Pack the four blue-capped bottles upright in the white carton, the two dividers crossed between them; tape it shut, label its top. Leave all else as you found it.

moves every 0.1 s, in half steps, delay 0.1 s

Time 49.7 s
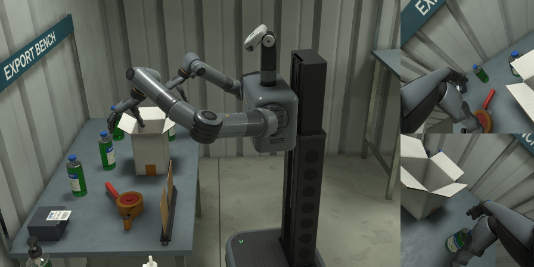C528 R459712740500600500401500490096t517487622i529606624m506607625r482607621e550716772 L420687627499600500599501510096t517513622i529394623m506393625r482393621e498659560

hold
R500496500 L500498500
R500490500e500490500 L500490500e500490500
R500480500e502480499 L500480500e500480500
R502472499e502470499 L502470499e500470500
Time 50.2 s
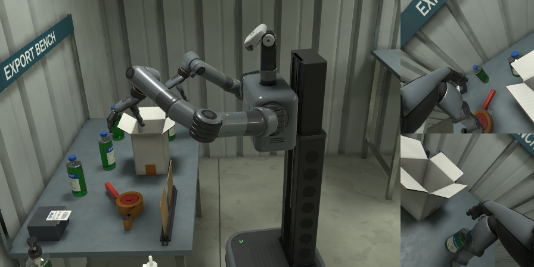C528 R458711740500600501401500490096t517487622i529606624m506607625r482607621e550715772 L420686627499600500599501510096t517513622i529394623m506393625r482393621e498658560

R502462499e500464500 L502462499e500464500
R500454500e496458501 L500454500e500456500
R500450500e494454502 L500450500e501454502
R500452500e496456501 L500452500e501458502
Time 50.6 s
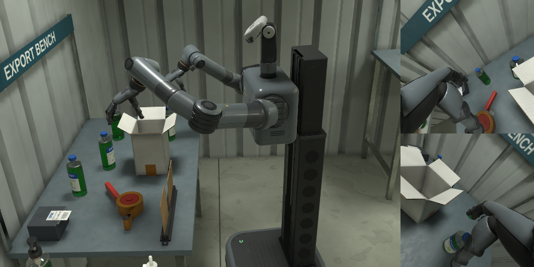C528 R459702740500600501401500490096t517487622i529606624m506607625r482607621e550707772 L420678627499600500599501510096t517513622i529394623m506393625r482393621e498650560

R500456500e498458501 L500456500e500460500
R500460500e500460500 L500460500e500460500
R500462500e502462499 L500464500e500460500
R500460500e500460500 L500462500e500460500
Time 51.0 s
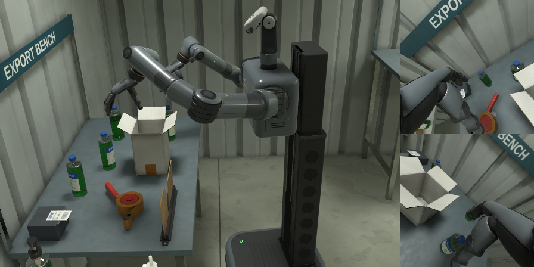C528 R459691741500600501401500490096t517487622i529606624m506607625r482607621e549698772 L420667627499600500599501510096t517513622i529394623m506393625r482393621e498641560

R500462500e500460500 L500460500e500460500
R500462500e502462499 L502462499e500462500
R502460499e500460500 L502460499e500460500
R502460499e500462500 L500460500e500460500
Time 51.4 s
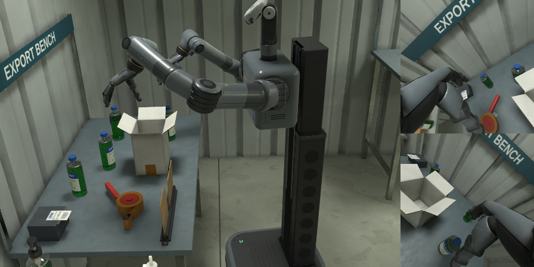C528 R459683741500600500401500490096t517487622i529606624m506607625r482607621e549689772 L420658627499600500599501510096t517513622i529394623m506393625r482393621e498632560

R500462500e500462500 L500462500e500462500
R500464500e500462500 L500464500e500464500
R500464500e500464500 L500464500e500464500
R500464500e500464500 L500464500e500464500
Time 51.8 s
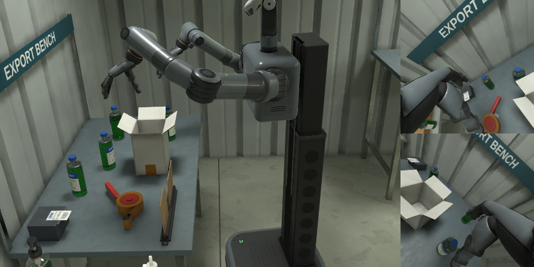C528 R459675741500600501401500490096t517487622i529606624m506607625r482607621e549681772 L420651627499600500599501510096t517513622i529394623m506393625r482393621e498623560

R500462500e500462500 L500462500e500462500
R500460500e500462500 L500460500e500462500
R500462500e500462500 L500460500e500462500
R500464500e502464499 L502464499e500464500
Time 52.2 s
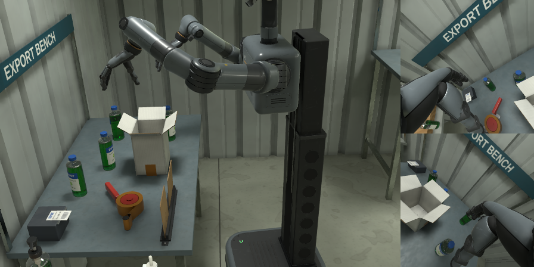C528 R459666741500600501401500490096t517487622i529606624m506607625r482607621e549673772 L420641627499600500599501510096t517513622i529394623m506393625r482393621e498615560

R500464500e502462499 L502464499e499462498
R499460498e500460500 L500460500e500460500
R501460497e500460500 L500460500e500460500
R502464499e502462499 L500464500e500462500
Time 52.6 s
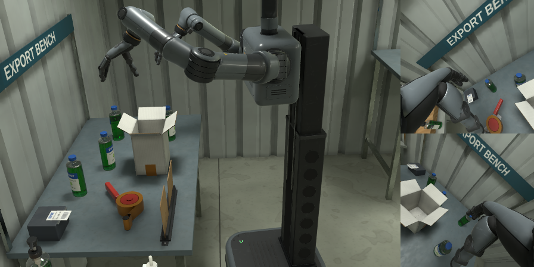C528 R458658740500600501401500490096t517487622i529606624m506607625r482607621e549664772 L420633627499600500599501510096t517513622i529394623m506393625r482393621e498607560

R500470500e506466498 L500472500e499466498
R500480500e506474498 L500482500e499474498
R500490500e504488499 L500490500
hold
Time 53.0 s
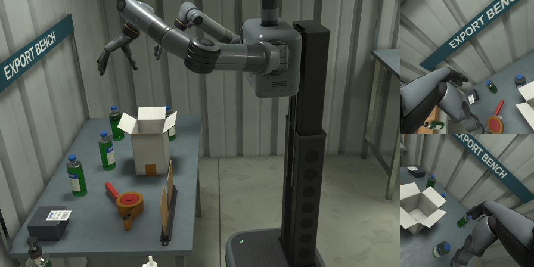C528 R459652740500600500401500490096t517487622i529606624m506607625r482607621e550657772 L420628627499600499599501510096t517513622i529394623m506393625r482393621e498599560

hold
hold
hold
Lr501513502
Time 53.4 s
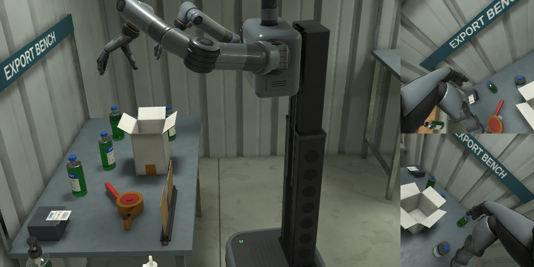C528 R458652740500600500401500490096t517487622i529606623m506607625r482607621e550656772 L420628627499600500599501510096t517513622i529394623m506393625r482393621e498599560

Lr504545493
Lr505561469
Lr503548451
Lr501522455
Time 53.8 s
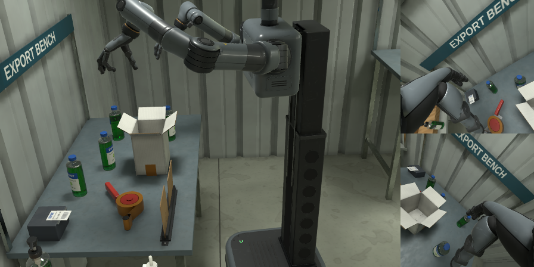C528 R459652740500600500401500490096t517487622i529606623m506607625r482607621e550656772 L420628627499600500599501510096t517513622i529394623m506393625r487449603e498599560

hold
hold
Lr500500497
L503500501502500499500
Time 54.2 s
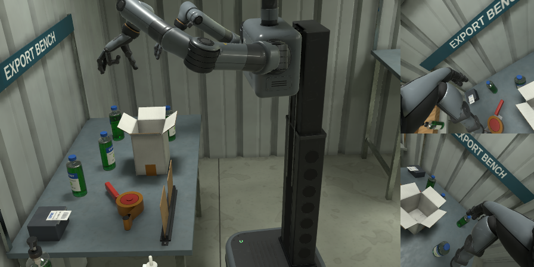C528 R459652740500600500401500490096t517487622i529606623m506607625r482607621e550656772 L420627627499600500599501510096t517513622i529394623m506393625r487460568e498599560

L505504509506500498500
L508510520513500496500
L513514534523502493500
L518516545532500490500
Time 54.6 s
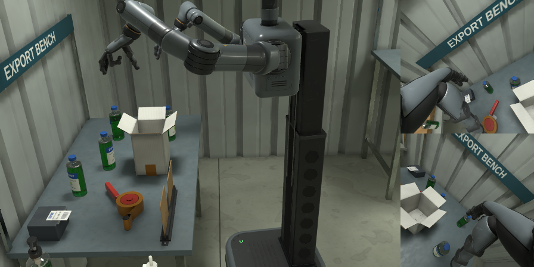C528 R459652740500600500401500490096t517487622i529606624m506607625r482607621e550656772 L421629631502600507599498510096t517513622i529394623m506393625r487460567e498600560

L525516555540498488500e498526494
L533514565549498483500e503528489
L540506574560496477500e504538486
L545494576568492470500e504550486
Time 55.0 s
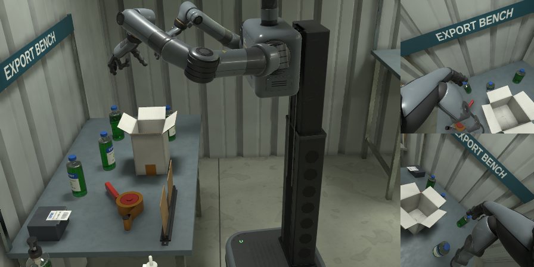C528 R458652740500600500401500490096t517487622i529606623m506607625r482607621e550656772 L427632643510594534599486508096t517513622i529394623m506393625r487460567e498606558

L548480573574488462500e506556486
L544462568581482456500e510558484
L541444557586478446500e512564486
L530428537591476436500e518570484
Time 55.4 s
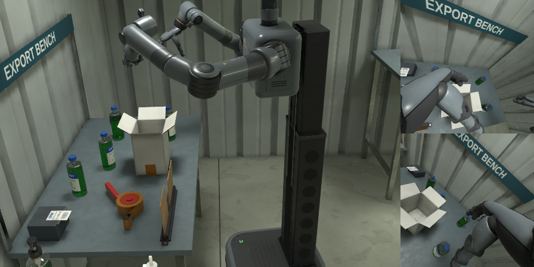C528 R458652740500600500401500490096t517487622i529606623m506607625r482607621e550656772 L437627661525557578590457502096t517513622i529394623m506393625r487460567e499617555

L514416512597474428500e522572485
L497410484600472419500e531580484
L478412455599474409500e536582487
L466424431600478404500e539580490
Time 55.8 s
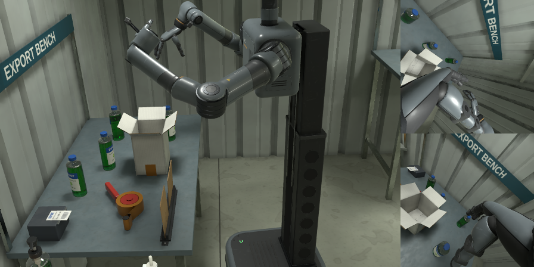C528 R459652740500600500401500490096t517487622i529606623m506607625r482607621e550656772 L440604664512469594553422468096t517513622i529394623m506393625r487460567e504632552

L455444409599484400500e544580493
L444472392600488398500e549582497
L432504375601490393500e555582502
L428542363600492390500e562580504
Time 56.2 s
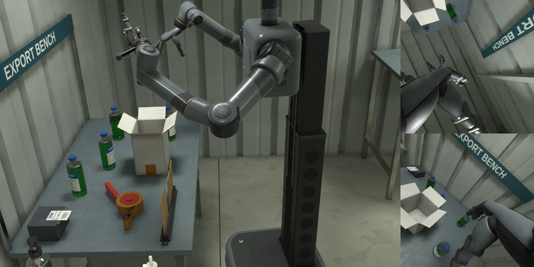C528 R459652740500600500401500490096t517487622i529606623m506607625r482607621e550656772 L427592642457424549504444417096t517513622i529394623m506393625r487460567e513648550

L434578361600496390500e566576505
L447612368600498391500e573572507
L465640381600498391500
L485660398599500394500
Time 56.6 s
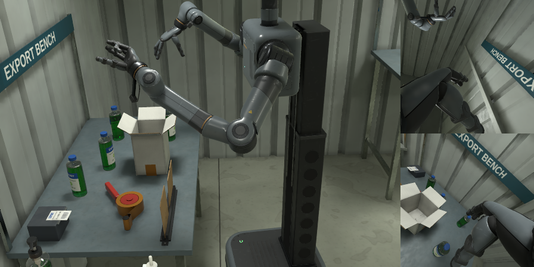C528 R458652740500600500401500490096t517487622i529606623m506607625r482607621e550657772 L412613611406467502491521403096t517513622i529394623m506393625r487460567e527663550

L506676419597500395500e582552514
L520672431580494400500e574538510
L533644437554486412500e558522505
L542616441538482421500e546512498
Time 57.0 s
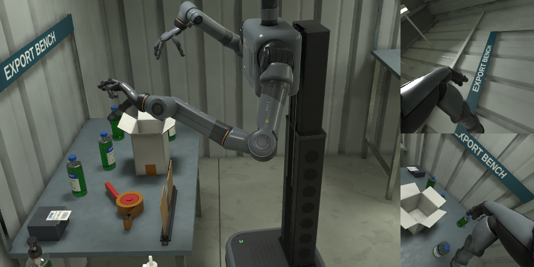C528 R459652740500600500401500490096t517487622i529606623m506607625r482607621e550656772 L413648595406535501525569432096t517513622i529394623m506393625r487460567e544674552

L552600444531478425500
L560586450527478431500
L561566452520476442500
L560546450512474450500e525496494
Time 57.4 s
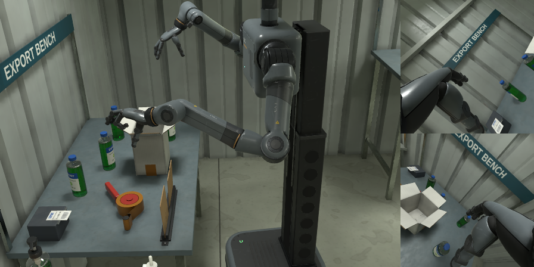C528 R459652740500600500401500490096t517487622i529606623m506607625r482607621e550657772 L425672583439579504570556457096t517513622i529394623m506393625r487460567e554675551

L559532453507476456500e521496493
L555524456505476461500e517494493
L553520461504476465500e516494491
L550516466501478470500e514492491
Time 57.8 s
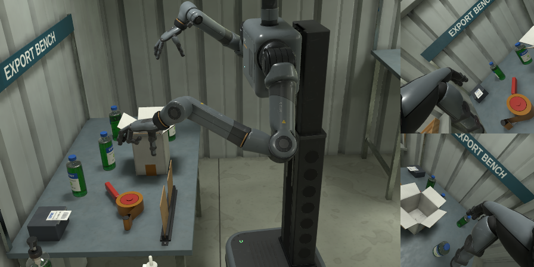C528 R459652740500600500401500490096t517487622i529606623m506607625r482607621e550656772 L439681572468595502592531476096t517513622i529394623m506393625r487460567e559674549

L545514469501482475500e513494494
L538506474502484479500
L531506480501486483500
L522504485500488487500
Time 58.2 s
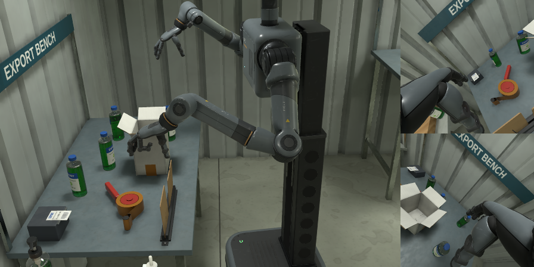C528 R459652740500600500401500490096t517487622i529606624m506607625r482607621e550656772 L451684564489599501599511492096t517513622i529394623m506393625r487460567e562673548

L516502491500492492500
hold
L502500499499500498500
hold
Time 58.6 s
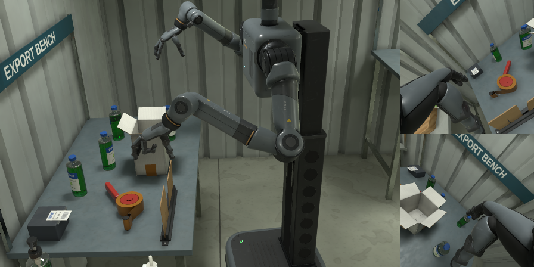C528 R459652740500600500401500490096t517487622i529606623m506607625r482607621e550656772 L454685563493600500600507497096t517513622i529394623m506393625r487460567e563673547

hold
L500526500t500496501i500504501m500504500
L500554500t500490502i499509501m500510500
L500576500t500489501i499511501m500512500
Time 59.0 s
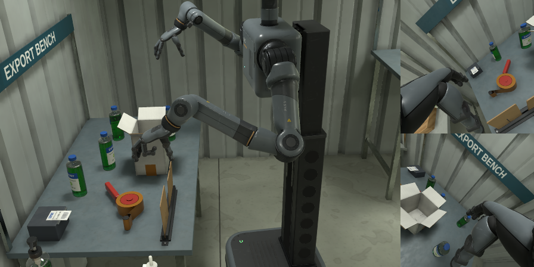C528 R459652740500600500401500490096t517487622i529606623m506607625r482607621e550656772 L454687563494600500600506497096t517512622i529395624m506394625r487460567e564673548

L499588498t500488501i499512500m500512500
L499590498t500488500i499512500m500512500
L500584500t500488500i499511500m500512500
L500568500t500489500i499512500m500512500
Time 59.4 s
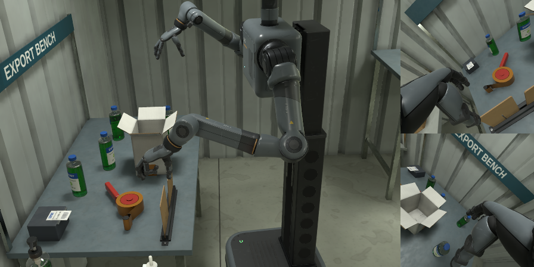C528 R459652740500600501401500490096t517487622i529606624m506607625r482607621e550656772 L454707563494600500600506497067t517495624i527413625m506411625r487460567e568676552

L500550500t500489500i499512500m500512500
L500526500t500490500i499512500m500512500
Lt500491500i499507500m500511500
Lt500491500i499506500m500505500
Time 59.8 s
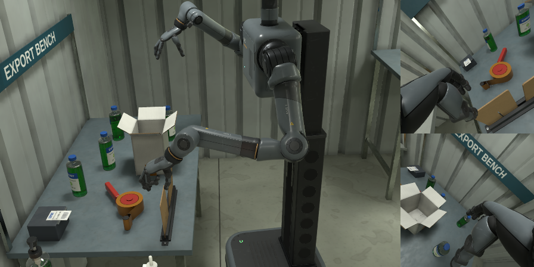C528 R459652740500600501401500490096t517487622i529606623m506607625r482607621e550656772 L454716563494600500600506496040t517482624i526427625m506426625r487460567e570678555

Lt500501500i500502500m500501500
Lt500493499i499507499m500505499r500500498
Lt500499500i500502500m500502500r500500499
L504512501t500495499i500502499m500502499
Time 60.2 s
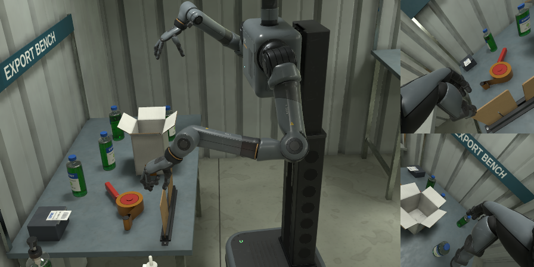C528 R459652740500600500401500490096t517487622i529606623m506607625r482607621e550656772 L454716563494600500600506496031t517478624i525431625m506430625r487460567e570678555

L510534499t501489498i500504499m500505499r500500498
L513552500t500499500i500499500m500499500r500500501
L511558501
L506556498t499505501m500497501
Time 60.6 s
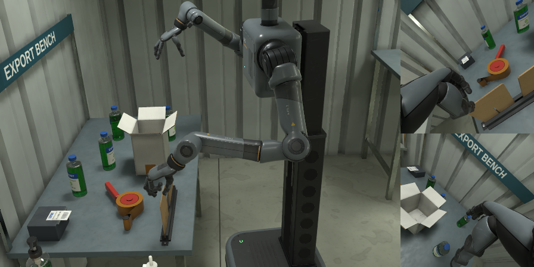C528 R459652740500600500401500490096t517487622i529606623m506607625r482607621e550656772 L456723563494600500600506496018t518470622i525435624m506435624r487460565e572679556

L502550499
L500534500
L500514500
hold
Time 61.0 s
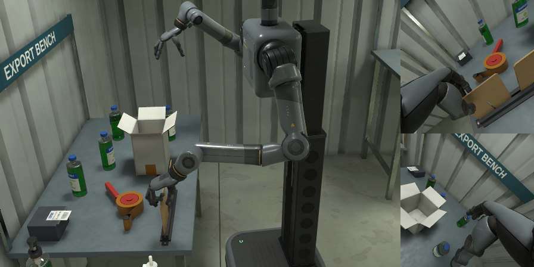C528 R458652740500600501401500490096t517487622i529606623m506607625r482607621e550656772 L456734563494600500600506496026t517474623i525432624m506432625r487460567e572681559

hold
Lt500495500i500504500m500505500
hold
Lt500495500i500504500m500505500
Lt500496500i500504500m500505500
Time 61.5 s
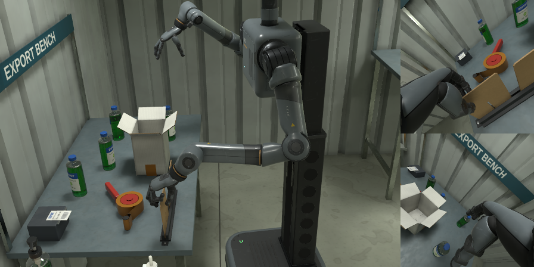C528 R459652740500600500401500490096t517487622i529606624m506607625r482607621e550656772 L456734563494600500600506496020t517471624i525435624m506435625r487460567e573681559

Lt500496500i500504500m500505500
Lt500496500i500504500m500505500
Lt500496500i500505500m500505500
Lt500496500i500505500m500505500
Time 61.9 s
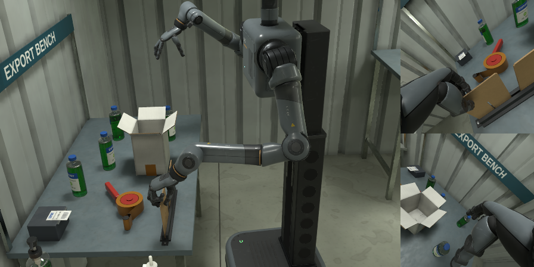C528 R459652740500600500401500490096t517487622i529606623m506607625r482607621e550656772 L456734563494600500600506496011t517467624i525439624m506440625r487460567e573681559

Lt500496500i500505500m500505500
Lt500496500i500505500m500505500
Lt500499500i500502500m500501500
Lt501494498i500502499m500503498r500500499
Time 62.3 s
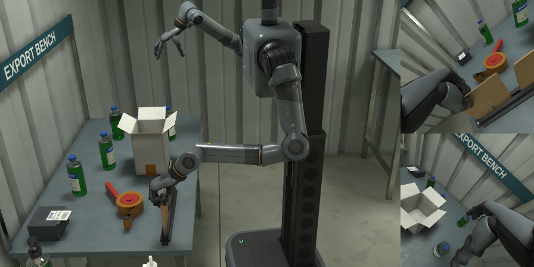C528 R459652740500600500401500490096t517487622i529606623m506607625r482607621e550656772 L456734563494600500600506496001t517463624i524445625m506446625r487460567e573681559

Lt501488495i500504497m500505496r500500497
Lt502484494i500506497m500507496
Lr500500497
Li499507498m500508496r500500497
Lr500500497
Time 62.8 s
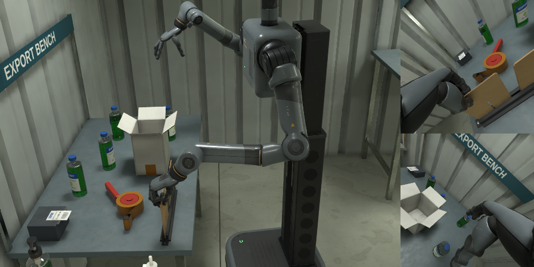C528 R459652740500600501401500490096t517487622i529606623m506607625r482607621e550656772 L456734563494600500600506496000t517461623i524446624m506446624r487459564e573681559

Lr500500497
hold
L500484500r500500497
L500458500
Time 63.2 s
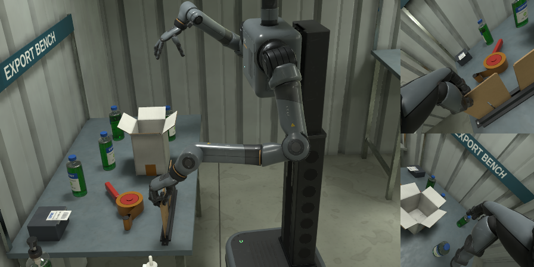C528 R459652740500600500401500490096t517487622i529606624m506607625r482607621e550656772 L456734563494600500600506496000t517461623i524446624m506447624r487459560e573681559

L501438504500506500500
L500428508500516500500r500499498
L499428511500524500500
L498434513500532500500
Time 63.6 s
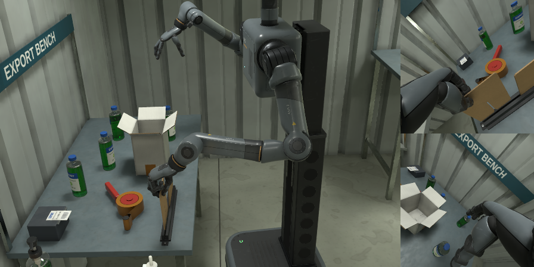C528 R459652740500600500401500490096t517487622i529606623m506607625r482607621e550656772 L456722564494600500599506491000t517461623i524446624m506447624r487459558e573678554

L498440515502538499500m500507497r500498499
L498440515502538499500e477464461
L499442517499538498500
L498442520500538500500
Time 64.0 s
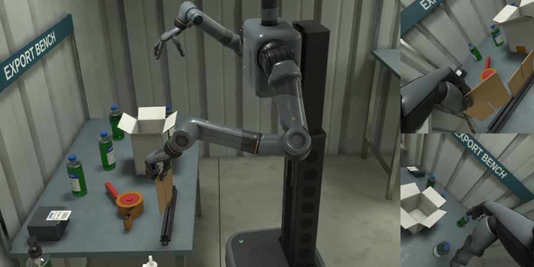C528 R459652740500600500401500490096t517487622i529606623m506607625r482607621e550656772 L456709566494600502595506469000t517461623i524446624m506447624r486457556e569670545

L496446522500538500500
L498454526500538500500
L497464532502538499500
L495472539502538499500
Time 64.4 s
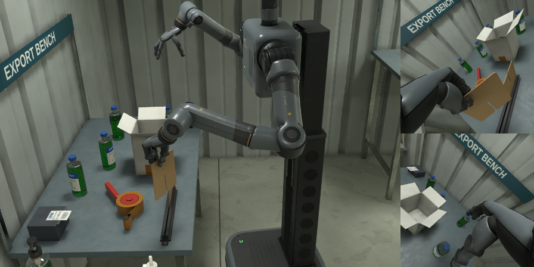C528 R459652740500600500401500490096t517487622i529606623m506607625r482607621e550656772 L456697571495600503582506443000t517461623i524446624m506447624r486457556e563663539

L495480545500538500500
L495490552500536500500
L494496556500536500500
L493498559500538500500
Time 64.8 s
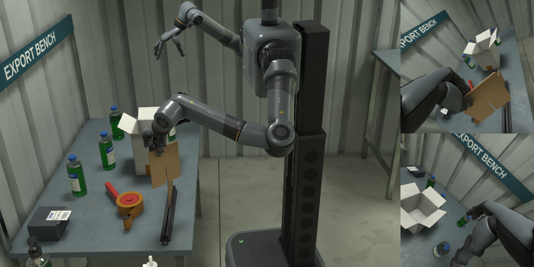C528 R459652740500600501401500490096t517487622i529606623m506607625r482607621e550656772 L455692581496600505559506420000t517461623i524446624m506447624r486457556e554661538

L494498561500538500500
L494500561502536499500
L494500561502536499500
L494500561500538500500
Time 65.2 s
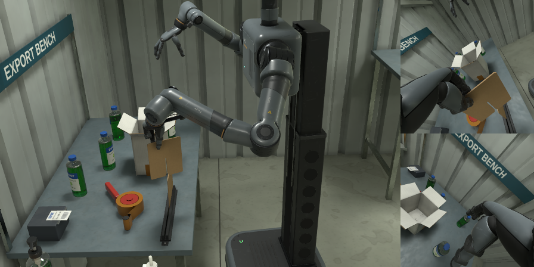C528 R459652740500600501401500490096t517487622i529606624m506607625r482607621e550656772 L453692595498600506534506406000t517461623i524446624m506447624r486457556e542662541

L493500559500536500500
L494500556500534500500
L495500545500528500500
L498498534500520500500
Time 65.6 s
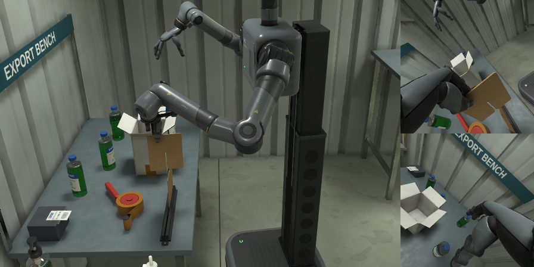C528 R458652740500600501401500490096t517487622i529606623m506607625r482607621e550656772 L452692608500600506507506400000t517461623i524446624m506447624r486457556e531662547

R502500499 L500498521500512500500
L500500508
hold
hold
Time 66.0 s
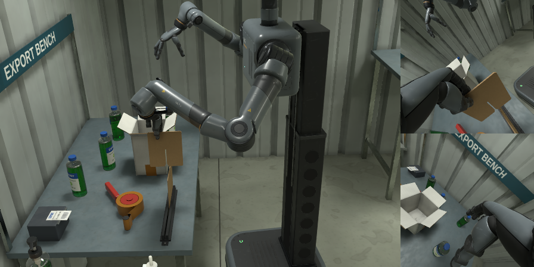C528 R459652741500600500401500490096t517487622i529606623m506607625r482607621e550657772 L452692613501600506497506400000t517461623i524446624m506447624r486457556e526662549

L502506499504504499500
L506514498506508498500
L506518498506508498500
L506518498506508498500
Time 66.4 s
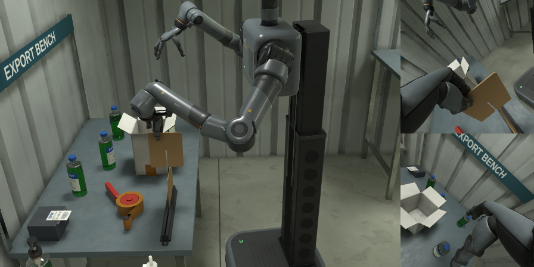C528 R459652740500600500401500490096t517487622i529606623m506607625r482607621e550657772 L452693613501600508494508401000t517461623i524446624m506447624r486457556e526662550

L504524499
L502532499
L500542500
L498548501
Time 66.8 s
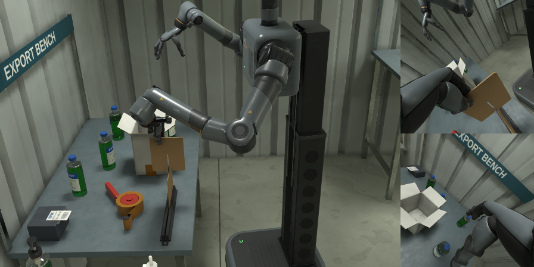C528 R459652740500600501401500490096t517487622i529606623m506607625r482607621e550657772 L453698613503599510490511401000t517461623i524446624m506447624r486457556e527664551

L496554501500500500500
L498560501
L500558500
L499554498
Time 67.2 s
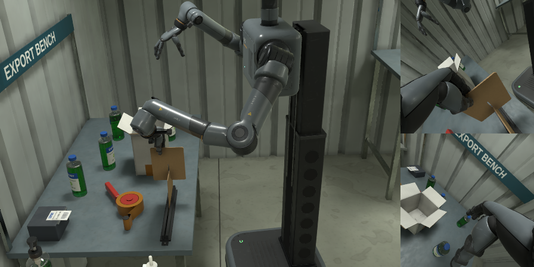C528 R459652740500600501401500490096t517487622i529606623m506607625r482607621e550657772 L453710613503599511490511401000t517461623i524446624m506447624r486457556e528667553

L500552500
L500550500
L500548500
L500540500t501490497i500505498m500505498
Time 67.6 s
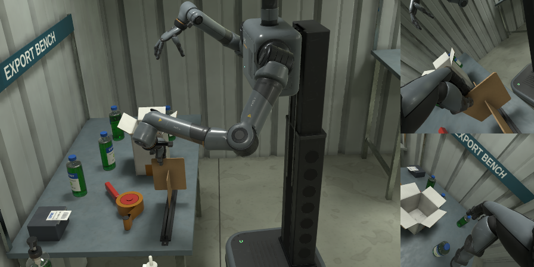C528 R459652740500600501401500490096t517487622i529606624m506607625r482607621e550657772 L453722613503599510490511401000t517461623i524446624m506447624r486457556e528670556

L500522500t500497499i500502499m500502499
Lt500501500i500499500m500499500
Lt500501500i500499500
Lt500501500i500498500m500498500
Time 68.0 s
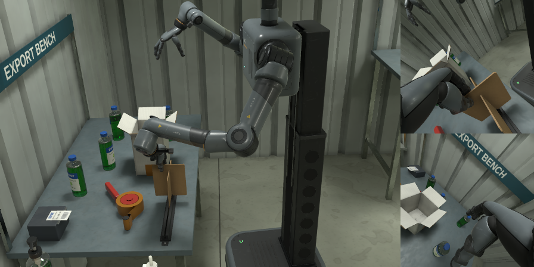C528 R459652740500600501401500490096t517487622i529606623m506607625r482607621e550657772 L453728613503599510490511401000t517462623i524445624m506447625r486457556e528671557

Lt500502500i500497500m500497500
Lt500506500i501494500m500493500r500501502
Lt500509500i501491500m500489500r500502506
Lt500507500r500503506
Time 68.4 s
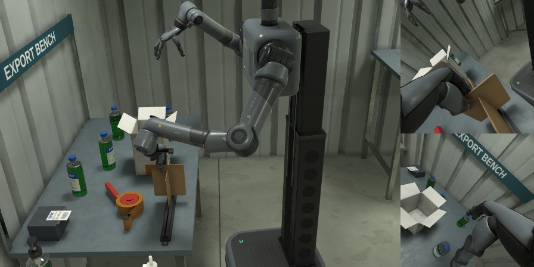C528 R459652740500600500401500490096t517487622i529606623m506607625r482607621e550657772 L453728613503599510490511401005t517464623i524443624m506444625r486457556e528671557

Lm500495500r500502507
Li500498500r500501505
Lr500500504
hold
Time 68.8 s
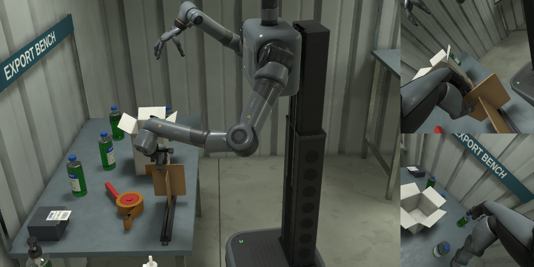C528 R459652740500600500401500490096t517487622i529606623m506607625r482607621e550657772 L453728613503599510490511401021t517472623i525435624m506434625r487460564e528671557

hold
L501482502494496502500
L501464502489494504500
L503456501486494502500
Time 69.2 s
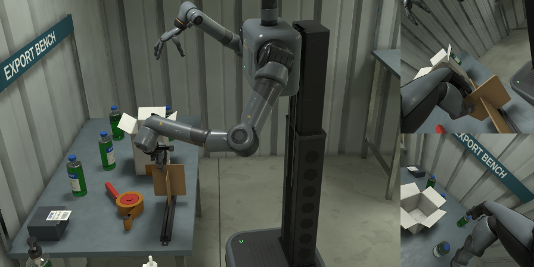C528 R459652740500600501401500490096t517487622i529606623m506607625r482607621e550657772 L452725613502600507492508401022t517472623i525434624m506434625r487460566e529671557

L503460503488492502500t500501500i500499500m500499500
L501476502492480500500
L500492500498466501500
L499500498500448500500t500501500
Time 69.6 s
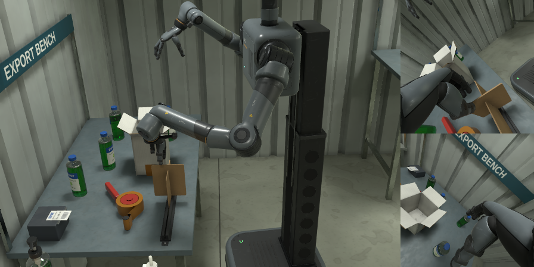C528 R459652741500600500401500490096t517487622i529606624m506607625r482607621e550657772 L453718613500600500504500400023t517473623i525433624m506433625r487460566e530669554

L501500497500432500500
L502500499500418500500e567532507
L503500501500410500500
L501500502500406500500
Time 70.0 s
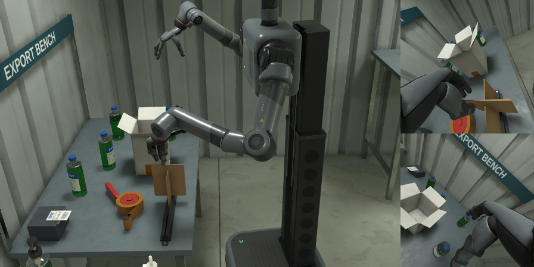C528 R459652740500600501401500490096t517487622i529606624m506607625r482607621e550656772 L453718613500600500548499412024t517473623i525433624m506433625r487460566e542674553

L499500503500406500500e557554562
L499502503500414500500
L500502500500424500500
L500502500498440501500
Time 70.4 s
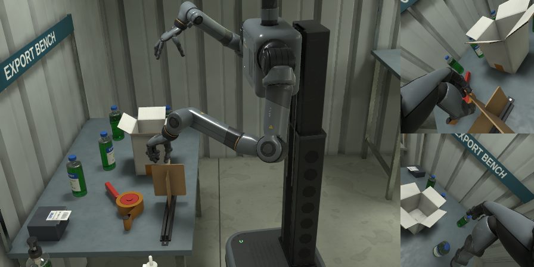C528 R459652740500600500401500490096t517487622i529606623m506607625r482607621e550656772 L453718613500600501593500462024t517473623i525433624m506433625r487460566e554684564

L503502497498456501500
L517502486499478503500
L528500477500494506500
L533500471500500506500
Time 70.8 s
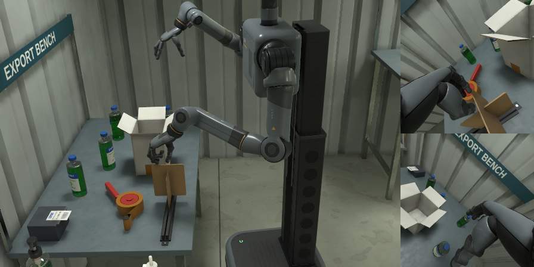C528 R458652741500600500401500490096t517487622i529606623m506607625r482607621e550656772 L455718611498600500600502495024t517473623i525433624m506433625r487460566e559689573

L530500474500500506500
L516500485
hold
hold
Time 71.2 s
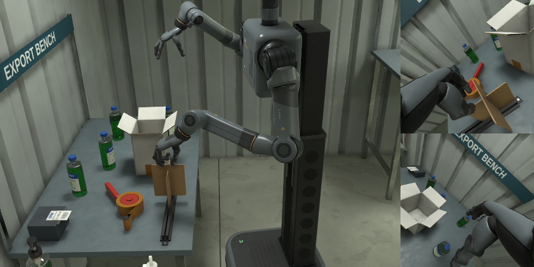C528 R459652740500600501401500490096t517487622i529606623m506607625r482607621e550656772 L460718606494600500600506495024t517473623i525433624m506433625r487460566e568687570

L500502500
L500504500
L497522499500498500500
L496542499
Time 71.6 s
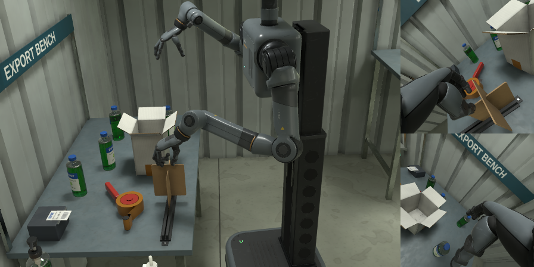C528 R459652740500600500401500490096t517487622i529606623m506607625r482607621e550656772 L459719607494600500600506495024t517473623i525433624m506433625r487460566e568687570

L494552502500496500500
L496554501
L498550501
L500540500
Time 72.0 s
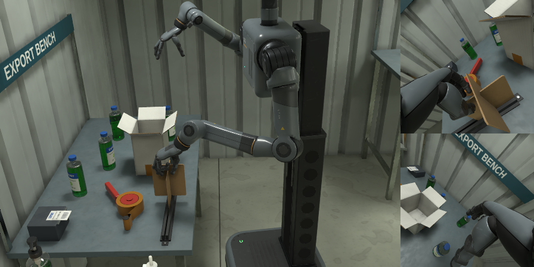C528 R459652741500600500401500490096t517487622i529606623m506607625r482607621e550656772 L458730607495600500600505497024t517473623i525433624m506433625r487460566e569688573

L500522500
hold
hold
Lt500497500i500502500m500503500
Lt500495500i500504500m500505500
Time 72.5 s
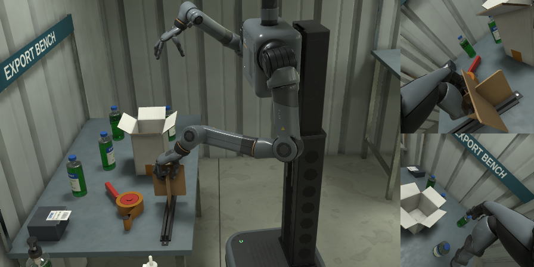C528 R459652740500600500401500490096t517487622i529606623m506607625r482607621e550656772 L458734607494600500600506497024t517473623i525433624m506433625r487460566e569689574

Lm500505500
Lt500496500i500504500m500505500
Lt500496500i500504500m500505500
Lt500496500i500504500m500505500
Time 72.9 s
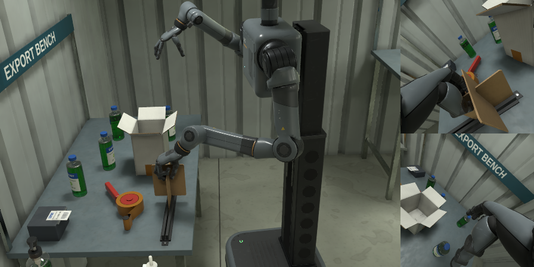C528 R459652740500600500401500490096t517487622i529606624m506607625r482607621e550656772 L458734607494600500600506497015t517469623i525437624m506439625r487460566e569689574

Lt500496500i500505500m500506500
Lt500496500i500505500m500506500
Lt500496500i500505500m500505500
Lt500496500i500505500
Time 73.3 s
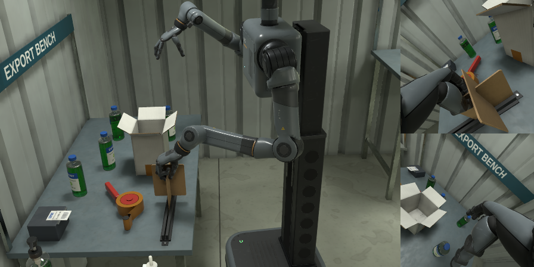C528 R459652740500600500401500490096t517487622i529606623m506607625r482607621e550656772 L458734607494600500600506497004t517464623i524443625m506445625r487460566e569689574

Lt500499500i500501500m500502499
Lt501490496i500504498m500506496r500500499
Lt503481492i499508496m500510494r500500497
Lt503475489i499511495m500513493
Lr500500497
Lm500513493r500500497
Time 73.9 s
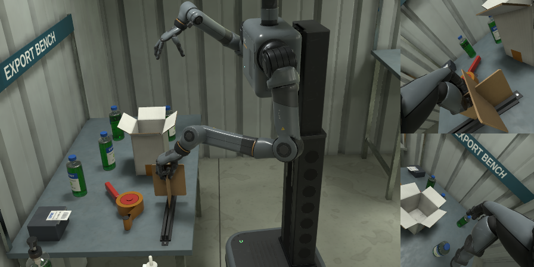C528 R459652740500600500401500490096t517487622i529606623m506607625r482607621e550656772 L458734607494600500600506497000t516461623i524447624m506447625r487460564e569689574

Lr500500497
Lr500500497
hold
Lt504477490r500499497
L502494499
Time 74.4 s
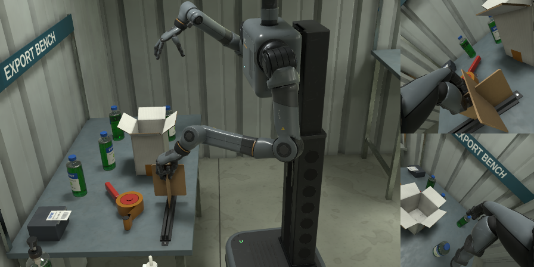C528 R459652740500600500401500490096t517487622i529606624m506607625r482607621e550656772 L458734607494600500600506497000t516461623i524447624m506447625r487460560e569689573

L502470499
L500444500r500499499
L497422505
L497408509
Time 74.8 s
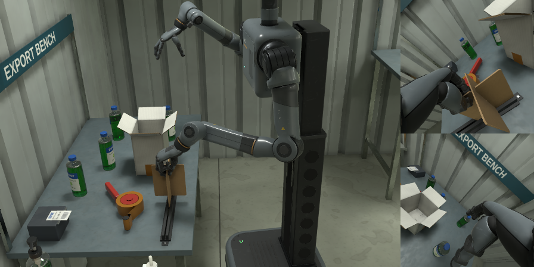C528 R459652740500600500401500490096t517487622i529606623m506607625r482607621e550656772 L458730607494600500600506497000t516461623i524447624m506447625r487459558e569688573

L493402519
L489402526e450502501
L489402531
L487402533
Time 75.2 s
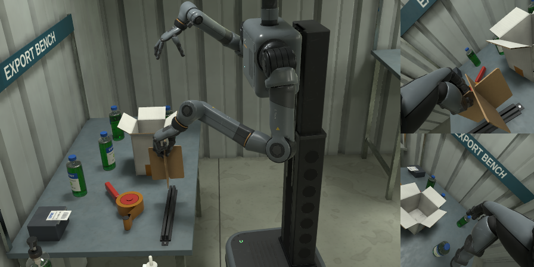C528 R459652740500600501401500490096t517487622i529606623m506607625r482607621e550656772 L457707610494600500600506498000t517461623i524447624m506448624r487458557e561689572

L487402533
L487404533
L487406538
L483412545
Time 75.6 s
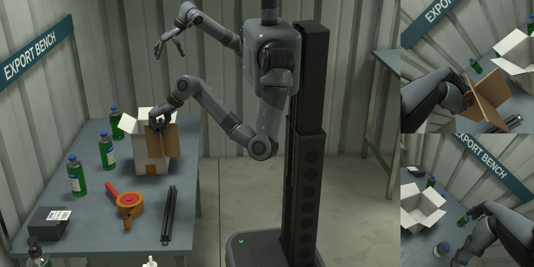C528 R459652740500600501401500490096t517487622i529606623m506607625r482607621e550656772 L454689617494600500600506498000t517461623i524447624m506448624r487458557e546688577

L477434561
L470458580500502500500e424474540
L466480592e426466525
L465492597e428458512
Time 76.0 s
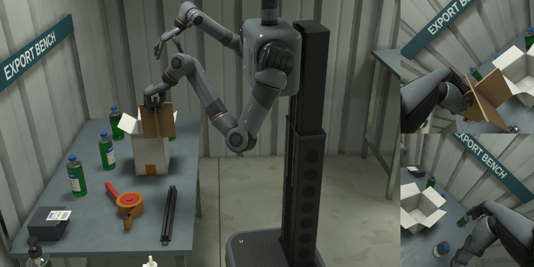C528 R459652740500600501401500490096t517487622i529606623m506607625r482607621e550656772 L449671631494600500600506497000t517461623i524447624m506448624r487458557e527683585

L465500597e426450506
L464502595502500499500e431448513
L464502595e433442521
L467500596e433434521
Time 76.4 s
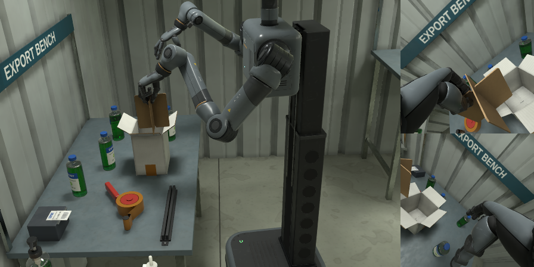C528 R459652740500600501401500490096t517487622i529606623m506607625r482607621e550656772 L442670652494600499600506497000t517461623i524447624m506448624r487458557e511673589

L470502591e435428520
L470502580e444428522
L477500561e460440521
L484500543e474458517
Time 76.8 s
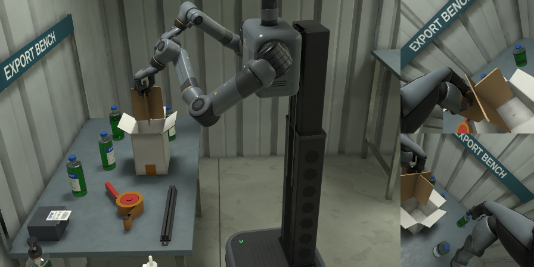C528 R459652741500600501401500490096t517487622i529606623m506607625r482607621e550657772 L435670672494600499600506497000t517461623i524447624m506448624r487458557e497658594

L492500521e488478508
L497500505
hold
hold
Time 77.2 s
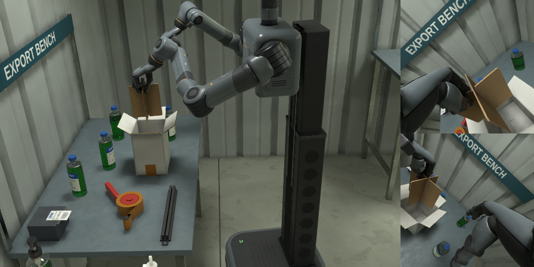C528 R459652741500600500401500490096t517487622i529606623m506607625r482607621e550656772 L432670678494600500600506497000t517461623i524447624m506448624r487458557e494651596

hold
L501520502503502501500e500500487
L501538502503506501500e504506480
L501546497503508501500e509516481
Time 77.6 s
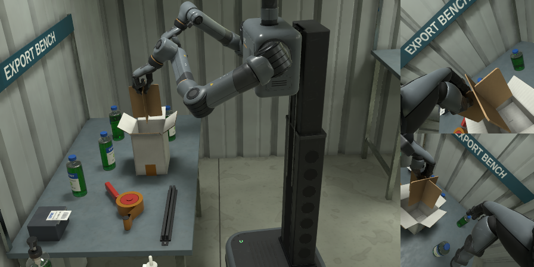C528 R459652741500600500401500490096t517487622i529606623m506607625r482607621e550656772 L432672678493600501600507496000t517461623i524447624m506448624r487458557e494652595

L501544497503508501500e512518484
L500540500503504501500
L500534500
L500532500
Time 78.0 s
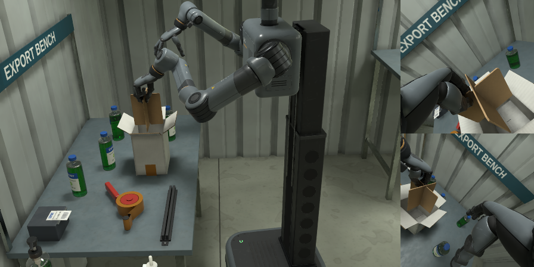C528 R459652740500600501401500490096t517487622i529606623m506607625r482607621e550656772 L432681678493600502599507492000t517461623i524447624m506448624r487458557e496655592

L500532500
L500542500
L500556500
L502574499
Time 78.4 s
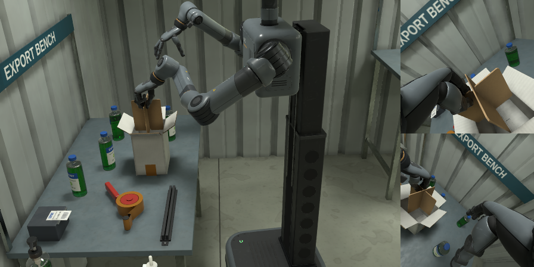C528 R459652741500600500401500490096t517487622i529606623m506607625r482607621e550656772 L432688678492600502599508492000t517461623i524447624m506448624r487458557e498658592

L502586499e515522500
L500594500e508514500
L499594498e509514503
L500592500e516520510
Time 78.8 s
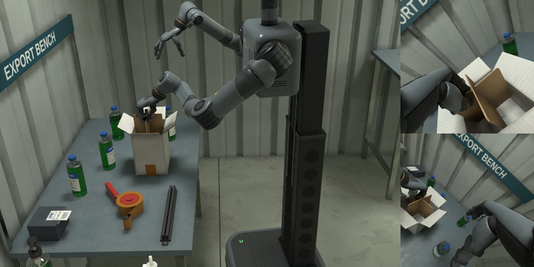C528 R459652740500600501401500490096t517487622i529606623m506607625r482607621e550657772 L433705678492600502599508491000t517461623i524447624m506448624r487458557e501662592

L502588499e517522516
L501574497e515518514
L502558499e512514513
L500546500e508512512
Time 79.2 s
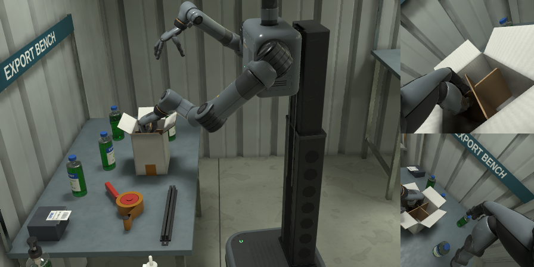C528 R459652740500600501401500490096t517487622i529606623m506607625r482607621e550656772 L433727678493600502599508491000t517461623i524447624m506448624r487458557e504666595

L500538500t502482493i499508497m500509496r500499499e508510512
L500520500t501494498i500503499m500503499r500499500e504506507
Lt500501500i500499500m500499500r500501500
L501502497t500501500i500499500r500501501
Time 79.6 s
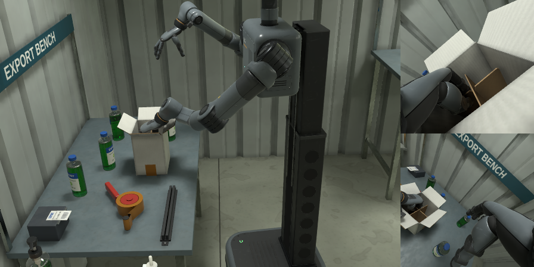C528 R459652740500600501401500490096t517487622i529606623m506607625r482607621e550656772 L432734678492600502599508491000t517461623i524446624m506448625r486457557e506668597

Lt500501500i500498500m500498500
Lt500502500i500498500m500498500
Lt500506500i501494500m500492500r500500501
Lt500508500i501492500m500490500r500501505
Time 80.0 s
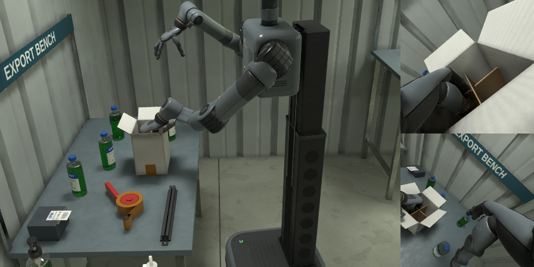C528 R459652740500600500401500490096t517487622i529606623m506607625r482607621e550657772 L433734678492600503599508491003t517464623i524444624m506446625r487458557e506668597

Lt500505500m500492500r500501505
Lr500501506
Lr500501505
hold
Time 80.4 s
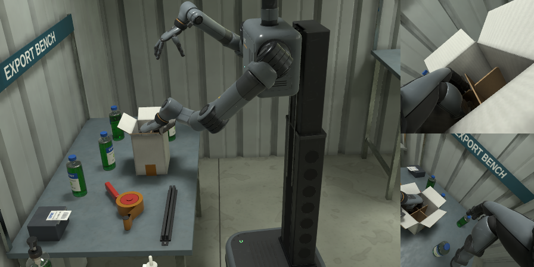C528 R459652740500600500401500490096t517487622i529606624m506607625r482607621e550657772 L433734678492600503599508491018t517470623i525436624m506436625r487459563e506668597

Lr500500502
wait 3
Rr501492501
Rr503463497
Rr505438472
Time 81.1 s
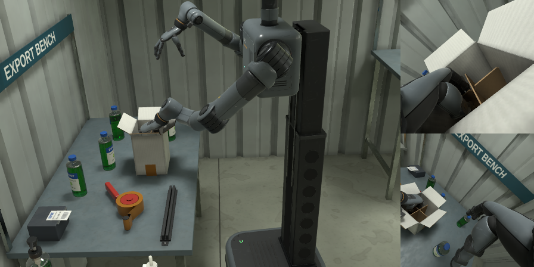C528 R459652740500600500401500490096t517487622i529606623m506607625r482605621e550657772 L433734678492600503599508491018t517470623i525436624m506436625r487460567e506668597

Rr504446451
Rr502472455
Rr500494475
Rr500498492
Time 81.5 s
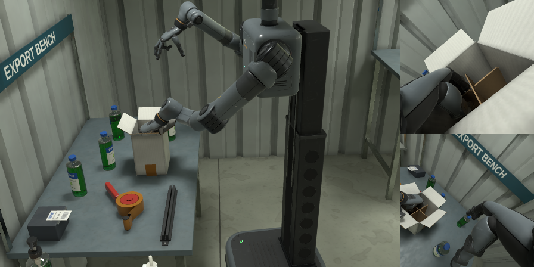C528 R459652740500600500401500490096t517487622i529606623m506607625r487540578e550657772 L433734678492600503599508491018t517470623i525436624m506436625r487460567e506668597

Rr500500495
R499510503500496500500t500505502i499495501m500494500r500501496 L500486500
R494530506500488500500t500511502i499489501m500489500 L500462500
R489550512500480500500t500511502i499489501m500488500 L500444500
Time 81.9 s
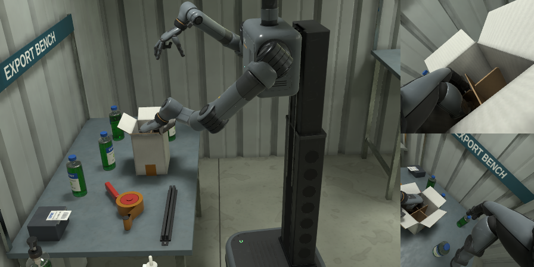C528 R458653741500600500401500489096t517488622i529605624m506606625r487540568e550657772 L433733678492600503599508491018t517470623i525436624m506436625r487460567e505668597

R486564515500476500500t500511500i499488500m500488500 L500436500
R484576515500472500500t500510500i499489500m500488500 L500426500e483478484
R484582517500468500500t500509500i499489500m500488500 L500414500e481474485
R483584518498468501500t500510500i500496500m500495500 L500404500e481472485
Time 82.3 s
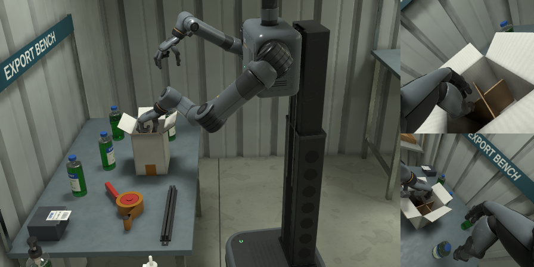C528 R455666744500600501404500471070t517503624i527589625m506590625r487540567e555661769 L433719678492600503599508491018t517470623i525436624m506436625r487460567e503665593

R483582518499468503500t500504500i500496500m500495500 L501402496e481472485
R483582520501468502500t500503500 L506418473501504504500
R483584520500466500500t500499500i500499500m500499500 L517452434500508508500
R484578515500468500500t500506500i500497500m500497500r500500499 L523478405501510510500
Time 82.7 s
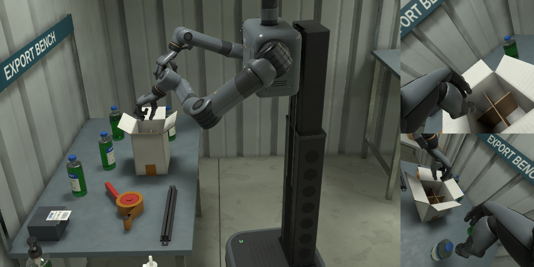C528 R452683747500600500413500451056t517510624i527583625m506583625r487540567e556663767 L433701677492600503599509491018t517470623i525436624m506436625r487460567e500660588

R485568511501472502500t500501500i500499500m500499500r500500499 L524488396503512510500e545498388
R488556510501478502500t500503500i500498500m500498500 L526490396503512510500e552488390
R493544511501484502500t500499500i500501500m500501500r500500501 L527490397503510510500e560484396
R494528508501490502500r500500501 L526488400503510510500e568478402
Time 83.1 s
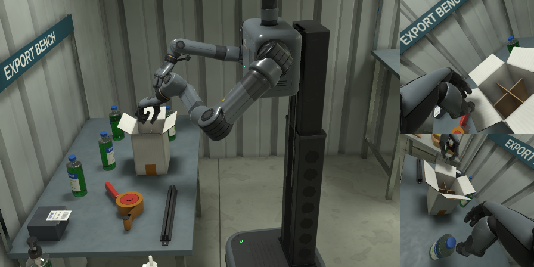C528 R448701751500600500428500431051t517513624i527580625m506580625r487540566e552665767 L438695654484598506597517482018t517470623i525436624m506436625r487460567e509659564

L526490400503510510500e574470406
R500500500502498499500 L525488398501510510500
L525488398501510510500
R500498500500500500500 L526488400503510510500
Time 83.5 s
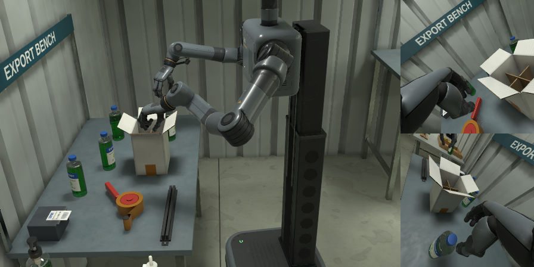C528 R447705752500600500431499427052t517512624i527581625m506581625r487540567e550665766 L442693635477597509594524476018t517470623i525436624m506436625r487460567e525653544

L524490401503510510500
L523488399503510510500e587422448
L523488399503510510500
L524488401503510510500
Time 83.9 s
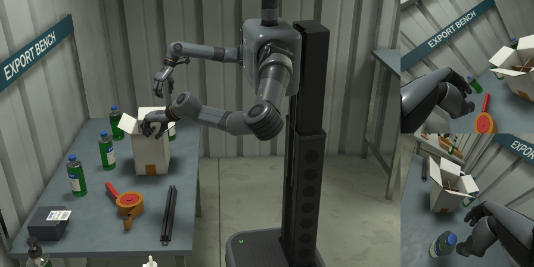C528 R448704752500600500431500427053t517512624i527581625m506581625r487540567e550665766 L448690610470594514589533469018t517470623i525436624m506436625r487460567e544639530

L524490401503510510500
L524488401503512510500
L524490401503512510500
L521490406503510510500
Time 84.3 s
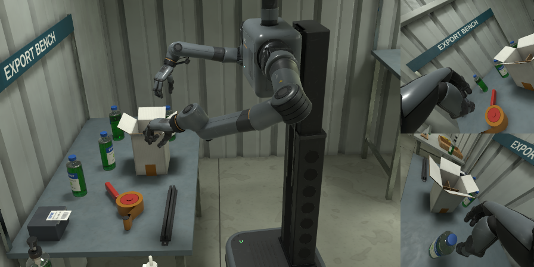C528 R448704752500600500431500427053t517512624i527581625m506581625r487540567e550665766 L453687588464592518584540462018t517470623i525436624m506436625r487460567e562626525

L519492412503508510500
L515492428502506508500
L511494446502504506500
L505496467
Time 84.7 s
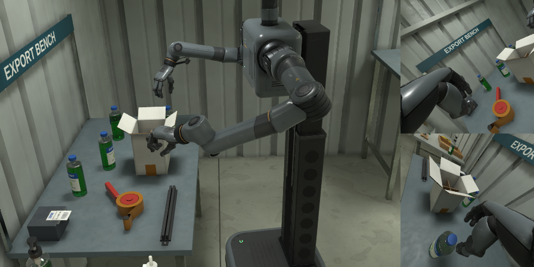C528 R448704752500600500431500427053t517512624i527581625m506581625r487540567e550665766 L457685571461589522578545458018t517470623i525436624m506436625r487460567e575626526

hold
L499500498
hold
hold
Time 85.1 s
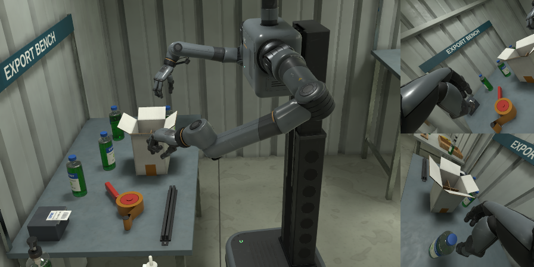C528 R448704752500600500431500427053t517512624i527581625m506581625r487540567e550665766 L458685566459588523577547457018t517470623i525436624m506436625r487460567e577626527

R503520497500504500500
R505540496500510500500
R505552496500512500500 L500500500
R506556498500510500500
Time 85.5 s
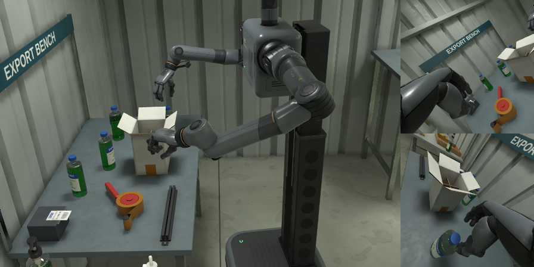C528 R448710751500600500428500431053t517512624i527581625m506581625r487540567e551667765 L458685566459588523577547457018t517470623i525436624m506436625r487460567e577626527

R504556499500506500500
R502552499
R500542500
R500534500
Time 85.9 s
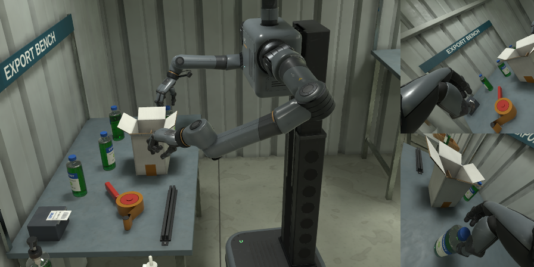C528 R449720751500600500426500433053t517512624i527581625m506581625r487540567e553670762 L458685566459588523577547457018t517470623i525436624m506436625r487460567e577626527

R500518500
hold
hold
R500500500t500502500i500497500m500497500
Rt500508500i499492500m500491500
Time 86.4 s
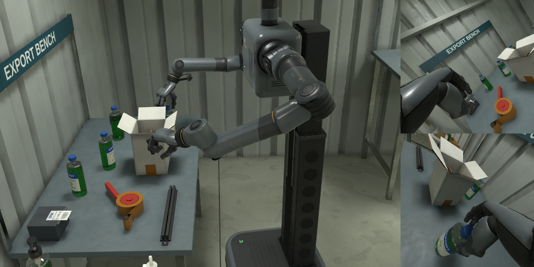C528 R449725751500600500426500433052t517512624i527581625m506581625r487540567e553671761 L458685566459588523577547457018t517470623i525436624m506436625r487460567e577626527

Rt500512500i499488500m500488500
Rt500511500i499488500m500488500
Rt500511500i499487500m500488500
Rt500511500m500489500
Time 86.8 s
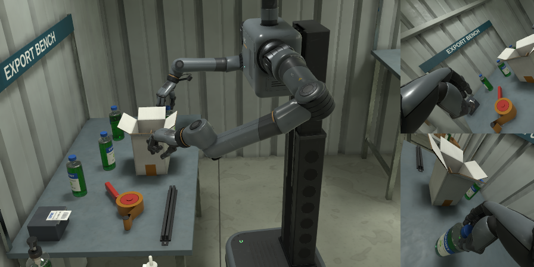C528 R449725751500600500426500433028t517523624i525568625m506569625r487540567e553671761 L458685566459588523577547457018t517470623i525436624m506436625r487460567e577626527

Rt500501499i500498499m500498499
Rt501514496i500494498m500495497r500500498
Rt503526491i499489496m500489494r500500497
Rt504534487i499484495m500484493
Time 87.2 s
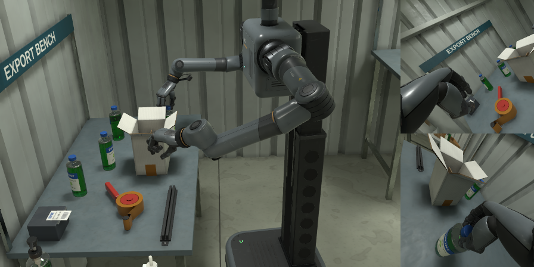C528 R449725751500600500426500433024t517525624i525565625m506566625r487540566e553671761 L458685566459588523577547457018t517470623i525436624m506436625r487460567e577626527

Ri499483494r500500497
Rt503532487i498482493m500482492r500500497
Rr500500497
Ri499482494r500500497
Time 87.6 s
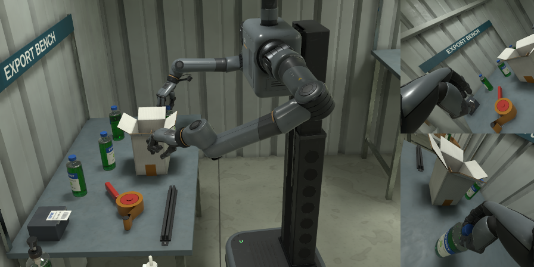C528 R449726751500600500426500433021t517528623i525564624m506566625r487540563e553671761 L458685566459588523577547457018t517470623i525436624m506436625r487460567e577626527

hold
Rt505531488r500501497
hold
R501494497
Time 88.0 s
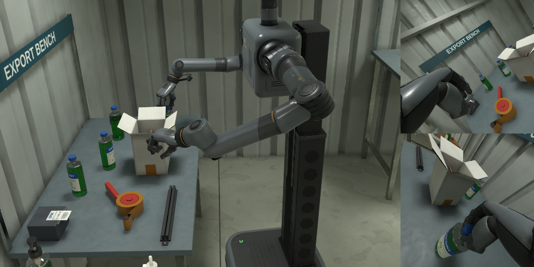C528 R449725751500600500426500433020t516528623i525564625m506565625r487541559e553671761 L458685566459588523577547457018t517470623i525436624m506436625r487460567e577626527

R501492497r500501498
hold
R500494500
hold
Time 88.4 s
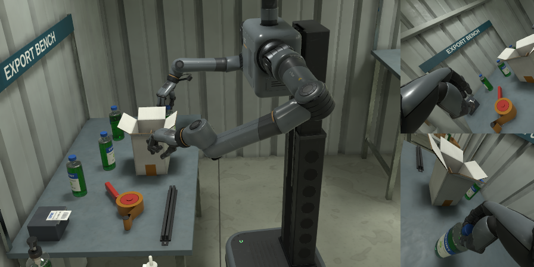C528 R449725751500600500426500433020t516528623i525564625m506565625r487542557e553671761 L458685566459588523577547457018t517470623i525436624m506436625r487460567e577626527

hold
hold
R502476499
R501454497
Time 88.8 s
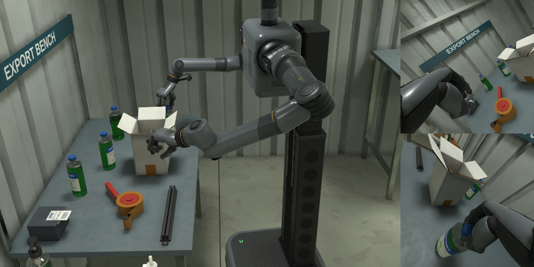C528 R449725751500600500426500433020t516528623i525564625m506565625r487542556e553671761 L458685566459588523577547457018t517470623i525436624m506436625r487460567e577626527

R501430496
R500418494
R499408484500496500500
R496402474500494500500
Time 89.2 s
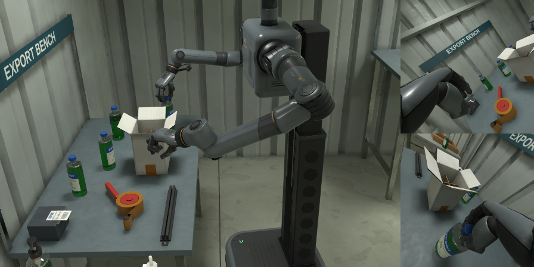C528 R449712750500600500426500433020t516528623i525564625m506565625r487542556e553668764 L458685566459588523577547457018t517470623i525436624m506436625r487460567e577626527

R494398468500494500500
R496398466500492500500
R497398463500492500500
R495398464500494500500
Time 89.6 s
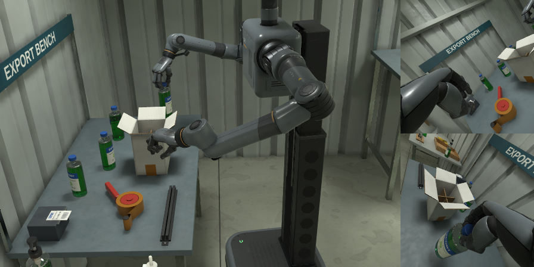C528 R448691744500600500429500430020t516528623i525564625m506565625r487542556e549663768 L458685566459588523577547457018t517470623i525436624m506436625r487460567e577626527

R496398466499494498500
R495398464499492498500
R494404454500492500500
R494416439500492500500
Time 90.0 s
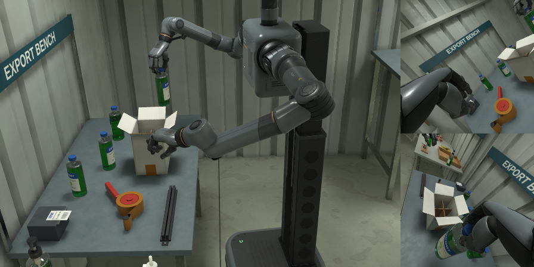C528 R446667735500600500433500426020t516528623i525564625m506565625r487542556e541657771 L458685566459588523577547457018t517470623i525436624m506436625r487460567e577626527

R490442421498494501500
R488468405498494501500
R486488400500494500500
R486498400500492500500e445500477
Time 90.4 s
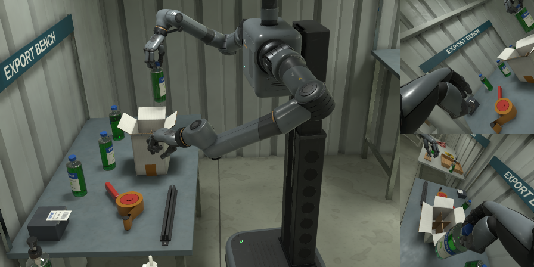C528 R444657717500600500437500422020t516528623i525564625m506565625r487542556e529651771 L458685566459588523577547457018t517470623i525436624m506436625r487460567e577626527

R488502407498494501500
R490502419498496501500
R493500435499496503500
R495498451499496503500
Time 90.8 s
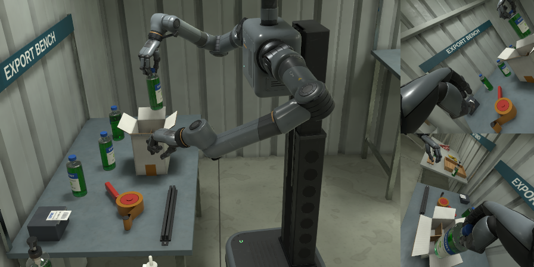C528 R441658698501600500440501420020t516528623i525564625m506565625r487542556e518651766 L458685565459588523577547457018t517470623i525436624m506436625r487460567e577626527

R498498473
hold
R501496502500500500500
hold
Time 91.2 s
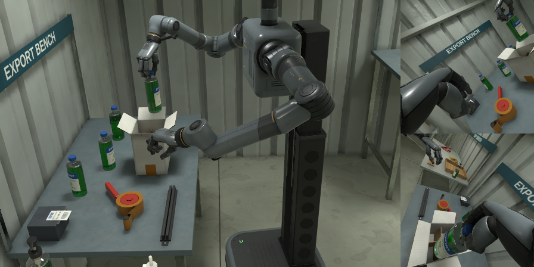C528 R440658693500600500442500419020t516528623i525564625m506565625r487542556e514651764 L458685566459588523577547457018t517470623i525436624m506436625r487460567e577626527

hold
R502496499t506531488r500501500
hold
hold
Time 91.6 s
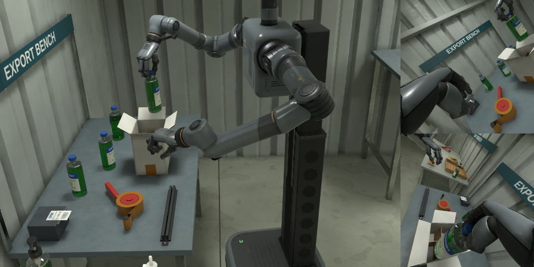C528 R440658693500600500442500419020t517528623i525564625m506565625r486542556e514651764 L458685566459588523577547457018t517470623i525436624m506436625r487460567e577626527

hold
hold
hold
hold
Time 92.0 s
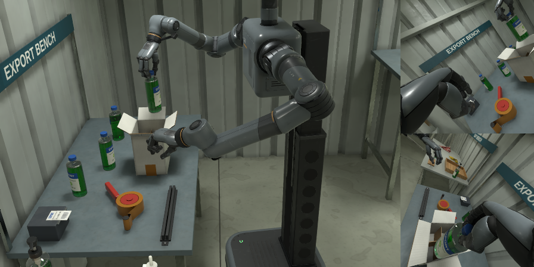C528 R440658693500600500442500419020t519528623i525564625m506564624r486543556e514651764 L458685566459588523577547457018t517470623i525436624m506436625r487460567e577626527

Rt502531488
hold
hold
hold
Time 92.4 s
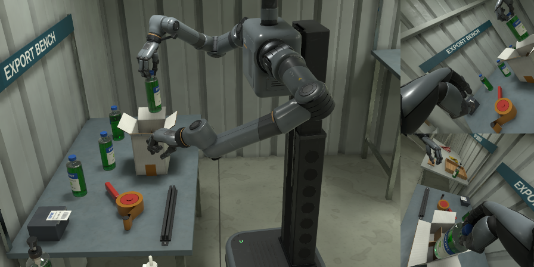C528 R440658693500600500442500419020t518528623i525564625m506565624r486543556e514651764 L458685566459588523577547457018t517470623i525436624m506436625r487460567e577626527

hold
R504506499498494501500
R504516501496488501500
R505524503497486503500
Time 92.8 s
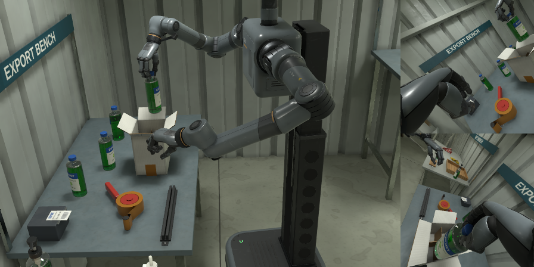C528 R441659693500600500443500418020t517528623i525564625m506565624r486543556e515652764 L458685566459588523577547457018t517470623i525436624m506436625r487460567e577626527

R505524503497486503500
R507524502498484501500
R506526500498484501500
R504530501499490503500
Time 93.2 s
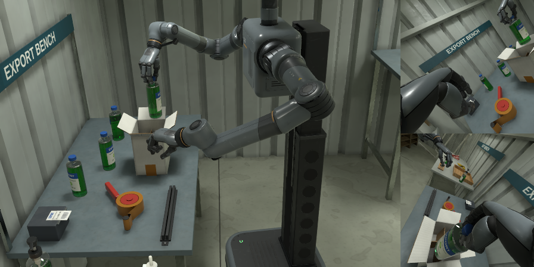C528 R442665694499600497454497411020t517528623i525564625m506565624r486543556e518655764 L458685566459588523577547457018t517470623i525436624m506436625r487460567e577626527

R503534501498496501500
R503532501
R503528501
R502514499
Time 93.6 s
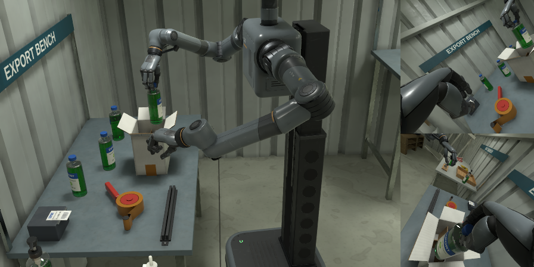C528 R442672694499600496457495410020t517528623i525564625m506565624r486543556e521657763 L458685566459588523577547457018t517470623i525436624m506436625r487460567e577626527

R502502499
R502496499
hold
hold
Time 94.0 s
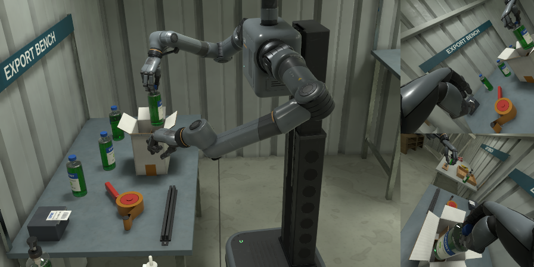C528 R442675694499600496457496410020t517528623i525564625m506565624r486543556e522658763 L458685566459588523577547457018t517470623i525436624m506436625r487460567e577626527

hold
R502498499
hold
R502498499
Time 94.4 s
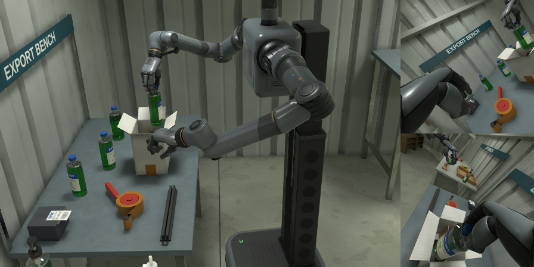C528 R442675694499600496457496410020t517528623i525564625m506565624r486543556e522658763 L458685566459588523577547457018t517470623i525436624m506436625r487460567e577626527

hold
hold
R506514505
R509530508499502503500
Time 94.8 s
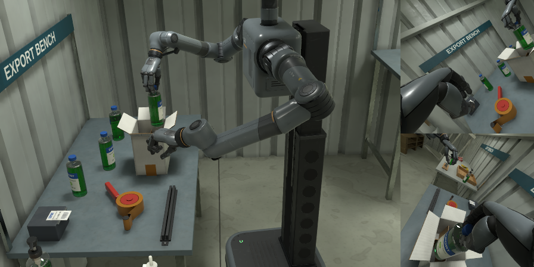C528 R442676694499600496457495410020t517528623i525564625m506565624r486543556e522658763 L458685566459588523577547457018t517470623i525436624m506436625r487460567e577626527

R509538508
R506536505498500501500
R505538503
R502540499
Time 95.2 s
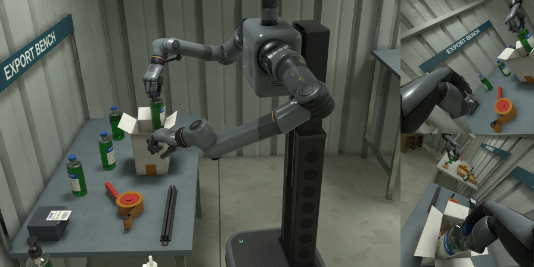C528 R443685695498600494457494410020t517528623i525564625m506565624r486543556e527661764 L458685566459588523577547457018t517470623i525436624m506436625r487460567e577626527

R499552498
R500562500
R502574499
R500580500
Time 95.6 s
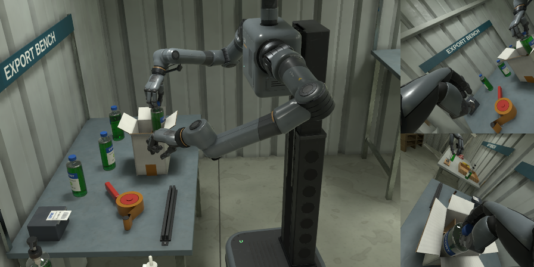C528 R443695695498600494457494410020t517528623i525564625m506564624r486543556e529664762 L458685566459588523577547457018t517470623i525436624m506436625r487460567e577626527

R500578500
R502570499
R502556499
R500544500501502502500
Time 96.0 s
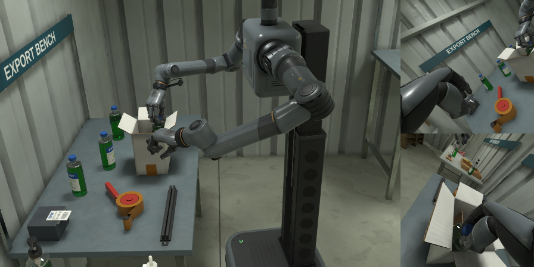C528 R443713695498600494457494410020t517528623i525564625m506564624r486543556e532669759 L458685566459588523577547457018t517470623i525436624m506436625r487460567e577626527

R500538500
R502532499t502524492i499487496m500487495
R502518499t501508498i500495499m500496498
Rt500499500i500501500m500501500
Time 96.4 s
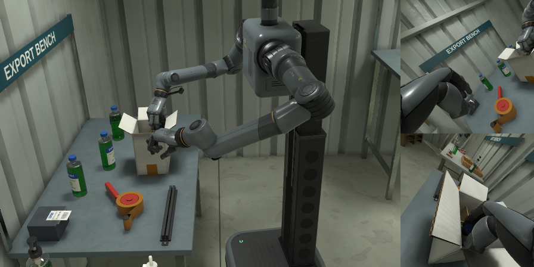C528 R443723694498600495456494410020t517528623i525564625m506565625r486543556e533671757 L458685566459588523577547457018t517470623i525436624m506436625r487460567e577626527

Rt500499500i500501500m500501500
Rt500499500i500501500m500501500
Rt500499500i500501500m500501500
Rt500496499i500505499m500504499r500499502
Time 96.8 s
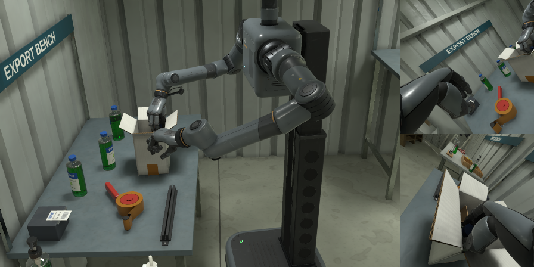C528 R443723694498600495456494410026t517525624i525567625m506568625r486543556e533671757 L458685566459588523577547457018t517470623i525436624m506436625r487460567e577626527

Rt500496500i501505499m500504499r500499505
Rt500496500m500504499r500499505
Rm500501500r500499505
Rr500499505
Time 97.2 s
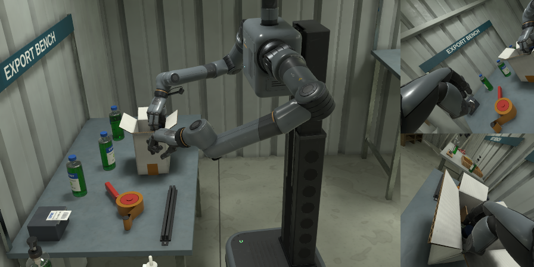C528 R443723694497600495456494410032t517522623i526571624m506572624r487542561e533671757 L458685565459588523577547457018t517470623i525436624m506436625r487460567e577626527

Ri500499500r500499504
Rr500499503
hold
hold
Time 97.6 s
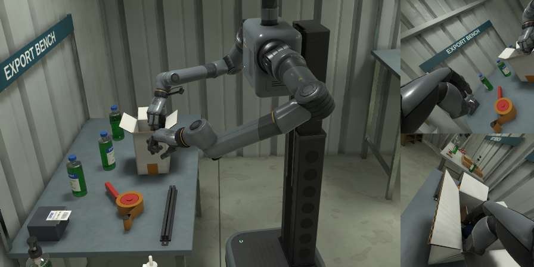C528 R443723694498600495456494410033t517522623i526571624m506572625r487540566e533671757 L458685565459588523577547457018t517470623i525436624m506436625r487460567e577626527

R500480500
R500460500t500499501
R497446499
R497444497
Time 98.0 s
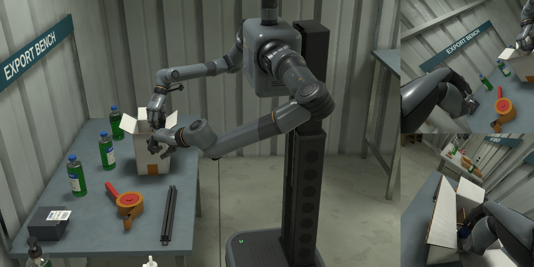C528 R443718694497600495456494410034t517521624i526571624m506572625r487540566e533670758 L458685566459588523577547457018t517470623i525436624m506436625r487460567e577626527

R496440493t500501500
R493438492t500502499
R494446494
R497460497
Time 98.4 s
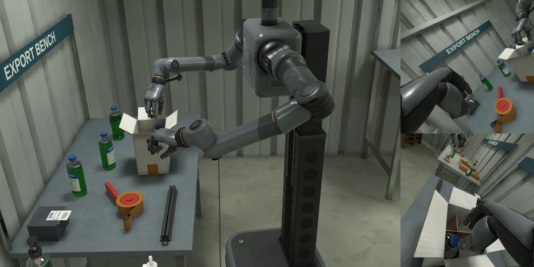C528 R442704693497600495456494410032t517522624i526571624m506572625r487540566e530667760 L458685566459588523577547457018t517470623i525436624m506436625r487460567e577626527

R497478499
hold
hold
hold
hold
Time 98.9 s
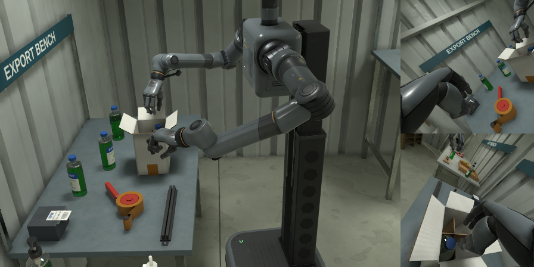C528 R442701693498600495456494410032t517523623i526571624m506572625r487540566e528666761 L458685566459588523577547457018t517470623i525436624m506436625r487460567e577626527

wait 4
B500500496
B500500485
R500500500 B500500469
L499500503 B500500453
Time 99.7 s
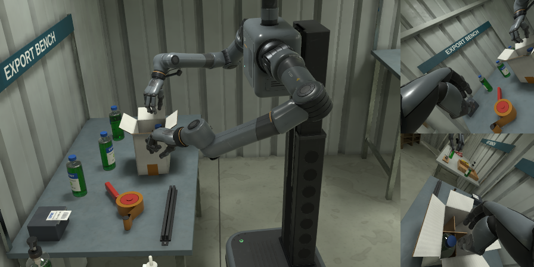C528 R443701696497600495454494411032t517523623i526571624m506572625r487540566e530666761 L456685568460588524576547455018t517470623i525436624m506436625r487460567e575626527

R499502504 L497498505 B500500441
B500500433
R501500504 L499500503500502500500 B500500430
L501500502 B500500430
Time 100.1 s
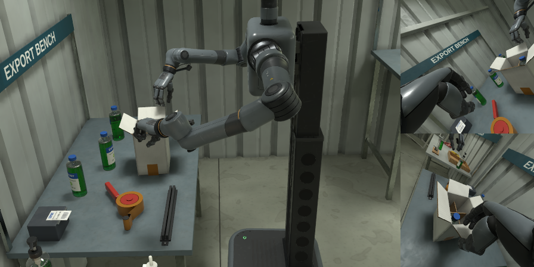C528 R452701720497600495439494421032t517523623i526571624m506572625r487540566e548666767 L442685592465588531567547442018t517470623i525436624m506436625r487460567e554626529

B500500435
B500500443
L501500497 B500500455
R499500498 B500500469
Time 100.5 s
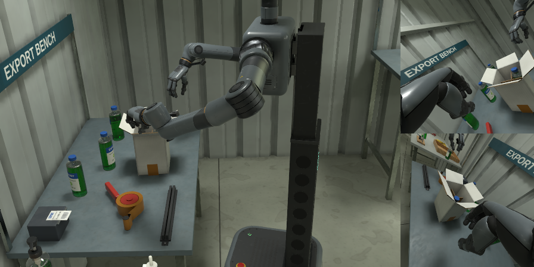C528 R467701742496600496425494434032t517523623i526571624m506572625r487540566e571666770 L433685618472588537554547430018t517470623i525436624m506436625r487460567e529626535

R499500496 L501500496 B500500486
R498498494 L500500494500498500500 B506500498
B519500502
L496502501500500500500 B534500502
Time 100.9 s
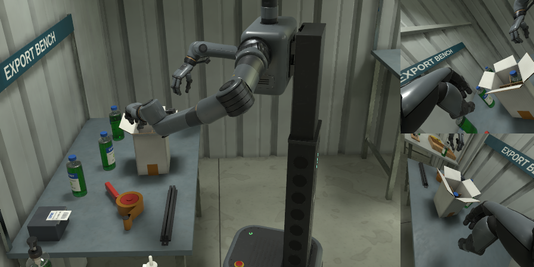C528 R469700746495600496422494437032t517523623i526571624m506572625r487540566e577666771 L430684623473588538551547428018t517470623i525436624m506436625r487460567e521625538

B546500501
B552500500
B553500500
B546500500
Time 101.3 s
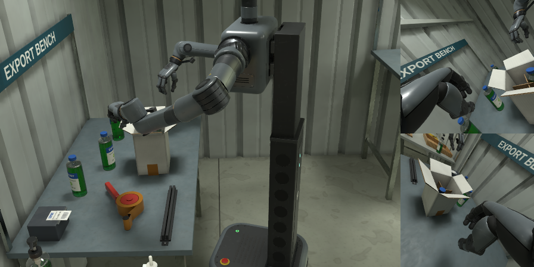C528 R452701752495600496422494437032t517523623i526571624m506572625r487540566e559666777 L413685629473588538552547428018t517470623i525436624m506436625r487460567e505626544

B535500500
B519500500
B505500504
B499500516
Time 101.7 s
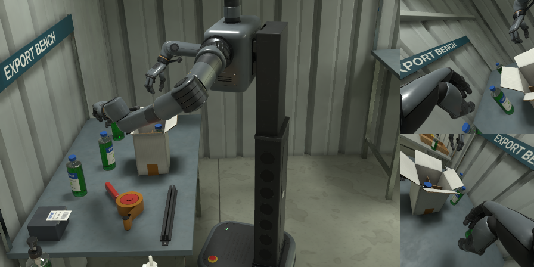C528 R436701757496600496423495437032t517523623i526571624m506572625r487540566e544666782 L397685635473589538552546428018t517470623i525436624m506436625r487460567e490625549

B499500534
R499498496500498500500 L501500496 B500500552
L494504495 B500500562
L496504495 B500500566
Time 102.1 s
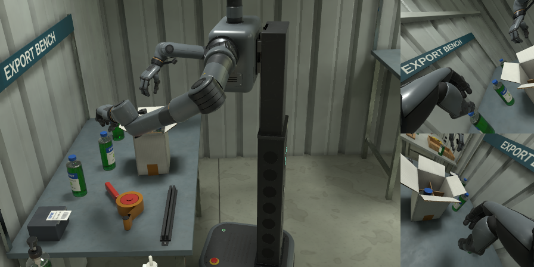C528 R430700747496600496429494430032t517523623i526571624m506572625r487540566e534666781 L403684622469588535558547433018t517470623i525436624m506436625r487460567e501625545

R499500498 B500500564
B500500557
B500500545
R501500502 B500500529
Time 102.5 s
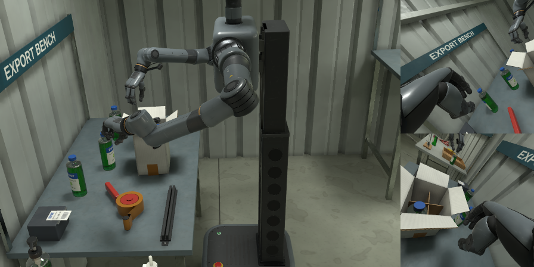C528 R415701721497600495445494417032t517523623i526571624m506572625r487540566e512666778 L415685593463588528570547447018t517470623i525436624m506436625r487460567e525626539

R499502504 L495500504 B500500512
L495500506
R501500504
hold
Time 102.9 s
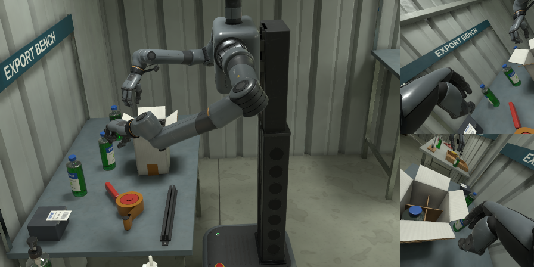C528 R413701717497600495448494415032t517523623i526571624m506572625r487540566e506666776 L417685589462588527572547449018t517470623i525436624m506436625r487460567e532626539

hold
hold
hold
R486492517t500493500i501507500m500506500
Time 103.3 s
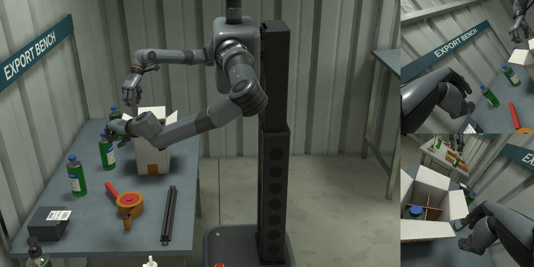C528 R414701717497600495448494415032t517523623i526571624m506572625r487540566e507666776 L417685589462588527572547449018t517470623i525436624m506436625r487460567e531626539

R469486537502498499500t500490500i501510500m500510500
R450492555
R438504569502498499500
R432510578504498499500m500501500
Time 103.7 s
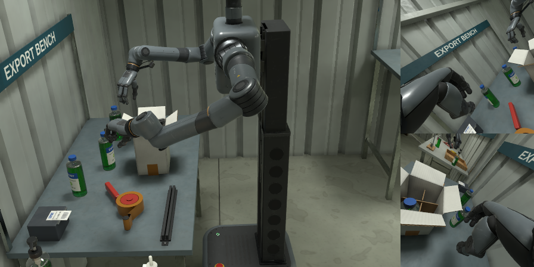C528 R407699724498600496449495414049t517515623i527579624m506580625r487540566e502664776 L417685589462588527572547449018t517470623i525436624m506436625r487460567e531626539

R431512580504498499500
R430512578502498499500
R432512578502498499500
R435512574504498499500
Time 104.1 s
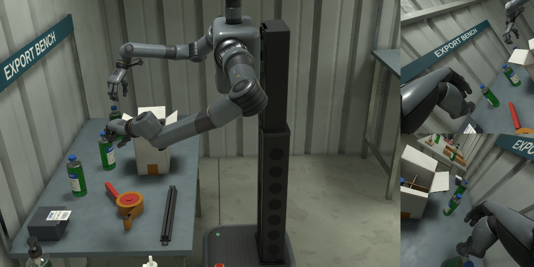C528 R390702744499600497451497413052t517513623i527580624m506581625r487540566e490659774 L417685589462588527572547449018t517470623i525436624m506436625r487460567e531626539

R442512568
R452510555504500499500
R466508540
R483504520503500501500
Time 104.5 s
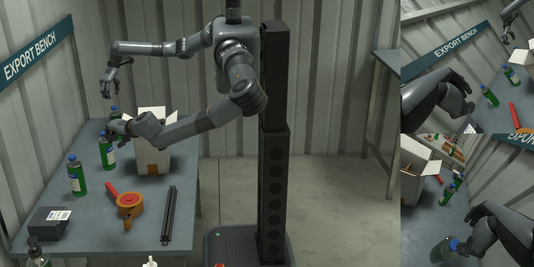C528 R378704757501600499452500412052t517513623i527580624m506581625r487540566e475652767 L417685589462588527572547449018t517470623i525436624m506436625r487460567e531626539

R496500508
hold
hold
hold
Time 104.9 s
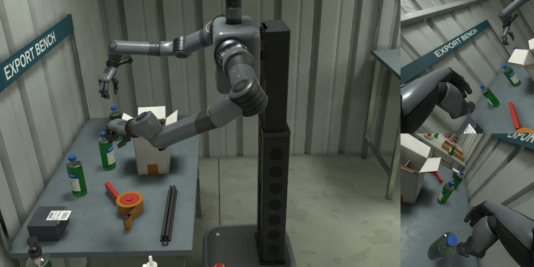C528 R377704759500600500452500412052t517513623i527580624m506581625r487540566e472650765 L417685589462588527572547449018t517470623i525436624m506436625r487460567e531626539

hold
R500478500500492500500 L510478499500508500500
R502452499500482500500 L523452499500516500500
R504432499500476500500 L532434501500522500500
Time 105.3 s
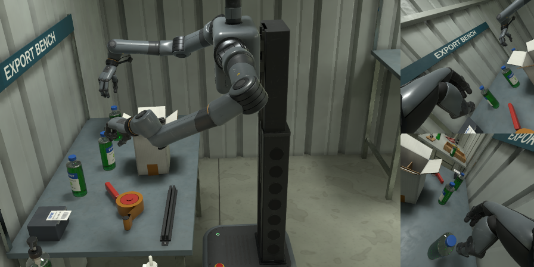C528 R377701759500600500456500410052t517513623i527580624m506581625r487540566e472650765 L419681589463588528570547446018t517470623i525436624m506436625r487460567e532624539

R504420499500472500500 L536422501500526500500
R502412499500468500500 L540414500500530500500
R501410497500468500500 L542412500502532499500e528490504
R503416497500470500500 L539416498502530499500e521518502
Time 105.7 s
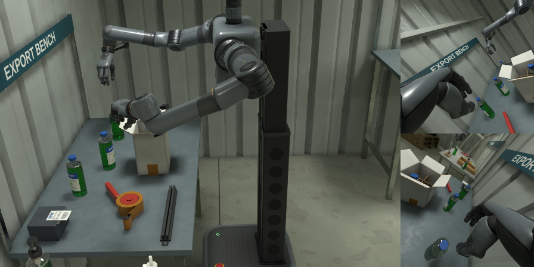C528 R378684759500600500476500403052t517513623i527580624m506581625r487540566e466641764 L427664589469588535558547433018t517470623i525436624m506436625r487460567e536613539

R503426497500474500500 L534424496500526500500e517516501
R501442497500478500500e475452479 L528440496500520500500e507504502
R502460499499484498500 L520458498499514498500e502508499
R500474500 L509474501500508500500e499508498
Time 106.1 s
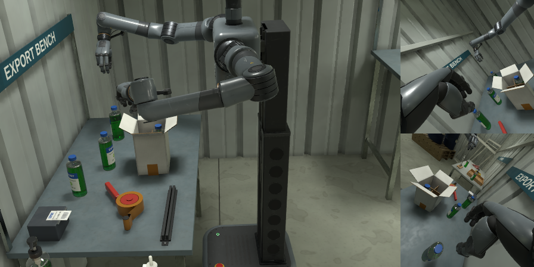C528 R378669759500600500495500400052t517513623i527580624m506581625r487540566e460631761 L434649589475588540546547425018t517470623i525436624m506436625r487460567e540615540

hold
R500502500500500500500
hold
hold
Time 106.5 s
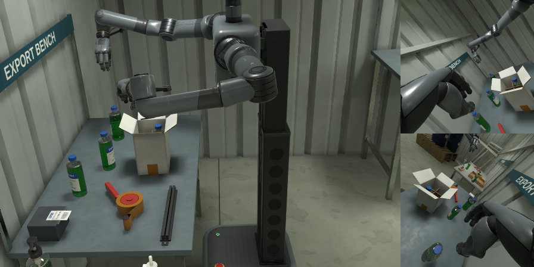C528 R378667759500600500497500400052t517513623i527580624m506581625r487540566e459626759 L435648589476588541544547424018t517470623i525436624m506436625r487460567e540616540

R500506500e500506500 L500506500e497506499
R500518500e500518500 L500518500e498518501
R500532500e500532500 L500530500e498532501
R500542500e500540500 L500542500e498538501
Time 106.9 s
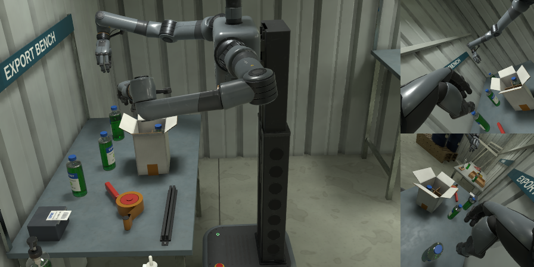C528 R378670759500600500497500400052t517513623i527580624m506581625r487540566e459628759 L435650589476588541544547424018t517470623i525436624m506436625r487460567e540618540

R500548500e500542500 L500548500e498538501
R500544500e500540500 L500544500e498536501
R500538500e500538500 L500540500e498538501
R500532500e500536500 L502534499e498538501
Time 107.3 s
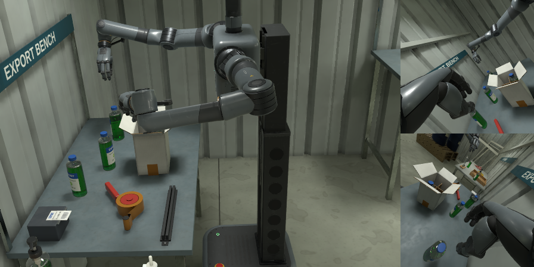C528 R378680759500600500497500400052t517513623i527580624m506581625r487540566e459637759 L435660589476588541544547424018t517470623i525436624m506436625r487460567e540626540

R500532500e500536500 L502532499e498536501
R500536500e500538500 L500536500e498538501
R500542500e500542500 L500544500e497542499
R500542500e500542500 L500542500e497542499
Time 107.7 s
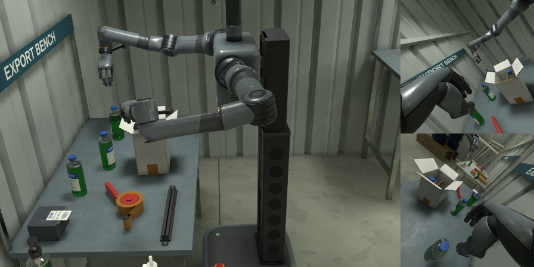C528 R378687759500600500497500400052t517513623i527580624m506581625r487540566e459645759 L435667589476588541544547424018t517470623i525436624m506436625r487460567e540635540

R500540500e500540500 L500538500e498540501
R500538500e500540500 L500538500e497540499
R501540502e500542500 L500540500e498542501
R500542500e500542500 L500542500e498544501
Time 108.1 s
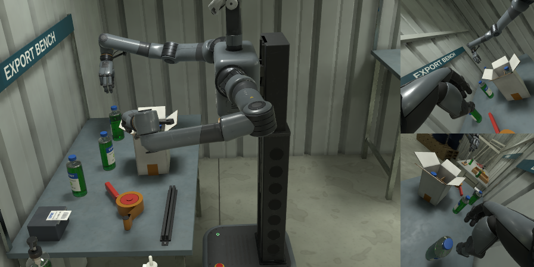C528 R378697759500600500497500400052t517513623i527580624m506581625r487540566e459654759 L435678589476588541544547424018t517470623i525436624m506436625r487460567e540644540

R500538500e500540500 L500538500e498542501
R500528500e501536502 L502528499e498538501
R500514500 L502514499e500524500
Re500506500 Le497506499
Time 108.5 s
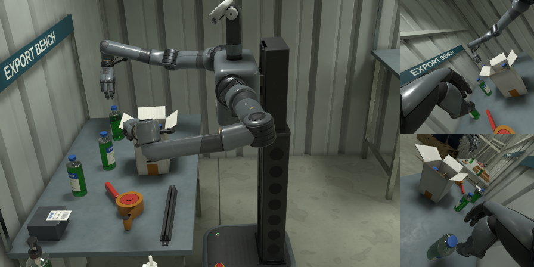C528 R378705759500600500497500400052t517513623i527580624m506581625r487540566e459663759 L435685589476588540544547424018t517470623i525436624m506436625r487460567e540653540

R502500499 L500500500500502500500
hold
hold
R500506500
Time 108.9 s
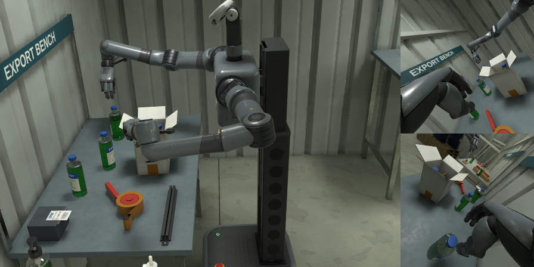C528 R378704759500600500497500400052t517513623i527580624m506581625r487540566e459664759 L435685589477588541544547423018t517470623i525436624m506436625r487460567e539653539

R503520501
R503536503500502500500
R501550504
R499554504500502500500
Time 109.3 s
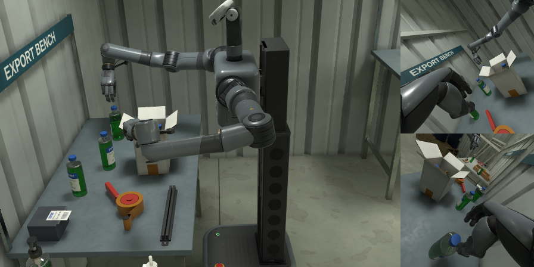C528 R378710759500600500496500400052t517513623i527580624m506581625r487540566e460666760 L435685589477588541544547423018t517470623i525436624m506436625r487460567e539653539

R501554502
R500550500
R500542500 L502500499
R500532500
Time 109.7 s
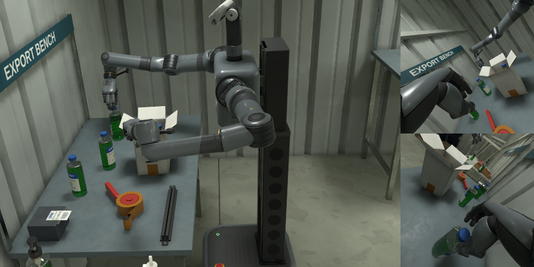C528 R378721759500600500495500400052t517513623i527580624m506581625r487540566e459669758 L435685589477588541544547423018t517470623i525436624m506436625r487460567e539653539

R500518500
hold
hold
Rt500503500i500498500m500497500
Rt500509500i499492500m500492500
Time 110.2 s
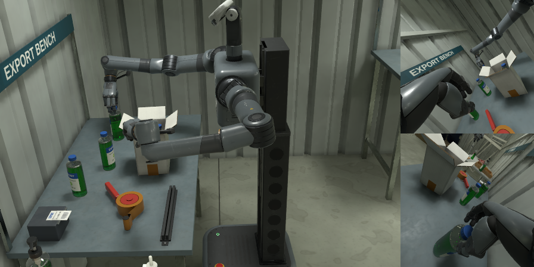C528 R378724759500600500495500400052t517513623i527580624m506581625r487540566e458670756 L435685589477588541544547423018t517470623i525436624m506436625r487460567e540653539

Rt500512500i499488500m500488500
Rt500511500i499489500m500488500
Rt500510500i499490500m500488500
Rt500496500i499490500m500489500
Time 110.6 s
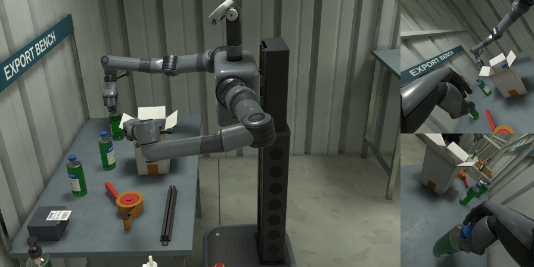C528 R378724760500600500495500400030t517523623i526570624m506570625r487540566e458670756 L435685589477588541544547423018t517470623i525436624m506436625r487460567e540653539

Rt501506498i500499499m500498498
Rt502520494i500496498m500494496r500500497
Rt503534488i499492496m500491494
Rt503531489i499489496m500487494r500500497
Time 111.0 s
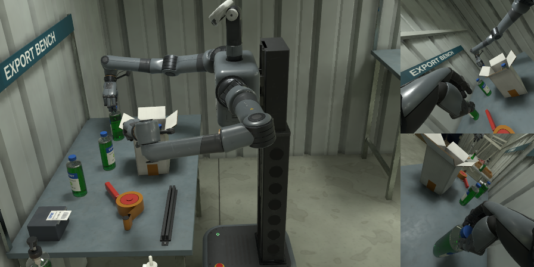C528 R378724759500600500495500400026t517523623i525565624m506565625r487540566e458670756 L435685589477588541544547423018t517470623i525436624m506436625r487460567e540653539

Rt503530489i499485495m500483493r500500497
Rt503529490r500500497
Ri499485496r500500497
Rt503530489r500500497
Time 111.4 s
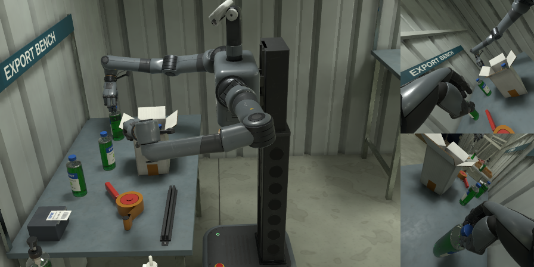C528 R378724760500600500495500400023t517527623i525566624m506566624r487540561e458670756 L435685589477588541544547423018t517470623i525436624m506436625r487460567e540653539

hold
R500496500
R500480500t504530489r500501498
R501460497
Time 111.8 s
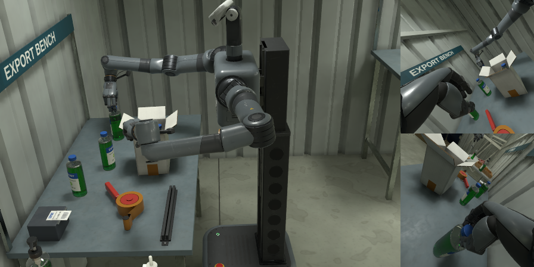C528 R378724760500600500495500400023t516527623i525566624m506566624r487540559e458670756 L435685589477588541544547423018t517470623i525436624m506436625r487460567e540653539

R505436494
R511420488r500502499
R520410477500496500500
R529412464500490500500 L502500499
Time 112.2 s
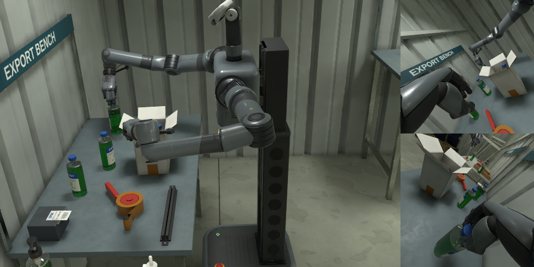C528 R379715759500600500495500400023t516527623i525566624m506567624r487541557e461670761 L434685589477588541544547423018t517470623i525436624m506436625r487460567e540653539

R536414453500486500500e526496530
R540414446500486500500e523482533
R542416445500488500500e524466537
R542418445497488499500e519466528
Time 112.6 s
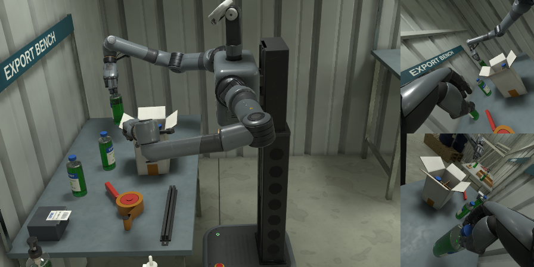C528 R386695749500600501504501400023t516527623i525566624m506567624r486543556e467669768 L434685589477588541544547423018t517470623i525436624m506436625r487460567e540653539

R542416445497486499500e510458520
R539416444498486501500e507456515
R540416446498488501500e508456512
R542416445499488498500e501460504
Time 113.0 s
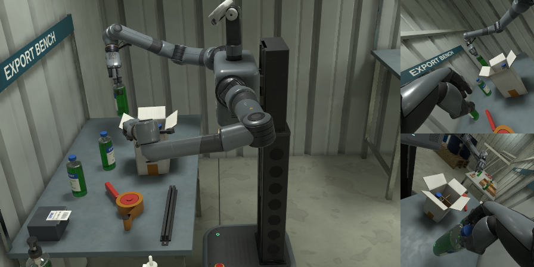C528 R394680739500600501512501401023t516527623i525566624m506567624r486543556e470661773 L435685589477588541544547423018t517470623i525436624m506436625r487460567e540653539

R543416443499486498500e497456499 Le502502499
R544426440498486501500e497458499
R550446432498488501500e503474501 Le499512498
R558470423499488498500e500490500
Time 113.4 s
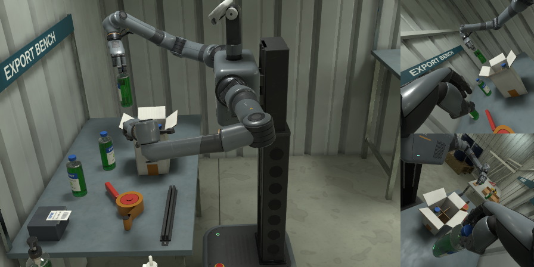C528 R404661725500600501523501403023t516527623i525566624m506567625r486543556e470651774 L435685589477588541544547423018t517470623i525436624m506436625r487460567e540654539

R561486418499488498500 Le502490499
R559496421497488499500
R555496428498488501500
R548498437500490500500
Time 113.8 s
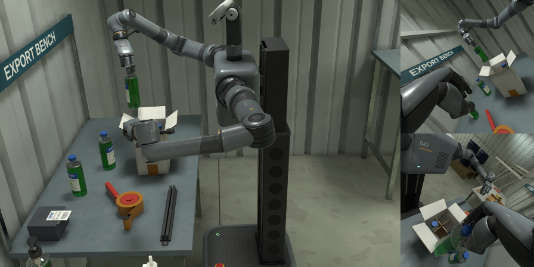C528 R415658710500600501531501405023t516527623i525566624m506567624r486543556e470651774 L435685589477588541544547423018t517470623i525436624m506436625r487460567e540654539

R537498449500492500500
R528498462
R517498480497498499500
hold
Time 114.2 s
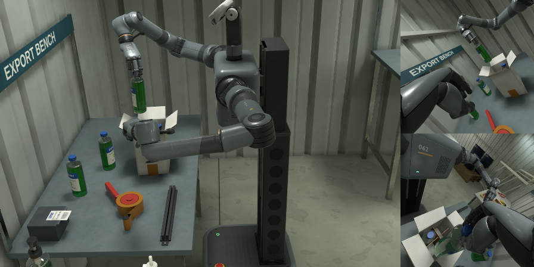C528 R425658696500600501538501407023t516527623i525566624m506567625r486543556e468652772 L435685589477588541544547423018t517470623i525436624m506436625r487460567e540654539

hold
R500496500
hold
hold
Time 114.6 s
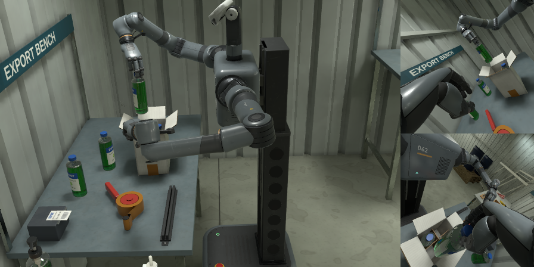C528 R426658696500600500538500407023t516527623i525566624m506567625r486543556e468652772 L435685589477588541544547423018t517470623i525436624m506436625r487460567e540654539

R503514501500502500500
R505534503497504499500
R506544505497506499500
R503546503497506499500e520514519
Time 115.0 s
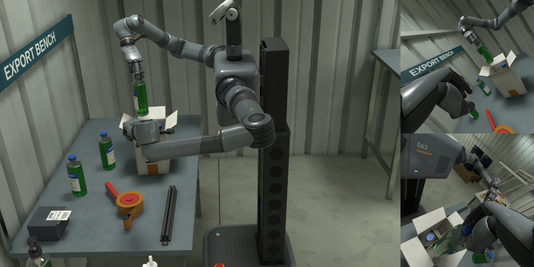C528 R426662695501600499536499407023t516527623i525566624m506567625r486543556e469654773 L435685589477588541544547423018t517470623i525436624m506436625r487460567e540654539

R503546501
R501544502
R497544503
R495542506t505530489i499485495
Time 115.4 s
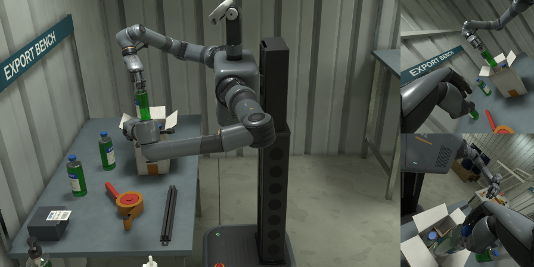C528 R427673696502600498534497406023t516527623i525566624m506567625r486543556e473658776 L435685589477588541544547423018t517470623i525436624m506436625r487460567e540653539

R495540506
R495540506
R499538503
R500540500
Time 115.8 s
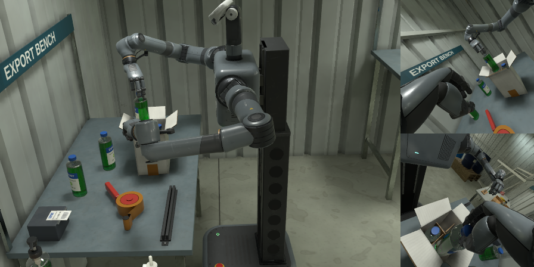C528 R425683697502600498534497406023t517527623i525566624m506566624r486543556e475662777 L435685589477588541544547423018t517470623i525436624m506436625r487460567e540653539

R502550499
R502562499
R502574499500502500500e512522505
R503582501e514526504
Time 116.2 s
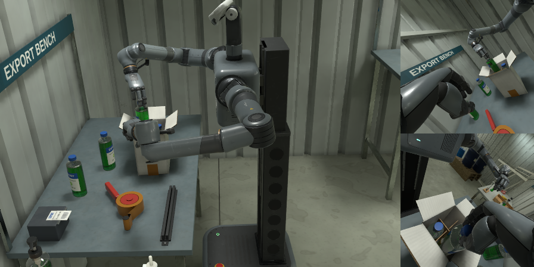C528 R426693697502600498534497406023t518527623i525566624m506566624r486543556e477667778 L435685589477588541544547423018t517470623i525436624m506436625r487460567e540653539

R503580501e511526501
R503572501e511524501
R501558502e506520498
R500548500
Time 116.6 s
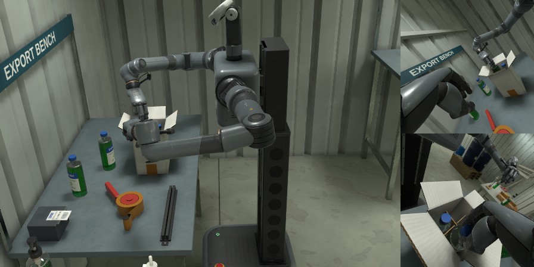C528 R426713697502600498534497406023t518527623i525566624m506566624r486543556e479673779 L435685589477588541544547423018t517470623i525436624m506436625r487460567e540654539

R500538500
R502534499t502523493i499488496m500487495
R503520501t501508498i500496499m500496498
Rt500499500i500501500m500501500
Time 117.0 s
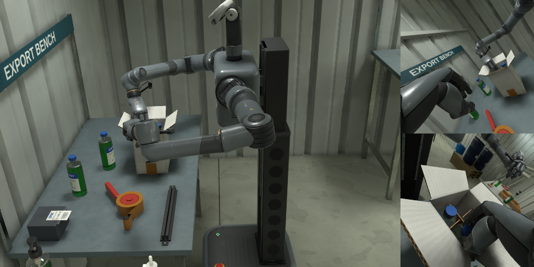C528 R426722697502600498534497406023t518527623i525566624m506566624r486543556e480677778 L435685589477588541544547423018t517470623i525436624m506436625r487460567e540654539

Rt500499500i500501500m500501500
Rt500498500i500502500m500501500
Rt500498500i500502500m500502500
Rt501497500i500503500m500502500
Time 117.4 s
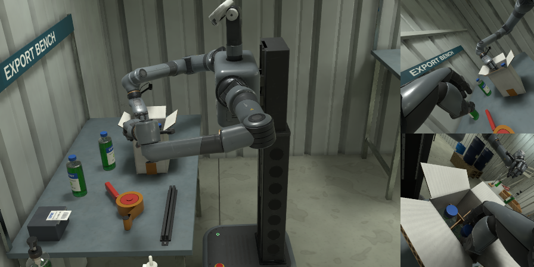C528 R426723697502600498534497406026t517525623i525568624m506568625r486543556e480677778 L435685589477588541544547423018t517470623i525436624m506436625r487460567e540654539

Rt501496500i500502500m500502500
Ri500501500
R500500500500500500500t500496500i500499500
hold
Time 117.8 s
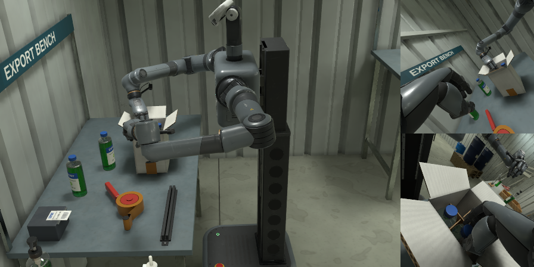C528 R426723697502600498534497406031t518523623i526571624m506571625r486543556e480677778 L435685589477588541544547423018t517470623i525436624m506436625r487460567e540654539

hold
hold
R501476502
R502450499
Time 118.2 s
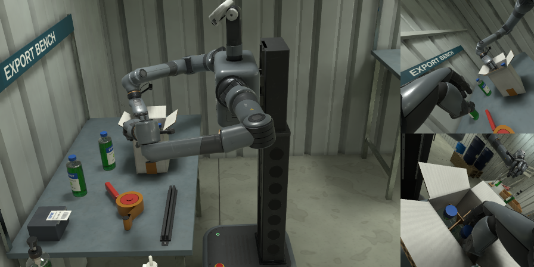C528 R426723697502600498534498406032t518522623i526569624m506571625r486543556e480677778 L435685589477588541544547423018t517470623i525436624m506436625r487460567e540654539

R503434497
R505428496
R504420501499504498500t500501500i500501500r500499505
R499418509497510499500e504462513
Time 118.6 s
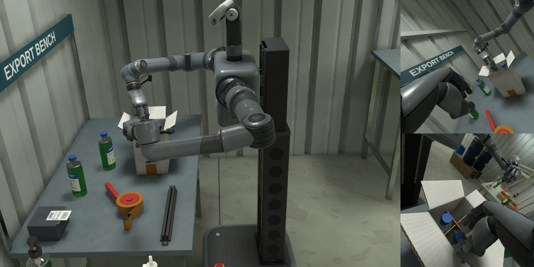C528 R427710696501600498534498406033t518520623i526569624m506571625r486543556e479672779 L435685589477588541544547423018t517470623i525436624m506436625r487460567e540654539

R487440527496520501500t499502501r500499505
R477468547494528502500i500501500r500499505
R467480563494534500500r500499505
R461480571494534500500r500499504
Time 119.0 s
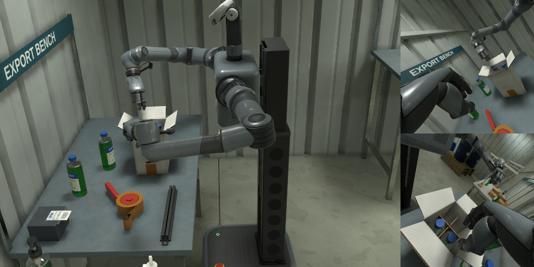C528 R424697702500600495520495402032t517522624i526571624m506571625r487541563e483666783 L435685589477588541544547423018t517470623i525436624m506436625r487460567e540654539

R458480574494534500500
R460480573494536502500
R460480573494536502500
R460478573494534502500
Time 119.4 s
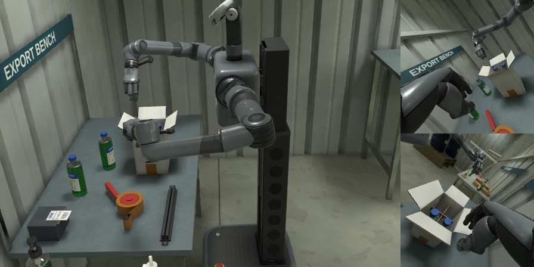C528 R415693717498600490493490401032t517522624i526571624m506571625r487540566e491662788 L435685589477588541544547423018t517470623i525436624m506436625r487460567e540654539

R460478573494534502500e527472513
R462480573496534499500
R464480566496532499500
R468484558496528501500
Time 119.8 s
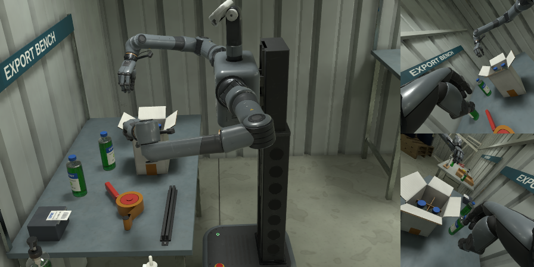C528 R406688733495599487468486406032t517522624i526571624m506571625r487540566e497657790 L435685589477588541544547423018t517470623i525436624m506436625r487460567e540654539

R475488548496522501500
R481490533496516501500
R489496518498510501500
hold
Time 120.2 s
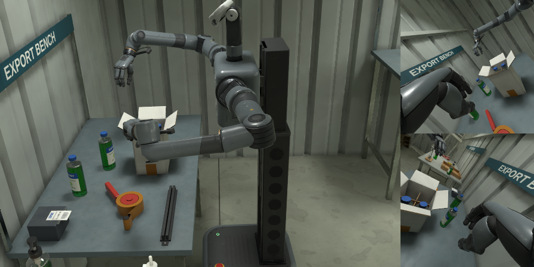C528 R401686743492599485453483413032t517522624i526571624m506571625r487540566e499655791 L435685589477588541544547423018t517470623i525436624m506436625r487460567e540654539

hold
hold
hold
L496498501501498502500
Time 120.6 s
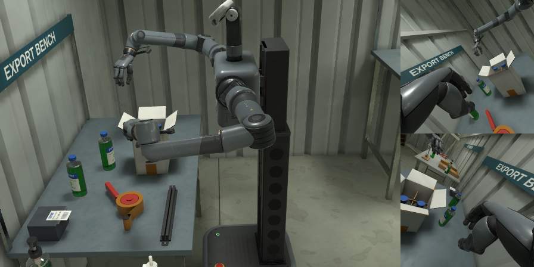C528 R400685744492598485451483415032t517522624i526571624m506571625r487540566e499655791 L435685589477588541544547423018t517470623i525436624m506436625r487460567e540654539

L488494502502496506500
L478488503505492511500
L470482503507490517500
L462478505508488520500
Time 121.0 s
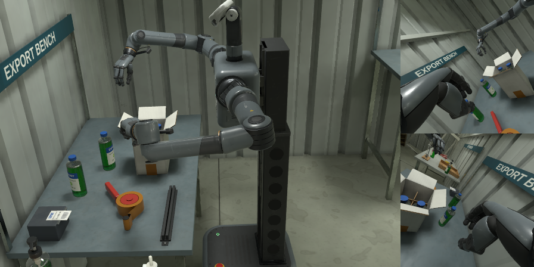C528 R400685744492598485451483415032t517522624i526571624m506571625r487540566e499655791 L432683589472586542544550426018t517470623i525436624m506436625r487460567e539655539

L454474506509484522500
L449470505512480524500
L442466503513478527500
L438462502513476527500
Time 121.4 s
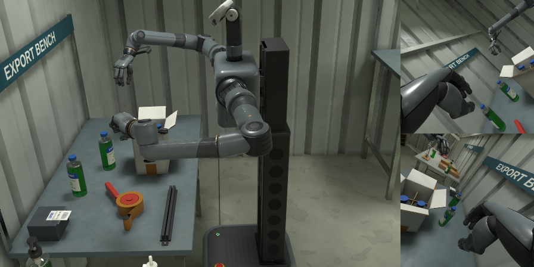C528 R400685744492598485451483415032t517522624i526571624m506571625r487540566e499655791 L421678590453577543543562435018t517470623i525436624m506436625r487460567e537660539

L436460503515472527500e478540503
L434460504514470525500e474542504
L433464506515468521500e464544505
L434470510514468517500
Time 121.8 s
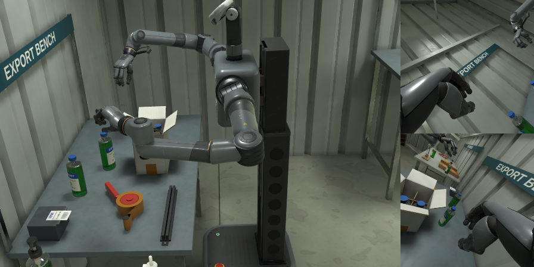C528 R400685744492598485451483415032t517522624i526571624m506571625r487540566e499654791 L405667591429560538541578452018t517470623i525436624m506436625r487460567e532669540

R500498500 L436476516512468511500
L439482525509470503500
L443490539506472498500e432536517
L449500553501476491500e424540524
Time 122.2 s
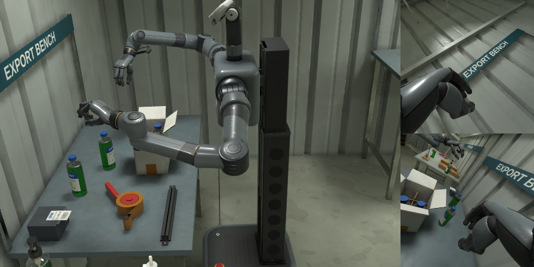C528 R400685744492598485451483415032t517522624i526571624m506571625r487540566e499654791 L390662595419553525545584469018t517470623i525436624m506436625r487460567e520678541

L459510569497482484500e418534527
L461508562495482478500e415524530
L457500524500476473500e417524536
L455498489508474466500e420528546
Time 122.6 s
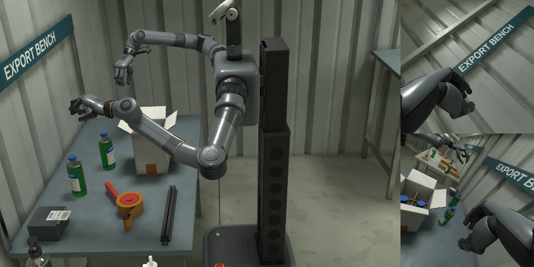C528 R400685744492598485451483415032t517522624i526571624m506571625r487540566e499654791 L380664607424564512560576476018t517470623i525436624m506436625r487460567e503685547

L461504483512480459500e422528553
L475514501511490453500e422522560
L481530533504508446500e415516570
L476548570499532444500e406506583
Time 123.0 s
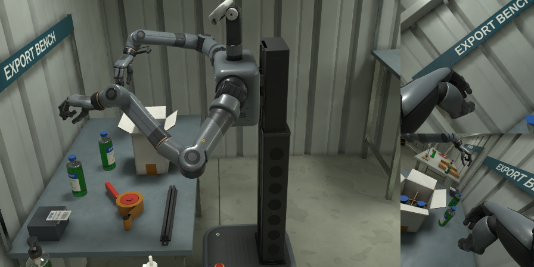C528 R400685744492598485451483415032t517522624i526571624m506571625r487540566e499654791 L374666605443582509581558489018t517470623i525436624m506436625r487460567e486690558

L472554611493552452500e405492592
L471548643487560466500e414480594
R501500502 L479538657485560478500e424470593
L493528655485558486500e435464589
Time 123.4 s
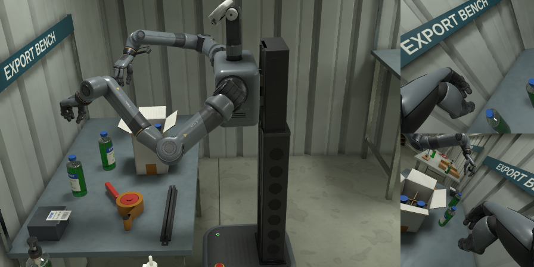C528 R400685744492598485451483415032t517522624i526571624m506571625r487540566e499654791 L369679633484597517585523452018t517470623i525436624m506436625r487460567e466689578

L506520647487556491500e448462583
L514516634486552494500e459462578
R499500498 L520512619486548496500
L524508604489542497500
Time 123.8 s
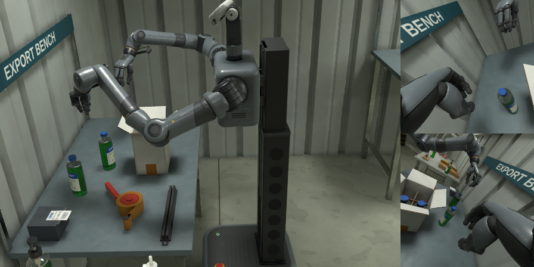C528 R400685745492598485451483415032t517522624i526571624m506571625r487540566e500654791 L372683664497600509558509419018t517470623i525436624m506436625r487460567e454681597

L525506587491536499500
L524504570492530500500
L521502554494524500500
L516502539496518501500
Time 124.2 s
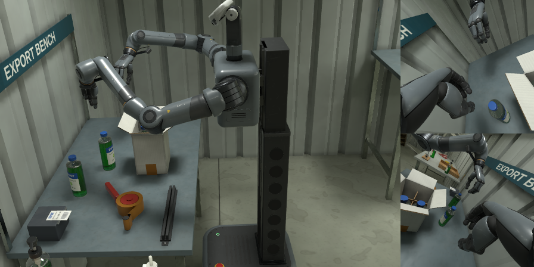C528 R400685745492598485451483415032t517522624i526571624m506571625r487540566e499655791 L377685682500600502535502406018t517470623i525436624m506436625r487460567e450674610

L510502524498512501500
L503500510
L501500502
hold
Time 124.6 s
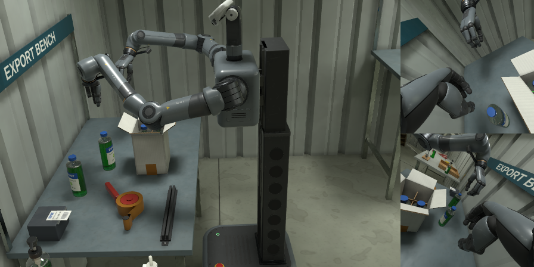C528 R400685744492598485451483415032t517522624i526571624m506571625r487540566e499655791 L379685686500600500528500404018t517470623i525436624m506436625r487460567e449671614

hold
hold
L500524500t500507500i501494500m500494500
L500548500t500512501i501488501m500488500
L500566500t500516500i501484500m500484500
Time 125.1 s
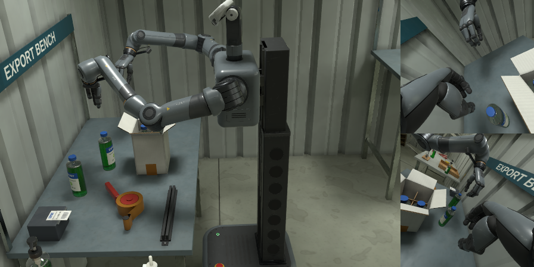C528 R400685744492598485451483415032t517522624i526571624m506571625r487540566e499655791 L379689687500600500528500404024t517473623i525433624m506433625r487460567e450673614

L500570500t500512500
L500564500498500501500
L500548500i500498500
L502526499
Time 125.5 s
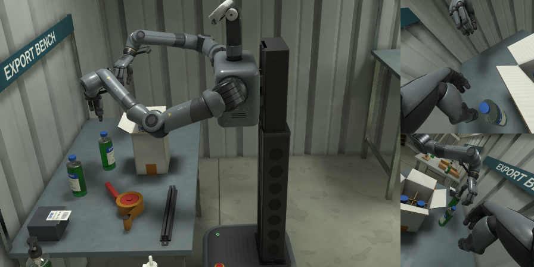C528 R400685744492598485451483415032t517522624i526571624m506571625r487540566e499655791 L379702687500600500528500404052t517487623i527419624m506419625r487460567e452680613

hold
hold
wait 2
L499518498
L501538497500502500500
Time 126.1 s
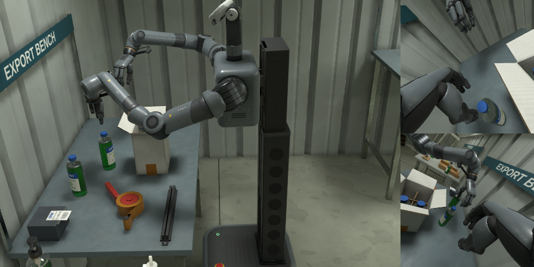C528 R400685744492598485451483415032t517522624i526571624m506571625r487540566e499655791 L379705687500600500528500404053t517488623i527419625m506419625r487460567e453681613

L501552497500504500500
L501554497
L501554497500502500500
L502548499
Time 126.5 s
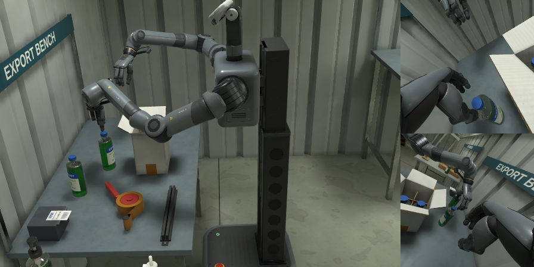C528 R400685744492598485451483415032t517522624i526571624m506571625r487540566e499655791 L379713686500600500527500404053t517488623i527419625m506419625r487460567e454685612

L500540500
L500534500
L500518500
hold
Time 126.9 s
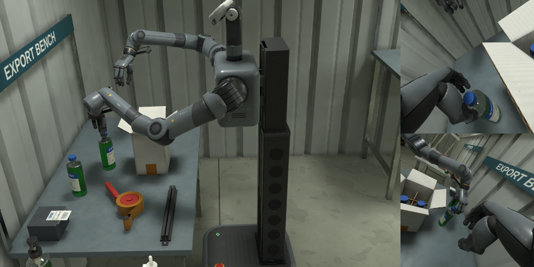C528 R400685744492598485451483415032t517522624i526571624m506571625r487540566e499655791 L380723686500600499526499403053t517488623i527419625m506419625r487460567e456688613

hold
Lt500494500i499506500m500506500
Lt500488500i499511500m500511500
Lt500488500i499512500m500512500
Lt500489500i499512500m500512500
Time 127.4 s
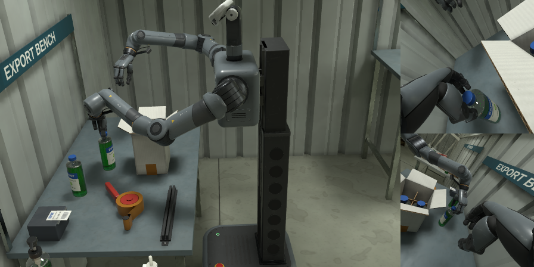C528 R400685744492598485451483415032t517522624i526571624m506571625r487540566e499655791 L380725686500600500526500403047t517485623i526422625m506422625r487460567e456689613

Lt500490500i499512500m500512500
Lt501497499i500502499m500502499
Lt502485495i499507497m500505496r500500498
Lt503472490i499512495m500510494r500500497
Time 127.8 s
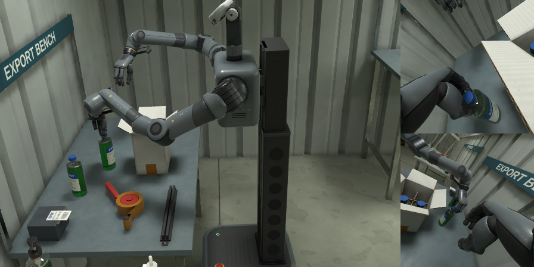C528 R400685744492598485451483415032t517522624i526571624m506571625r487540566e499655791 L380724686500600500526500403026t516476624i525433626m506435626r487460567e456689613

L500500500t504469488i499516495m500513494
Lt503472490i499517495m500513495r500500497
Lt503479494i499514497m500509497r500500497
hold
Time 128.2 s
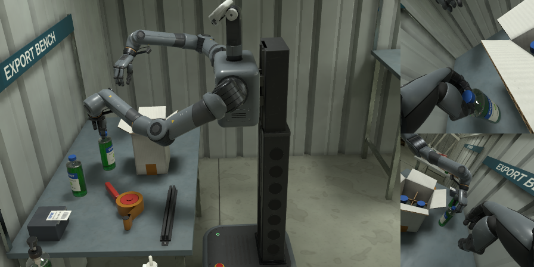C528 R400685744492598485451483415032t517522624i526571624m506571625r487540566e499655791 L379725686500600499526500403023t516473623i525432624m506435623r487460564e456689613

Lr500500497
hold
hold
Li499513496r500499498
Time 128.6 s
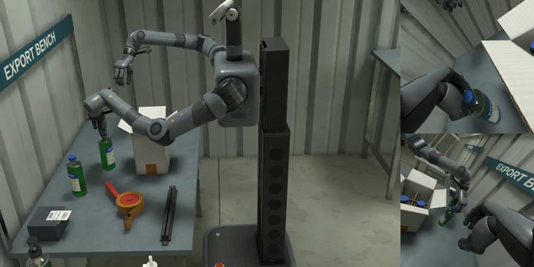C528 R400685744492598485451483415032t517522624i526571624m506571625r487540566e499655791 L379725686500600500526500403024t516474623i525433625m506435624r487460560e456689613

hold
hold
L503482501t504478493r500499499
L503460501
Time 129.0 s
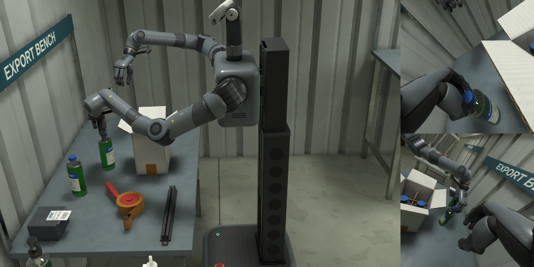C528 R400685744492598485451483415032t517522624i526571624m506571625r487540566e499655791 L379725686500600499526500403024t516474623i525433625m506435624r487459558e456688613

L501434502t504476493i499514496m500509497r500499499e487474491
L504414499t504473491i499515495m500511496r500499499
L510402497t505470489i499517494m500512495
L512398498500498500500t505469488i499518494m500513494
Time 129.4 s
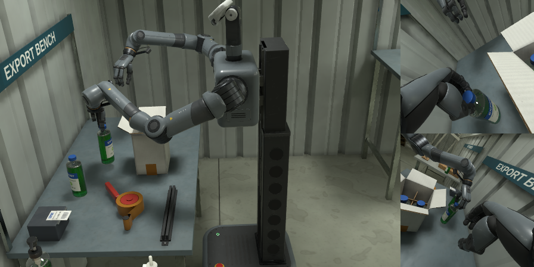C528 R400685745492598485451483415032t517522624i526571624m506571625r487540566e499655791 L380713686500600499526499403023t516474623i525433625m506436624r486457557e454684612

L516396499
L518394499500498500500
L518392499
L518392499500498500500
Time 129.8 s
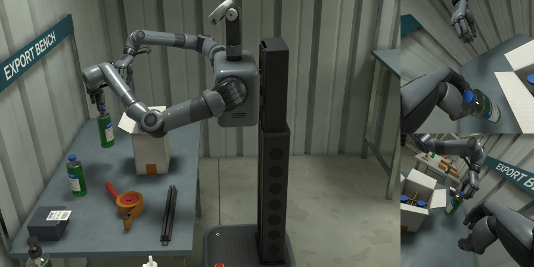C528 R400685745492598485451483415032t517522624i526571624m506571625r487540566e499655791 L383691686500600500527500404023t516473623i525433625m506436624r486457556e451677611

L518392499
L522396497500498500500
L541406496
L561422494500498500500
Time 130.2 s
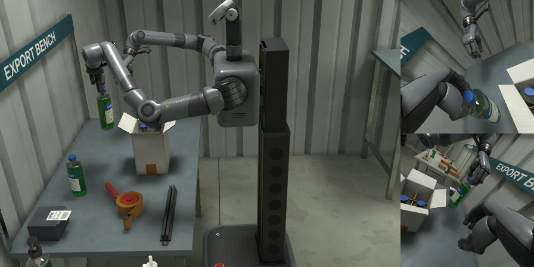C528 R400685744492598485451483415032t517522624i526571624m506571625r487540566e499655791 L387668685499600500529500404023t516473623i525433625m506436624r486457556e448667612

L582450489499496498500
L599478488
L605496486499498498500e512540465
L605500488e512524450
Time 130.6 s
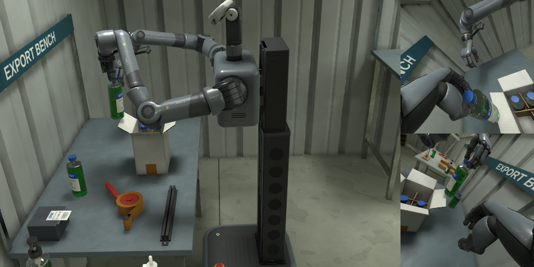C528 R400685745492598485451483415032t517522624i526571624m506571625r487540566e499655791 L400658684500600500531500405023t516473623i525433625m506436624r486457556e449669607

L603502489499498498500e511504440
L601502490499498498500e511498442
L593502490499498498500e510498457
L581502492e508490460
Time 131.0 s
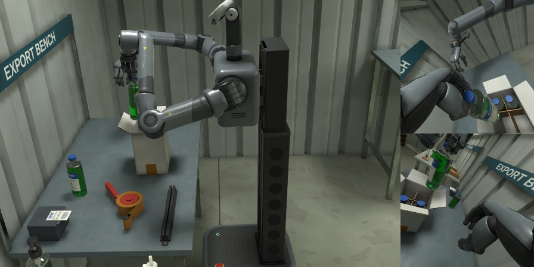C528 R400685744492598485451483415032t517522624i526571624m506571625r487540566e499654791 L425658681499600500533500406023t516473623i525433625m506436624r486457556e451672596

L563500495e506488471
L545498497499500498500
L525498499
Lm500512495
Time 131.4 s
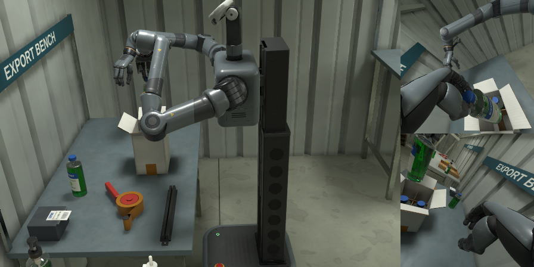C528 R400685744492598485451483415032t517522624i526571624m506571625r487540566e499654791 L439658680499600500533500406023t516473623i525433625m506436624r486457556e453670590

hold
hold
L500516494
L498534488502502499500
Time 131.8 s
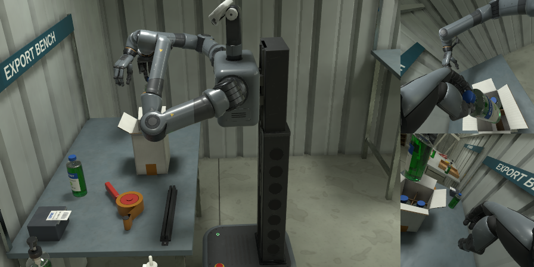C528 R400685744492598485451483415032t517522624i526571624m506571625r487540566e499654791 L441658680500600500534500406023t516473623i525433625m506436624r486457556e453670589

L498544486
L496546487501502497500
L498546492
L501544497
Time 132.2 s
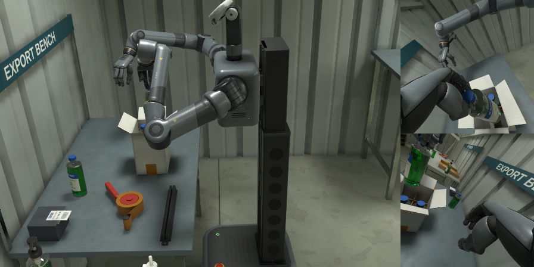C528 R400685744492598485451483415032t517522624i526571624m506571625r487540566e499654791 L440668677501600501532501405023t516473623i525433625m506436624r486457556e457678585

L505544496
L508544493
L510540493
L506530494
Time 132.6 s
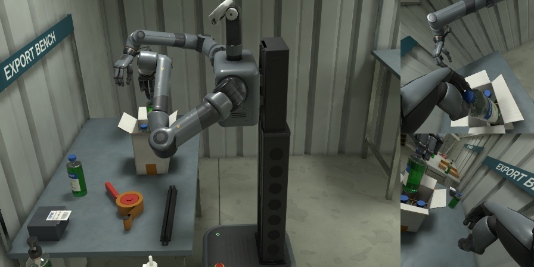C528 R400685745492598485451483415032t517522624i526571624m506571625r487540566e499654791 L441679676501600501532500405023t516473623i525433625m506436624r486457556e461684581

L503516497
hold
hold
hold
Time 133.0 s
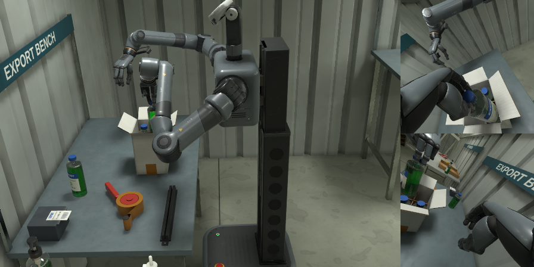C528 R400685744492598485451483415032t517522624i526571624m506571625r487540566e499654791 L441683675501600501532500405023t516473623i525433625m506436624r486457556e464687579

hold
hold
hold
Li498519493
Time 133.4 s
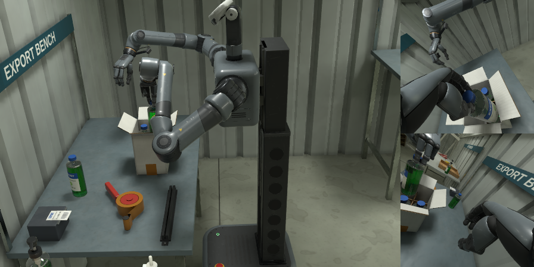C528 R400685744492598485451483415032t517522624i526571624m506571625r487540566e499654791 L441683675501600501532500405023t516473623i525433625m506436624r486457556e464686579

hold
hold
L501498497
L502502499
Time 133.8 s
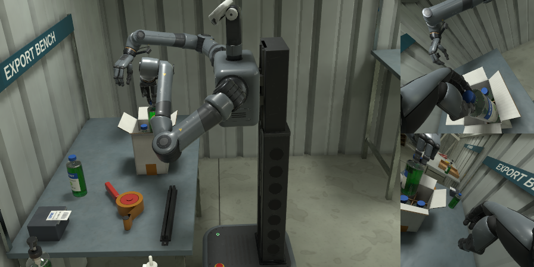C528 R400685744492598485451483415032t517522624i526571624m506571625r487540566e499654791 L441683675501600501532500405023t516473623i525433625m506436624r486457556e464686579

L500506500
L500506500m500511496
L500506500
L502506499
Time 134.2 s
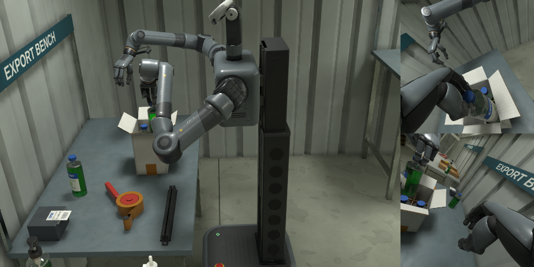C528 R400685744492598485451483415032t517522624i526571624m506571625r487540566e499654791 L441685675501600501532500405023t516473623i525433625m506436624r486457556e465687579

L502508499
L502508499
L502504499
hold
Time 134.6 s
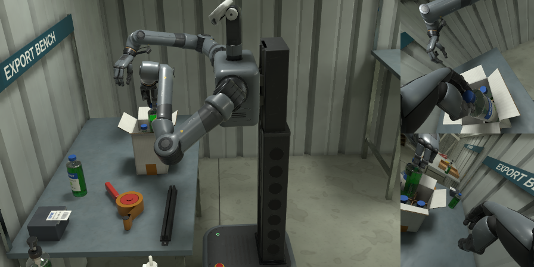C528 R400685744492598485451483415032t517522624i526571624m506571625r487540566e499654791 L441687675501600501532500405023t516473623i525432625m506436624r486457556e466688578

hold
hold
L500514500
L500532500
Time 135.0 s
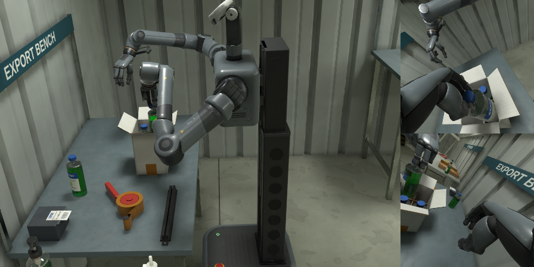C528 R400685744492598485451483415032t517522624i526571624m506571625r487540566e499654791 L441688675501600501532500405023t516473623i525432625m506436624r486457556e466689578

L500550500
L500564500
L498572501
L498574501
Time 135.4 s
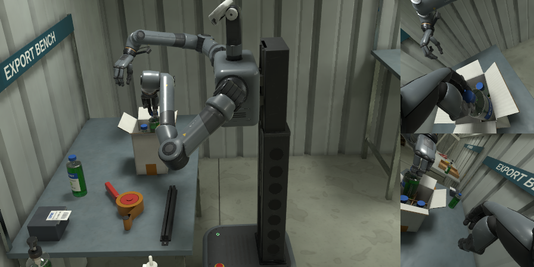C528 R400685744492598485451483415032t517522624i526571624m506571625r487540566e499654791 L441699675501600501532500405023t516473623i525432625m506436624r486457556e471693576

L500566500
L500556500
L500546500
L502540499
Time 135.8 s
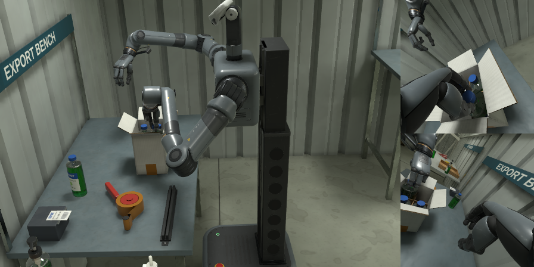C528 R400685744492598485451483415032t517522624i526571624m506571625r487540566e499654791 L441714675501600501532500405023t516473623i525432625m506436624r486457556e477698573

L502534499
L500530500t504477493i499515496m500509497
L500516500t501492498i500505499m500503499
L501504497t500501500i500499500m500499500
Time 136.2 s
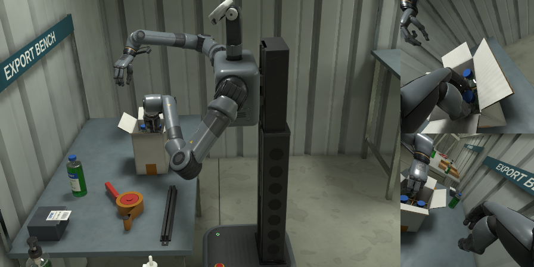C528 R400685744492598485451483415032t517522624i526571624m506571625r487540566e499654791 L441722675501600501532500405023t516473623i525432625m506435625r486457556e480701573

L501504497500500500500t500501500i500499500
Lt500502500i500499500m500499500
Lt500503500i500499500m500498500
R501498497 Lt500505500i500497500m500497500
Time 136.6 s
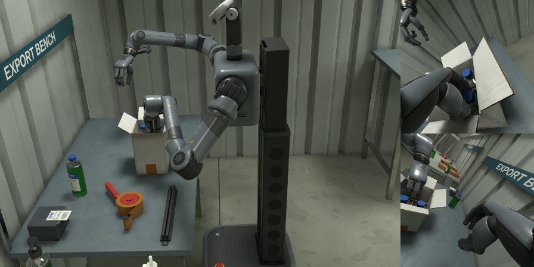C528 R400685745492598485451482415032t517522624i526571624m506571625r487540566e499654791 L441723676500600501532501405026t517474623i526430625m506433625r486457556e480701573

Lt500506500m500497500
Lt500507500
Li500501500
Lt499508500
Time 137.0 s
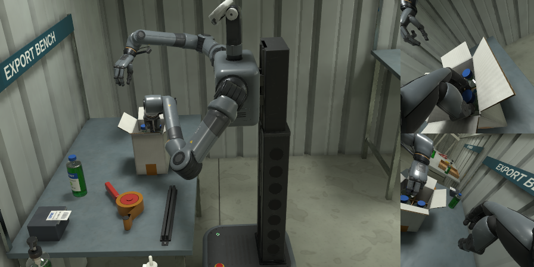C528 R400685745492598485451482415032t517522624i526571624m506571625r487540566e500654791 L441723676500600501532500405030t517475623i526427625m506430625r486457556e480701573

Lt499508500
Lt499509501i500501500m500501500
Lt499509501
hold
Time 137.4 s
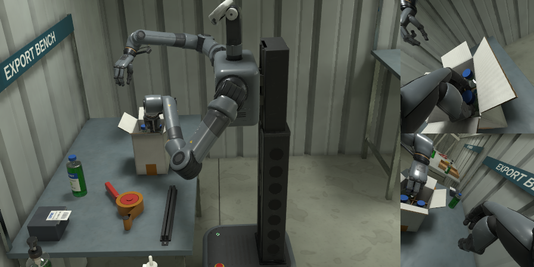C528 R400685745492598485451482415032t517522624i526571624m506571625r487540566e500654791 L441723676501600501532500405031t516476622i526428625m506430625r486457556e480701573

Lt500508500
hold
L500494494
L500474494
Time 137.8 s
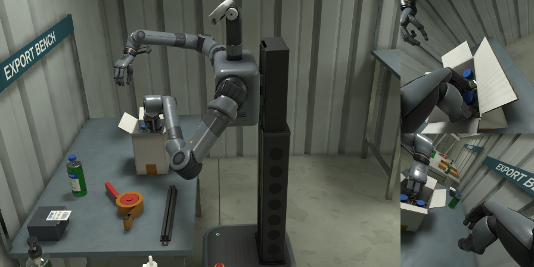C528 R400685745492598485451482415032t517522624i526571624m506571625r487540566e500654791 L441723676501600501532500405033t516479623i526429625m506431625r486457556e480701573

L501450496
L498434501
L495428504i500495500m500493500r500501503
R501500502 L492418507t500504501i501490500m500488500r500502506e460476521
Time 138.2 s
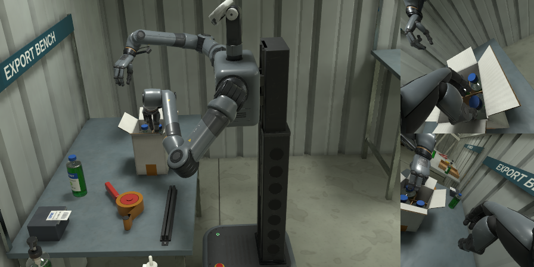C528 R400685744492598485451483415032t517522624i526571624m506571625r487540566e499654791 L440714676500600501532501405039t516485623i526429625m506431625r486457556e476698574

L479420500t500503501r500503507
R501500502 L448450481r500501506
L421482462r500500504
L410496452t501499500r500500503
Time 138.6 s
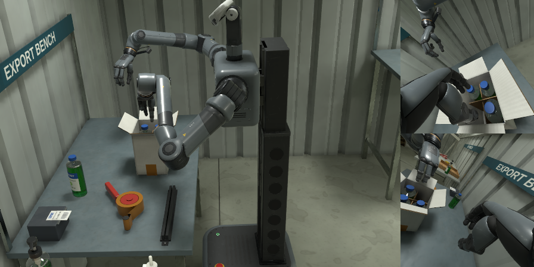C528 R400685745492598485451482415032t517522624i526571624m506571625r487540566e500654791 L436699676500600501532501405052t516488624i527420625m506420625r487460563e469692577

L409500451
L410500452499498503500
R499500498 L411500454
L411500454
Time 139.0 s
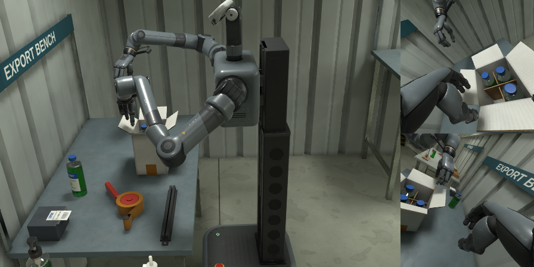C528 R400685745492598485451483415032t517522624i526571624m506571625r487540566e500654791 L415698665501600500532500405052t517488624i527419625m506419625r487460566e467688575

L410502452
L410504452
L412506454501498502500
L413508456
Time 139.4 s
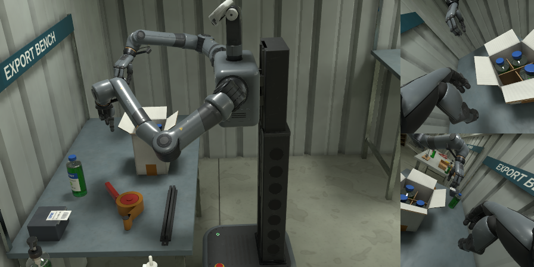C528 R400685744492598485451483415032t517522624i526571624m506571625r487540566e499654791 L395699654501600500532500405052t517488624i527419625m506419625r487460566e463684577

L411510454
L411512454
L413514456
L418512458499498503500
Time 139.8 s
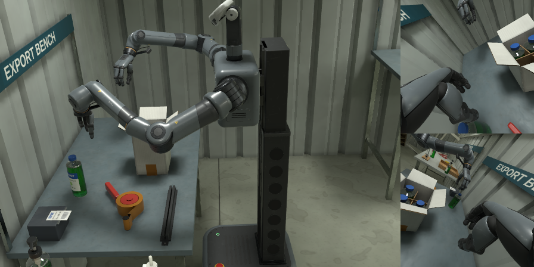C528 R400685744492598485451483415032t517522624i526571624m506571625r487540566e499654791 L375701644501600500533500405052t517488624i527419625m506419625r487460566e457677584

L428510464
L445508471
L462506480
L481502491
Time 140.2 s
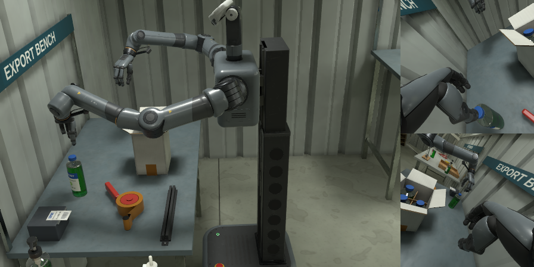C528 R400685744492598485451483415032t517522624i526571624m506571625r487540566e499654791 L361704637501600500533500406052t517488624i527419625m506419625r487460566e451668595

hold
hold
L501518496501498502500
L500538492
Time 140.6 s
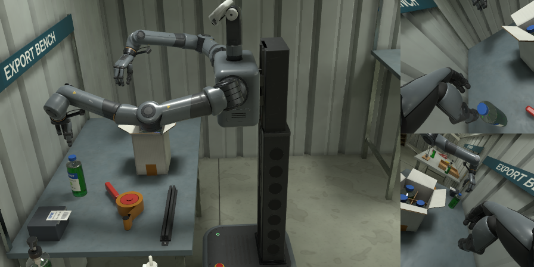C528 R400685744492598485451483415032t517522624i526571624m506571625r487540566e499654791 L358704636500600500533500406052t517488624i527419625m506419625r487460566e449665598

L498550492500496500500
L498552494
L499552498
L500548500
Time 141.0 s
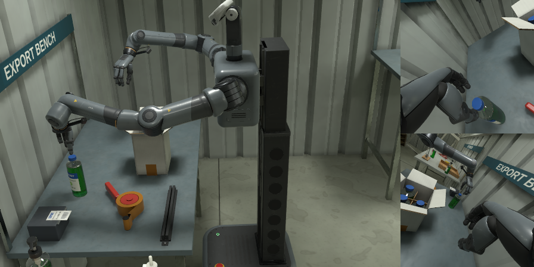C528 R400685744492598485451483415032t517522624i526571624m506571625r487540566e499654791 L357712634500600500535500406052t517488624i527419625m506419625r487460566e450670598

L500542500
L499532498
L500518500
hold
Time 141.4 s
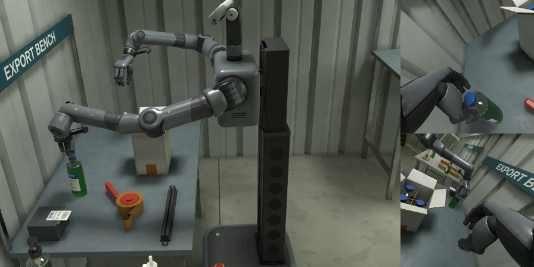C528 R400685744492598485451483415032t517522624i526571624m506571625r487540566e499654791 L357723634500600500535500406052t517488624i527419625m506419625r487460566e450672600

hold
Lt500497500i500503500m500503500
Lt500492500i499509500m500509500
Lt500488500i499512500m500513500
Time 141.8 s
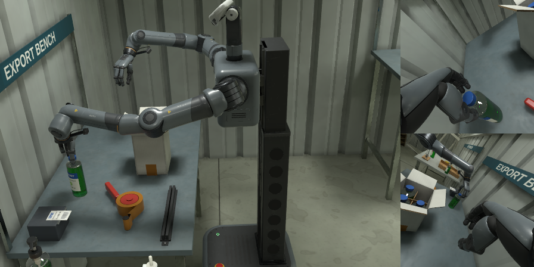C528 R400685744492598485451483415032t517522624i526571624m506571625r487540566e499654791 L357724634500600500535500406051t517487624i527420625m506419625r487460566e450672600

Lt500489500i499513500m500513500
Lt500490500i499513500m500513500
Lt500493500i499507500m500506500
Lt500499499i500504499m500501499
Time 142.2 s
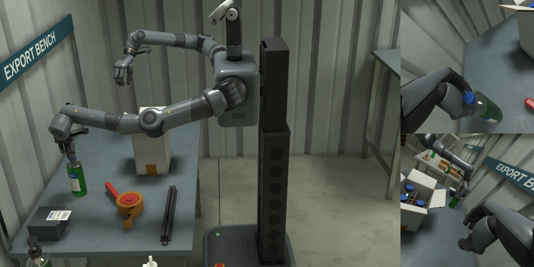C528 R400685744492598485451483415032t517522624i526571624m506571625r487540566e499654791 L357724634500600500535500406027t517476624i525432626m506434625r487460566e451672600

Lt501486496i499509497m500505497r500500499
Lt503474491i499515494m500512494r500500497
Lt504465487i498519493m500515493
Lr500500497
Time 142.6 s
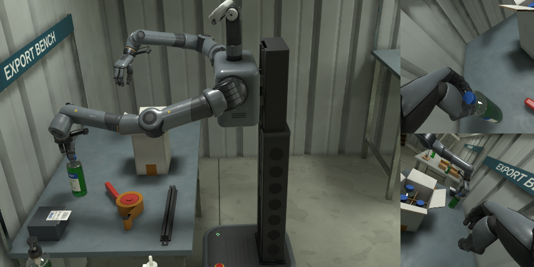C528 R400685744492598485451483415032t517522624i526571624m506571625r487540566e499654791 L357724634500600500535500406023t516475623i525434625m506437624r487460565e450672600

Li498520494m500515494r500500497
Li498520493r500500497
Lr500500497
hold
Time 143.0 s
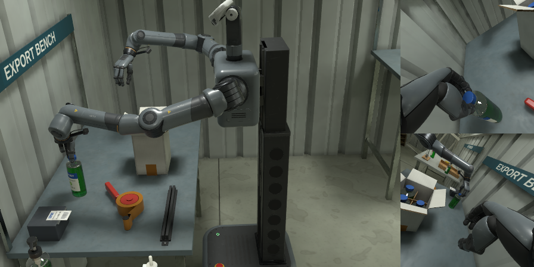C528 R400685744492598485451483415032t517522624i526571624m506571625r487540566e499654791 L357724634500600500535500406023t516474623i525434625m506437624r487460561e450672600

L502496499r500499497
L502480499
L502458499
L506434505t506467487r500499499
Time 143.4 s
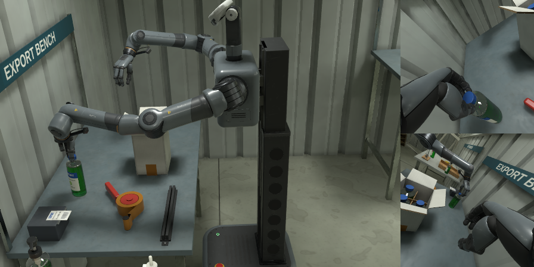C528 R400685744492598485451483415032t517522624i526571624m506571625r487540566e499655791 L357722634500600500535500406023t516474623i525434625m506437625r487459558e451672600

L514418510
L526410517500508500500e506484471
L541410525500518500500e504482472
L552412532500522500500e506486473
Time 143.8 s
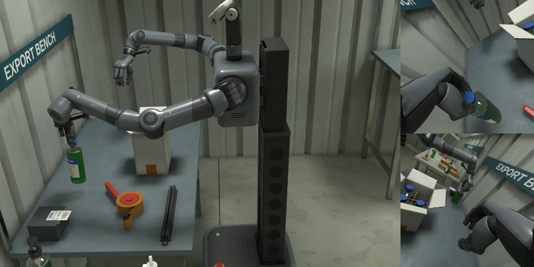C528 R400685744492598485451483415032t517522624i526571624m506571625r487540566e499654791 L360707636500600500533500406023t517474623i525434625m506437624r487458557e451670594

L555416535500522500500
L557416537500522500500
L558414539499522498500
L557414537499522498500
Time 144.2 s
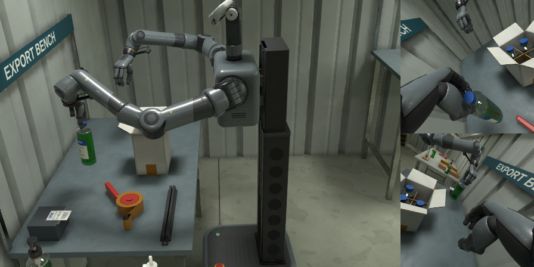C528 R400685744492598485451483415032t517522624i526571624m506571625r487540566e499654791 L373687644499600499515499401023t517474623i525434625m506437624r487458557e452668589

L557414537502522499500
L557416537502522499500
L558416539499522498500
L563424541499522498500
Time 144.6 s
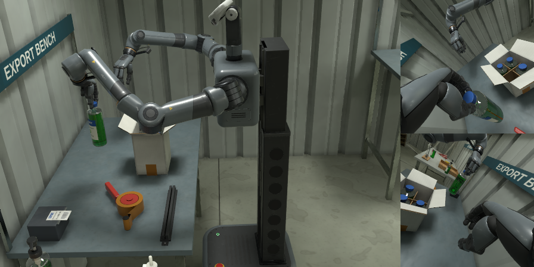C528 R400685744492598485451483415032t517522624i526571624m506571625r487540566e499654791 L383672651499600500501500400023t517474623i525434625m506437624r487458557e451663590

L569434546502522499500
L576454550502524499500
L583472552499524498500e500492500
L586486555499522498500e503486489
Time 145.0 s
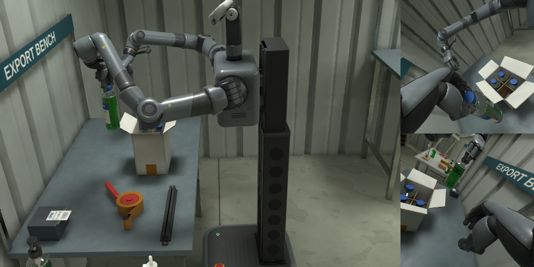C528 R400685744492598485451483415032t517522624i526571624m506571625r487540566e499654791 L400658662499600500482500402023t517474623i525434625m506437624r487458557e450659593

L586496555499520498500
L578500549499518498500
L568500544502516499500
L552498534502514499500
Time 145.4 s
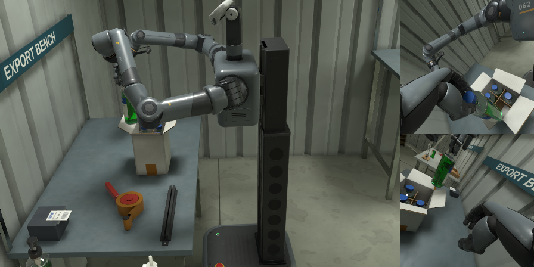C528 R400685744492598485451483415032t517522624i526571624m506571625r487540566e499654791 L418657673499600499467499405023t517474623i525434625m506437624r487458557e450659592

L539496526499510498500
L521496514
hold
hold
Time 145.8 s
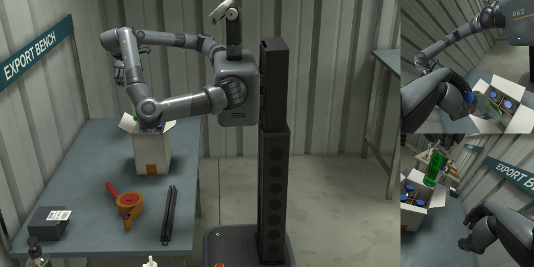C528 R400685744492598485451483415032t517522624i526571624m506571625r487540566e499654791 L425657678500600499462499408023t517474623i525434625m506437624r487458557e449660595

hold
L503514495502502499500
L501534491503504501500
L501544489501504502500
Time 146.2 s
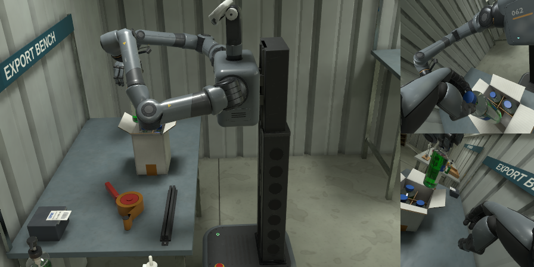C528 R400685744492598485451483415032t517522624i526571624m506571625r487540566e499654791 L425660678500600500461500408023t517474623i525434625m506437624r487458557e450661594

L501544491
L500544494500502500500
L499544498
L497542497
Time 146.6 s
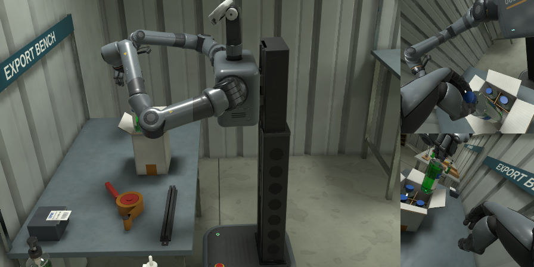C528 R400685744492598485451483415032t517522624i526571624m506571625r487540566e499654791 L425669676500600500459500409023t517474623i525434625m506437624r487458557e452668591

L496542493
L496536493
L496530495
L499516496
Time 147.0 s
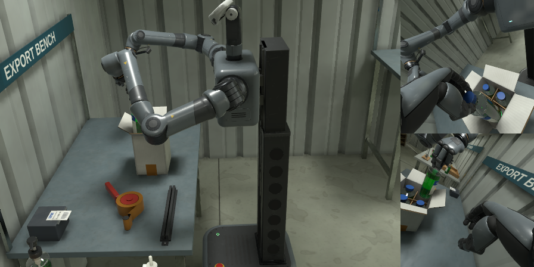C528 R400685744492598485451483415032t517522624i526571624m506571625r487540566e499654791 L423680675500600500459500409023t517474623i525434625m506437624r487458557e454673589

hold
hold
hold
L502500499
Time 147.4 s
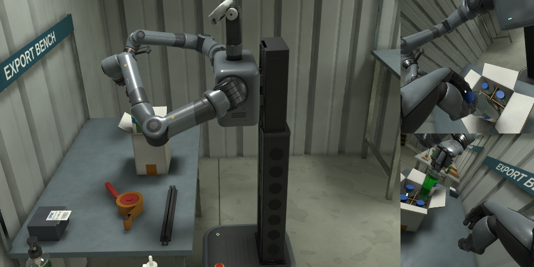C528 R400685744492598485451483415032t517522624i526571624m506571625r487540566e499654791 L423682675500600500459500409023t517474623i525434625m506437624r487458557e454675588

L502504499
L502506499
L500506500
L500508500
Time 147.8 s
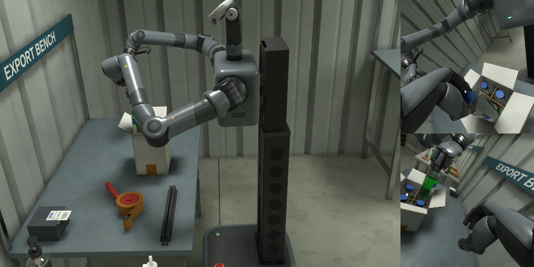C528 R400685744492598485451483415032t517522624i526571624m506571625r487540566e499654791 L423683675500600500459500409023t517474623i525434625m506437624r487458557e455675588

L502508499
L502506499
L500504500
hold
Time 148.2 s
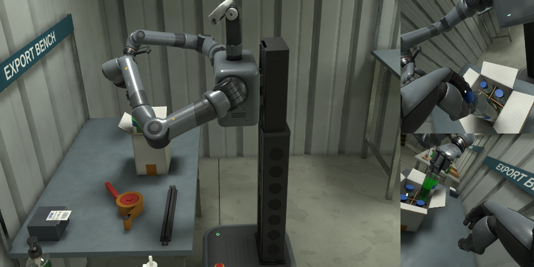C528 R400685744492598485451483415032t517522624i526571624m506571625r487540566e499654791 L423686675500600500459500409023t517474623i525434625m506437624r487458557e455677588

L502498499
hold
hold
L502512499
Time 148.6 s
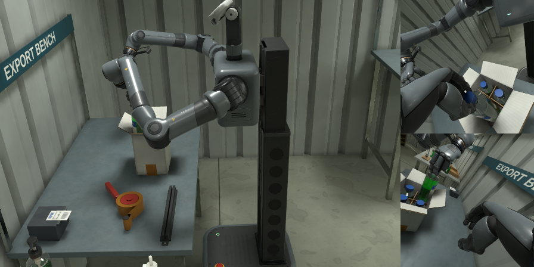C528 R400685744492598485451483415032t517522624i526571624m506571625r487540566e499654791 L423686675500600500459500409023t517474623i525434625m506437624r487458557e455677588

L500532500
L500552500
L503564501
L503572501
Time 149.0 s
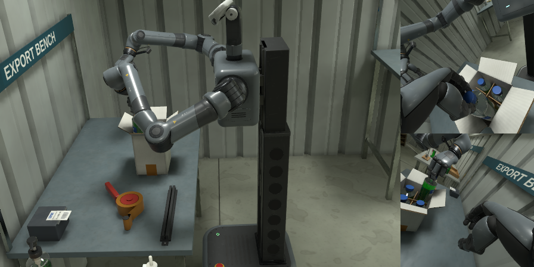C528 R400685744492598485451483415032t517522624i526571624m506571625r487540566e499654791 L423695675500600500459500409023t517474623i525434625m506437624r487458557e457680587

L503574501
L503566501e514522491
L503556501
L502546499
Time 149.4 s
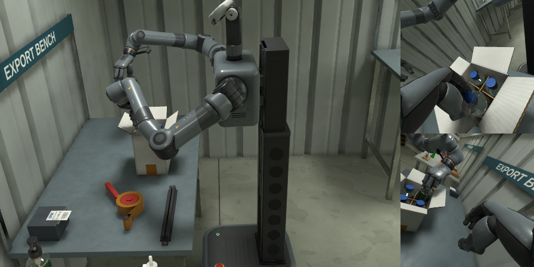C528 R400685744492598485451483415032t517522624i526571624m506571625r487540566e499654791 L424711675500600500459500409023t517474623i525434625m506437624r487458557e461687586

L502540499
L500532500
L500528500t504475492i499516495m500510496r500499499
L502516499t501491498i500506499m500504499r500499500
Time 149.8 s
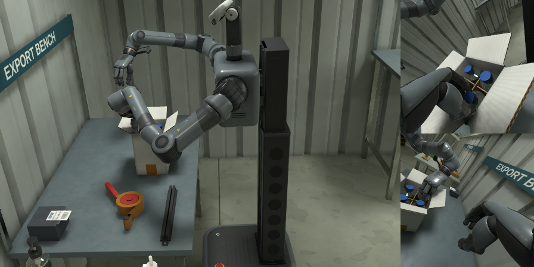C528 R400685744492598485451483415032t517522624i526571624m506571625r487540566e499654791 L424720675500600500459500409023t517474623i525434625m506437624r487458557e463690585

Lt500501500i500499500m500499500r500501500
Lt500501500i500499500r500501501
Lt500502500i500498500m500499500
Lt500502500i500498500m500499500
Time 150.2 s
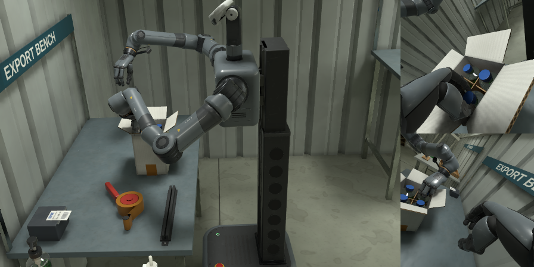C528 R400685745492598485451482415032t517522624i526571624m506571625r487540566e499654791 L424722676499600500459500409027t517476624i525431626m506435625r487458557e464691585

Lt500505499i500496499m500494499r500500501
Lt500505500m500493499r500501505
Li500499499m500494499r500502506
L499500496t500506501m500498500r500501506
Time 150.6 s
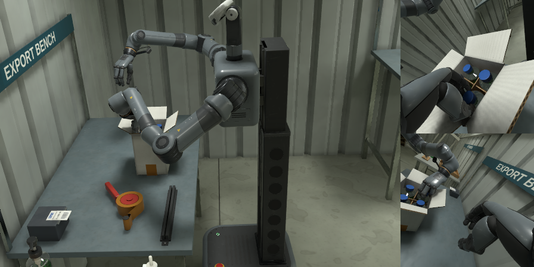C528 R400685745492598485451482415032t517522624i526571624m506571625r487540566e499654791 L424722676499600500459500409031t517476623i526428625m506429624r487459560e463691585

Li500501500m500501500r500500504
Lr500500503
Lt501506500
hold
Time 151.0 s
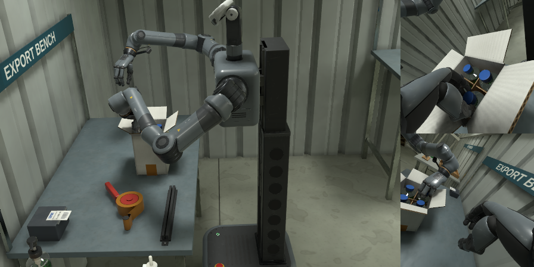C528 R400685745492598485451482415032t517522624i526571624m506571625r487540566e499654791 L424722676499600500459500409032t516477623i526429625m506429624r487460566e463691585

hold
L500474494
L501446496t501507501
L504430501t500503501
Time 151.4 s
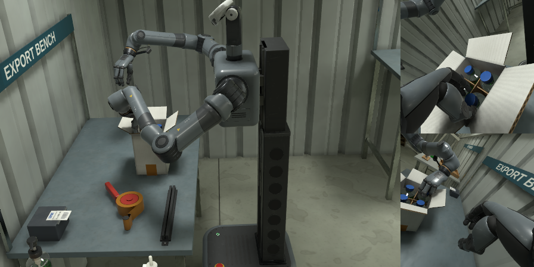C528 R400685744492598485451483415032t517522624i526571624m506571625r487540566e499654791 L424718675499600500459500409036t517481623i526429625m506429624r487460566e463690585

L508428506t500497500
R501500504 L509434508t499495500
L506446506
L503470503
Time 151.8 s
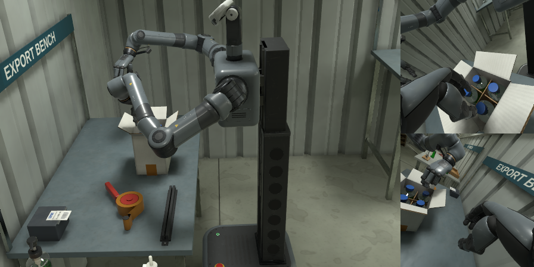C528 R400685745492598485451483415032t517522624i526571624m506571625r487540566e499654791 L425703676499600500459500409034t517479624i526429625m506429624r487460566e460685586

L503490501t500499500
hold
L500500500
hold
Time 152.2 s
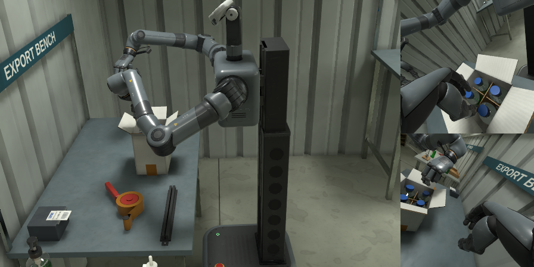C528 R400685745492598485451483415032t517522624i526571624m506571625r487540566e499654791 L426701677500600500459500409033t517478624i526429625m506429624r487460566e459684587

hold
L499500498
R499500498
hold
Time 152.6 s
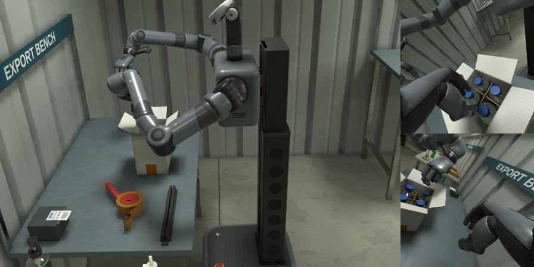C528 R400685745492598485451483415032t517522624i526571624m506571625r487540566e500654791 L426701677500600500459500409033t517478624i526429625m506429624r487460566e459684587

hold
hold
R502494499 L500496500
R502482499e500482500 L500484500e499482498
R500466500e500468500 L500468500e499466498
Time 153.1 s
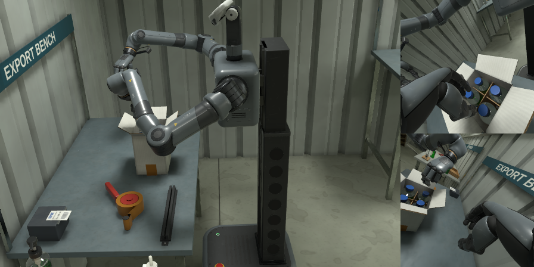C528 R400685744492598485451483415032t517522624i526571624m506571625r487540566e499654791 L425700677500600500459500409033t517478624i526429625m506429624r487460566e459684587

R500454500e500460500 L499454498e498458501
R502456499e500462500 L501454497e498460501
R502460499e500464500 L502458499e500462500
R500462500e500462500 L500462500e500462500
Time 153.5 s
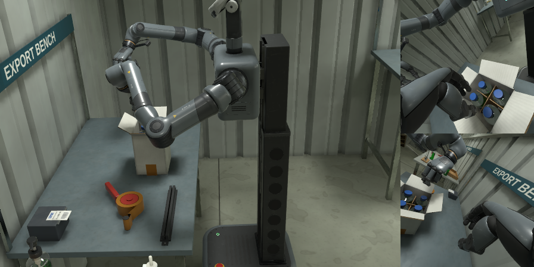C528 R400675744492598485451483415032t517522624i526571624m506571625r487540566e499647791 L425691677499600500459500409033t517478624i526429625m506429624r487460566e458675586

R500462500e500462500 L500464500e500462500
R500466500e500464500 L500468500e502464499
R500478500e503468501 L500478500e504470499
hold
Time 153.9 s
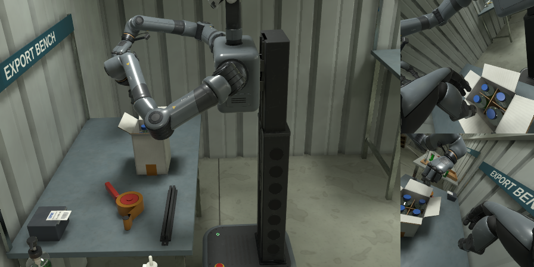C528 R400668744492598485451483415032t517522624i526571624m506571625r487540566e499638791 L425684677500600500459500409033t517478624i526429625m506429624r487460566e458667586

L500500500
hold
R499498498
hold
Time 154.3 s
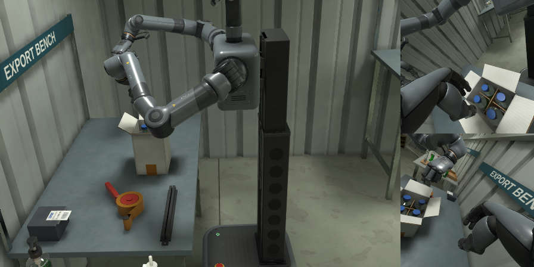C528 R400667745492598485451483415032t517522624i526571624m506571625r487540566e499636791 L425683677500600500459500409033t517478624i526429625m506429624r487460566e459665586

B498500503
B490500515
B479499534
R505496496 L507498496 B469499552
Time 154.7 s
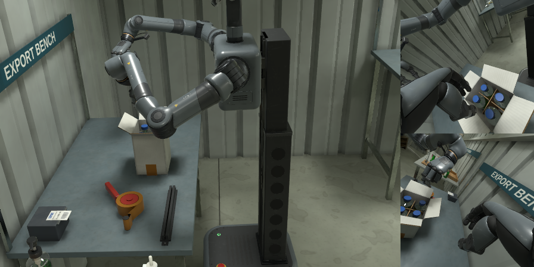C528 R400668741492598484453483414032t517522624i526571624m506571625r487540566e500636791 L427683674500600500461500408033t517478624i526429625m506429624r487460566e461665585

B463498561
R508494493 L508496493 B462498562
L502498499500498500500 B465498558
B472499545
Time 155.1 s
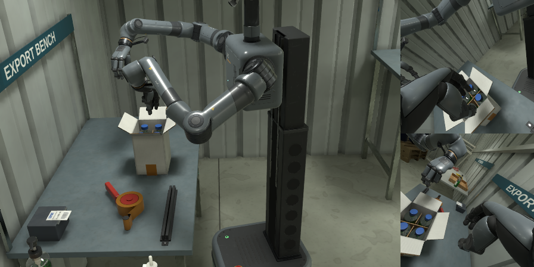C528 R406667714495598483470483406032t517522624i526571624m506571625r487540566e494636782 L445683653499600500479500402033t517478624i526429625m506429624r487460566e491665574

R493504504500500500500 B482499528
R493502504 L493502504
R495502504
L494502502
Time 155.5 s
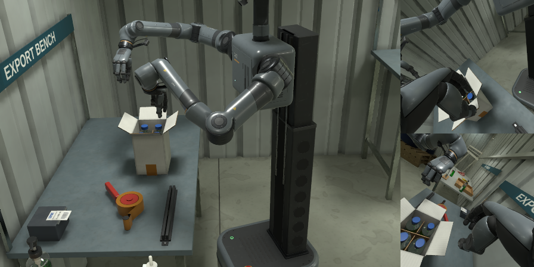C528 R409667705496599483477483404032t517522624i526571624m506571625r487540566e491636778 L452683647499600500487500401033t517478624i526429625m506429624r487460566e509665569

L498500501500502500500
hold
hold
hold
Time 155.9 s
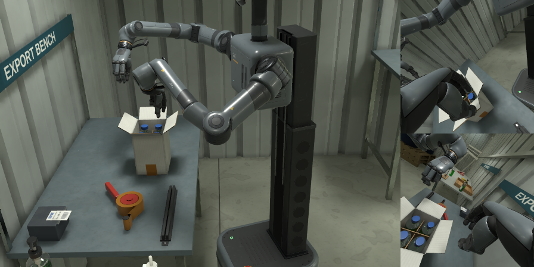C528 R409667706496598483476483404032t517522624i526571624m506571625r487540566e492636778 L451683648500600500485500401033t517478624i526429625m506429624r487460566e508665570

hold
hold
hold
R515518508494496502500t500497500i500503500m500503500 L494504495509496501500t500496500i500503500m500503500
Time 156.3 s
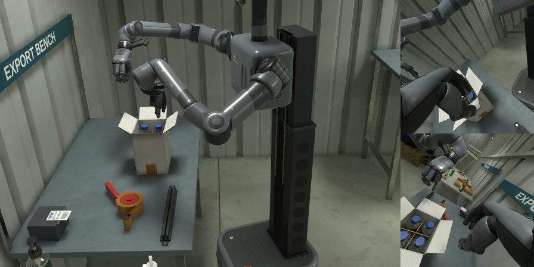C528 R408667706496598483476483404032t517522624i526571624m506571625r487540566e492636778 L451683647500600500485500401033t517478624i526429625m506429624r487460566e508665570

R528540515488490502500t500491500i501509500m500509500 L487512491517490501500t500494500i500505500m500504500
R538560522482484501500t500486500i501514500m500514500 L482518489523484501500m500504500
R544570528478482503500t500483500i502516500m500517500 L477522488528482502500t500495500i500505500m500504500
R545572530480482504500t500482500i502517501m500517500 L475524487530480503500t500496500i500505500m500504500
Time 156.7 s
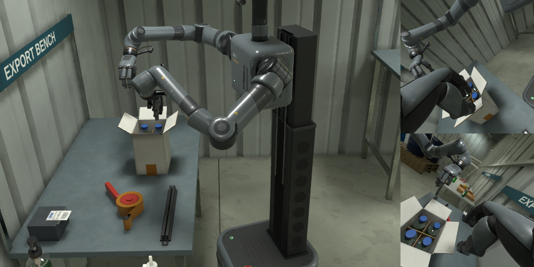C528 R414675708496597475483474405048t517515624i527579625m506579625r487540566e497638781 L449685646499599511492511401024t517473624i525433625m506433624r487460566e512670568

R541566525482484503500t500484500i501512501m500515500e529530512 L474524485530480503500t500495500i500505500m500504500
R533554519484486501500i501509500e521526508 L474526485530480503500t500495500i500505500m500504500
R526540515487490500500 L475528487532480503500t500495500i500505500m500504500
R513520509494494500500 L474528485532478503500t500495500i500505500m500504500
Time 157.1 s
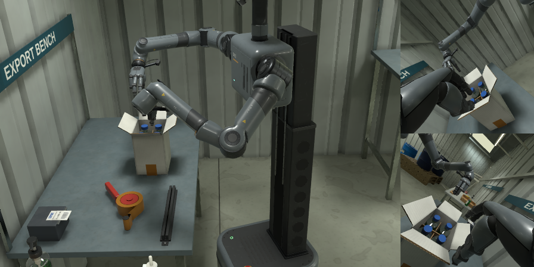C528 R424690714498591459496459409088t516494624i528598625m506599625r487540566e504644784 L443691644493593536508536407012t517467624i525439625m506438624r487460566e521678567

L474524485530480503500t500495500i500505500m500504500
L477524488528482504500t500495500i500505500m500504500
L480522489528482504500t500495500i499505500m500505500
R500500500 L484518490521486502500t500496500i500504500m500505500
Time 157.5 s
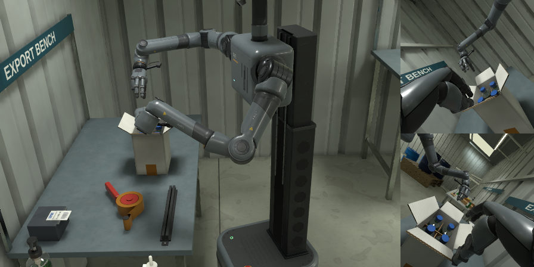C528 R425691714499591458498458409089t517493624i528599625m506600625r487540566e505646784 L437696642485584552519554418002t517462624i524445625m506442624r487460566e529687570

L489514493515490502500m500505500
L495506497t500495499i500503499m500501500
Lt501487495i499507497m500504497r500500498
Lr500500497
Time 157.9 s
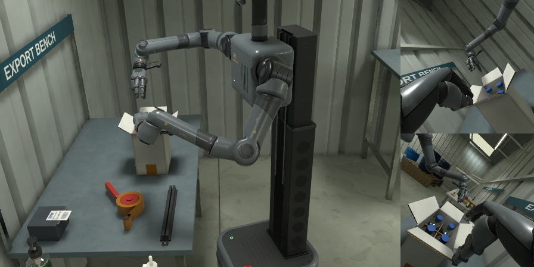C528 R425691714499591458498458409089t517493624i528599625m506600625r487540566e505646784 L435699641480577561524564427000t517459624i524447625m506447625r487460566e532692573

L500500500t501492497i500505498m500502499r500500497
R502502499 L500504500t501497499i500503499m500500501r500500497
R504516499 L501524502r500500497
R506530498 L499546504500502500500t501497499
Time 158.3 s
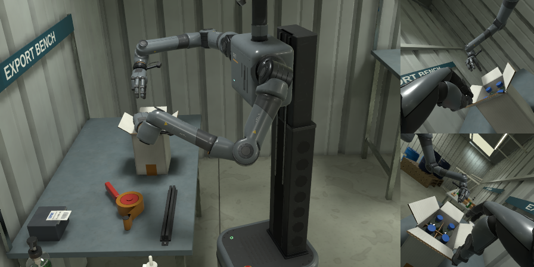C528 R425692714499591458498458409089t517494624i528599625m506600625r487540566e505646784 L435699641480577561524564427000t516457623i524447625m506447624r487460562e532691573

R506540498 L499560504r500499499
R506542498 L499558509500502500500i500503499
R507538496 L500530527
R505530490 L502496546
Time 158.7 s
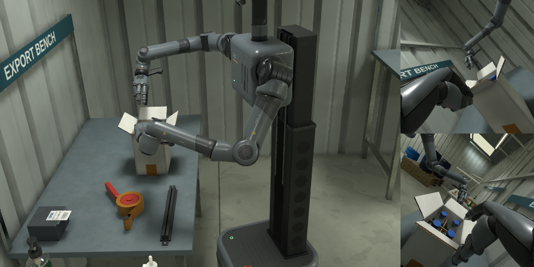C528 R426700714499591458498458409089t517494624i528599625m506600625r487540566e505650784 L435711643481577561523564427000t516458623i524447625m506448624r487459561e533694576

R504520486 L504474555
R504508484 L505470557
R503500482 L505482563
R501496483 L505496570499502498500
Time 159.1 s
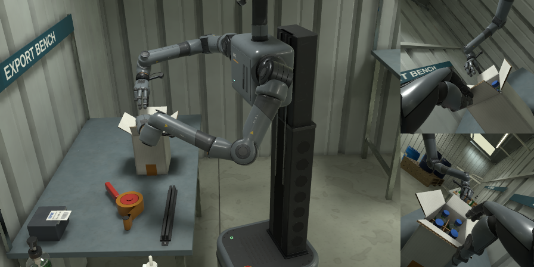C528 R427704710499591458498458409089t517494624i528599625m506600625r487540566e505653783 L435706654480576561523564427000t516458623i524448625m506448624r487459561e531695579

R499492482 L503504572
R500488479 L502510568
R501486477e491490499 L504520561i500501500
R500486473 L504530553t501496499e494506523
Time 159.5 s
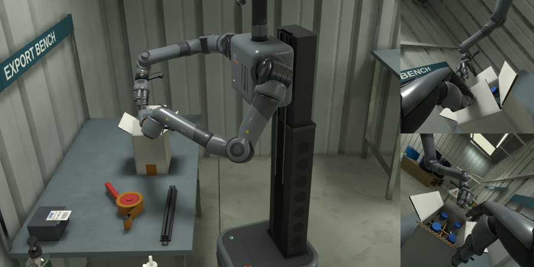C528 R427702706499591458498458409091t516492623i528599625m506600625r487540566e504652783 L436707669481577561522564426000t516459624i524449624m506448624r487459561e528696584

R500490473 L502538541
R498492473t501503501 L501540529t502485494i499508497m500505497r500500501
R498496473 L500530515t504475488i499514494m500511494r500500499
R500496473 L503508501t505469483i499518491m500514491r500499498
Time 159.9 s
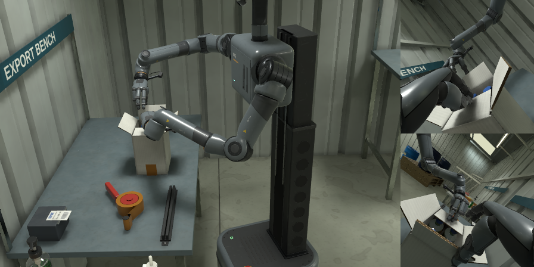C528 R427700700499591458498458409091t517492623i528599625m506600625r487540566e502651782 L437714677481577561522564426000t516456623i524447625m506448624r487459561e527697589

R499498471t500503500 L508476485m500513492
R499500471t500503500 L515448474t506472485r500499497
R500502473 L528428468t506472485
R501504475500500500500t500503500 L543424470t504479489i499513494m500509495r500499498
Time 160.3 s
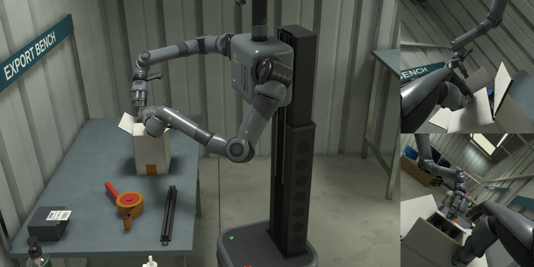C528 R427699695499591458498458409090t517493623i528599625m506600625r487540566e500653781 L438709675481577561522564426000t515454622i524448625m506449623r487458559e529697586

R501506475 L567448486t503486493i499509496m500505497r500499498
R501508475503500501500 L589478504t502494497i500505498m500501499r500499498
R500510479504500501500t500504501 L600494513t501502500i500501500m500498501r500499498
R500512481504500501500 L601498515r500500501
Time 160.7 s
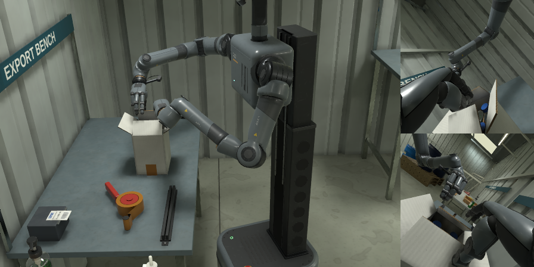C528 R427701689499591460498460409091t517492623i528599625m506600625r487540566e498654779 L455698672481577561523564427000t516455622i524447625m506448624r486457556e538698579

R500512481504500501500 L595504515r500501503
R499514484506500500500t501504502 L581514513r500502504
R500516485508500500500t501505502 L553534509r500502503
R498516488510500499500 L525550505r500501502
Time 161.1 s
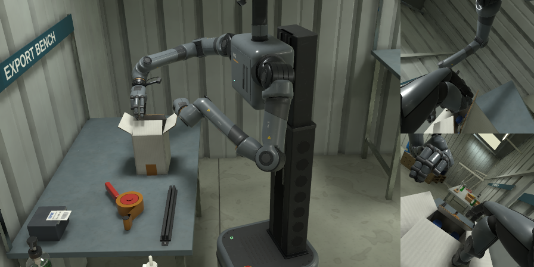C528 R427703686499593464498464407090t517493623i528599625m506600625r487540566e495655778 L474700674480577561523564427000t516457622i524447625m506447624r487458559e554701576

R500516492510500499500 L504558501r500500502
R500516492510500499500 L496556499
R500516494510500499500 L496534499r500500501
R501514496511500501500 Lm500501500
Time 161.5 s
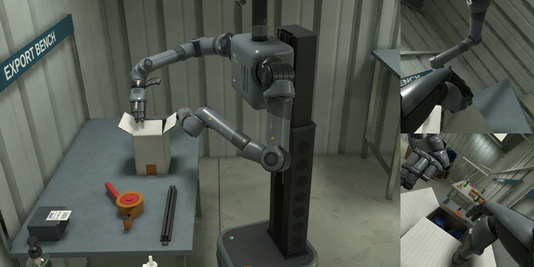C528 R426706685500596472498472404088t517495624i528599625m506600625r487540566e493654776 L475711675481577561522564427000t516457622i524447625m506447624r487458561e559701576

R501514497511500501500
R499514498510502499500t501501500
R499516498510502499500t501500500
R500516500510500499500t501499500
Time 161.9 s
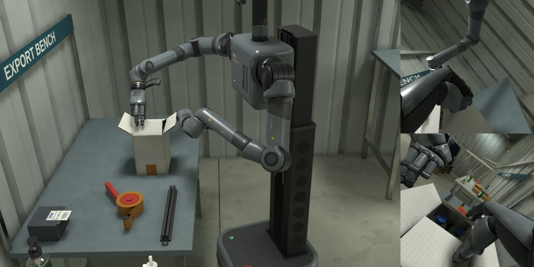C528 R426709684499598480498480402086t517497625i528599625m506600625r487540566e491653775 L475712675481577561522564427000t516457622i524447625m506447624r487459561e559701576

R500516500510500499500t501498500
R501516502510500499500t501497499
R501516502508500500500 Lm500501499
R501516502508500500500t500496499 L499500503
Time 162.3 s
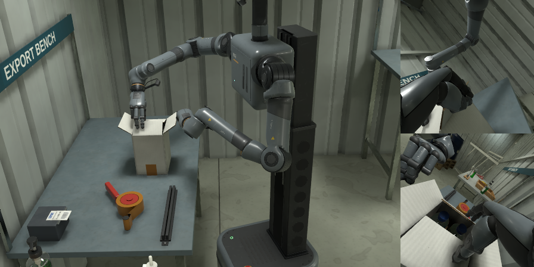C528 R426711684500599488498488401087t517496624i528600625m506600625r487540566e489653774 L475712675481577561522564427000t516457622i524447625m506447624r487459561e559701576

R501516502508500500500
R501516502508500500500t500496499 Lm500501500
R501518502508500500500e492494496
R501518504508500500500e492498494
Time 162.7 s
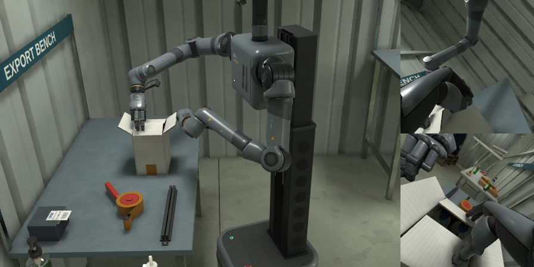C528 R426713684499600494498494400090t517494624i528600625m506600625r487540566e487653773 L475712675481577561522564427000t516457622i524447625m506447624r487459561e559701576

R501520504508500498500i500500499m500500499e494504494
R501520502508500498500
R501518504
Ri500500501m500500501
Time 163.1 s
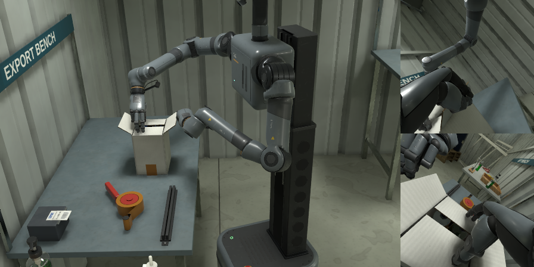C528 R426714684499600499498499400090t517493623i528600624m506600623r487540566e486653771 L475712675481577561522564427000t516457622i524447625m506448624r487459561e559701576

Ri500500501
hold
hold
Rm500501502
hold
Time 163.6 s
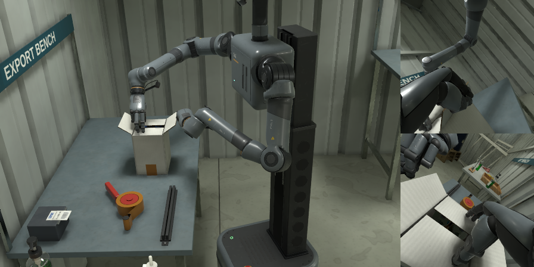C528 R426714684499600499498499400090t517493623i528600625m506600624r487540566e486653771 L475712675481577561522564427000t516457622i524447625m506448624r487459561e559701576

hold
hold
Rm500501500
L490498501
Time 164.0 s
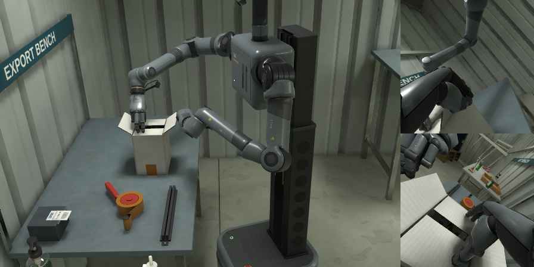C528 R426714684499600499498499400090t517493623i528600625m506599625r487540566e486653771 L475712675481577561522564427000t516457622i524447625m506448624r487459561e559701576

L471492503
L453482504e459504515
Rm500502500 L445472504t501498499
Rt501499500 L440468504
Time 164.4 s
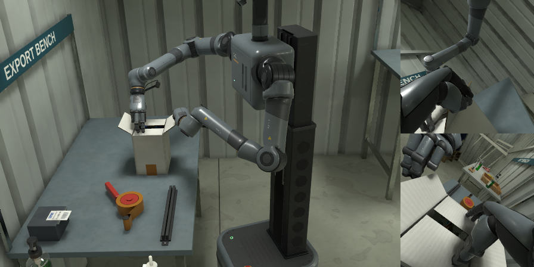C528 R426714684499600499498499400090t517493623i528600625m506600625r487540566e486653771 L471710675481577561522564427000t516457622i524447625m506448624r487459561e554702577

L434480502
L425494502
L425506502
R499512504 L430514503
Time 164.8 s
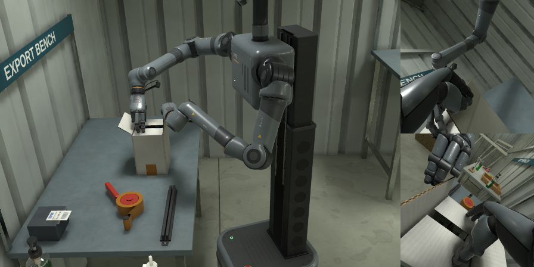C528 R427714684499600499498499400091t517493624i528600625m506600625r487540566e486653771 L457704676481577561522564427000t516458622i524447625m506448624r487459561e541700580

Rm500501500 L434524502
R497504509t501497499i500502500m500503500 L440530502
R491482526 L456538501i500502499
R486456536t501497499 L473538500
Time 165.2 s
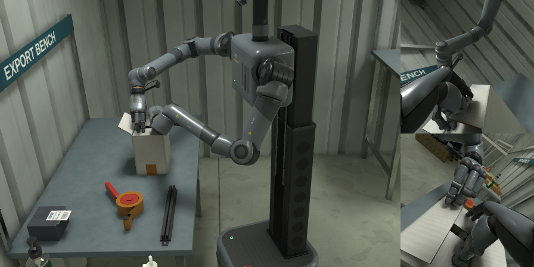C528 R427714684499600499498499400092t517493624i529601625m506602624r487540566e486653772 L443709677481577561522564427000t516458622i524447625m506448624r487459561e531698585

R483426520t500499500m500499500 L489524499t501495499i500504499m500502499r500500501
R473418508501498502500t499501500 Lt501494499i500505498
R450440520500496508500 Lt501493499i499506498m500503498
R426470538500494513500 L500506500t502493498i499507497m500504498
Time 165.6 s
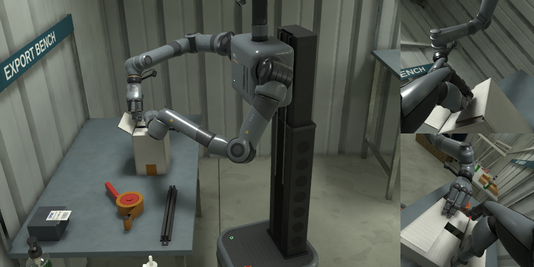C528 R423703689499600500498500400096t518490623i529602625m506603625r487540566e486647773 L440713677481577561522564427000t516456622i524446625m506447624r487459561e530698587

R418492553498494515500 Lt502492498
R417500557499494517500e485504486 Lt502491498i499509497
R422502558501494516500e482504483 Lt501496499i499506498m500503499r500500497
R430508551501494516500e484510482 Lt500501500i500504499m500501500
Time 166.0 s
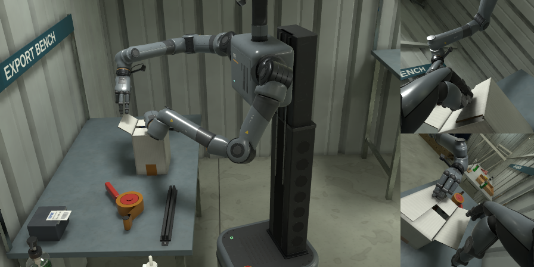C528 R408697698490599499502499400094t517492623i529602625m506602625r487540566e483647770 L440713677481577561522564427000t516454622i524446625m506447624r487459562e530698587

R450528536500496513500e490514486 Lt500502500i500504499m500501500r500500499
R475546522500498508500 Lt500501500m500501499r500500502
R499552511 Lt501493497i499508497m500505497
R520542504 Lt502486493i499511495m500508495r500500501
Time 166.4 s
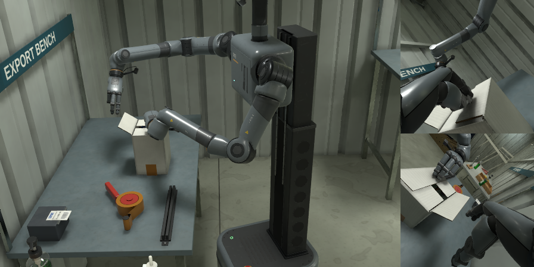C528 R394702708480598498507500400094t517492623i529602625m506602625r487540566e480650767 L440713677481577561522564427000t516455622i524445626m506446625r487459560e530698587

R537508499 Lt501491495i499508497m500506497r500500497
R549480497 Lt500500499i500503499m500501500
R556470499 Lt500503500i500502499m500500501
R562478498 Li500502499
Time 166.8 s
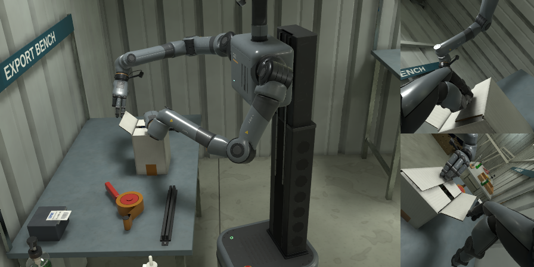C528 R401705708478598499506500400094t517492623i529602625m506602625r487540566e485650772 L440713677481577561522564427000t516454621i524446625m506447624r487459559e530698587

R566490498 Lt500501500i500503499m500501499r500500501
R566504498 Lt501489495i499509497m500507496r500500502
R564516497 Lt503481491i499513495m500511494r500500501
R558524497502498499500e532466522 Lr500499499
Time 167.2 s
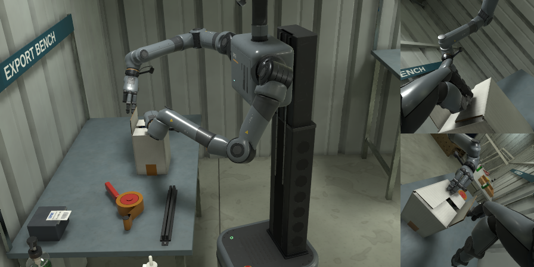C528 R412701708479598498506499400094t517492623i529602625m506602625r487540566e494642779 L440713677481577561522564427000t516455621i524446625m506447624r487459559e530698587

R552538499i500500499 Lt502488494i499510496m500507496r500499497
R544544501i500500499 Lt502492498i499508498m500504498r500499498
R534544500i500500499 Lt501497500i499506499m500502499r500500501
R521536500i500502498 Lt501499501i500505499m500501500r500501503
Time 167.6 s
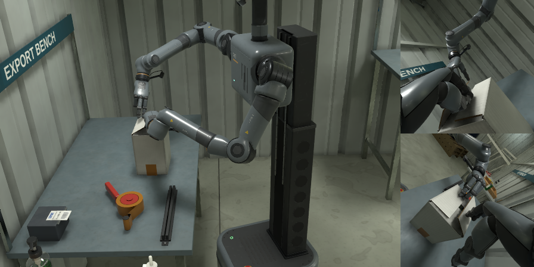C528 R425708707479598498506500400093t517492623i528600625m506602625r487540566e500637783 L440713677481577561522564427000t516453620i524446625m506448624r486458557e530698587

R509522501i500503497 Lt501498500i500506498m500502499r500501504
R503510501i501506497 Lt502496499i499507497m500503498r500501503
Ri501506497 Lt502494498m500504498
Ri500504498 Lt502493498i499506497m500504498
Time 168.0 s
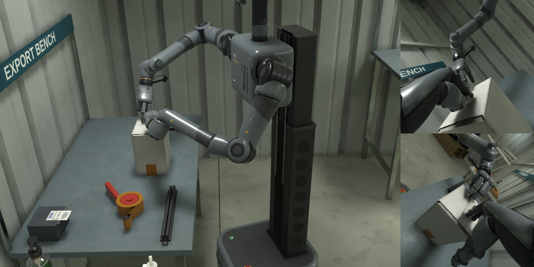C528 R428713707479598498506499400094t517492623i529601624m506602625r487540566e501638783 L440713677481577561522564427000t516454622i524447625m506447624r487459561e530698587

Ri500500499 Lt503491498i499507497m500505498
Ri500498501 Lt502492497
Ri500497502 Lt501499500i500502499m500501500r500500497
Ri500496502 Lt501503500i500500499m500499500r500500499
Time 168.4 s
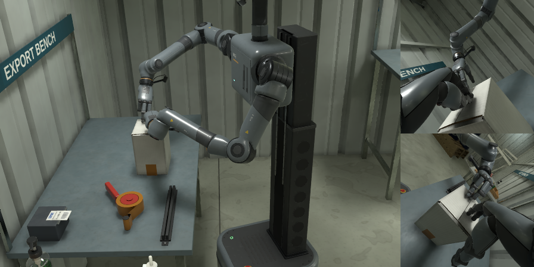C528 R428713707479598498506500400095t517492623i529604622m506602625r487540566e501638783 L440713677481577561522564427000t515454622i524448625m506447625r487459562e530698587

Ri500498501 Lr500500501
Ri500498501 Lt500502500r500500503
Lt500501499m500501499
R495496504i500498501 L503496497r500500501
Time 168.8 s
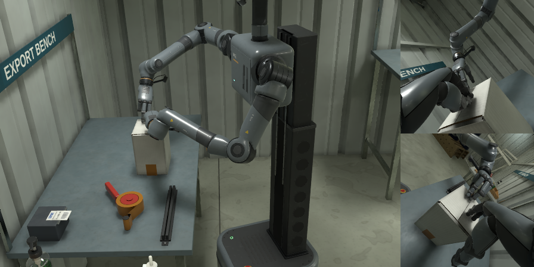C528 R428713707479598498507499400095t517492623i529603624m506602625r487540566e501638783 L440713677481577561522564427000t515455622i524448625m506446625r487459562e530698587

R487476506i500497501 L514474491r500500499
R478454511 L525450486m500501500
R473438513 L535430479i500499500
R473434513i500498501 L539426465500498500500r500500499
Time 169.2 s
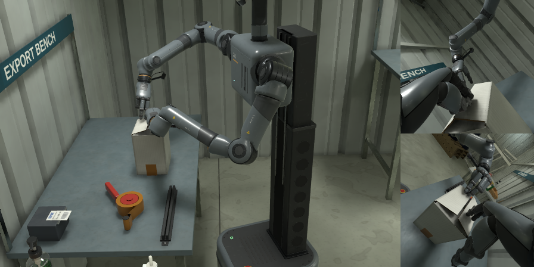C528 R426709708479598498507500400094t517492623i529603624m506602625r487540566e500637783 L442709676481577561522564427000t515457621i524449625m506447624r487459562e531697584

R476442512 L538444440499488496500
R483458507i500501500 L535466418495480491500
R490478503 L531480405495478491500i500498500m500501499
L528490401495478491500t500499499
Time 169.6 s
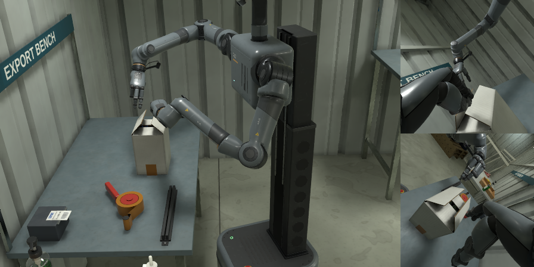C528 R420697711479598499506500400093t517492623i529601625m506602625r487540566e499634782 L449696665478578559529563428000t515458621i524449625m506447624r487459561e541696574

L528494401495476491500e572490463
L527494404495476491500m500501500e572488469
L526494402493476492500e570482470
L526494400493476492500e568478470
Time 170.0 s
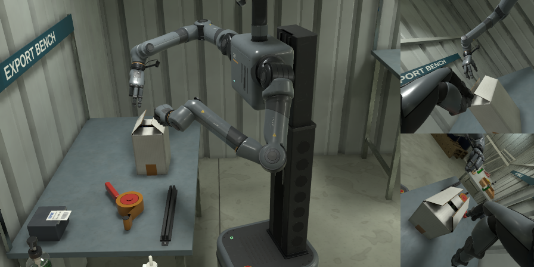C528 R420695711479598499507500400094t517492623i529602625m506602625r487540566e499634782 L456693641473582550547557433000t514459621i524450625m506447624r487459561e557694565

L526494400495476489500e566476475
L524494401495476489500
L524494401493476492500
L524494402493476492500
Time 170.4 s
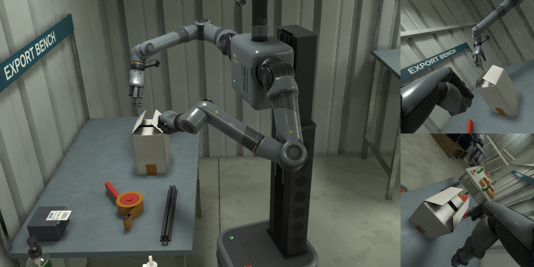C528 R420695711479598499506500400094t517492623i529602625m506602625r487540566e499634782 L462692618470586541563550441000t514459621i524450625m506448624r487459561e572688559

L526494402495476491500
L526494400495476491500
L528494401493476492500
L531494403493476492500t501498500
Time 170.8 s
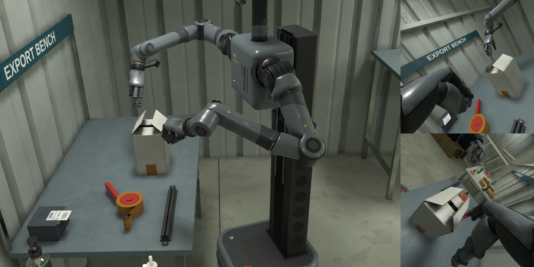C528 R420695711479598499506500400094t517492623i529602625m506602625r487540566e499634782 L467691599469589533574544450000t514459621i524450625m506448624r487459561e584683557

L536494405493476490500
L543492407493474490500
L550492411495474491500
L556492416495474491500
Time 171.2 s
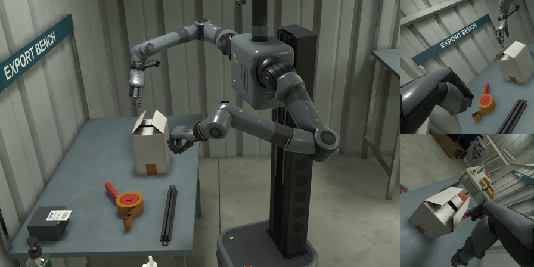C528 R420695711479598499506500400094t517492623i529602625m506602625r487540566e499634782 L474689577470593523585537463000t514459621i524450625m506448624r487459561e595678559

L563492420493474490500
L568492422493476490500
L572494428493476492500i500497500
L575494431493474492500t500499499
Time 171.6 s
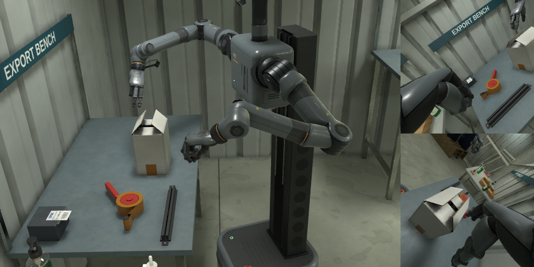C528 R420695711479598499506500400094t517492623i529602625m506602625r487540566e499634782 L489687557473596512594529481000t514459621i524450625m506448624r487459561e606676564

L577494432495476489500
L576492435495476489500
L571494438495478491500
L563494445496480493500
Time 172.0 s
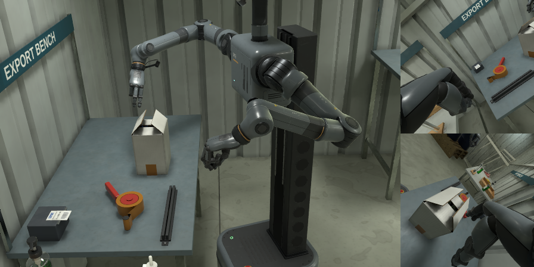C528 R420695711479598499506500400094t517492623i529602625m506602625r487540566e499634782 L506686542478598504598522498000t514459621i524450625m506448624r487459561e616674572

L548496458496484495500
L533498471496490495500
L517498486
hold
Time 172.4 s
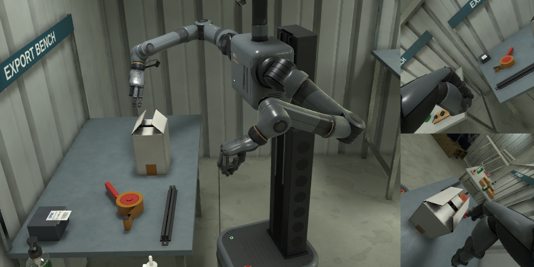C528 R420695711479598499506500400094t517492623i529602625m506602625r487540566e499634782 L517685532482598499598518509000t514459621i524450625m506448624r487459561e620674577

Lt501498500
hold
Lt501500500i500496501
Lt516492498i502478504m500496502r500501502
Lt536480489i505445499m500463508r501501521
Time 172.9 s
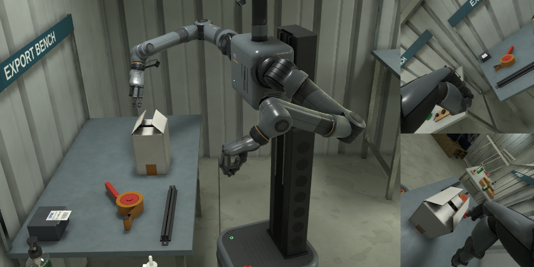C528 R420695711479598499506500400094t517492623i529602625m506602625r487540566e499634782 L518685532483598498598517509000t515459621i524450625m506448624r487459561e620673577

Lt544467476i508422482m500424496r499474552
Lt532458464i507432470m500412477r494422549
Lt507458462i505457470m500437470r491401516
Lt497472474i502483484m500474480
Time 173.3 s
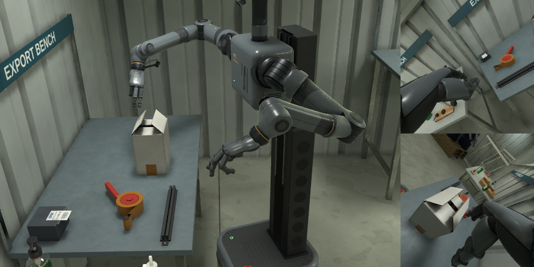C528 R420695711479598499506500400094t517492623i529602625m506602625r487540566e499634782 L518685532483598498598517509030t557435606i530385619m506393630r487451601e620673577

Lt493486489i501494494m500492491
Lt496495497m500497496r499490491
Lt497497499i500499499m500497497r499493493 B500500501
B503500508
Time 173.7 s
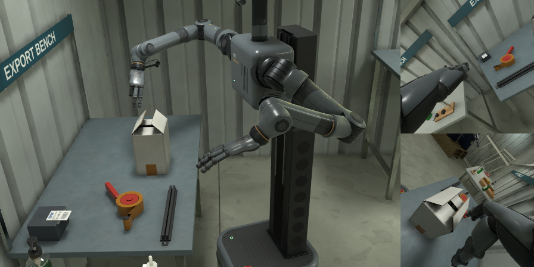C528 R420695711479598499506500400094t517492623i529602625m506602625r487540566e499634782 L518684532483598498598517509031t560400574i533357597m506349603r479361602e620673577

Lt498498500i500499499 B507500521
R497502499 L499502498500498500500t499498500 B512500538
R496502495 L499502496t498498500i500501500 B516501553
Lt498498500 B520501564
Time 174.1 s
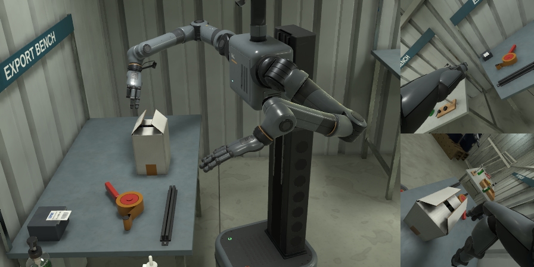C528 R416695704479598498511500401094t517492623i529602625m506602625r487540566e492634778 L522684529483598497597518514030t557398574i533357596m506347601r478356597e621673579

R498500494 Lt500499500 B522502573
L501500497t501500500 B524502580
B525503584
L502500499t501501500 B526503584
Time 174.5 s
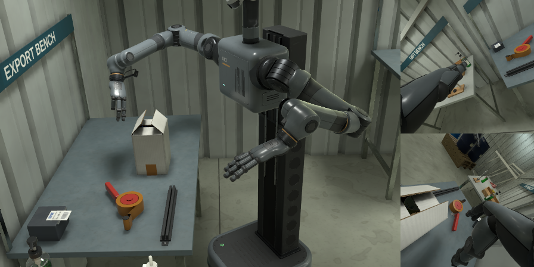C528 R404695676480598494526500404094t517492623i529602625m506602625r487540566e464635759 L537684521483598495594517530028t557396574i533358596m506347601r478356597e629673587

B526503583
B525503577
B523503570
B519502560
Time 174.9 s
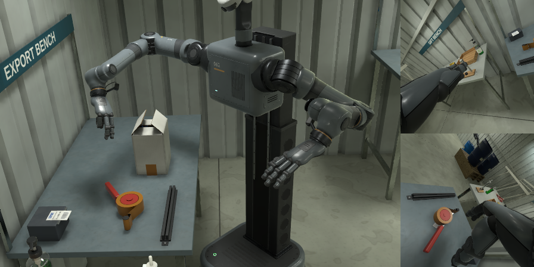C528 R397695630482598490550500414094t517492623i529602625m506602625r487540566e436635729 L565685513485598491583517553029t558397574i533358596m506347601r478356597e636673600

Lt500499500 B515502547
R502498506 L501500502 B512502533
B508502520
L498498501
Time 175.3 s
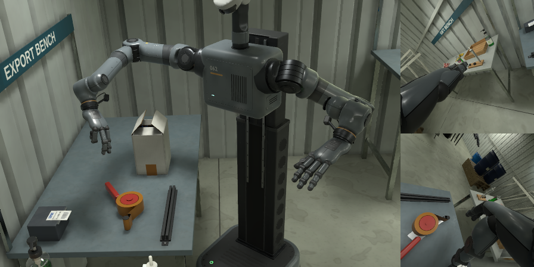C528 R398695602484598487563500422094t517492623i529602625m506602625r487540566e422634707 L582685513487598489574517565028t559397574i533358596m506347601r478356597e639673609

R499500504 L496498501
hold
hold
hold
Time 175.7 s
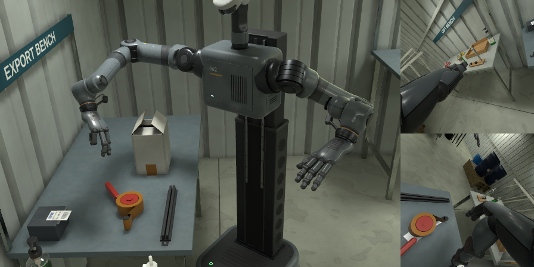C528 R398695601484598487564500423094t517492623i529602625m506602625r487540566e421634705 L583684513487598488573517566028t559397574i533358596m506347601r478356597e639673609

hold
hold
hold
R501500502500498500500t500501501m500499500 B500500500
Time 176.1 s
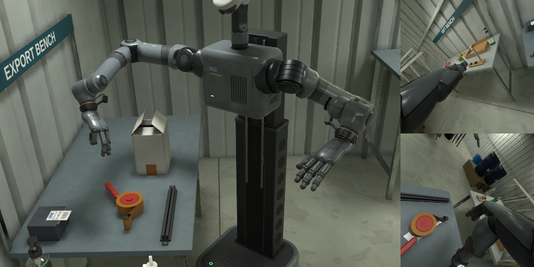C528 R398695601484598487564500423094t517492623i529602625m506602625r487540566e421634705 L582685512487598488573517566028t559397574i533358596m506347601r478356597e639673609

R499508504498492501500t500509501i500495500m500494500
R498518507496484501500t500514501i499489500m500488500
R497528511496476501500t500512500m500488500
R496536516494470502500t500509499i499491499m500488500
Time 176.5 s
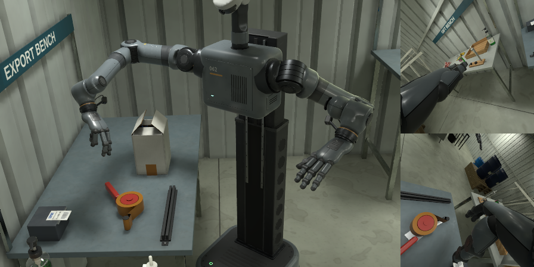C528 R398697602484598485568499427080t517500624i528595626m506596625r487540566e421636705 L583685512487598488573517566028t559397574i533358596m506347601r478356597e639673609

R497540518494468500500t500503499i499491499m500495500
R497540518494466500500t500505500i500496500m500495500
R497540518494464502500t500502500m500499500
R497540518494466502500t500507500i500499500m500497500r500500499
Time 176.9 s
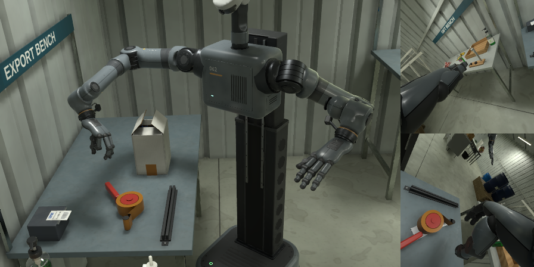C528 R397704605488597478582497443061t517508623i527585624m506586625r487540566e420643704 L582685512487598488573517566028t559397574i533358596m506347601r478356597e639673609

R497542518494466502500t500501500r500500501
R497542518494464502500t500504500i500497500m500497500r500499500
R495540518494464502500t500498500i500499500m500499500r500500501
R495540518494466502500
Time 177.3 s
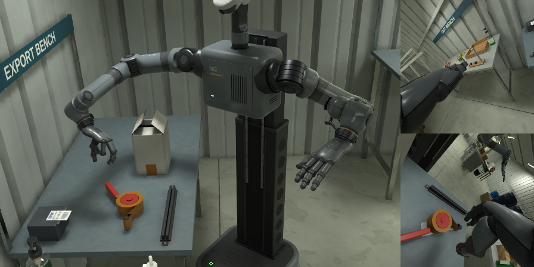C528 R397713608494595470594496467055t517512623i527584625m506583625r487540567e420651700 L582685512487598488573517566028t559397574i533358596m506347601r478356597e639673609

R496540516494466502500e497522478
R496540516494466502500e497520476
R495540516494464502500
R497540518494464502500
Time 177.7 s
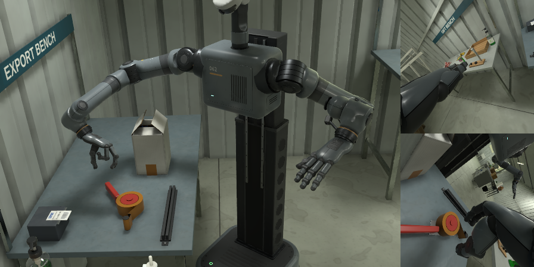C528 R396723612503594465600496497056t517511623i527583625m506582625r487540567e419656696 L582685512487598488573517566028t559397574i533358596m506347601r478356597e639673609

R497542518494466502500
R495540516494466502500
R496540516494466502500
R496540516494466502500
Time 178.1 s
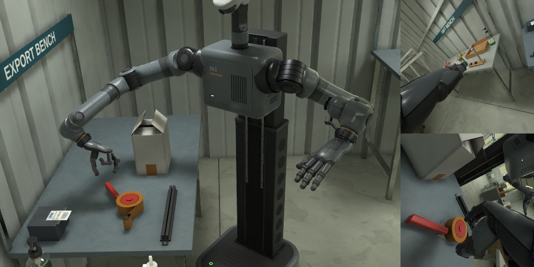C528 R396732616513592462597497524056t517511623i527583625m506583625r487540567e419662690 L582685512487598488573517566028t559397574i533358596m506347601r478356597e639673609

R496538514494468502500
R497532511494474502500
R499524509496480501500
R498516507499486503500
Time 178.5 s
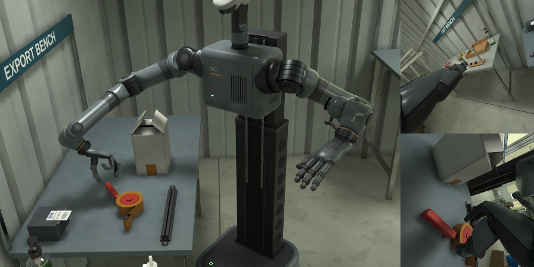C528 R395740619521590462589499546056t517511623i527583625m506583625r487540567e420666684 L582685512487598488573517566028t559397574i533358596m506347601r478356597e639673609

R499508504501492502500
hold
hold
hold
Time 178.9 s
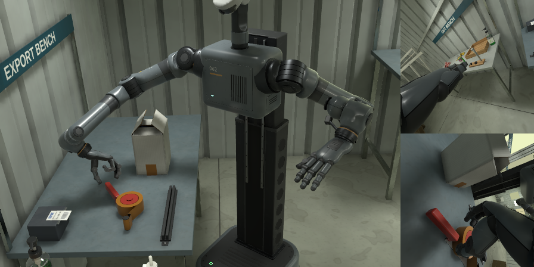C528 R395742620523590463585500553056t517511623i527583625m506583625r487540567e420667683 L582685512487598488573517566028t559397574i533358596m506347601r478356597e639673609

R501514516498498501500
R503532530498494501500
R504546526
R502554512
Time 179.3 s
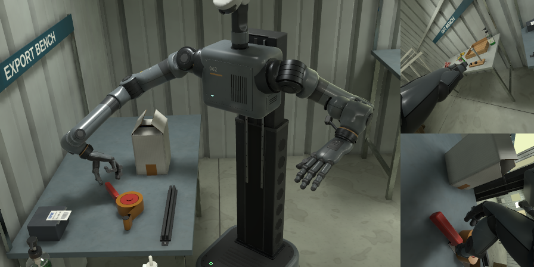C528 R396747624524590463584500555056t517511623i527583625m506583625r487540567e420668684 L583685512487598488573517566028t559397574i533358596m506347601r478356597e639673609

R500558506
R501556502
R502550499e503516470
R502540499
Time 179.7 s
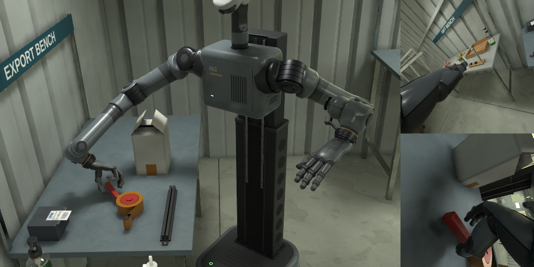C528 R396759625525589463584500555056t517511623i527583625m506583625r487540567e422673679 L582685512487598488573517566028t559397574i533358596m506347601r478356597e639673609

R500522500
R500508500
hold
Rt500503500i500497500m500497500
Rt500505500i500495500m500495500
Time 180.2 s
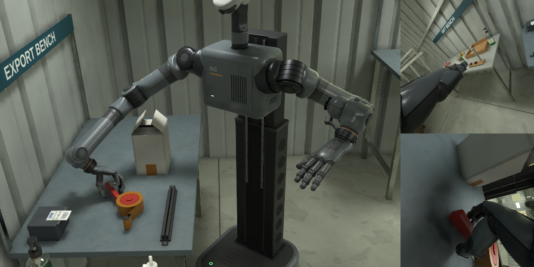C528 R396763625524590463584500555056t517511623i527583625m506583625r487540567e423675676 L582685512487598488573517566028t559397574i533358596m506347601r478356597e639673609

Rt500505500m500495500
Rt500505500i500495500m500495500
Rt500504500i500495500m500495500
Rt500504500i500495500m500495500
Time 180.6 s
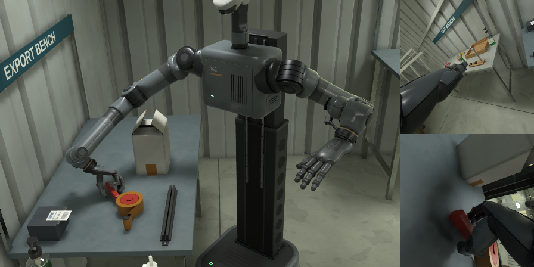C528 R396763625524590463584500555045t517516623i526578625m506577625r487540567e423675676 L582685512487598488573517566028t559397574i533358596m506347601r478356597e639673609

Rt500504500i500495500m500495500
Rt500504500i500495500m500495500
Rt500504500i500495500m500495500
Rt500504500i500495500m500495500
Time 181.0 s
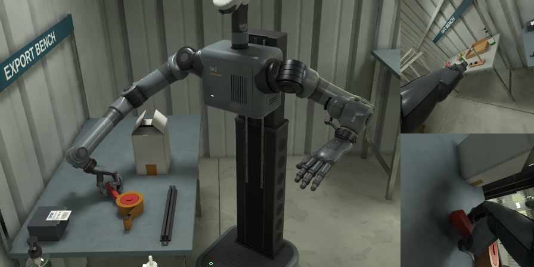C528 R396763625524590463584500555034t517520623i526572625m506571625r487540567e423675676 L582685512487598488573517566028t559397574i533358596m506347601r478356597e639673609

Rt500504500i500495500m500495500
Rt500504500i500495500m500495500
Rt500504500i500495500m500495500
Rt500504500i500495500m500495500
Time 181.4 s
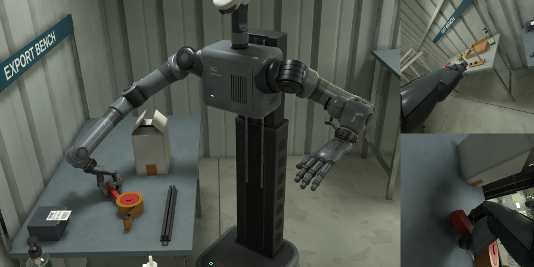C528 R396763625524590463584500555024t517525624i525565625m506565625r487540567e423675676 L582685512487598488573517566028t559397574i533358596m506347601r478356597e639673609

Rt500504500i500495500m500500499
Rt500501500i500499500m500499500
Rt501513497i500495498m500493497r500500498
Rt502525492i499489496m500487495r500500497
Rt504533486i499484493m500484492r500500497
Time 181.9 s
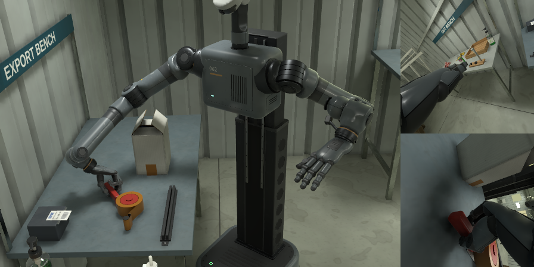C528 R396763625524590463584500555018t517527624i525562625m506562625r487540566e423675676 L582685512487598488573517566028t559397574i533358596m506347601r478356597e639673609

Rt504532487i499484494r500500497
Rt504532487i499483494m500483492r500500497
Rr500500497
Rr500500497
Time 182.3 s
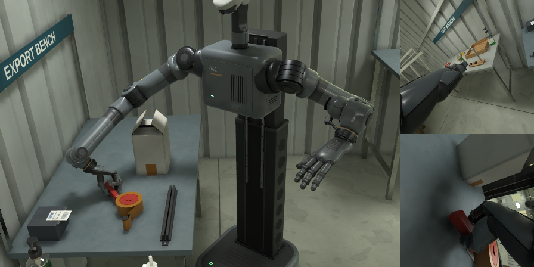C528 R396763625524590463584500555016t517529623i525561625m506561624r487540562e423675676 L582685512487598488573517566028t559397574i533358596m506347601r478356597e639673609

R500496500
R501480497r500501497
R505462494
R506448492
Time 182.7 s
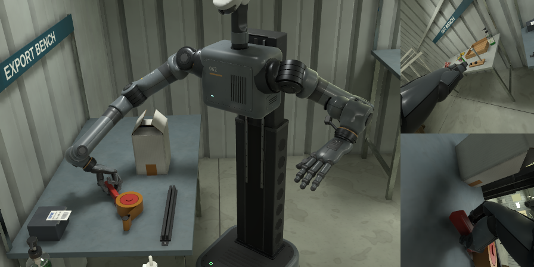C528 R396762625524590463584500555016t517529623i525561625m506561625r487541559e423674677 L582685512487598488573517566028t559397574i533358596m506347601r478356597e639673609

R506440492m500482491r500501498
R507434489
R510432486
R511430482
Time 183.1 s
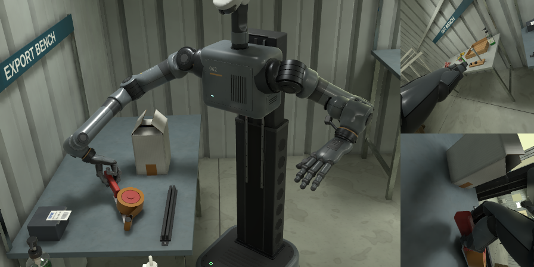C528 R398748622523590463584501555016t516530623i525561625m506563626r487542557e421669684 L582685512487598488573517566028t559397574i533358596m506347601r478356597e639673609

R514430479
R514428479t506531487m500480490r500501500
R513426481e487468506
R510422486
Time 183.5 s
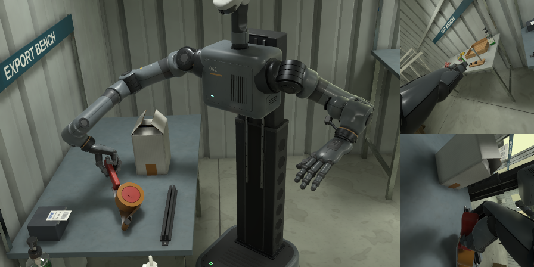C528 R401733618523590463584501555016t516529623i525561625m506562626r486543556e419664687 L582685512487598488573517566028t559397574i533358596m506347601r478356597e639673609

R507420489499500498500
R506420492
R506420492
R504416492
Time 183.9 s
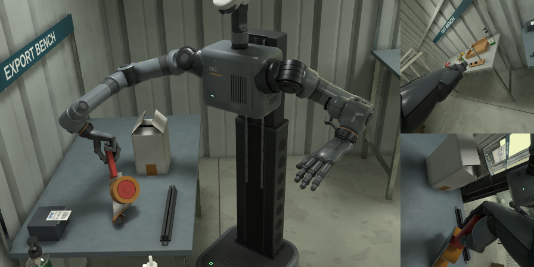C528 R402718616523590464584501555016t517529623i525561625m506562626r486543556e417656690 L582685512487598488573517566028t559397574i533358596m506347601r478356597e639673609

R505412494
R503408497e493460504
R502404499
R502400499
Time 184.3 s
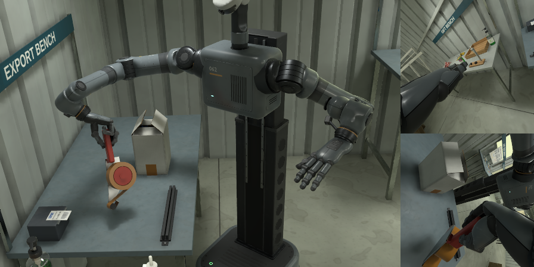C528 R402697615523590464584501554016t518529623i525561625m506561626r486543556e416649691 L582685512487598488573517566028t559397574i533358596m506347601r478356597e639673609

R502402499499498496500e496452501
R500402500e495448497
R501402502e495458497
R503402501497500499500e499446496
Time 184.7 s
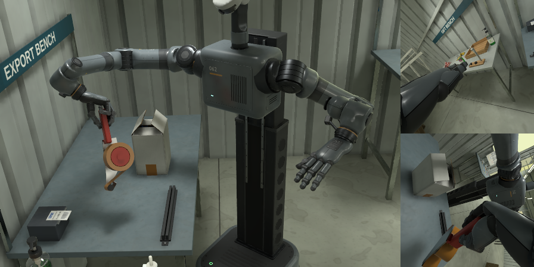C528 R403676615524590464584500555016t518529623i525561625m506561626r486543556e415639691 L582685512487598488573517566028t559397574i533358596m506347601r478356597e639673609

R500402500e503420495
R500412500e506418494
R502424499e511424495
R502432499e515424493
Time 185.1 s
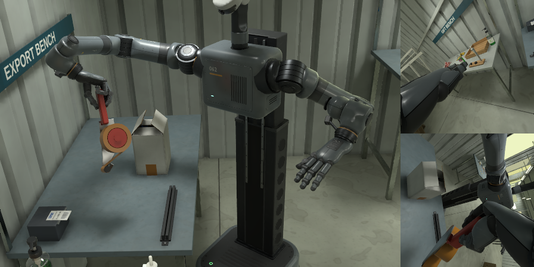C528 R403656615524590464584500555016t518529623i525561625m506561626r486543556e416624690 L582685512487598488573517566028t559397574i533358596m506347601r478356597e639673609

R500438500e516428491
R500448500497500499500e516440491
R501470502t502531487e509466495
hold
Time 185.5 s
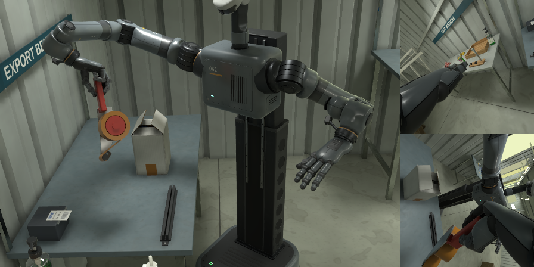C528 R403645615524590464584500555016t518529623i525561625m506561626r486543556e419609688 L582685512487598488573517566028t559397574i533358596m506347601r478356597e639673609

hold
hold
R502498499497500499500 B499500499
B495500491
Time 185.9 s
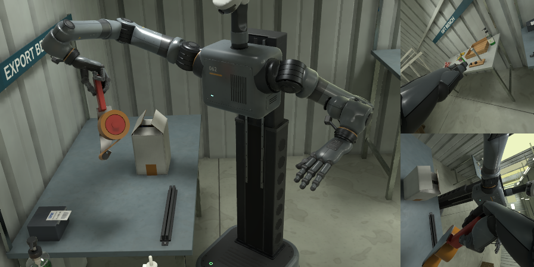C528 R402645615524590463584500555016t518529623i525561625m506561626r486543556e419608688 L582685512487598488573517566028t559397574i533358596m506347601r478356597e639673609

B488500479
L501498504 B480501464
R502494512 B473501452
B467502443
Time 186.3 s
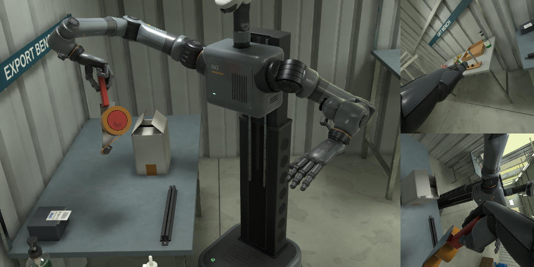C528 R403645625522590462587500550016t518529623i525561625m506561626r486543556e424608699 L577685513486599490577517561028t559397574i533358596m506347601r478356597e639673607

L501498504 B463502437
R505496503 B459503431
R504496501 L502500499 B457503428
B457503426
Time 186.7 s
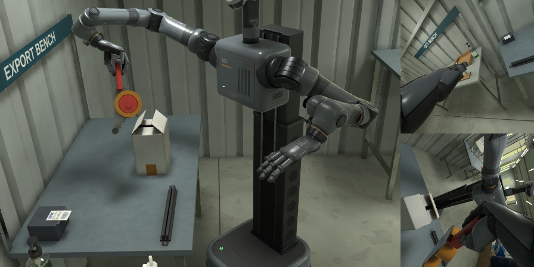C528 R414645671513590458596500530016t518529623i525561625m506561626r486543556e446608732 L558685522484599493589517543028t559397574i533358596m506347601r478356597e640673601

B458503428
B459503431
Rt501531487m500481489 B463502437
B468502446
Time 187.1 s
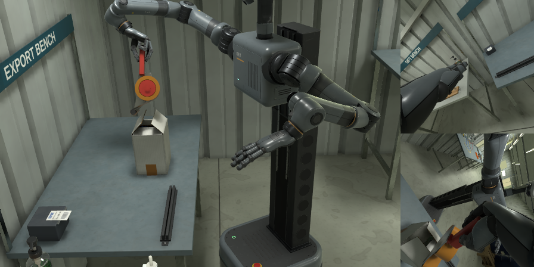C528 R431645708505590456599500510016t518529623i525561625m506561626r486543556e480608765 L543684534483598495595517525028t559397574i533358596m506347601r478356597e638673593

L501502496 B473501456
R498498494 B480501467
R496498495 L501502496 B488501480
hold
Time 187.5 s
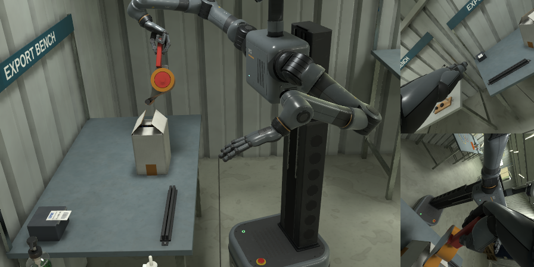C528 R450644732498590456600500495016t517529623i525561625m506561626r486543556e504608781 L535684544482598498598518510028t559397574i533358596m506347601r478356597e637673589

R494500494
L497502497
hold
hold
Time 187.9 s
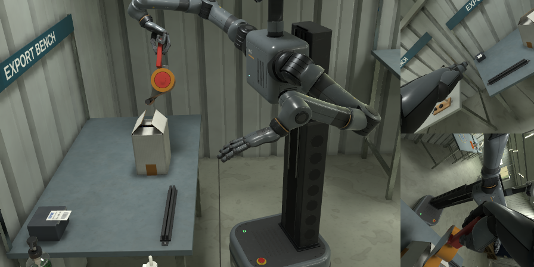C528 R449645732498590456600500495016t517529623i525561625m506561626r486543556e506608782 L534685544483599498598517510028t559397574i533358596m506347601r478356597e637673589

L505498503
hold
hold
hold
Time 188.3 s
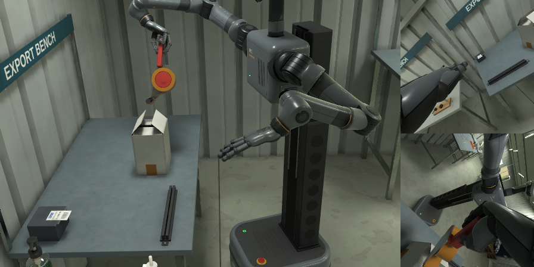C528 R450644733498590456600500495016t517529623i525561625m506561626r486543556e506608782 L535684544483598498598517510028t559397574i533358596m506347601r478356597e637673589

hold
R499488490 L485502513501502502500 B500500500
R493478477 L466504525501506502500
R487474464498502501500 L444506536501508504500
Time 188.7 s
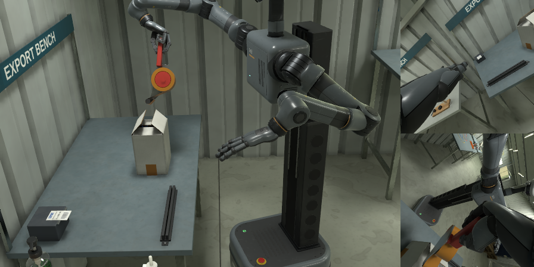C528 R449643731498590456600500495016t517529623i525561625m506561626r486543556e506608782 L532685546482598499598518508028t559397574i533358596m506347601r478356597e637673589

R483474457499506498500 L429508543502508506500
R482476449501512497500 L422510551502510506500
R482478447503516497500e478486471 L417510557500512506500
R480480443503520497500e478484469 L415508558500512506500
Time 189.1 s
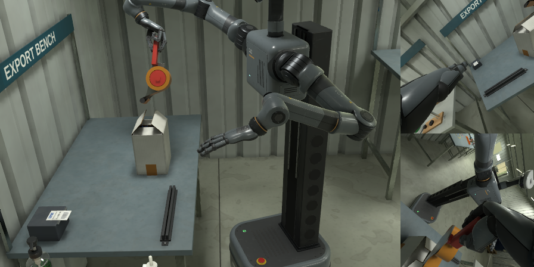C528 R445639721496591458599499489016t517529623i525561625m506561626r486543556e501607777 L516687556479598501598521502028t559397574i533358596m506347601r478356597e631674582

R479484439503524497500 L415508558502512508500
R478488436505526496500 L415510556502512508500
R478488436505526496500 L415510558502512508500
R478486436505526496500 L417510563502512508500
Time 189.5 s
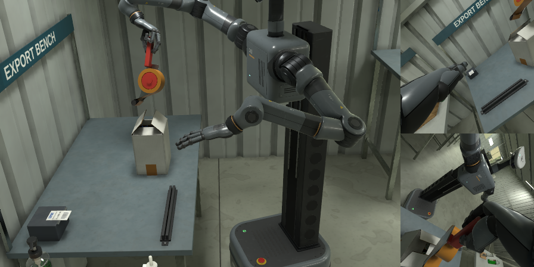C528 R441636710492593463596498473016t517529623i525561625m506561626r486543556e496604770 L499689567475597504597525494028t559397574i533358596m506347601r478356597e619675573

R479488438505524496500 L423510568500512508500
R480488437503524497500e484486463 L431510576500514508500
R481488439504526499500 L439510582502514508500
R482488441506526498500 L450510589502512508500
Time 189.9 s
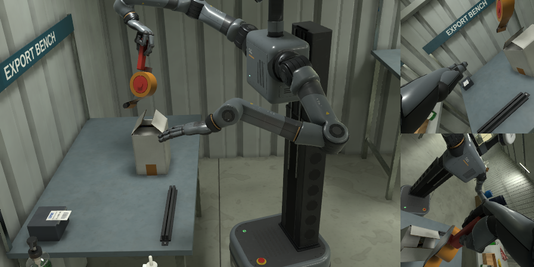C528 R435634696488595470589497455016t517529623i525561625m506561626r486543556e491602762 L482691583472596507594529485028t559397574i533358596m506347601r478356597e604677566

R482490443505526496500e481504466 L458508595502512508500e444538515
R484492442505526496500e480508469 L468508600502512508500
R487494443505526496500e483510472 L478510603502512508500
R487494445506524498500 L486510603502512508500
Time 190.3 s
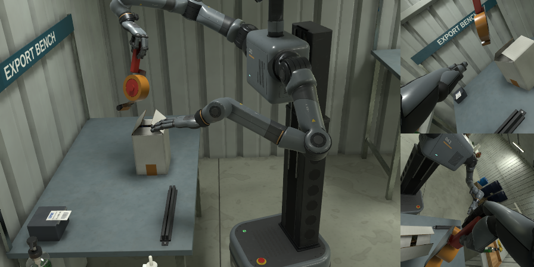C528 R430633681485597479577498436016t517529623i525561625m506561625r486543556e487602754 L472694606467594511591534476028t559397574i533358596m506347601r478356597e592684568

R490494447506524498500 L490508604502512506500
R492496448503526495500 L492508603502512506500
R493498450500526494500 L490510602502512506500
R494500454500526494500 L490510602502510506500
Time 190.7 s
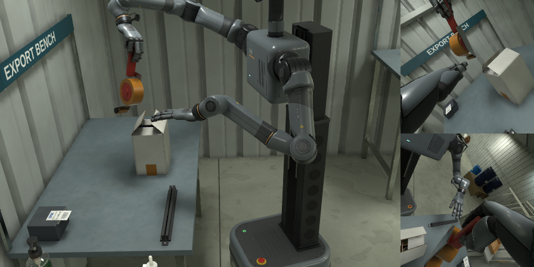C528 R428633670486598486563498423016t517529623i525561625m506561625r486543556e485602746 L469696629465592515587539468028t559397574i533358596m506347601r478356597e583692575

R495500456502526493500t502531488m500480488 L490510604502510506500
R498500454502524493500 L490510604502512506500
R501500456502524493500 L490508604502512506500
R501502456502526493500e502488479 L490510604502512506500
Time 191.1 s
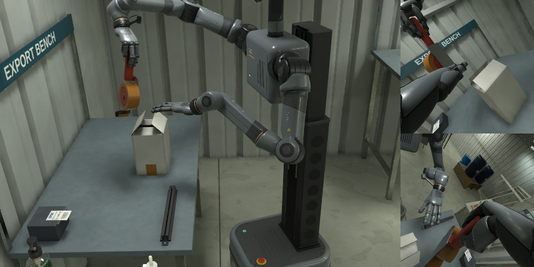C528 R427634660489599491547497412016t517529623i525561625m506561625r486543556e484602741 L466698652462591519582542461028t559397574i533358596m506347601r478356597e573699585

R502504460500526494500 L488510602504512505500
R503506461500524494500 L483514600504510507500
R503506461502524493500 L473522596502510506500
R503506461502526493500 L457532584
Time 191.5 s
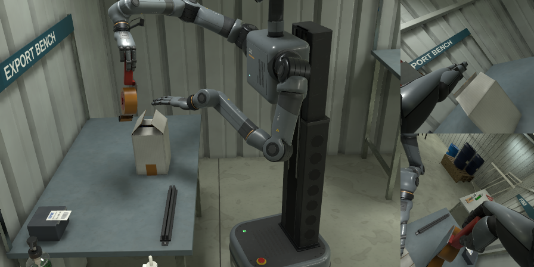C528 R427635652493600494532497405016t516528623i525560625m506561625r486543556e484600736 L463700672461589523577546456028t559397574i533358596m506347601r478356597e564704597

R505506461502526493500 L444542570
R505506463502524493500 L440548550e453490531
R506506465502522493500 L442548528e455482510
R507506469501520496500 L452546508e466484498
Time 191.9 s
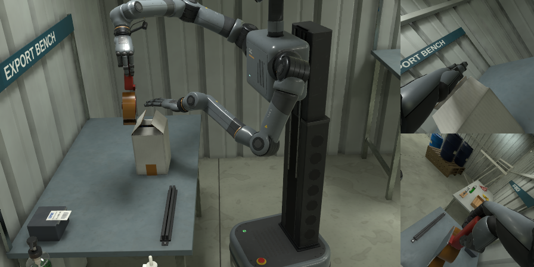C528 R428638644498600497512498401016t516528623i525560625m506561625r486543556e484599732 L452709688460589524576546453028t559397574i533358596m506347601r478356597e554703608

R511508474501518496500 L466546498e477488493
R513506481501514497500 L486548496e496498495
R517506486499510498500 L501548497e513508502
R520510492500506500500 L510546499e523512506
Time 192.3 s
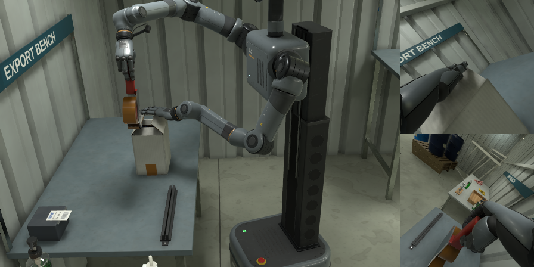C528 R430640637501600499498499400016t516528623i525560625m506561625r486543556e484597730 L445720690460588524575547453028t559397574i533358596m506347601r478355597e548701607

R524512495 L514546498i500501501e523512507
R514508498t504532487i499485494m500481489 L512550498i500501502r500501501e521510508
L511548496i500503504m500502503r500502502e519510507
L510544497i500501502e517508507
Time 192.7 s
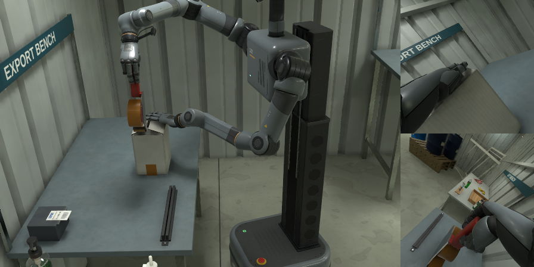C528 R434643636501600499496499400016t516528623i525560625m506561625r486543556e485596731 L448727690458587525574549454030t559397574i534355594m506346599r478355596e553703609

L510540497i500502503m500503504e514506506
L506528498i500503504r500502503e507504502
Lr500502503e500502500
Lt501501501i500502503r500503504
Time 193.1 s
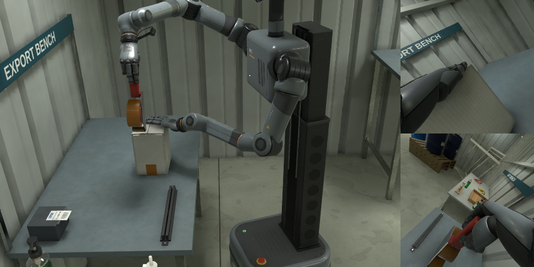C528 R434643636501600499496499400016t517528623i525560625m506560625r486543556e485596731 L449732690458587526574549455029t557396573i533356595m506346600r478354595e557705610

hold
hold
Li500503503
hold
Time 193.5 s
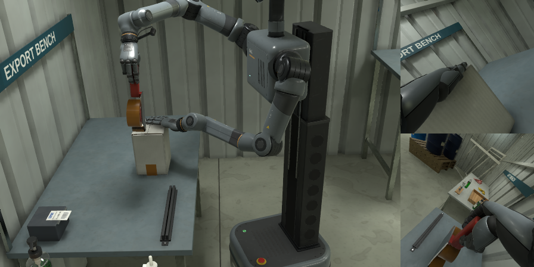C528 R434643636501600499496499400016t517528623i525560625m506560625r486543556e485596731 L449732690459587527574549455029t557396574i533356596m506346601r478355596e557705610

R496496501
Lt502501501m500502502
Li500503503
Lm500503503
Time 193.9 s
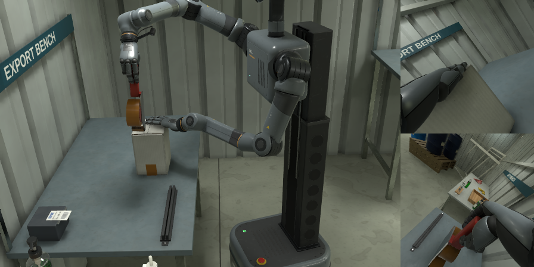C528 R433642636501600499496499400016t517528623i525560625m506560625r486543556e485596731 L449731690459587527574549455028t557396574i533357596m506347601r478355596e556705610

R499498503500500500500 Lt503502501r500502502
hold
Lt503501500r500502502
R496512508501500497500e500498500 L503522495r500503503
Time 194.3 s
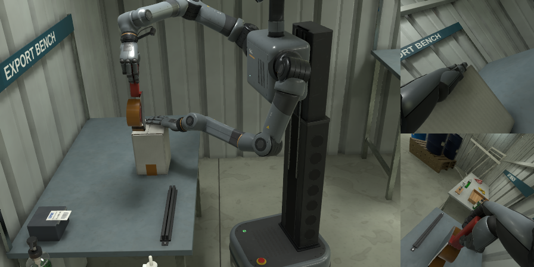C528 R434643636501600499496499400016t517528623i525560625m506560625r486543556e485596731 L449731690459587527574549455028t557397575i533358597m506347602r478356597e556705610

R496530516501502496500e496504508 L503520495
R495550525502504493500e495512516 L501518496
R493562531501504491500e492522521 L501516496
R495570531501504491500e490524522 L503516495i500501502
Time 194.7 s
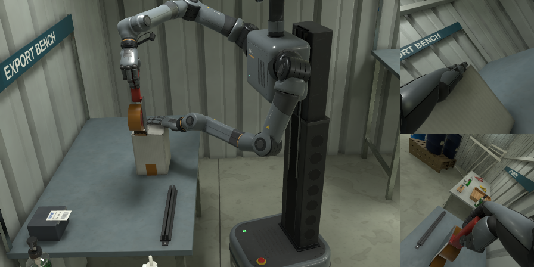C528 R433651640506600501494501400016t517528624i525560625m506560625r486543556e485598733 L449731690459587526575549454028t558397574i533358597m506348602r478356597e556705610

R496574528e490524522
R497570524501502497500e493522519
R500562521e494518514 Lt503502500i500503503r500502502
R501538516506500500500e497506503 Li499504503
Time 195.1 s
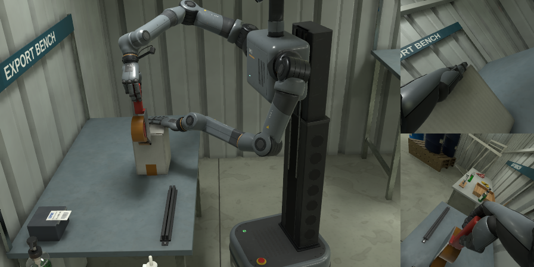C528 R433667646509600501493502400016t517528624i525560625m506560625r486543556e482603738 L449731690459587526574549454028t558397574i533357597m506348602r478356597e556705610

R500516513513500500500e501494489 Li500503503m500501502
R500502508516500499500 Lt502501500i500501501r500502503
R501498510516500499500 Li500501501
R500500508517500501500 Lm500504504r500502503
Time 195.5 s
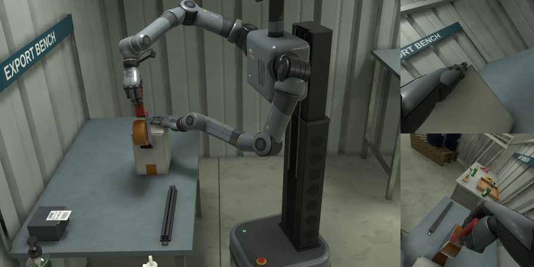C528 R433671649510599509493510401016t517527624i525560624m506560624r486543556e482603736 L449731690459587526574549454029t558397574i533357597m506347602r478356597e556705610

R500498506519500500500m500483491 Lm500505504r500502502
R499500503520500498500 Lm500504503
R500500500520500498500 Lm500501500r500502502
R500500500519500500500 Lm500501501
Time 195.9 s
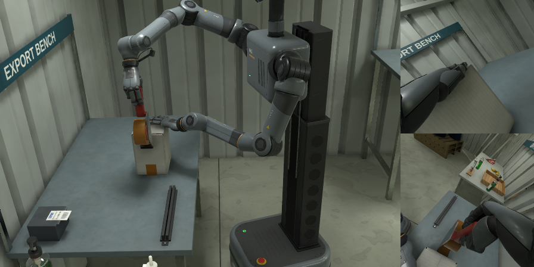C528 R433671650510597522493523403016t516527624i525559624m506560623r486543556e482602731 L450731690459587526574549454028t558397574i533357596m506348602r478356597e557705610

R501500502519500500500 Lm500501501
R499500504516500499500 Lm500501501
L501514496
R500500506 Lt502500501
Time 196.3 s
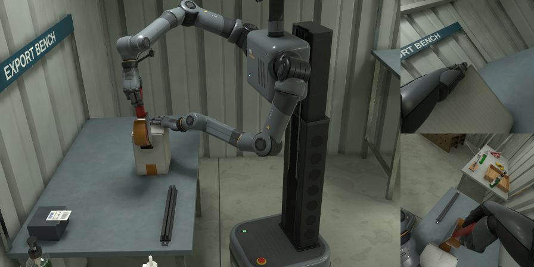C528 R433671650510595529493529405017t516528623i525561624m506562624r486543556e482602727 L450731690459587526575549454029t558397574i533357596m506347601r478356597e556705610

hold
Lt500500501
R502488512506500500500 Lt501501500i500502502m500501502
R502470520504500501500t506532488 Lt502501500
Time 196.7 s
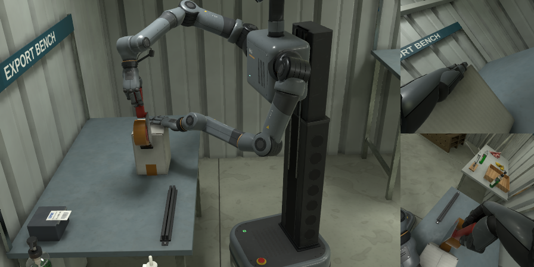C528 R433670650510595529493529405017t516528623i525561624m506562624r486543556e482602727 L450731690459587526574548454028t558397574i533357596m506347601r478356597e556705610

R504450532500500500500e514472525 Li500502502m500502503
R503436543496500499500e516470539 Lt501500500i500502503
R503446558487500500500e518480566 Li500501502
R502468575481500500500e521494590 Li500502503
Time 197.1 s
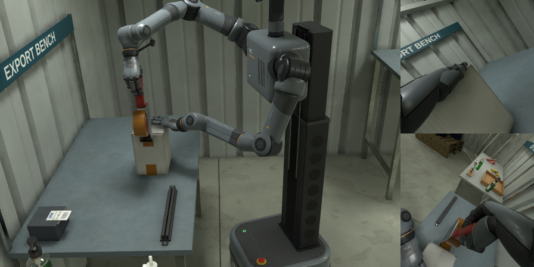C528 R434659655509597521493521403017t516529623i525562625m506563624r486543556e485597735 L450731690459587526574549454028t558397574i533357596m506347602r478356597e556705610

R501484585475502501500e525508601 Lt501501500i500502502r500503502
R500490588475502499500e530516597 Li500501502
R500500588475500499500e532524589
R499510584475500499500e534528582 Lt504502500m500501502r500504504
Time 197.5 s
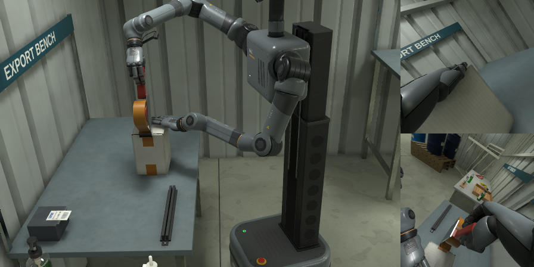C528 R434656671508600496493497400017t516529623i525562625m506563624r486543556e490599757 L450731690459587526574549454029t558397574i533357597m506347602r478356597e556705610

R500518582473500500500e535540579 Lt505502500i500501501r500503503
R498522582473500500500e535550573 Lm500501501
R499526586472502498500e537552566 Lm500504504
R499530586472502498500e536548556 Lm500506505r500502503
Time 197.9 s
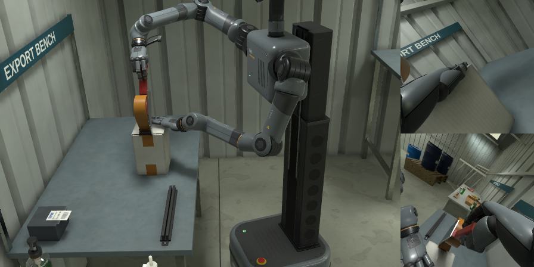C528 R435658685508596475494475403017t517529623i525562625m506563625r486543556e498608775 L450731690459587526574549454029t558397573i533357597m506347602r478357597e556705610

R499530578477500501500e532540542 Lt502501501m500501500
R499526565484500501500e524532530 Lt501501501m500500499r500502503
R500526554487500500500e520534525 Lt499500501i500501500m500500498
R499520538493500498500e512532517 L499516498t498499500m500500498r500501502e485490484
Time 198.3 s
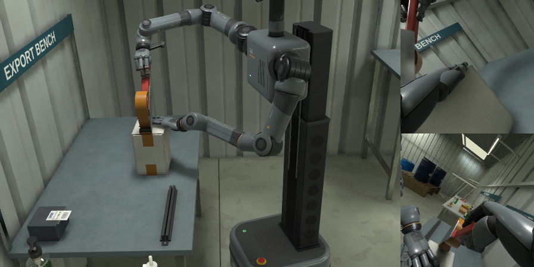C528 R435663701507588453494453412017t517528623i525561625m506562624r486543556e506617785 L450731690458587526574549454029t559398574i533357597m506348603r478357598e557705610

R497512518 Li500501500m500500498r500501501e465476461
R497508505 Lt498499500i500502501m500500498r500501501e452464446
Lt497499500i500502502m500500497r500501501e444458446
Le442452449
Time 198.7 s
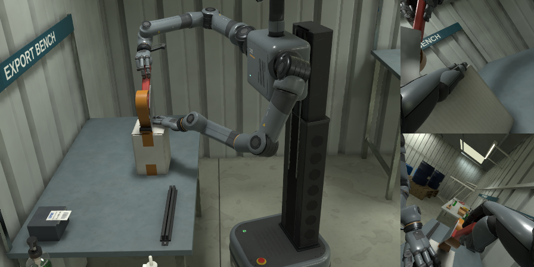C528 R435665704507586449494450414017t517528623i525561625m506562624r486543556e507622787 L450731690458587526574549454028t558397574i533358596m506348603r478356598e551701604

L497514497t497499500i500500501m500502499e440446456
L497514497m500501498e440440462
Lt497500500i500502502m500501502e438436469
Li500502502m500499501e438432475
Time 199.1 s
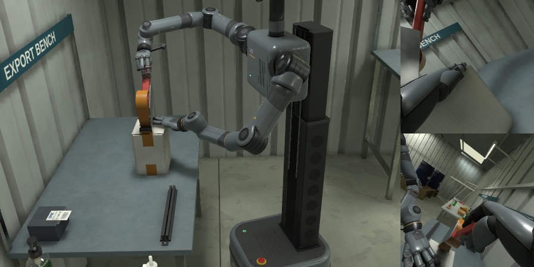C528 R436665704507586449494450414017t517528623i525561625m506562624r486543556e507622787 L450732690458587526574549454027t555396574i533357596m506348600r478356597e540691594

Lt498500501m500500502e438428482
L497514497t501500501i500500501e438426490
L496514495496498495500t502501501e441424497
Lt499500500i500502503m500501502e442420508
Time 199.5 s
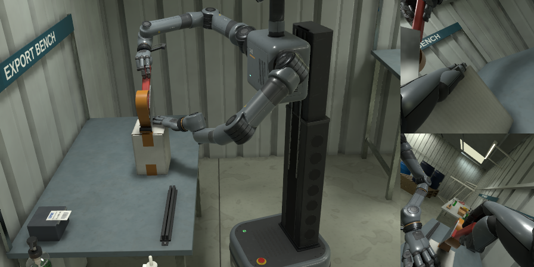C528 R436665704507586449494450414017t517528623i525561625m506562624r486543556e507622787 L450731690458587526574549454028t555396574i533357596m506347601r478356597e528677590

Lt498500500i500502502e444418515
L497516497t499500500e445416525
Lm500500501e448414535
R497506511504500499500 L502506493496506495500t501500500e465424521
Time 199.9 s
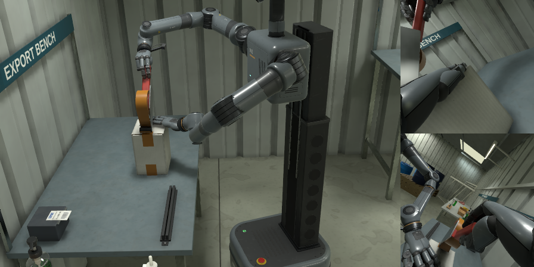C528 R436665704507586449493450414017t517528623i525561625m506562624r486543556e507622787 L450731690458587526574550455028t554396574i533357596m506347601r478355597e517661593

R497504530502500499500 L515492487496518495500
R498502540502500499500 L529480487497530497500m500501501
R502502535501500497500 L536474489497536499500t499500500i500501502e521486454
R504502526 L534478489499534498500t501500500i500499500m500500499r500500499e526502456
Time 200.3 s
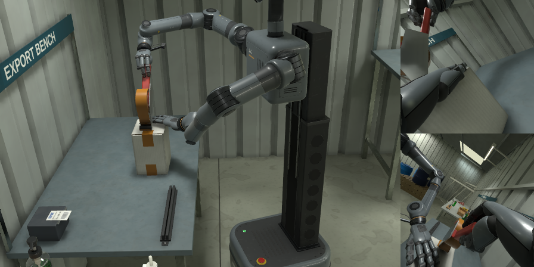C528 R435665710507585448494448415017t517528624i525561625m506562624r486543556e509623789 L454729688464588531566548443027t555396574i533358598m506348602r478357598e514650591

R502504520 L524490490499524498500i500499499r500499499
R500504515 L515494495502518499500i500499498
R500504513502500499500 L515496500502516499500t502500500i500500499r500499499
R502504512t506532487i499483493m500481491 L515498500499514498500i500501500e566598475
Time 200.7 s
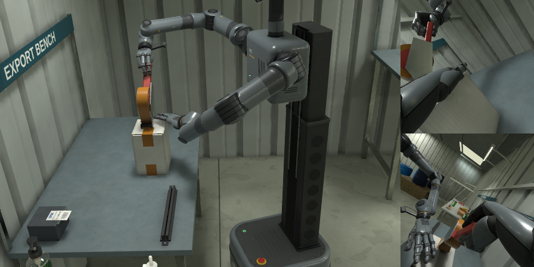C528 R435665714508585448493448415017t517528624i525561625m506562624r486543556e511624790 L460727687470588537555548432027t556396574i533359599m506347601r478356597e520654583

R501504516 L514496490500518500500e598638486
R502504527502500499500 L520496475500526500500i500497496e604628497
R502506539500500500500 L532488463503524501500t501500500e579570490
R501510556497500499500 L544482445501502497500e555498454
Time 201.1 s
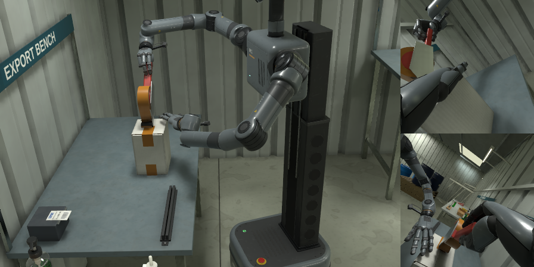C528 R436665718507584447494447415017t517528624i525561624m506562624r486543556e512626791 L463727685476589540546546424026t558397574i533362602m506347601r478356597e538678580

R503514570496500499500 L548478426498482494500e543444424
R504514574496500499500 L549476416498474492500i500501500e537410415
R502512568497500499500 L547474414500472494500i500497496e536400426
R502510554499498498500 L542476420500472494500e554428444
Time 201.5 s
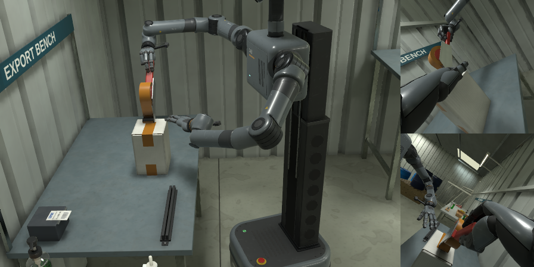C528 R436668734507581442493442419017t517528624i525561624m506562624r486543556e516632794 L474721667475590536555544429027t560397574i533362602m506347601r478356597e548669566

R502508541500498500500e505524503 L538478426500474494500t499500500e582478462
R501506523 L537480424498474492500t499500500e614520475
R500504508 L540478419498474492500t499500500i500501500e631534491
R500500500504500499500 L542476412498474494500i500497496e639528501
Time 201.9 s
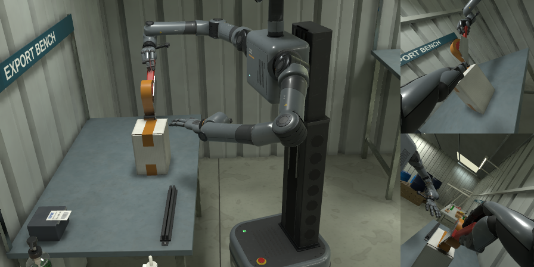C528 R436669741507579440494440420017t517528624i525561624m506562624r486543556e517636795 L483716650472591531570541442027t558397574i533360600m506347601r478356597e566663556

L545476409498472494500e635516511
R500502500 L545476409498470492500e629506519
L543476409498470492500e620494524
L543476409498470494500e611484526
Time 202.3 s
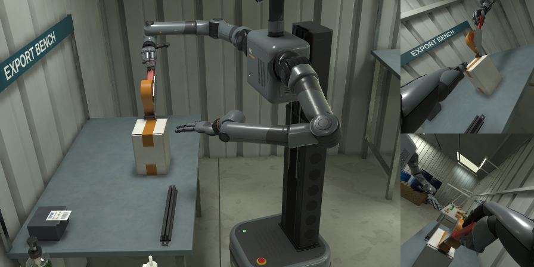C528 R436669741507579440494440420017t517528624i525561624m506562624r486543556e517636795 L491712632470592525581538456027t558397574i533360600m506347601r478356597e596666558

L543474409498470494500i500501500e602482533
L541474410498470494500i500497496e599498549
L541474408498470494500e594520567
L542474405498470494500e584530576
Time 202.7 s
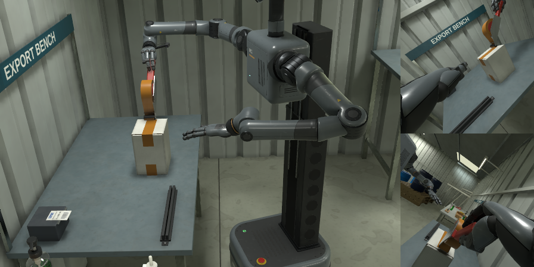C528 R436669741507579439494440420017t517528624i525561624m506562624r486543556e517636795 L501706611470594517591534475026t558397574i533362602m506347601r478356597e619663565

L544474405498470494500e567518569
L542474405498468494500e554520565
L540474406498468494500i500501500e537532566
L540474406498470494500e525528555
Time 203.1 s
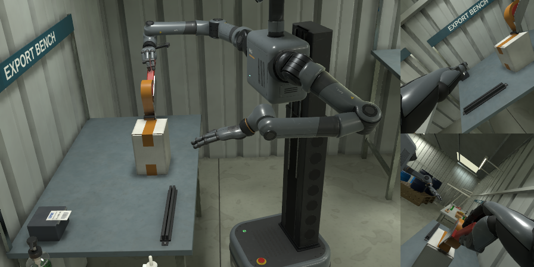C528 R436669741507579439494440420017t517528624i525561624m506562624r486543556e517636795 L512700588472596507596529499027t558397574i533360600m506347601r478356597e634667581

L542474405498470494500i500497496e514528546
L542474405498468494500e507526536
L540474406498468494500e496530528
L529480430499478496500e489530518
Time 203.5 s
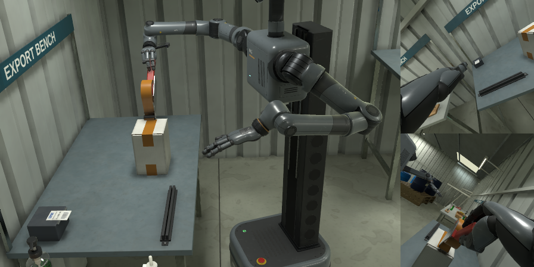C528 R436669741507579439494440420017t517528624i525561624m506562624r486543556e517637795 L520695569475597501595525518027t558397574i533361601m506347601r478356597e639673591

L511490469e490518507
L500498494500498500500
L496500501500498500500
hold
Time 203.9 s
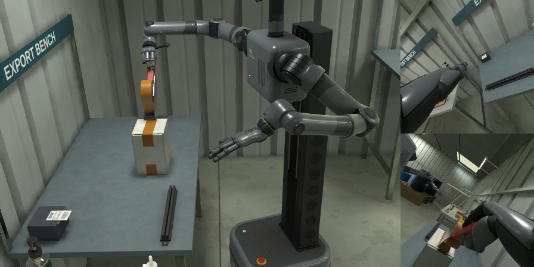C528 R436669741507579440494440420017t517528624i525561624m506562624r486543556e517636795 L525693560477597498594523527027t558397574i533360600m506347601r478356597e638677594

Li500501500
L499500498i500497496
L511494474499492498500
L529482437499480496500
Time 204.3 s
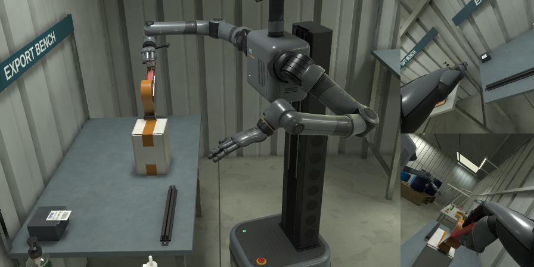C528 R436669741507579439494440420017t517528624i525561624m506562624r486543556e517636795 L524693560477597498593523528026t558397574i533362602m506347601r478356597e637677593

L540476412498472494500e490506495
L543476407498470494500e479520492
L539478415500472494500i500501500e472528490
L533480425498476494500i500497496e465532490
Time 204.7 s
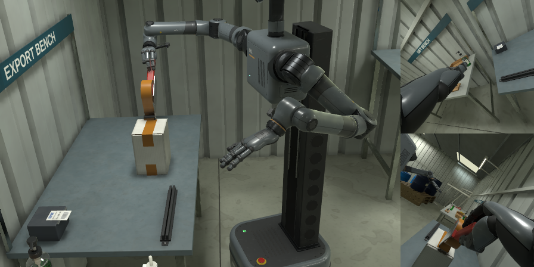C528 R436669741507579439494440420017t517528624i525561624m506562624r486543556e517636795 L532688544481598493588520544027t558397574i533360600m506347601r478356597e636678592

L526482442499482496500e468526491
L519488459499486496500e476518491
L511494476e486510494
L503496491
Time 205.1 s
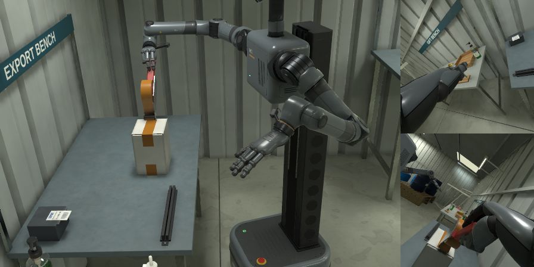C528 R436669741507579440494440420017t517528624i525561624m506562624r486543556e517636795 L538685530485599491581517556027t558397574i533360600m506347601r478356597e629684590

L499498498i500501500
Li500497496
hold
R504504501
R510510505
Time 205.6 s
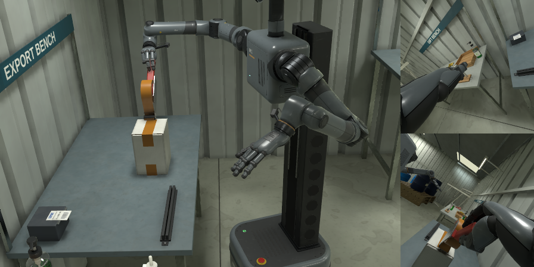C528 R436669741507579439494440420017t517528624i525561624m506562624r486543556e517636795 L539684529486599490580517557027t558397574i533361601m506347601r478356597e628684590

R511512515502500499500e511506507 Li500501500
R508510525e508516506
R501508525495500497500e502530499 L500500500500498500500i500497496
R498508515483500499500e497546497 L498500501
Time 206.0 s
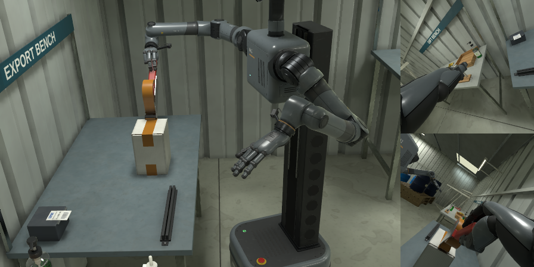C528 R438670744507578438494438421017t517528623i525561624m506562624r486543556e519638796 L539684529486599490580517557026t558397574i533363603m506347601r478356597e628684590

R499506509475500499500t504533487i499483494m500482492e498556494
R500504506471500501500e500560492
R501502504469500501500
R503502503469500501500e497562484
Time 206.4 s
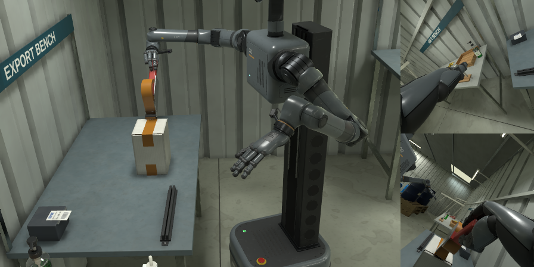C528 R438671746507566425494425434016t518529623i525562625m506561625r486543556e519650795 L539684529486599490580517558027t558397574i533360601m506347601r478356597e628684590

R502502512471500501500
R503506529473500500500e493556477
R502504535479500500500t502530488i499481492e493544479
R502506535487500500500e492532481
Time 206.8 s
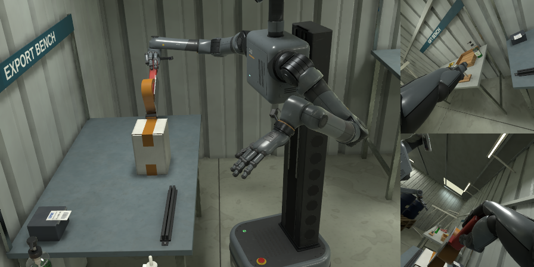C528 R438672749506549413495413451016t519530623i525563625m506561625r486543556e518662791 L539684529486599490580517558027t558397574i533360600m506347601r478356597e628684590

R503500522e490518488
R502498508
hold
R502496499496500501500 L502500499
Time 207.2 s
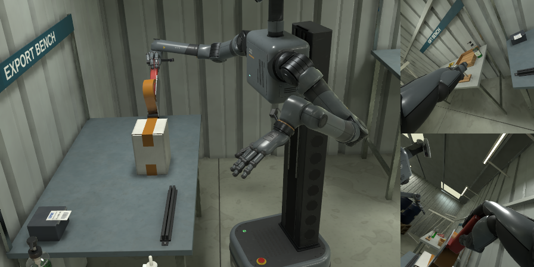C528 R438673754506545411494411455016t518529623i525562625m506561625r486543556e518666788 L539684529486599490580517558027t558397574i533360600m506347601r478356597e628684590

R501498502494498502500
R499508504493496504500
R499520504492492509500e475518474
R499530504493488513500e464518465 Li500501500
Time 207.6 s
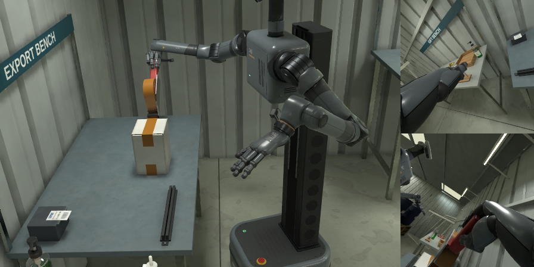C528 R438673754507544410496410456016t518529623i525562625m506561625r486543556e516666787 L539684529486599490580517558027t558397574i533360600m506347601r478356597e628684590

R497532503493486513500e452496467 Li500497496
R497526499490488509500e461486474
R501516489485494507500
R502508485482498503500e489494493
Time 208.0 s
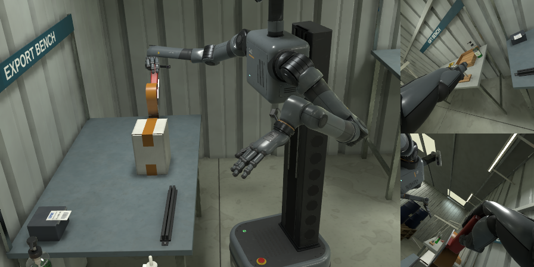C528 R438679755511541410506409459016t518529623i525562625m506561625r486543556e508667781 L539684529486599490580517558026t558397574i533361602m506347601r478356597e628684590

R502502493485500500500e492480502
R499496498492502500500
Rt501533487i499483493 Li500501500
Li500497496
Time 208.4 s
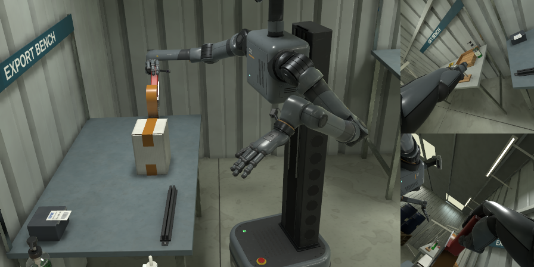C528 R438681753512534407508406466016t518528623i525561625m506560625r486543556e506664781 L539684529486599490580517558027t558397574i533360600m506347601r478356597e628684590

R503498497
hold
hold
R501496497
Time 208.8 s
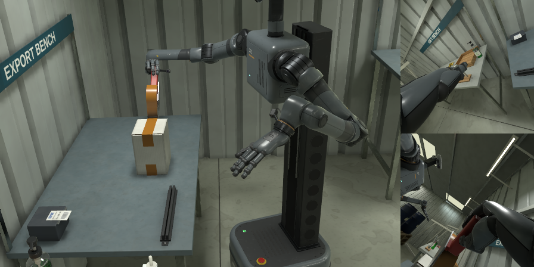C528 R438681753512535407508406466016t517528623i525561624m506560625r486543556e506664781 L539684529486599490580517558027t558397574i533360600m506347601r478356597e628684590

Re502512499 Li500501500e495512497
Re508522504 L502498499i500497496e487524491
R501496497e510530505 Le481534487
Re510534505 Le476540484
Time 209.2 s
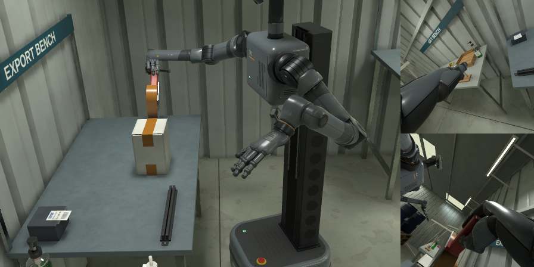C528 R438681753512535407508406466016t517528623i525561624m506560625r486543556e507666782 L539684529486599490580517558027t558397574i533361601m506347601r478356597e627687589

Re510538505 Le473544481
Re508542506 Li500501500e473544479
Re508540504 L501500497i500497496e470544478
Re506538505 Le470540478
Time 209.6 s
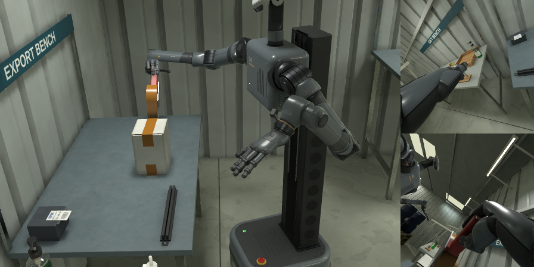C528 R438681753512535407508406466016t517528623i525561624m506560625r486543556e509673784 L539684529486599490580517558027t558397574i533361601m506347601r478356597e621696585

Re505534503 Le475534480
R501498497e503528501 L502502499e481526485
Re502522499 Le486518490
Li500501500
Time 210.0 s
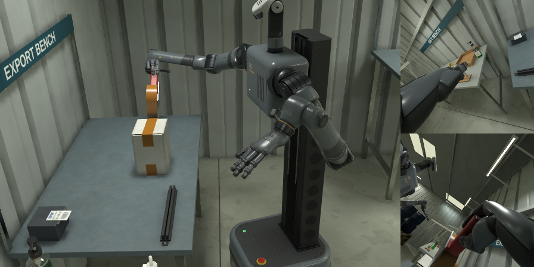C528 R438681753512535407508406466016t517528623i525561624m506560625r486543556e510679785 L539684529486599490580517558027t558397574i533360600m506347601r478356597e615703581

hold
Li500497496
hold
hold
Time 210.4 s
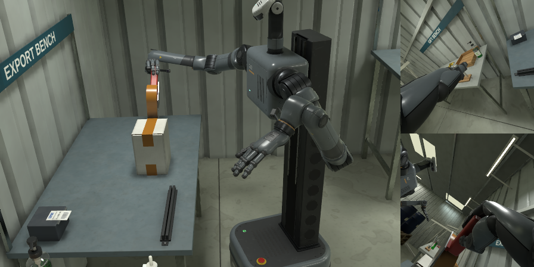C528 R438681753511535407508406466016t517528623i525561624m506560625r486543556e511680785 L539684529486599490580517558026t558397574i533362602m506347601r478356597e615704580

R501500497487498500500
R503502495482498501500
R502502493480498502500
R502502493479498500500 Li500501500
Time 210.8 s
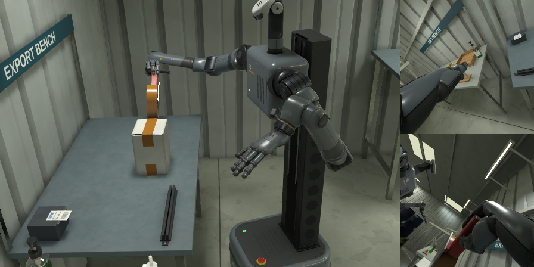C528 R438681753512530405509405471017t516526623i525560624m506559625r486543556e510682784 L539684529486599490580517558027t558397574i533360600m506347601r478356597e615704580

Rt504535487i499485495m500486492 Li500497496
hold
R501498489
hold
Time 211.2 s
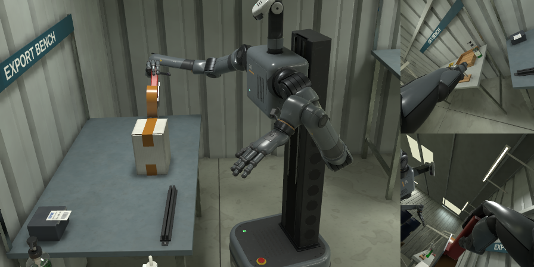C528 R438681753512527404508404474018t516525623i525560624m506558625r486543556e510684783 L539684529486599490580517558027t558397574i533360601m506347601r478356597e615704580

R501502489
R500516485492498500500e495522485 Li500501500
R500528481496498501500e496530480 Li500497496
R499510471500498500500e501528483
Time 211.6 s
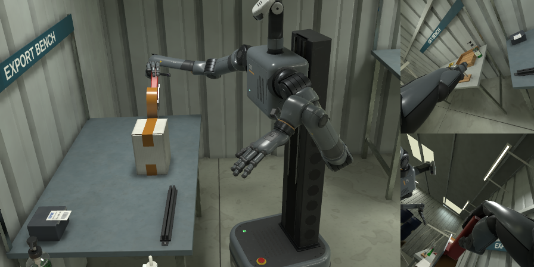C528 R438684753512529405508404472018t516524623i525560624m506558625r486543556e510685782 L539684529486599490580517558026t558397574i533362602m506347601r478356597e615704580

R501482462504498501500e507522489
R504468459506500500500e509520495
R504468459506500500500e505518494
R501470464504498501500e500510494 Li500501500
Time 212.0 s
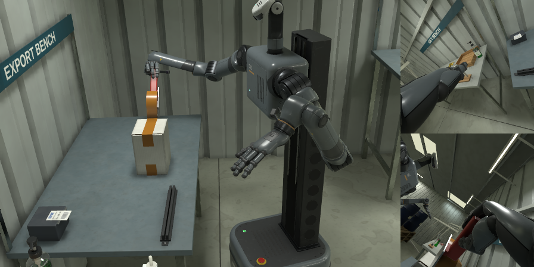C528 R438681746512540409508408461018t516524624i525560624m506557624r486543556e511688782 L539684529486599490580517558027t558397574i533360600m506347601r478356597e615704580

R499474469504498501500e499502498 Li500497496
R499476471506498500500e498496501
R501476475506500500500
R501472483508500500500
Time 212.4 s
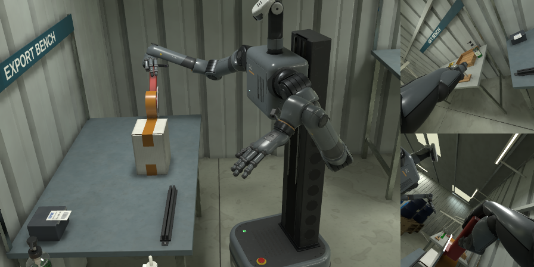C528 R438677742513549414508413451018t517524624i525559624m506557624r486543556e512687783 L539684529486599490580517558027t558397574i533361601m506347601r478356597e615705580

R503464495513500500500 Li500501500
R503458503519498500500 Li500497496
R502456506523498499500t505537486i499487495 L502500499498500501500
R501454502525500501500
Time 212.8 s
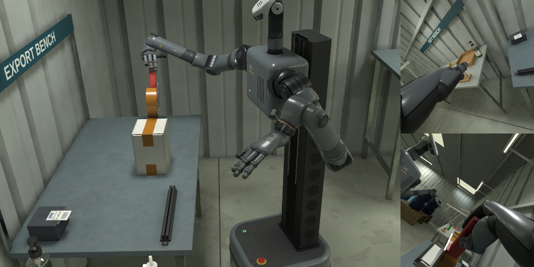C528 R438670740513563424508422437017t516525624i525559624m506558624r486543556e511681785 L539684529486599490580517558027t558397574i533361601m506347601r478356597e615704580

R501452496525498501500 L500500500
R501448483524490503500 L500500500
R499446469523480506500 Li500501500
R498444459521476506500e449442472
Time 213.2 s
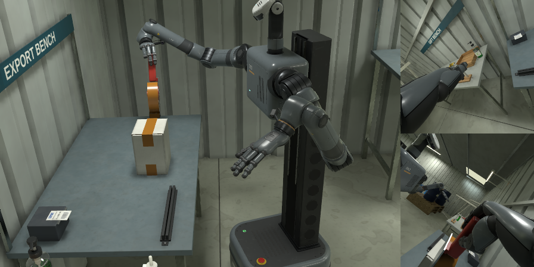C528 R438660739516577439513437424017t516525624i525560624m506558625r486543556e506672786 L539684529486598489580518557027t558397574i533360600m506347601r478356597e615705581

R498446454520476504500 Li500497496
R500446454521476506500
R500446452521476506500e453438456
R499452456516480505500e470418472
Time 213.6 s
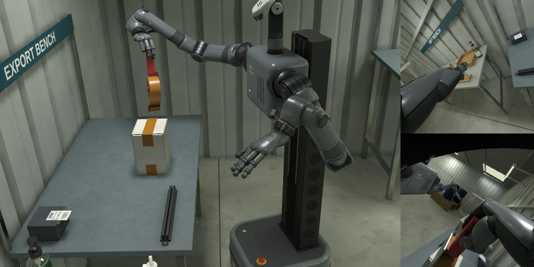C528 R437649730523587457530452418017t516525624i525560624m506559625r486543556e495660778 L539684529486598489580518557027t558397574i533361601m506347601r478356597e615705581

R499458463514482504500e490408480
R501462468512484505500e496404480
R501468475510488505500e498410480
R501474477509490503500e501418475 Li500501500
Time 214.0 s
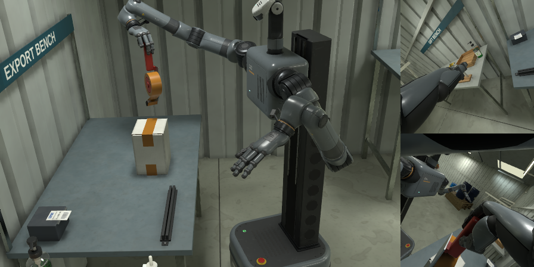C528 R437641722525592471543462418017t516526624i525560624m506559625r486543556e491641772 L539684529486598489580518558027t558397574i533360600m506347601r478356597e615705581

R501478483507494502500e506430477 L502500499i500497496
Re505458488
hold
R501498504500500500500
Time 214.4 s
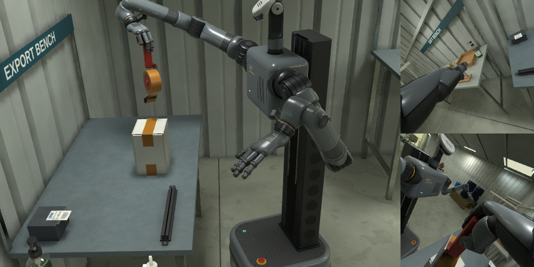C528 R437638720525594476546467418017t516526624i525560624m506559625r486543556e492627768 L539685529486598490580517558027t558397574i533360601m506347601r478356597e615705581

hold
Li500501500 B501500502
Rt506536486i499486495 Li500497496 B506500510
B514500524
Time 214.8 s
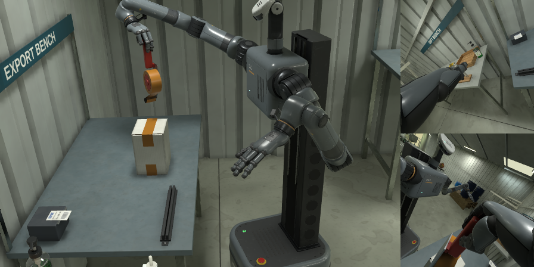C528 R437638720525594476546467418017t516526624i525560624m506559625r486543556e492627768 L539684529486598489580518558026t558397574i533362602m506347601r478356597e615705581

R496500495502498499500 L499502498 B523501539
B530501552
R493500490 B536502560
L501502496i500501500 B541503566
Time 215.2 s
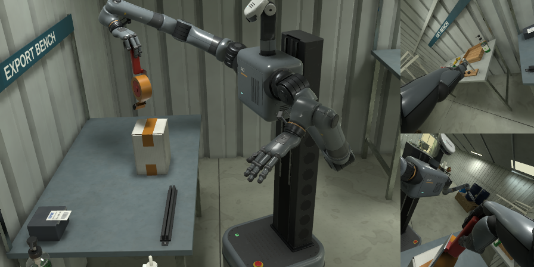C528 R426638702528594480555467423017t517526624i525560624m506559625r486543556e474627754 L547684523487598488573518566027t558397574i533360600m506347601r478356597e617705582

Li500497496 B544503572
L504500499 B545503573
B545503573
B544503570
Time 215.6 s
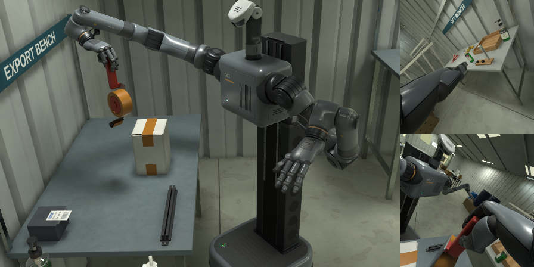C528 R407638660531594487570468437017t517526624i525560624m506559625r486543556e444627722 L564684511490598486558518580027t558397574i533361601m506347601r478356597e620705584

R504496499 Li500501500 B540503565
B535502556
R506494505 Li500497496 B529502546
L503498503 B522501533
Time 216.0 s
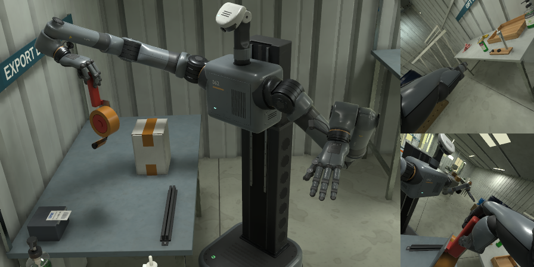C528 R398639614534594494582468454017t517526624i525560624m506559624r486543556e422627686 L584685503493598484539517590026t558397574i533363603m506347601r478356597e622705587

L501498504 B514501521
R500496508 L499498504
R501496510 L499496504
R503494510
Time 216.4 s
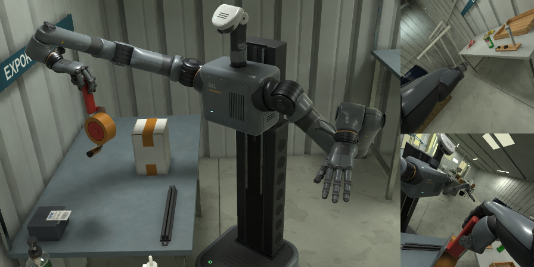C528 R397639602534594496585468458017t517526624i525560624m506559624r486543556e416627672 L589685501494598484534517592027t558397574i533360601m506347601r478356597e623705587

hold
hold
hold
hold
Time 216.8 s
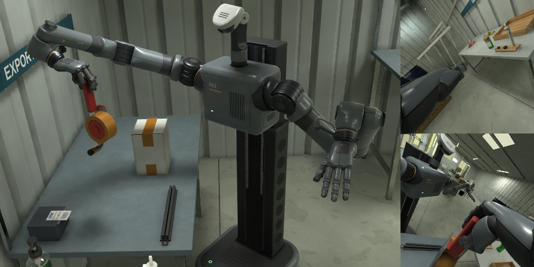C528 R397638604534594495585468458017t517526624i525560624m506559624r486543556e416627673 L588684502494598483534518592027t558397574i533360600m506347601r478356597e623705587

hold
hold
hold
R501508502496496501500
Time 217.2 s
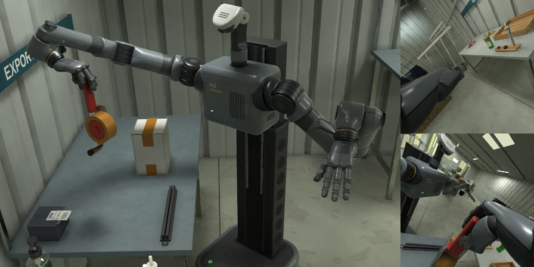C528 R398638604534594495585468458017t517526624i525560624m506559624r486543556e416627673 L589684502494598483534518592027t558397574i533360600m506347601r478356597e623705587

R502520506492490502500e499502509
R504530511490484503500e500504513
R507536515487480506500e496508514 Li500501500
R507546517485476507500e497514518 Li500497496
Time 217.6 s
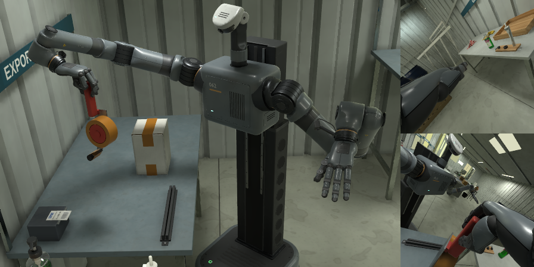C528 R398643605533594494588467465017t517526624i525560624m506559624r486543556e416628675 L589684502494598483534518592027t558397574i533360600m506347601r478356597e623705587

R505552517483472507500e497516518
R505556517481472508500e495516518
R505556517481472508500e498516520
R506556519481472508500e497516518
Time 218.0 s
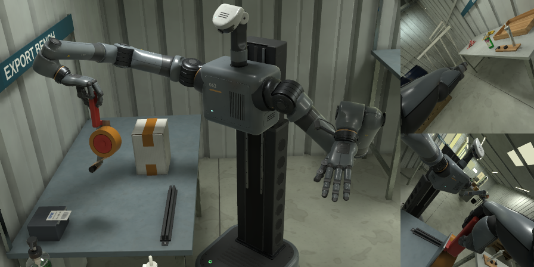C528 R399656609529595488595470491017t517526624i525560624m506559624r486543556e415631679 L589684502494598484534518592027t558397574i533360600m506347601r478356597e623705587

R506556519481470508500e496516516
R506556519483470507500e499516517 Li500501500
R506556519483472507500e499514517 Li500497496
R506556519481472508500e500514519
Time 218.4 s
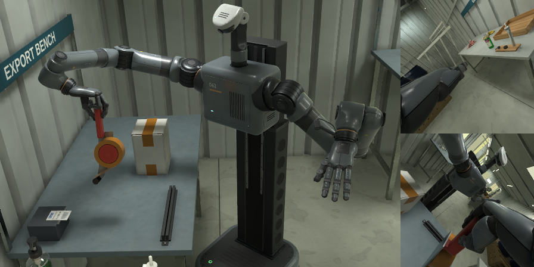C528 R400669612527595482596476516017t518526624i525560624m506559625r486543556e415635683 L589684502494598483534518592026t558397574i533362602m506347601r478356597e623705587

R506556519481472508500e500514519
R505556517481472508500e501510518
R505556517481472508500
R506556519481470508500 Li500501500
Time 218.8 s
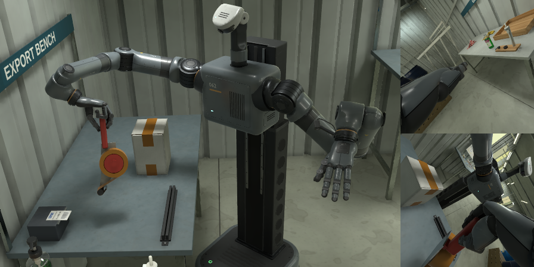C528 R401683616526593475591485539017t518527624i525560624m506559625r486543556e415638687 L589684502494598483534518592027t558397574i533360600m506347601r478356597e623705587

R506556519481472508500 Li500497496
R503550518483474505500
R503542516485478505500
R504534511489482505500
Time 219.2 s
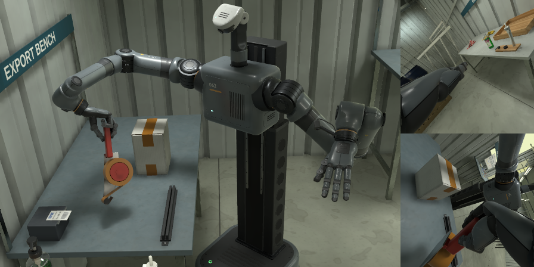C528 R402695620528591469581495558017t518527624i525561625m506559625r486543556e415640691 L589684502494598483534518592027t558397574i533360600m506347601r478356597e623705587

R502524508491486505500 Li500501500
R504512505t503535485i499485494
Li500497496
hold
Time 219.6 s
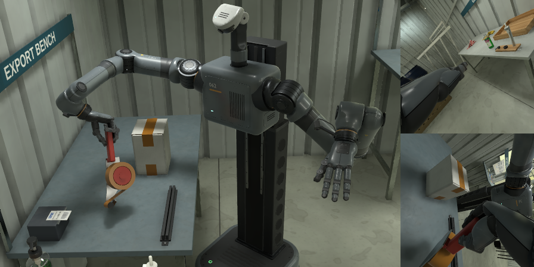C528 R403700621528590467576500565016t518527624i525561624m506559625r486543556e416642693 L589684502494598483534518592026t558397574i533363603m506347601r478356597e623705587

R500496500
R500496500497500499500
hold
R505504503
R515518508497504499500
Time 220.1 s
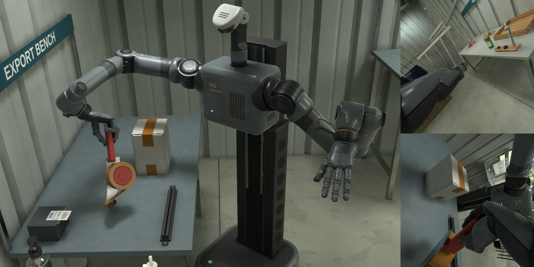C528 R403700621528590467576500565016t518527624i525561624m506560625r486543556e416642693 L589684502494598483534518592027t558397574i533360601m506347601r478356597e623705587

R524530509497506499500
R529534512500506500500
R520532517500506500500t502534486
R504530526
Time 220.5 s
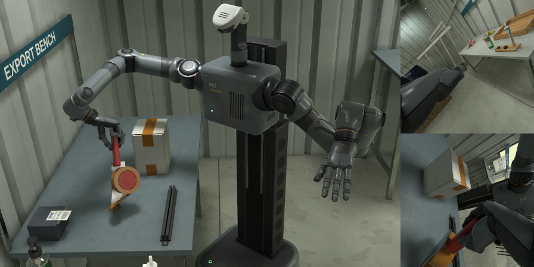C528 R408707623527590466578500562016t518527624i525561624m506560625r486543556e417642696 L589684502494598483534518592027t558397574i533360600m506347601r478356597e623705587

R492528534
R483526539
R478526538
R479530534
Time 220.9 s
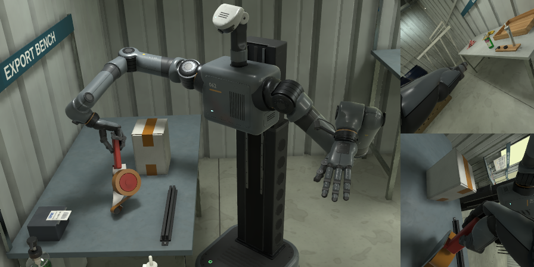C528 R406714631527590465579500561016t517527623i525561624m506560625r486543556e418642700 L589684502494598483534518592027t558397574i533360600m506347601r478356597e623705587

R482540524
R487554512e495510489
R490562503e490518480 Li500501500
R491566499t510534487i499486495m500481491 Li500497496
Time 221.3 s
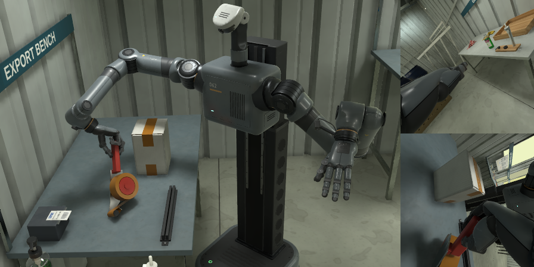C528 R402722635527589464579501561017t511528623i525560624m506562625r486543556e418644700 L589684502494598483534518592027t558397574i533360600m506347601r478356597e623705587

R494570495
R496570495t515535487i499488496
R496570495t516536487m500483492
R496570495
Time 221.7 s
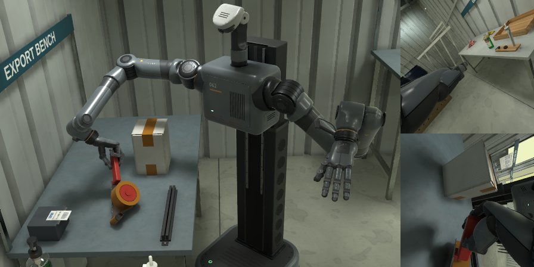C528 R400735634526589462579503561017t508526623i525559624m506560625r486543556e416650697 L589684502494598483534518592027t558397574i533360600m506347601r478356597e623705587

R497566497t513537486i499486495m500486493
R497560497506500500500 Li500501500
R497554497i499483493m500488494 Li500497496
R495552497
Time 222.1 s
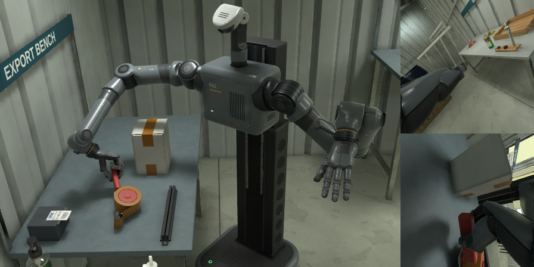C528 R399751633527589464579501561017t518528624i525562625m506559624r486543556e415658692 L589684502494598483534518592026t558397574i533362602m506347601r478356597e623705587

R495548497e498526473
R497540497t505533486i499481493m500486493e499520475
R497528497
Li500501500
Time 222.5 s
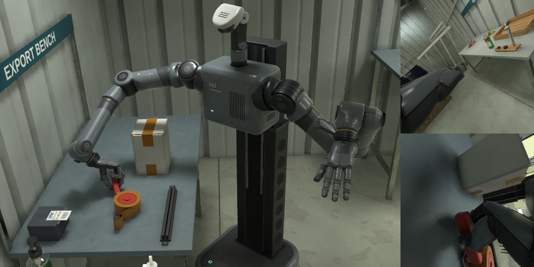C528 R398761633527589464579501561016t520529624i525563625m506559624r486543556e414664686 L589684502494598483534518592027t558397574i533360600m506347601r478356597e623705587

Li500497496
hold
Rt502533486i499480492m500488495
hold
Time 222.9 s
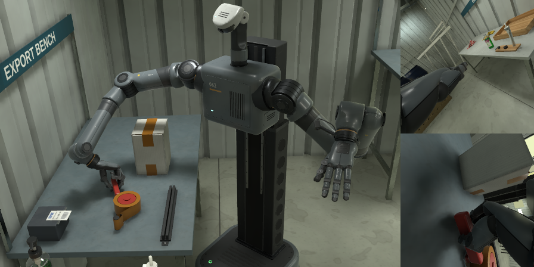C528 R398762633527590465579500561016t520529624i525563625m506559624r486543556e414666685 L589684502494598483534518592027t558397574i533360600m506347601r478356597e623705587

R502500499503500501500 Li500501500
Li500497496
hold
hold
Rt501517495i499490497m500494498
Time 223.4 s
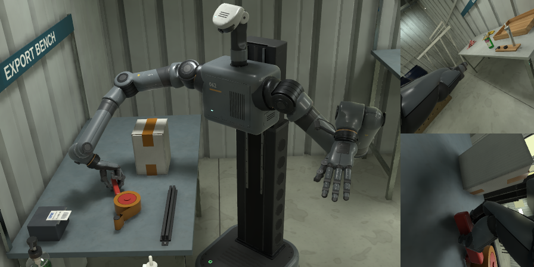C528 R398762633526590465579500561016t519529624i525563625m506559624r486543556e414665686 L589684502494598483534518592027t558397574i533360601m506347601r478356597e623705587

Rt501500500i500499500m500499500
Rt500499500i500501500m500501500 Li500501500
Rt500499500i500502500m500502500
Rt499499500i500502500m500502500 Li500497496
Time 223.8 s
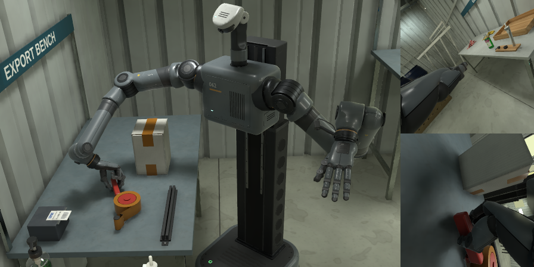C528 R398762633526590465579500561019t520526624i525564626m506560624r486543556e414666686 L589684502494598483534518592027t558397574i533360601m506347601r478356597e623705587

Rt499498500i500503500m500503500
Rt498493499i501507499m500509500r500498504
Rt498489499i501511499m500515500r500497506
R501500502t498491499i501510499m500514500r500498507
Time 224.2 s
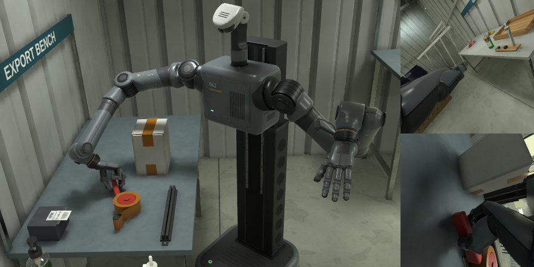C528 R398762633526590465579500561030t519522624i526570625m506566624r487542559e414665685 L589684502494598483534518592027t558397574i533360600m506347601r478356597e623705587

Rt499495500r500499506
Rt499499500
Li500501500
Rr500500501 Li500497496
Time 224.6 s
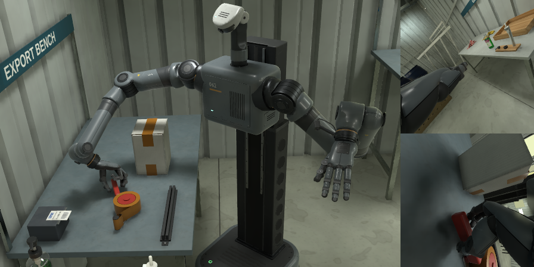C528 R398762633526590465579500561047t517515623i526578624m506578624r487540566e414665686 L589684502494598483534518592027t558397574i533360600m506347601r478356597e623705587

Rr500500501
hold
hold
Lt503502501i500499498
Lt518519511i499506506m500506506r501509508
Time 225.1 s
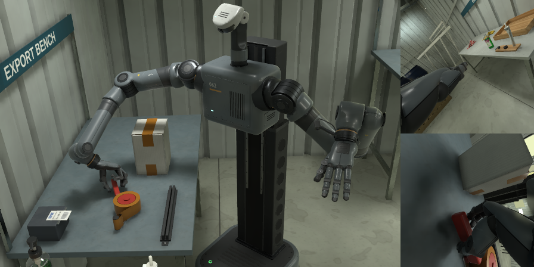C528 R398762633526590465579500561047t517515623i526578624m506578624r487540567e414665686 L589684502494598483534518592027t558397574i533360600m506347601r478356597e623705587

Lt521547530i498518515m500516514r505546523
Lt500575544i497526518m500533520r508589506
Lt457589540i497524514m500531515r507589467
Lt441573521m500527509r504556451
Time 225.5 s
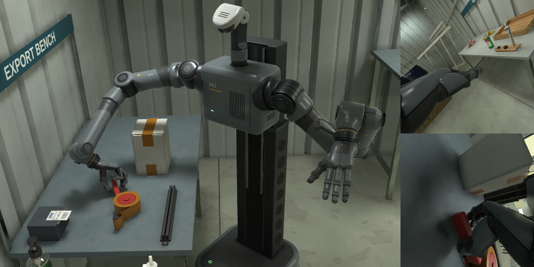C528 R398762633526590465579500561047t517515623i526578624m506578624r487540567e414665686 L589684502494598483534518592043t578425593i531374613m506358611r481385616e623705587

Li500504502m500515504
hold
Lt491508497r500500494
R500484500 Lt495494500i499507501m500507500
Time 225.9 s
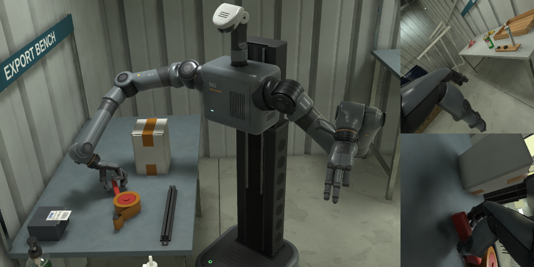C528 R398762633526590465579500561047t517515623i526578624m506578624r487540567e414665686 L589684502494598483534518592096t523508624i529395624m506391625r487460571e623705587

R500458500 Lt497487501i499511501m500512499
R500436500 Lt499484501i499513501m500511500
R502426499 Lt500487500i499512500m500511500
R502418499499500498500 Lt500487500i499512500m500512500
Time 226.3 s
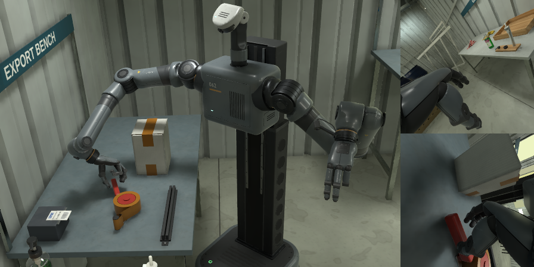C528 R398754633526590465579500561047t517515623i526578624m506578624r487540567e414661689 L589684502494598483534518592080t517499624i528405625m506403624r487460567e623705587

R500412500 Lt500486500i499511500m500512500
R500404500e504452520 Lt500485500i499512500m500512500
R500398500e509450522 Lt500488500i499512500m500512500
R499396498e511456522 Lt500491500i499512500m500512500
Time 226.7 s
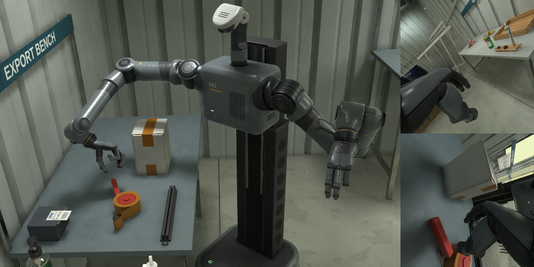C528 R399735633526590465579500561047t517515623i526578624m506578624r487540567e415651695 L589684502494598483534518592049t517483624i527420625m506417625r487460567e623705587

R501396496e509462516 Lt500493500m500512500
R496400489t500505500i500496500m500496500e506470506 Lt500498500i499506500m500505500
R493410477501504497500e500480492 Lt500498500m500505500
R492432473503514495500i500496500m500496500 Lt500498499i500503499m500502499
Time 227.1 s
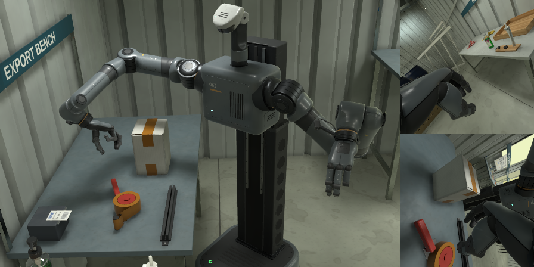C528 R398712632526590465579500561045t517516623i526578624m506577624r487540567e417642698 L589684502494598483534518592026t517474624i525432625m506430625r487460567e623705587

R495458476506524494500t500504500i500496500m500496500 Lt501492498i500505499m500505499r500500498
R495474483508532493500i500496500m500496500 Lt500499500i500501500m500501500r500500499
R495480483508536493500t500503500i500496500m500496500 Lt500496499i500502499m500502499r500500499
R494480481508536493500t500503500i500496500m500496500 Lt499503501i500498500m500500501r500500501
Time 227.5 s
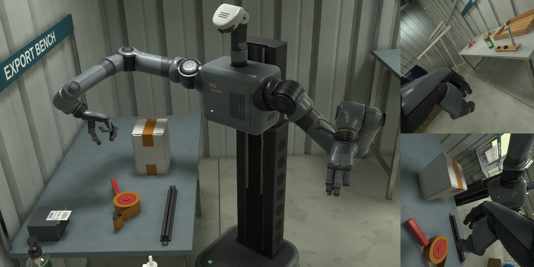C528 R397701627523591465588495546034t517521623i526572624m506572624r487540567e417641697 L589684502494598483534518592018t517469622i525436624m506434624r487460566e623705587

R493480479508534491500t500503500i500496500m500496500
R495482476508534491500t500503500i500496500m500496500 Li500498501
R495484476508536493500t500503500i500496500m500496500
R494484475508536493500t500503500i500496500m500496500 Lt500501500
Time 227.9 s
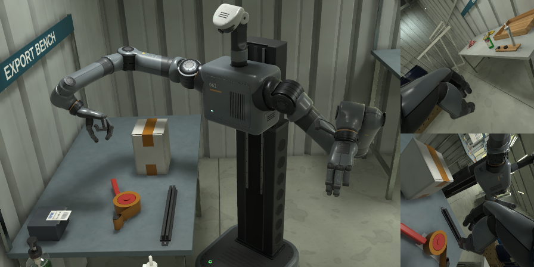C528 R395697622519592465597488521026t517524623i525567624m506567624r487540567e417640696 L589684502494598483534518592021t517471623i525434624m506434625r487460567e623705587

R492484475508534493500t500504500i500496500m500496500
R492484473508534493500i500496500m500496500
R491484471508536493500t500504500i500496500m500496500
R493484471508536493500t500504500i500496500m500496500
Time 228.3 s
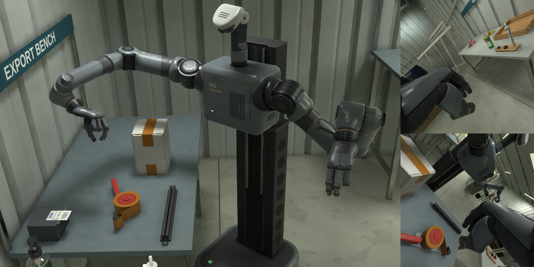C528 R394693617514593468598483493018t517528623i525562624m506562624r487540567e417640696 L589684502494598483534518592022t516472623i525434625m506434625r487460567e623705587

R493484471508536493500t500504500i500496500m500496500
R492486473508534493500t500504500i500496500m500496500e502490499
R492486473506534494500t500504500i500495500m500496500e503488501
R491484471506536494500t500504500i500495500m500495500e503490503
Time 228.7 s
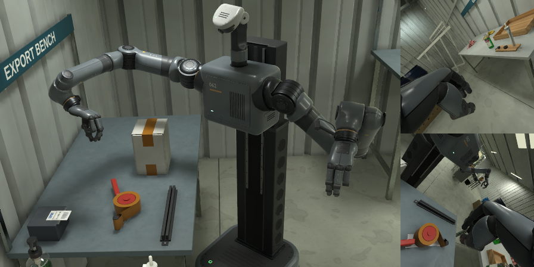C528 R392690610511595471592479466008t517533623i524558625m506557624r487540567e417638696 L589684502494598483534518592022t516472623i525434625m506434625r487460567e623705587

R493484471508536493500t500504500i500495500m500495500
R493486471508534493500t500504500
R491486471508534493500t500504500
R491486471508536493500t499504500
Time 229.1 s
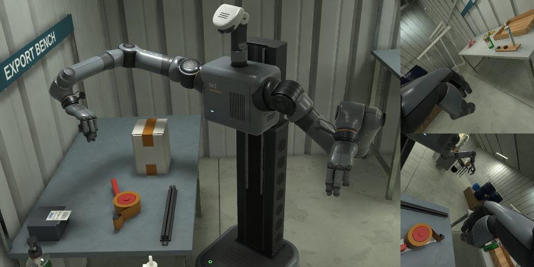C528 R390687604508596474578478441000t517537623i524552625m506552624r487540567e418637697 L589684502494598483534518592022t516472623i525434625m506434625r487460567e623705587

R492484473508536493500t500502500
R494484473508534493500t501508497i500495498m500496498r500500499
R491486471508534493500t502519492i499489495m500491495r500500497
R494488473506532494500t503522490i499487494m500490494
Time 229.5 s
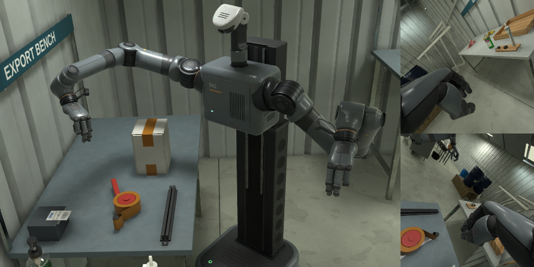C528 R388684598507598479558479421000t517540623i524552625m506550624r487540566e418635697 L589684502494598483534518592022t516472623i525434625m506434625r487460567e623705587

R493488477507530496500t502513495i499492497m500495497r500500497
R495490483505524496500t501503499i500497499m500499500r500500497
R496492487503516497500t500499500i500499500m500502501r500500497
R497494490502510499500r500500497
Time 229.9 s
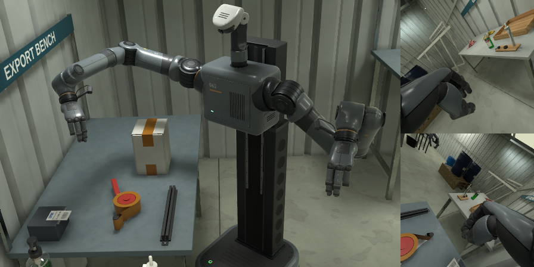C528 R386682593506598483540482410000t517542622i524552625m506548623r487540563e418634696 L589684502494598483534518592022t516472623i525434625m506434625r487460567e623705587

Rr500501498
hold
Rr500501501
Rm500499500
Rr500500501
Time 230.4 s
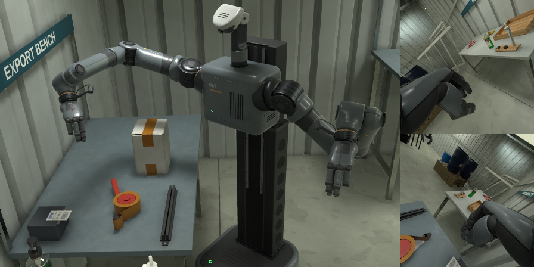C528 R386681592506599484534483408000t517540623i524552625m506550624r487541560e418634696 L589684502494598483534518592022t516472623i525434625m506434625r487460567e623705587

Rt500502499
hold
Ri500498499
hold
Rt501503500i500498499 L502500499
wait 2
L497500503500502500500
L489500505499510498500
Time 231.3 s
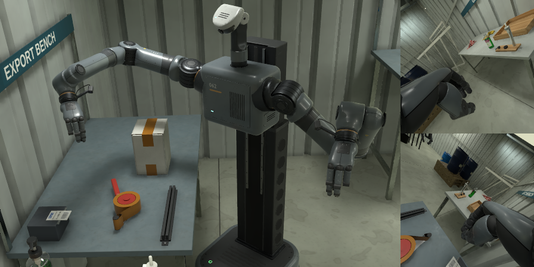C528 R386681592506599484534483408000t517540623i524552625m506549624r487541561e418634696 L589684502494598483534518592022t516472623i525434625m506434625r487460567e623705587

L480502510497520499500e507494508
L469504516497530497500e513490515
L461506523495540497500e515488516
L453506529494548500500e515488516
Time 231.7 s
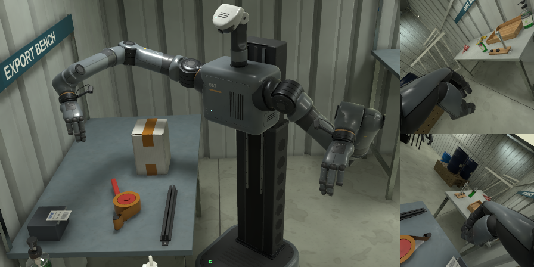C528 R386681591506599484534483408000t517540623i524552625m506549624r487541561e418634696 L585685504493598483547518586022t516472623i525434625m506434625r487460567e624704588

L448506535492554502500e519486519
L443504541492560507500e521482521
L443500547489562512500e522478525
L446494548487560519500e523476526
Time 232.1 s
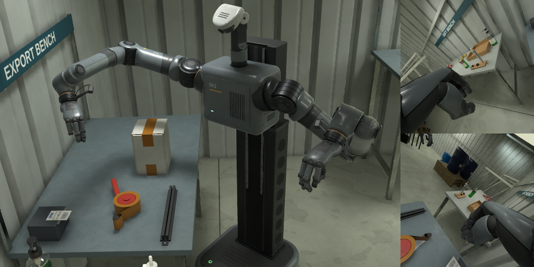C528 R386681592506599484534483408000t517540623i524552625m506549624r487541561e418634696 L575686510487597481573522565022t516472623i525434625m506434625r487460567e628700593

L450488547487556525500e525474526
L457482543487552533500e525472528
L465476536487544538500e523470528
L474472525486532542500e522470529
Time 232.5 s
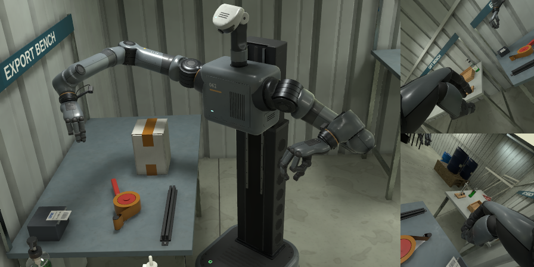C528 R386681592506599484534483408000t517540623i524552625m506549624r487541561e418634696 L562684521465592482589539525022t516472623i525434625m506434625r487460567e634695598

L485472513489522545500e522468529
L497476497491510545500e521466527
L507482481492500542500e518466526
L516490470495490539500e515468522
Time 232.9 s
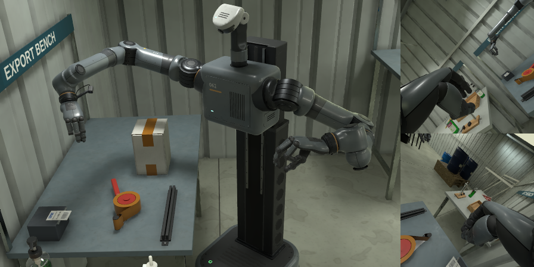C528 R386681592506599484534483408000t517540623i524552625m506549624r487541561e418634696 L557677525435574484575566502022t516472623i525434625m506434625r487460567e639687604

L524500463500482534500e513468523
L529512460502478527500e513470521
L533520458502476520500e510474520
L534526460505476515500e509474516
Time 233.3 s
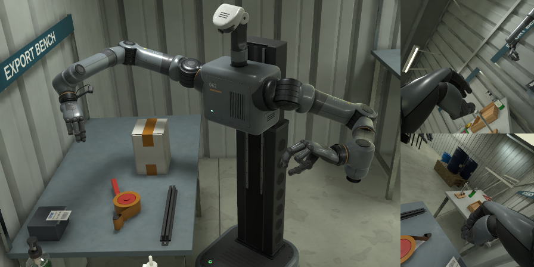C528 R386681591506598484534483408000t517540623i524552625m506549624r487541561e418634696 L561676517419553475553585507022t516472623i525434625m506434625r487460567e642680609

L534528467505476511500e507474510
L531528472506478506500e506482513
L525524480505484503500e503490510
L515518487503490501500e502492506
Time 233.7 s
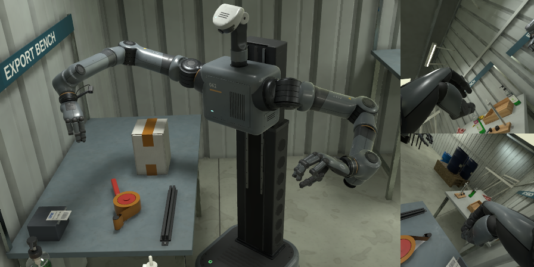C528 R386681591506599484534483408000t517540623i524552625m506549624r487541561e418634696 L568681510420547464544588517022t516472623i525434625m506434625r487460567e643675611

L508510493502494499500e501494504
Le501498502
hold
hold
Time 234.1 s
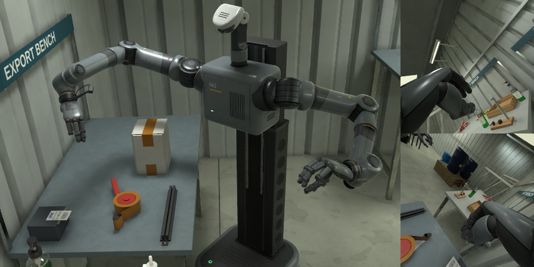C528 R386681592506599484534483408000t517540623i524552625m506549624r487541561e418634696 L571684507422547459542588522022t516472623i525434625m506434625r487460567e644674612

Rt500502499 B500500499
B500500494
B500500487
B500500477
R499500503 B500500469
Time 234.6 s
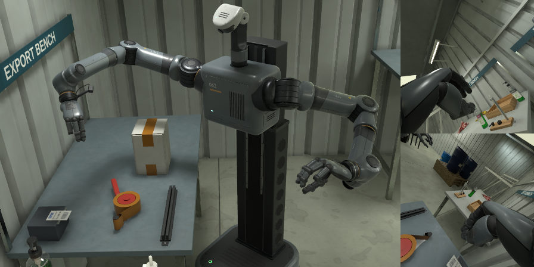C528 R385681594505599484533483407000t517540623i524552625m506549624r487541561e419634698 L568684507421547461542588521022t516472623i525434625m506434625r487460567e643674611

R499500504 L498498501 B500500461
B500500455
L498500501 B500500449
B500500443
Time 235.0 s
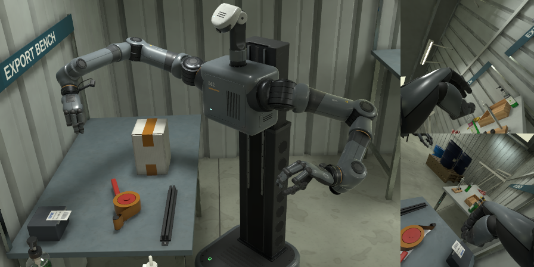C528 R380681609504599483524483405000t517540623i524552625m506549624r487541561e425634712 L554684505418547468544588517022t516472623i525434625m506434625r487460567e638674599

R499500503 L498500501 B501500437
B501500431
B501500426
B501500423
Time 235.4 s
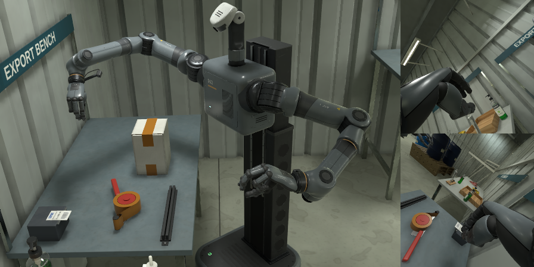C528 R374681643500599483504483402000t517540623i524552625m506549624r487541561e438634732 L523684505413547486547588508022t516472623i525434625m506434625r487460567e626674582

B501500421
R501500502500502500500 L500500500 B501500418
B501500417
B501500416
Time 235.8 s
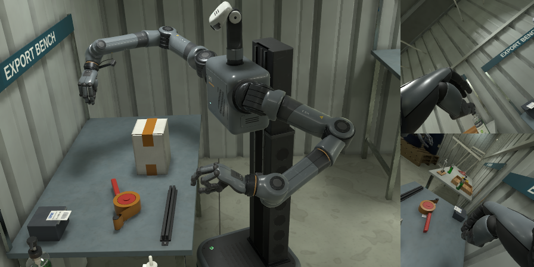C528 R376681678497599483484483403000t517540623i524552625m506549624r487541561e459634755 L493684512412547504547588498022t516472623i525434625m506434625r487460567e606674564

B501500417
B501500418
L500500500501500502500 B501500421
B501500424
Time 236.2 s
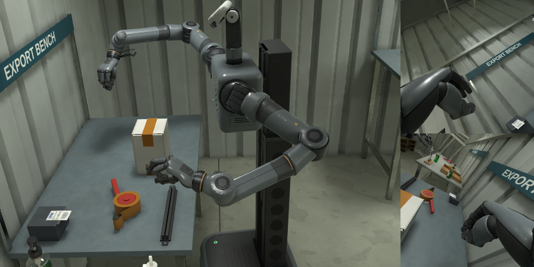C528 R389681724492599485456483412000t517540623i524552625m506549624r487541561e487634772 L455684532417547528545588485022t516472623i525434625m506434625r487460567e582674551

B501501428
R499498498 L502500499 B501501433
B501501438
B501501444
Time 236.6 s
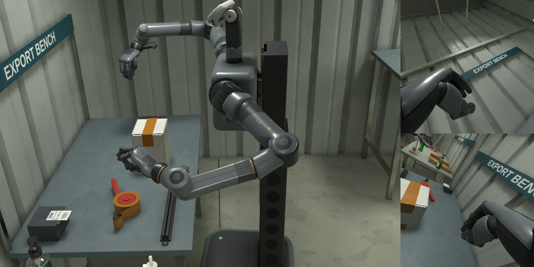C528 R408681755489598487438483423000t517540623i524552625m506549624r487541561e514634781 L430684554425547546540588476022t516472623i525434625m506434625r487460567e558675545

R499500498 B501501450
B501501458
L501500497 B501501465
R499500498 B500501473
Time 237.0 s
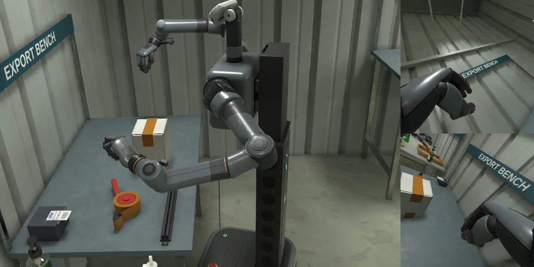C528 R423681773487598488428483433000t517540623i524552625m506549624r487541561e534634784 L417684570432547556536588470022t516472623i525434625m506434625r487460567e540675544

R499500498500498500500 B500501480
B501501489
R497500499 L501500497
hold
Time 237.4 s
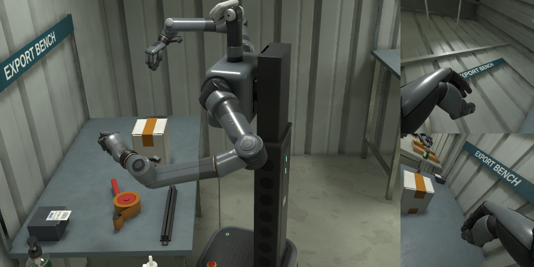C528 R433681782486598489423483438000t517540623i524552625m506549624r487541561e542634784 L411684580436547562533588467022t516472623i525434625m506434625r487460567e533675544

hold
hold
B500500500
R500506500e500506500 L500506500e500506500
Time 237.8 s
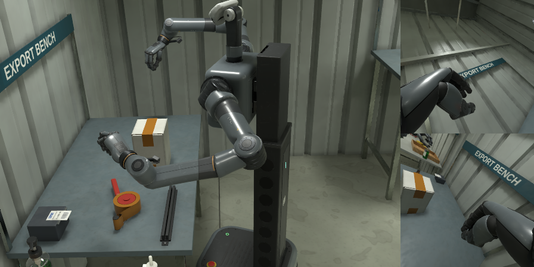C528 R432681782486598489423483438000t517540623i524552625m506549624r487541561e541634784 L411684580437547562534588468022t516472623i525434625m506434625r487460567e533675544

R500522500e500522500 L500522500e500520500
R500538500e500536500 L500538500e500536500
R500546500e500542500 L500546500e500544500
R500548500e500544500 L500548500e498546501
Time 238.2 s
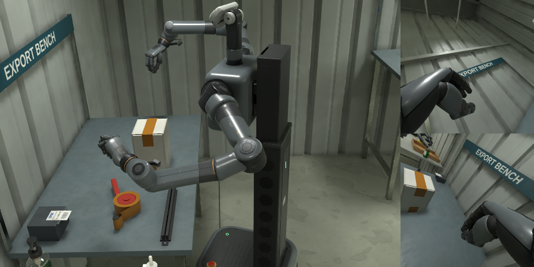C528 R432686782486599489423483438000t517540623i524552625m506549624r487541561e542638784 L411689580437547562534588467022t516472623i525434625m506434625r487460567e533679544

R500546500e500544500 L500546500e500544500
R500536500e500542500 L500536500e500540500
R500518500e500528500 L500518500e502526499
hold
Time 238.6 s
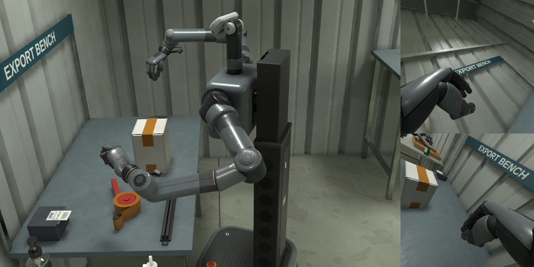C528 R432695782486598489423483438000t517540623i524552625m506549624r487541561e542648784 L411698580437547562533588468022t516472623i525434625m506434625r487460567e533689544

hold
hold
hold
L481514487e482524501
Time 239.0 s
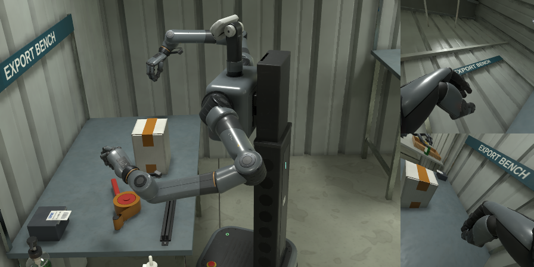C528 R432696782486598489423483438000t517540623i524552625m506549624r487541561e542649784 L411699580437547562534588468022t516472623i525434625m506434625r487460567e533690544

L461530474e460536498
L441544466
L431550459
L425554454
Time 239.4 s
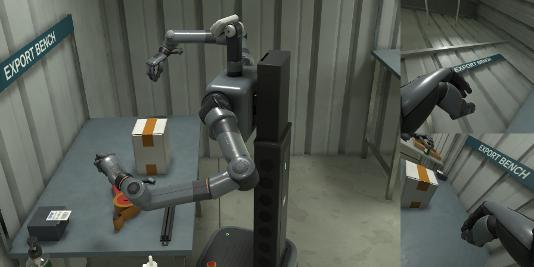C528 R432696782486598489423483438000t517540623i524552625m506549624r487541561e542649784 L403705575437547562533589468022t516472623i525434625m506434625r487460567e525695543

L425556454
L427558453
L430562455
L437566459
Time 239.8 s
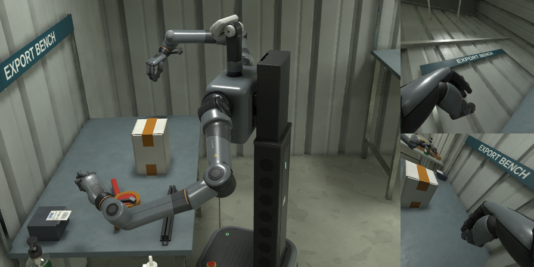C528 R432696782486598489423483438000t517540623i524552625m506549624r487541561e542649784 L387717566437546562533589468022t516472623i525434625m506434625r487460567e506700543

L445566465
L458556471
L473544479
L486524490
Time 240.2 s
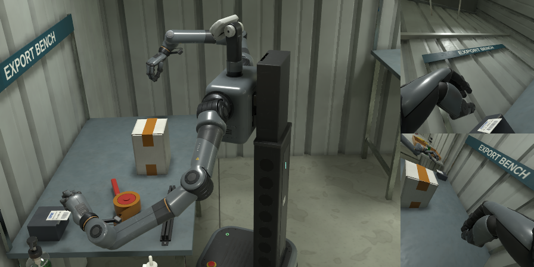C528 R432696782486598490423483438000t517540623i524552625m506549624r487541561e542649784 L375731559437546563533589468022t516472623i525434625m506434625r487460567e488705548

hold
hold
L502500499
hold
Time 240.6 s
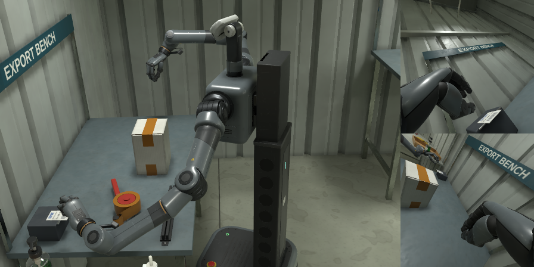C528 R432696782486598489423483438000t517540623i524552625m506549624r487541561e542649784 L373734557437547562534588467022t516472623i525434625m506434625r487460567e485706549

hold
L497520503497502499500
L494540508494504495500
L491554511492506494500
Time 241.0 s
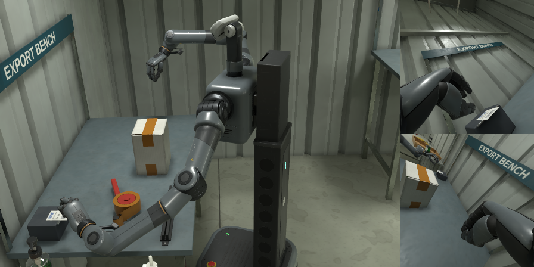C528 R432696782486598489423483438000t517540623i524552625m506549624r487541561e541649784 L373736557438548562534588466022t516472623i525434625m506434625r487460567e484707550

L490560514491506492500
L487552519493506492500
L482540522494504494500
L477524526
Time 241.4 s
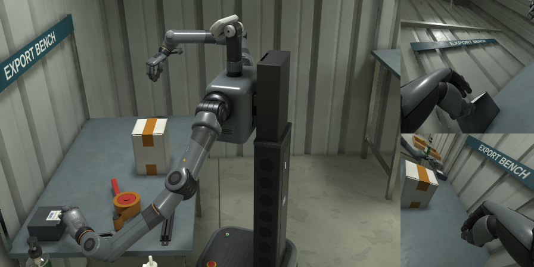C528 R432696782486598489423483438000t517540623i524552625m506549624r487541561e542649784 L371748561443554562537584460022t516472623i525434625m506434625r487460567e476710555

L475512529
L475504529
L478500524
L487500512
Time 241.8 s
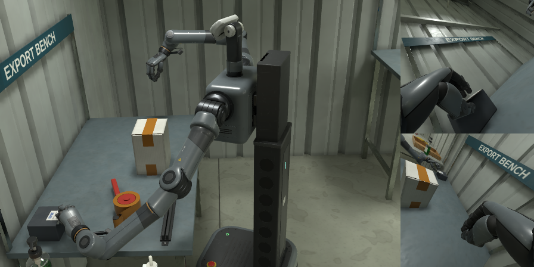C528 R432696782486598489423483438000t517540623i524552625m506549624r487541561e542649784 L365752568445556562537583458022t516472623i525434625m506434625r487460567e470711559

hold
hold
Lt500498500i500503500m500504499
Lt500495500i500505500m500506499
Lm500506500
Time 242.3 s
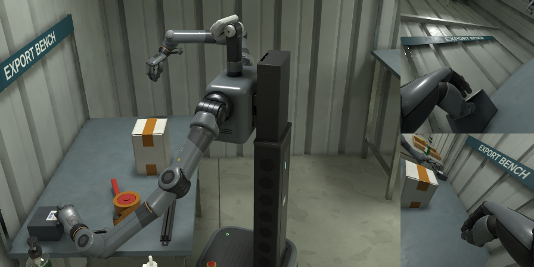C528 R432696782486598489423483438000t517540623i524552625m506549624r487541561e542649784 L364752569445556562537583458021t517472623i525435625m506435625r487460567e469712560

Lt500496500i500505500m500505500
Lt500496500i500505500m500505500
Lt500496500i500505500m500505500
Lt500496500i499506500m500505500
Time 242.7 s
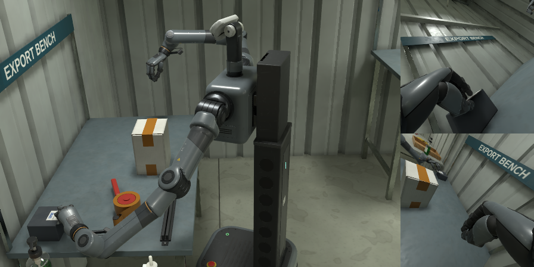C528 R432696782486598489423483438000t517540623i524552625m506549624r487541561e542649784 L364752569445556562537583458009t517467623i525441625m506442624r487460567e469712560

Lt500496500i499506500m500500499
Lt500496500i500502499m500499499
Lt500495500i500500499
Lt501496499i500504499m500505499r500500499
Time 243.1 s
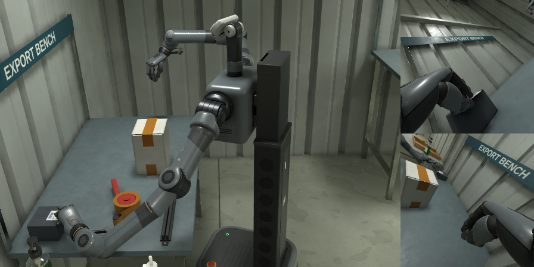C528 R432696782486598489423483438000t517540623i524552625m506549624r487541561e542649784 L364751569444556562537583458003t516463624i524445625m506442624r487460567e469712560

Lt501491497i499508498m500509498r500500497
Lt502487494i499511496m500511496
Li499510496r500500497
Lm500508496r500500497
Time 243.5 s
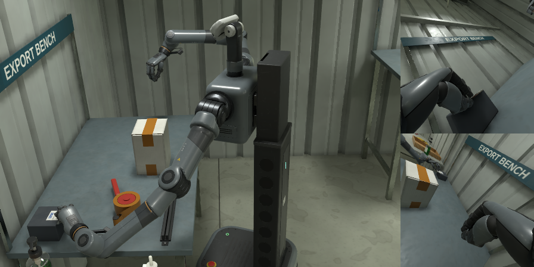C528 R432696782486598489423483438000t517540623i524552625m506549624r487541561e542649784 L364751569444556562537583458000t516461623i524447625m506445625r487460564e469711560

Lr500500497
Lr500500497
L502502499r500500497
L507492496
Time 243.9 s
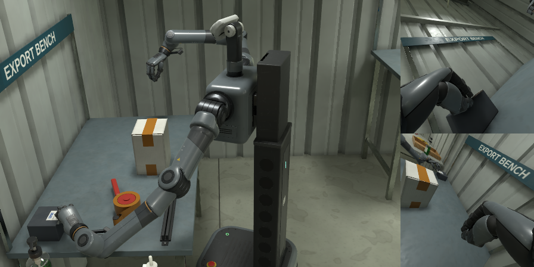C528 R432696782486598489423483438000t517540623i524552625m506549624r487541561e542649784 L364751569444556562537583458000t516461623i524447625m506446624r487460561e469711560

L512478490r500499498
L514468485
L512462486
L510458491503502501500t502490497r500499499
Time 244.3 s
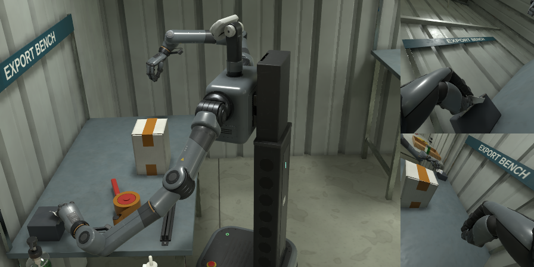C528 R432696782486598489423483438000t517540623i524552625m506549624r487541561e542649784 L366747567444556561537583458000t517459622i524448624m506447624r487459558e473710556

L506450494503502503500
L507432496506500506500
L508416500509500508500
L510412520509500508500
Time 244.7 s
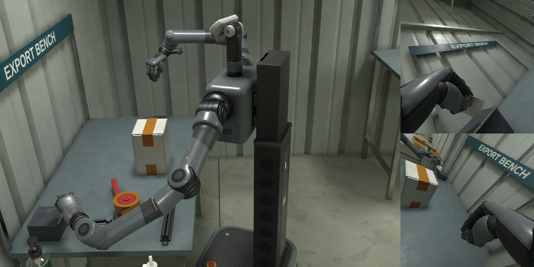C528 R432696782486598489423483438000t517540623i524552625m506549624r487541561e541649784 L368733565443552563535585461000t517459622i524448624m506448624r487458557e479705551

L512416545508500506500
L515432569
L518446585503502501500
L518458593
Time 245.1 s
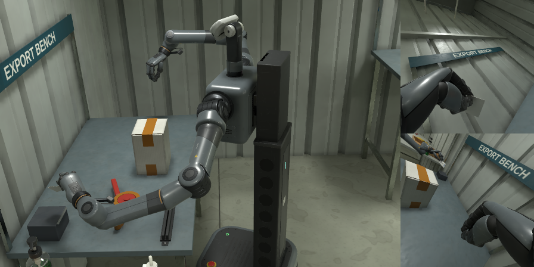C528 R432696782486598489423483438000t517540623i524552625m506549624r487541561e541649784 L370718574441548565532588464000t517459622i524448624m506448624r487458557e488701546

L517464595
L517466597
L517464597
L519464597
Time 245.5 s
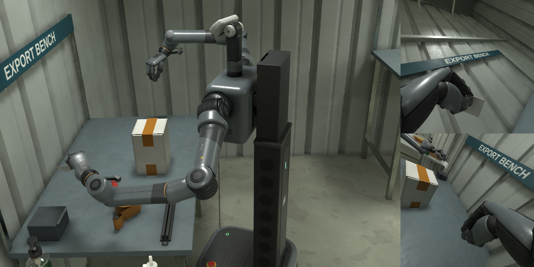C528 R432696782486598489423483438000t517540623i524552625m506549624r487541561e542649784 L374708597441547566531588465000t516459622i524448624m506448624r487458557e494702545

L519466595
L516468587
L513470577
L511476562
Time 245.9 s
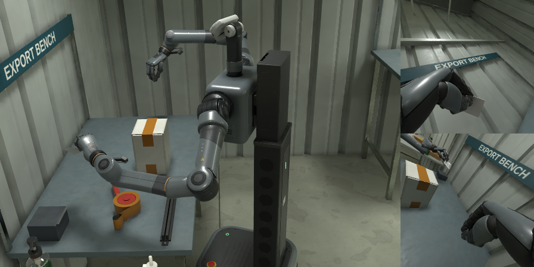C528 R432696782486598489423483438000t517540623i524552625m506549624r487541561e542649784 L378701615441547566531588465000t516459622i524448624m506448624r487458557e494705546

L509484543
L505492524
hold
hold
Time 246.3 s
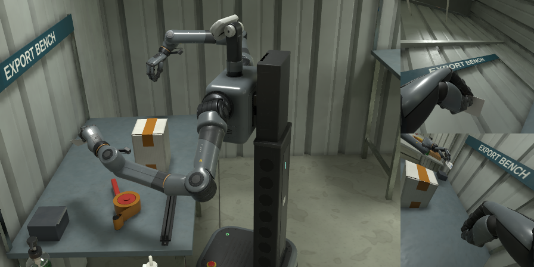C528 R432696782486598489423483438000t517540623i524552625m506549624r487541561e542649784 L379697625441547566531588465000t516459622i524448624m506448624r487458557e492707548

hold
hold
B499500500
B493500503
B481500507
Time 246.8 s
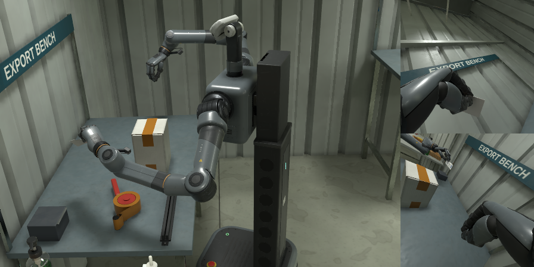C528 R432696782486598489423483438000t517540623i524552625m506549624r487541561e542649784 L379698625441547566531588465000t516459622i524448624m506448624r487458557e492707548

L506496498500500500500 B467500513
Lm500504498r500499499 B455499519
B446499523
R503496495 L505498494 B441498524
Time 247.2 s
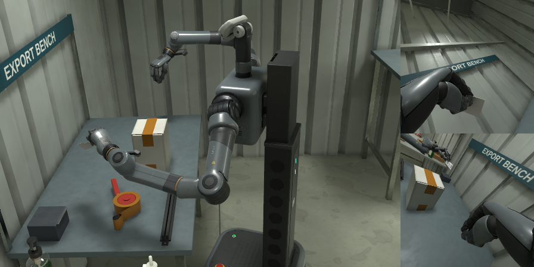C528 R440696774487599489425483436000t517540623i524552625m506549624r487541561e550649779 L392698616439547564532588466000t516459622i524448624m506448624r487458557e508707541

B440498522
B442498521
L499500503 B446499517
R501502504 L497500505 B454499515
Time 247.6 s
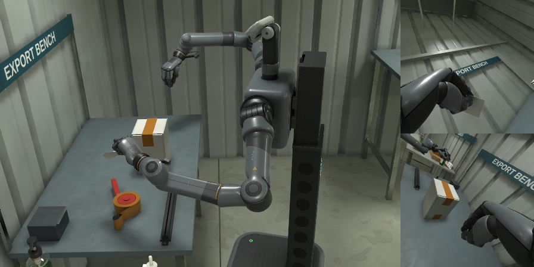C528 R457696757487598488430483431000t517540623i524552625m506549624r487541561e565649771 L420697595435547560535588468000t516459622i524448624m506448624r486457556e541707530

R499502504 B465499512
B479500508
hold
hold
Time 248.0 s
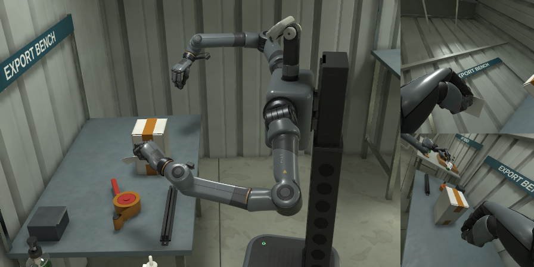C528 R468695748487598488433482428000t517540623i524552625m506549624r487541561e576649766 L437697586432547557535589470000t516459622i524448624m506448624r486457556e560707525

hold
L500500500
hold
hold
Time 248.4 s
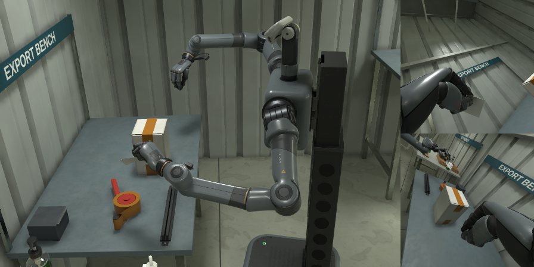C528 R467696749488599488433483428000t517540623i524552625m506549624r487541561e576649766 L437698586433547557536588470000t516459622i524448624m506448624r486457556e560707525

hold
R496502499 L497502505
R489500491500498500500 L501500523
R482500483500496500500 L503500545500502500500
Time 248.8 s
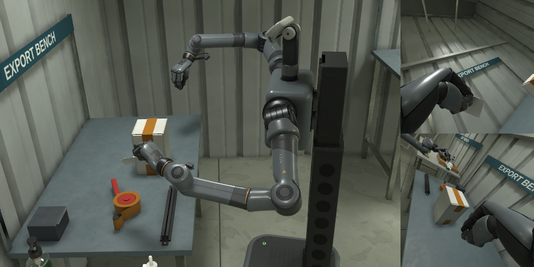C528 R468696748488598488433483428000t517540623i524552625m506549624r487541561e576649766 L437698586433547557536588470000t516459622i524448624m506448624r486457556e560707525

R476502476500494500500 L502500568500504500500
R471502473500494500500 L503502585500504500500
R466502471500492500500 L504502595500504500500
R463502468500492500500 L505500597500504500500
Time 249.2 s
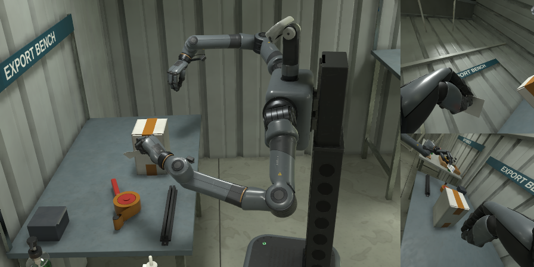C528 R463696744488598487435483426000t517540623i524552625m506549624r487541561e570650765 L437698597434547558535588469000t516459622i524448624m506448624r486457556e555711528

R462502464500492500500 L504500599500504500500
R459502462500490500500 L504502599500504500500
R457502461500490500500 L503502597500504500500
R457502461500492500500e449504478 L505502597500504500500
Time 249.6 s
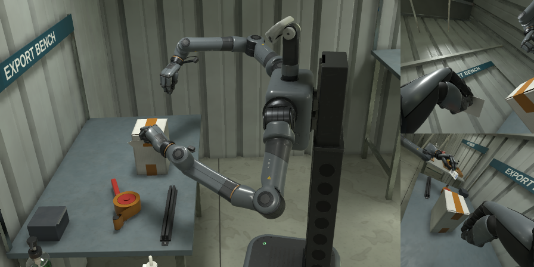C528 R454697736490599486441483421000t517540623i524552625m506549624r487541561e559653763 L438698622435547560534588468000t516459622i524448624m506448624r486457556e547719536

R459502462500492500500e451500476 L505502599500504500500
R459502462499490503500 L505502599500504500500
R459504462498490501500 L504502599500504500500
R460504464500492500500 L503502597500504500500
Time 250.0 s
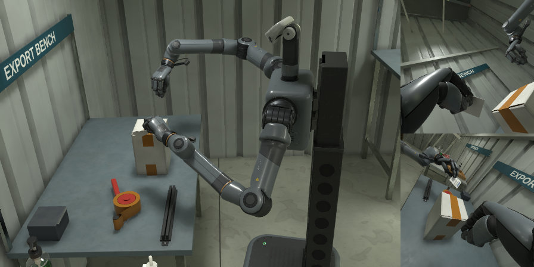C528 R445697727491598485447483417000t517540623i524552625m506549624r487541561e548654757 L440698644437547562533588467000t516459622i524448624m506448624r486457556e537726548

R462502466500492500500 L503500597499504498500
R467500468501492502500 L505500597500506500500
R473500473501494502500 L504500589
R476500478500496500500 L503502577500502500500
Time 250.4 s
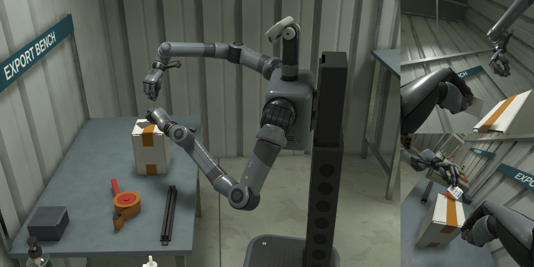C528 R437698721492598485452483414000t517540623i524552625m506549624r487541561e537656750 L440699664439547564533588466000t516459622i524448624m506448624r486457556e529731563

R480500481500496500500 L504500560e482502543
R483502484500496500500 L502500541500502500500e485498528
R490500488 L500500521e493500517
Le497502505
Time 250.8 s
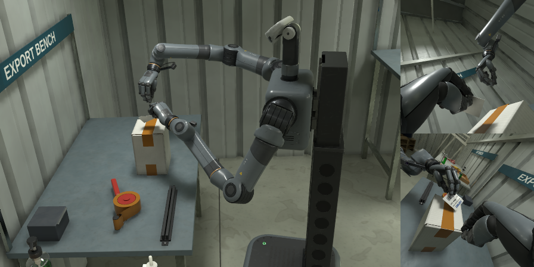C528 R432698716492598484455483412000t517540623i524552625m506549624r487541561e531657745 L441699680440547565532588465000t516459622i524448624m506448624r486457556e525732574

hold
R501500502
hold
hold
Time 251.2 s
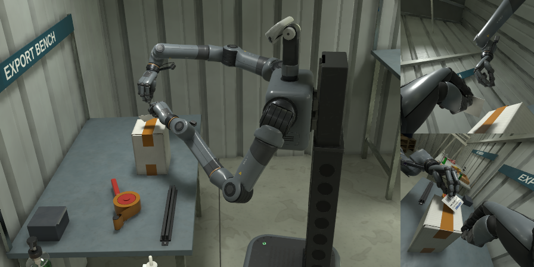C528 R431698715492598484455483412000t517540623i524552625m506549624r487541561e531657744 L441699681441547565532588465000t516459622i524448624m506448624r486457556e525732575

R496502489502500499500 L494506514
R493506477504498499500 L490512530
R489508472506498498500 L490518530
R489510472505500496500e486492481 L495524516
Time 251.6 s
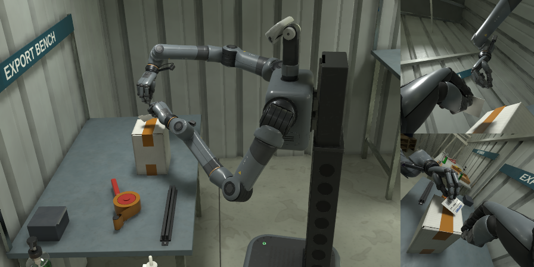C528 R430698713493599486456484412000t517540623i524552625m506549624r487541561e530657743 L440700684441547565532588465000t516459622i524448624m506448624r486457556e525733578

R489510470505500496500 L501528497
R490508468506500498500 L505528484
R491510469506500498500 L506528477
R492508473506500498500 L506526479
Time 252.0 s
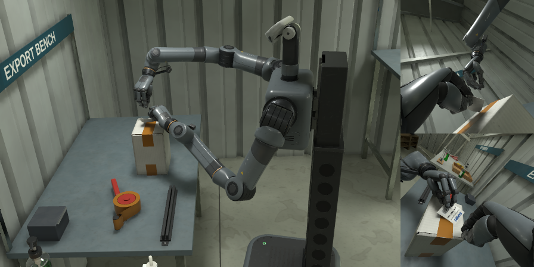C528 R428701707495599490456489411000t517540623i524552625m506549624r487541561e526657739 L440706685441547565532588465000t516459622i524448624m506448624r486457556e529735581

R491508478506500498500 L507526481
R493506479 L507520483
R496502489502500499500 L503510489500498500500
hold
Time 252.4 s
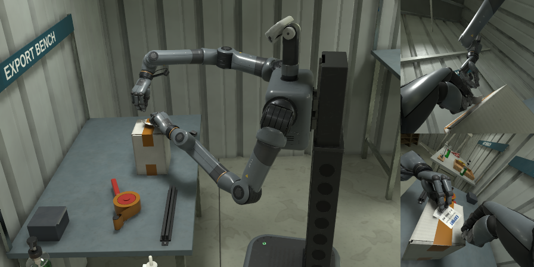C528 R426702701497600493456492411000t517540623i524552625m506549624r487541561e524657735 L441711680441547565532588465000t516458622i524448624m506448624r486457556e534737578

Li499509496
hold
L503498501
R500500500 L506492506
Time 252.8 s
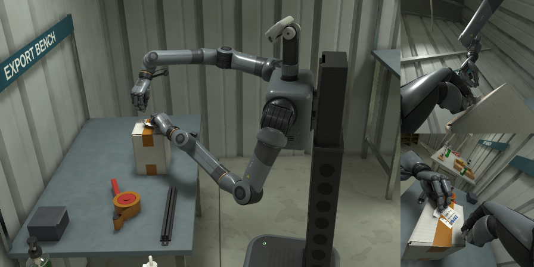C528 R426702701497600494456493411000t517540623i524552625m506549624r487541561e524657735 L441712680440547565532588465000t516458622i524448624m506448624r486457556e535737579

L510488512
L510492514
L512500513
L512508511
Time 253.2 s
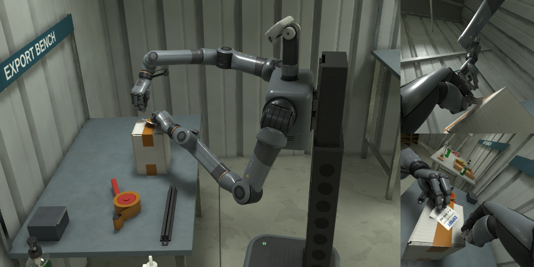C528 R426702701497600494456493411000t517540623i524552625m506549624r487541561e524657735 L443710682440547565532588465000t516458622i524448624m506448624r486457556e535737580

L511510509
hold
hold
L500502500
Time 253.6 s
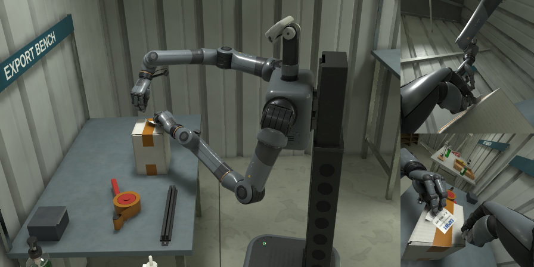C528 R426702701497600494456493411000t517540623i524552625m506549624r487541561e524657735 L445711684440547565532588465000t516458622i524449624m506448624r486457556e537738582

hold
L499500498500502500500
R503500501497506499500 L497496497500512500500
R504500501496512499500 L492490494500520500500
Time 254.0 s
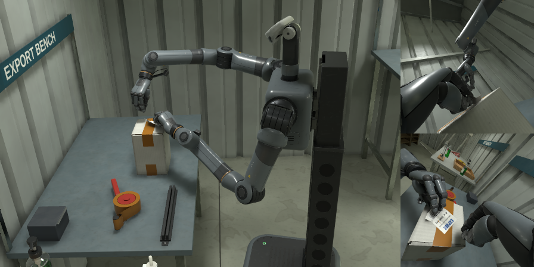C528 R426702701497600494456493411000t517540623i524552625m506549624r487541561e524657735 L445712684440547565532588465000t516458622i524448624m506448624r486457556e537738582

R506500500494516500500 L489488491500526500500
R508500500494518500500 L489492491500530500500
R511500501491520499500 L488494489500534500500
R513498500491522499500e526486530 L486496490500536500500
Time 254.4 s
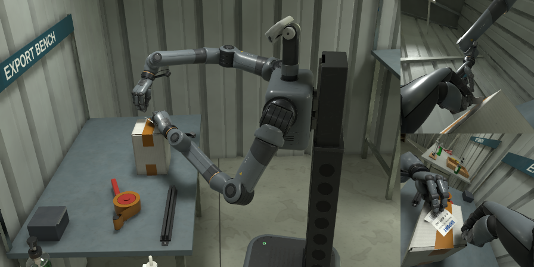C528 R427703701496599491447490415000t517540623i524552625m506549624r487541561e528656740 L444710683451547574526588461000t516458622i524449624m506448624r486457556e524730569

R511500503491524499500e530482528 L484498488500536500500
R511498501492524500500 L484500488500536500500
R511498501492524500500 L484500488500538500500
R513498500489522499500 L484498490500538500500
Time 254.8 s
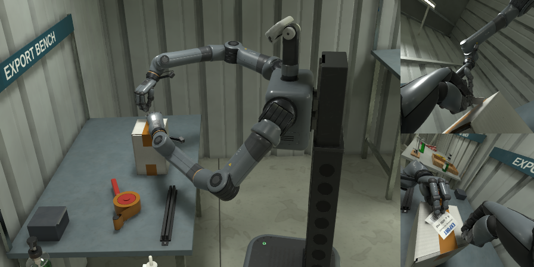C528 R429703701495599485434485427000t517540623i524552625m506549624r487541561e534653747 L441710681472547584514588455000t516458622i524449624m506448624r486457556e510716562

R511500503491522499500 L484498490500536500500
R509500501493520498500 L485500492500536500500
R509500501494518500500 L487502491502534499500
R508500500494516500500 L487506493500532500500
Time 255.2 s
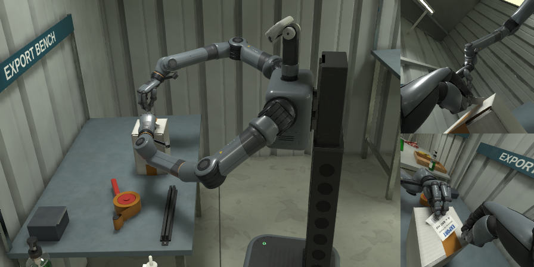C528 R432702701492598480422481440000t517540623i524552625m506549624r487541561e539650751 L439710679497547588502588453000t516458622i524449624m506448624r486457556e500705566

R508500500494514500500 L490510495500528500500
R506500500496510499500 L492508496500524500500
R504500501498506501500 L495506497500514500500
hold
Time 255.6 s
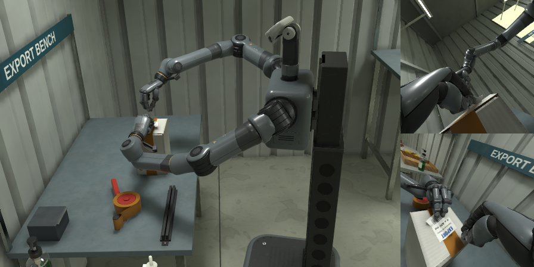C528 R434703701490597476415479451000t517540623i524552625m506549624r487541561e543648753 L437711677519546587490589455000t516458622i524449624m506448624r486457556e494699578

hold
hold
R500510485
R501522470 L500500500
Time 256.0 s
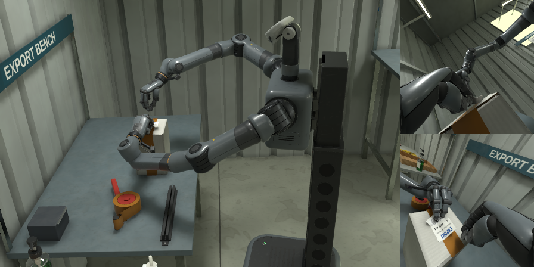C528 R434702701489596476415478452000t517540623i524552625m506549624r487541561e543648753 L436712677520546586489589455000t516458622i524449624m506448624r486457556e493699580

R502528460e485490486
R504528459e485490486
R503526468
R502526479
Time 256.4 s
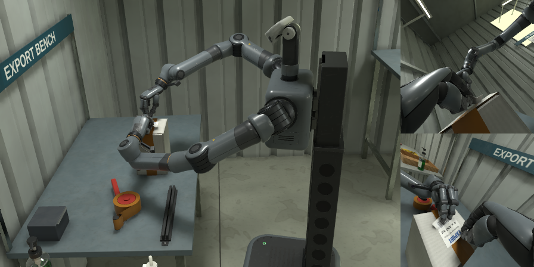C528 R434708693489596476415478452000t517540623i524552624m506549624r487541561e540647750 L436712677520547586489589455000t516458622i524449624m506448624r486457556e493699580

R504526484 Lm500502499
R504528486
R503528489t502514495i499493497m500495497r500500501
R501526491t504525489i499487494m500489493r500500499
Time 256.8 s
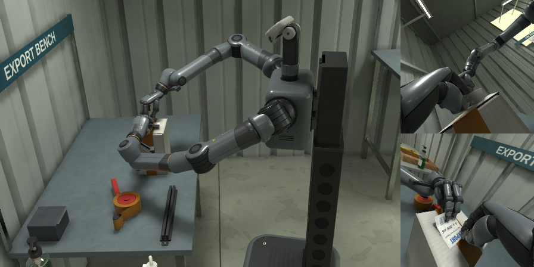C528 R434713691488596476415478452000t517540623i524551624m506550624r487541561e539647749 L436711676520547586490588455000t518459622i524447625m506449623r486457556e493699579

R502526493t505531484i499483492m500485490r500501498
Lt499490496i499511496m500501500
Rt505527486r500501497
Rm500485491
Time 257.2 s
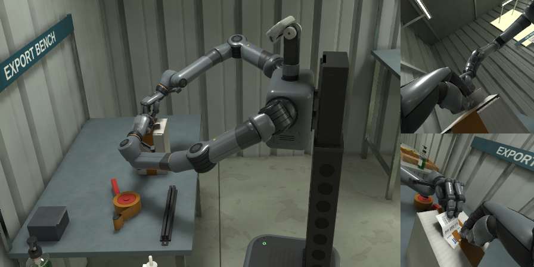C528 R434713690487596476415477452000t516544622i524550624m506551624r487542559e538648749 L437711677520546586489589455000t518460623i524447625m506449623r486457556e493699580

Lt499492497i499508497m500501500
R503528497r500500499 Lt500497499i500503499m500500499
R501532497 L497504503t501500500i500499500m500499500
Lt500501500i500498500m500498500
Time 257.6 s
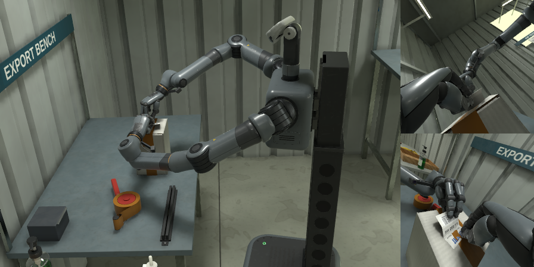C528 R434713690487596476415477452000t515544621i524550624m506551624r486543557e538648749 L437711677520546586489589455000t518461623i524447625m506449623r486457556e493699580

Lt500502500i500498500m500498500
Lt500502500i500497500m500497500
Lt500506500i501493500m500493500r500501502
Lt499508501m500493501r500501505
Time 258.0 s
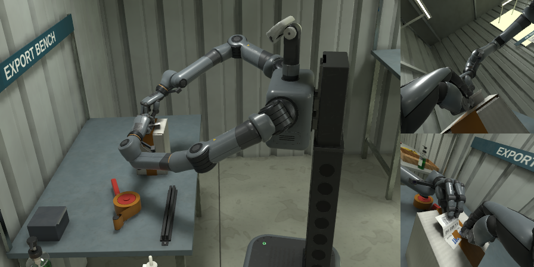C528 R434713690487596476415477452000t515544621i524550624m506550624r486543557e538648749 L437711677520547586489588455000t518462623i524445625m506447623r486457556e493699580

Lt499509501r500501505
Lt498507501i500499500m500497501r500501505
Lt498505500r500501505
L491504499r500501505
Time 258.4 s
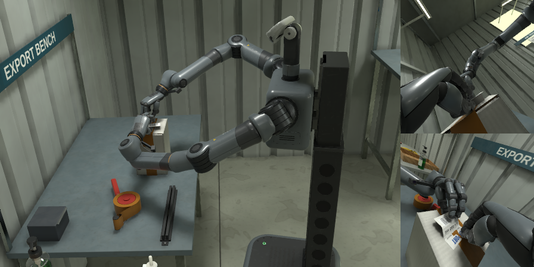C528 R434713690487596476415477452000t515544621i524550624m506550624r486543557e538648749 L437711677520547586489588455015t518470623i525438625m506440624r487459562e493699580

L489506497
L491508499
hold
L494508500
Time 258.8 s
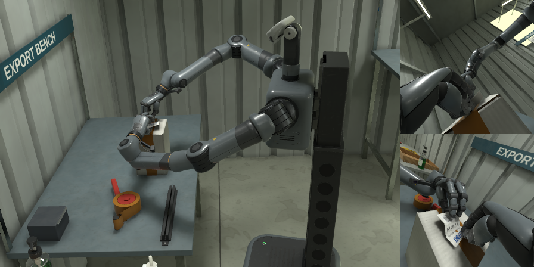C528 R434713690487596476415477452000t515544621i524550624m506550624r486543557e538648749 L436711677520547586489588455015t517470623i525438625m506439624r487460566e493699580

Lt498504501
R501532497500500494500
hold
Lt498504501
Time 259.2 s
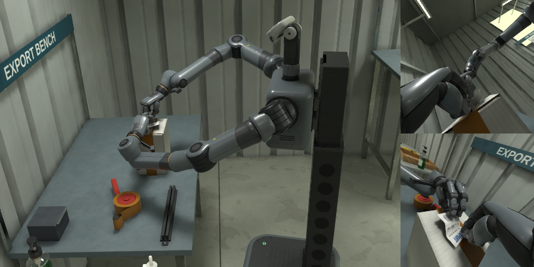C528 R434713690487596476415477452000t515545621i524550624m506550624r486543557e538648749 L436711677520547586489588455015t517470623i525438625m506439624r487459567e493699580

L496506499
L494506495
R504528499 L493506492
R504528501 L493506492
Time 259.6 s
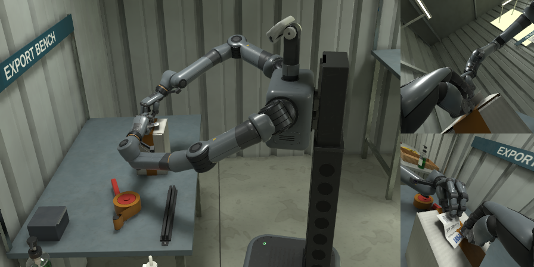C528 R434714690487596476415477452000t516545621i524551624m506549622r486543557e538648749 L436711676520547586489588455014t516469623i525438625m506439624r487459567e493699580

R504528499 L495506489t499505501
Rt505522489i499485493m500489494r500501498 L494506487
Rt503514493i499490496m500494497 L493506485t500506501
Rt501506497i500494498m500497500r500501498 L493506483
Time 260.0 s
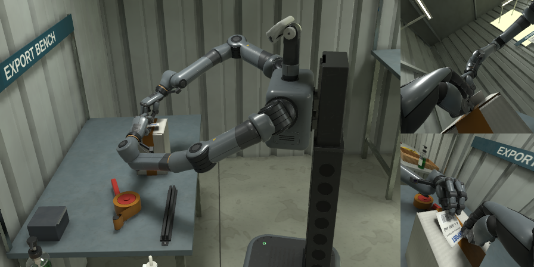C528 R434714690487596476415477452000t516545621i524551624m506549622r486543556e538648749 L436711675520546586489589455014t516469623i525438625m506439624r487459567e493699580

Rt500498500i500499500m500501502r500501498 L491502478
Rt500496500i500499500m500502502r500500501 L491498469t501508501i500499500m500498500
Rt501505498i500495498m500498500r500499504 L489494466t501514501i501493500m500493501
Rt503518492i499488495m500493497 L489490466t501520500i501488500m500488501
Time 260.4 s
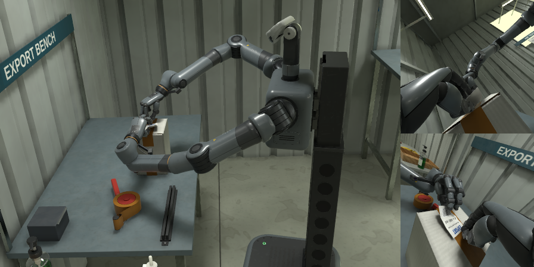C528 R434714690487596476415477452000t516542621i524553625m506549622r486543554e538648749 L434711670520547586489588455016t516471624i525438625m506438624r487459567e493698577

Rt505527486i499483492m500488494r500499502 L487482458t500521499i501488500m500489500
L484472448t500517498
Rt505525487r500500499 L483462438
L483458432t500502499
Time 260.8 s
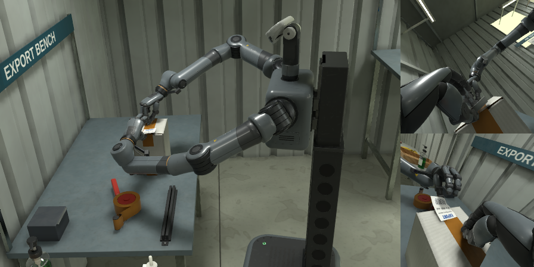C528 R433714690487596477415477452000t516545621i524551625m506548621r487542558e538648749 L432706661520547586490588455050t517492623i526426625m506426625r487459567e493696572

Rt505526488i499483492r500501499 L484460434t500498500
L485468444t500495500
Rt505525487m500488494 L490482468t499494501
L495494489t499493501
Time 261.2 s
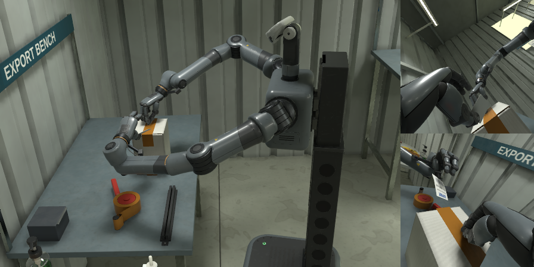C528 R433714690487596477415477452000t516546621i524552625m506548621r486543557e538648749 L429698646520547586490588455051t517492623i526425625m506425625r487459567e494691565

Lt500493501
Lt500494500
Lt500496500
Lt500497500
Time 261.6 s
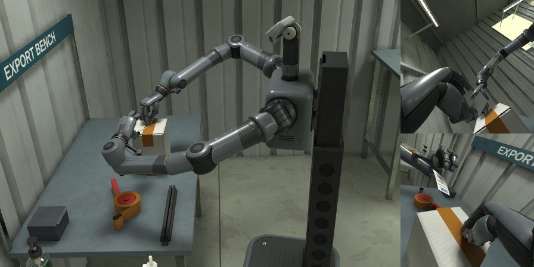C528 R433714690487596477415477452000t516546621i524552625m506548621r486543557e538648749 L428697645520546586490589455043t517485624i526425625m506425625r487459567e494691565

hold
L501502504
Ri499483492m500488495
Rt503518491i499487494m500492497r500501498
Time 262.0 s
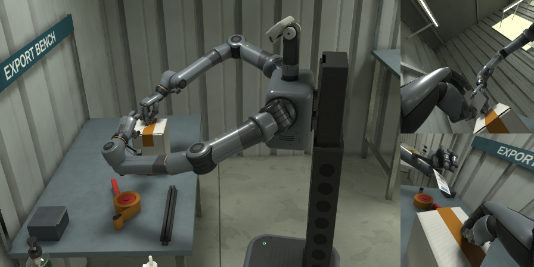C528 R433714690487596477415477452000t516546621i524552625m506548621r486543557e538648749 L429697645520546586490589455041t517482624i526425625m506425625r487459567e494691565

Rt502510494i499491496m500495499 Lt500501500
Rt500502498i500495498m500499501r500501498
R506524500t499495500i500499500m500503503r500501498 L497502505t499500500i500503500m500503500
R506510500t500496500i500500501r500499501 L498506521t500499500i499509500m500508500
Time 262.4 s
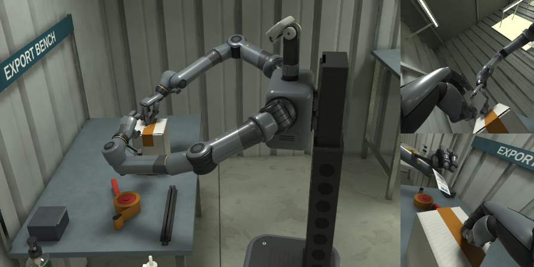C528 R434714690487596477415477452000t516544621i524552625m506548622r486544555e538648749 L429697645520546586490589455041t517482624i526425625m506425625r487459567e494691565

R504492501t500502499i500497499m500500502r500498504 L500510542498498501500t500499500i499513500m500512500
R503478503t502516493i499490495m500494497 L502514560498496501500t501497500i500500499m500499500
R504466505501504497500t504527487i499484492m500488492e508474498 L505516570500494500500t501493499i500498499m500498499r500500499
R506470506507512496500t504527487i499484492m500488492r500501500 L505516572500494500500t501487498i500499499m500499498r500500497
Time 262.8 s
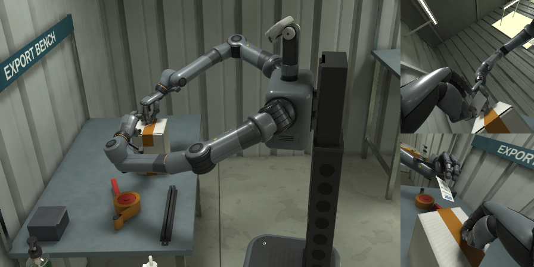C528 R434712690489597476415479452000t516543621i524551625m506549624r487542558e539647749 L429699654519547586490588454031t517481624i525435625m506434625r487459567e493692568

R506478506511518495500r500501498 L505516572500494500500t501486497i500504499m500504498
R505484509514524491500 L504518568500494500500r500500497
R506486513515528489500m500488493 L504518561500494500500t500491498i500506499m500506499r500500497
R507486515515526489500t503517492i499487495m500492496r500501498 L503518545t500494499i500505499r500500497
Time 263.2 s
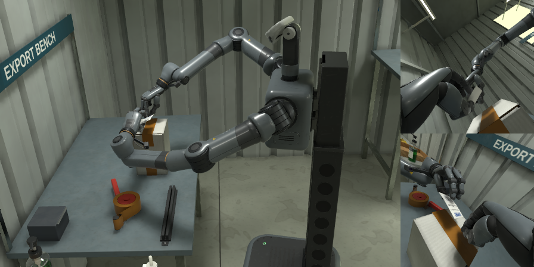C528 R435707692491598485408486462000t516546620i524552625m506548623r486543557e540637746 L430702669516547587492588454017t518467621i525434623m506434623r487459563e492695575

R506486513514524491500t502509496i499491497m500495498r500501498 L503520529500498500500i500504500m500504500r500500497
R504488511513520494500t501502499i500495499m500499500r500501498 L501524516500498500500t500496500i500504500m500504500r500500497
R502494508509514495500t500494501i500499500m500502501r500501498 L502526512t500501501i500501501m500501501
R501496504t499495501m500502501r500499501 L501528510t499504502r500499498
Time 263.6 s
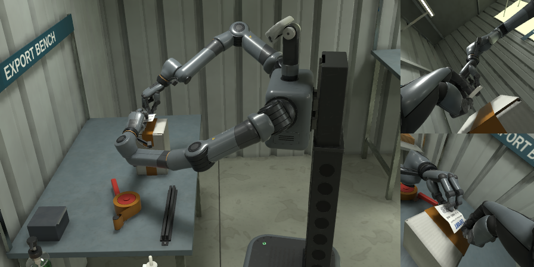C528 R437704696495600497402495479000t517545621i524553625m506549624r486544555e540631743 L430707677514547587493588453006t518461620i525440623m506439622r487459560e492697580

R501500502502502499500m500502501r500499503 L501524510t500504502i500500501m500500501
Rr500498505 L502514506t500502501i500501500m500501501r500499499
R502500499 Lt500499500i500502500m500502500r500499499
Rr500499503 Lt499504502i500498501m500498501r500501509
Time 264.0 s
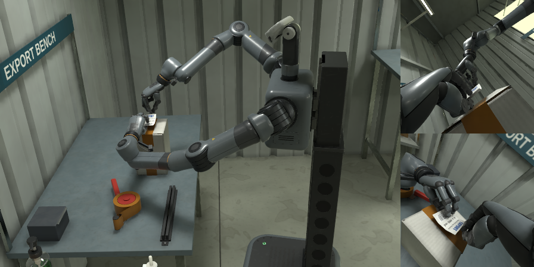C528 R437703697496600499402496482000t516541621i524553625m506551625r487542558e540630742 L431712679514547587493588454008t517465622i525440624m506440623r487458558e493699582

Rt500501499i500498499m500499499 Lt499505502
Rt502514494i499492496m500493496 L500500500t499505502m500498501
Rt503523489i499487494m500488493r500500499 Li500499500
R500500500t502514495i499492497m500493497r500501497 L500500500t500503501
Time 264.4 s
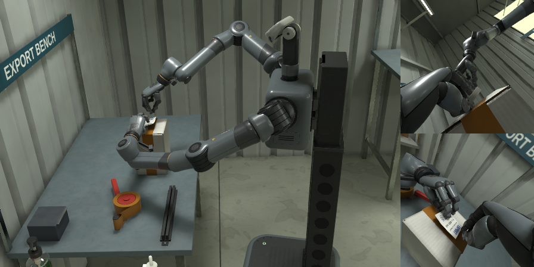C528 R437703696496600499402496482000t516542621i524551625m506550624r487541560e540630742 L431711678514547587493588453013t517467624i525439625m506439624r487460566e493699582

Rt501505499i500497499m500498499
Rt500496501i500501500m500502501r500501497 Lt500503500
R502500499r500501499 L502500499
Rr500500501
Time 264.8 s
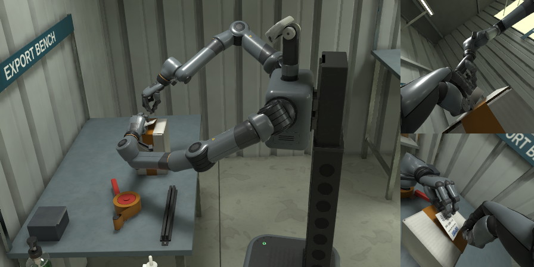C528 R437703696496600499402496482000t516543621i524552625m506550624r487542557e540630742 L431711678514547587493588453013t517468624i525438625m506439625r487459567e493699582

Ri500499500r500499503
hold
Rm500499500r500499502
Rt500506498i500496498m500496498r500499502
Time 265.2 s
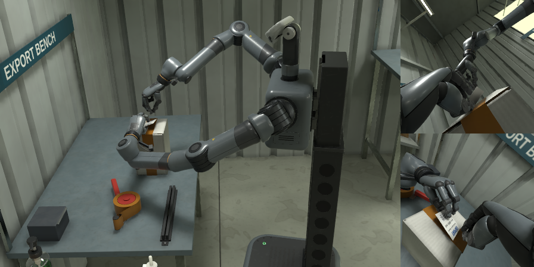C528 R437703696496600499402496482000t516540621i524552625m506551625r487542559e540630742 L431711678514547587493588453014t517468624i525438625m506439625r487459567e493699582

R501502496t502518493i499490496m500491495r500500501
R497512484t501510497i499494498m500495497r500501497
R496522474t500501500i500499500m500499500r500501497
R496526472t500497501i500500501m500501501 L499500498
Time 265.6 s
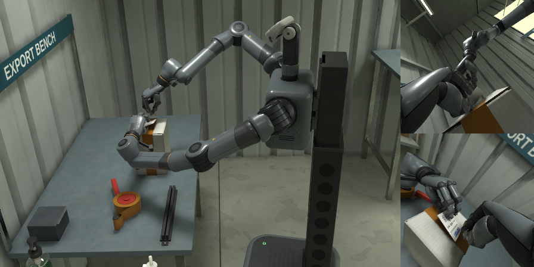C528 R437704695496600499402496482000t515543620i524551625m506550624r487542560e539631741 L431711678514547587493588453014t517468624i525438625m506439625r487459567e493699582

R497528476
R498526486r500500502 L500500500
R500524494
R499524498r500499502
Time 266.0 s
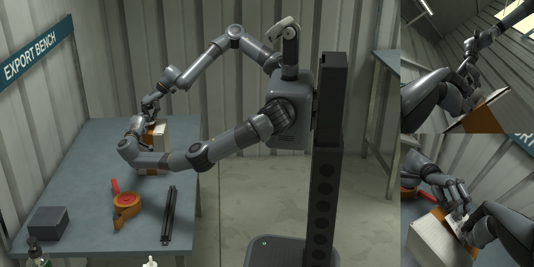C528 R436710690496600499402496482000t516541621i524552625m506551625r487542558e536633740 L431711678514547587493588453014t517468624i525438625m506439625r487459567e493699582

R499524498i500499499m500499499
R499524498t500501500r500499501
R501526497i500499500r500500501
R504526499 Lt500501500
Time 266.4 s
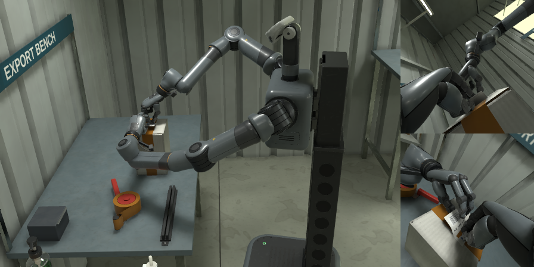C528 R436713689495600499402495482000t515540621i524550624m506550624r487541560e535635740 L431711678514547587493588453015t517469624i525438625m506439625r487459567e493699582

Rt502513495i499494497m500494497e494502495
Rt504525490i499488494m500489494r500500499 Lt500499500
Rt505529486i499485492m500487492r500501498
R503526503r500501497
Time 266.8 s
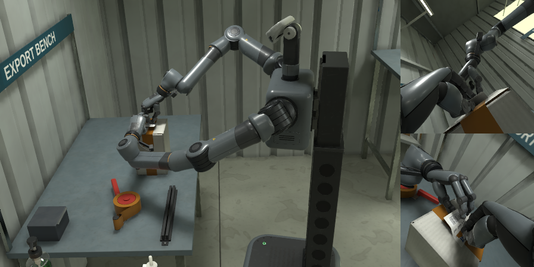C528 R436713689495600499402495482000t515543621i524549624m506549623r487541561e535635739 L431711678514547587493588453014t517469624i525438625m506439625r487459567e493699582

R503528503m500487492 Lt499499500
R503532503r500501498 L496504501
R503536503t506526487 L496508501
hold
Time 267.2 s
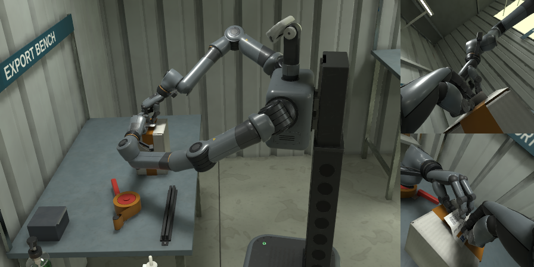C528 R436714689494600499402494482000t515544621i524549624m506549623r486543558e534635739 L431711678514547587493588453013t516468624i525438625m506439625r487459567e493699582

Rr500500499
L496504499
L495504497t500501500
L494504495
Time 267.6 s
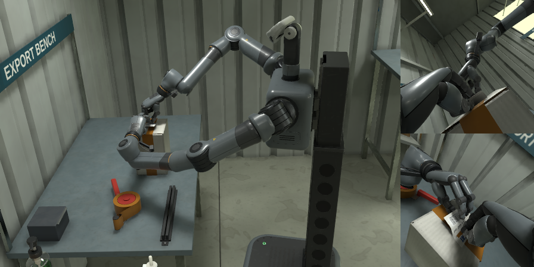C528 R436714689494600498402494482000t515544621i524549624m506549623r486543557e534635740 L432711678514547587493588453013t516467623i525438625m506439625r487459567e493699582

L494504494t501501500
L493504492
L493504490t501502500
L492504488500498500500
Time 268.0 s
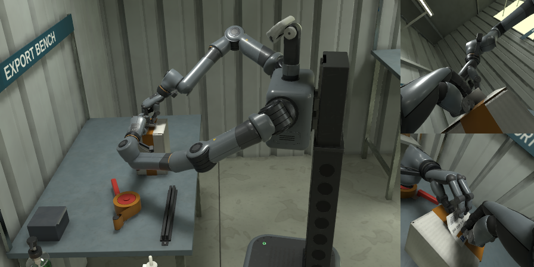C528 R436714689494600498402494482000t515544621i524549624m506549623r486543556e534635740 L432712677514547587493588454012t517467623i525438625m506439625r487459567e493699581

L491502484
L490502480
L492504488t499503501
L492504496
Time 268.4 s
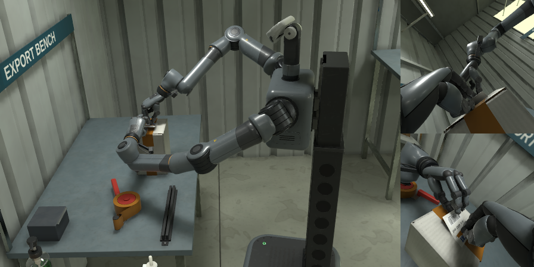C528 R436714689494600499402494482000t515544621i524549624m506549623r486543556e534635740 L431711674513547587493588454013t517468623i525438625m506439625r487459567e494699579

hold
hold
L492502488
L490496476t499505501i500497500m500497500
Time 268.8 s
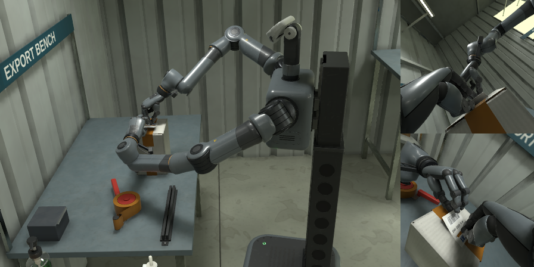C528 R436714689494600498402494482000t515544621i524549624m506549623r486543556e534635740 L431711673513547587493588454013t517468624i525438625m506439625r487459567e494699579

L490492468t499512500i501492500m500492500
L491488463t500513500i501487500m500487500
L488480449t500509499
L487470437
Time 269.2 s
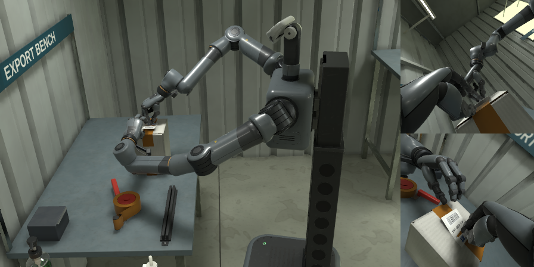C528 R436714689494600498402494482000t515544621i524549624m506549623r486543556e534635740 L430709666513547587493588453031t516478624i526431625m506431625r487459567e494698574

L483464426
L483460419500502500500
L484464428
L487472443
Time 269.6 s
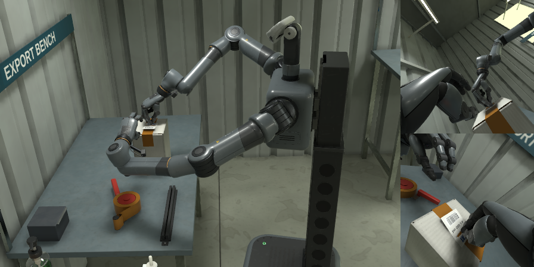C528 R436714689494600498402494482000t515544621i524549624m506549623r486543556e534635740 L427700648513547587493588453041t516482623i526425625m506425625r487459567e495694565

L491486469
hold
hold
hold
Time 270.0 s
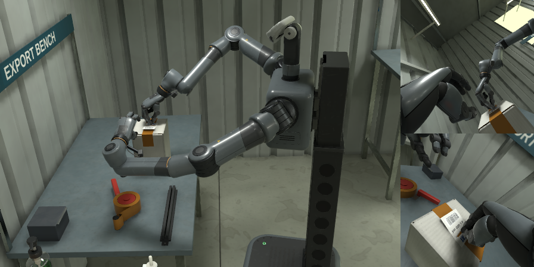C528 R436714689494600498402494482000t515544621i524549624m506549623r486543556e534635740 L426696642513547587492588454041t516482623i526425625m506425625r487459567e495691561

hold
hold
L492506500
L490506501
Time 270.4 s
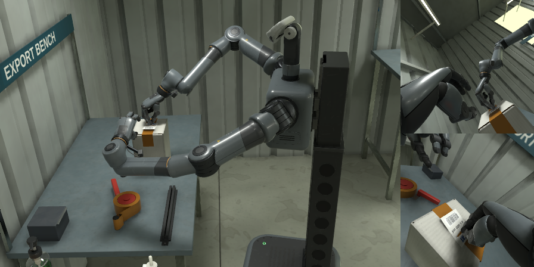C528 R436714689494600498402494482000t515544621i524549624m506549623r486543556e534635740 L426696642513547587492588454041t516482623i526425625m506425625r487459567e495691561

hold
hold
hold
R501516504
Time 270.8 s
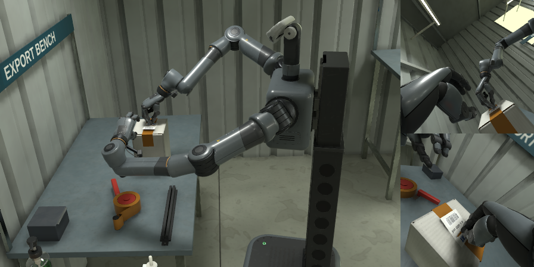C528 R436714689494600498402494482000t515544621i524549624m506549623r486543556e534635740 L426697642513547587492588453041t516482623i526425625m506425625r487459567e495691562

R503500501
R501494491
R500490479
R500500481
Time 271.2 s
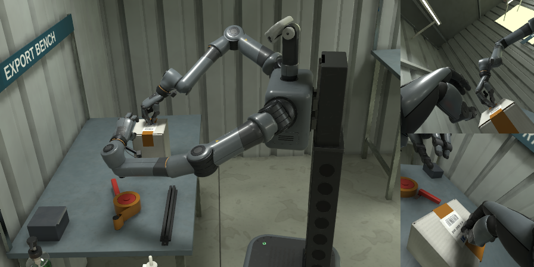C528 R436713688496600499402496482000t515545621i524550624m506549624r486543556e535634739 L425697643514547587493588453041t516482623i526425625m506425625r487459567e495691562

R501514491 L502500499
R499524498
R500528500
R500530494t504519491i499489495m500490494r500501498
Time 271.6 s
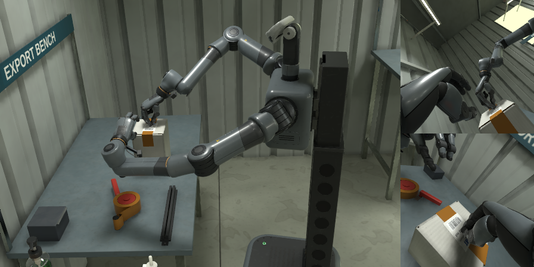C528 R436713686495600499402495482000t515545621i524550624m506549624r486543556e533635738 L425697642513547587493588453041t516482623i526425625m506425625r487459567e495691562

R500528485t503512495i499493497m500494497e488504487
R501528477
R502528472t505524488i499487494m500488493r500500501
R501526470t506526486i499485493m500487492 L497502497
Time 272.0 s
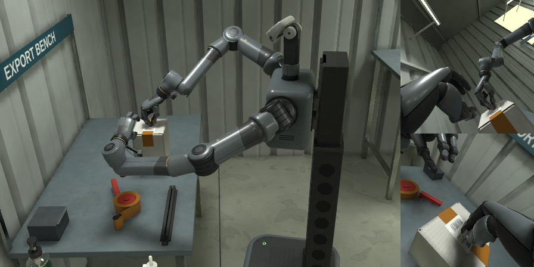C528 R436713684495600499402495482000t515544621i524550624m506549624r486543555e533635737 L426697643514547587492588453041t516482623i526425625m506425625r487459567e495691562

R501526475t506527487 L497502497
R501526497
R503524524
R503524543
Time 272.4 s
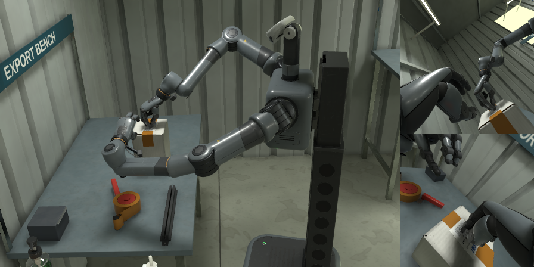C528 R436713680495600499402495481000t515545621i524549624m506549624r486544556e531635735 L426697642513547587493588453041t516482623i526425625m506425625r487459567e495691562

R501524558 L495502506
R502524562t506525486 L497502509
R503520558e513500515 L497502509
R504498539r500499500e514486506
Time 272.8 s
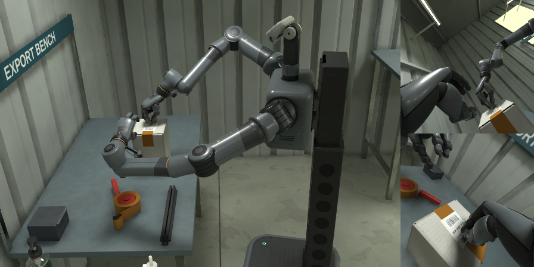C528 R436713689495600498402495481000t515546621i524550624m506549624r486544556e534635740 L425697642513547587493588454041t516482623i526425625m506425625r487459567e495691562

R501470523
R498438520t506525487
R503422529t505522489i499486493m500488493r500501499 L501500497
R504434534t503514493i499490496m500492496r500501498 L503500495
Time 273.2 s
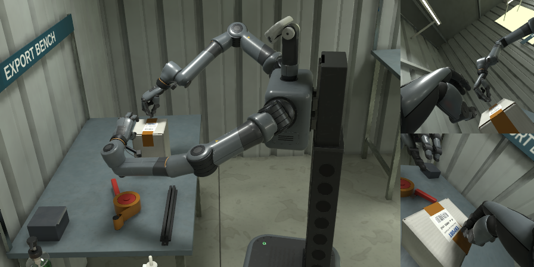C528 R436707695496600499402496482000t515546621i524551624m506549624r486543556e539632741 L425697643514547587493588453041t516482623i526425625m506425625r487459567e495691562

R502454533t502507497i500494498m500496498r500501498 L501500497
R498478520t501499500i500499500m500499500r500501498
Rt501496500i500501500m500501500r500500501 L499502498
R500502500t501496500m500501500r500499503
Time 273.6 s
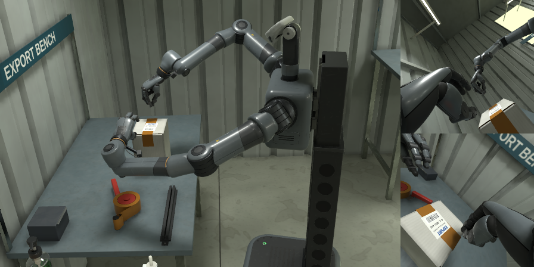C528 R437697701496600499402496482000t515544621i524552625m506550625r486543554e543629744 L425697643514547587493588453041t516482623i526425625m506425625r487459567e495691562

Rm500501500r500499504
R504498505r500499504 L502498499t501502500i500497500m500497500
R507492521t500491502i501508502m500509502r500499504e513494507 L506490486t501508500i501492500m500492500
R512482540t500477502i502521502m500524502r500499505e524494516 L510478465t500510500i501491500m500490500
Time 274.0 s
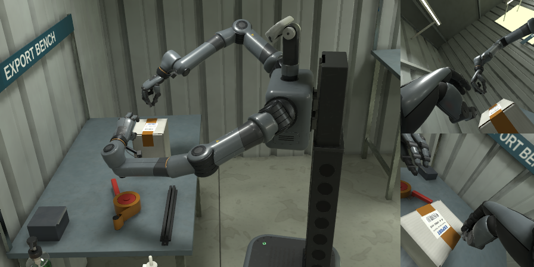C528 R437697702496600499402496482000t516540621i524553625m506551625r487542558e543629744 L425697642513547587493588453041t516482623i526424625m506425625r487459567e495691562

R520474557t500469501i503529501m500532500r500499506e535496525 L515468447m500493500
R525466566t500475500i502524499m500524499r500499505e542500529 L521464439t500504500
R527464575i501515498m500514498r500499504e547502529 L521464439
R526464578t500495500e546504528 L518466444
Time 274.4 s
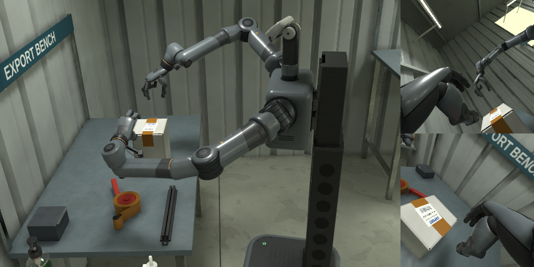C528 R441690715496600499402496482056t516510623i527582626m506583625r487541565e550628749 L428690630513547587493588453060t517492623i527416625m506415625r487459567e499688553

R523466575m500502500e541504523 L513472454
R520470565e533504519 L508482466
R518478551t501501501i500499500m500499500e525504513 L505490482
R513484536t501501500e518502509
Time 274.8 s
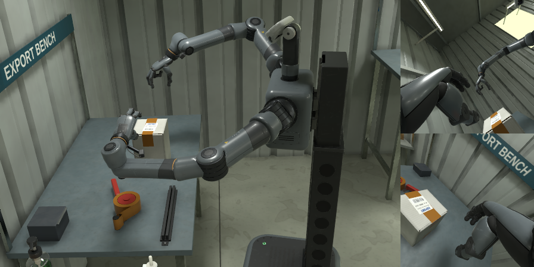C528 R446683730496600499402496482062t516507623i527586625m506586625r487540567e559629754 L431685621513547587493588453060t517492623i527415625m506415625r487459567e503685546

R506490519
hold
R500502500
hold
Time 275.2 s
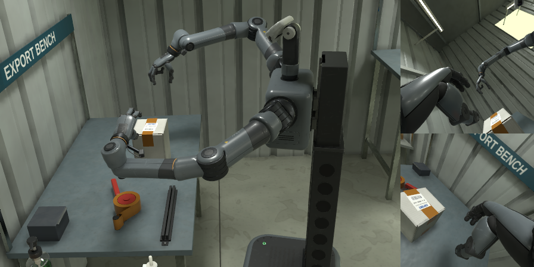C528 R448682734497600499402497482060t517508623i527585625m506585625r487540567e562630755 L431685621513547587493588454060t517492623i527415625m506415625r487459567e503685545

hold
hold
L502498499
L506496498
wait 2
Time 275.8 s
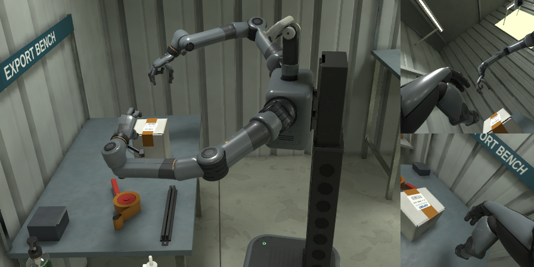C528 R447682734497600499402497482060t517508623i527585625m506585625r487540567e561630755 L431684621513547587493588454060t517492623i527415625m506415625r487459567e503685545

hold
hold
hold
L502498499
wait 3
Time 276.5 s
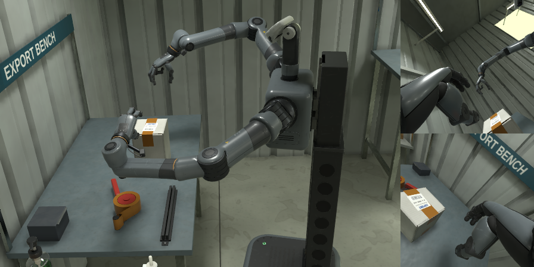C528 R447682734497600499402497482060t517508623i527585625m506585625r487540567e561630755 L432684621513547587493588454060t517492623i527415625m506415625r487459567e504685545

hold
hold
hold
hold
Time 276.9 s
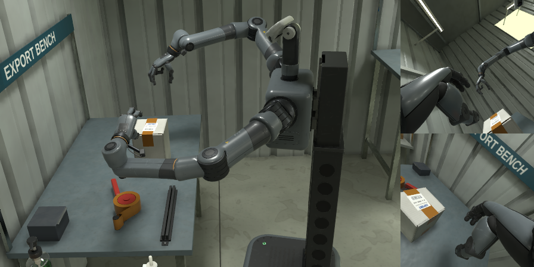C528 R447682734497600499402497482060t517508623i527585625m506585625r487540567e561630755 L432684621513547587493588454060t517492623i527415625m506415625r487459567e504685545

hold
hold
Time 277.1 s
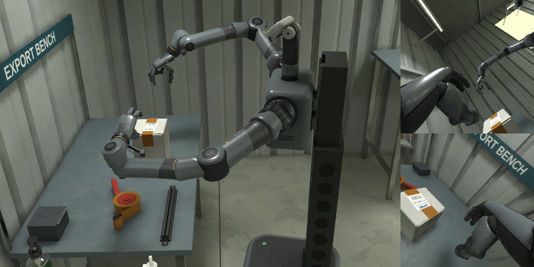C528 R447682734497600499402497482060t517508623i527585625m506585625r487540567e561630755 L432684621513547587493588454060t517492623i527415625m506415625r487459567e504685545

hold
L500500500
done
